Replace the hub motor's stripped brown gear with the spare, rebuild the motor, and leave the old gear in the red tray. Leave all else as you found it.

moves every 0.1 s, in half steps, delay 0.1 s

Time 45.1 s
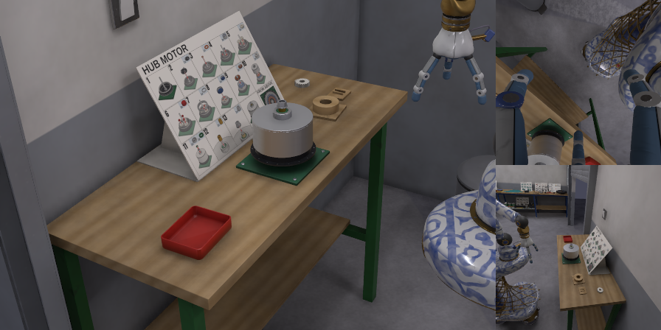C532 R603678615500600499480499402142t500418647i571541647m429541647e641591548

hold
R500494500
R500482500e500482500
R500466500e499464501
R500454500e500456500
R500450500e503460500
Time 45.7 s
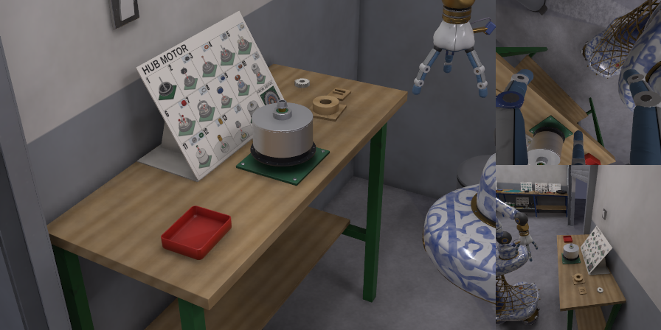C532 R603674615500600499480499402142t500418647i571541647m429541647e641587548

R500452500e503460500
R500458500e500460500
R500460500e499458499
R500460500e499458501
R500462500e499458501
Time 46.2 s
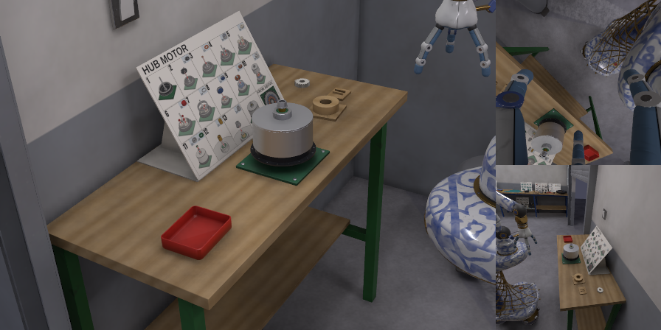C532 R603660615500600499480499402142t500418647i571541647m429541647e642576548

R500472500e494458503
Re496474501
hold
hold
hold
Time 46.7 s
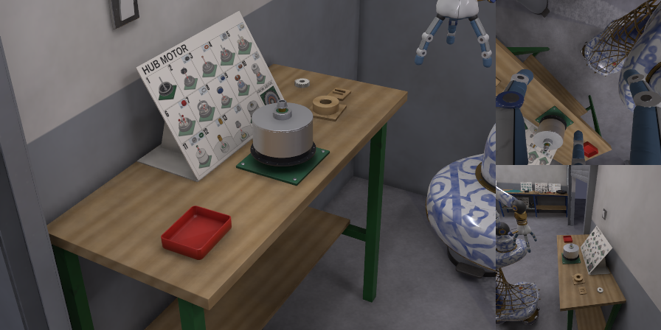C532 R603656615500600499480499402142t500418647i571541647m429541647e641568548

hold
R500498500 B500499499
B504494491
B511483477
B518471461
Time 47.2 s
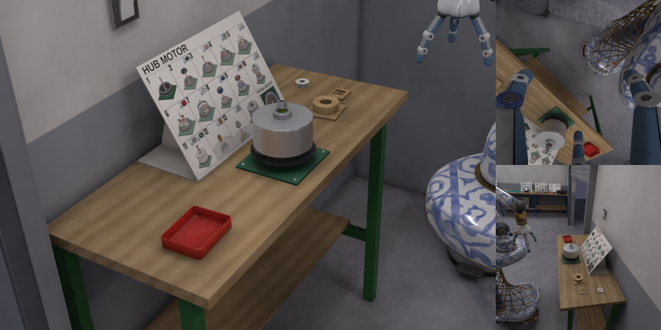C532 R604655618500600500478500402142t500418647i571541647m429541647e641568549

B523462448
B527455439
B528451434
B528451433
B527455439
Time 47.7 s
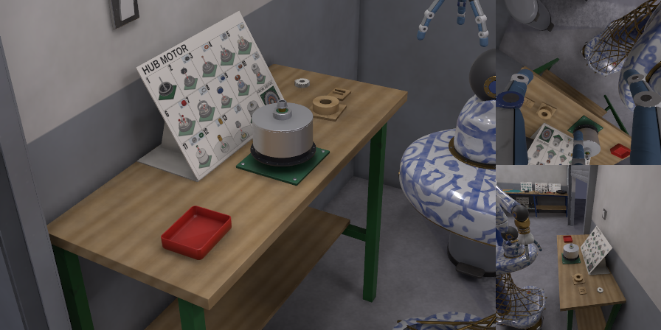C532 R614655649500600499457499409142t500418647i571541647m429541647e635568572

B523461448
B518471460
B511483476
hold
hold
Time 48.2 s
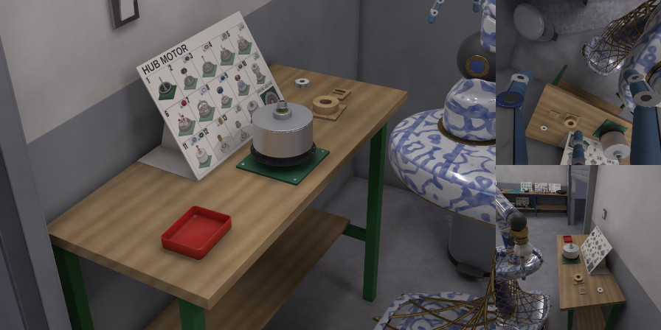C532 R624655669500600499445499417142t500418647i571541647m429541647e634568592

hold
hold
hold
hold
hold
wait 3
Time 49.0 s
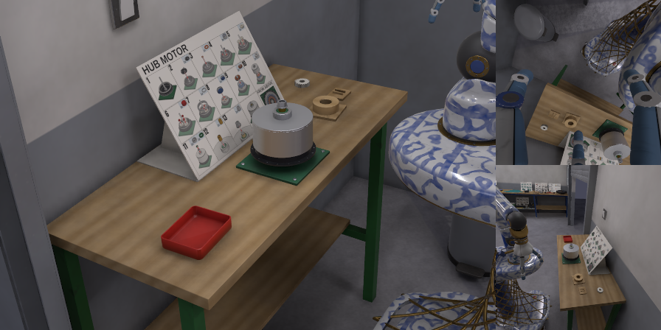C532 R624655668500600499445499417142t500418647i571541647m429541647e634568592

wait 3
R478502491500512500500t500504500i496498500m504498500
R452506480500526500500t500510500i492495500m508495500
R426510470500546500500t500512500i490494500m510494500
R410512466500562500500t500510500i491495500m509495500
R403514463499568502500t500507500i491495500m509495500
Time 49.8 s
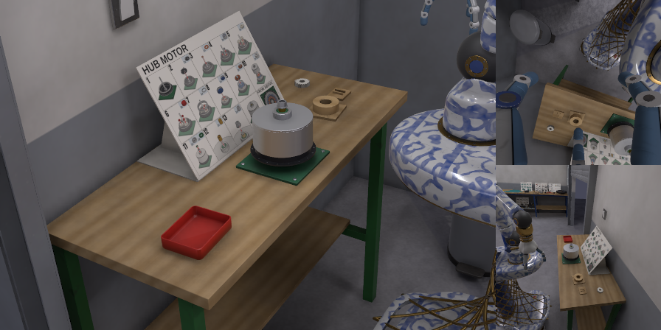C532 R615657664500600500429500429128t500428647i563536647m437536647e634568590

R402514460499570502500t500505500i491495500m509495500
R400514459499572502500t500505500i491495500m509495500
R402512460500572504500t500506500i491495500m509495500
R402512460500570504500t500507500i491495500m509495500
R402514460498570504500t500508500i490494500m510494500
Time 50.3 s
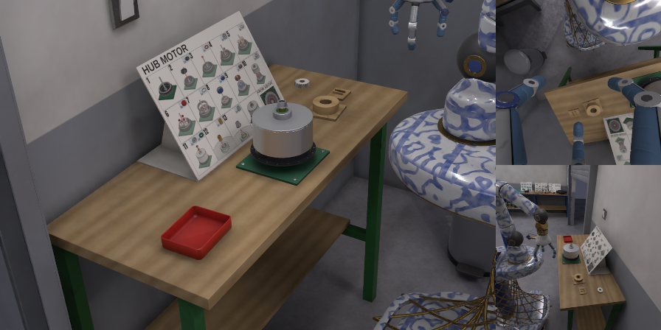C532 R588660654501600500401501488101t500438647i549528647m451528647e627567590

R399514461498570504500t500508500i490494498m510494498
R401512462498570504500t500508499i490494493m510494493
R402512460498572504500t500508500i490494489m510494489
R401514462499570502500t500509498i490494488m510494488
R401514462499570502500t500511493i490495492m510495492
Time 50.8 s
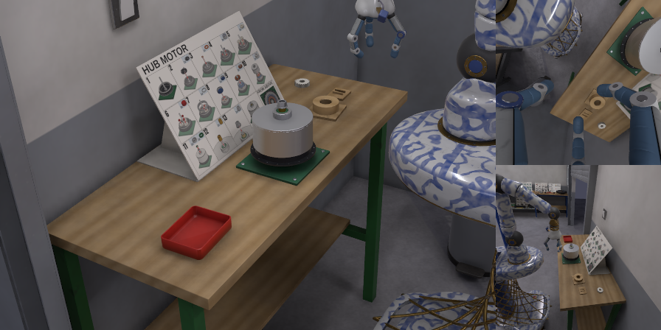C532 R562664643501600500415501553067t500451647i533519640m467519640e616565595

R402512460500570504500t500512489i492495496m508495496
R400512459500572504500t500512489i497498499m503498499
R402514460498570504500t500511493i497498500m503498500
R399514461499572502500t500508497
R401516462499572502500i499500500m501500500
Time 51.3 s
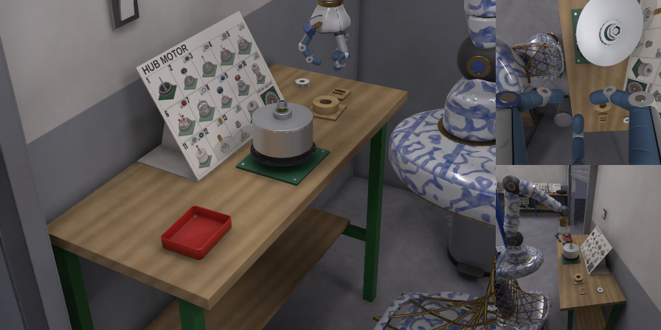C532 R535668633501600500467500594039t500470634i523513633m477513633e599567602

R404520461500570504500t500500501i491495495m509495495
R409524463500566504500t500493501i499500500m501500500
R430530471499550502500t500500499i501501501m499501501
R455532484499530502500t500504499i504502502m496502502
R479518494501514503500
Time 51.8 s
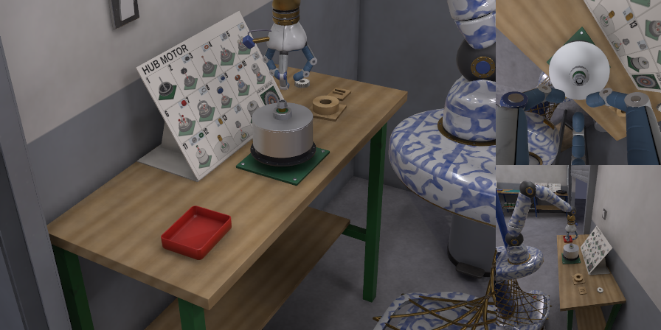C532 R511674623502600500526500597034t500470634i519511632m481511632e580573606

R494504498
R500500500499500502500
hold
hold
hold
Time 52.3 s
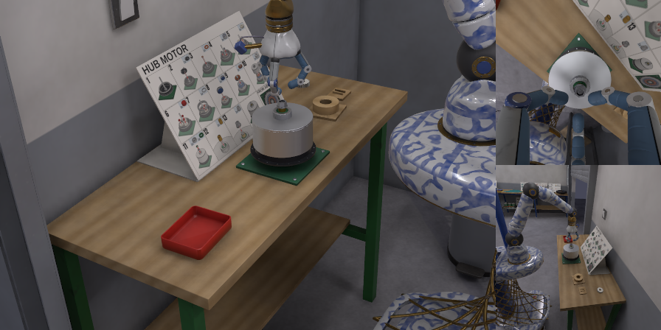C532 R508676622500600500532500595033t500475633i521512632m479512632e577574606

hold
R499500502
R499498502
R501498503
hold
R500500500
hold
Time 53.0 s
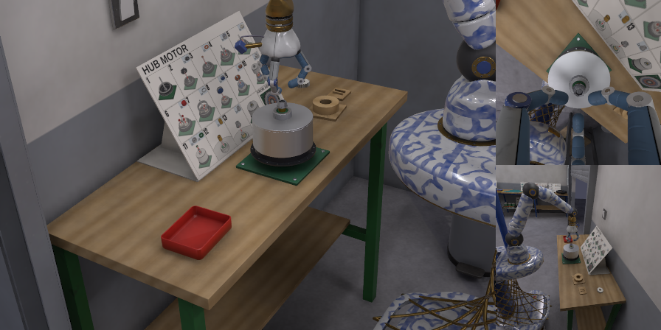C532 R509676623500600500532500595033t500475633i521512632m479512632e577574606

R500504500500522500500
R502508501500560500500
R502512501500584500500
R501514503500592500500
R501514503500596500500
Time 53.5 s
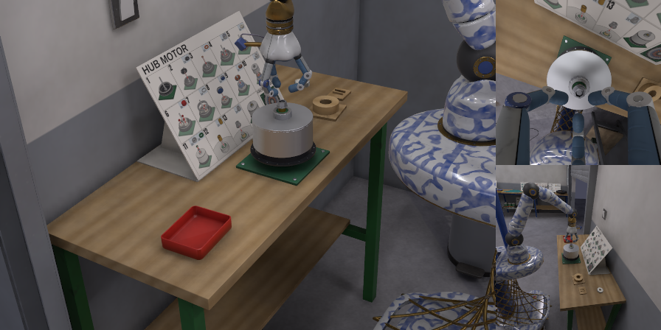C532 R509678623500600500572500570033t500475633i521512632m479512632e576575604

R500512500502594501500
R500512500502594501500
R500514500500594500500
R502514501500584500500e487506478
R502512501500570500500e477512445
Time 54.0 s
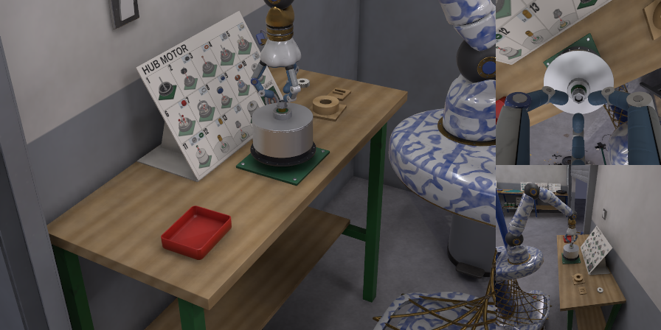C532 R509682623500600500599500488033t500475633i521512632m479512632e574576601

R503510499500558500500e467522411
R501508498502550501500e463532401
R497512501502532501500e469530432
R498518504502514501500e477520467
R500514504
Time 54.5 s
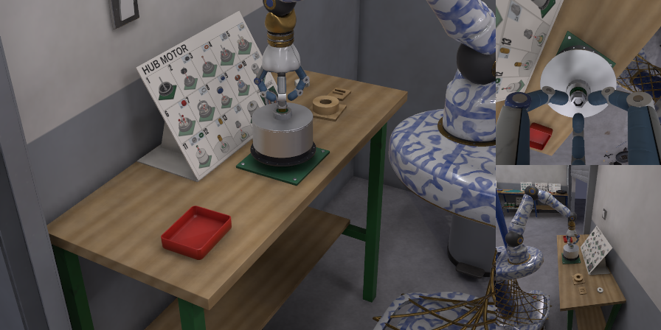C532 R509685623500600500584500447033t500475633i521512632m479512632e566582582

hold
R502502501
hold
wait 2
Rt500506500i496498500m504498500
Re498504495
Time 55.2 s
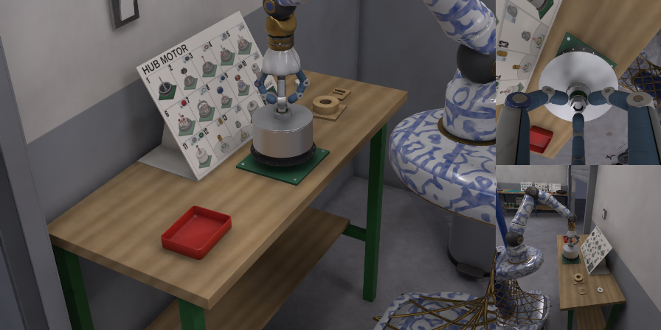C532 R509687623500600500584500446033t500475633i521512632m479512632e564583580

R500498500t500505500i496498500m504498500
R500498500t500504500i496498500m504498500
Ri496498500m504498500
Rt500504500i496497500m504497500
Rt500504500i496497500m504497500
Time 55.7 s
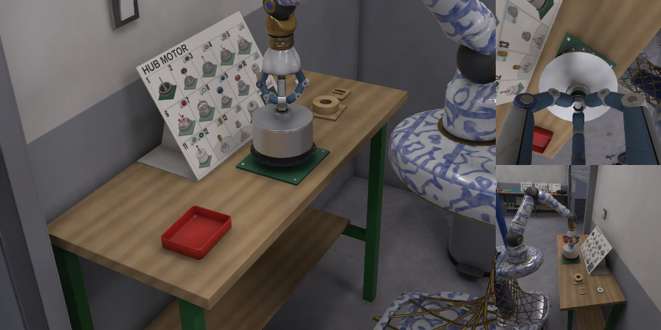C532 R509687624500600500584500446020t500483633i516509633m484509633e564583580

Rt500499499i496497500m499500500
Rt500504496i494497495m507496495
Rt500514489i482490484m519489484
Rt500518487i479488479m523487479
Ri479488481m522487480
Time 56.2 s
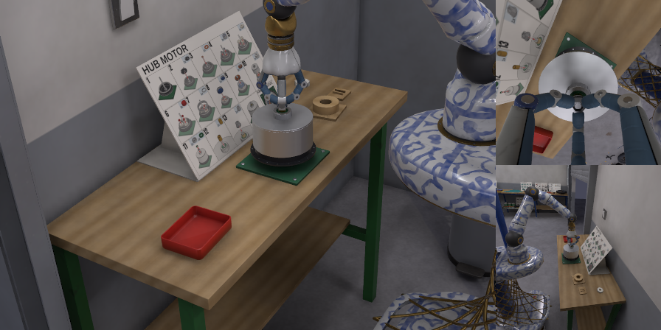C532 R509687624500600500584500446014t500485632i512507632m486508632e564583580

R500498500500490500500t500516489e496504494
R500498500500470500500e499502497
R500498500500448500500t500517487i478487479m523487478
R500498500500430500500t500519485i476486475m526485474
R500498500500412500500t500521483i474485472m528484471
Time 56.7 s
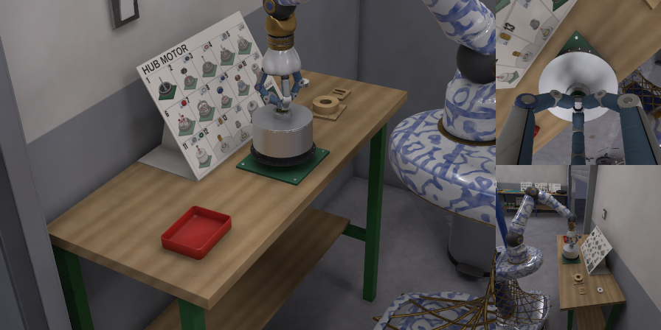C532 R509687624500600500596500471014t500486632i512507632m486508632e564583580

R500498500501396498500
R500498500500386500500t500517487i477487478m524486477
R500498500498382499500t500519486i476486476m525485475
R502498501500382500500t500521483i474485471m527484471
R502498501500382500500t500522482i473484470m528483469
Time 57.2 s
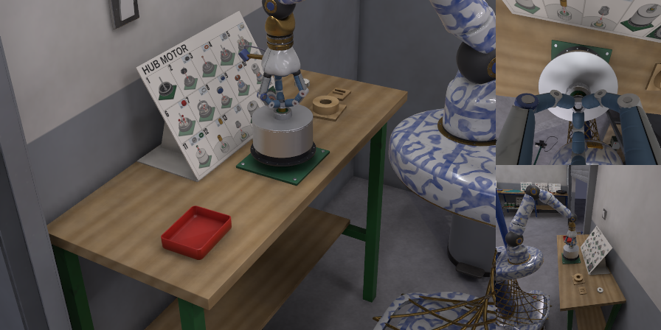C532 R509687623500600500574500567013t500486632i512507632m487508632e567580588

R502498501500384500500
R502498501500384500500
R502498501500384500500
R502498501500384500500
R502498501500382500500
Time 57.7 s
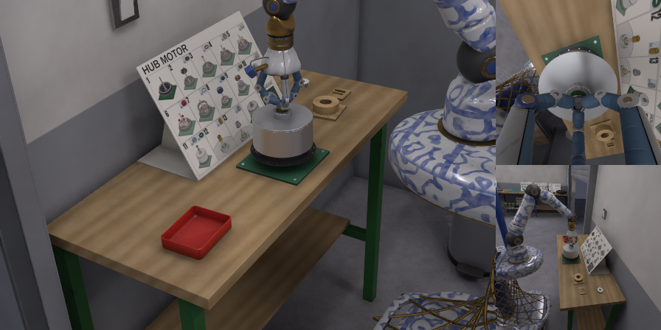C532 R509687623500600500472500596013t500486632i512507632m487508632e570578596

R501498503500386500500
R501498503501386498500
R501498503501382498500
R501498503500384500500
R501498503500382500500
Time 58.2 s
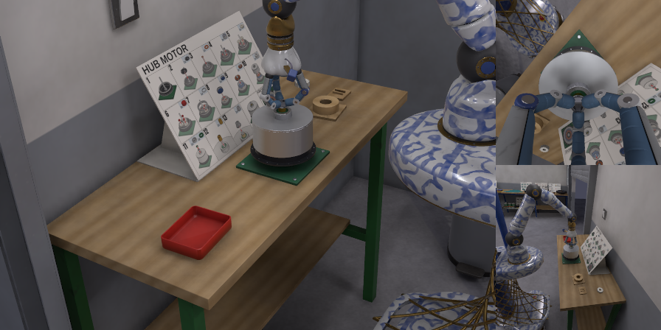C532 R509687623500600500402500518013t500486632i512507632m487508632e572577602

R499498502500382500500
R499498502500384500500
R499498502500384500500
R499498502500384500500
R499498502500384500500
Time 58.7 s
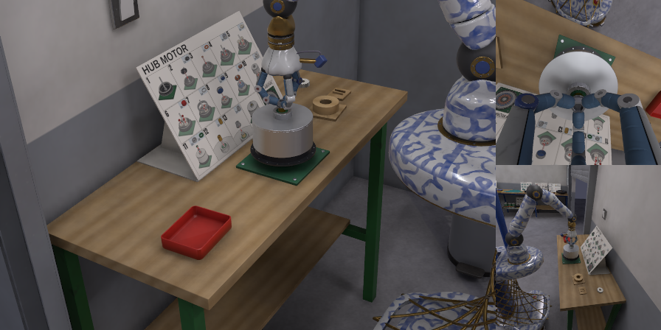C532 R509687623500600500441500419013t500486632i512507632m487508632e573577609

R500498500500384500500
R500498500500382500500
R500498500500384500500
R500498500500382500500e504502517
R500498500500384500500
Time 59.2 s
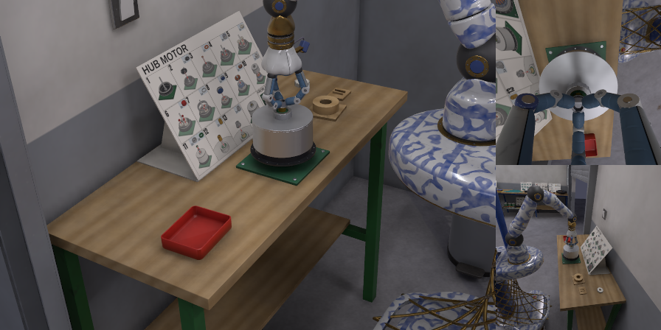C532 R509687624500600500546500411013t500486632i512507632m487508632e575577615

R501498498500410500500
R501498498500458500500
hold
R501498498500500500500
Rt500521483i472485469m528483468
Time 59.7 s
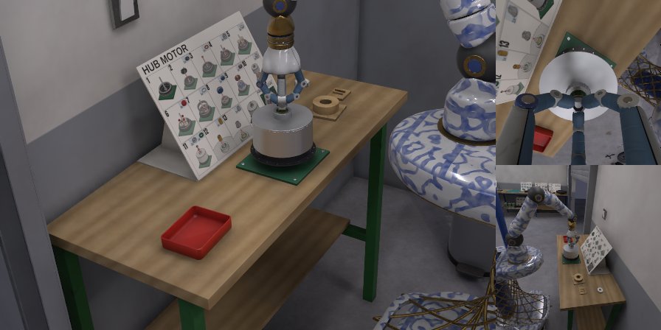C532 R509686624500600500585500447013t500486632i512507632m487508632e576578618

Rt500512492i483491486m517490486
Rt500501500i499500500m501500500
R501496498t500499500i501500500m499500500
Rt500498500i501501500m499501500
R500498500500528500500t500498499i501501499m498501499
R500500500500574500500t500498499i502501499
R500500500500608500500t500494500i506504500m494503500
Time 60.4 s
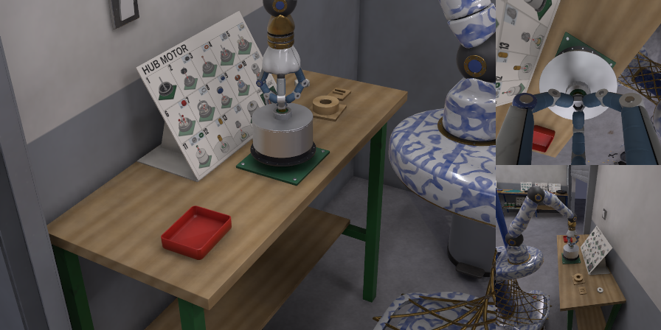C532 R509686623500600500580500440018t500483633i514508633m485509633e576578618

R500500500500618500500i506504500m495503500
R500500500500616500500i504503500m497502500
R500500500500618500500i501501500
R500498500500620500500
R500498500500616500500
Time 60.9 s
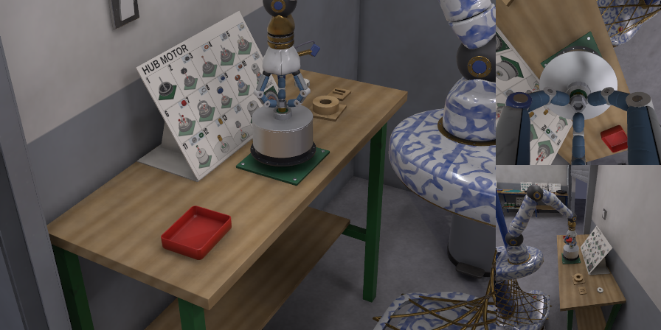C532 R509686623500600500485500401030t500477633i520512632m480512632e574577612

R500500500500618500500
R500500500500618500500
R500500500500618500500
R500500500500618500500
R500500500500616500500
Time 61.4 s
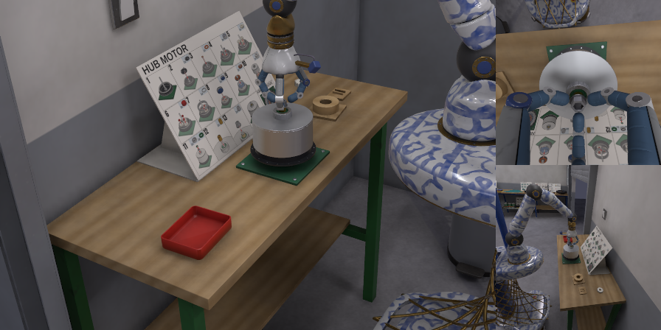C532 R509686623500600500404500471030t500477633i520512632m480512632e573577606

R502498501500618500500
R502498501499616502500
R500500500499618502500
R500500500500618500500e490504472
R500500500500616500500
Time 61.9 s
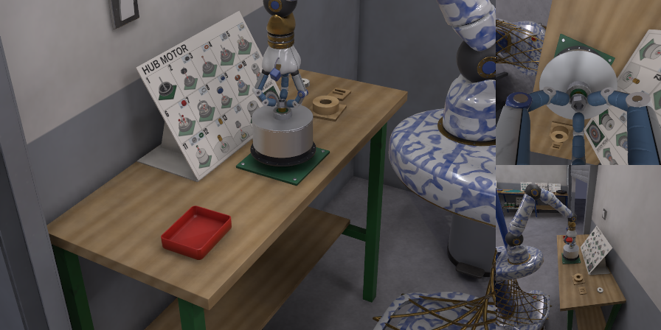C532 R509686623500600500432500574030t500477633i520512632m480512632e571577600

R500500500500618500500
R500500500500618500500
R500500500500618500500
R500500500500618500500
R500500500502618501500
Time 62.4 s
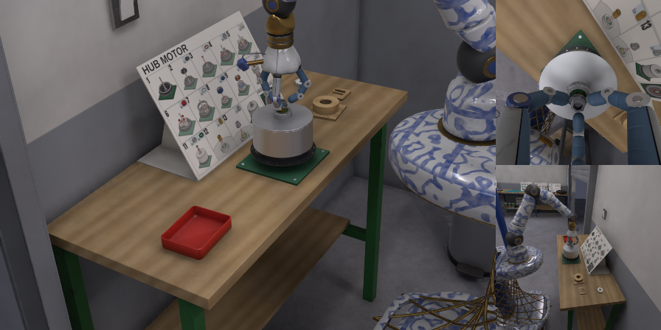C532 R509686623500600499537500593030t500477633i520512632m480512632e569578594

R500498500502616501500
R500498500500618500500
R499500502500618500500
R500502500500618500500e485516462
R502502501500618500500
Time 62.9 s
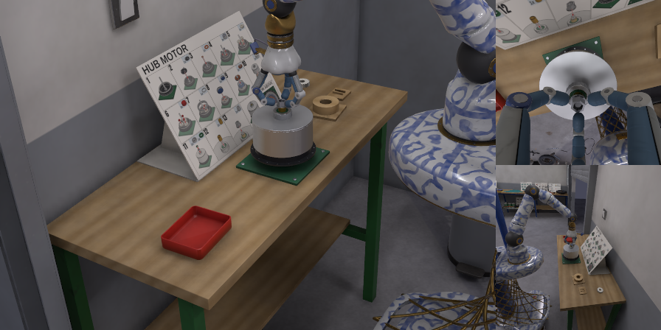C532 R509686624500600500600500507030t500477633i520512632m480512632e567580586

R500502500500590500500e482522454
R500500500500544500500
R500500500
hold
hold
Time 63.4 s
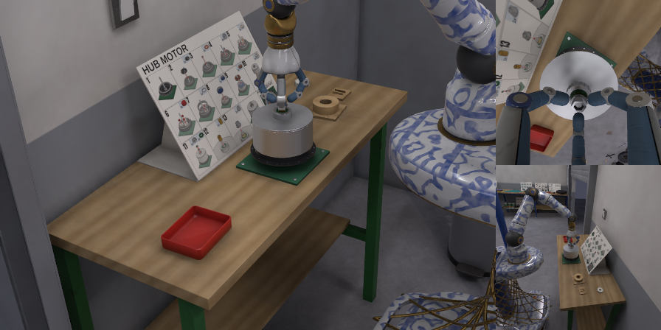C532 R509686623500600500584500446030t500477633i520512632m480512632e563584578

hold
Rt500503500i498499500m502499500
Rt500506500i496497500m504497500
Re496506490
Rt500504500i496497500m504497500
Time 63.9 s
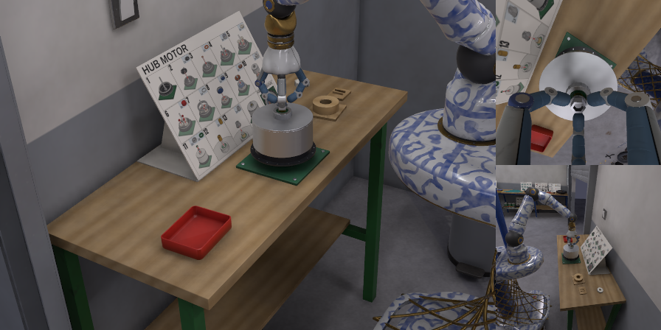C532 R509686624500600500584500446026t500480633i518511632m482511632e563584578

R499500497t500503500i496498500m504498500
Rt500503500i496498500m504498500
Rt500499500i496498500m500500501
Rt500501498i498499498m503499498
Rt500505497i493496495m507496495
Rt500507496i492495494m509495493
R500498500500492500500
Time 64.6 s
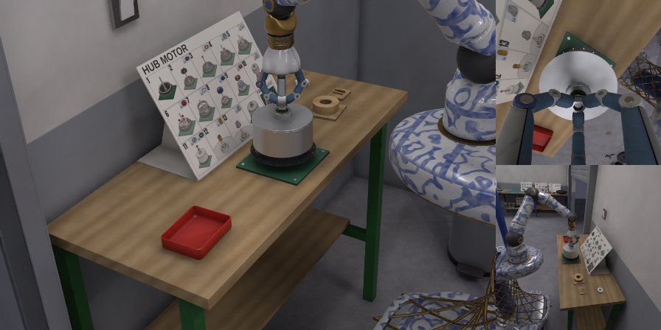C532 R509687623500600500584500446015t500484632i513508632m486508632e563585577

R502498501501450498500t500505497m508495495e504496506
R500498500501406498500
R500498500500388500500
R499498502500384500500t500506496i491495493m510495493
R500498500500380500500t500507495i490494492m511494492
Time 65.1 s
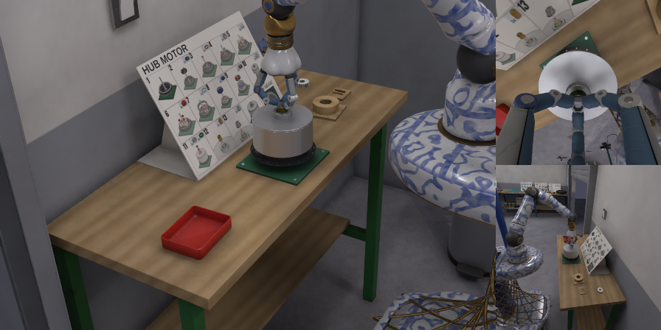C532 R509687623501600500600499502014t500485632i513507632m487507632e564583581

R500498500500382500500
R502498501498382499500i489493492
R502498501498382499500
R500498500500382500500
R500498500500382500500
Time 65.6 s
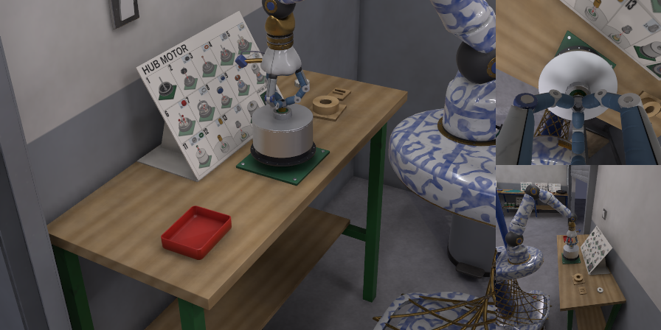C532 R509687623501600500541500591014t500485632i513507632m487507632e568579590

R500498500498382499500
R502498501498382499500
R502498501500382500500
R502498501500382500500
R502498501498382499500
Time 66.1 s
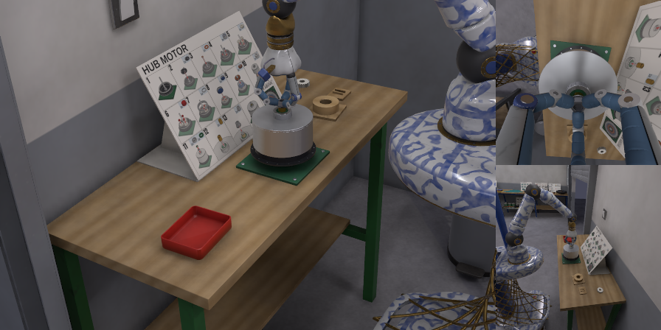C532 R509686623500600500436500577014t500485631i513507632m487507632e570577597

R502498501498382499500
R502498501500382500500
R502498501500382500500
R501498503501382498500
R501498503500382500500
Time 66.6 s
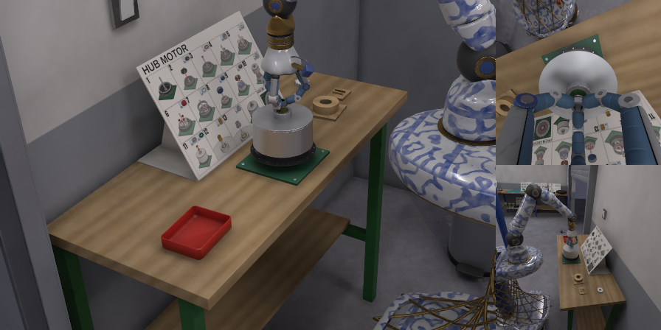C532 R509686623500600500403500476014t500485631i513507632m487507632e572577604

R501498503500382500500
R501498503500382500500e505500515
R501498503500382500500
R501498503500384500500
R501498503500384500500
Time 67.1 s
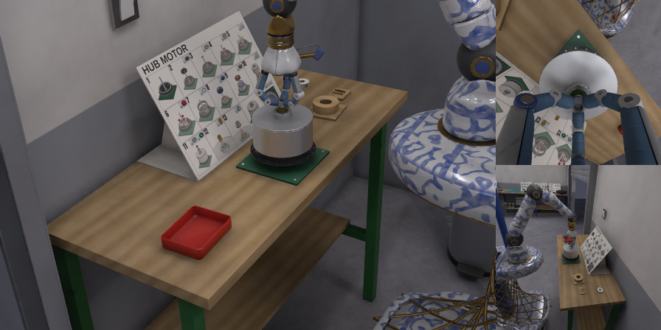C532 R509686623500600500481500402014t500485631i513507632m487507632e574577609

R501498503500382500500
R501498503500382500500
R501498503500392500500
R501498503500432500500
R501498503500476500500
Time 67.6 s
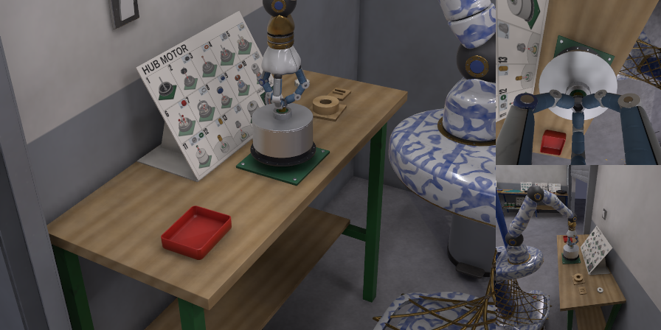C532 R509686623500600500578500438014t500485631i513507632m487507632e575577616

Rt500507497
hold
Rt500505497i492495494m509495494
Rt500502499i497498498m503498498
R499496502t500499499i501500500m500501500
Rt500499499i501501500m499501500
R500498500500510500500t500498499i502501499m499501499
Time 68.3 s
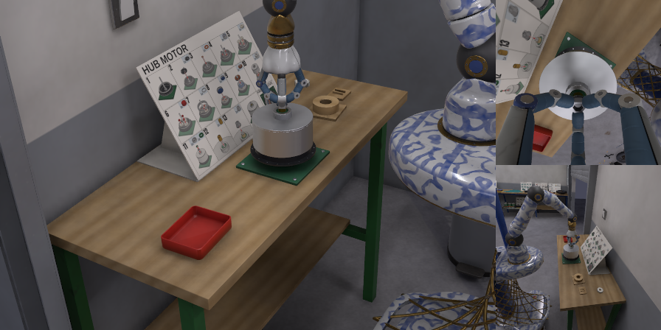C532 R509686624500600500585500447016t500484632i513508632m485508633e575578617

R500498500500552500500t500497500i502501500m499500499
R500500500500596500500t500494500i505503500m496502499
R500500500500616500500t500495501m495503500
R500500500500616500500i504502500
R501500498500618500500i502501501m498501501
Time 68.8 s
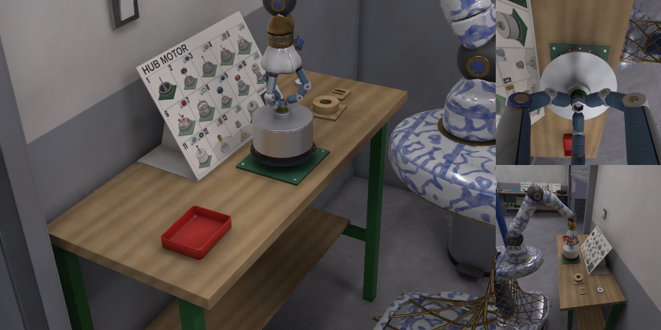C532 R509686624500600500540500408026t500478632i518510632m481510632e575577613

R501500498500618500500m500500501
R500500500500618500500e492498471
R500498500500616500500m501500500
R500498500500618500500
R502500501500618500500
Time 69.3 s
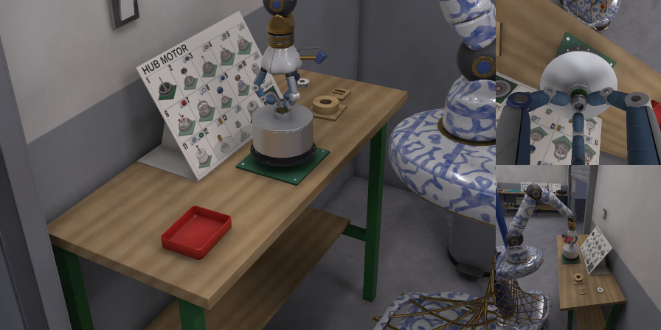C532 R509686623500600500435500424030t500477632i520511633m480512633e573576606

R500500500500618500500
R500500500500618500500
R500500500500618500500
R500500500500618500500
R500500500500616500500
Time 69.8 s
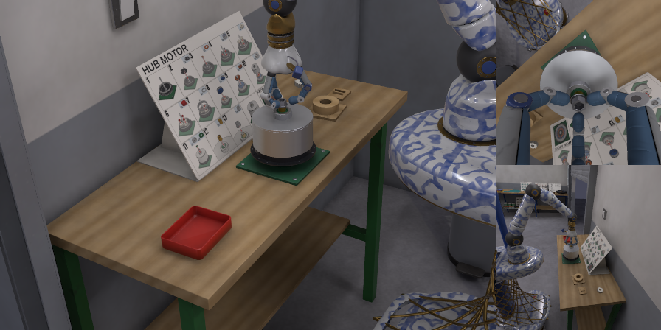C532 R509686623500600500404500527030t500477632i520511633m480512633e572577601

R500500500500618500500
R500500500500618500500
R500498500502618501500
R500498500502616501500e493506469
R500500500500618500500
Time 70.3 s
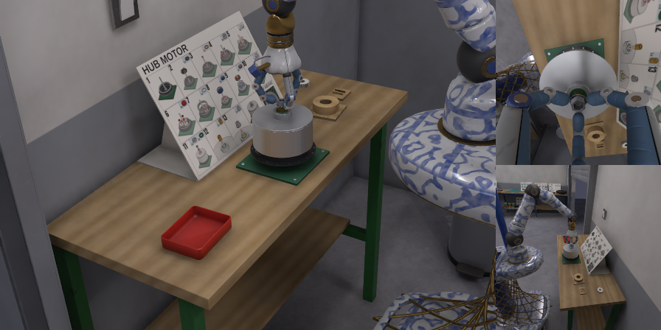C532 R509686623500600500482500598030t500477632i520511633m480512633e570578595

R500500500500618500500
R500500500502618501500
R500500500502618501500
R500500500500616500500
R500500500500618500500
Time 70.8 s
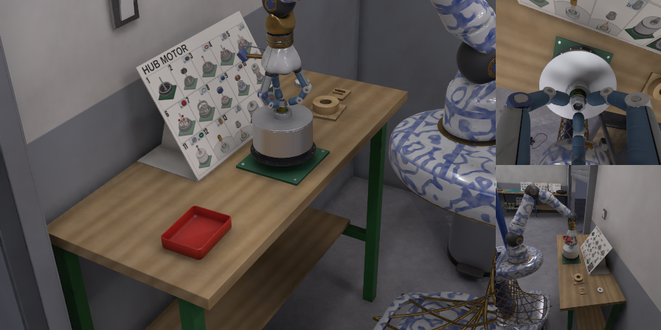C532 R509686623500600500580500559030t500477632i520511633m480512633e567580587

R502500501502618501500
R501500498502618501500e487518458
R501502498500608500500e482524454
R500502500500570500500
hold
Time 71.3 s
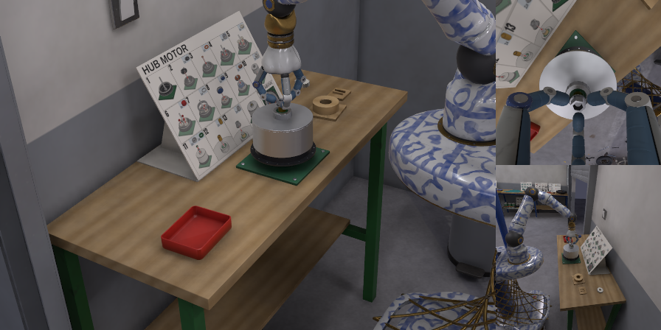C532 R509686623500600500590500455030t500477632i520511633m480512633e564584577

hold
hold
Rt500503500i497498500m503498500
R499500502500500500500t500505500i495497500m505497500e497504492
Re494508489
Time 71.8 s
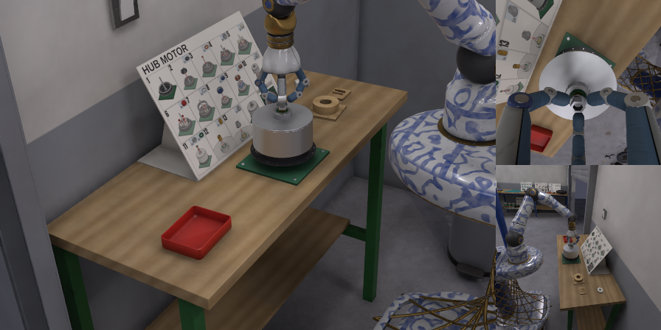C532 R509686623500600500584500446027t500479632i518511633m482511633e563585576

Rt500504501i495497500m505497500
Ri495497500m505497500
R500498500t500504500i495497500m502498500
Rt500505499i500500499m500500499
Rt500503498i495497496m506497496
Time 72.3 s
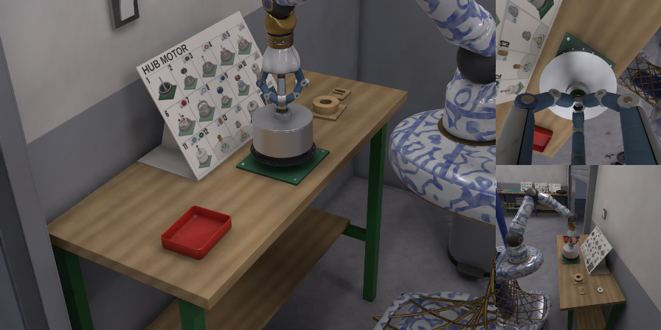C532 R509686623500600500584500446016t500484633i513507634m486508634e562586575

Rt500505496i490495493m510494493
Rt500505495i489494492m511493492
R500498500500492500500i490494493m510494493
R500498500500450500500e504496506
R500498500500406500500m510495494
R500498500500386500500t500506496i489494493m511495493
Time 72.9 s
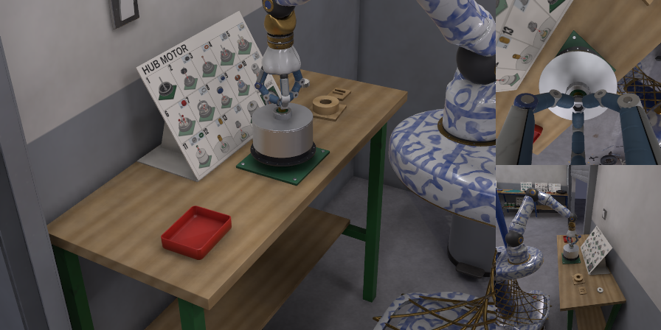C532 R509686623500600500595500470014t500485632i513507633m487507633e562586575

R499498502500382500500t500507496i488494492m512494492
R500498500500380500500t500508495i487493491m513493491
R500498500500382500500
R500498500500382500500
R500498500500382500500m513494491
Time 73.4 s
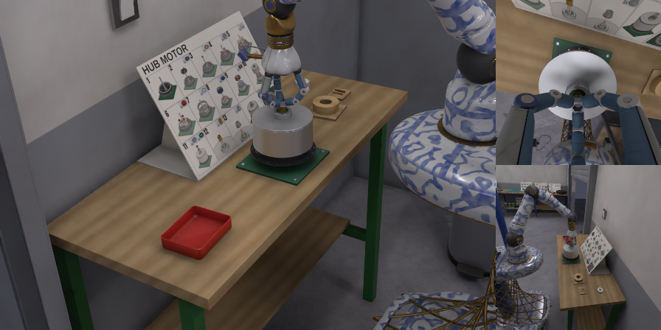C532 R509686624500600500568500573014t500485632i512507633m487507633e566581585

R500498500498384499500
R500498500498382499500
R500498500500382500500
R500498500500382500500
R502498501500382500500
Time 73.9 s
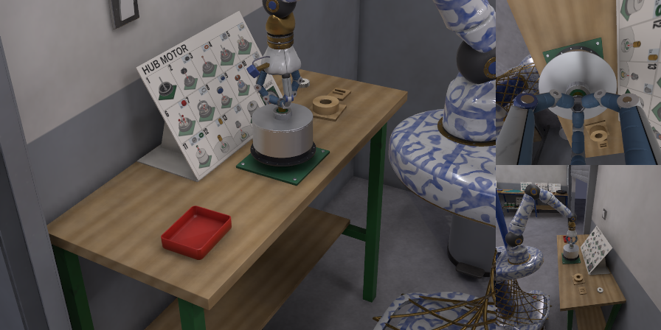C532 R509686623500600500464500593014t500485632i512507633m487507633e569578593

R502498501500382500500
R502498501501382498500
R501498503499382497500
R501498503499382497500
R501498503500382500500
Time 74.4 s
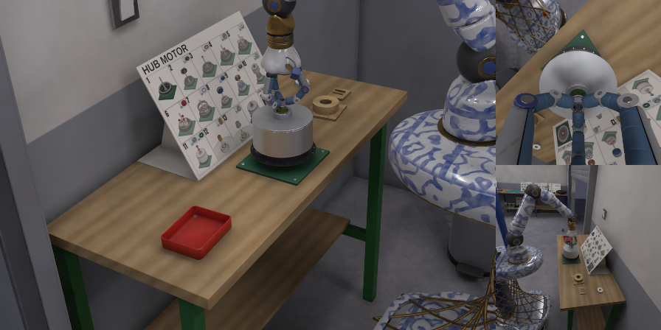C532 R509686623500600500400500508014t500485632i513507633m487507632e571577600

R501498503500384500500
R501498503500382500500e504498517
R501498503500382500500
R499498502500382500500
R499498502500382500500
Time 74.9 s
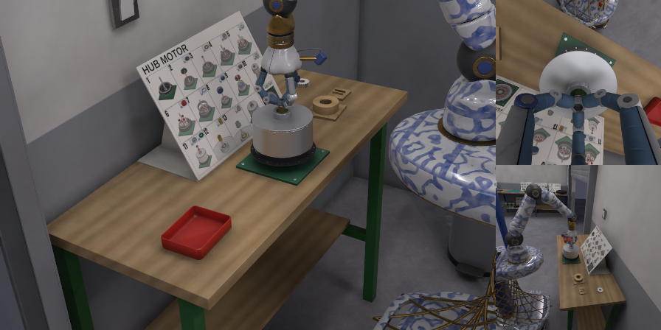C532 R509686623500600500440500420014t500485632i513507633m487508633e573576606

R499498502500382500500
R499498502500382500500
R499498502500380500500
R499498502500382500500i486493490
R499498502500392500500
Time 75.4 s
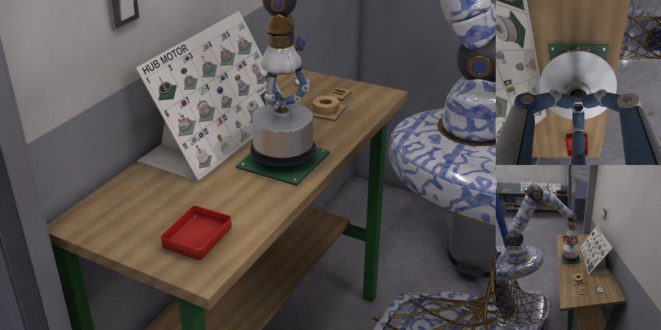C532 R509686623500600500556500417014t500485632i513507633m487508633e575577612

R499498502500432500500e502500505
R499498502500478500500
hold
hold
Rt500504498i493496495m507496496
R500496500t500499500i499500500m501500500
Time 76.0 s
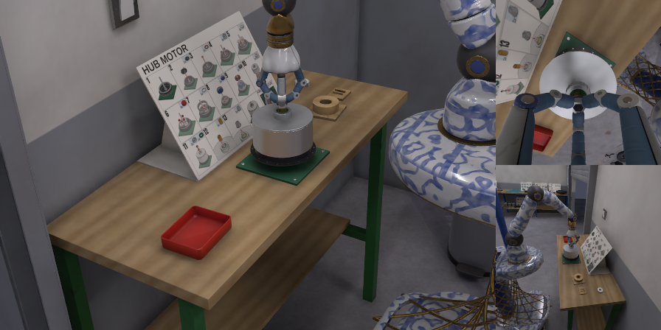C532 R509686624501600500584499447014t500485632i512507633m487508633e575577614

Ri501500500m499500500
R500498500500508500500t500498500i501501500m499501500
R500498500500550500500t500498499i502501499m499501499
R500498500500594500500t500497499i502501499m498501499
R500500500500614500500t500495500i506504499m494503499
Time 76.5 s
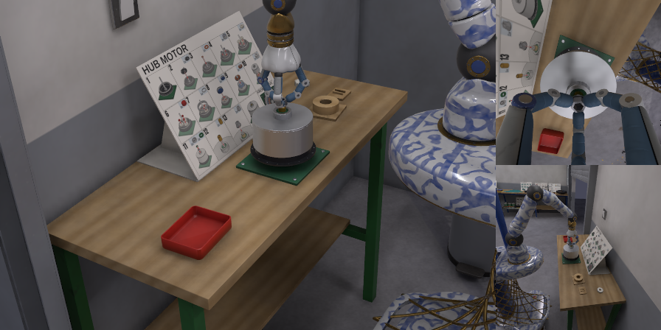C532 R509685624500600500568500426019t500482632i515508633m484509633e575577613

R500500500500618500500m494503499
R500500500500618500500m496502500
R500500500500618500500i501501500m499500500
R500500500500616500500m501500500
R500500500500618500500t500499500
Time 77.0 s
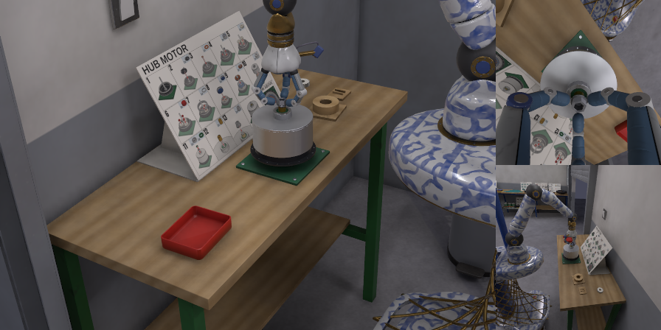C532 R509685624500600500464500407031t500478632i520512632m479512633e574576608

R500500500500618500500m501500500
R500500500500618500500
R500498500500616500500
R500498500500618500500
R500500500500618500500e492504473
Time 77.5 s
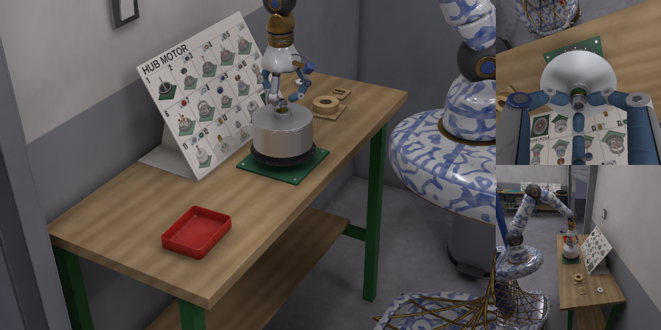C532 R509685623500600500400500493030t500477632i520512632m480512632e572577603

R500500500500616500500
R500500500500618500500
R500500500500618500500
R500500500500616500500
R500500500502618501500
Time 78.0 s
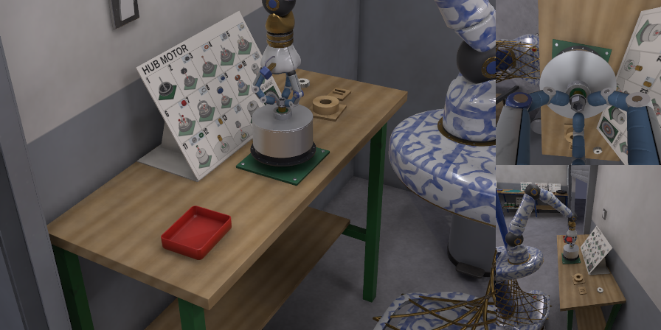C532 R509685624500600500450500587030t500477632i520512632m480512632e570578596

R500500500502618501500
R500500500499618502500
R500500500499618502500e489508468
R502498501500618500500
R501498498500618500500
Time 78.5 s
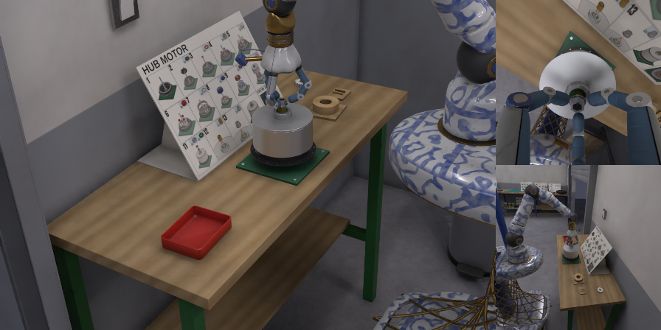C532 R509685624500600500556500583030t500477632i520512632m480512632e568579589

R500500500502618501500
R500502500502616501500
R500500500500618500500
R500500500500618500500
R500502500500610500500
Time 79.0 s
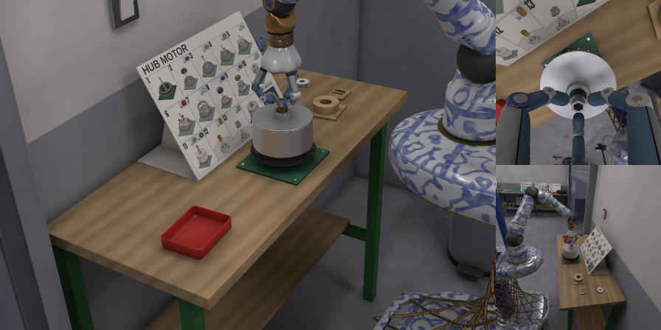C532 R509685624500600500599500485030t500477632i520512632m480512632e565583580

R501502498500568500500
R500500500500524500500
hold
hold
Rt500503500i498498500m502498500
R502500501t500505500i496497500m504497500
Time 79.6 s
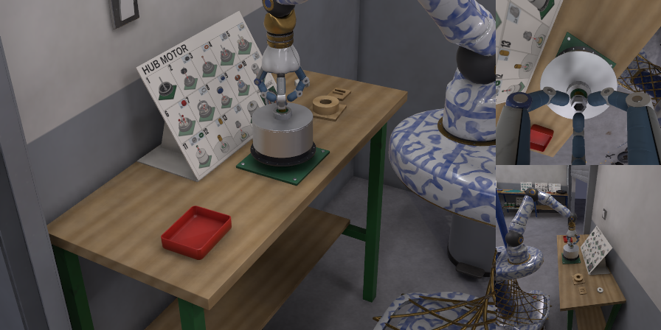C532 R509686623500600500584500446030t500477632i520512632m480512632e563585576

hold
Rt500504500i496498500m504498500
Rt500503500i496498500m504498500
Rt500503500i496498500m504498500
Rt500503500i496497500m502499500
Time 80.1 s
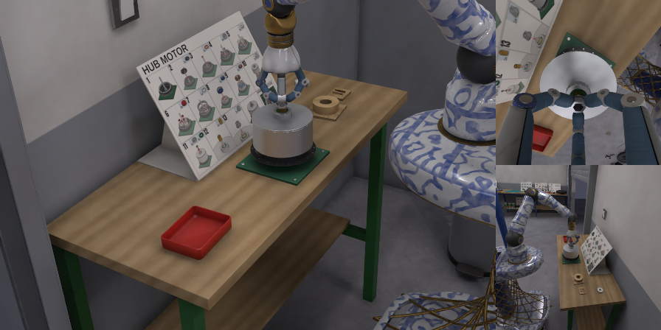C532 R509686623500600500584500446018t500483632i515509632m485509633e563585576

Rt500501499i498498498m503498498
Rt500504496i493496494m508495494
Rt500506495i490494492m511494492
R499498502500492500500m510495493
R499498502500452500500i491495494m509495494
R499498502500410500500t500505497
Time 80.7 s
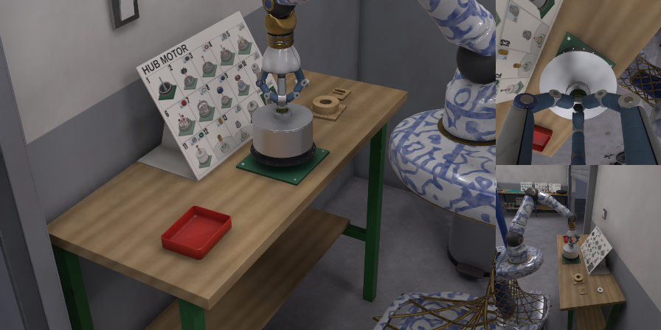C532 R509686623500600500586500448014t500485631i513507632m487507632e563585576

R501498503500390500500t500506497i490494493m510494493
R499498502500386500500t500507496i489493492m512493492
R499498502500388500500t500508495i488493491m514493490
R500498500500388500500e509490525
R500498500500388500500
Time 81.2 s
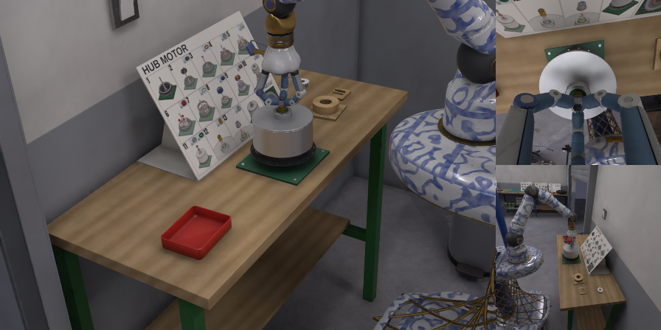C532 R509686623500600500591500542014t500485631i512507632m487507632e566581585

R500498500500388500500m513493490
R501498503500386500500
R501498503500388500500
R502498501499386497500
R502498501499388497500
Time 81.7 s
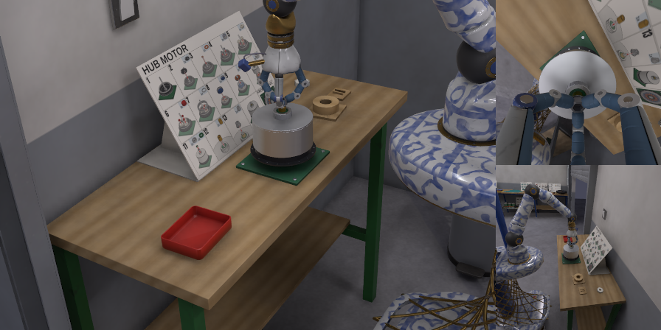C532 R509686624500600501506499600014t500484631i513507632m487507632e569578592

R502498501500386500500
R502498501500388500500
R502498501498388499500
R501498503498388499500
R501498503500388500500
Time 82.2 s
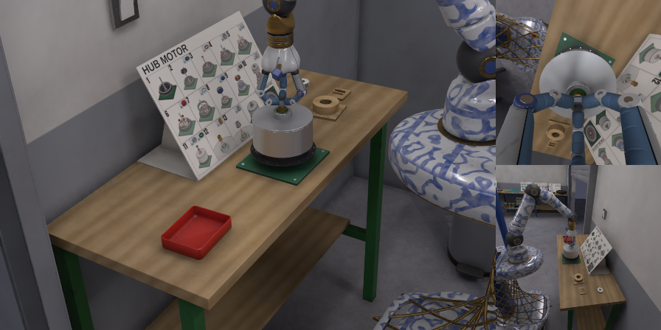C532 R509686623500600500415500552014t500484631i513507632m487507632e571577599

R501498503500388500500e506498513
R501498503501388498500
R501498503501388498500
R503498503500388500500
R503498503500388500500
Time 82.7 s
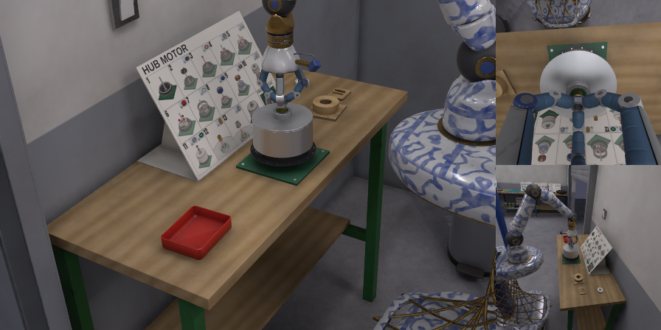C532 R509685623500600500414501450014t500485631i513507632m487507632e572577604

R501498503500388500500
R501498503500388500500
R501498503500388500500
R501498503500388500500
R501498503500386500500
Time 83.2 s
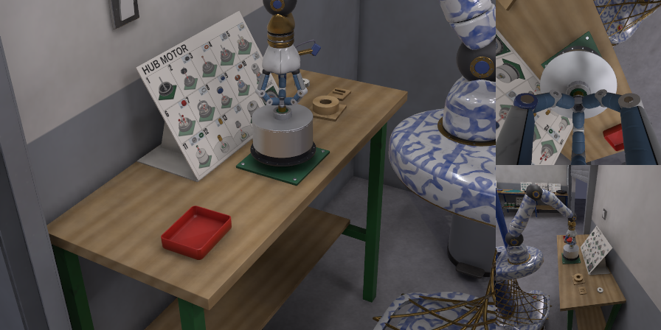C532 R509685623500600500503500400014t500485631i513507632m487508632e574577610

R501498503500388500500
R501498503500388500500e503502514
R501498503500396500500
R501496503500434500500
R501494503
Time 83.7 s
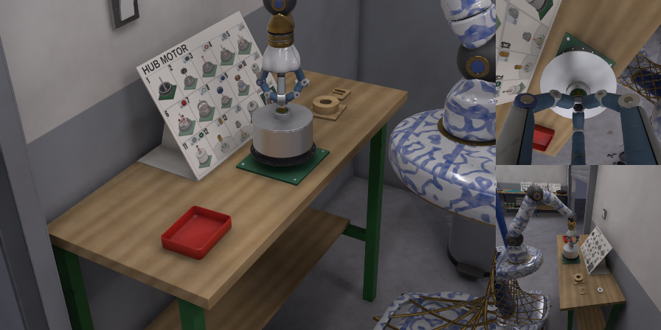C532 R509685623500600500588500453014t500485631i513507632m487507632e576577615

R501494503500498500500
R500494500
Rt500505497i491496494m509494494
hold
hold
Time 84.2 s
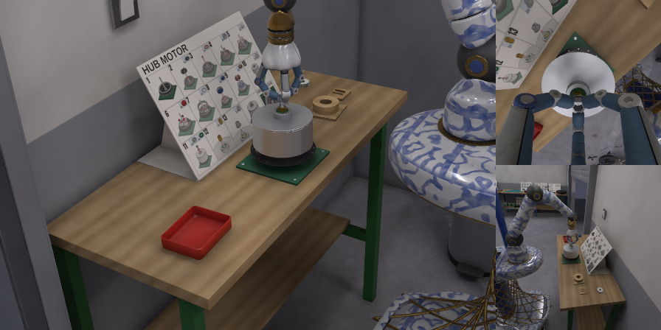C532 R509684624500600500592500462014t500485631i513507632m487507632e576577615

R500492500
R502484496500502500500
R499484482500512500500
R493492463500524500500
R487512441500542500500
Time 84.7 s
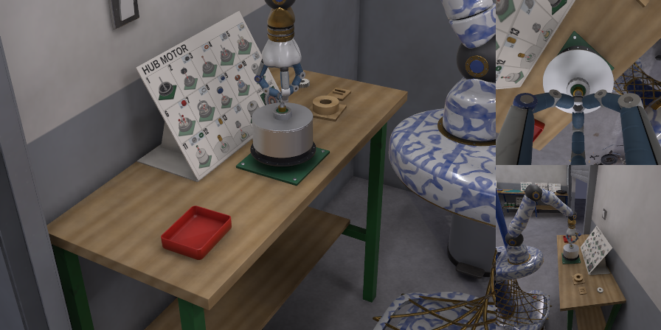C532 R509682622500600500591500458014t500485631i513507632m487507632e577576614

R485530425500558500500
R483542413500566500500t500507496i489494492m511494492
R483548409500572500500t500508495i488494491m512493491
R483554409500576500500i487493491m513492491
R484558412497576501500
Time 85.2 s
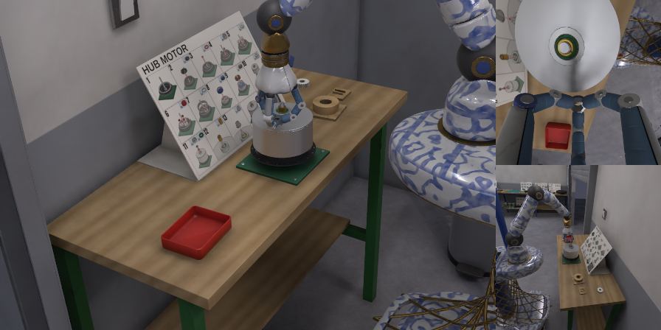C532 R505690602500600501556500417014t500485631i513507632m487507632e569579605

R484566416499576502500
R486572423499576502500
R489582435499574502500
R492588451499570502500
R495580470499552502500
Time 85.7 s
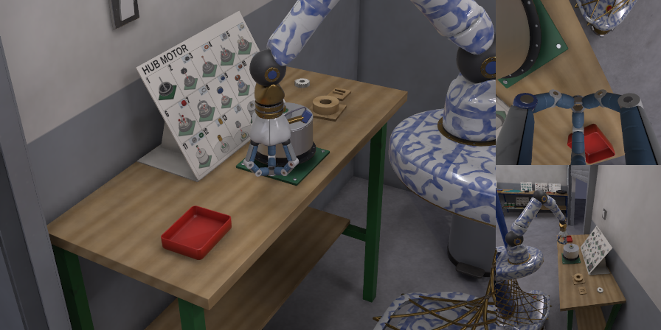C532 R501709580501600500488501401014t500485631i513507632m487507632e556588591

R497566486499530502500
R500544496499512502500
R501524498
R500510500t500507496i489495492m511494492
R500504500500500500500t500506497i490496494m509495494e499502493
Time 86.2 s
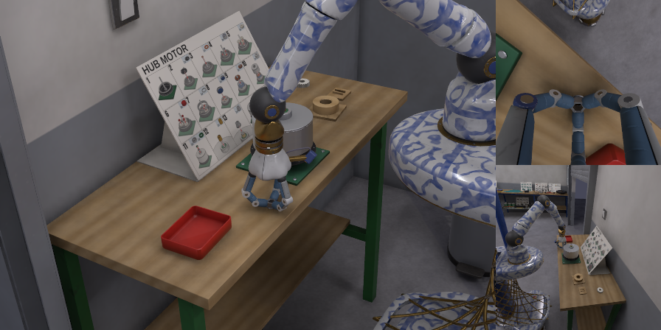C532 R500725576500600500462500407014t500484631i513507632m487507632e548598585

Rt500507496i489495493m511494492e499502493
Rt500508495i488494491m512493491
Rt500507496i490495493m510494493
Rt500502499i496498498m504498498
R500502500t500499500i500500501m499500500
Rt500499500i501501500m499501500
Rt500498500i502501500m498501500
R499500502t500498500i502501500m498501500
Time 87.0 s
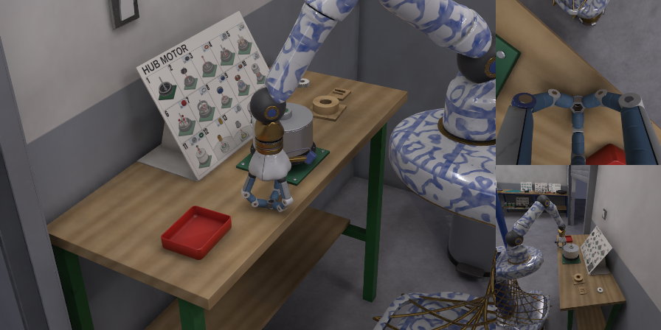C532 R500725575500600500462500407017t500483632i514507632m486507632e548598584

R501498503t500495500i505503500m495503500
R502498501i505504501m495503501
Rt500497501
R500498500i502501501
R500496500
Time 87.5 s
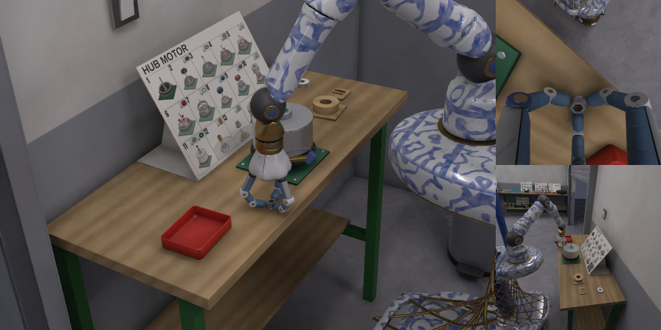C532 R500725576500600500462500407027t500478632i519511632m481510632e548597584

R499482502
R500466504500504500500
R504446512500518500500
R505430524500536500500
R508420540500552500500
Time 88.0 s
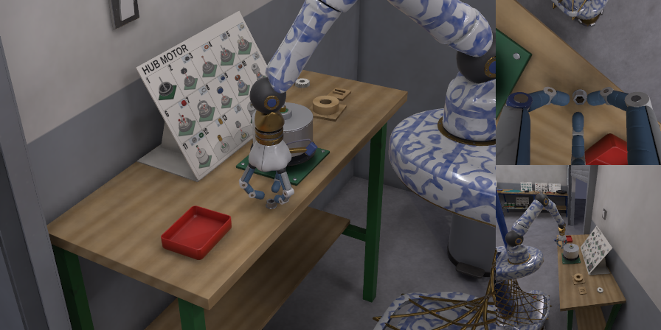C532 R500718577500600500457500410029t500477633i520511633m480511633e552593585

R509416553500562500500
R511420563501566498500
R513424570501568498500
R512428576500568500500
R515432580500568500500
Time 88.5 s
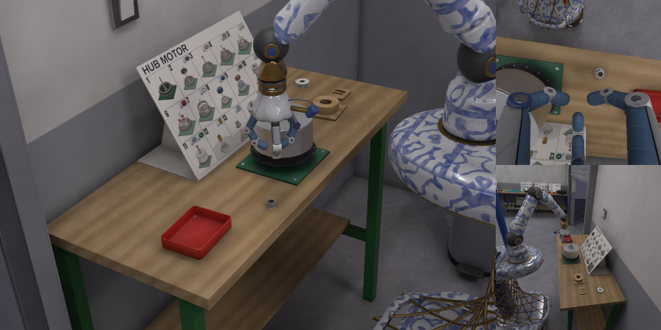C532 R502698590500600500418500443029t500477633i520511633m480511633e565581589

R516434582501568498500
R515440581501566498500
R515460586501566498500
R517486587501564498500e500502511
R512526565500552500500
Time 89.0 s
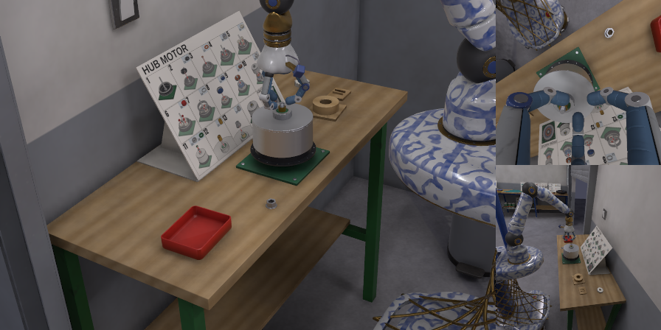C532 R507679614500600500400500510029t500477633i520511633m480511633e574575594

R507558537500536500500
R502556516
R500536504502504501500
R503516499
hold
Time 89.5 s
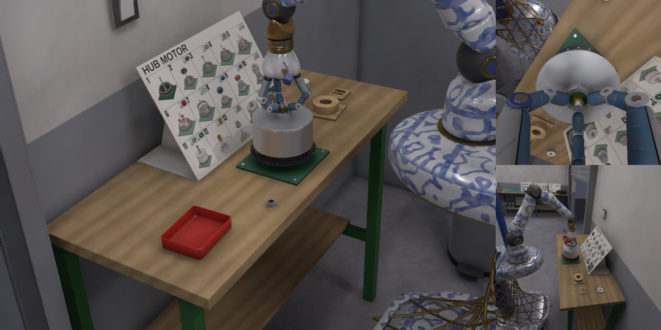C532 R509690624500600500407500538029t500477633i520511633m480511633e568579596

hold
hold
Rt500506500i496498500m505498500
hold
Rt500505500i495498500m505498500
Rt500504500i495497500m505497500
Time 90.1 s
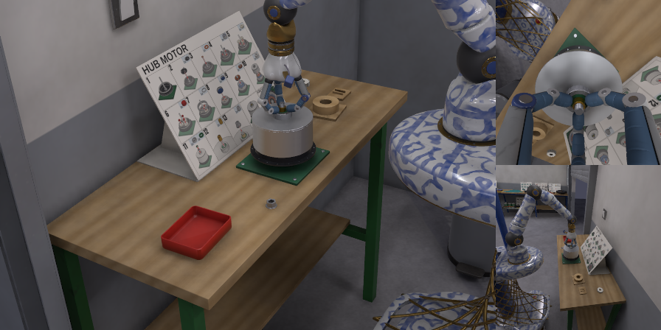C532 R509690624500600500407500538021t500482633i517510633m484509633e568579596

Rt500503500i496497500m504497500
Rt500504500i496497500m504497500
Rt500501499i498498498m502499498
Rt500503497i494496495m506497495
Rt500506495i490494492m510494492
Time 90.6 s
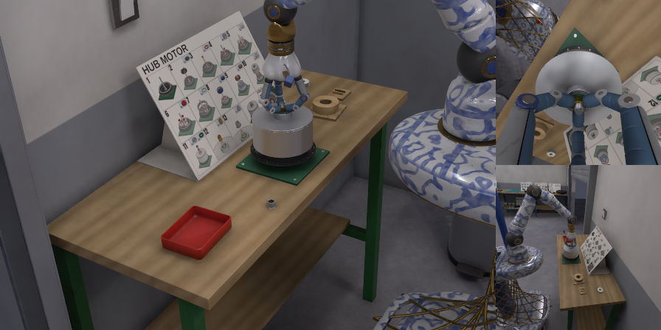C532 R509690624500600500407500538014t500485633i513508633m487507633e568579596

Rt500507495
R502494501i490495493
R503488499
R503480499
R500472500
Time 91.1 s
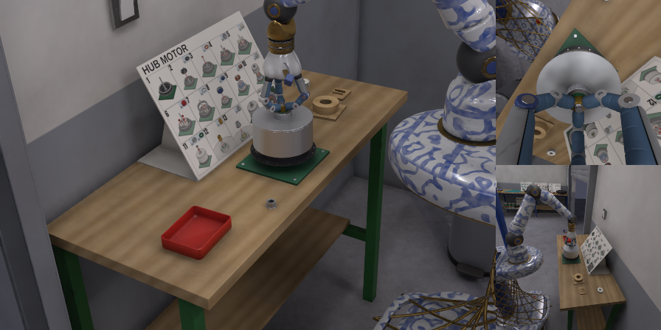C532 R509689623500600500407500538012t500486632i513508632m488507632e569578596

R500468500
R500466500
R508472507498504499500
R518480520500510500500
R533494535500520500500
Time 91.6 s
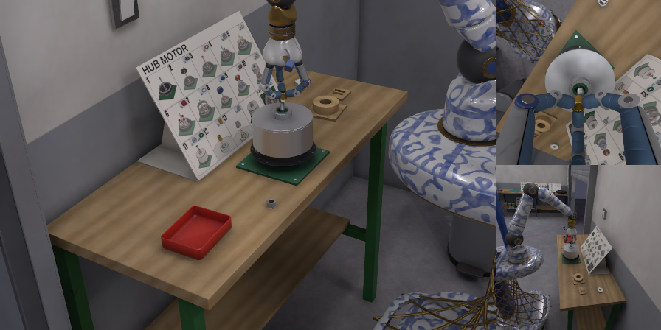C532 R510681625500600500408500540012t500486632i512508632m488506632e573576596

R549512550500532500500
R559528563501540498500
R565538569501544498500
R566542572500546500500
R568542573500548500500
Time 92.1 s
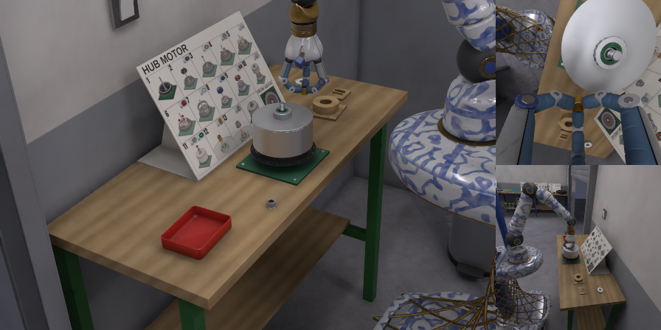C532 R525687640500600500427500568012t500486632i512508632m488506632e576574600

R568542573500548500500e484510524
R567544570502546501500
R565544569503546499500
R568544571501546498500
R568542571500546500500i491494493m510496493
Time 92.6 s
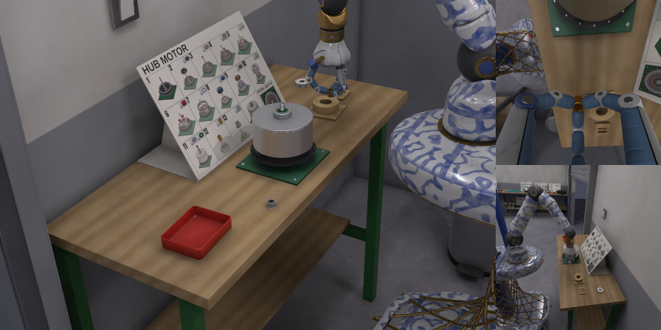C532 R543699659500600500464500593012t500486632i512508632m488506632e572578609

R567542570502548501500
R567542570502548501500
R567544570502546501500
R565546569500546500500
R563548569501546498500
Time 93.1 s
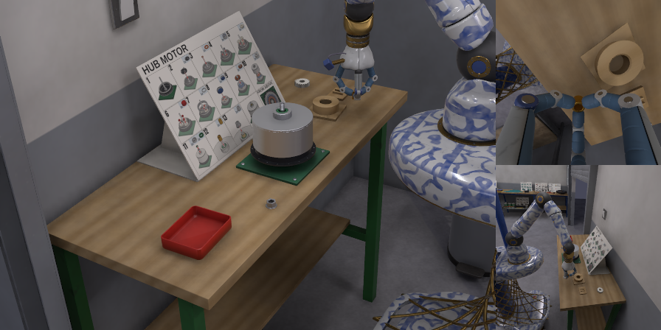C532 R562711679500600499508501600012t500486632i513507632m488507632e568585625

R555548557503540499500
R543542543502532501500
R526532528502520501500
R513524512502510501500
R503514503
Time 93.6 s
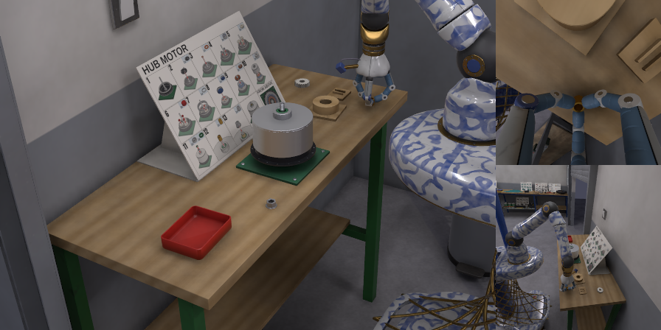C532 R573723691500600500537500593012t500486632i513507632m488507632e567596640

R502504501
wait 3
R500500500t500503498i495497497m505498497
Rt500499500i499500500m501500500
R500498500i501500500m499500500
Rt500499500i501501500m499501500
Rt500498500i502501500m498501500
Rt500497500i502501500m498501500
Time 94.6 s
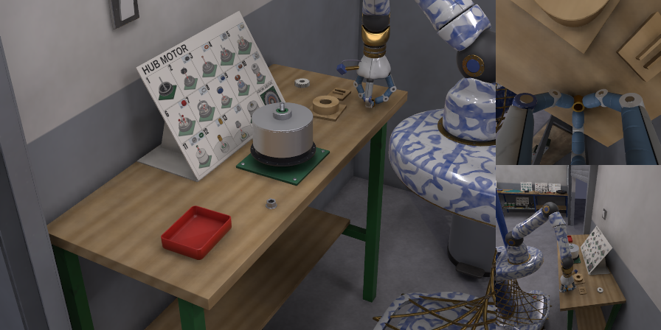C532 R573723691500600500538500593016t500484632i514508632m487508632e567596641

Rt500491500i507504500m492505500
R500498500t500487501i512507500m487507500
Rt500487502i512507502m487508502
R500496500t500492502
R498482499
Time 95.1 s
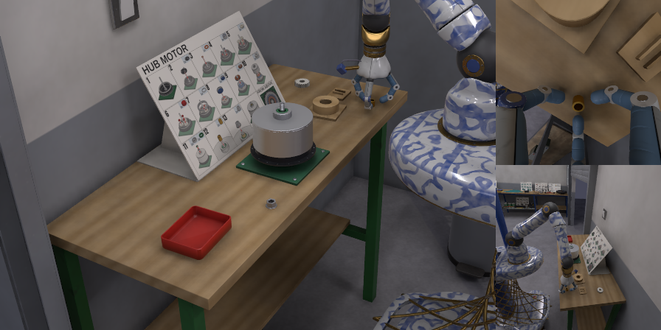C532 R573723691500600500538500593045t500469633i526515633m474515633e567596641

R497466497500502500500e495484476
R486450486500512500500m499500501
R472442469500526500500
R454448449500540500500
R438460436498548499500
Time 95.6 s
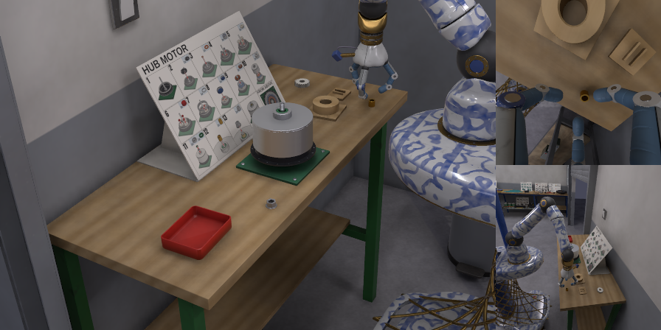C532 R569712686499600501550500587050t500467634i529516634m471517635e566591632

R430466428498552499500
R430468427500552500500
R432468427500552500500
R430470427498552499500
R430470428498552499500
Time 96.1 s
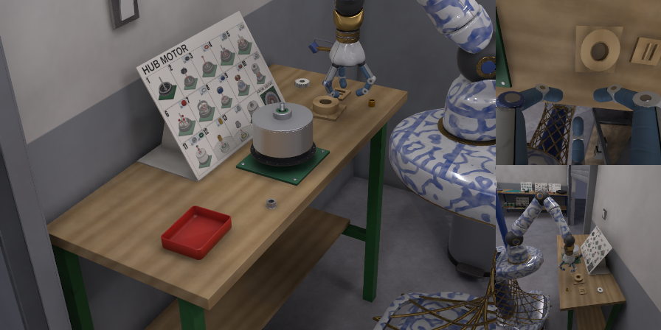C532 R550702667500600501585500553050t500467634i529516634m471517635e561585609

R430468427500552500500e491504416
R430468427500552500500
R430468427499554502500
R432470429499552502500
R430470427498552499500
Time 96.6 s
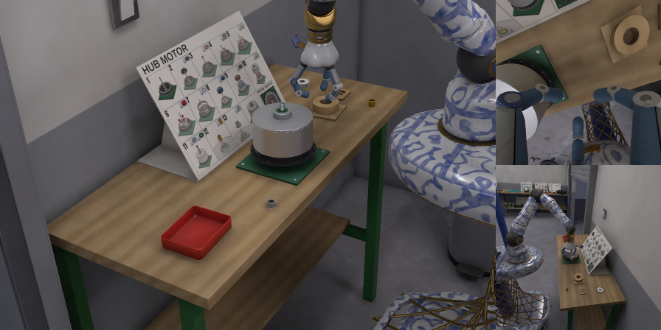C532 R531693647500600501600500506050t500467634i529516634m471517635e559586587

R431470425498552499500
R432472429500552500500
R433484430499552502500
R440504435499548502500
R462528461497530501500e477536471
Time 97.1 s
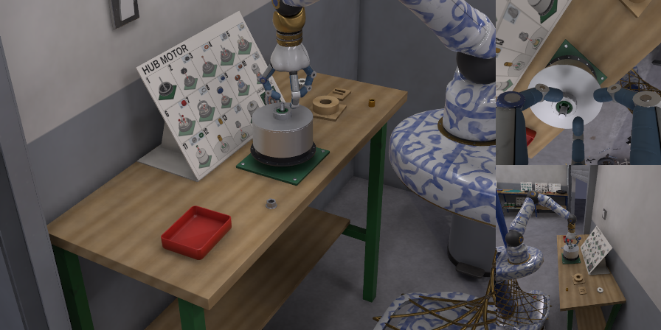C532 R512687627500600501591500458050t500467634i529516634m471517635e559591569

R483540484
R496528498
hold
R502500501
R500500500
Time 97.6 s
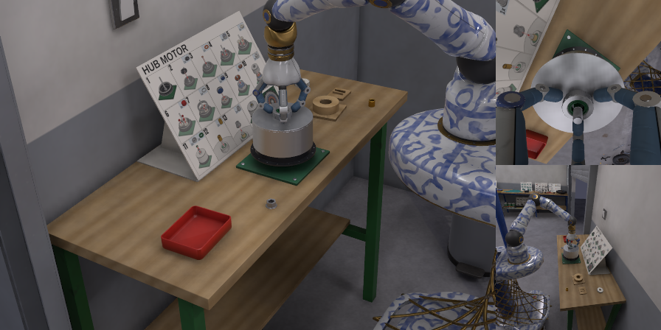C532 R509693624500600500587500450050t500467634i529516634m471517635e555597565

Rt500503499i498499499m503499498
Rt500505499i496498499m504498498
R499500502t500504499
Ri497498499m503498499
R500500500i495497500
Rm501500500
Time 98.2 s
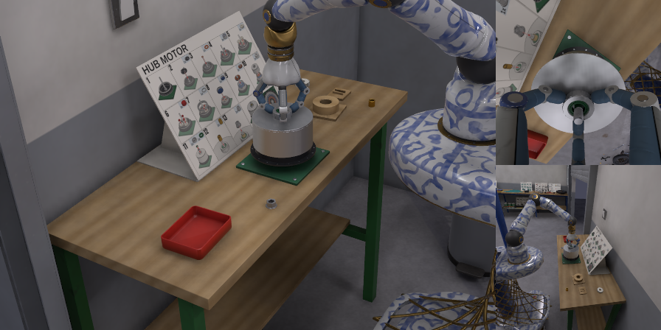C532 R509693624500600500587500450042t500471633i525514633m474515633e555597565

Rt500502500i500500499
Rt500512495i487493492m513492493
Rt500519489i478488483m523487484
Rt500519488i476487482m524486482
R500498500500498500500t500520487i474486479m525484480
R500498500500482500500t500522485i472484476m528483477
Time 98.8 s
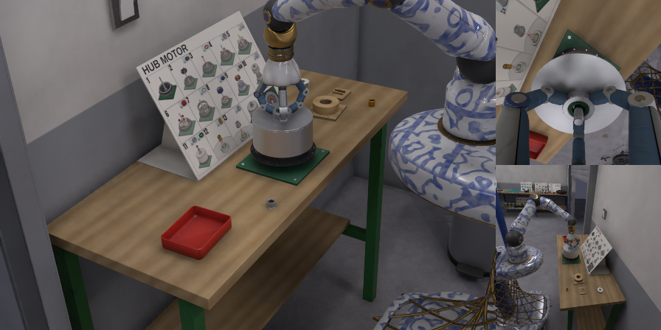C532 R509694624500600500587500451038t500474632i523513632m476515632e555597565

R500498500500462500500t500524484i470483473m530482474
R501498498500442500500t500522486i473483477m529484477
R501498498501424498500t500524484i473480474m533485474
R499496497501406498500m534488473
R501498498500392500500t500524483i475479474
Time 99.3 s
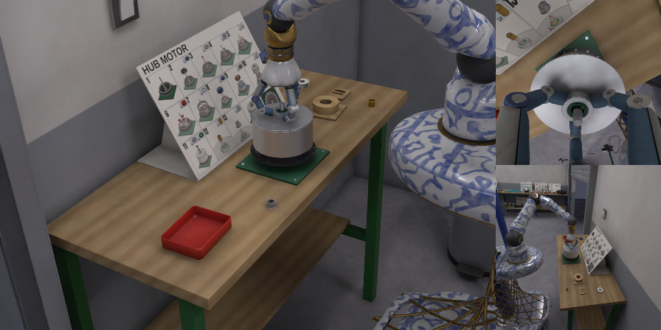C532 R509694624500600500600500498037t500474632i519516632m473510632e556593569

R503498499500384500500i475478474m534488473
R503498499501384498500e513478531
R503498499501388498500
R504498502501386498500
R504498502501386498500
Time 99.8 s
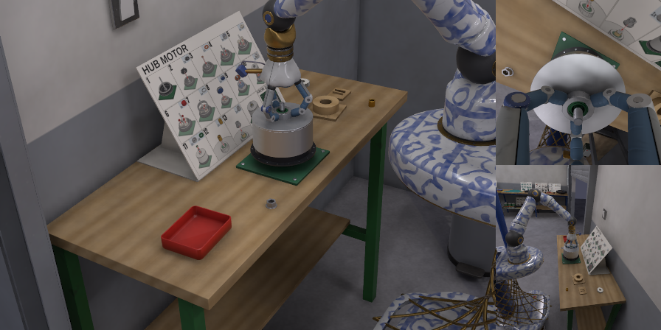C532 R508694623500600500550500587037t500474632i520515632m474511632e560587578

R504498502501386498500i474478473m534489473
R503498503499388497500e511488531
R503498503499386497500
R503498503500386500500
R502498505500388500500
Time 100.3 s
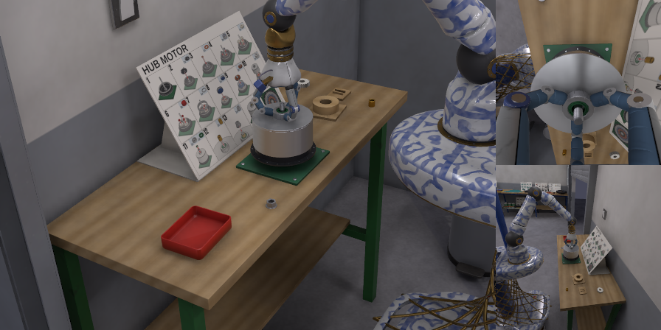C532 R509693623500600500447500585037t500474633i521515632m475512632e563583588

R502498505501386498500i474477473m533489474
R500498504501388498500
R500498504500388500500e506494522
R500498504500386500500
R499498502502386501500
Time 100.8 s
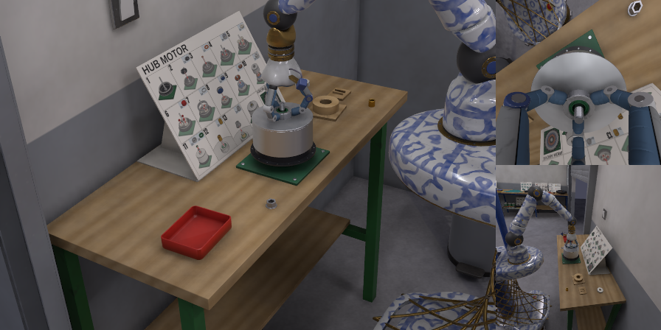C532 R509693623500600500400500493037t500474633i523514632m477513632e566580596

R499498502500388500500
R499498502501388498500
R499498502502388501500
R502498501500388500500
R502498501500388500500
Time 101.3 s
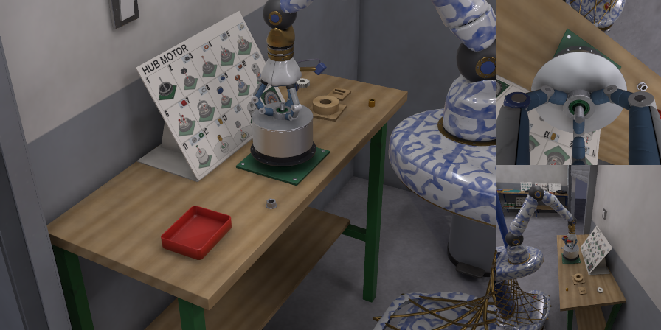C532 R509693624500600500458500409037t500474633i524514632m477514632e568579603

R502498501500386500500e508498518
R502498501500386500500
R502498501500388500500
R504498502500388500500
R504498502500388500500
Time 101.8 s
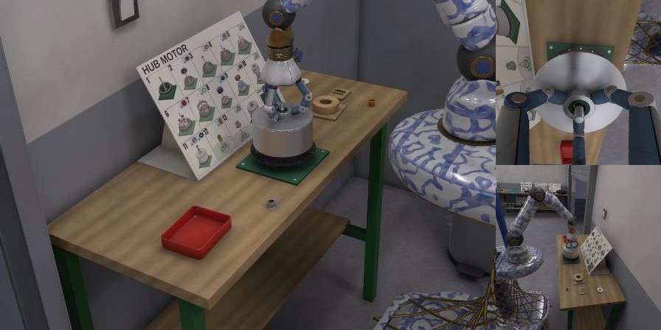C532 R509693623501600500560500420037t500474633i524514632m477514632e570579610

R503498503500394500500
R503498503499434502500
hold
R503498503500498500500
hold
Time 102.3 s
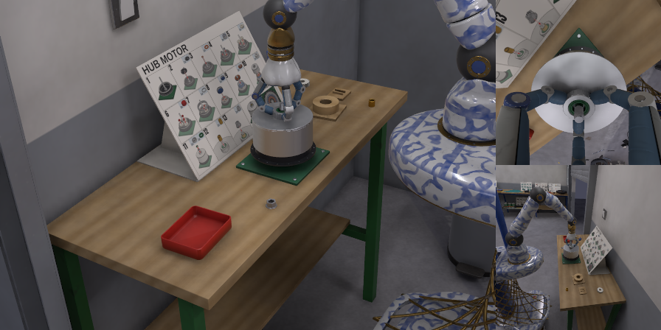C532 R509693623500600500595500470037t500474633i524513632m477514632e571579615

Rt500520487i475483481m526490482
Rt500507496i490493495m510496495
R503496503t500499500i500500501m500500501
Rt500498500i501500500m499500500e505500509
R501498503500510500500t500498500i502501500m500501500
R501500503498550499500t500498499i502501499m500501499
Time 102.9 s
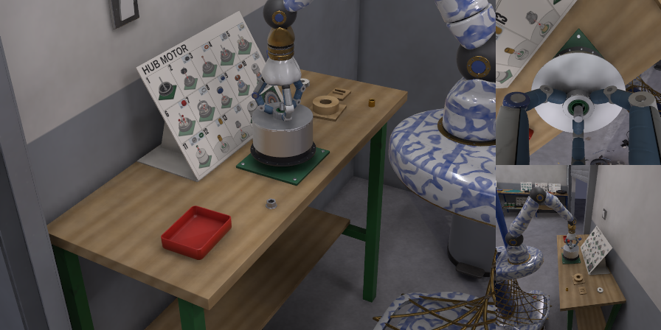C532 R509693624500600501595500470041t500472634i524514634m475514634e572579615

R502500501498592499500t500495500i505503501m497502500
R501498498500610500500t500495501i504502501m496501501
R501500498500616500500t500497501m496501502
R500500500500612500500m499500500
R500500500500612500500
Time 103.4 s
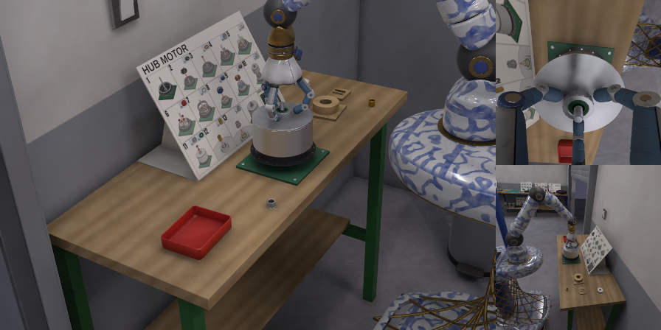C532 R509693624500600500545500411051t500467634i529516634m471517634e571579611

R500500500500614500500
R500500500500614500500
R500500500500614500500
R500500500500612500500t500501500
R500498500500612500500
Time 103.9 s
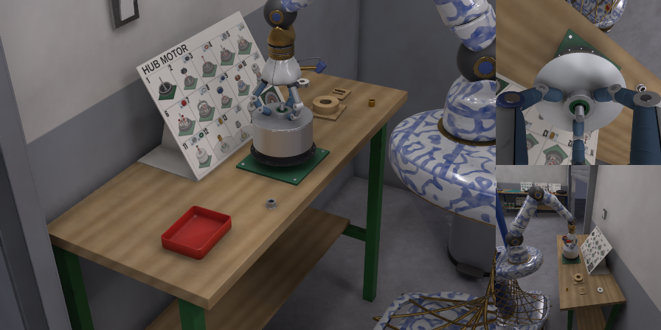C532 R509693624500600500442500418050t500467634i529516634m471517634e569579605

R500498500500612500500
R500500500500614500500
R500500500500614500500
R500500500500614500500e489504468
R500500500500614500500
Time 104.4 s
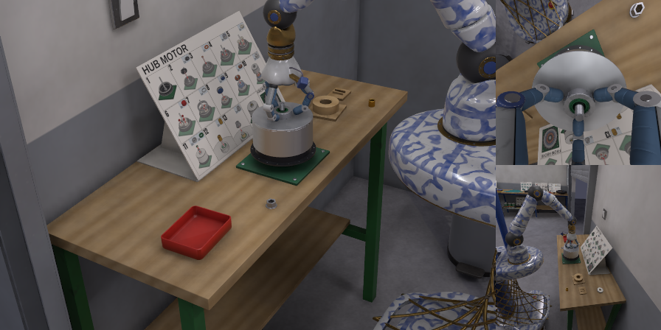C532 R509693624500600500401500513050t500467634i529516634m471517634e567579599

R498500499500612500500
R500500500502612501500
R502500501502612501500
R502500501500612500500
R500500500499612502500
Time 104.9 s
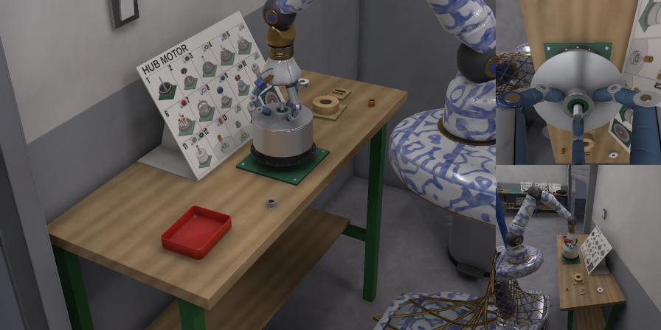C532 R509693624500600500465500594050t500467634i529516634m471517634e565581591

R500498500501612503500e489514463
R500498500500612500500
R498500499500614500500
R500502500500614500500
R503500499502614501500
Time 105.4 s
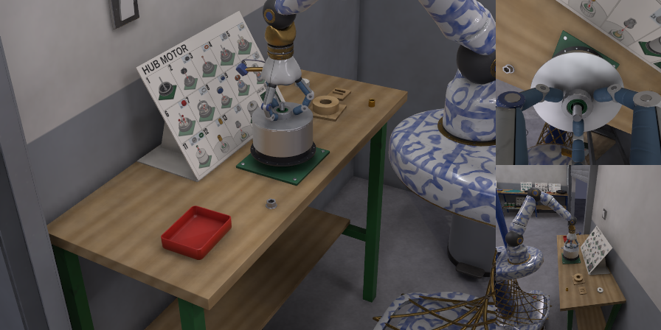C532 R509693624500600500557500582050t500467634i529516634m471517634e562585582

R502500501502614501500
R500500500500614500500e482530458
R500502500500612500500e478538452
R500502500500604500500
R500502500500564500500
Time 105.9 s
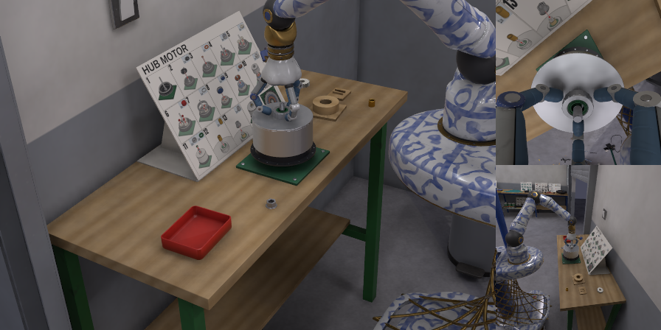C532 R509693624500600500597500477050t500467634i529516634m471517634e557592571

R499500502500522500500
R500500500
hold
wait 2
Rt500504499i495498499m505497499
hold
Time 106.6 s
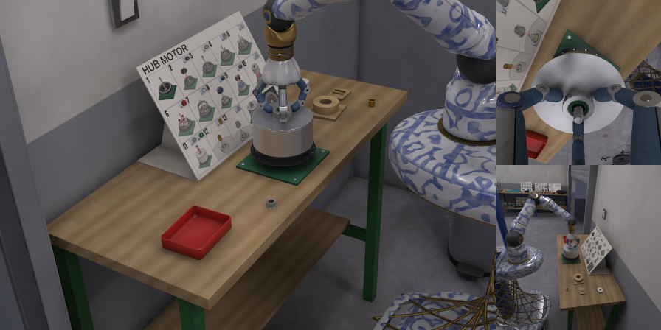C532 R509693624500600500587500450050t500467634i529516634m471517634e556594568

Ri496498499m504498499
Ri496497499m501500499
Ri495497499
Rt500502499i499500499
Rt500506500
R500498500t500501499i499499499
Rt500505497i491494496m508495496
Rt500510494i484490491m515491492
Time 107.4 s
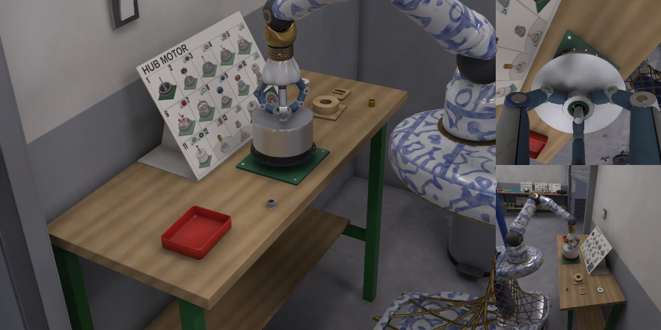C532 R509693624500600500587500450040t500473633i523514633m475515633e556594568

Rt500514492i481489487m519489488
Ri482489488
R500498500500474500500t500513493m517491489
R500498500500430500500
R500498500500398500500t500512494i484491490m515492491
R500498500501388498500t500510495i486492492m513493493
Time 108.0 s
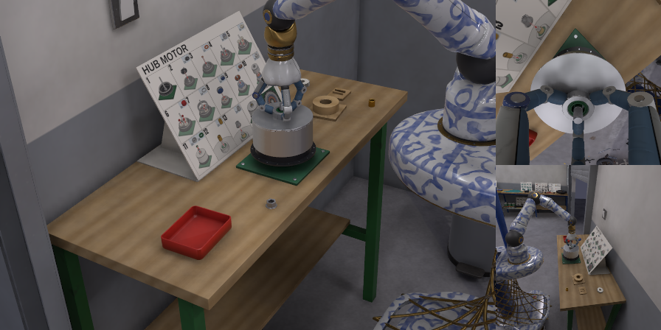C532 R509693624500600500596500473037t500473632i522513632m476514632e557592570

R502498501501386498500t500511494i484491490m515492491e513478531
R502498501500386500500t500513493i483490489m516491490
R502498501500386500500i482490488m517491489
R502498501501388498500
R502498501501386498500m517491490
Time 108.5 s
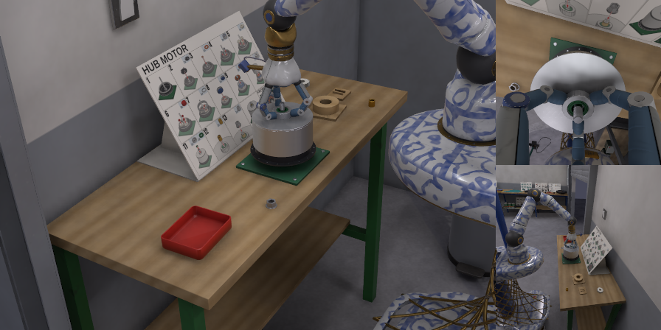C532 R509693624500600500577500564037t500473632i522513632m476514632e561585580

R502498501498386499500
R503498503500386500500
R503498503500388500500e509490525
R501498503501386498500
R501498503501386498500
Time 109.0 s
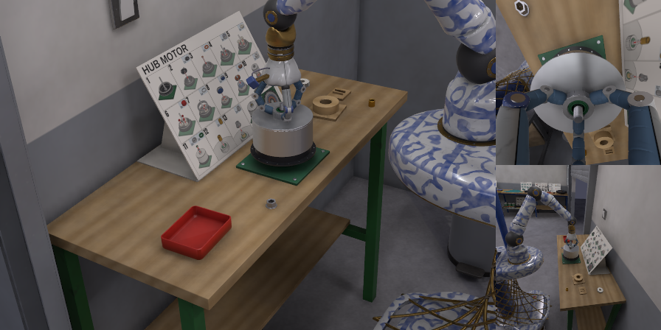C532 R509693623500600500480500598037t500473632i523512632m477514632e564582589

R503498503500386500500
R503498503500388500500
R501498503500386500500
R501498503500386500500
R501498503500386500500
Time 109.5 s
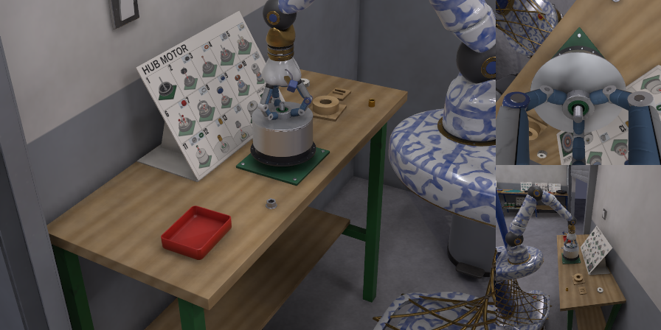C532 R509693623500600500402500518037t500473632i523512632m477514632e567580597

R501498503500388500500
R501498503500388500500e505498519
R500498504500386500500
R501498503500386500500
R501498503500388500500
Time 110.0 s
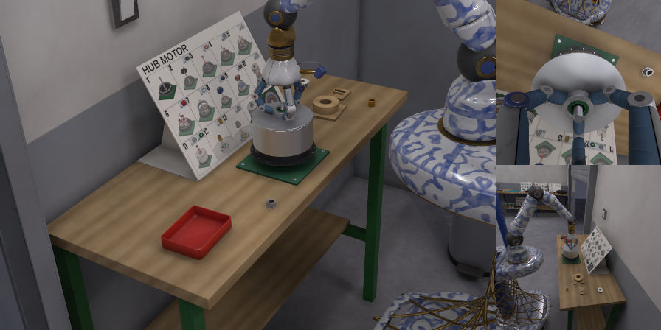C532 R509693623500600500438500422037t500473632i523513632m477514632e569579604

R501498503500388500500
R499498502500388500500
R499498502500386500500
R501498503500388500500
R501498503500386500500e506502517
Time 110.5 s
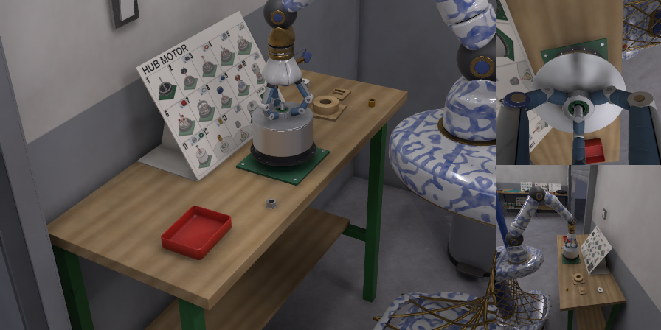C532 R509693624500600500539500408037t500474633i523513632m477514632e571579611

R502498501500388500500
R502498501500412500500
R502498501500458500500
hold
Rt500512493i483492490m515491491
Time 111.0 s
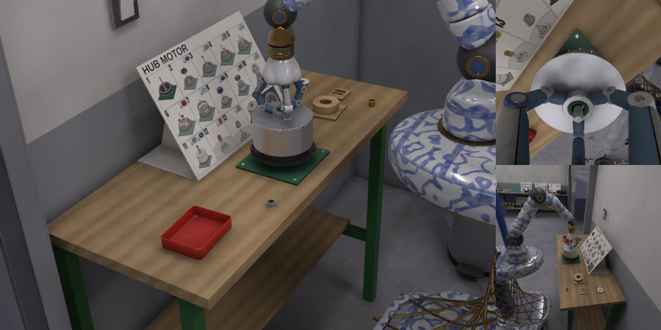C532 R509693624500600500594500466037t500473633i523513632m476514632e572579616

Ri482491489m516490490
Rt500507497i490495496m508495496
R502496501t500501500i499500500m501500500
Rt500499500i501500500m500501500
Rt500498500i501501500m499501500
R500498500500526500500t500498499i501501499m499501499
R500498500500572500500t500498499i502501499m498501499
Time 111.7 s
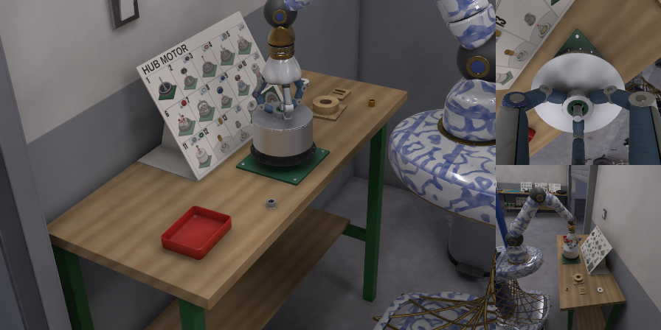C532 R509692624500600500595500467041t500471633i524513633m474515633e572579616

R500498500500604500500t500496501i504503501m496502502
R500500500500612500500
R500500500500614500500t500498501i503502501m499501501
R500500500500612500500
R500500500500614500500m501499499
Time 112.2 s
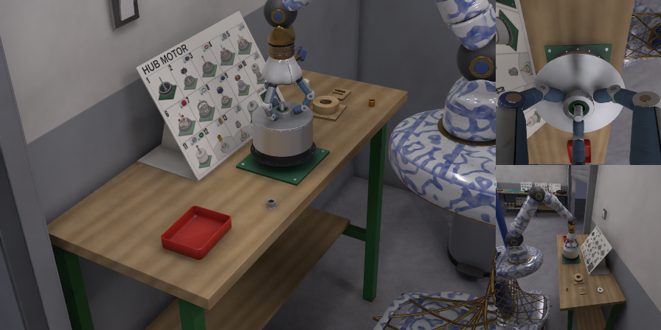C532 R509692624500600500534500406050t500467634i528516634m471517634e571579610

R500500500500612500500
R500498500500612500500
R500498500500612500500e490500470
R500500500500614500500
R500500500500612500500
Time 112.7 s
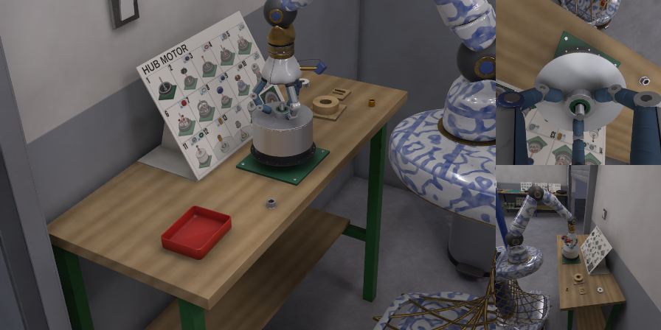C532 R509692624500600500433500426050t500467634i529517634m472516634e569579604

R500500500500612500500
R500500500499612502500
R500500500499612502500
R500500500500614500500
R500500500500614500500e490508466
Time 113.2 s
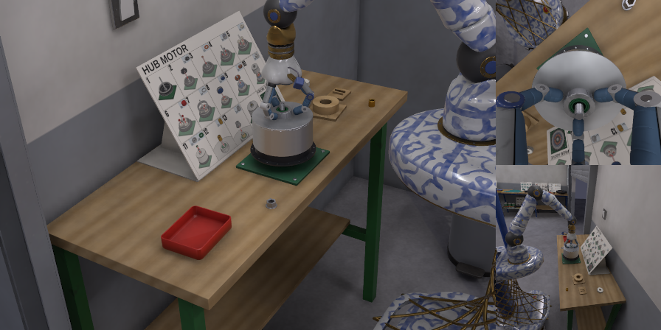C532 R509692624500600500403500524050t500467634i529517634m472516634e567579597

R500500500500612500500
R500498500500612500500
R500500500502614501500
R500500500502614501500
R501500498500612500500
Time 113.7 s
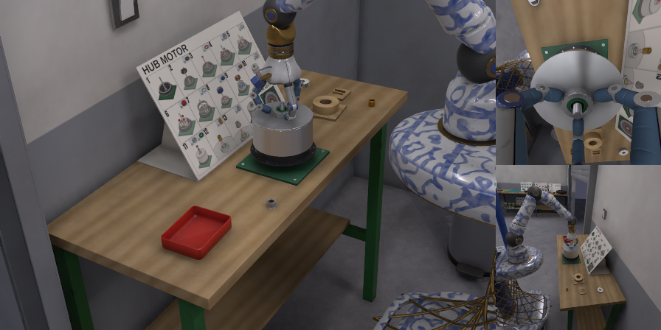C532 R509692624500600500476500597050t500467634i529517634m472516634e564582589

R502500501499614502500
R500500500501614503500e487516462
R500500500500612500500
R500500500500612500500
R500500500500612500500
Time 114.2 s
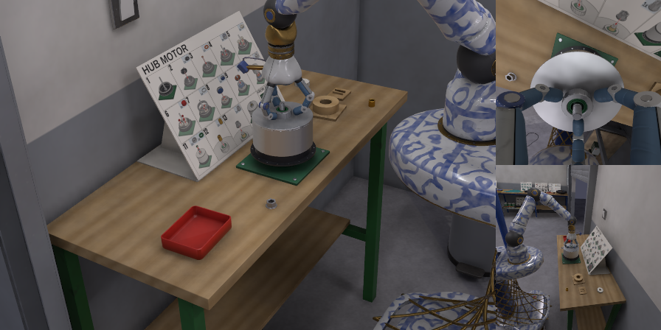C532 R509692624500600500567500575050t500467634i529517634m472516634e561585580

R500500500500612500500
R500500500502612501500
R500502500502614501500e484532459
R501502498500586500500
R500502500500542500500
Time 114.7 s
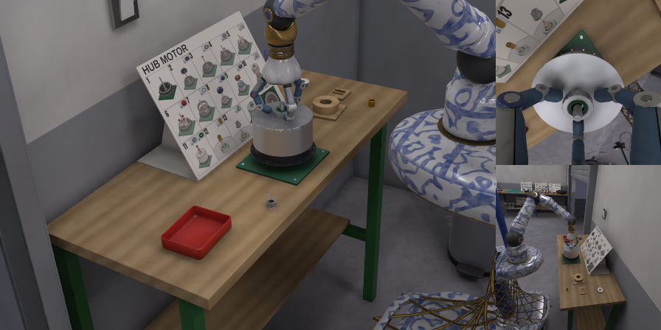C532 R509692624500600500594500467050t500467634i529517634m472516634e557592570

hold
hold
hold
Rt500505499i495497499m504498499
hold
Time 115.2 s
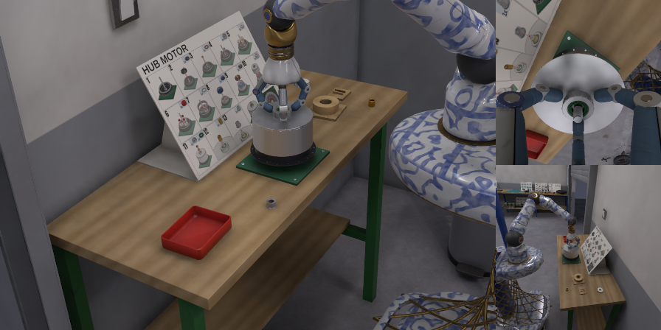C532 R509693624500600500587500450050t500467634i529517634m472516634e557594568

hold
Ri495497499m501500499
R500498500i495497500
Rt500502500i499500500
Rt500505498i496498497m505497498
Rt500512494i486492491m514491492
Rt500518490i478487484m522487486
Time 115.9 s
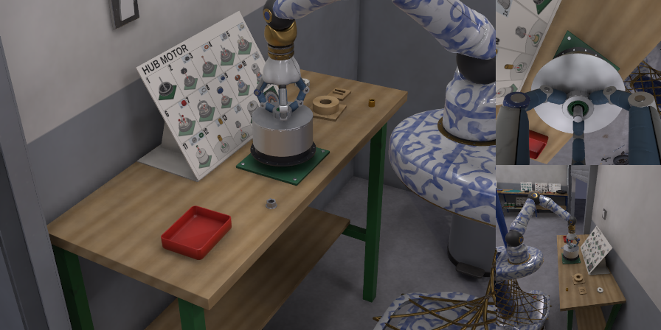C532 R509693624500600500587500450039t500473633i523513633m475515632e557594568

Rt500514493i482490488m517490490
R501498498500474500500t500514492i482489487m518489489
R501498498498430499500t500513493i483490489m517490490
R501498498498398499500t500514492i483489488m518490489
R501498498501388498500t500516491i481488486m521489487
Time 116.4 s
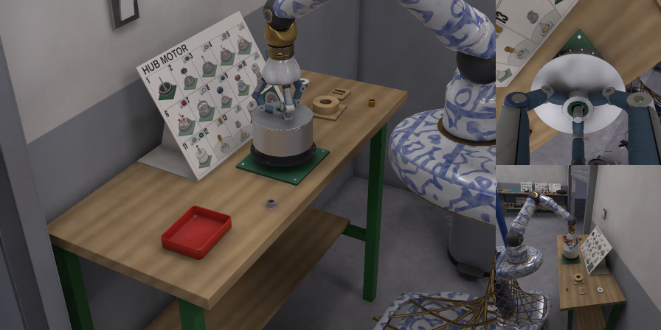C532 R509693624500600500598500482037t500474632i521513632m476514632e558592571

R501498498501386498500t500518490i479486484m523488485e513478531
R503498499498388499500t500519489i478486482m524487484
R503498499498388499500
R504498500501386498500
R504498500501386498500
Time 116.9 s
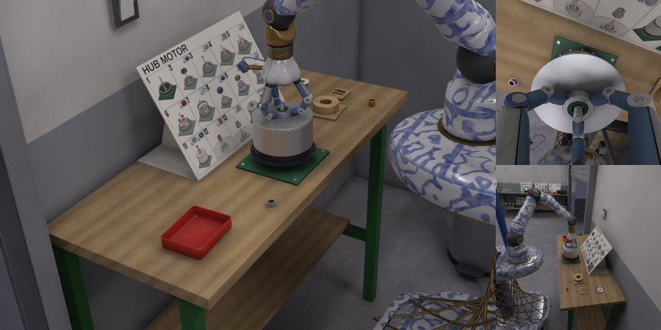C532 R508693623500600500564500577036t500474632i521513632m476514632e561585581

R504498502500386500500e512486529
R504498502500388500500
R504498502500388500500
R503498503500386500500
R503498503502388501500
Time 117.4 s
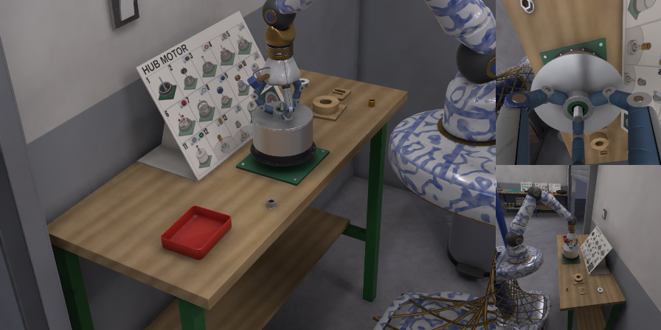C532 R508693623500600499463501593036t500474633i521513632m476514632e564582589

R503498503502388501500
R502498505500386500500
R502498505500388500500
R500498504500388500500
R500498504500386500500e505496519
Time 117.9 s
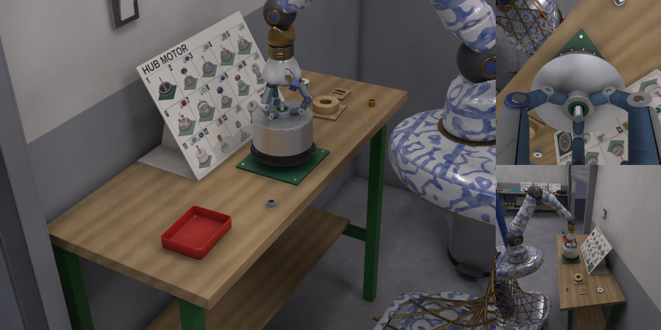C532 R509693623500600500401500513036t500474633i521513632m476514632e567579597

R500498504500388500500
R498498504500388500500
R498498504500388500500
R498498504499388502500i478485482m524488483
R498498504499386502500
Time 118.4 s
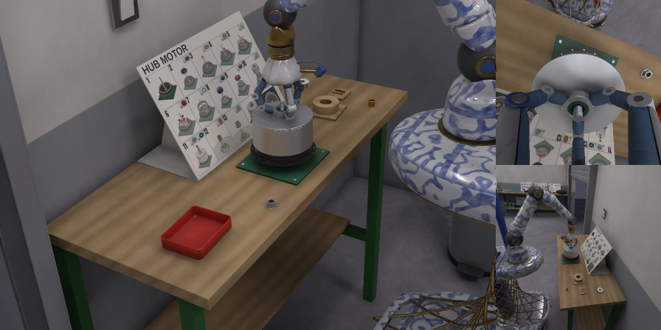C532 R509692623501600500439501420036t500474633i521513632m476514632e569579603

R497498503500386500500
R497498501500388500500
R497498501500388500500
R497498501500386500500e505502519
R498498499500388500500
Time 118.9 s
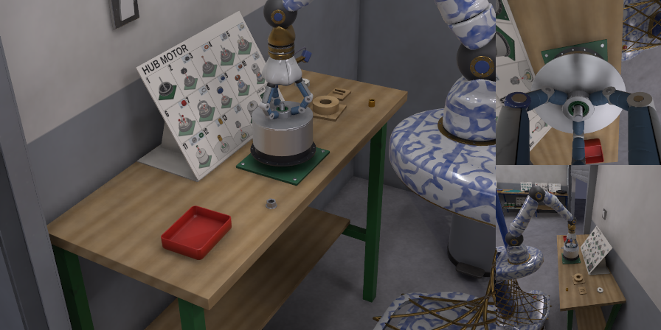C532 R509692624500600500540500408036t500474633i522513632m476514632e571579610

R498498499500388500500
R500496500498414499500
R500494500500460500500
R501492498500490500500
R501490498
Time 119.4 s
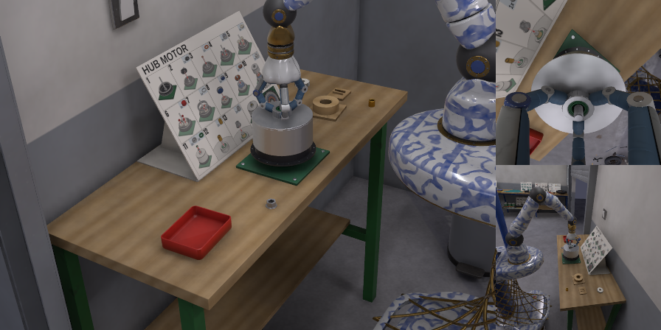C532 R509692624500600500591500458036t500474633i522513632m476514632e572579615

R500490500
hold
hold
hold
R502490501
R502482501
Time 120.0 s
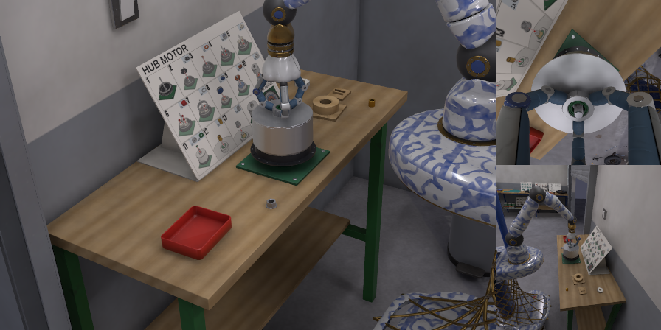C532 R509691624500600500591500458036t500474633i522513632m476514632e572579615

R500476500t500519488m524489484
R500470500
R500458500
R503450499
R501446498
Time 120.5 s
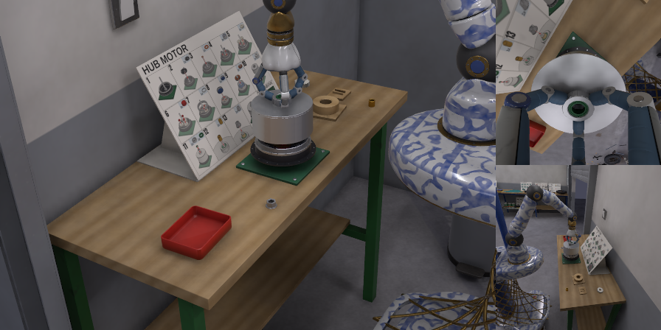C532 R509683624500600500590500457036t500474633i522513632m476514632e576577614

R500444500
R500430500
R498416499
R492406493500502500500
R482410482500506500500
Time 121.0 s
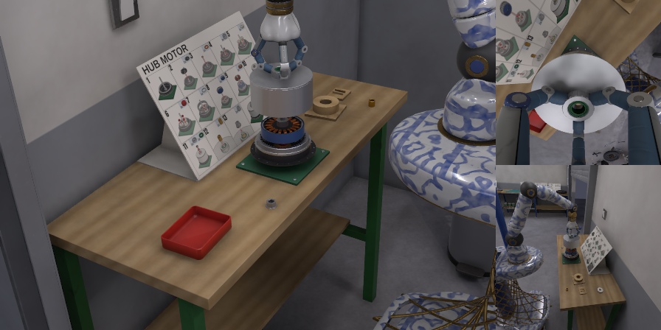C532 R509664623500600500590500457036t500474633i522513632m476514632e583573611

R460444460500510500500
R442490442500512500500
R435530437498514499500
R442554440498514499500
R445564443500514500500
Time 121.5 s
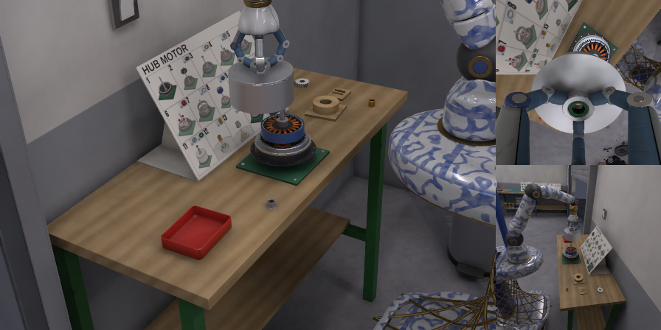C532 R496660611501600500585499448036t500474633i522513632m476514632e576576609

R447566444499514502500
R450570447499514502500e442540479
R454574453499514502500
R459580457501514503500
R465586464501514503500
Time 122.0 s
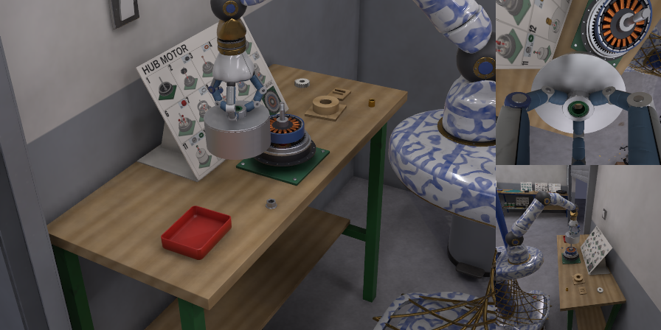C532 R482680596501600500578499437036t500474633i522513632m476514632e558587605

R473590472499512502500
R480590479499510502500
R489576489499508502500
R495554496
R501534498
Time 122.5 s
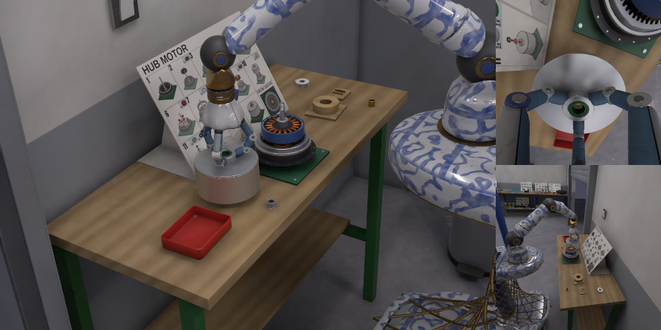C532 R476703590501600500571500430036t500474633i522513632m476514632e546600602

R503518499
R502506501
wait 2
R502504501t500510495i487492493m514494494
R502502501t500499500i499500500m501500500
Ri501500500m499500500
Rt500498500i501500500m499501500
R500500500t500498500i501501500m499501500
R500496500t500498500i502501500m499501500
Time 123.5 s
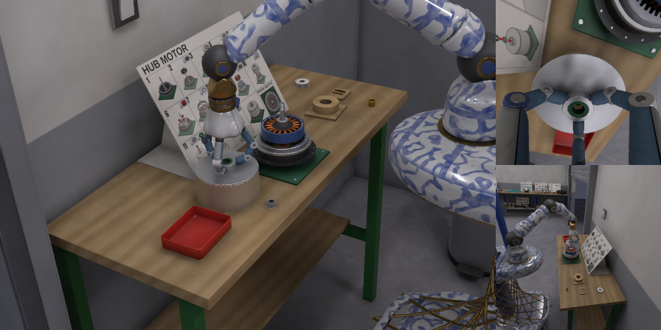C532 R476707590500600500571500430040t500472633i523514632m474515633e544602602

R500484500t500493503i509505505m493504507
R501468503t500490509i513507512m488506514
R508452507500504500500t500484513i515508513m486508512
R516444515500512500500t500483509i515508508m486508506
R529454529500520500500t500484504i514508503m486508502
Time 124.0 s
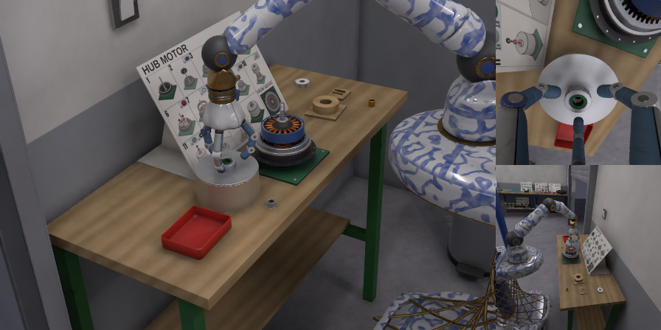C532 R476700591500600500570500429068t500460642i537522644m462522645e547599602

R541472543501524498500t500484500i515508500m485508500
R546484547501526498500t500482500i515508500m486508500
R547492549500528500500m491505500
R549494550500528500500
R549494550499526497500
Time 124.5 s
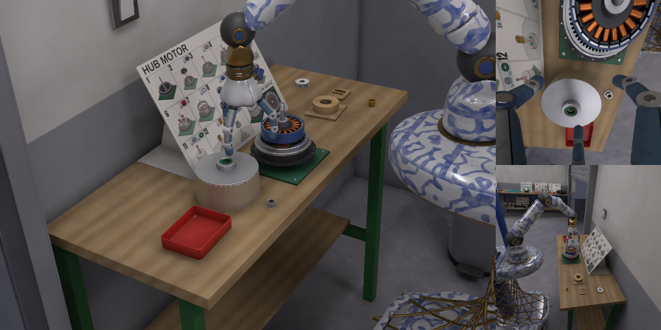C532 R487693602499600500553501415118t500433646i558533647m441534647e557588606

R549494550499526497500e530474506
R549496550501526498500
R550496548501526498500
R550498548501526498500
R544512546500528500500
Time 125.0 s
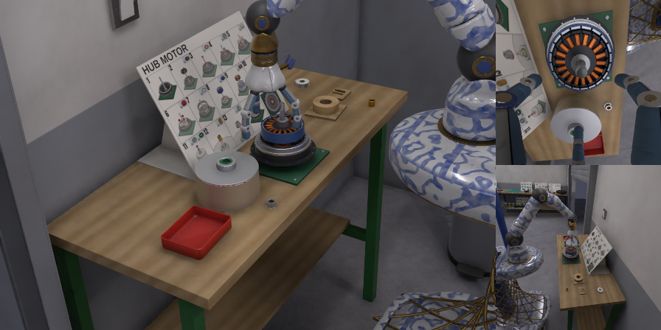C532 R501692615500600500530500404122t500431646i560534647m440535647e566581608

R538528539500526500500
R524540525501516498500
R511544511
R503528503
hold
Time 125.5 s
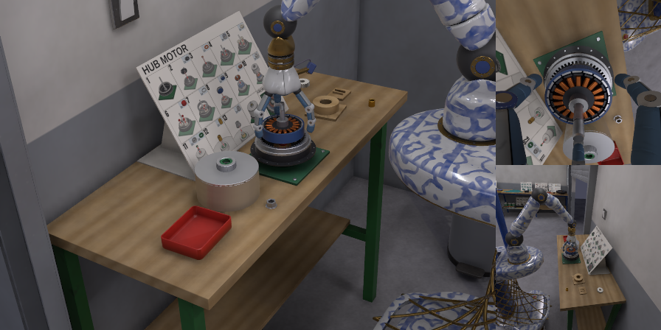C532 R509700624500600500512500401122t500431646i560534647m440535647e567581611

hold
hold
Rt500504500i498499500m501499500
Rt500506500i496498500m503498500
Ri496498500
Ri496498500m503498500
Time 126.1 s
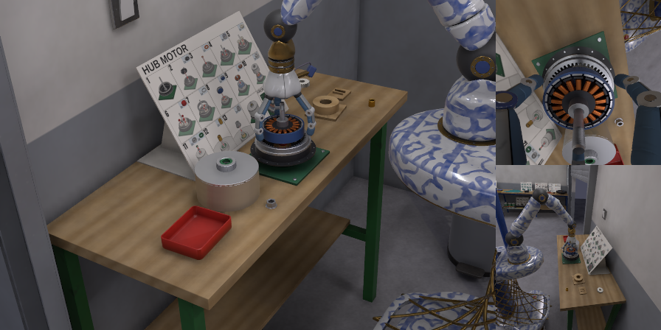C532 R509701624500600500512500401117t500435646i558533647m441534647e566582611

Ri496498500m503498500
Rt500501500i496498500m504498500
Rt500502500i496498500m504498500
Rt500503500i496498500m504498500
Rt500503500i496497500m504498500
Rt500503500i496497500m504498500
Rt500503500i499500500m499500500
Rt500503500i500501500m499500500
Rt500499500i499500500m501500500
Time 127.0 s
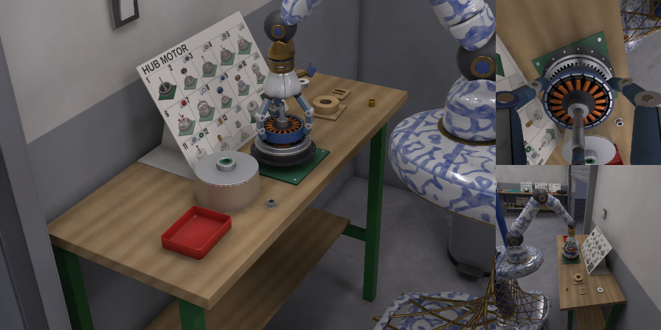C532 R509701624500600500512500401102t500442646i550529646m448530647e566582611

Rt500507500i487492500m512493500
Rt500517500i476486498m524486498
Rt500524498i468482494m532482495
R500498500
R500496500
R500490500
R500484500
R500476500
R500466500
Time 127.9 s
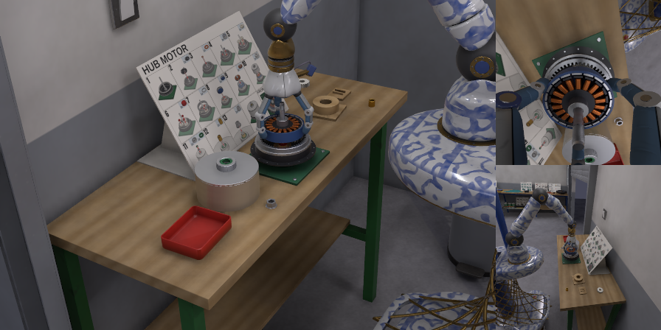C532 R509700623500600500512500401097t500444647i548528647m450528647e567581611

R500458500
R500434500
R502418501
R502414501
R500420500
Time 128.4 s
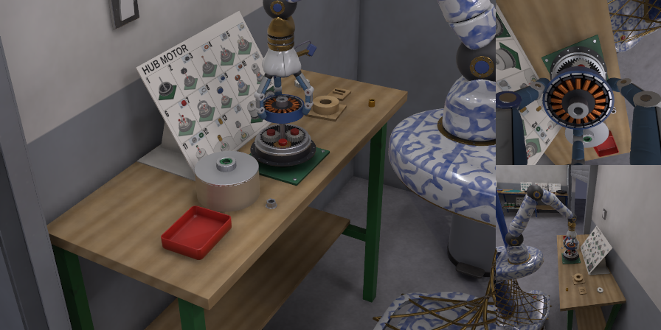C532 R509685623500600500512500401097t500444647i549528647m450528647e573577609

R500420500
R503422503
R510442523
R519468549
R529490572
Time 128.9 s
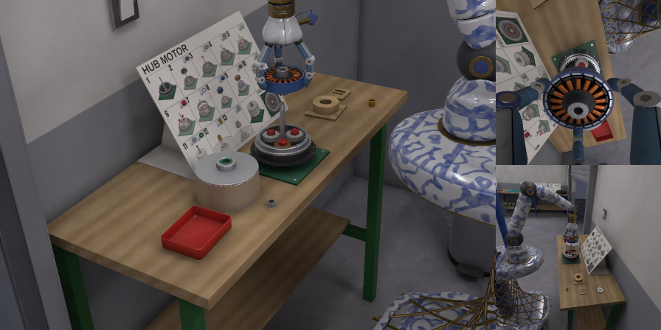C532 R510669625500600500512500401097t500444647i548528647m450528647e581573607

R536506581
R536516586
R535518585
R536518586
R536520586
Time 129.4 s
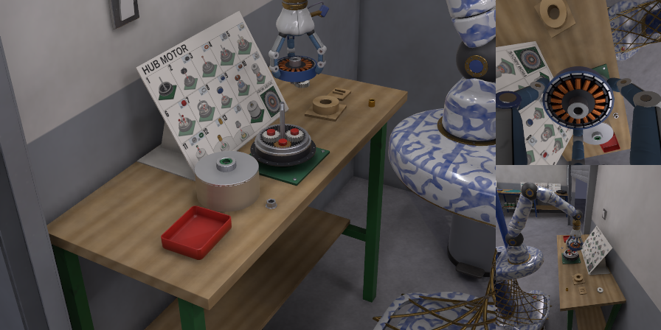C532 R519673650500600499512499401097t500444647i548528647m450528647e583573614

R535520585
R535522583
R536526581e490518535
R533530574m531485495
R524528553
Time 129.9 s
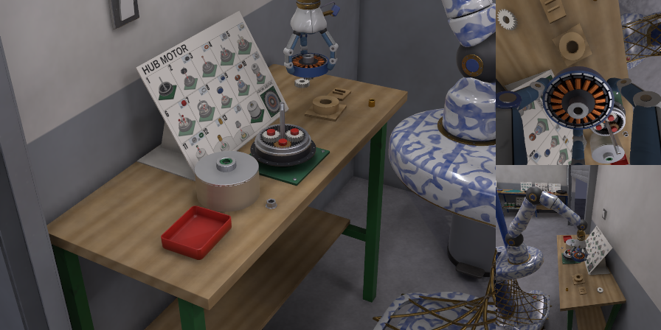C532 R529682673500600499512499401097t500444647i549528647m450528647e581578625

R515524532
R506510513
hold
hold
hold
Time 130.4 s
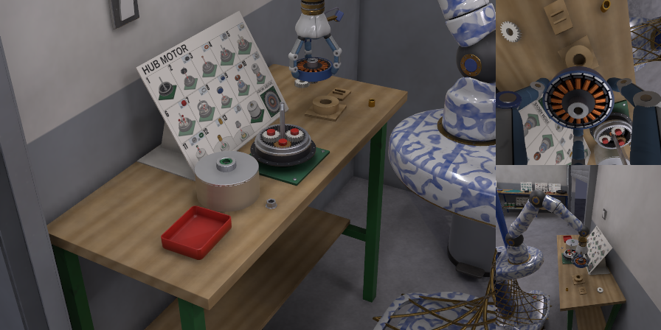C532 R531688679500600500512500401097t500444647i549528647m451528647e579581630

hold
hold
R503492499
R503490497
hold
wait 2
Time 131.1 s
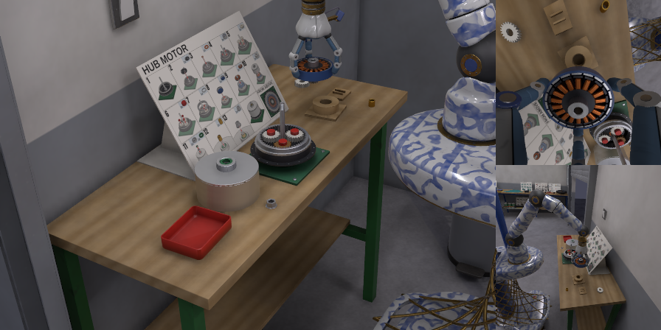C532 R532688679500600500512500401097t500444647i549528647m451528647e579581630

R511494509
R525502519
R537526526
R539552527
R530570521
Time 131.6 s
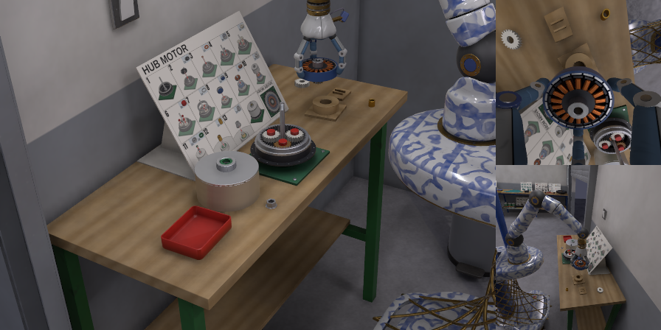C532 R535689681500600500512500401097t500444647i549528647m451528647e580582632

R517572511
R509558504
R504540502
R502524501
R503516499
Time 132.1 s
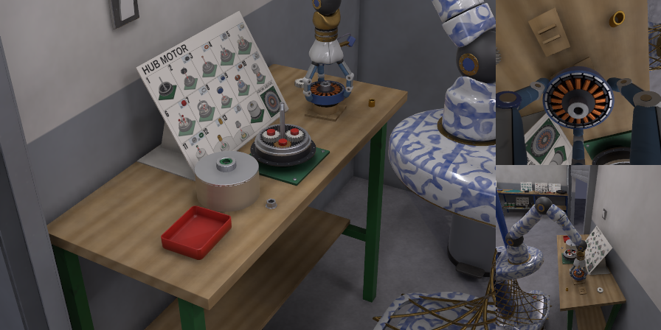C532 R541709685500600500512500401097t500444647i549528647m451528647e577589641

hold
hold
R501498498
hold
R501504498t500517499i475488497m523488498
R500502500t500506500i492496500m508496500
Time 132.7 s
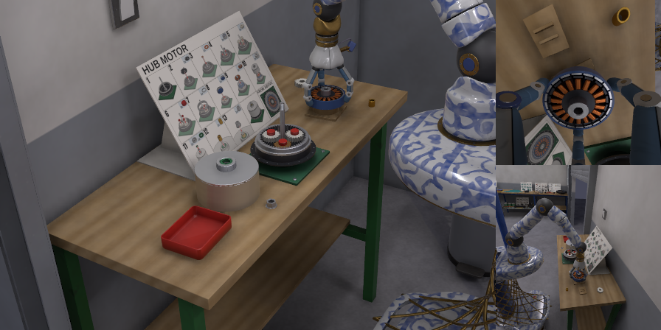C532 R541712685500600500512500401097t500444647i549528647m451528647e576590642

Rt500499500i501500500m499500500
R501500498t500499500i501501500m499501500
Rt500498500i501501500m499501500
R500498500t500498500i501501500m499501500
R500496500t500494500i504503500m495503500
R500486500t500493500i506504500m493504500
R500476500m496503500
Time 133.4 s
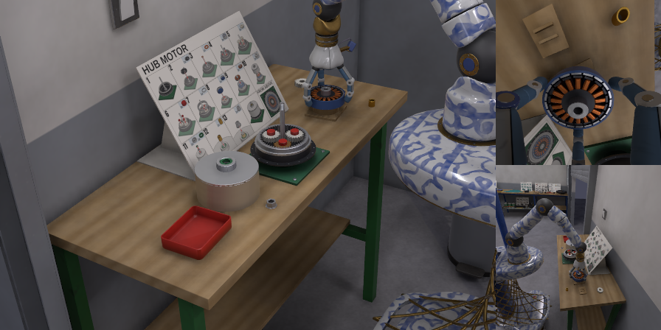C532 R541712685500600500512500401105t500439647i552530647m447530647e576590642

R500472500t500498500
R500474500
R500484500
hold
hold
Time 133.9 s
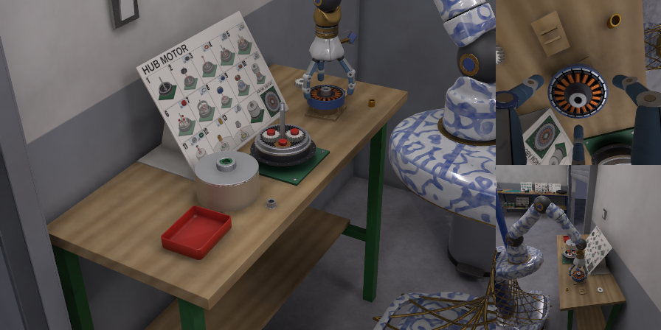C532 R541706685500600500512500401116t500434647i557533647m443533647e578587640

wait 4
R500500500
hold
hold
R495480491500516500500t500505500i498499500m501499500e495490481
R489460478500536500500t500510500i493496500m506496500
R482454458500562500500t500512500i490494500m509494500
R476456443500584500500i490494500m509494500
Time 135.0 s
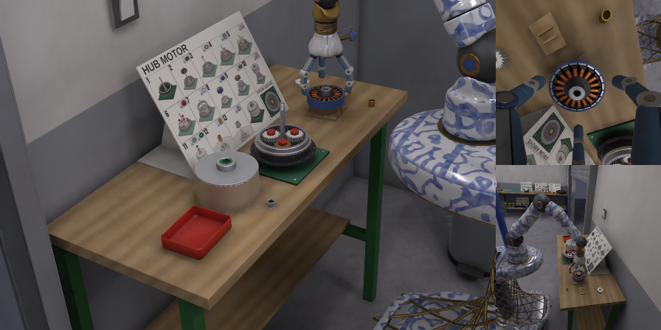C532 R540702683500600500499500400109t500439647i554531647m445532647e577585636

R471462434500592500500t500505500i490494500m509495500
R468468431498592499500t500503500i490494499m510495500
R466472430498592499500t500504500i490494495m510495498
R466474430498592499500t500506500i489494491m510494494
R468476429500592500500t500508498i489494487m510494489
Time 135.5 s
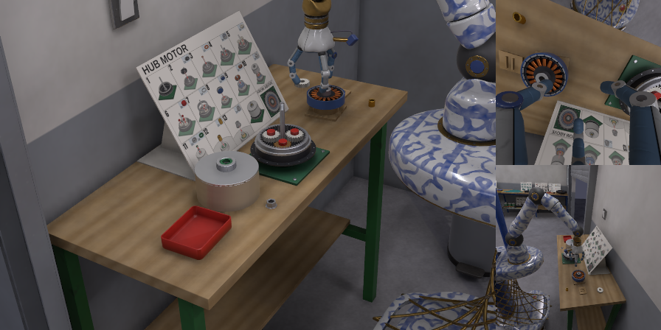C532 R532692666500600500424500435078t500449647i538522645m460523647e575578619

R468476429500592500500t500511493i490494491m510494488
R467476428499594502500t500512489i491495495m510494492e496492447
R467476428497594501500t500512488i497498498m509495496e496494447
R467476426497594501500t500510493i495498500m502499499
R467476428500592500500t500507497i497498500m504498500
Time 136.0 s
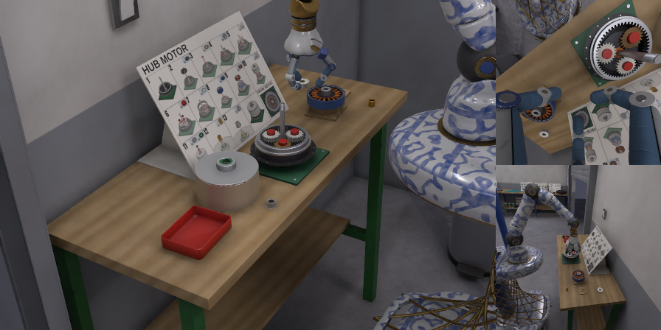C532 R522685646500600500402500517043t500466636i523513633m476514633e575576604

R467480428500594500500t500506499
R467486428497594501500t500496502i498499499m503498499
R467496428497594501500t500503500i499500500m501499500
R468512429500592500500t500504499
R473536439500590500500
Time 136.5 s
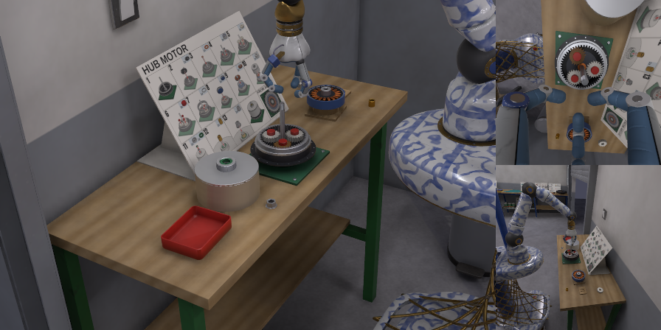C532 R513681626500600500452500588034t500471634i520512632m480512633e574575592

R479556455499584502500
R488560476499552502500
R496550490499518502500
R499530497
hold
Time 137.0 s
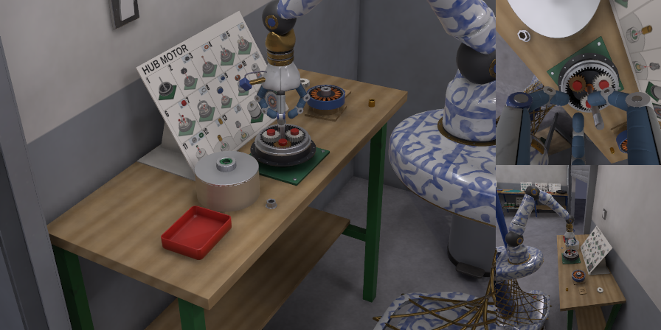C532 R508694615500600500508500600031t500477633i520512633m479512633e565582585

R502500501
hold
R500502500
R501520498503498499500
R503542499504496500500
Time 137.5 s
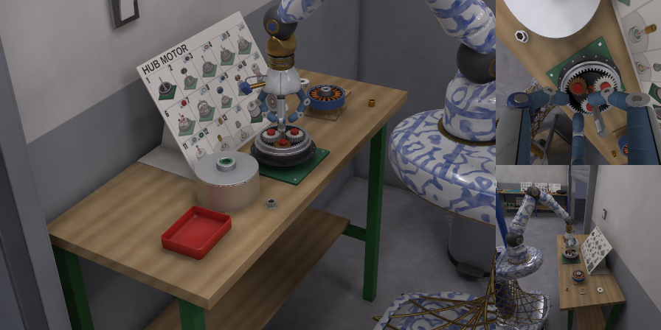C532 R508695615500600500508500600031t500477633i520512633m479512633e565582585

R501554498504498500500e470524488
R503552499e470526488
R503538499502498501500e480518496
R500522500
R500510500
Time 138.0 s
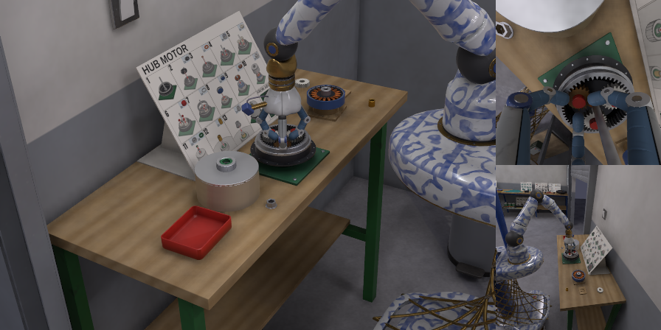C532 R509708615500600503506497600031t500477633i520512633m479512633e558588583

hold
Rt500499502
hold
Rt500500502i498498500m503498500
R499506502t500503502i496497500m505497500
Ri496497500
Rt500503502i495498500m505497500
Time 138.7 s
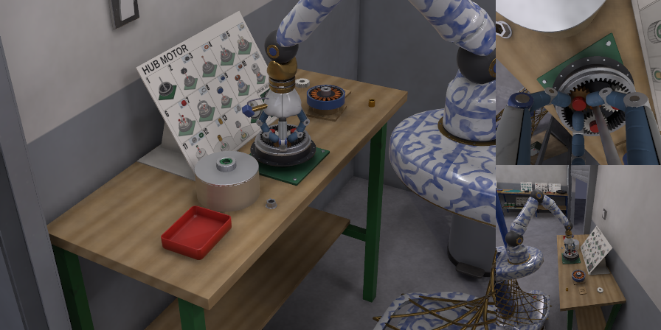C532 R509708615500600503505497600024t500480631i518510633m483510633e558588583

Rt500502501i495498500m505497499
Rt500502501i500500499m505497499
Rt500503501i500500499m501500499
Rt500503501
Rt500500499i495497498m505498497
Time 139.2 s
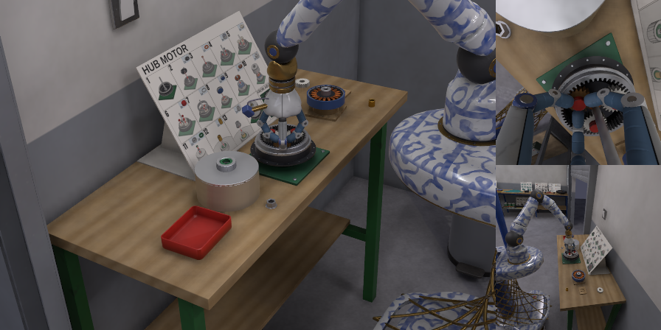C532 R509708615500600504506496600018t500484632i516509633m486508633e558588583

Rt500504497i488493493m512493492
Rt500509493i483490487m517490486
Rt500511493i483491487m517490486
R500504500
R500500500
R500496500
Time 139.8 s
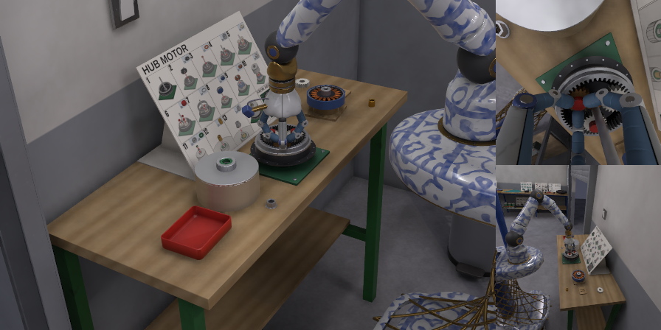C532 R509708615500600504506496600015t500484631i514508632m487507632e557588582

R500492500
R500488500
R500486500
R501486498
R501484498
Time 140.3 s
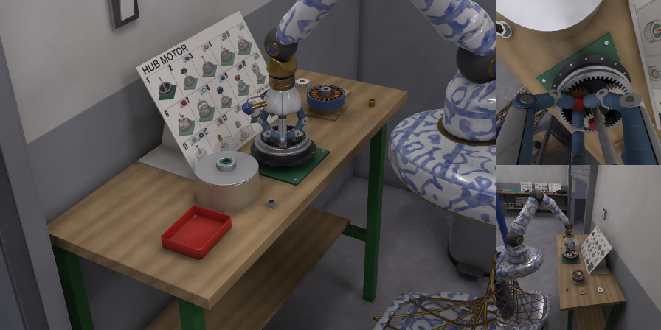C532 R508706615500600503505497600015t500485632i514508632m487507633e558587583

R500488500
R499486502
R500478500
R500464500
R502450501
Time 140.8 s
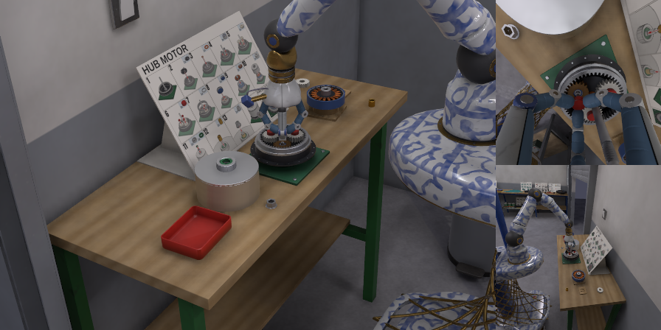C532 R509701615500600503505497600015t500484632i514508632m487507633e561585583

R505428504
R511414509
R533434531
R553470551
R562516560499502497500
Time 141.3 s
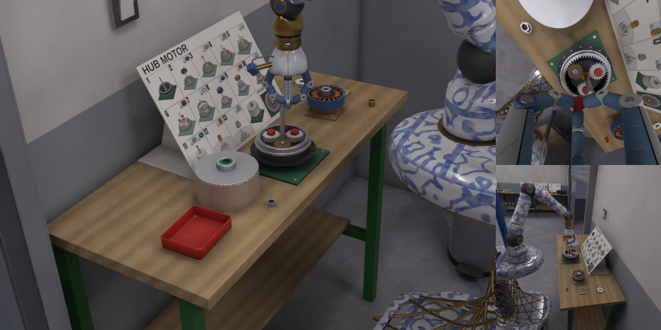C532 R514684620499600503505497600015t500484632i514508632m487507633e573577585

R563554558496500498500
R561572557498500499500
R559576556
R560576554498500499500
R559576552t500511492i484491488m518492486
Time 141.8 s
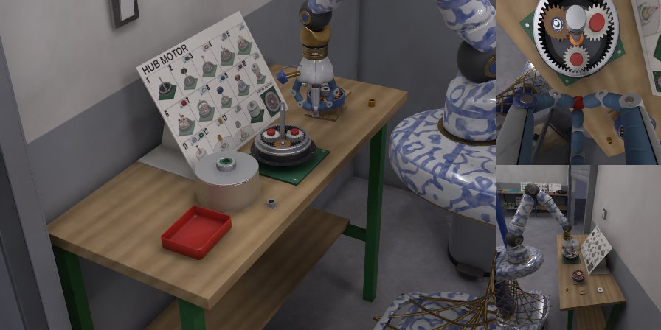C532 R531700635500600501506499600013t500485631i513508632m488506632e570577594

R557578551t500509493i488493491m515495490
R553578550500500500500t500506494i491495494m511496493
R544570540t500504496i494497497m508498496
R532556528t500501498i498499500m504501499e482530555
R517538516499500502500e488522536
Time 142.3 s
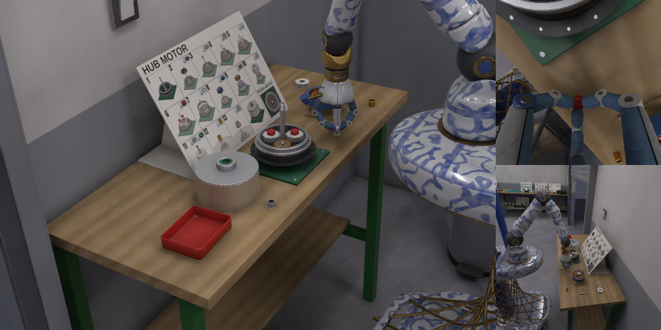C532 R544720648501600500506500600013t500484631i513507632m488505632e562585611

R508522507e494514521
R504510502e498506510
Re498502504
hold
hold
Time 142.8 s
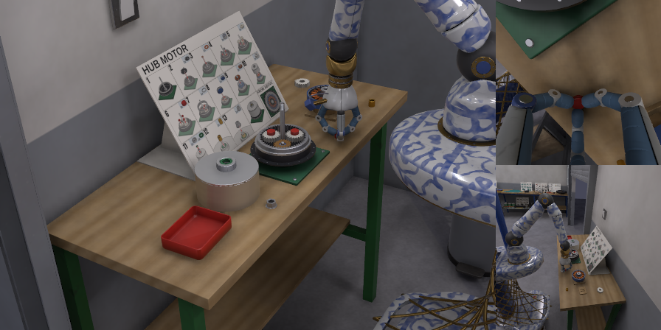C532 R546724649500600500506500600014t500484631i514506631m488505631e560588617

Ri498500500m502501500
R498502499t500501500i499500500m501500500
Rt500499500i501500500m499500500
R500500500t500498500i501501500m499501500
Rt500498500i502501500m498501500
Rt500497500i503502500m497502500
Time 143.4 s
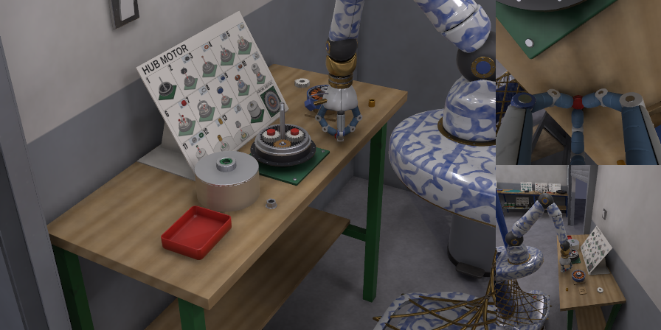C532 R546724649500600500506500600015t500483631i514507631m488506631e560588617

Rt500494500i506504500m493504500
Rt500489501i510506501m489507501
R500498500t500487504i513508505m486509505
R500494500t500486509i515510511m484510511
R498482499t500489510
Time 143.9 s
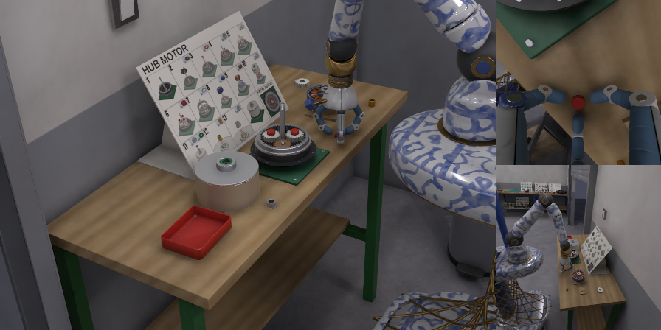C532 R546724649500600500506500600045t500469634i527514634m474514635e560588617

R497464497
R491442490t500498502m497502502
R482424482t500499501m499501501
R469416470t500499499m500501500
R458416459t500499500
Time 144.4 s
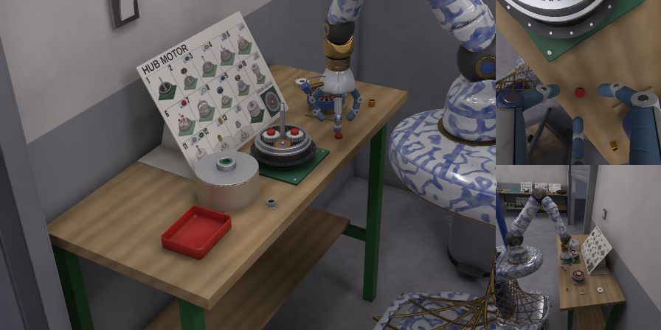C532 R543710646499600500506500600065t500460643i535520642m465520643e566581608

R449420449
R443426443
R438432440
R435436437
R434442434
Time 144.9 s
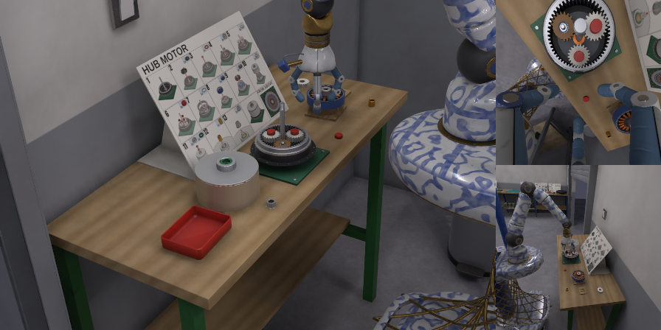C532 R528689632500600500506500600065t500460643i535520642m465520642e576574593

R432450434
R433478432
R436514435
R452556453
R475588477
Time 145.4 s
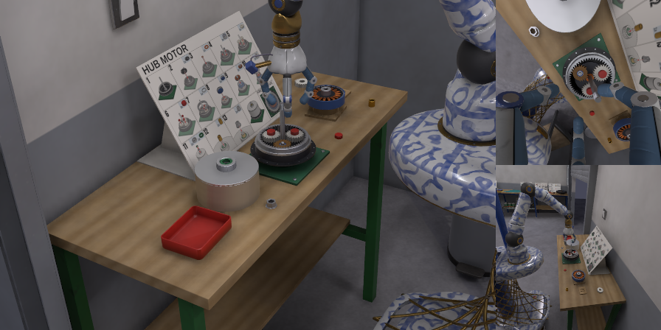C532 R511684614501600500506500600065t500460643i535520642m465520642e573576586

R490596492
R499588497
R502566501
R502544501
R502522501
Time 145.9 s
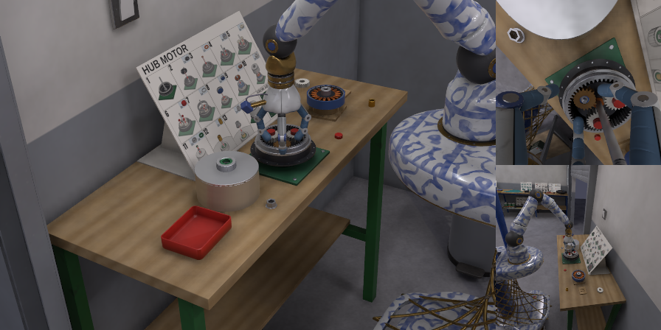C532 R508706613501600500506500600065t500460643i535520642m465520642e559586584

hold
hold
hold
Ri495497503m505497503
hold
Ri495497503m505497503
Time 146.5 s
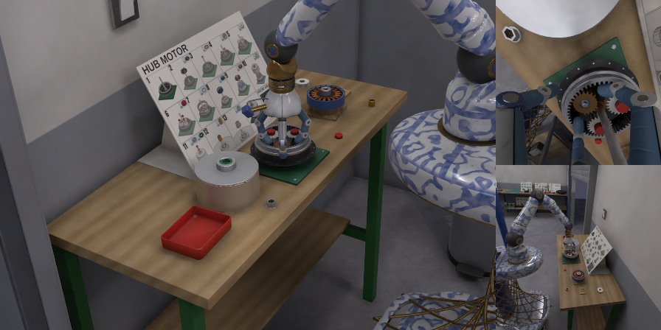C532 R508708612500600500506500600064t500460643i535520643m466520643e558587584

Ri495497502m505497502
Ri495497502m505497502
Ri494497502m505497502
Ri494497502m505497502
Rm506497502
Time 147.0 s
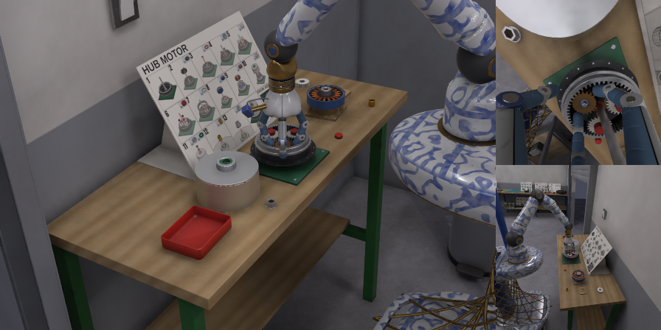C532 R508708613500600500506500600055t500459643i529516648m472516648e558587584

Ri493498501m507497501
Ri491498500m509497499
Rm509497499
hold
hold
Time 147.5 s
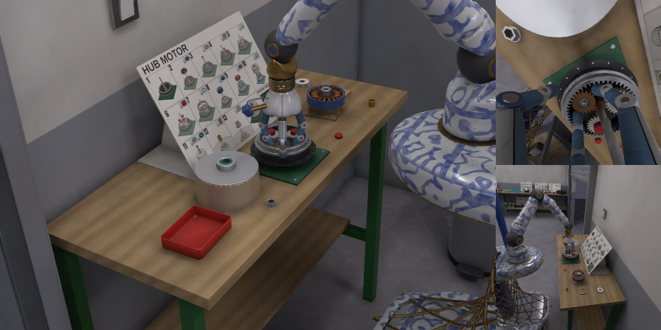C532 R508707613500600500506500600053t500459643i528515651m473515651e558587584

R501502503
R500502506
R500500506
R501496503
R500492500
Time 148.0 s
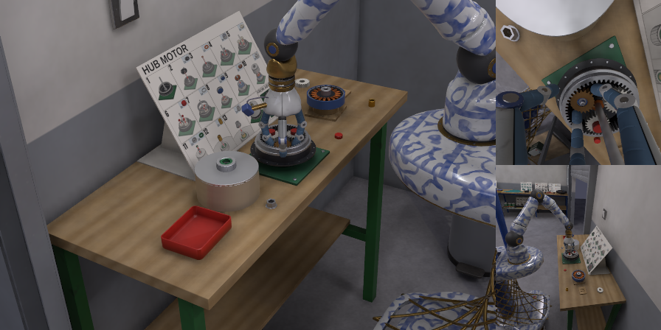C532 R508707613500600500505500600052t500459643i528515651m473513651e558587585

R500490500
R500486500
R500482500
R500476500e510492491
R500474500
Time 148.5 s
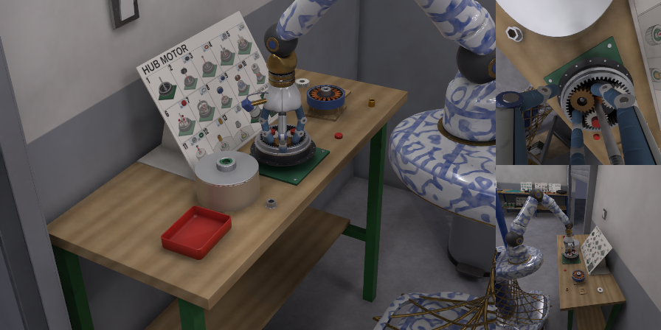C532 R509704614500600500506500600052t500459643i528515651m473513651e560585585

R500482500
hold
hold
hold
R500496500
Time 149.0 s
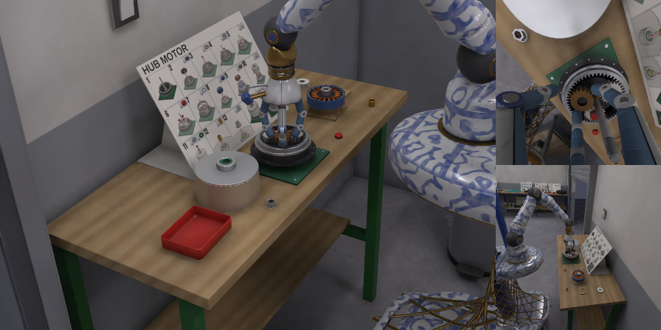C532 R508700614500600500506500600052t500459643i528515651m473513651e562584584

R501488498
R500472489
R498458478
R492446467500496500500
R482442454500490500500
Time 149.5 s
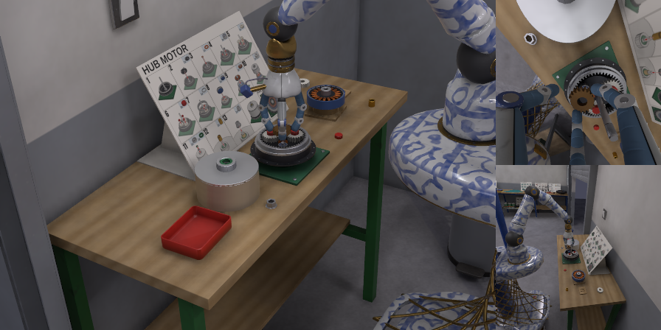C532 R508693610500600500505500600052t500459643i528515651m473513651e565582583

R464464434501476498500
R447494418501462498500
R440512413500456500500
R441518411499454502500
R444520415499456502500
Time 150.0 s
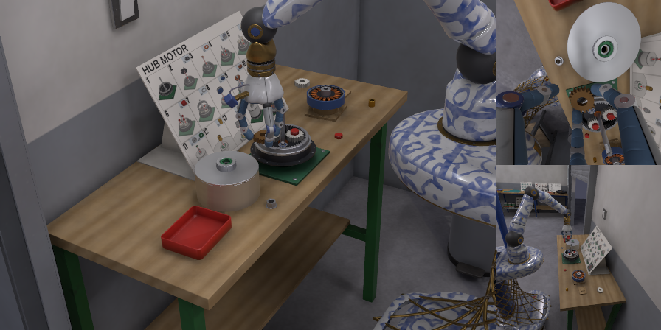C532 R496689590500600501475500597052t500459643i528515651m473513651e565583577

R442520414498456499500
R442520414497456501500
R440522413499456502500
R442522414499456502500e461560469
R442524414497456501500
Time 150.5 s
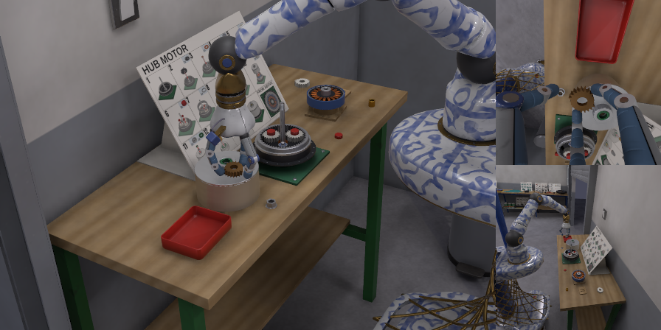C532 R480694567501600501438500578052t500459643i528515651m473513651e554595570

R443528417497456501500
R446532424499460502500
R459536440499470502500
R476536464497480503500
R489522485497490503500
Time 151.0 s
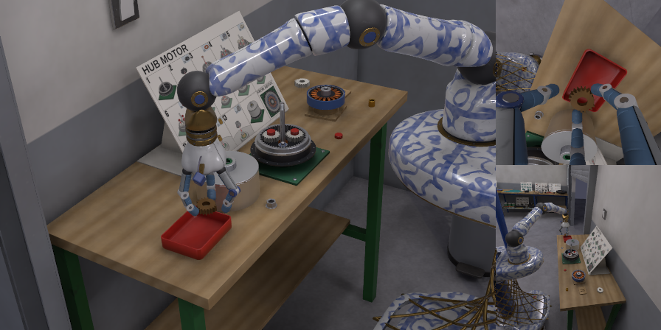C532 R467702547501600501415500552052t500459643i528515651m473513651e543616563

R495506496
hold
hold
hold
hold
hold
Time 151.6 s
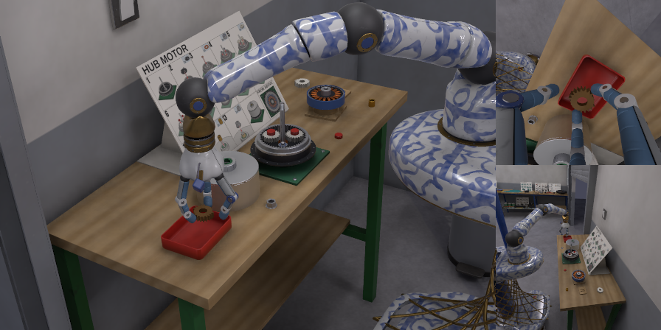C532 R466704546500600500413500550052t500459643i528515651m473513651e542619563

R499500502
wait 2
R500498500
hold
R500508500
R497524501
R497542503
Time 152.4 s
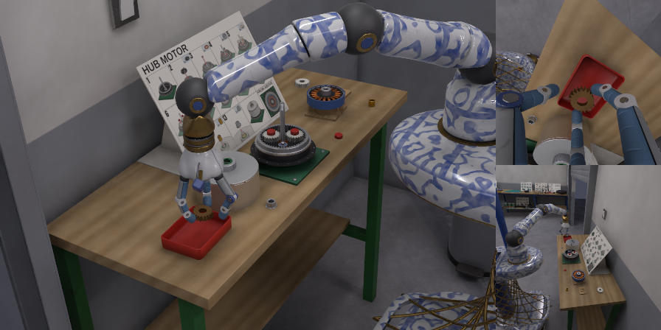C532 R466705546500600500414500550052t500459643i528515651m473513651e542619563

R497554503
R499552502
R500540500
R500524500
R500516500
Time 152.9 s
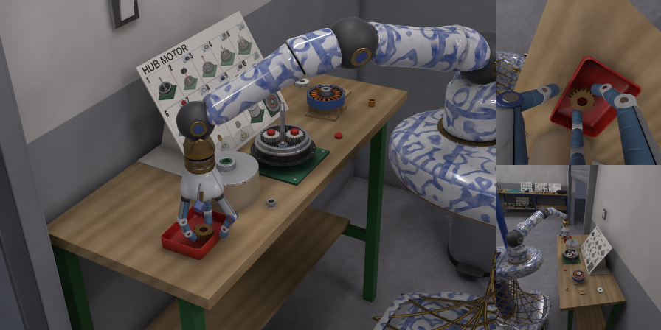C532 R465717546500600500414500550052t500459643i528515651m473513651e539626563

R500512500
hold
hold
Ri509505500m491505500
Ri510506500
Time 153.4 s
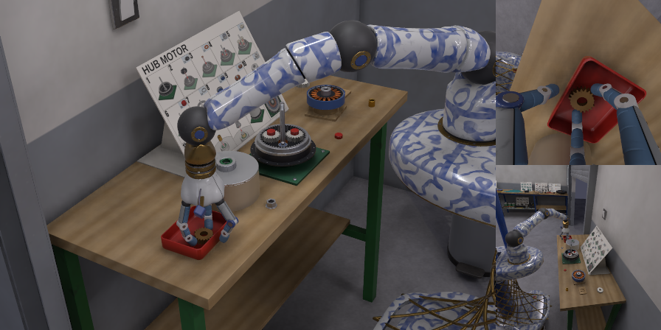C532 R465719546500600500414500550052t500459643i528515651m473513651e539627563

Ri511506500m490506500
Ri513507501m487507501
Ri511505501
Ri507502502m492504502
Ri501499502m498501502
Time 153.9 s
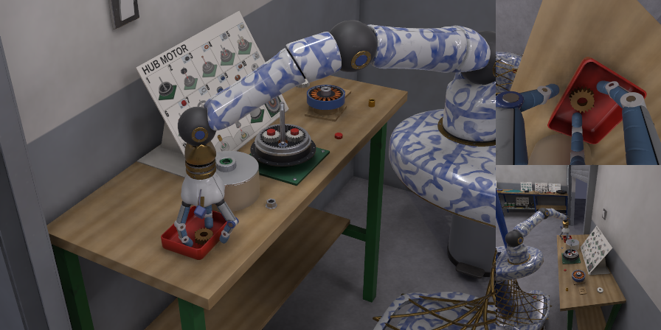C532 R465719546500600500413500550066t500459643i538520651m465517650e539627563

Ri496496502m503498502
R499506502501500498500i492494500m506496501
hold
hold
hold
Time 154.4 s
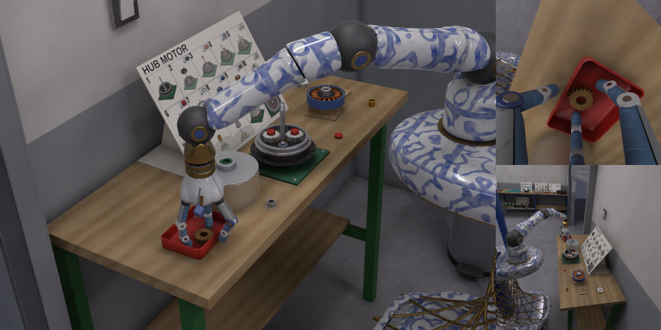C532 R465719547499600500414499550063t500459643i536517653m465515652e539627563

R503480499i501504492m499505492
R503448499t500503500i500503494m501504494
R502414505t500509498i494499494m506500494
R504398512500502500500t500514496i485493494m515493494
R510398530500508500500t500498500i504503499m496503499
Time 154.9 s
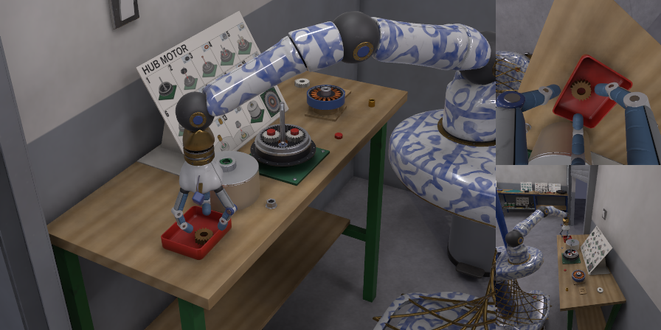C532 R465709547500600500413500550057t500463642i532518646m469518646e541621564

R517408548501514498500t500499500i500500499m499500499
R525428571501516498500t500490502i511506499m489506499
R530450590501518498500t500494501
R533472600501518498500e528444531
R536488603501516498500e527452530
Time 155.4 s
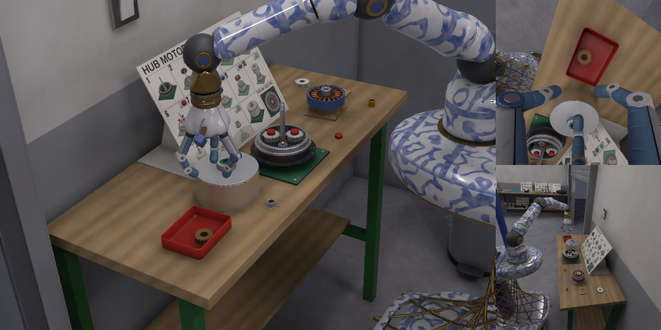C532 R470687562500600500420500560060t500461642i533519643m467519643e548602570

R536496603501516498500e521460534
R536500607501516498500e519468538
R534500607501516498500
R534500602500516500500
R536500603502518501500
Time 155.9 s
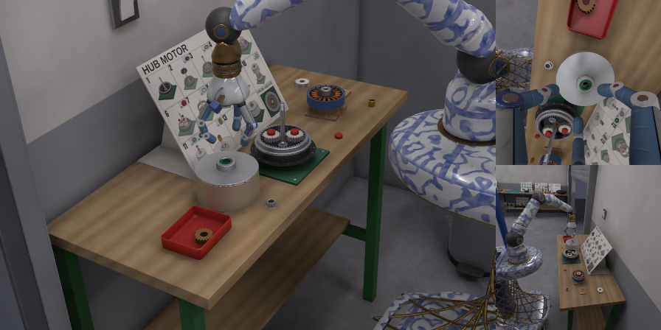C532 R480686591500600500431500572065t500460643i535520642m465520643e554591580

R536498603503518499500
R536498603501516498500
R536500603501516498500
R535500605501516498500
R535500605500516500500
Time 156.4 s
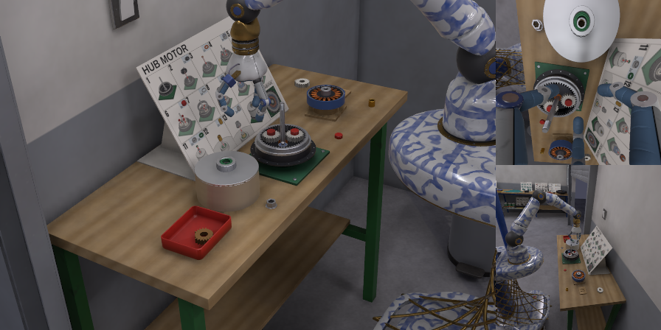C532 R490686619500600500443500582065t500460643i535520642m465520643e558587592

R535500605500516500500
R536500603500516500500e497504535
R536500603503516499500e494506536
R536500603503518499500e495508543
R535500605500516500500e496512548
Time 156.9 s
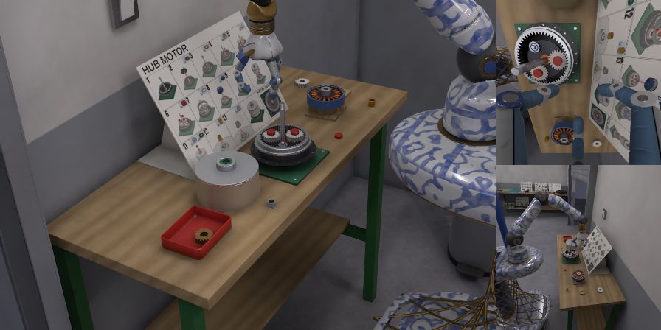C532 R499686644500600499455500589065t500460643i535520642m465520643e558587603

R536500603500516500500
R537498606502516501500
R536500603502516501500
R536500603500516500500
R536500603500518500500
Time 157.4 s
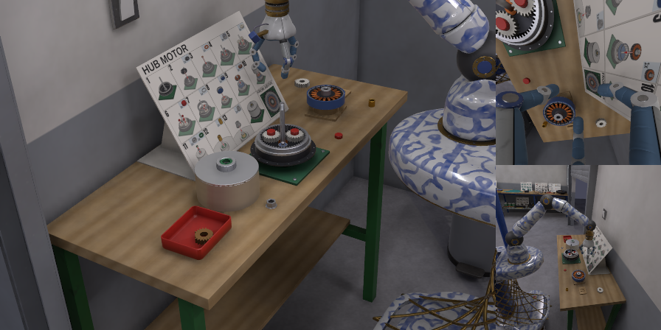C532 R509686673500600500469500595065t500460643i535520642m465520643e557591617

R536500603502516501500
R536502603502516501500
R535506605502516501500
R534512602502516501500
R533530595502516501500
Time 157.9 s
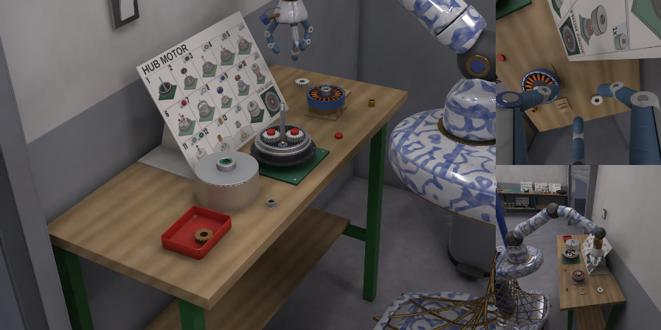C532 R520686704500600499486501599065t500460643i535520642m465520643e557602636

R530550586502516501500
R522574567502516501500
R515590547502516501500
R509584525502510501500
R503566510
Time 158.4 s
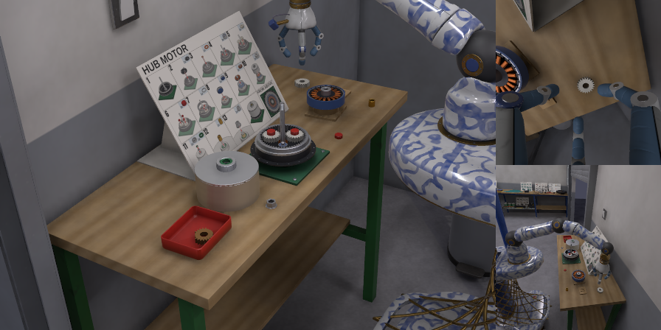C532 R527702725501600499502501600065t500460643i535520642m465520643e559621653

R499536502
hold
hold
hold
hold
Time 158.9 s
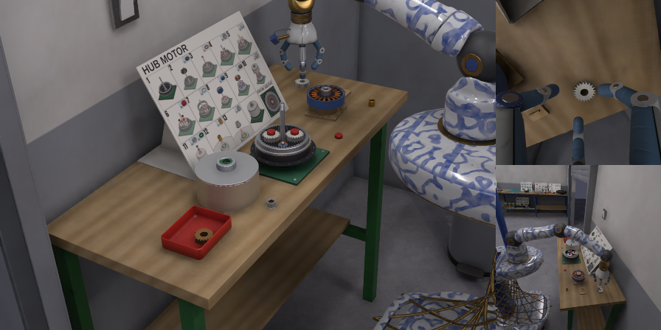C532 R527711726500600500503500600065t500460643i535520642m465520643e559625655

hold
hold
R503500499
hold
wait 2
R500520500500502500500e492516499
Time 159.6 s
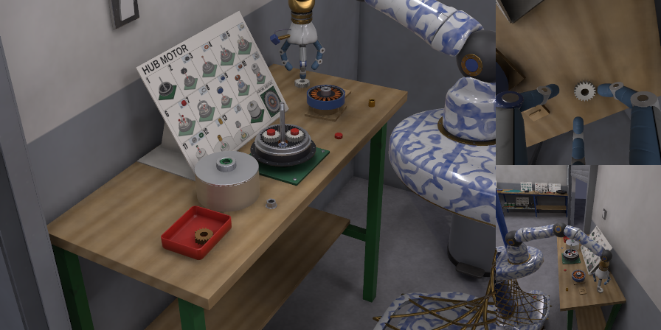C532 R528711726500600500503500600065t500460643i535520642m465520643e559625655

R500542500
R499548502
R502542501
R500526500
R500508500
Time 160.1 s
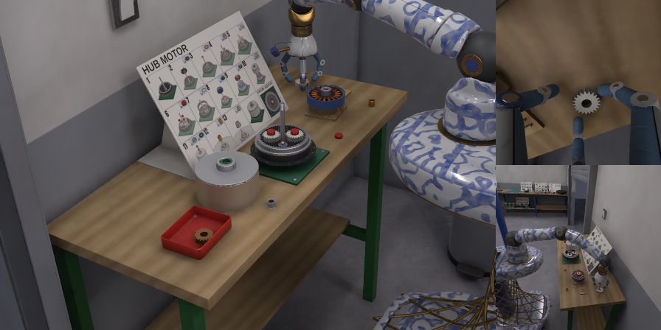C532 R528721726501600500504500600065t500460643i535520642m465520643e558631656

hold
hold
Ri495497502m505497502
hold
Ri495497502m505497502
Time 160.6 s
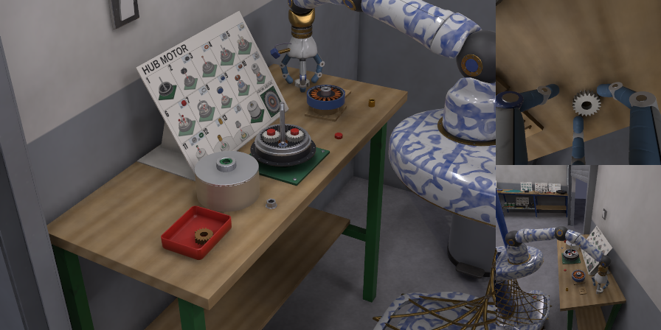C532 R528721726500600500504500600062t500460643i533519644m467519644e558631656

Ri495497502m505497502
Ri495497502m505497502
Ri495497502m505497502
Ri495498502m505498502
Ri495498502m505498502
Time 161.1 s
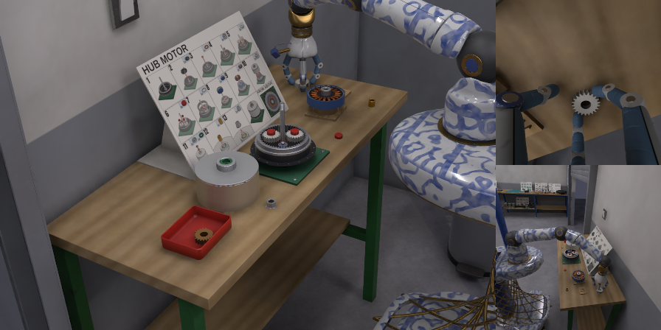C532 R528721726500600500504500600054t500460643i529516647m471515647e558631656

Ri494499501m506499501
Ri493500501m507500501
Ri491500500m509500500
hold
hold
R499498497
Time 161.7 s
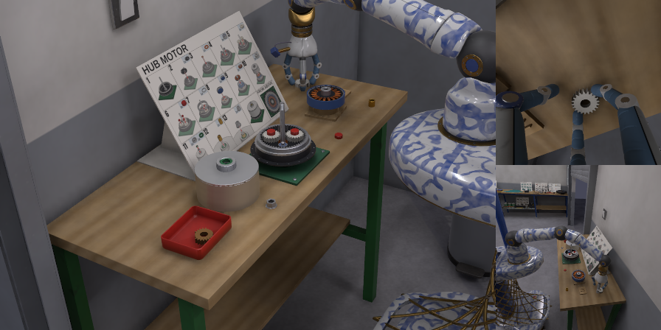C532 R528720726500600501504499600053t500460643i528515650m472515650e558631656

R499486491
R497468475
R494452457
R490446433
R489444416
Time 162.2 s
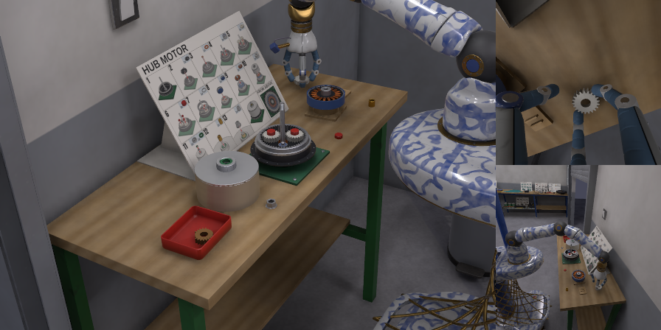C532 R527714721500600501504499600054t500460643i528516651m472516651e556622651

R487448404498502499500
R488454402
R488456402
R486456402
R486458402
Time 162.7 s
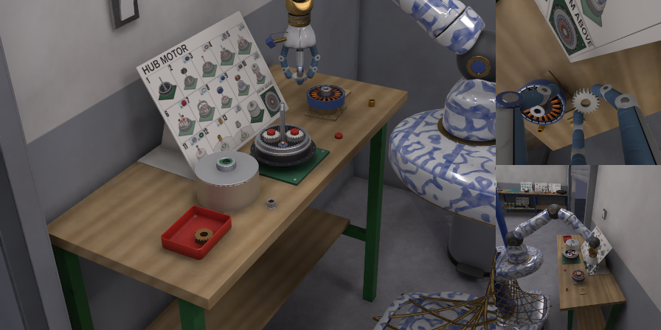C532 R524701696499600501504500600054t500460643i528516651m472516651e555600631

R486458402
R486458402e517454425
R486458402
R487458400498502499500
R486458402
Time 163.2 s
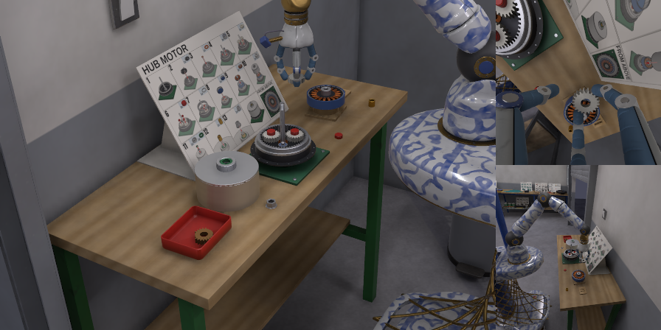C532 R520690669499600500504500600054t500460643i528516651m472516651e560586611

R486456402
R487456400
R487456400
R486460402
R484464401
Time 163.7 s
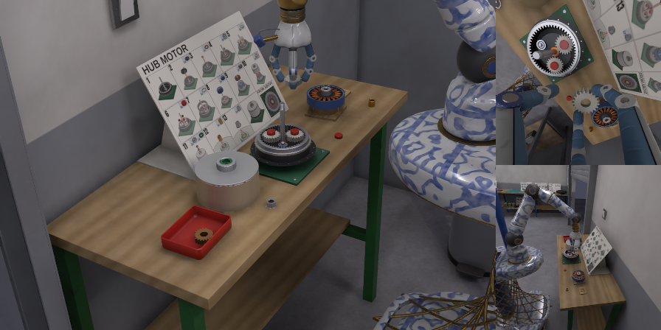C532 R516678642499600500505500600054t500460643i528516651m472516651e571577596

R485470399
R487494400500502500500
R487526409
R491562432e476516469
R494584461
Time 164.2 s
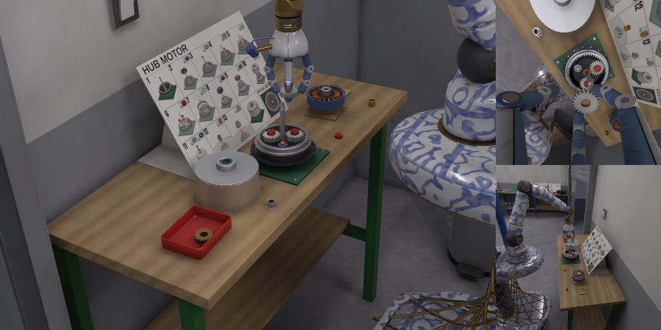C532 R513674617499600501506499600054t500460643i528516651m472516651e578574587

R497578481
R500562496
R502534501
hold
hold
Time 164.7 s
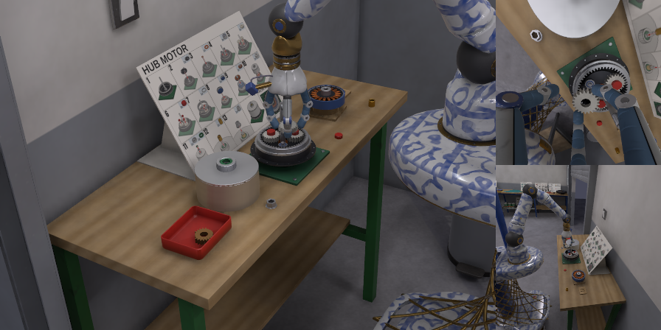C532 R511693609500600500506500600054t500460643i528516651m472516651e569579583

hold
R493514506500498500500
R487530510500496500500
R485538511498496499500
R485536509500496500500
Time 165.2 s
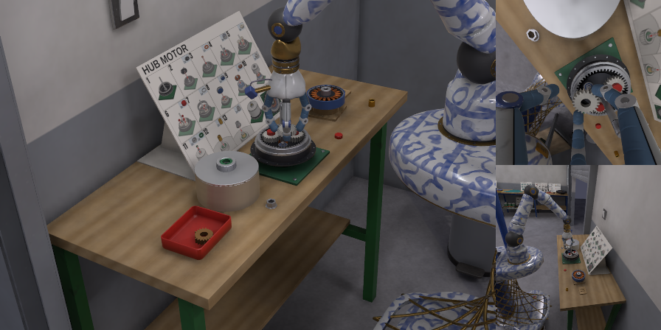C532 R510696610500600500505500600054t500460643i528516651m472516651e566581583

R491530505500496500500
R497526501
R502522501
R502518501
R500516500
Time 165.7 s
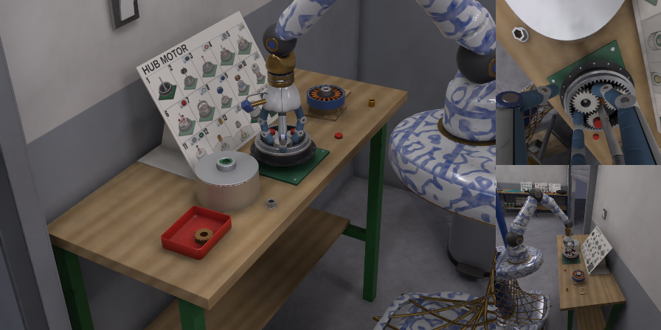C532 R508704612501600500502500600054t500460643i528516651m472516651e560585584

R500516500
hold
hold
hold
Ri506504500m494504500
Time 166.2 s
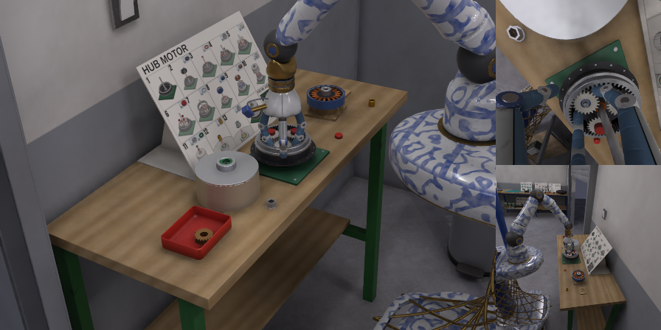C532 R508707612500600500502500600054t500460643i528516651m472516651e559587585

Ri508505500m492505500
Ri509505500m491505500
Ri507503499m494503499
R500500500i506501499m497500499
Ri505499499m498499499
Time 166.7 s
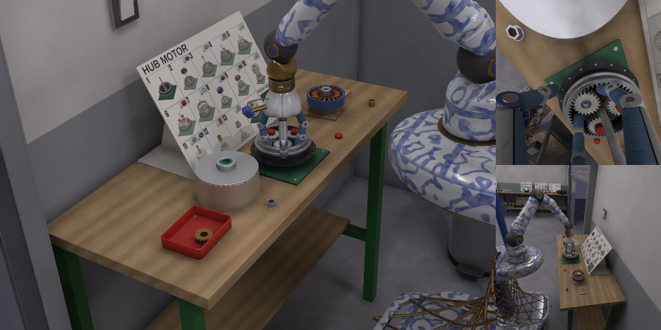C532 R508707612500600500503500600064t500460643i534521650m466521650e559587585

Ri504497499m499498499
Ri503495500m499497500
Ri501494501m500496501
Ri500493502m500496502
hold
hold
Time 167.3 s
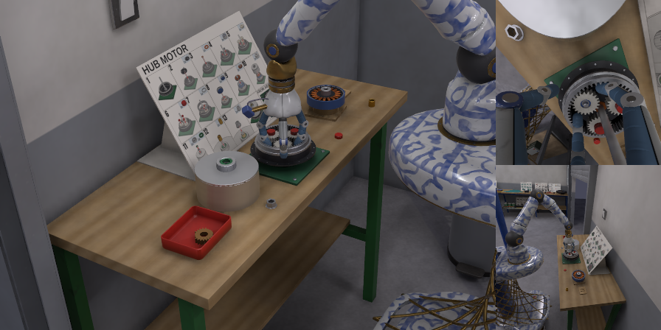C532 R509707612500600500503500600062t500459643i534518650m467518650e558587585

R499490497
R499478497
R500474500
R500476500i502508498m500504499
R500486500m499505498
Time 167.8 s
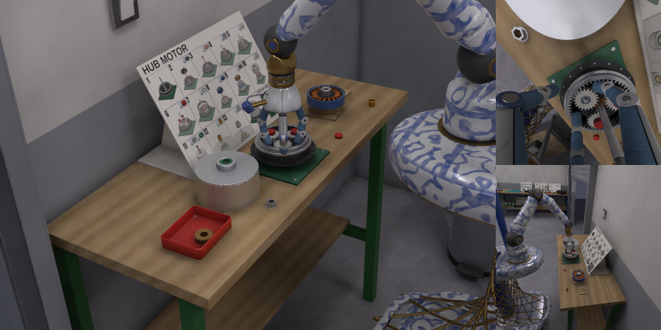C532 R508704612500600500502500600060t500459643i533514651m467516651e561585585

Ri502507498m496505498
Ri502501498m496503498
Rm498501498
R500496500t500503497i500499495m500500495
R500476500t500507493i495497489m505497489
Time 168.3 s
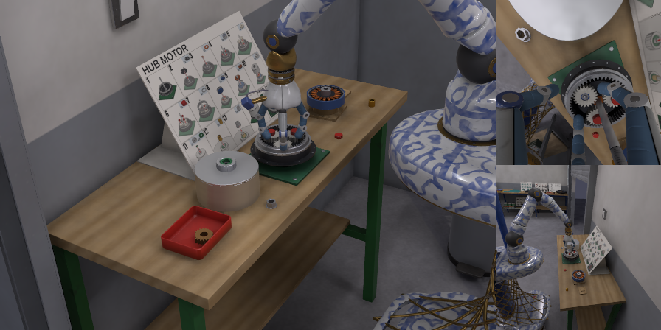C532 R508702612500600500502500600066t500459643i536521648m464521648e562584584

R500452500t500512491i493495486m508495486
R505430504i492495489m508495489
R511416511i491495495m509495495
R526420528500500500500i495497499
R542436545t500502499i495497499
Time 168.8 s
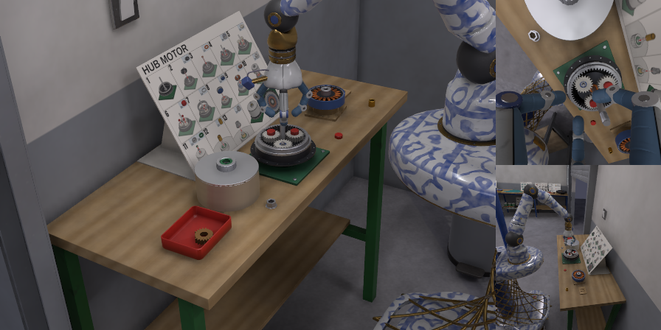C532 R509690612500600500502500600044t500472633i527515633m474515633e570578585

R556470559501502498500t500504500i497498500m503498500
R564506565t500496501i496498498m504497498
R565530567t500502500i499500500m501499500e510496519
R564542565t500505497i496498497m505497497e497502518
R561548562500502500500t500511495i491495495m509495494e488504523
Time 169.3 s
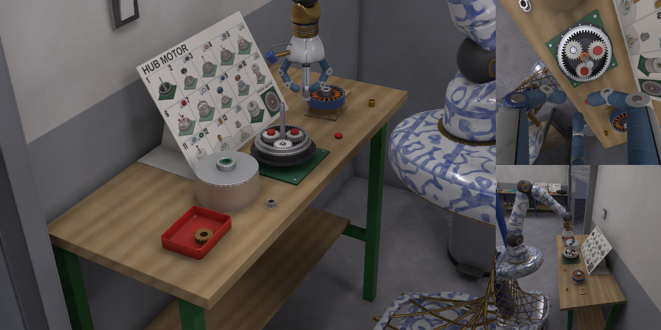C532 R525683628500600500503500600032t500472633i520511632m481511632e580573592

R561552562t500501500i501500501m498501500
R558556560i504502503m495503503
R552562553503502499500
R543572543
R534578533
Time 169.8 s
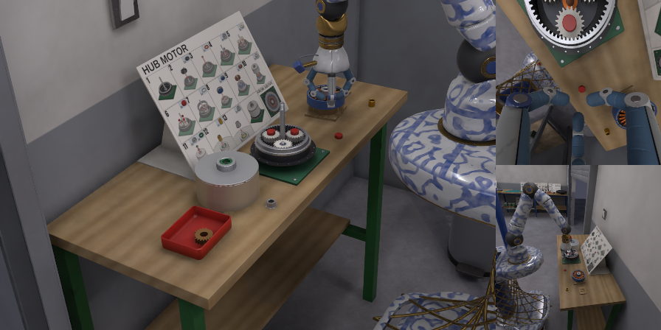C532 R540698644500600500505500600029t500477632i519511632m480511632e574575600

R521568522
R510548508
R504524502
R502508501
hold
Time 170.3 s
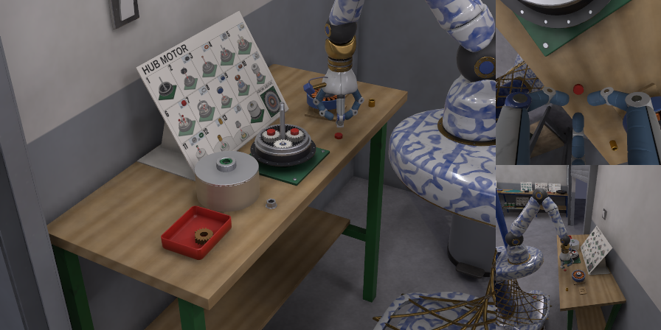C532 R545713649500600500505500600031t500476632i520511633m480511633e565582610

hold
R500520500
R500540500
R500548500
R500542500
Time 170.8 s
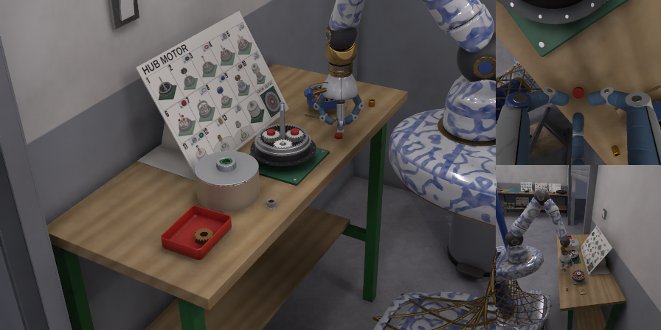C532 R546718649500600500505500600031t500476632i520511633m480511633e563585612

R500524500
R500506500
hold
hold
Rt500504500i498499500m503499500
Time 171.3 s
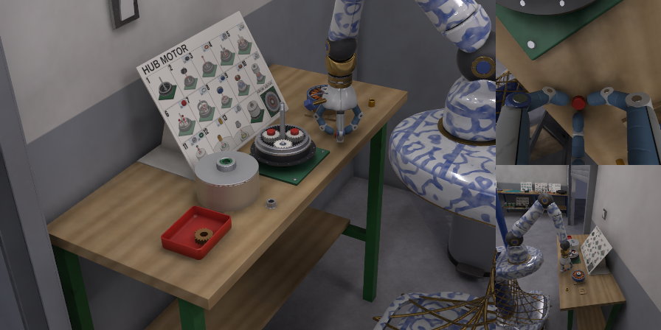C532 R546724649500600500505500600031t500476632i520511633m480511633e560588616

Rt500506500i496498500m505498500
Rm505497500
R499500502t500504500i496497500m504497500
Rt500503500i496497500m504497500
Rt500503500i496497500m505497500
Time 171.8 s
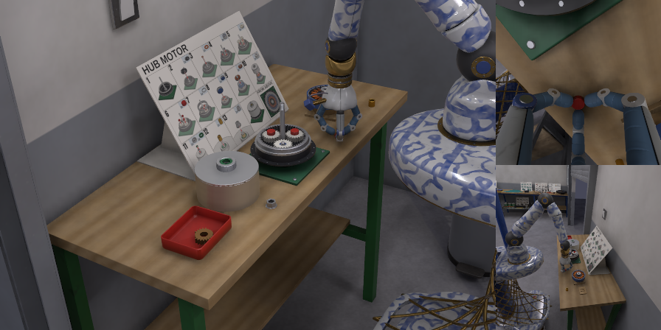C532 R545724649500600500505500600019t500483632i516509633m485508633e560588616

Rt500504500i495498500m505497500
Rt500501499i497499498m503498498
R500500500498500499500t500502498i495498496m505497496
R499494497t500502497m505497495
R496482494
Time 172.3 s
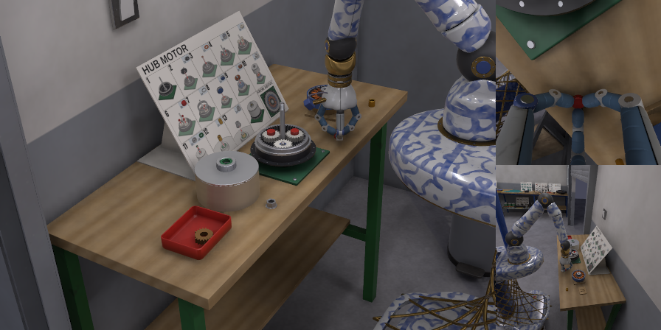C532 R545724649500600500505500600015t500484633i514507633m487507633e560588616

R488466487t500504497i495497496m506498496
R476450479502502501500i494497496m506497496
R462436467t500505497i493496495m507497495
R451426456503500499500
R445422450t500506497i492495495m508496495
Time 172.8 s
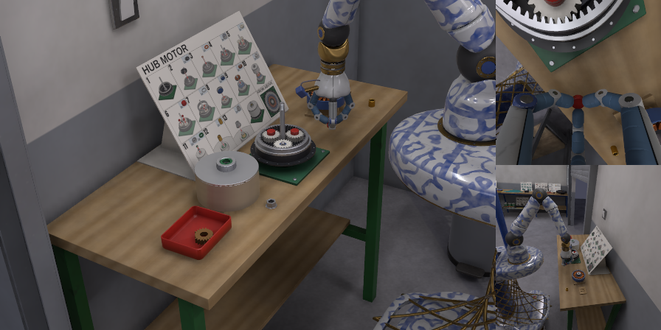C532 R539711643499600501506499600015t500484632i514507632m487507632e564582606

R444422447503500499500t500506496i491495494m509495494
R442424446
R442426446503500499500t500507495i489494492m510494493
R440426446
R438436445t500509495i488493492m511494492
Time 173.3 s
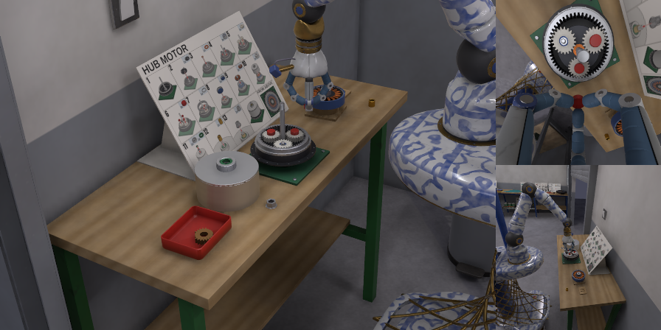C532 R525692630500600503505497600015t500484632i514507633m487507632e573576590

R435464441502500501500t500509494i488493491m512493491e488510465
R437504442t500510494i487492490m513493491
R454552458
R478584480500500500500t500511493i486492489m514492490
R491582494t500511492i485491488m514492489
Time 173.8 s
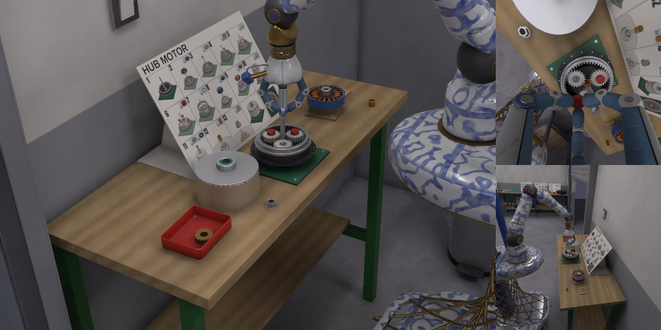C532 R509691616500600505505495600015t500484633i514507633m487507633e569580582

R498564499t500512492m515491488
R502534501t500512491i484490487m516491487
R502510501
Rt500513491i483490486
hold
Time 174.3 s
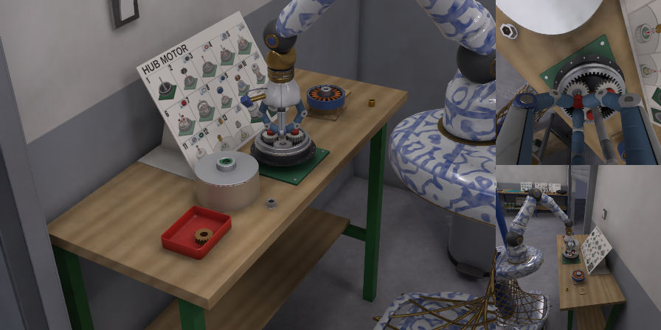C532 R508702615500600505505495600015t500484633i514507633m487507633e561585582

R502502501t500514489i481489484m518490484
R502514501t500515489m519489484
R504524502i480488483
R502524501t500516488i480488482m520489483
R502516501m520488482
R502514501t500517487i479487481m521488481
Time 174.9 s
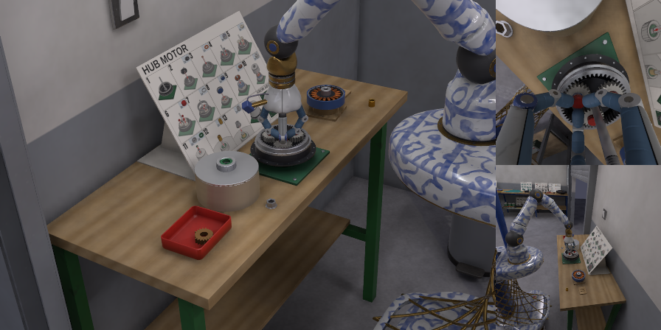C532 R509706616500600505506495600015t500484633i514507633m487507633e559587582

R502516501i478487480
R501516503t500518486i478487479m522487480
R500520504
hold
hold
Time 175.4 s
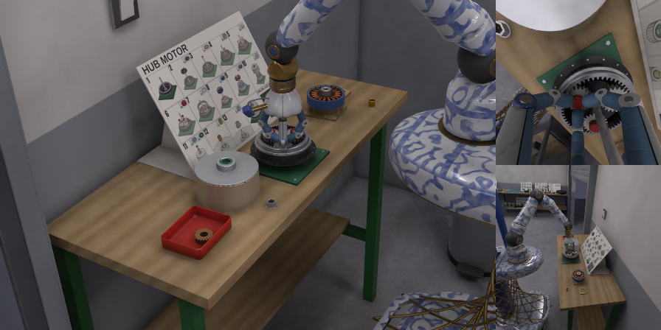C532 R509708615500600505505495600015t500483632i514507632m487506632e558588582

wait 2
R500510504
R500504504
R500500504
R500496504
R500494504t500518487i477488480m523488479
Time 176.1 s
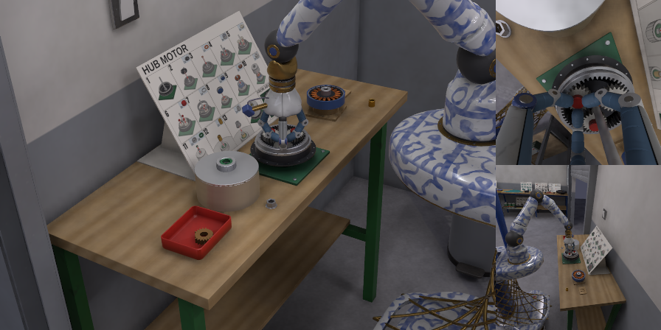C532 R509707615500600505505495600015t500483632i514507632m487506632e558588582

R501492503
hold
Rt500517488i477487478
hold
hold
R500500500t500509495i487492490m513492490
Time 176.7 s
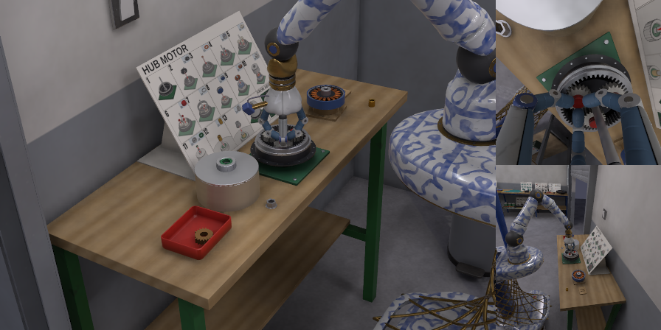C532 R509706616500600504505496600015t500484632i514508633m487507633e559587582

R500502500t500500499i499500500m501500500
Rt500499500i501501500m499501500
Rt500498500i502501500m498501500
Rt500498500i503502500m497502500
Rt500496500i504502500m496503500
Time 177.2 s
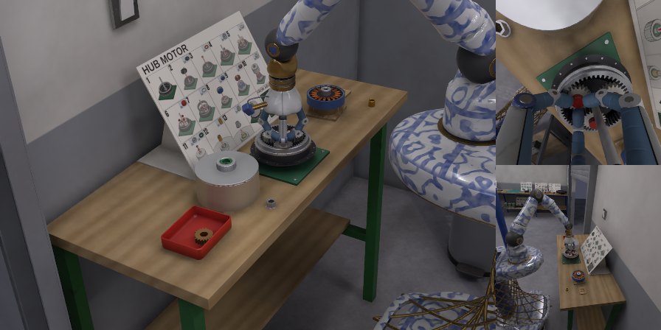C532 R509707616500600505505495600016t500483632i514508633m487507633e558587582

Rt500492500i507504500m492505500
Rt500487501i511507500m488507500
Rt500486505i514508505m485508505
Rt500485512i515509512m484509512
Rt500482512i515509512m484509512
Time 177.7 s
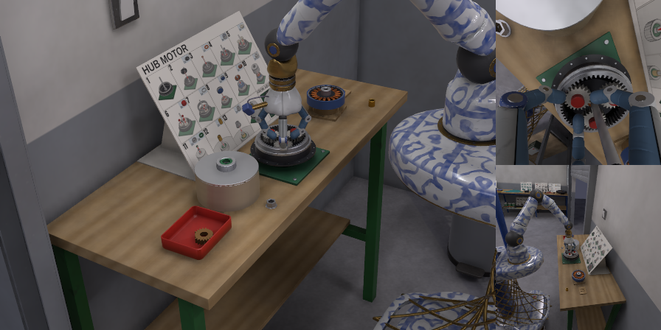C532 R509707616500600505505495600045t500469634i526515634m474515634e558587582

R500500500t500474510i515509507m485509507
R501492498t500467507i515509503m486508503
R500474496t500460503i515509501m485509501
R500442500503500499500t500479499i514508500m486508500
R501418503503498499500t500494500m490506500
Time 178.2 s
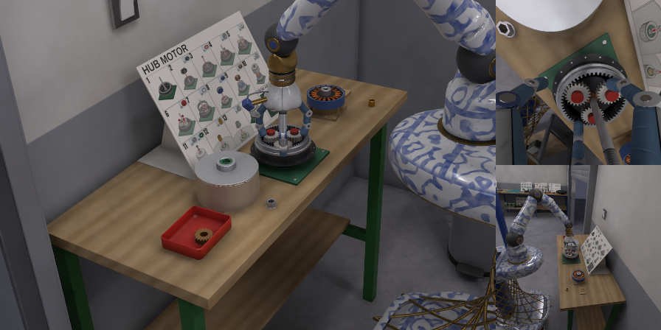C532 R509703615500600504505496600104t500436646i550529647m450529647e561585582

R504410506500484500500t500502501
R508410516500464500500m498501500
R518432540501436498500t500502501
R527460561499412497500e532480543
R531490573499402497500t500501500e518488546
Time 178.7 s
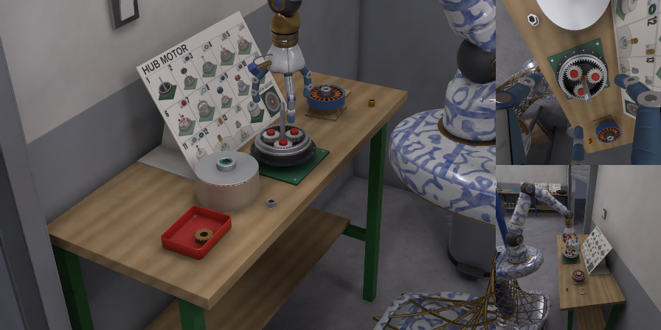C532 R510682618498600505486495599122t500430646i559534647m440535647e574576587

R534510576499402497500e506494548
R534520576499402497500e499500549
R534522576499402497500e498504549
R536522577501400498500e495506550
R534522576501400498500
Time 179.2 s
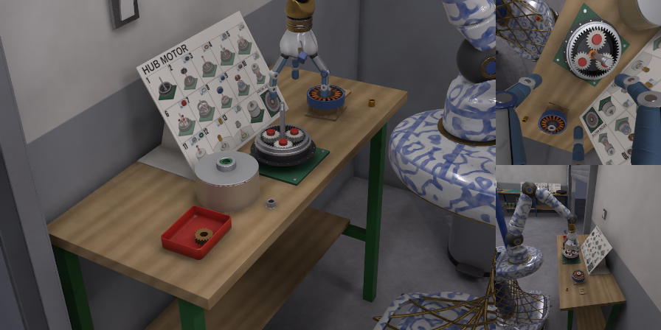C532 R519682638497600501413497548121t500431647i559534647m440535647e576574600

R533522574501402498500
R535522574501402498500
R535522574501402498500
R535522574503400499500
R535522574503400499500
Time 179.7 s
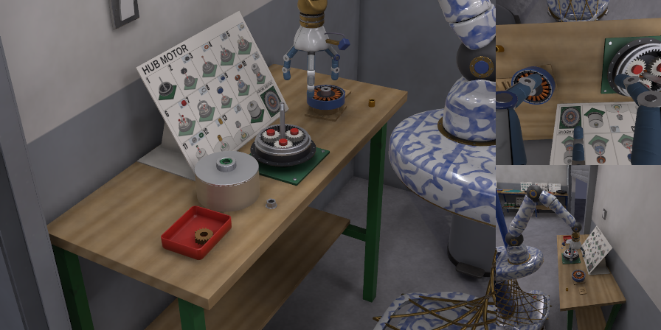C532 R529689661499600498414498450121t500431647i559534647m440535647e575577615

R533522574503402499500
R535526574502400501500e506520554
R532530569502406501500
R524536553502428501500
R516538535502452501500
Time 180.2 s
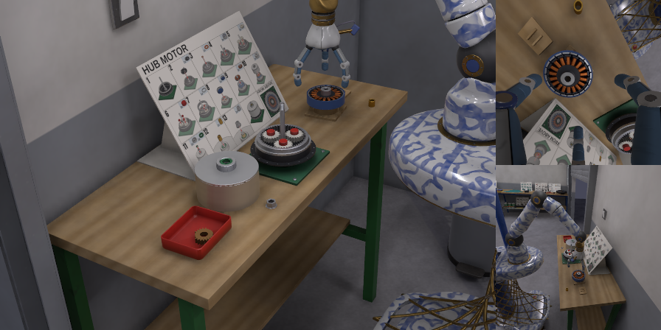C532 R539696681500600499490499401121t500431647i559534647m440535647e577583631

R508524516502476501500
hold
hold
hold
R502520501
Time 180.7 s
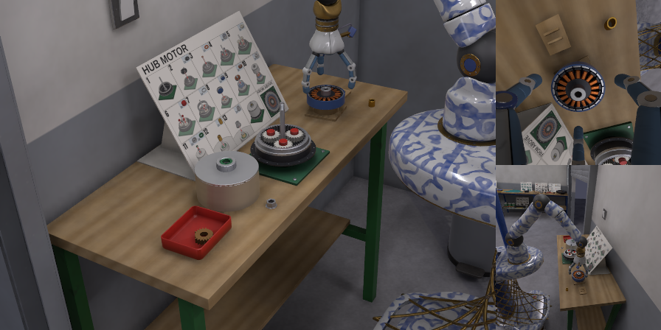C532 R541702685500600499512499401121t500431647i559534647m440535647e577586636

R501540503
R499548502
R500542500
R501524498
R500508500502500501500
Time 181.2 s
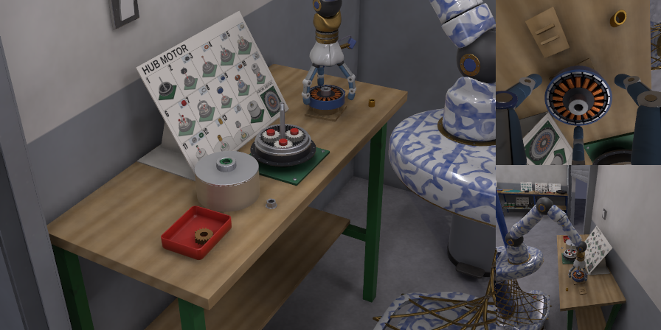C532 R541711686500600499512499401121t500431647i559534647m440535647e575590640

hold
hold
R500498500t500503500i497499500m501499500
Rt500505500i495497500m503498500
hold
Rt500503500i495497500m503498500
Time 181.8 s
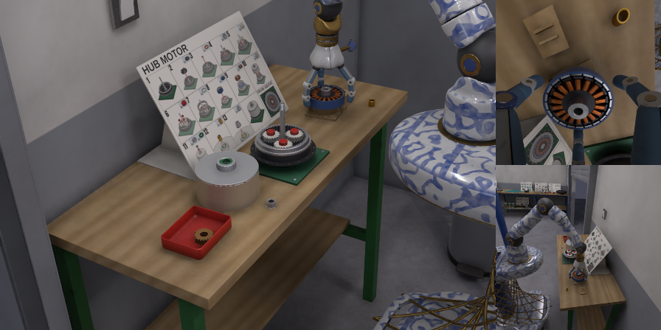C532 R541712686500600500512500401115t500435646i556532646m442533647e574590640

Rt500502500i495497500m503498500
Rt500502500i495497500m503498500
Rt500503500i495497500m504498500
Rt500503500i495497500m504498500
Rt500503500i499500500m504498500
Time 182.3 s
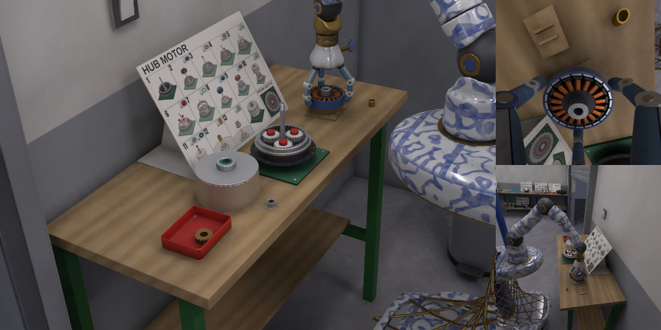C532 R541712686500600500512500401104t500439646i550529646m447531647e574590640

Rt500503500m504498500
Rt500504500m499500500
Rt500504500
Rt500502500i495497500m505497500
Rt500511500i483490499m518490499
Rt500520499i472483496m528484497
Rt500524497i468482494m531483495
hold
R500496500
R500492500i469482494
R500484500
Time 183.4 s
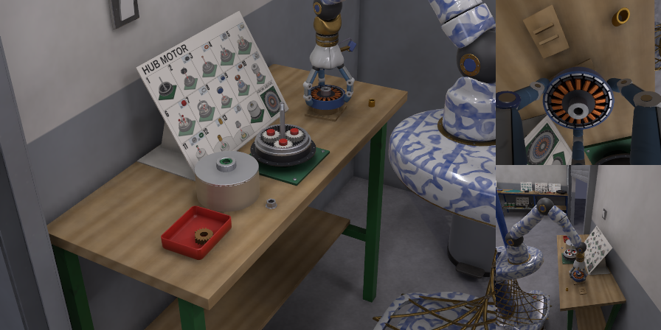C532 R541712686500600500512500401097t500444646i548528646m450528647e574590640

R500474500
R500464500
R499454497
R495426491
R492406482
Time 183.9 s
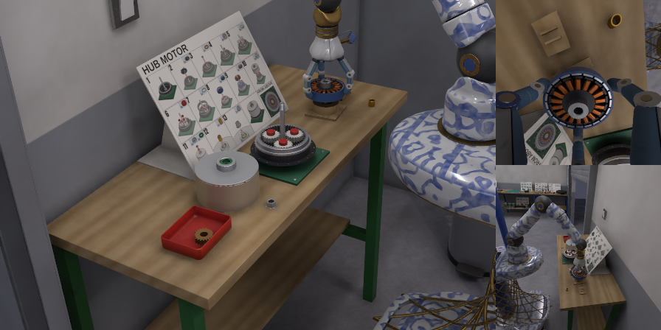C532 R541705685500600500512500401097t500444646i548528646m450528647e576587638

R484400465
R475406451
R466422434
R461436421
R455450413
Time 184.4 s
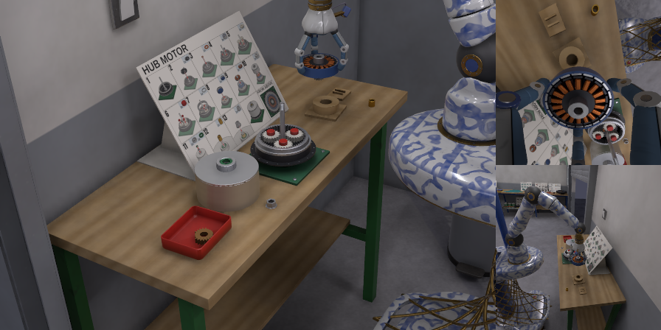C532 R534682673500600500512500401097t500444646i548528647m450528647e583577625

R452462410
R453470408e494490457
R454470406e492492460
R454470406
R453472408
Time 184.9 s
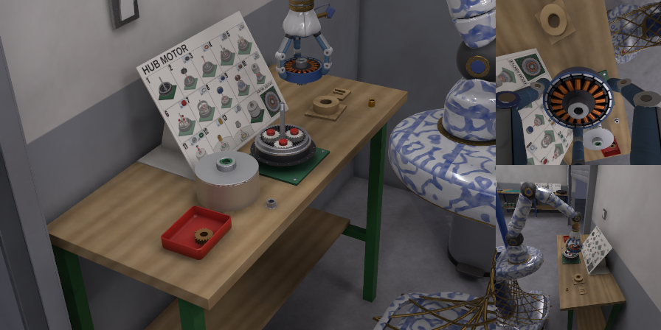C532 R521674648500600501512500401097t500444646i548528647m450528647e583573612

R453474408
R456476411
R464486429i470481494m531485495
R476496452
R488498476
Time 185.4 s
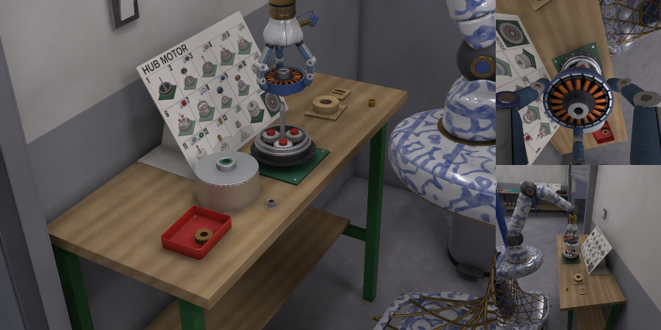C532 R510671625500600501512501401097t500444646i549527647m450529647e581573606

R497494492
hold
R502492501
hold
R502492501500502500500
R502496501
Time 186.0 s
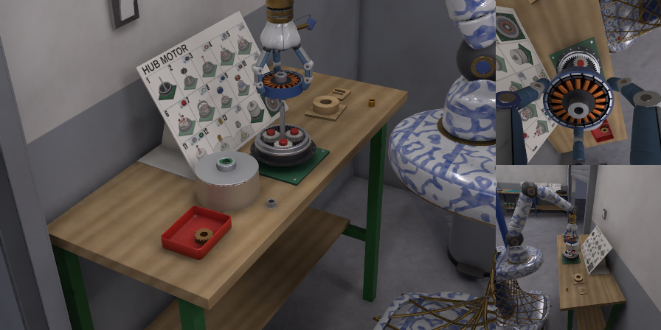C532 R509671624500600500512500401097t500444646i549527647m451529647e580573605

R503504499i468482493m529483495
R503510499
R502512501
R502522501
R502536501500502500500
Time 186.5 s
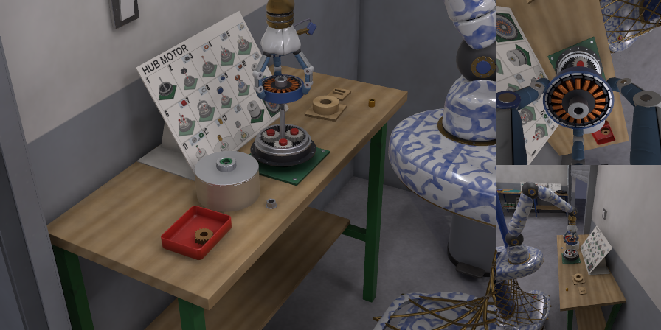C532 R509675624500600500511500401097t500444646i549527647m450529647e578574606

R500550500
R500558500500502500500
R500560500
R502554501
R502542501
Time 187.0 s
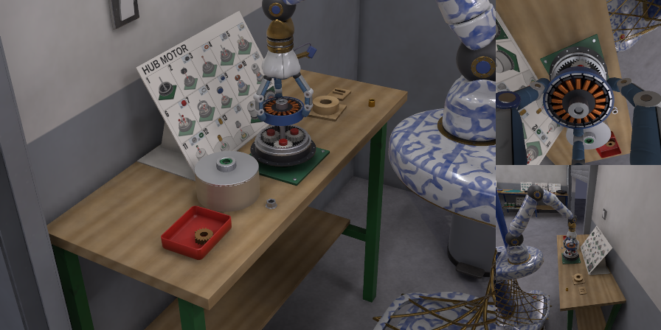C532 R509690624501600500510500400097t500444646i549527647m450529647e571578608

R502528501
R502516501
R500512500
R502508501
hold
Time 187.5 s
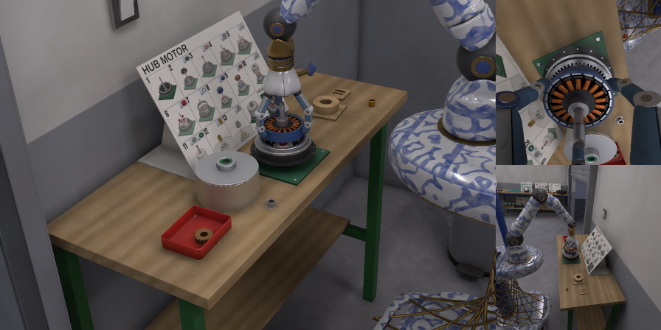C532 R509700624501600500510500400097t500444646i549527647m450529647e566582610

hold
R500504500t500517499i476486497m523487498
R500502500t500506500i492495500m508496500
Rt500499500i501500500m499500500
R500500500t500499500i501501500m499501500
Rt500498500i501501500m499501500
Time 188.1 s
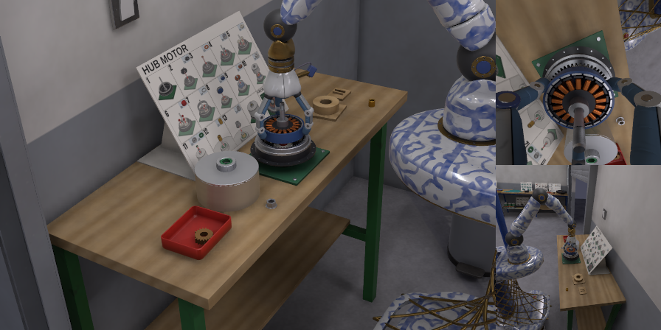C532 R509701624500600500510500400100t500443646i551529646m449530647e566582610

R502496501t500498500i501501500m498501500
R502486501t500494500i504502500m495502500
R501476498t500492500i506504500m493504500
R501472498t500494500m495503500
R500474500m499501500
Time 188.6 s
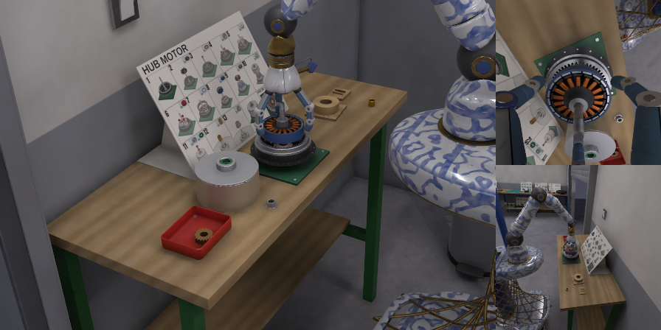C532 R509697624500600500510500400114t500435647i555532647m443533647e567581610

hold
R500496500
hold
R500498500
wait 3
R499500502
hold
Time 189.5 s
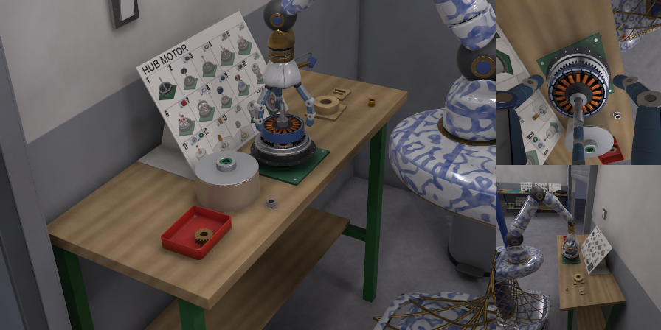C532 R509694624500600500510500400116t500434647i557533647m443533647e569579609

hold
R500498500
hold
R494492493500498500500t500508500i495497500m504497500
R485482483500492500500t500513500i490494500m509494500
R470478468500482500500t500512500i489494500m510494500
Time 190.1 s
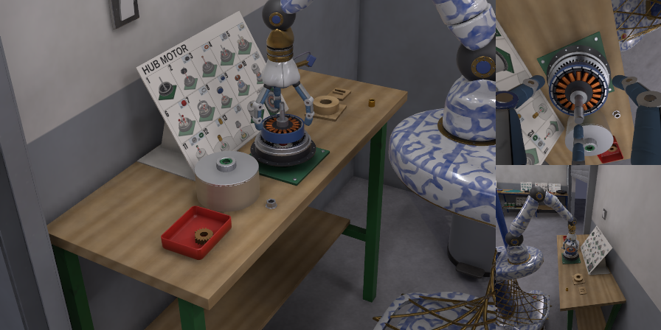C532 R508693623500600500511500401110t500438647i554531647m445532647e569579609

R451482450500474500500i489494500m510494500e480512481
R439490438500468500500t500503500i489494500m510494500e466520478
R433498430500464500500t500503500i490494496m510494498
R433502432499464502500t500505500i490494492m510494494
R433504432499464502500t500507500i494496494m511494490
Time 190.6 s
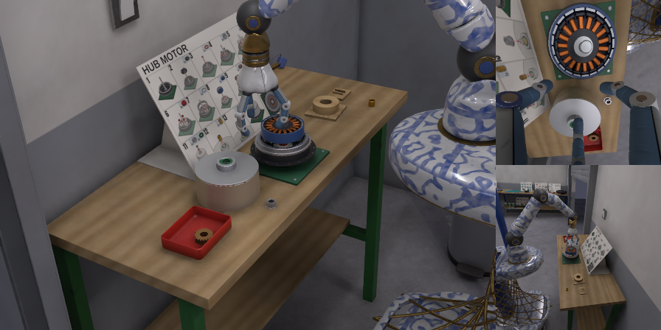C532 R493690608501600500538500408077t500449647i537521644m461522645e562583605

R435508432499464502500t500511494i496497494m505497494
R436514435499466502500t500512490i496498494m504498494
R447518444499472502500t500509491m502499496
R466524462499480502500t500505495
R482522480499488502500t500502498
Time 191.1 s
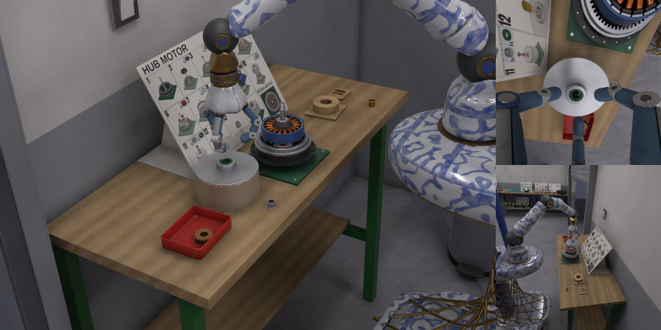C532 R477694591501600500564500423053t500465637i529517634m471517635e550595600

Rt500502498
Rt500502502i495497498m506497498
Rt500498502i500500501m500501500
Rt500500499i500499500m501500500
R499510502i502501501m497501501
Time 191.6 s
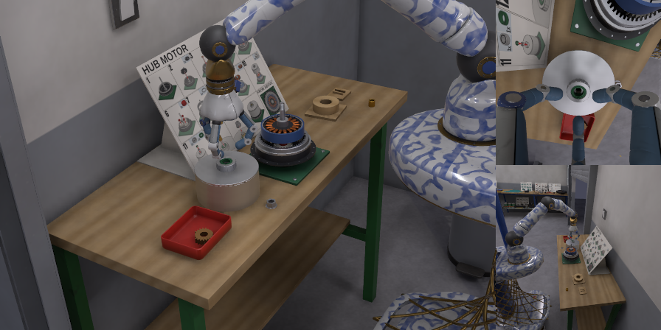C532 R475696590500600500567500425047t500466637i527516633m474515633e548597599

R501530503
R501546503t500500499
R501548503
R500534500
R500516500
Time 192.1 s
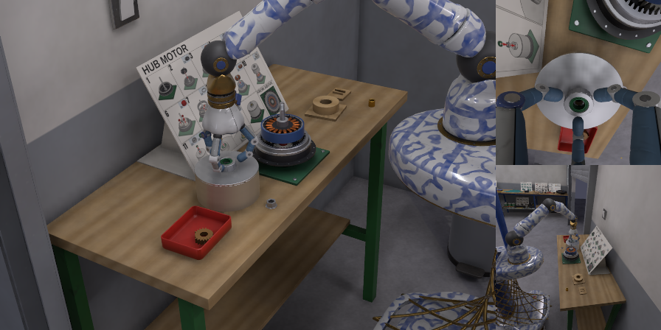C532 R476705590500600500567500425050t500467634i528516634m471516634e545601600

hold
R502500501
hold
Rt500505498i496498498m504498498
hold
Rm504498499
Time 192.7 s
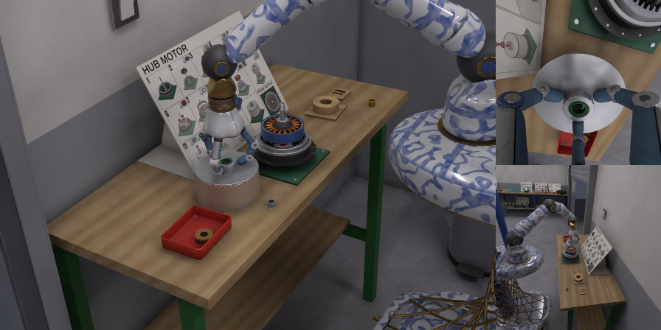C532 R476706590500600500567500425046t500469633i527515633m473515633e544602600

Ri495497500m505498500
Rm501500500
Rt500498501i499500500m500500499
R502500501t500503499i492495495m510495495
Rt500508496i486492490m516491490
R500498500t500510495i484491489m518490489
Rt500510495i484492490m518491489
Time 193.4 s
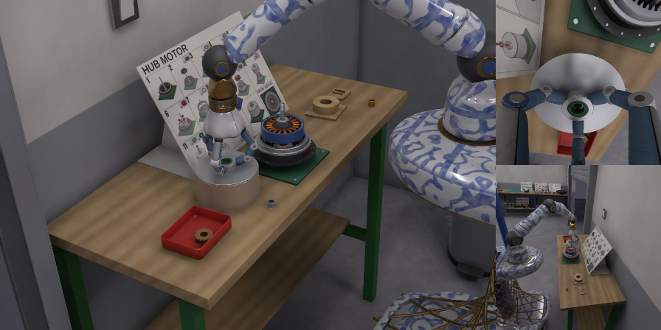C532 R476707590500600500567500425038t500472632i522512632m476513632e544601600

hold
hold
R500494500
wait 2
R502494501
hold
R500492500
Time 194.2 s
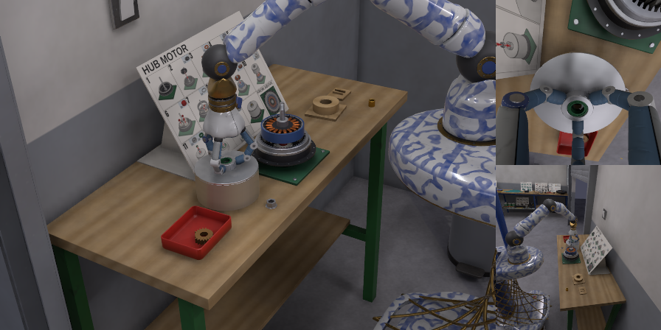C532 R476706590500600500567500425037t500472632i522512632m476513632e545601600

R500490500
R500488500
R500486500
R500480500t500512494i481491488m520490488
R502472501t500514493i479490486m522489486
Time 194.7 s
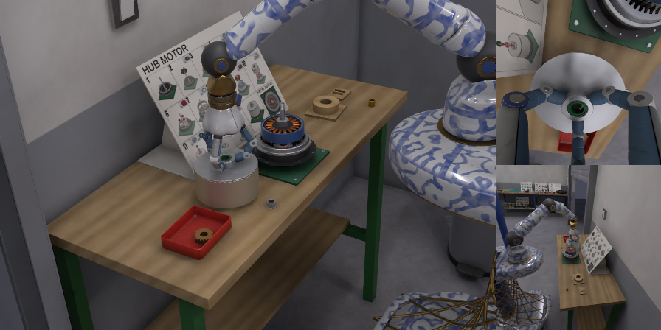C532 R476705590500600500567500425037t500472632i522512632m476513632e545601600

R502468501t500515491i477489483m524488483
R506460502500498500500i478488484
R506446507500496500500
R516428515500490500500
R524412525500480500500e542454508
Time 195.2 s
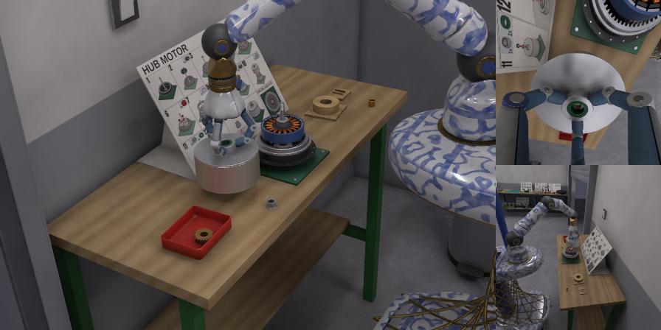C532 R477693591500600500568500427037t500473632i521512632m476512632e549596600

R534408533501474498500
R543410543501472498500
R549416550500472500500
R554422554500472500500
R557424556501472498500
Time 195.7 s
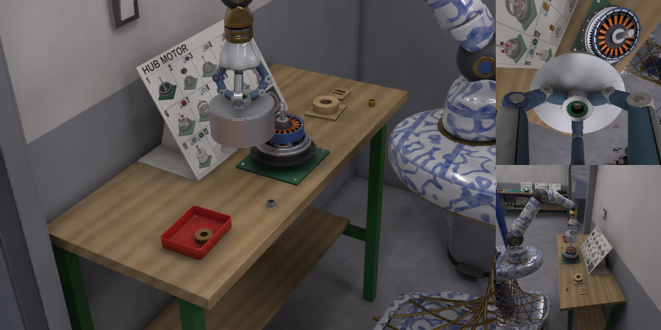C532 R488670602499600500584501446037t500473632i521512632m476512632e563583605

R557428556501472498500
R560436561501472498500
R565448567501472498500
R560488561501474498500
R545542548501478498500e527498541
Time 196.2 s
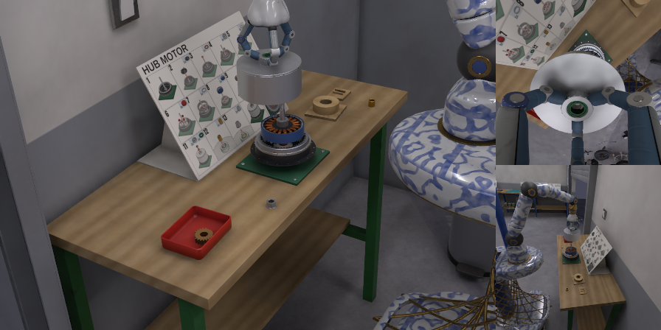C532 R504655618499600500595501470037t500473632i521512632m476512632e581573608

R527582528499484497500m525489483e503512557
R513594516e484518545
R504586502
R502568496
R501542498
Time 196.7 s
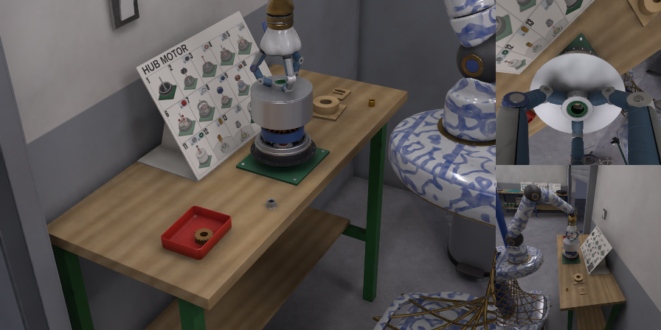C532 R509675624501600500598499479037t500473632i521512632m476512632e581576618

R502514501
hold
Rm526490483
hold
R500502500
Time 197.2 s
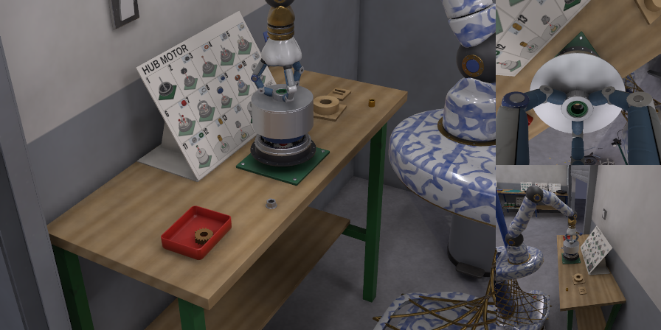C532 R509681624501600500598499479037t500473632i521512632m476513632e579577619

R500510500
R499516502
R499518502
R502524501
R502530501
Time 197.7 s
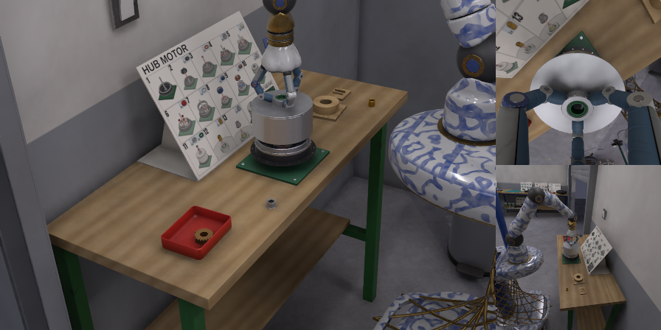C532 R509686624501600500598499479037t500473632i522512632m476513632e577578621

R500530500
R501522498
R500512500501526503500e497504507
R500502500501572503500
R502498501500604500500
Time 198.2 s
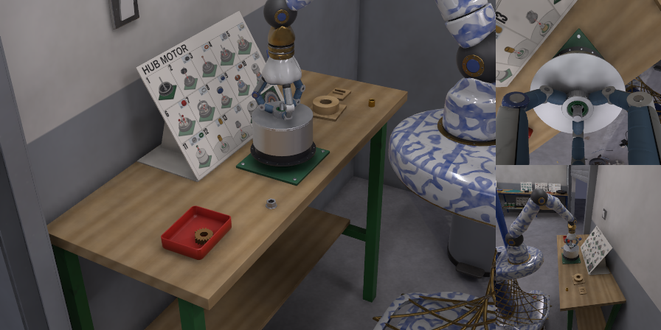C532 R509693624500600500593500464037t500473632i522512632m476513632e574581623

R500498500500614500500
R499498502500616500500
R499498502499616502500
R499498502499616502500
R499498502500616500500
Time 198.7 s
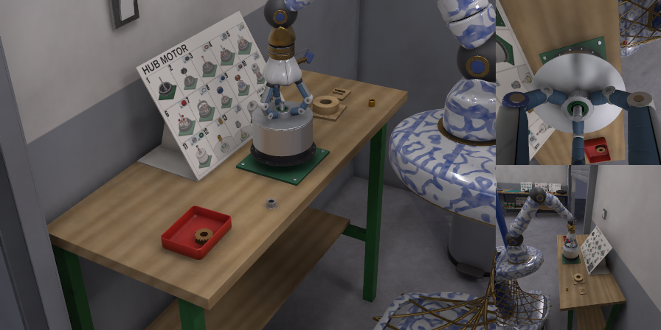C532 R509693623500600500512500401037t500473632i522512632m476514632e572579616

R498498504500614500500
R498498504500614500500
R500498504500616500500
R500498504500616500500
R500498504500616500500
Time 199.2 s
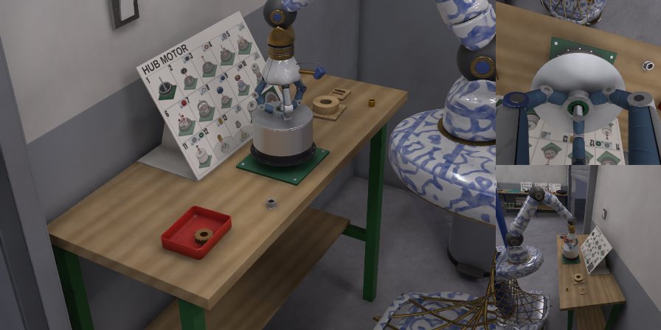C532 R509693623500600500417500444037t500473632i523512632m477514632e570579609

R500498504500616500500
R500498504502614501500
R503498503502614501500
R503498503500616500500
R503498503500616500500
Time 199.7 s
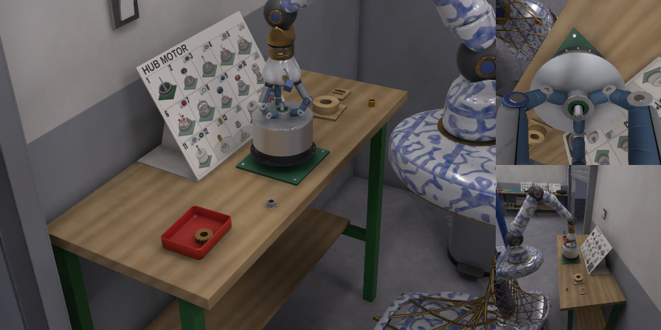C532 R509693623500600500412500548037t500473632i523512632m477514632e569579603

R503498503500614500500e489506468
R503498503500614500500
R501498503500616500500i476490483
R502498501500616500500
R502498501500616500500
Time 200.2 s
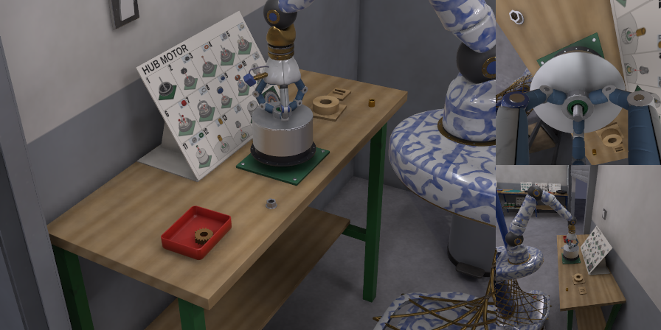C532 R509693623500600500503500600037t500473632i523511632m477514632e566580595

R502498501500616500500
R502498501500616500500
R502498501500614500500
R502498501500614500500
R502498501500616500500e483520456
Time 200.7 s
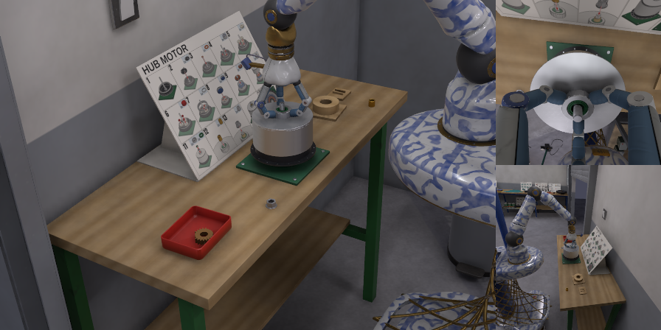C532 R509693624500600500585500553037t500473632i523512632m477514632e564582587

R500498500500614500500
R500498500500616500500
R500498500500590500500t500515492i475490483m524488483
R500498500502542501500
hold
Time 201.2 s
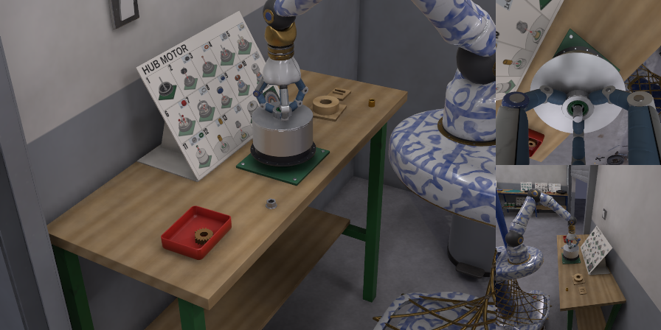C532 R509693624500600500588500452037t500473632i522512632m477514632e560587577

R500498500500500500500
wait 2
Rt500508496i486494492m514493492
R500496500t500499500i499500500m501500500
Ri501500500m499500500
R500496500500492500500t500498500i501501500m499501500
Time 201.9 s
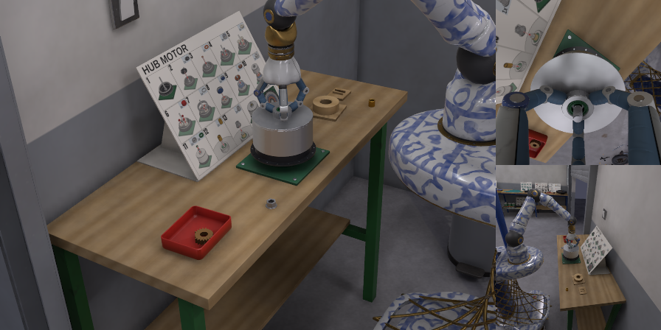C532 R509693624500600500587500451037t500473632i522512632m477514632e560587577

R500498500500450500500t500498499i501501499m499501499
R500500500500408500500t500497499i502501499m498501499
R500500500500388500500t500496501i505503501m496502501
R500498500500386500500i505503502m497502502
R500498500500386500500i503502501m498501501
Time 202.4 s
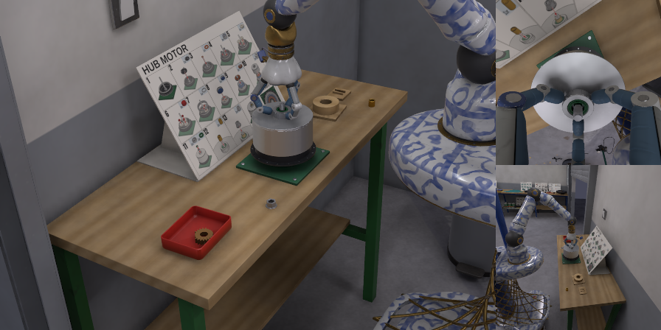C532 R509693623500600500600500507046t500468632i526515633m473515633e562584582

R502500501500384500500t500500501
R502500501500386500500
R500500500500386500500
R500498500500384500500
R500498500501384498500
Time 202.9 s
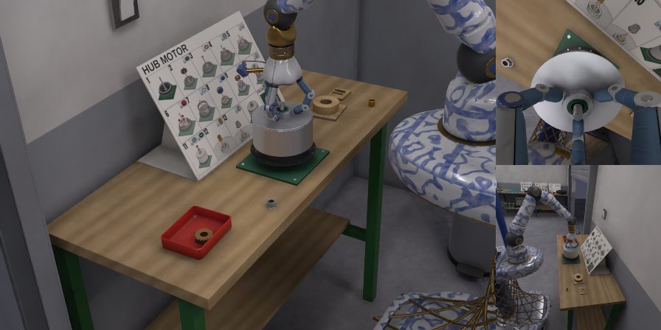C532 R509692623500600500540500592050t500467634i529517634m471516634e565581591

R499500502500386500500e506496522
R500500500500386500500
R500500500500384500500
R500498500500384500500
R500498500501386498500
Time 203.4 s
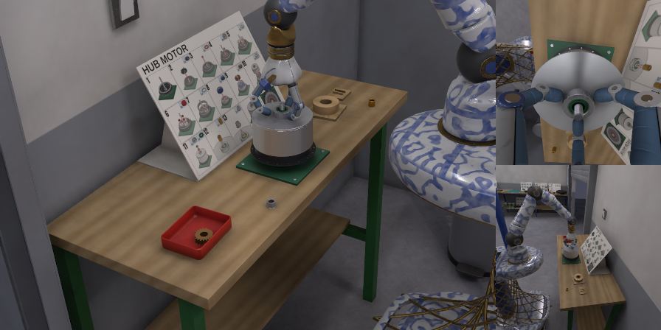C532 R509692624500600500436499577050t500467634i529517634m471516634e568579598

R502500501501386498500
R500500500498386499500
R500500500498386499500
R500500500500386500500
R500500500500386500500
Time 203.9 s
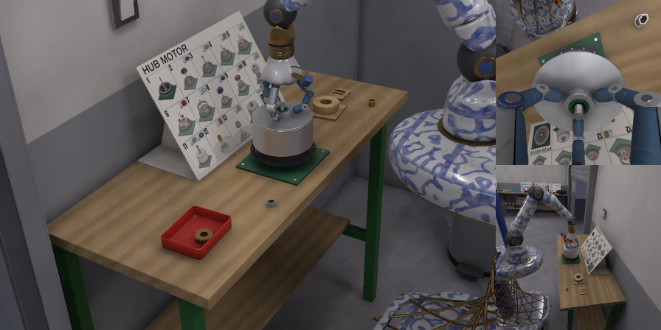C532 R509692624500600500401500489050t500467634i529517634m471516634e570579606

R502500501500386500500
R500500500500386500500
R500498500500386500500
R500498500502384501500e504500517
R500500500502384501500
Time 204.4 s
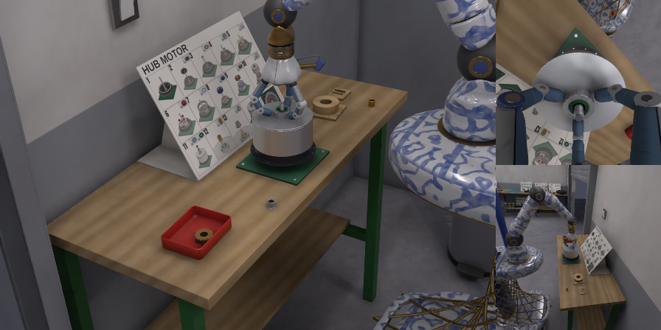C532 R509692624500600500474500403050t500467634i529517634m471516634e571579613

R500500500500384500500
R502500501500386500500
R502500501500386500500
R500500500500384500500
R500502500500394500500
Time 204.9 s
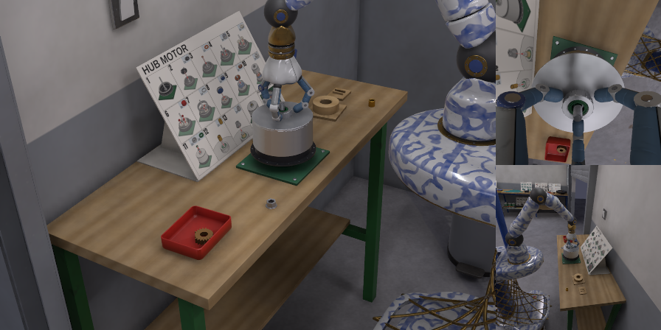C532 R509692624500600500567500426050t500467634i529517634m471516634e573580620

R500502500500434500500
R500500500500478500500
hold
hold
Rt500505499i495497499m505498499
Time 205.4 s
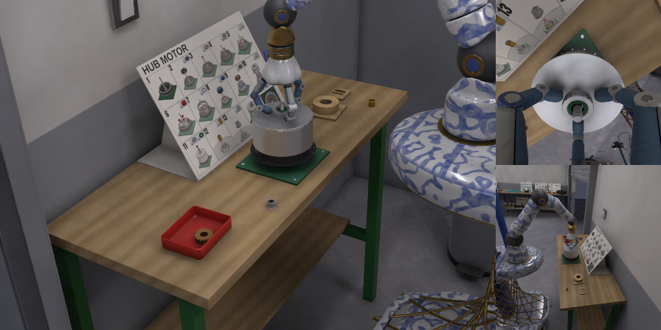C532 R509693624500600500598500479050t500467634i529517634m471516634e574581624

hold
Rm504498499
Ri495497499m501499499
R500500500t500496501i495497500
Rt500502498i493496498m507495498
Rt500509495i487493493m515492493
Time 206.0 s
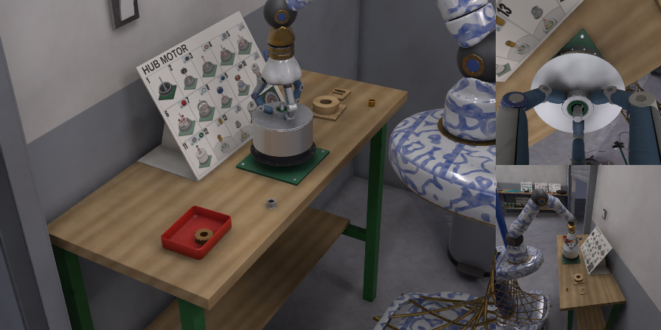C532 R509693624500600500598500479042t500470633i523513633m474515633e574581624

Rt500514493i482490488m520489489
Rt500515492i478488485m523487485
Rt500516491i477487483m524486483
R500498500500526500500
R500498500500572500500
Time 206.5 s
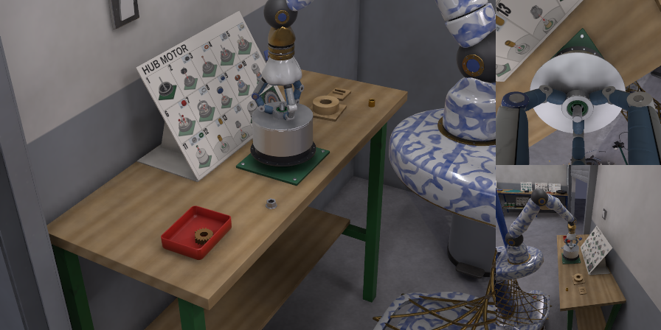C532 R509693624500600500598500479038t500472632i522513632m477514632e574581624

R499500502500604500500m523486484
R499500502500616500500t500514492i477489485m521487486
R499500502500616500500t500516492i476488484m522485484
R499500502498616499500i476488483
R499500502497616501500
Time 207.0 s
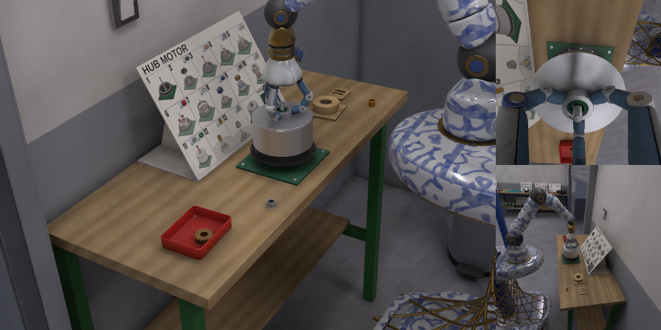C532 R509693623500600501553501415037t500472632i523512632m477514632e572579617

R499500502499614502500
R501500503500614500500e491498468
R500500504498614499500
R500500504497614501500
R501500503499616502500
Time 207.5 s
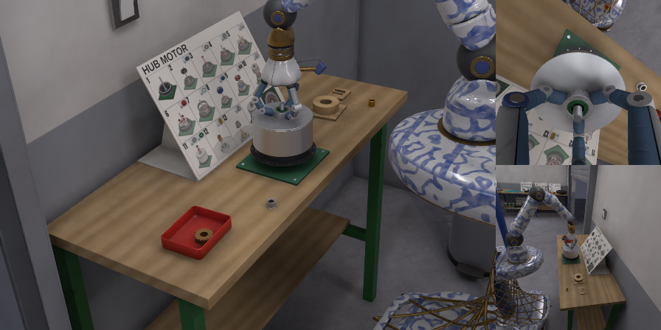C532 R509693623500600500440500420037t500473632i523512633m477514632e570579609

R501500503500616500500
R501500503500616500500
R503500503499616502500
R503500503499614502500i475489483
R503500503500614500500
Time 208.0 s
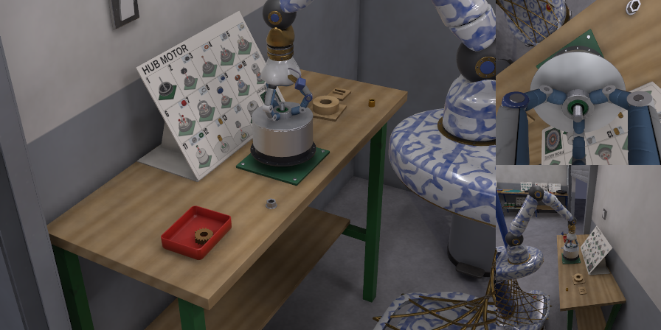C532 R509693623500600500402500518037t500473632i523512633m478514632e568579603

R504500502502616501500
R504500502502616501500
R504500502500616500500
R502500501500616500500e490506466
R502500501502614501500i474490482
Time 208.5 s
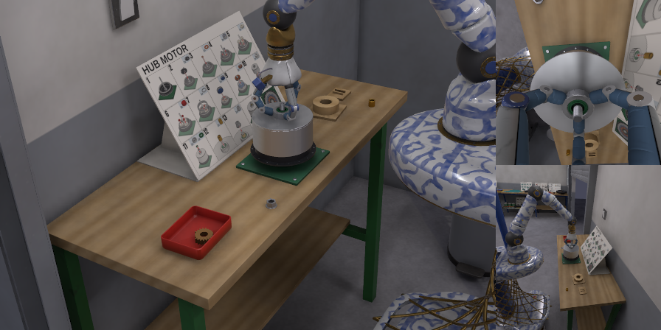C532 R509693624500600499471501596037t500472632i523512633m478514633e566580596

R502500501502616501500
R502500501500614500500
R502500501500614500500
R502500501503614499500
R502500501503616499500
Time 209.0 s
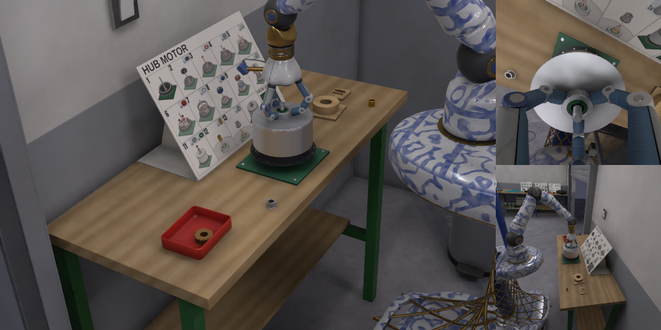C532 R509693624499600499572501570037t500472633i523512633m477514633e564582588

R502500501500614500500
R500500500500614500500
R500500500500616500500
R500500500500590500500e486522464
R499500502501542498500
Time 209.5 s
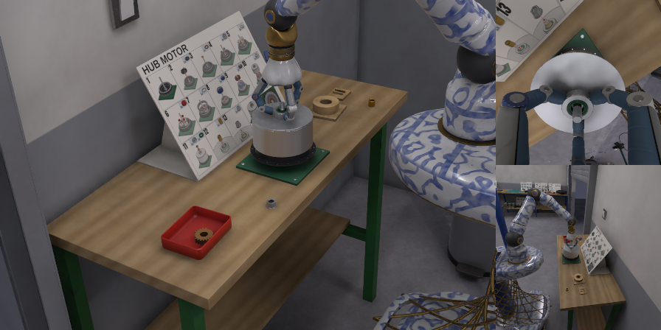C532 R509693623499600500595501468037t500472633i522512633m477514633e561586579

hold
R499500502500500500500
hold
hold
R499498502t500508496i486494493m513492493
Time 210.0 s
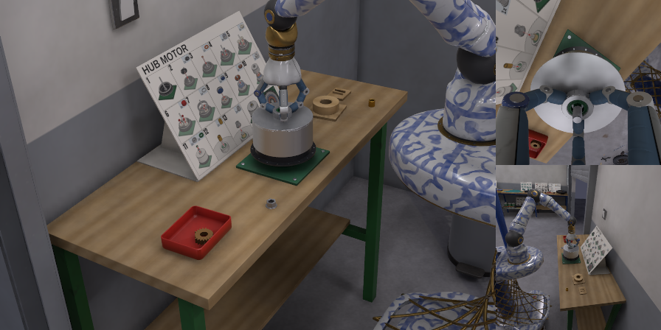C532 R509693623499600500587500450037t500472633i522513633m477514633e560588576

R499496502t500500499i499500500m501500500
Rt500499500i501500500m499500500
R499496502500490500500t500498500i501501500m499500500
R500498500500450500500t500498500i501501499m500500499
R500498500501408498500t500497500i502501499m499500499
R500498500501388498500t500495502i506503500m496502500
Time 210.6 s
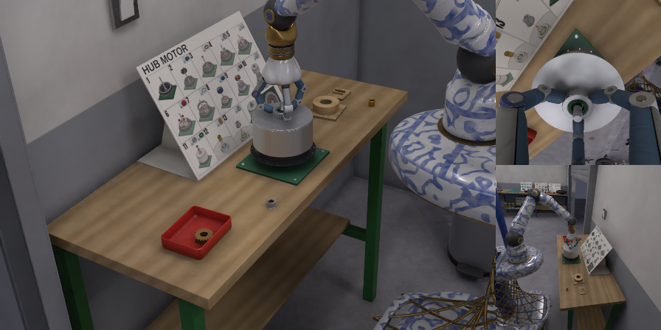C532 R509693624500600500597500474043t500470633i524514633m474515633e560587577

R500500500500384500500t500497501i505502501m497502501
R502500501500384500500t500499501
R500498500500386500500
R500498500500386500500i499500500
R500500500500384500500
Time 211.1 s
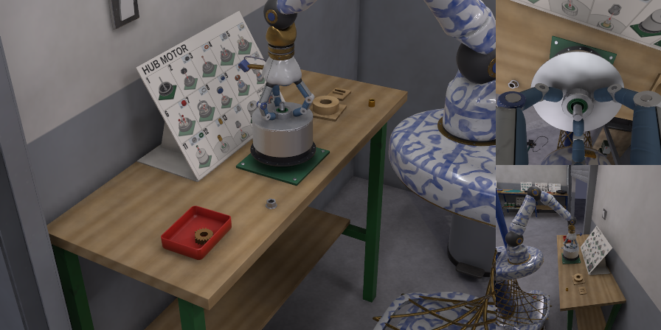C532 R509692624500600500567500574051t500467634i529516634m471517634e564582587

R500500500500384500500
R500500500501386498500
R500498500501386498500
R500498500498386499500
R502500501498386499500
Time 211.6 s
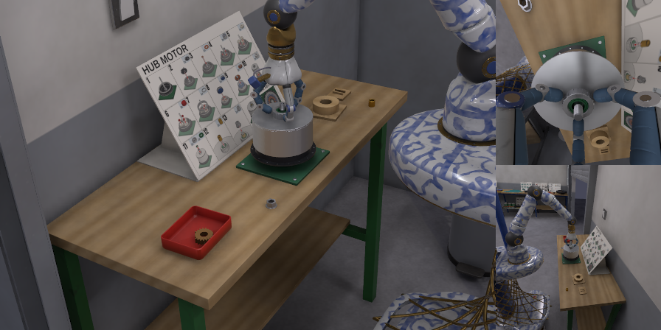C532 R509692623500600501464499593050t500467634i528516634m471517634e567580595

R500500500500388500500
R500500500500384500500
R500500500501384498500e503500519
R500500500501386498500
R500500500500386500500
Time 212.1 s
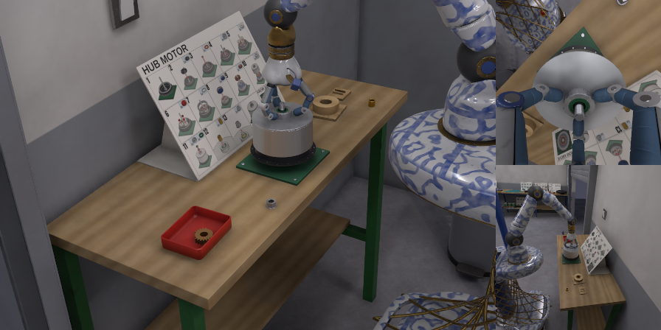C532 R509693624500600501401500511050t500467634i528516634m471517634e569579602

R499498502500384500500
R500498500500384500500
R500500500500386500500
R500500500501386498500
R500500500501386498500
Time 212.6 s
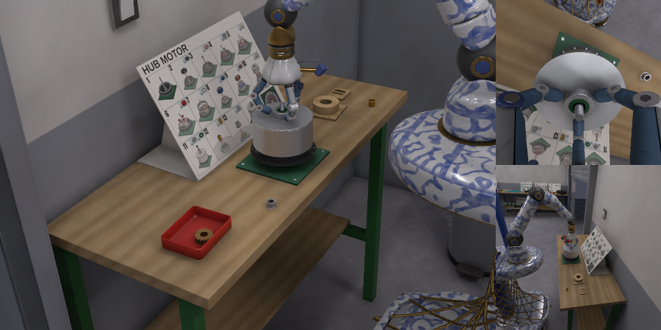C532 R509692624500600500444500417050t500467634i528516634m471517634e571579609

R500500500500384500500
R502500501500386500500
R502500501500384500500
R500498500500386500500e505502519
R500500500500386500500
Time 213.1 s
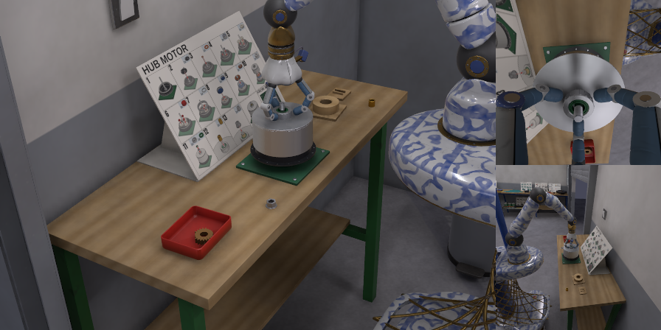C532 R509693624500600500549500413050t500467634i528516634m471517634e572579617

R501502498500386500500
R500502500500392500500
R500500500500436500500
R500500500500478500500
hold
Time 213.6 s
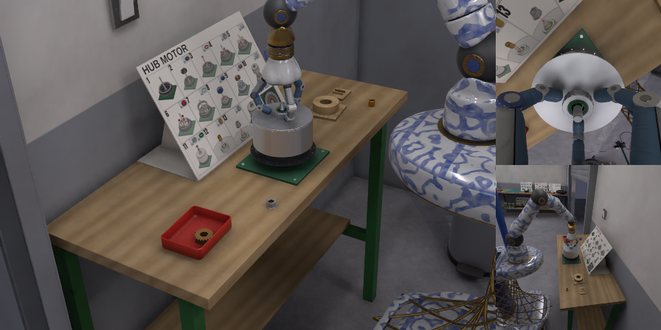C532 R509693624500600500598500479050t500467634i528516634m471517634e573581623

hold
Rt500503499i498499499m502498499
R500500500t500505499i496498499m504497499
Rt500504499
Ri496497499
Rt500501499i495497499m505497499
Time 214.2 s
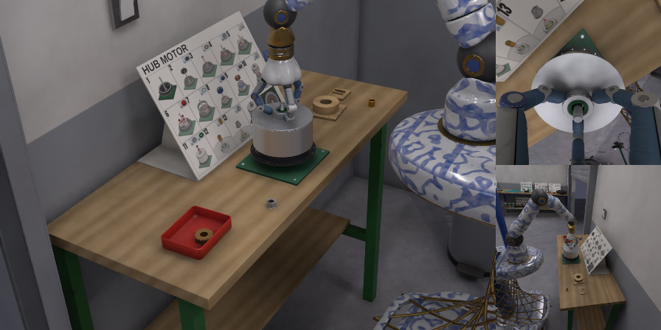C532 R509693624500600500598500479043t500471633i525515633m474515633e573581623

Rm501500500
R500500500t500503500i500501500
Rt500509497i490495495m511494494
Rt500516492i481489487m520489486
Rt500518490i477486483m524486483
R502500501500508500500
R502500501499548502500t500519488i476486481m525485481
R500500500499590502500i476485481
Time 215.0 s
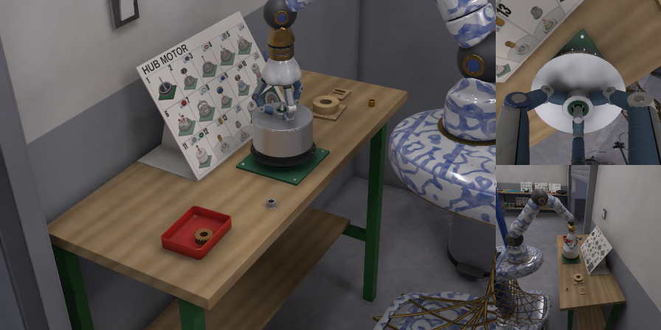C532 R509693624500600500597500477037t500474633i522513632m476513632e573581623

R500500500498608499500
R500500500498610499500
R500500500498612499500
R498500499498610499500
R498500499500610500500
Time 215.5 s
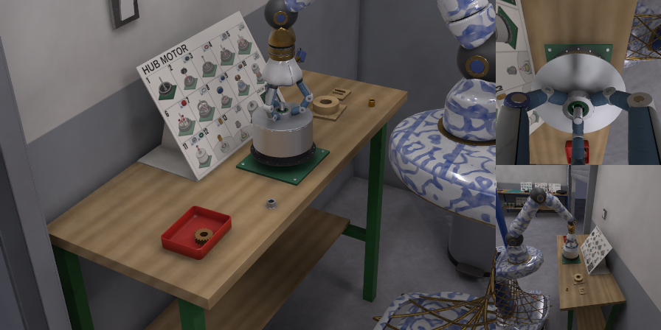C532 R509693624500600500536500407036t500474632i521514632m476513632e572579616

R498500499500610500500
R497500501499612502500
R497500501499612502500m527486480
R497500501499612502500
R498500504499610502500
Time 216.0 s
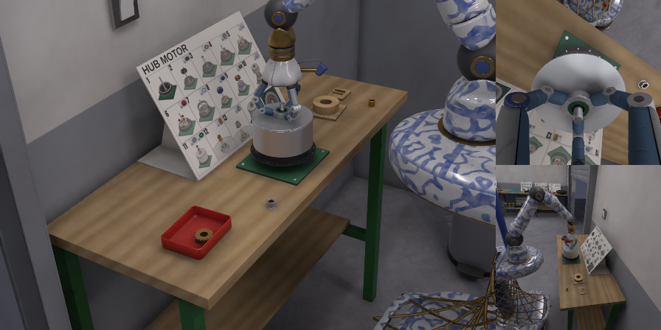C532 R509693623500600500436500423036t500474632i521514632m476513632e570579609

R498500504499610502500e492502471
R498500504500612500500
R498500504500610500500
R498500504499612502500
R500500504501612503500
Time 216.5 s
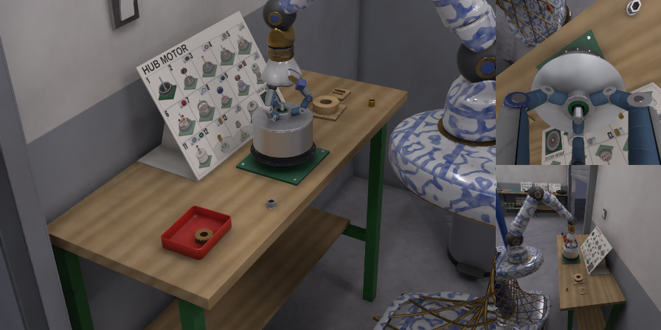C532 R509693623501600500401501517037t500474632i522513632m476514632e568579602

R500500504502610501500
R500500504500610500500
R501500503500612500500
R501500503502610501500
R501500503502612501500
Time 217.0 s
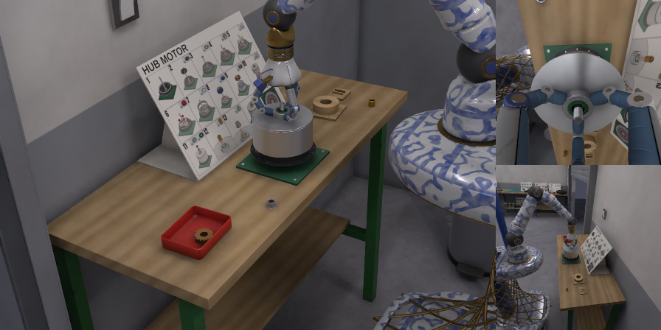C532 R509693623500600499466501594037t500474632i522513632m476513632e566580596

R503500503500612500500m526487481
R503500503500612500500e489510463
R502500501501610498500
R502500501501610498500
R502500501502610501500
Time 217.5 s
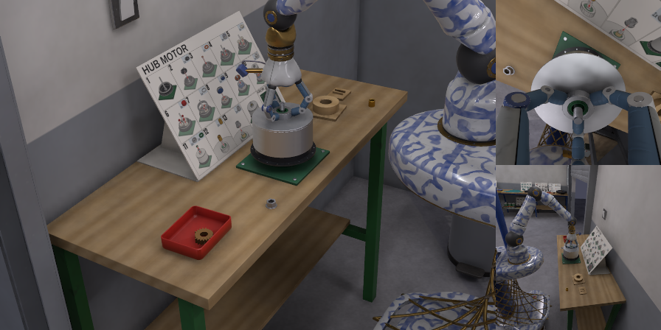C532 R509693623500600499566501575037t500474632i522513632m476514632e563583588

R502500501502608501500
R502500501500598500500
R501500503498584499500
R501502503498566499500i471490480m522481482
R502502501500550500500t500520487i470493479m520478481
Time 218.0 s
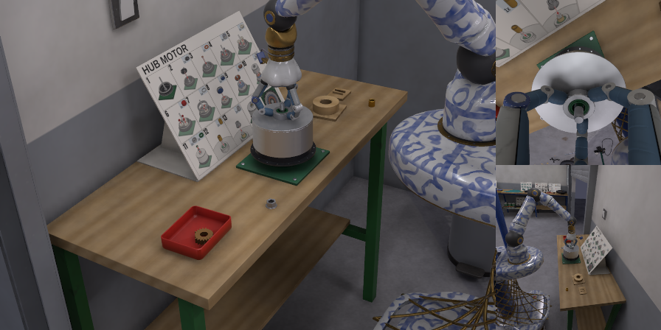C532 R509693623499600500600501491038t500474633i526507632m481520632e561586579

R502500501500528500500t500519488i469496480m519475481
R502500501500512500500i468499480m516473482
Ri467501480m516471481
Rm515470481
Rt500515491i473500485m514476486
Rt500505498i491499497m506493497
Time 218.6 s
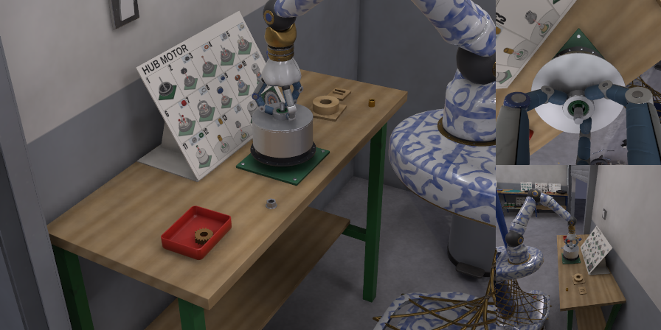C532 R509693624500600500595500470038t500474633i527503632m483523632e560587578

R500498500t500499500i501500500m500501500
Ri501501500m499501500
R502498501t500498500i502502500m498501500
Rt500498500i502502500m497500500
R500496500t500495500i504505500m494500500
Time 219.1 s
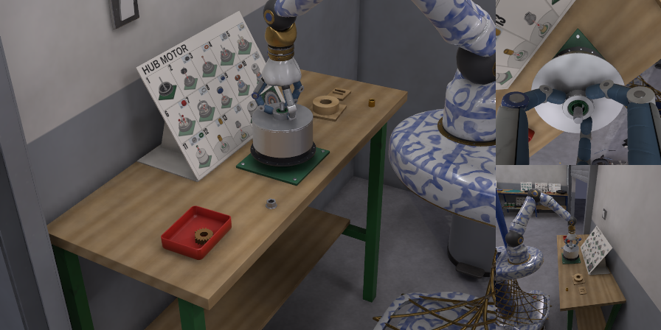C532 R509693624500600500595500468042t500472633i528504632m482525632e560587578

R500488500t500495500i501508500m493496500
R500480500t500498500i499508501m494494501
R500480500i498506501m496494501
R500482500i499504500m497496500
Ri499503500
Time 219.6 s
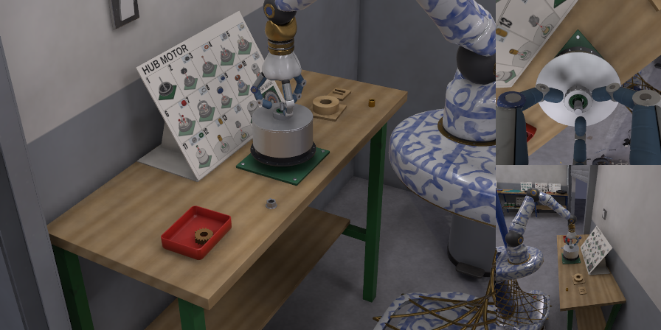C532 R509689624499600500595501468048t500468633i529514633m474518633e562586577

R500496500
Rm499499500
hold
R504498502500498500500t500502500i498499500m502498500
R514492514500492500500t500504500i496498500m504497500
R527486528500482500500i496498500m504498500
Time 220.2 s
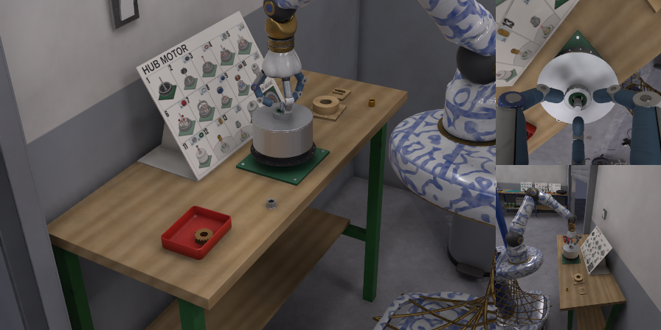C532 R509688624500600500595500469047t500468633i527516633m473516633e563585577

R545494548500470500500i496498500m504498500
R561506563500458500500t500505500i496497500m504498500
R566514572501452498500t500506498i494497497m506497497
R568520571501452498500t500502500i498499500m501499500
R568524571501452498500t500503498i494497497m505497497
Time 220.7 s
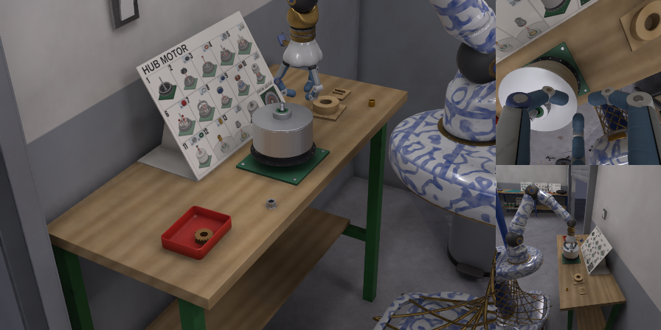C532 R524689639500600500600500504030t500476632i520512631m480512631e567580588

R567524570500452500500t500509495i487492492m513492492
R567524570500452500500t500501500i499499500m501499500
R570524573503452499500t500497503i506503504m495503504
R568524573503452499500i508505505
R567524570500452500500
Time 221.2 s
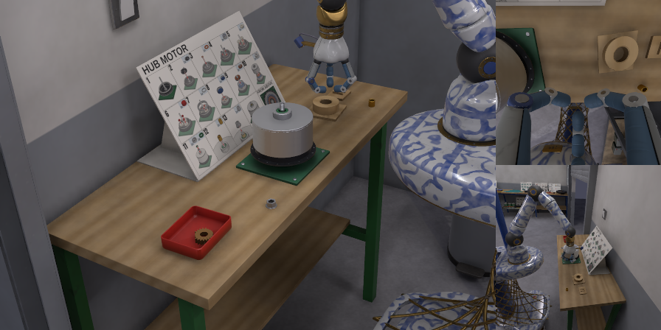C532 R543696659500600500588500548026t500478632i518510631m482510631e570578604

R568524571500452500500t500499500
R568524571500452500500
R568526571501452498500
R567528570503452499500
R564532567502452501500
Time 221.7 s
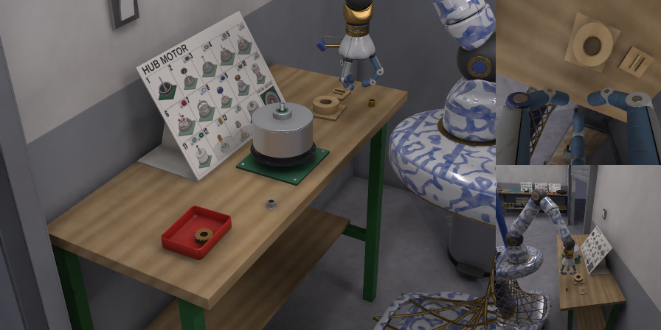C532 R559702676500600499561501579030t500477633i520512632m480512633e573581622

R561534562500454500500
R546536547500466500500
R527534528502480501500
R512518513502490501500
R503504503
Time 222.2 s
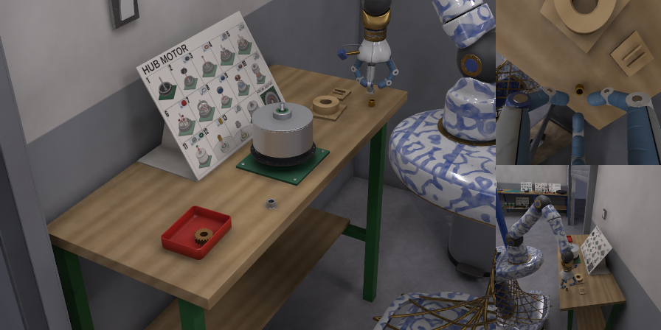C532 R573712691500600500529500596031t500477633i520512632m480512633e577587638

hold
hold
R500520500e486514507
R500542500e483526521
R499548502e489528528
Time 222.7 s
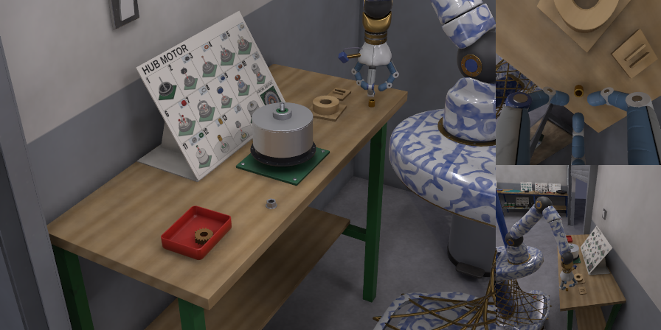C532 R573716691500600500529500596031t500477633i520512632m480512633e576589639

R500542500e494524526
R500526500e496514516
Re500504504
hold
hold
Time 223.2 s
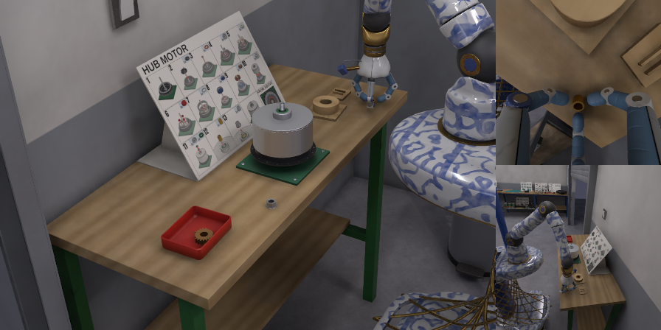C532 R573723691500600500529500596031t500477633i520512632m480512633e574594644

Rt500503500i498499500m502499500
Rt500506500i496498500m504498500
Rm504498500
Rt500504500i496498500m504497500
Rt500503500i496497500m504497500
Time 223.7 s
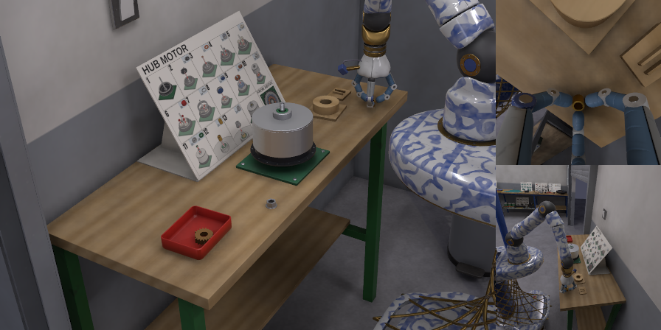C532 R573723691500600500529500596022t500482633i517510632m483510633e574594644

Rt500503500i496497500m504497500
Rt500504500i496497500m505498500
Rt500499500i501500500m502499500
Rt500502498i496498497m504498497
Rt500505496i492496494m508496494
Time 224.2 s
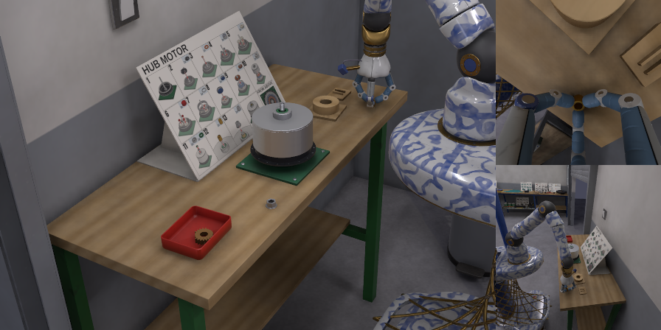C532 R573723691500600500529500596015t500484633i514508633m487507633e574593644

Rm507496494
R499492497i493496496
R496484494500498500500m506496496
R485472483500488500500
R473464472500478500500m506497496
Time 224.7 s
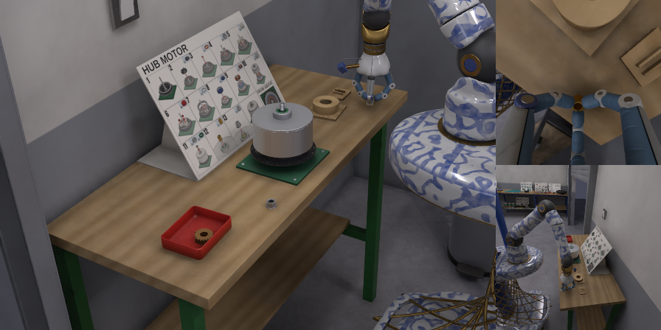C532 R573721690500600500527500596013t500485632i513507632m488506632e574592643

R456456454501466498500
R444452441499458497500
R436452433498454499500
R435454432498454499500t500505497i492496495m507496495
R435456433498454499500t500506496i491495494m509495494
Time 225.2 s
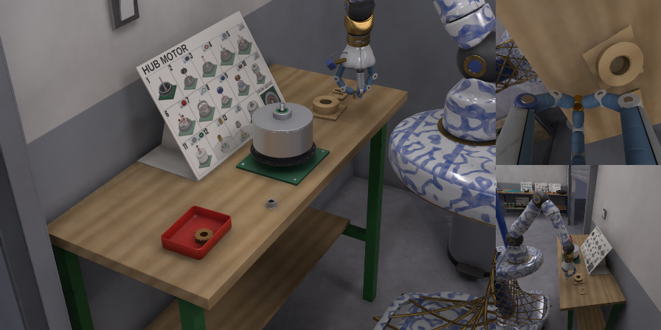C532 R559708676500600501491499600013t500485632i513507632m488507632e574583629

R435458431500452500500t500507496
R435458431500452500500
R433456430498454499500
R433456432498454499500
R433456432497454501500
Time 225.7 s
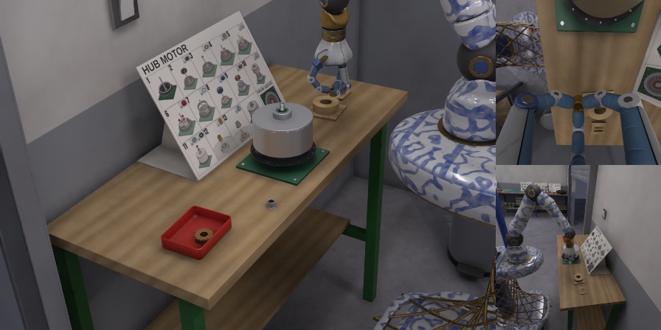C532 R541696657500600501449500586012t500486632i512507632m488507632e577576614

R435458431497454501500
R433458430500452500500
R435458433500454500500
R433458432498454499500
R433464430498454499500
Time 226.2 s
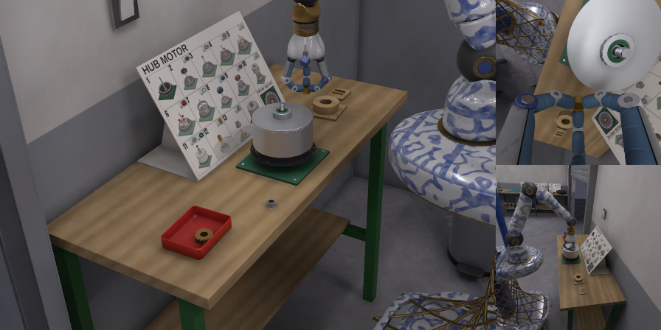C532 R522684638500600501417500555012t500486632i512507632m488507632e579573606

R436472433499456502500
R450488447499468502500
R467504465498480499500
R483506482498490499500
R496502494
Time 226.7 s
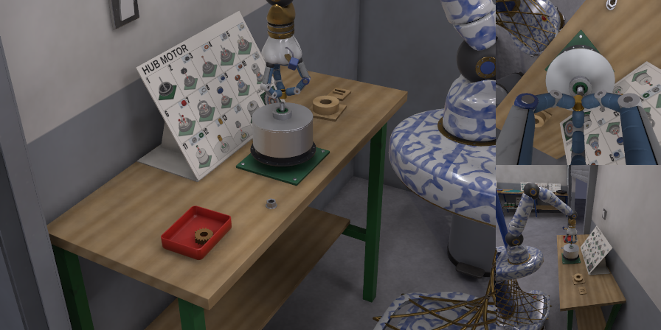C532 R509680624501600500404501528012t500486632i512507632m488507632e575575603

R501500498499500502500
R500500500
hold
R502506501
R500514500
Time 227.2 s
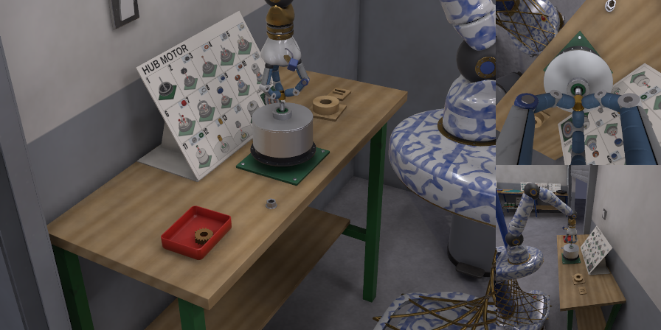C532 R509681623500600500404500527012t500486632i512507632m488507632e575575603

R500518500
R500520500
R500524500t500506496i490495493m508494494
R500530500
R500526500
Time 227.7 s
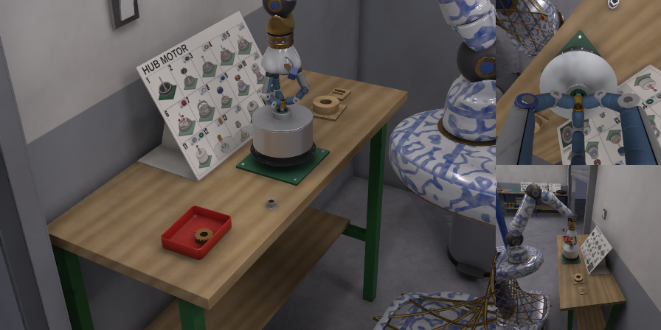C532 R509687623500600500404500527012t500485632i512507632m488506632e572577603

R500518500
R502510501t500504498i494496496m506496496
hold
Ri493496496
Rt500505497i492495495m507495495
Rt500504498i494496496m506496496
R500500500t500501499i498499499m502499499
R500498500t500499500i501500500m499500500
Rt500499500i501501500m499501500
Rt500498500i501501500m499501500
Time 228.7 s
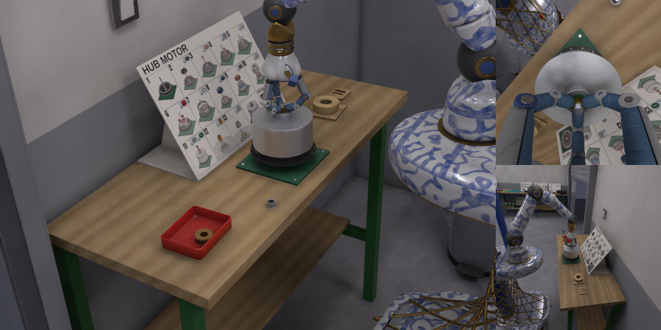C532 R509690623500600500404500527015t500484632i514508632m487507632e570578604

R500498500t500498500i502501500m498501500
Rt500494500i505503500m494503500
Rt500493500i506504500m493504500
R500496500
R500484500i503502501
R502470496500498500500
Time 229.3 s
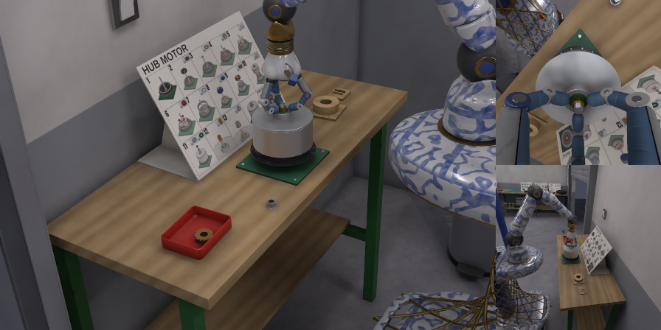C532 R509690623500600500404500527030t500476632i519511632m480511632e570578604

R500458485500488500500m500501500
R495458470500476500500
R487488447500458500500
R484526427500440500500t500500501
R484544418500432500500
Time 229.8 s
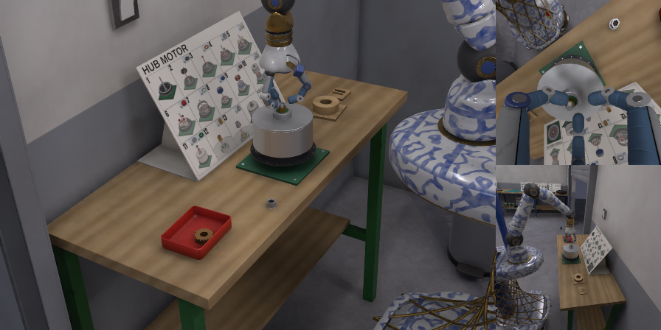C532 R507683614500600500400500502032t500475632i521512633m479512632e574575601

R485548419500430500500
R486550417500430500500
R484550418500432500500
R484548418499430502500
R485550419499430502500
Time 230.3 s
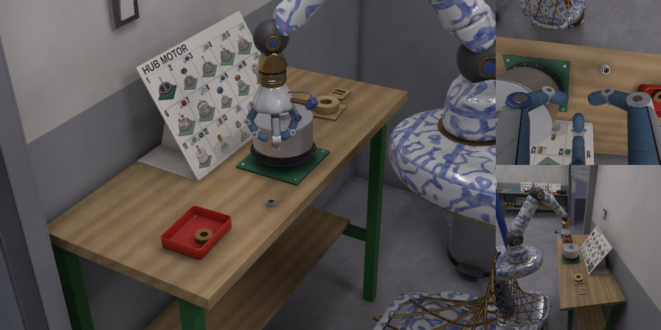C532 R503697592500600501420501440032t500475633i521512633m479512632e565581598

R487554426500434500500
R489560437498438499500e458538481
R492556460497458501500
R498544484499482502500
R500524496
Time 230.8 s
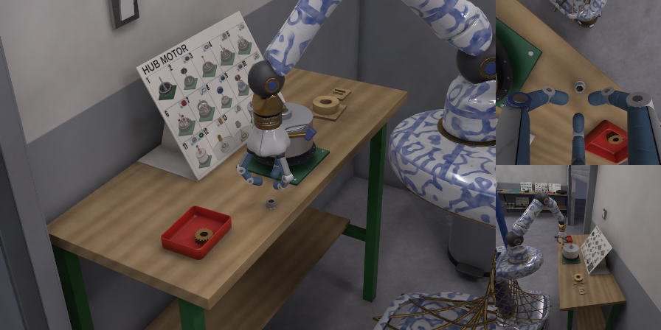C532 R500712576500600500461500408032t500475633i521512633m479512632e554590593

R500508500
hold
hold
R502520501
R502540501
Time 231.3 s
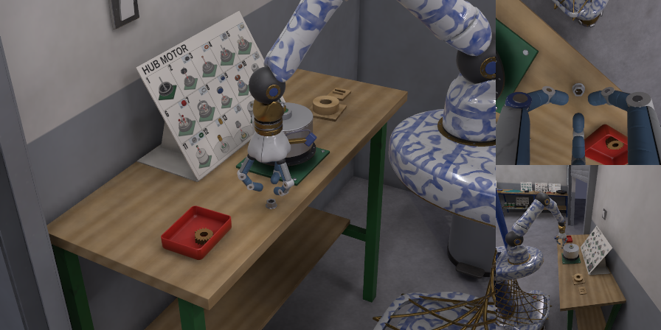C532 R500714576500600500461500408032t500475633i521512633m479512632e553592592

R502548501
R502542501
R501524503
R499508502
hold
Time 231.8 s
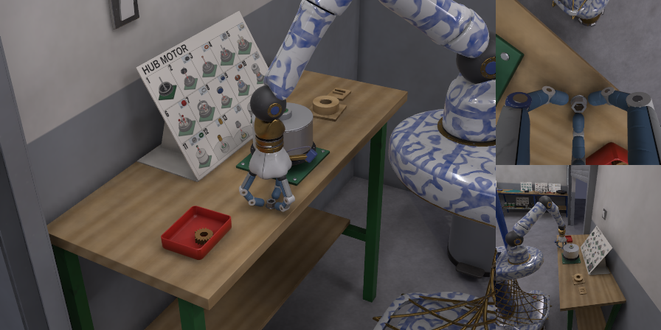C532 R500724576500600500461500408032t500475633i521512633m479512632e548597592

hold
Rt500503500i498498500m502499501
Rt500505500i496497500m504498501
Rt500505500i496497500m504497500
Rt500504500i495498500m505497500
Rt500504500i495498500m505497500
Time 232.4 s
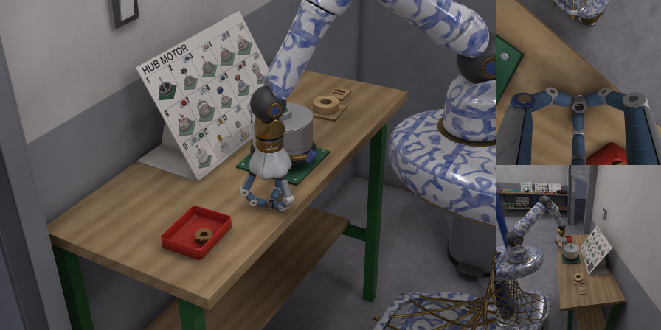C532 R500724576500600500461500408025t500480633i518510633m482510633e548598592

Ri495498500m505497500
Rt500504500i495497500m505497500
Rt500500499i499499499m502499499
Rt500503497i495497496m505497496
Rt500506495i491495492m509495492
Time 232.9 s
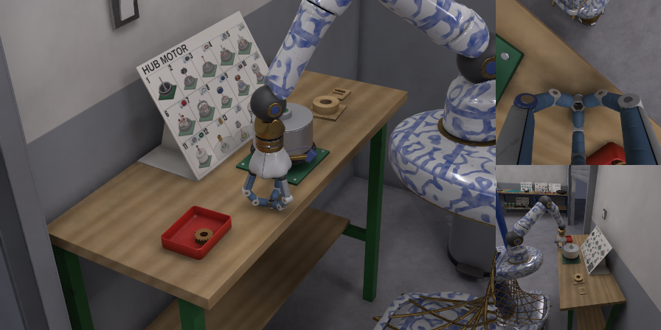C532 R500724576500600500461500408016t500483633i514508633m487508634e548597592

R501498498500498500500t500508495i489494492m511494491
R501490498t500507496m510494493
R502480501500498500500
R502464505500492500500
R502448512500480500500
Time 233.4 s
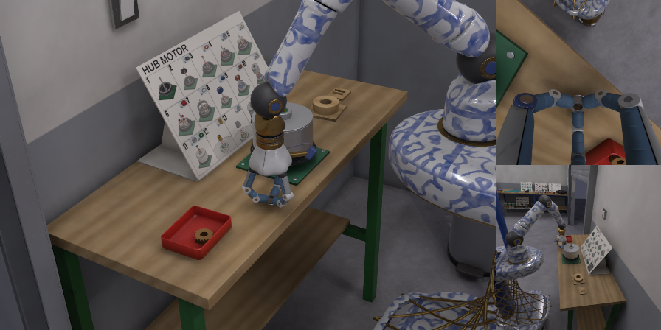C532 R500721576500600500463500407014t500484632i513507632m487507632e549596592

R504428523500454500500m510495493
R508414540500430500500
R510414556500418500500
R513422570501414498500
R513432579501414498500
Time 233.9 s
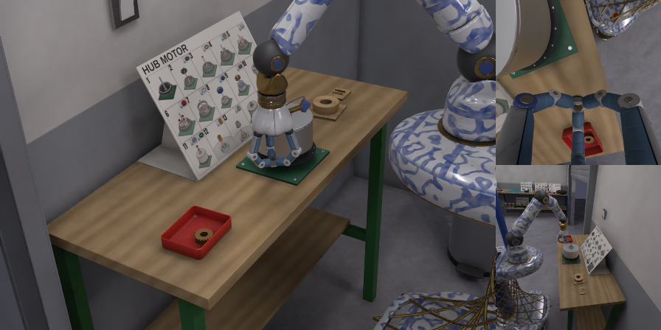C532 R502703584499600500510500401014t500484632i513507632m487507632e560586602

R516440584501414498500
R516446588501414498500
R517452591500416500500
R517456591500416500500
R517462587501422498500
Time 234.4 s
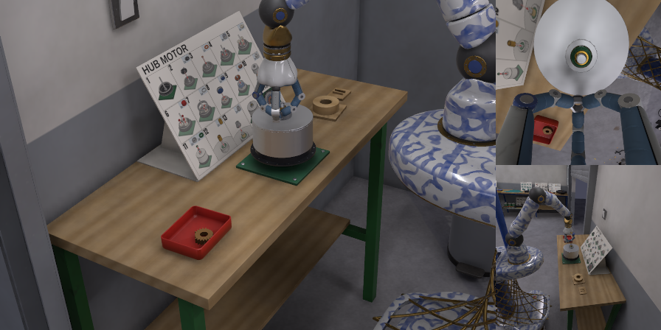C532 R507685610499600500584500446014t500484632i513507632m487507632e574579617

R512480572503438499500
R508498549502460501500e510500517
R505504524500480500500
R501502507
hold
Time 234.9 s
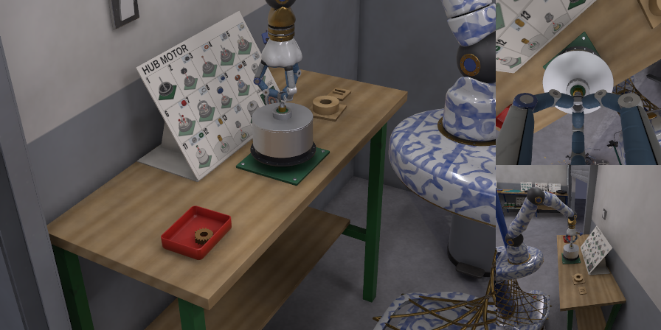C532 R509682624500600500599500484014t500484632i513507632m487507632e580578625

hold
R500506500
R500514500
R501516498
R500514500500508500500
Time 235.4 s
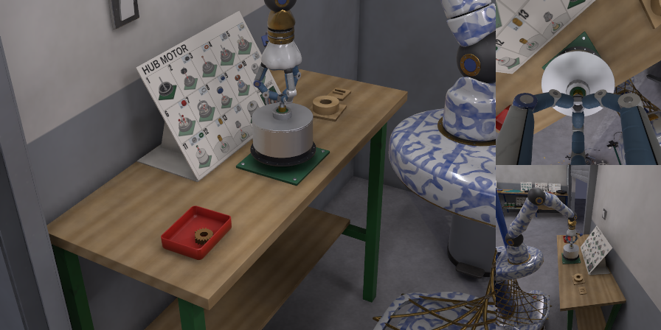C532 R509684624500600500599500484014t500484632i513507632m487507632e579579625

R500508500500550500500
R500504500500594500500
R499500502500614500500
R499500502500618500500
R501500503500618500500
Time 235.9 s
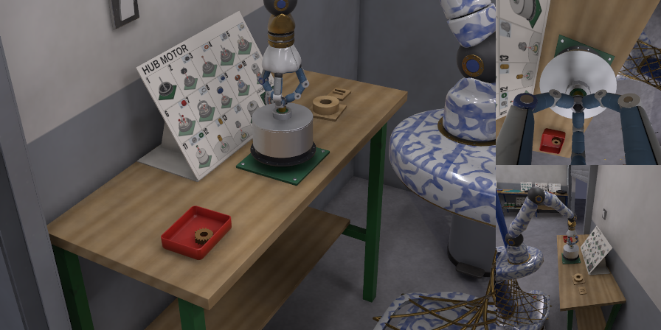C532 R509686623500600500565500424014t500485632i512507632m487507632e577578621

R501500503500618500500
R501500503500618500500
R501500503500618500500
R501500503498618499500
R501500503498618499500
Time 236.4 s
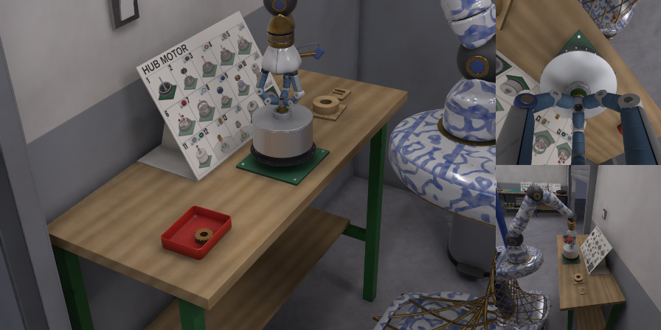C532 R509686623500600500460500408014t500485632i513508632m487508632e575577614

R501500503500618500500
R502500501500618500500
R502500501500618500500
R501500503500618500500
R502500501500618500500
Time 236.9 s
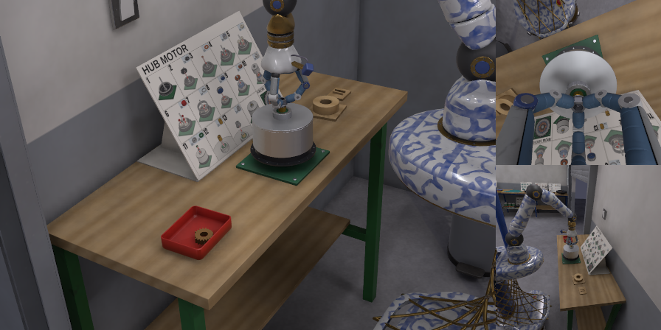C532 R509686623500600500400500497014t500485632i513508632m487508632e574577608

R502500501500618500500
R502500501500618500500
R502500501500620500500
R502500501499618502500
R500500500499616502500
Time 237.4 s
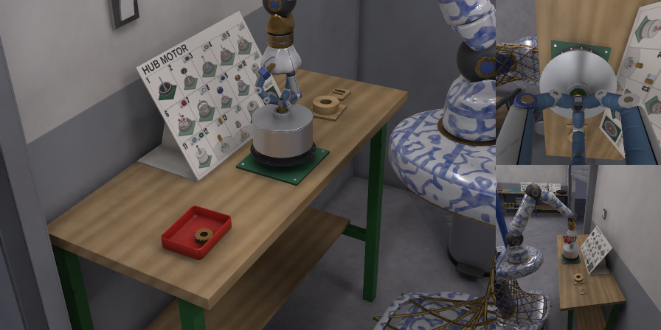C532 R509686623500600500454500589014t500485632i513507632m487507632e572577603

R500500500500618500500
R500500500500618500500
R500500500500618500500
R500500500500618500500
R500498500502616501500
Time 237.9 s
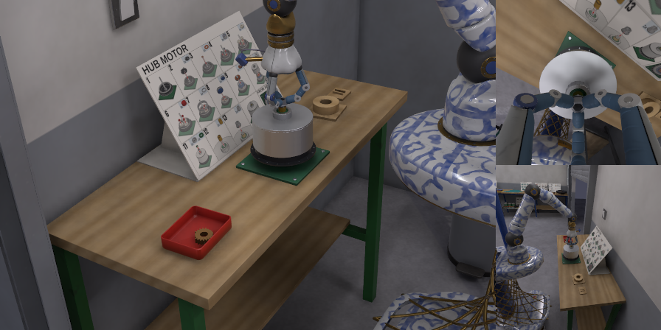C532 R509686623500600500559500580014t500484632i513507632m487507632e571577597

R500498500502618501500
R500500500500618500500
R499500502500608500500
R499498502500568500500
hold
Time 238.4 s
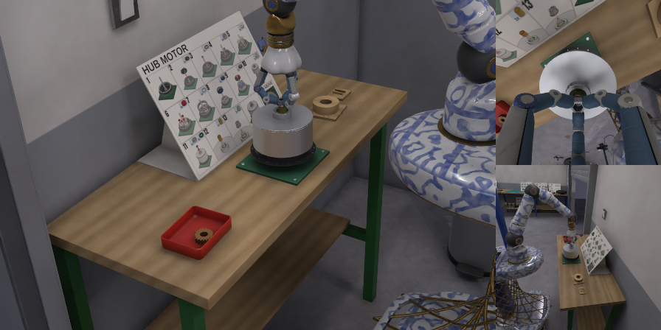C532 R509686623500600500599500489014t500485632i513507632m487507632e568579590

R499498502500504500500
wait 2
R499496502t500504497i492496494m508495495
Rt500502499i497498498m503498498
R499494502t500499500i501500500m499500500
R499496502500490500500t500499500i501501500m499501500
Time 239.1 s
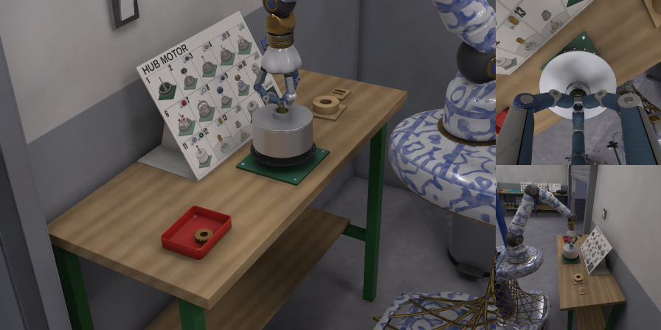C532 R509686623500600500599500484014t500484632i513508632m487507632e568579590

R500498500500450500500t500498499i502501499m499501499
R500498500500406500500t500497500i502501500m499501499
R500498500500386500500t500494500i506503500m495503499
R500500500500380500500m495503500
R500500500500380500500
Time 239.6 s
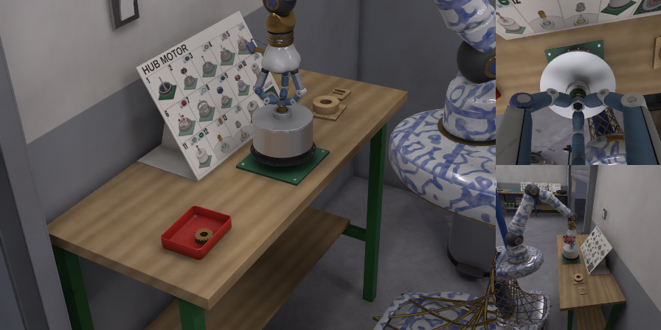C532 R509685623500600500591500541023t500480632i516510632m483510632e570578593

R502500501500384500500
R502500501500382500500
R500500500501380498500t500500501
R500500500501382498500m501500500
R500500500498384499500
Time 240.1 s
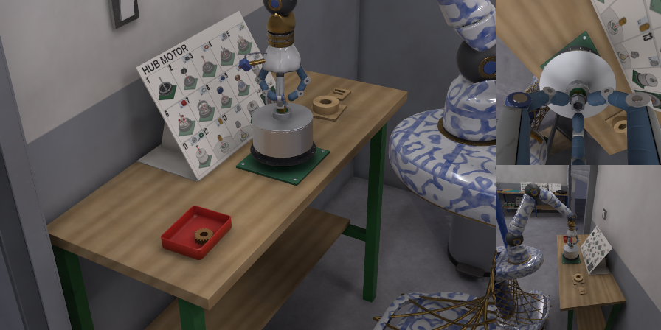C532 R509685623500600501501499600031t500477632i520512632m480512633e572577600

R500498500498382499500
R499498502500382500500
R500500500500384500500
R500500500500384500500
R500500500500380500500e503500514
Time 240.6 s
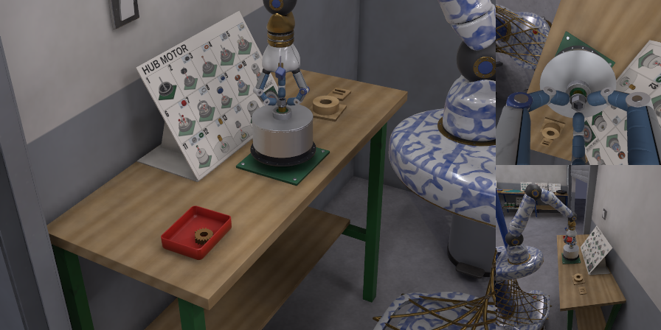C532 R509685624500600500411500545030t500477633i520512632m480512632e573576606

R500500500501382498500
R501500498501384498500
R500498500500382500500
R500498500500382500500
R500500500500382500500
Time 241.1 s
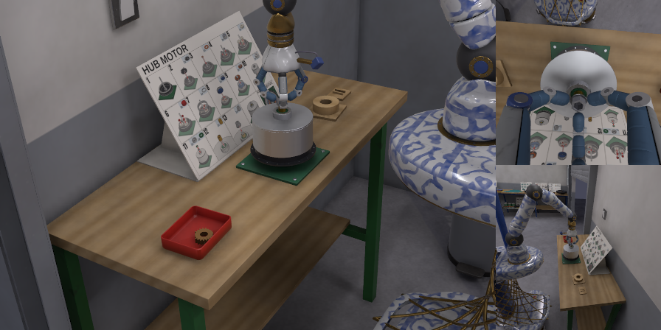C532 R509685623500600500421500439030t500477633i520512632m480512632e575576611

R500500500500384500500
R502500501500384500500
R502500501500382500500
R500500500500382500500
R500500500500384500500
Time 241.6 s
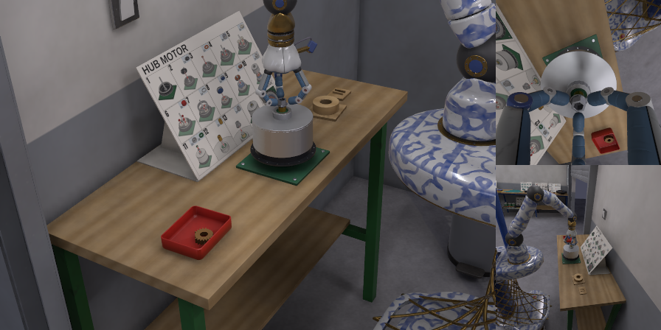C532 R509685623500600500521500402030t500477633i520512632m480512632e576577617

R500500500500382500500
R500500500502382501500
R500500500502388501500
R500502500500432500500
hold
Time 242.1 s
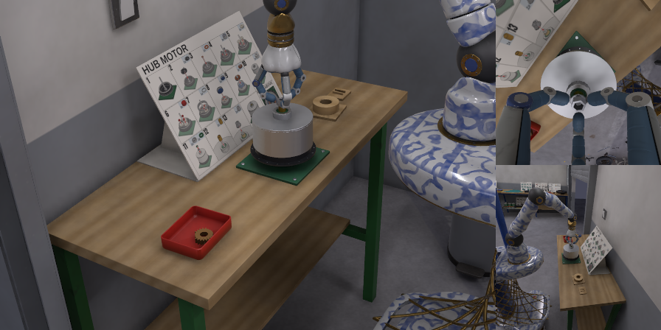C532 R509685623500600501597500474030t500477633i520512632m480512632e578579625

hold
hold
R502500501500500500500t500505500i496498500m504497500
R501500503
Rt500505500i496498500m504497500
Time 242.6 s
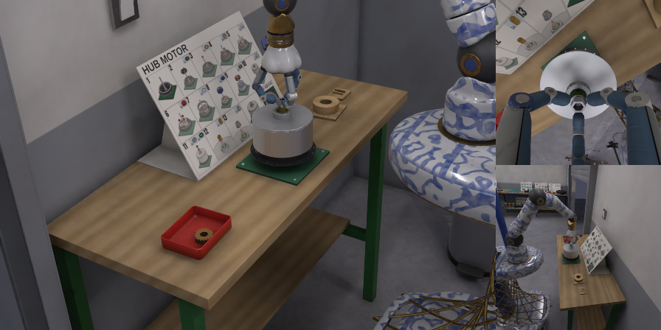C532 R509686623500600500599500484028t500478633i519511632m481511633e578580626

Rt500504500i496498500m504498500
Rt500504500i496498500m504498500
Rt500504500i496497500m500500499
Rt500499499i496497500m499500499
R502500501t500501498i498499499m503498498
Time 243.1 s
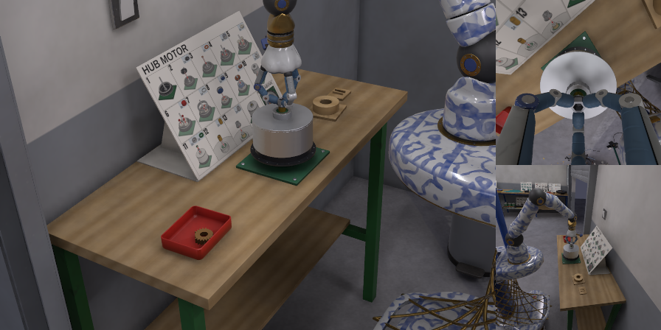C532 R509685624500600500599500484016t500485633i513508633m485509633e578580626

Rt500504497i496497497m507496497
Rt500507496i494496495m510495495
R500498500500528500500
R500498500500574500500
R500500500500606500500i493497495m508494495
R500500500500616500500t500507496i492497494m509493494
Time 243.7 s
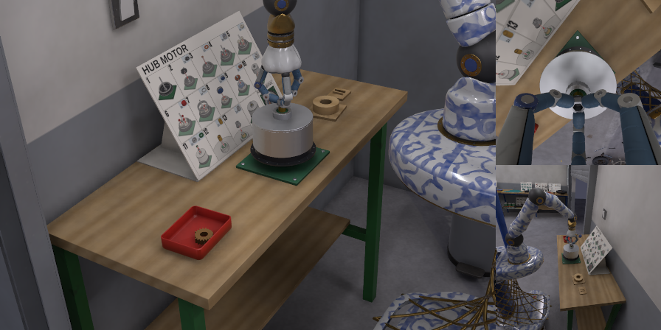C532 R509686624500600500591500459014t500485632i513507632m487509632e577579624

R500498500500618500500i491496493m510493493
R500498500500618500500t500507496i490495493
R500500500500618500500m510492493
R499500502500620500500
R499500502500618500500
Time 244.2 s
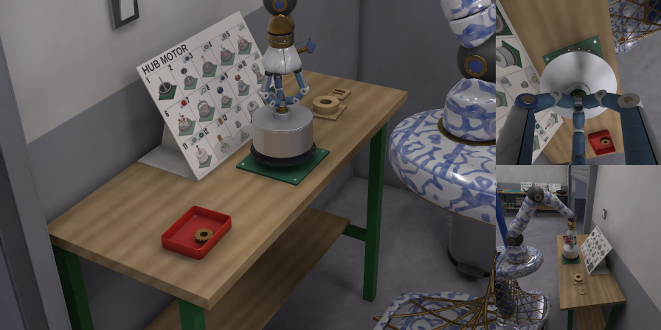C532 R509686623500600500504500400014t500485632i512507632m487508632e576577616

R499500502500616500500
R499500502500618500500
R499500502500618500500
R501500503500618500500
R501500503500620500500
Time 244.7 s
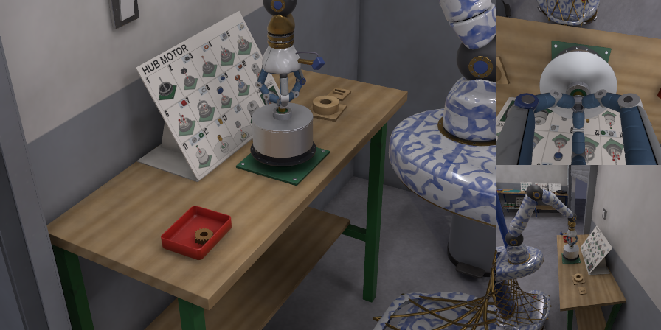C532 R509686623500600500417500444014t500485632i513507632m487508632e574577610

R501500503500618500500
R501500503499616502500
R501500503499616502500
R501500503500618500500
R501500503500620500500
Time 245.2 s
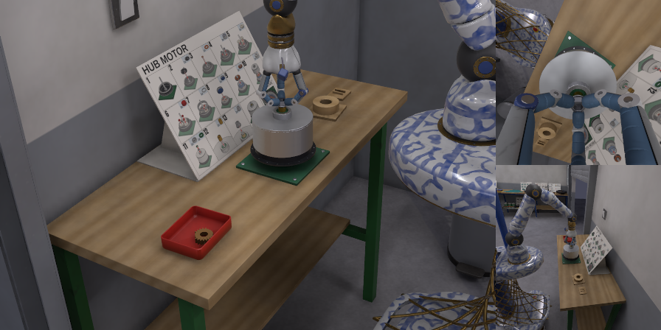C532 R509686623499600500419500559014t500485632i513507632m487508632e573576605

R501500503500618500500
R502500501500618500500
R502500501500618500500
R502500501499618502500
R502500501499616502500e492504471
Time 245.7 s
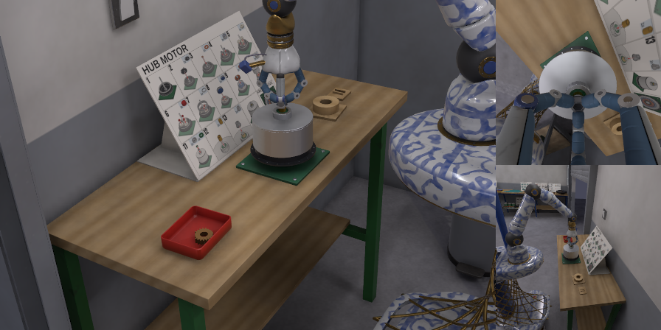C532 R509686623500600500508500600014t500485632i513507632m487507632e571577599

R502500501500616500500
R502500501500620500500
R500502500500618500500
R500502500500618500500
R500500500500590500500
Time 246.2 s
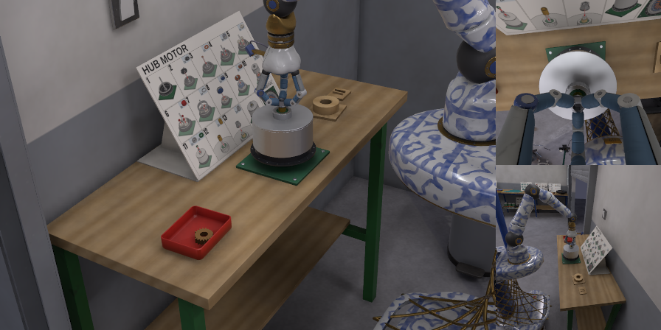C532 R509686624500600500597500525014t500485632i512507632m487507632e569578591

R500500500500544500500
hold
Rt500505497i493498495m506495495
hold
Rt500503499i496499498m503497498
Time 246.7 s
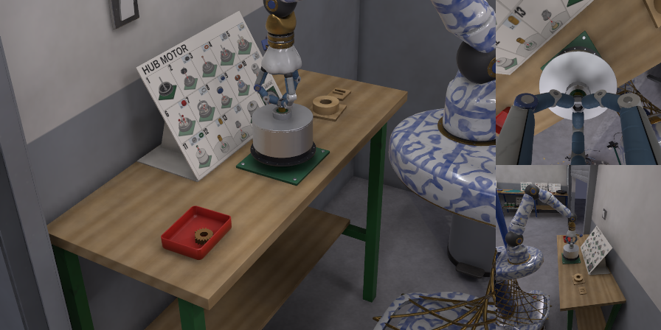C532 R509686624500600500599500484014t500485632i512507632m486508632e568579589

R500496500t500500501i500499500m501500500
Rt500499500i501500500m500500501
Rt500498500i501500500m499500500
R500498500500474500500t500498499i502501499m499501499
R500498500500426500500t500497499i502501499m498501499
R500500500500392500500t500495500i506503500m495503500
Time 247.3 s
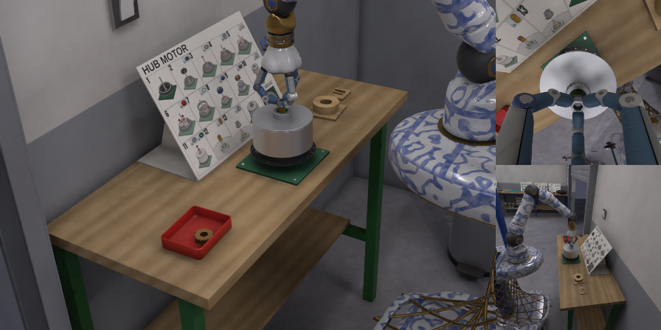C532 R509686623500600500600500492018t500482633i514508632m485509633e568579589

R500500500500382500500i505503500
R500498500500384500500i504502501m497502500
R502498501500382500500t500499500
R500500500500382500500
R500500500500384500500
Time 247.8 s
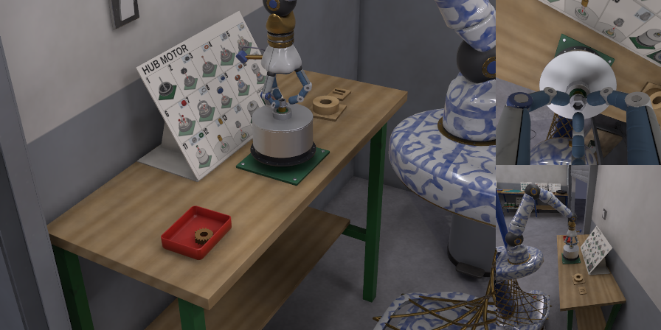C532 R509685624500600500554500584029t500477633i520511632m480511633e570577596

R500500500500382500500
R500500500500382500500
R500500500500382500500
R500500500500382500500
R502498501500384500500
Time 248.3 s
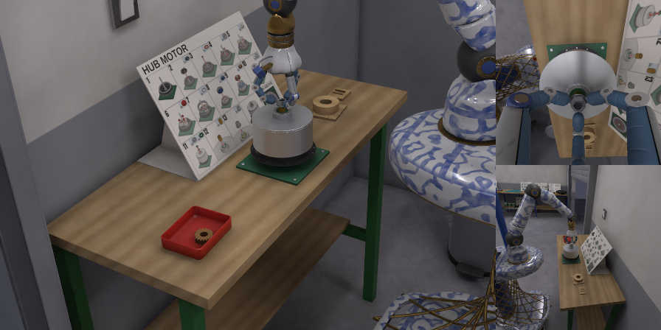C532 R509686623500600500448500585030t500477633i520511633m480512633e572576602

R502498501500384500500
R500500500501382498500
R500500500501382498500
R500500500500382500500
R500500500500384500500
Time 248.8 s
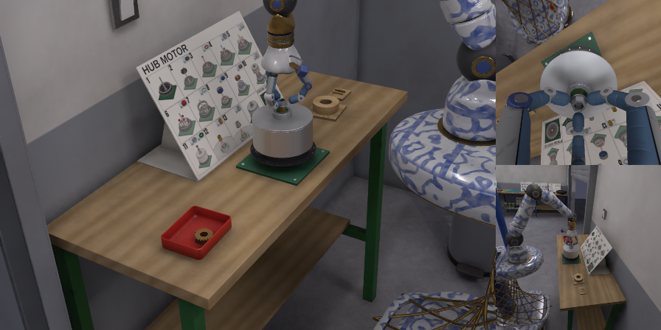C532 R509686624500600500400500490030t500477633i520511633m480512633e574576608

R500500500500382500500
R500500500500382500500
R502500501500382500500
R500500500500380500500
R500500500500382500500
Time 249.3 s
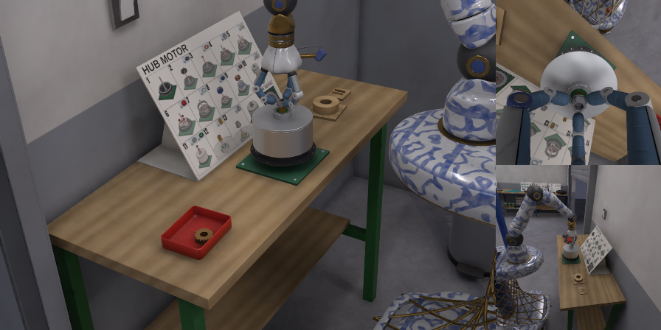C532 R509686624500600500465500406030t500477633i520511633m480512633e575577614

R499498502502384501500
R500498500502384501500e504504517
R500500500500382500500
R500502500500382500500
R502502501500382500500
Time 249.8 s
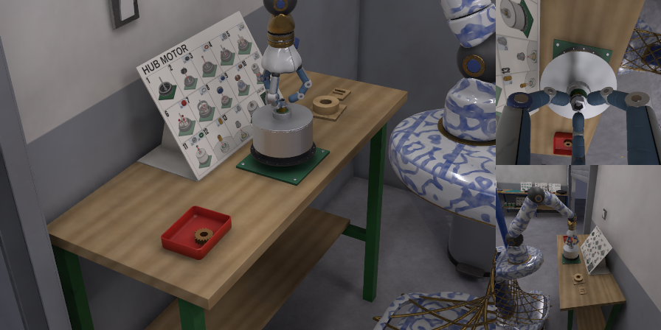C532 R509686623500600500570500428030t500477633i520511633m480512633e577578621

R502500501500408500500
R500500500500456500500
hold
hold
hold
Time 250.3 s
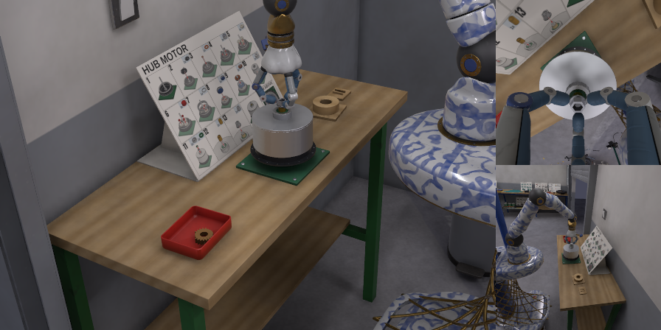C532 R509686624500600500599500484030t500477633i520511633m480512633e577580625

Rt500506500i495498500m504497500
R500500500
Ri495498500m504498500
Rt500504500i495497500m505498500
R500500500i496497500m505498500
Rt500498500i495497500m502499500
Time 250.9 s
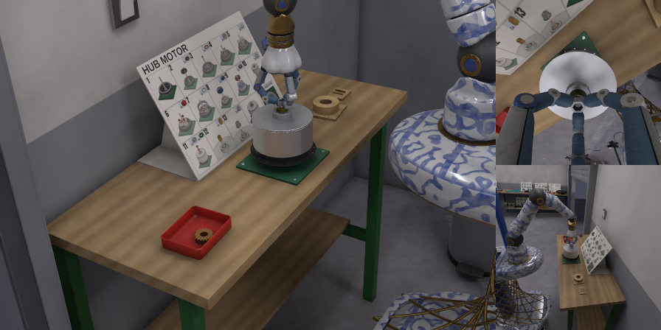C532 R509686624500600500599500484018t500483633i514508633m485509633e577580625

Rt500501498i498499498m502498498
Rt500505496i494497495m506496495
Rt500507496i493496494m508496494
Rm508496495
R500500500500526500500t500505498
R500500500500574500500
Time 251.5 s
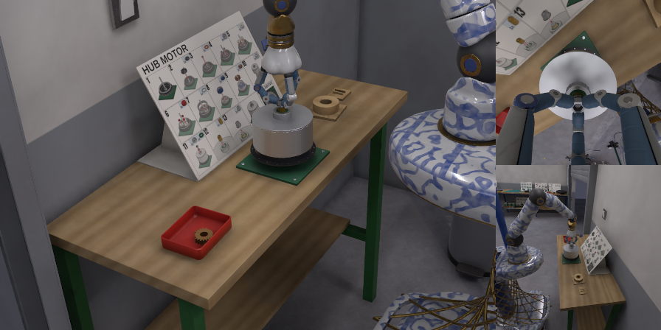C532 R509686624500600500599500484014t500485632i512507632m486508632e577580625

R500500500500606500500
R500500500500616500500t500505497i492496495m508494495
R500500500500618500500t500506497i491495494m509494494
R500500500500620500500t500507496i490494493m510493493
R500500500500620500500
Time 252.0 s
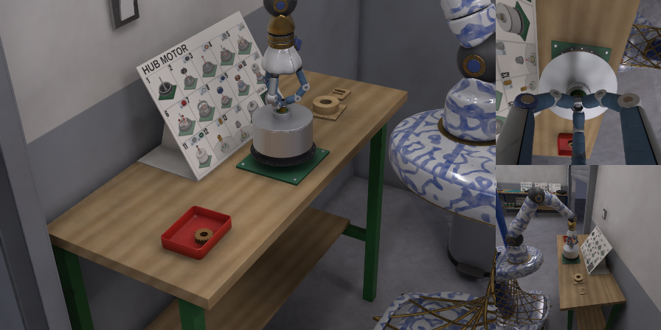C532 R509686623500600500547500412014t500485632i513507632m487508632e576578619

R499500502500618500500
R499500502500618500500t500506496
R499500502500618500500
R501500503500616500500
R501500503500618500500
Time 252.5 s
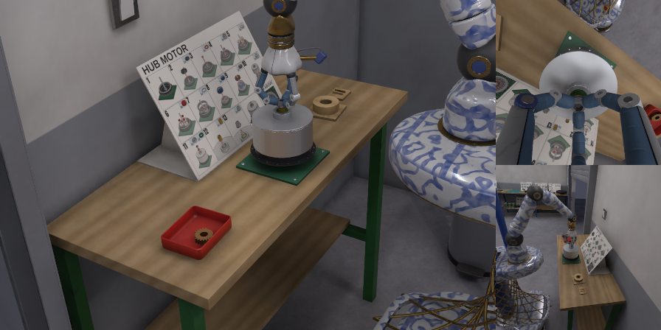C532 R509686623500600500440500420014t500485632i513507632m487508632e575577612

R501500503498618499500
R501500503497618501500
R501500503500618500500
R501500503500620500500
R501500503500620500500
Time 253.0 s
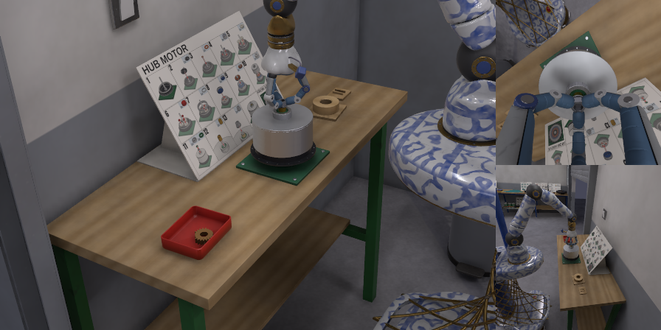C532 R509686623500600500400500508014t500485632i513507632m487508632e573577607

R503500503500618500500i489495492m509493493
R504502502500616500500
R504502502500618500500
R504500502500618500500
R502500501500618500500
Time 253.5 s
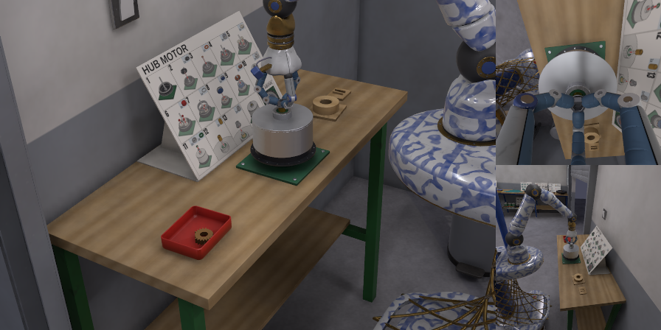C532 R509686623500600500474500597014t500485632i513507632m487507632e571577601

R502502501500618500500
R502502501500618500500
R502500501500618500500e491506468
R502500501500618500500
R502502501500618500500
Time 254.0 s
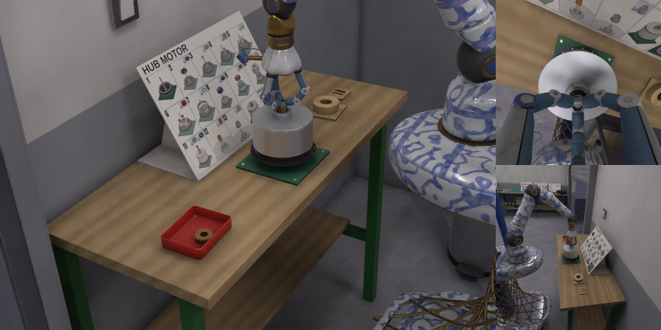C532 R509687624500600500576500565014t500484632i512507632m487507632e569578594

R502502501500618500500
R500500500502590501500
R500500500502544501500
hold
hold
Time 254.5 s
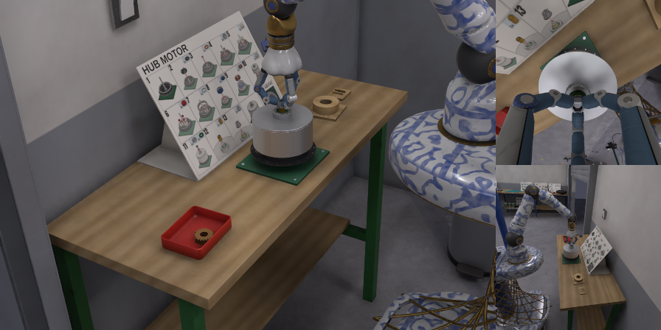C532 R509687624500600500599500484014t500484632i512507632m486507632e567580588

R500498500t500505497i492496495m507495495
Rt500502499i497499498m503498498
R500496500t500499500i501500500m499500500
R500496500500492500500t500499500i501501500m499501500
R500498500500450500500t500498500i501501500m499501500
R500500500500406500500t500498499i502501499m498501499
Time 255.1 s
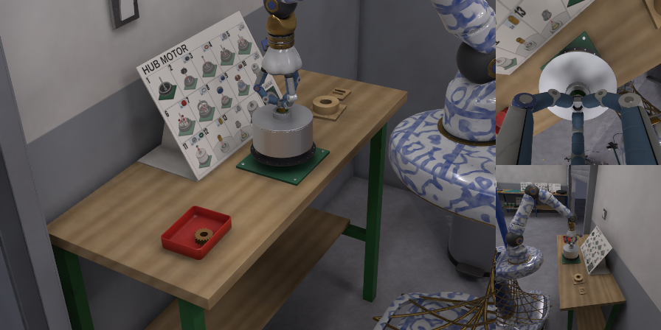C532 R509686624500600500599500486017t500483632i514508632m485508632e568579588

R500500500501386498500t500494500i506503500m495503500
R500500500501382498500i507503500m495503500
R500500500500382500500m497503500
R502498501500382500500i502501500m499501500
R502498501500382500500
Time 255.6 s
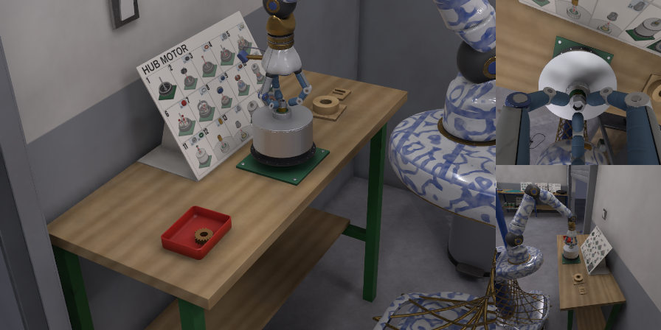C532 R509686623500600500572500569029t500477632i519511632m480511632e570578595

R500500500500384500500
R499500502500382500500t500501500
R500500500499382497500
R500500500501382498500
R500500500500384500500
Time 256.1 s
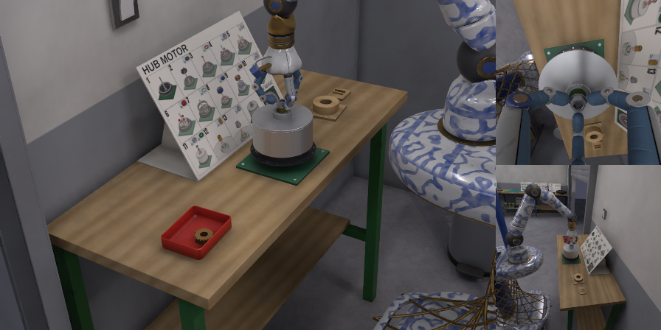C532 R509686624500600500458500591030t500477632i521511632m480511632e572577601

R500498500500382500500
R500498500500382500500
R500500500500382500500
R500500500501382498500
R500500500501384498500
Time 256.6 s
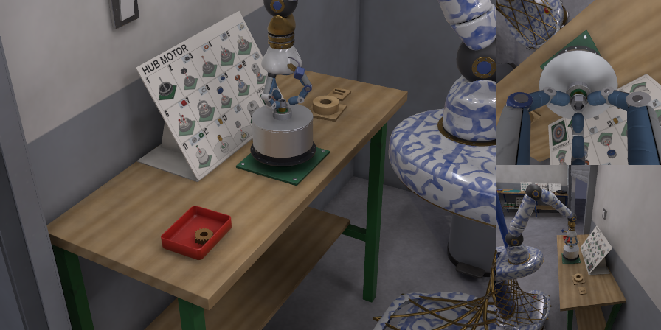C532 R509686624499600500400499501030t500477632i521511632m480511632e574577607

R500500500500384500500
R502500501500382500500
R502500501500382500500
R500500500500382500500
R500500500500382500500
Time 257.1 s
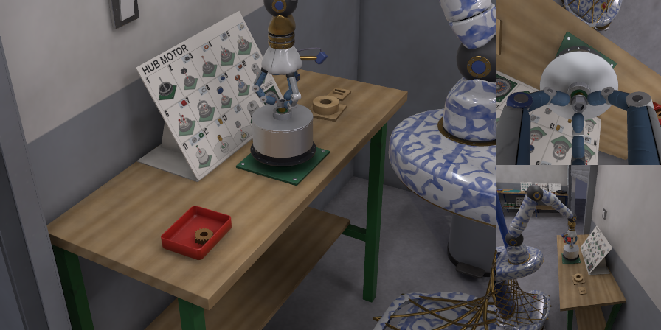C532 R509686624500600500455500411030t500477632i521511632m480511632e575577614

R500500500500382500500e502502516
R500498500502382501500
R500498500502382501500
R500500500500382500500
R500502500500384500500
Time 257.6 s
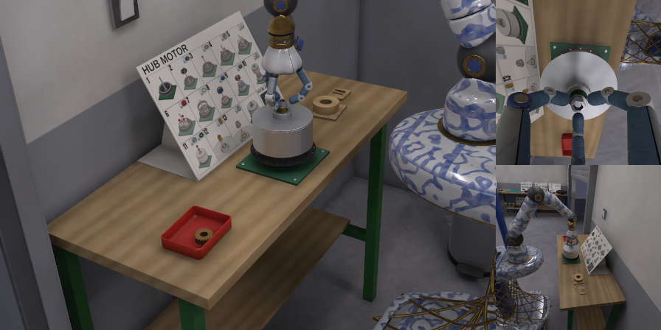C532 R509686624500600500561500421030t500477632i521511632m480511632e576578619

R500502500500390500500
R500500500500432500500
R500500500
hold
R500500500500500500500
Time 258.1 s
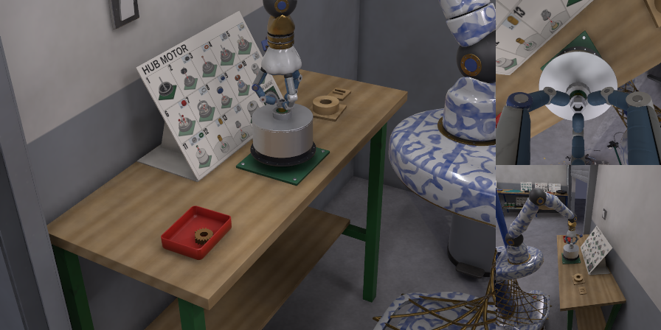C532 R509687624500600500599500484030t500477632i521511632m480511632e577580625

hold
Rt500502500i498499500m502499500
Rt500504500i496498500m504498500
Rt500504500
Rt500504500i496498500m504498500
Rt500503500i496498500m504498500
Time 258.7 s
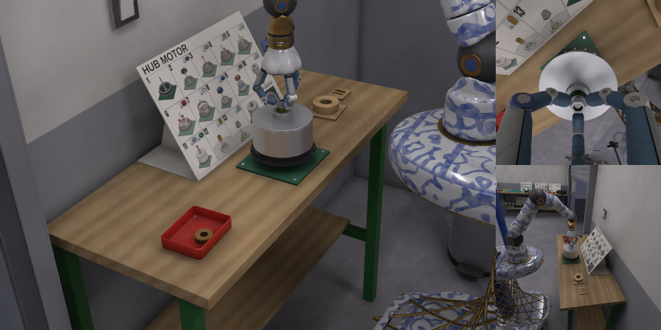C532 R509687624500600500599500484024t500481632i518510632m483510632e577580625

Rt500503500i496498500m504498500
Rt500503500i496498500m504498500
Rt500499500i496498500m499500500
Rt500502498i497498497m504498497
Rt500508495i490494492m511493492
Rt500510494i488493490m515492490
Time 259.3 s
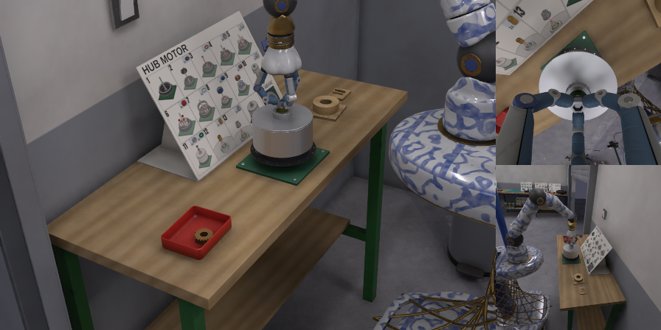C532 R509686624500600500599500484016t500483632i513507633m485508633e577580625

hold
R500498500500508500500m513493491
R500498500500548500500
R500498500500592500500
R500500500500610500500t500509494i487493490m514492489
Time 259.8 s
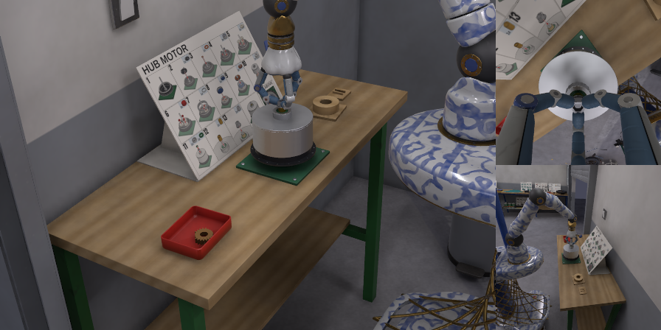C532 R509687624500600500595500469014t500485632i513507632m487508632e577579624

R500500500500614500500t500510493i485492489m515491488
R499500502500616500500t500511492i484491487m517490486
R499500502500614500500t500512492i483490486m518489485
R499500502500614500500
R499500502500616500500
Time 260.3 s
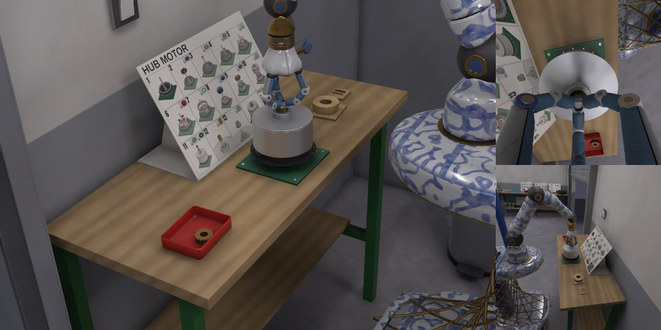C532 R509687623500600500519500402014t500485631i513507631m487508632e575578617

R499500502500616500500
R499500502500614500500
R499500502498614499500
R501500503498614499500
R501500503500614500500
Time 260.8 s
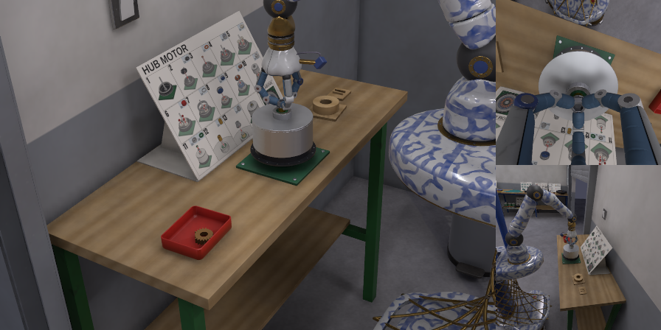C532 R509687623500600500421500439014t500485631i513507632m487508632e574577610

R501500503500614500500
R501500503500614500500
R501500503500616500500
R501500503500616500500
R501500503500614500500
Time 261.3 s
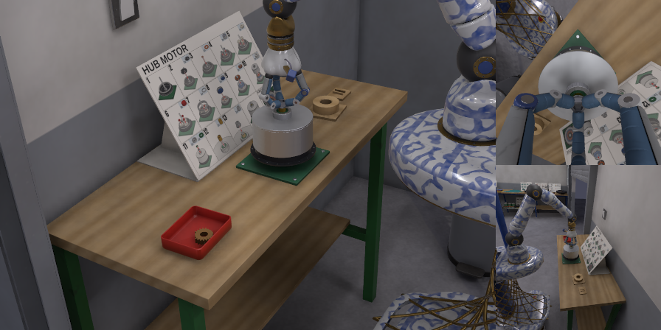C532 R509687623500600500409500542014t500485631i513507632m487508632e572577605

R501500503500614500500
R501500503500614500500
R501500503500614500500
R502500501499614502500
R502500501500614500500
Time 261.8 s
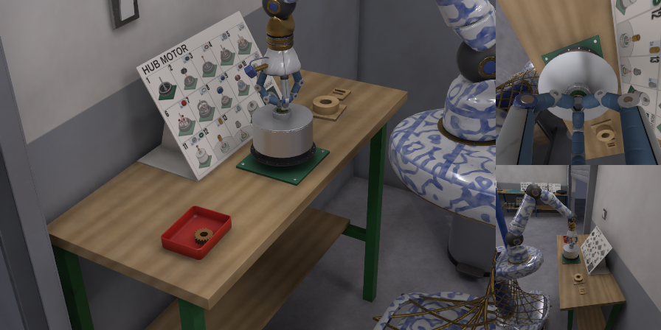C532 R509687623500600500495500600014t500485632i513507632m487507632e570577599

R502500501500614500500
R502502501502614501500
R502502501502616501500
R502502501500616500500
R502502501500610500500
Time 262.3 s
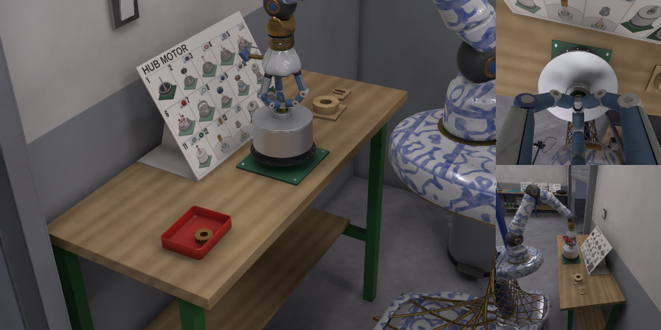C532 R509687623500600500586500550014t500485632i513507632m487507632e569578593

R500502500500598500500
R499502502500584500500
R499502502500568500500e491510475
R499502502500550500500
R501502503500528500500e492508482
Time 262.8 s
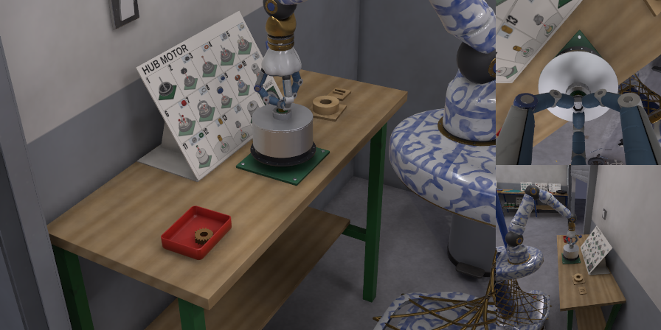C532 R509687623500600500594500467014t500485632i514506632m487509632e566580586

R501502503i480493485m516487485
hold
hold
Rt500507495i489496493m509492493
R501500503t500499500i499500500m501500500e497504492
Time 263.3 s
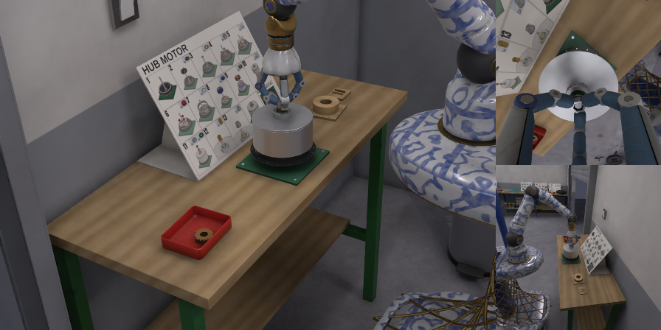C532 R509687623500600500590500456015t500484632i515506632m488510632e566581584

Ri501500500m499500500e496506488
Rt500498500i502501500m499501500
R502498501t500498500i502501500m498501500
R500494500t500497500i503502500m498501500
R500478500t500492500i507505500m492503499e505498487
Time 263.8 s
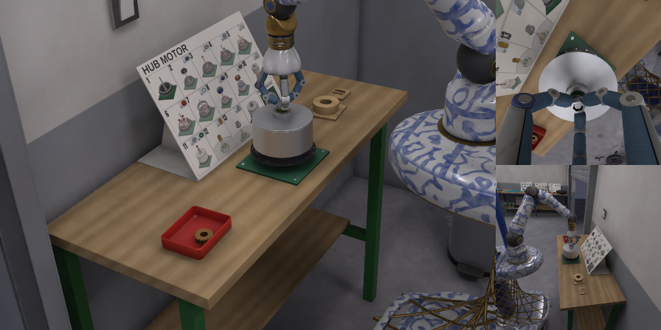C532 R509687624500600500590500456020t500482633i516506632m486511633e565582582

R502458501500498500500t500487501i511508500m488505500e512494481
R503434497500486500500t500486504i513510506m484507506e529482492
R510420496500474500500t500486510i515510513m484508513
R533420492501466498500t500485512i515510512m484508512
R555430486501460498500t500488508i510507507
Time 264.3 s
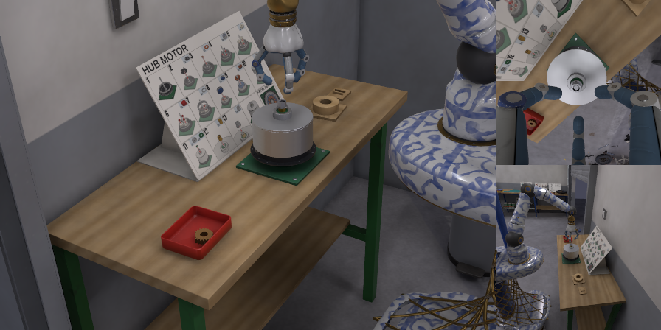C532 R511671623499600500595501468062t500462640i534519642m466520642e572578581

R570452481501458498500
R577470480501460498500t500498501i502501501m498501501
R566482481499468497500
R548488487499478497500t500499500
R525496493499488497500
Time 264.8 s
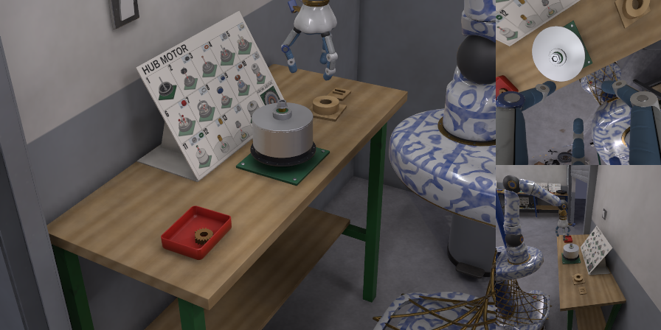C532 R529661618499600500600501501079t500453646i542524646m458524646e598567592

hold
R500500500
hold
hold
hold
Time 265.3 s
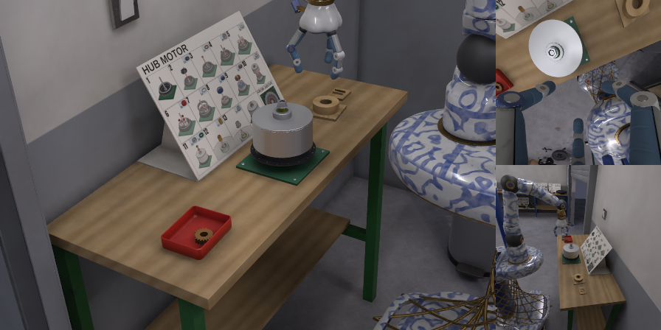C532 R531661618500600500600500505080t500453646i542524646m458524646e602566595

hold
hold
hold
hold
hold
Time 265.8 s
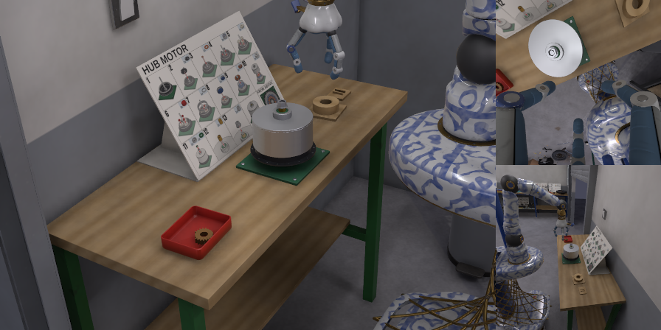C532 R531661618500600500600500505080t500453646i542524646m458524646e602566595

hold
hold
hold
hold
hold
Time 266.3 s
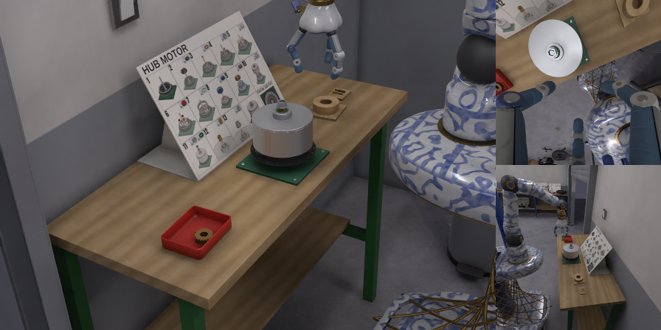C532 R531661618500600500600500505080t500453646i542524646m458524646e602566595

done
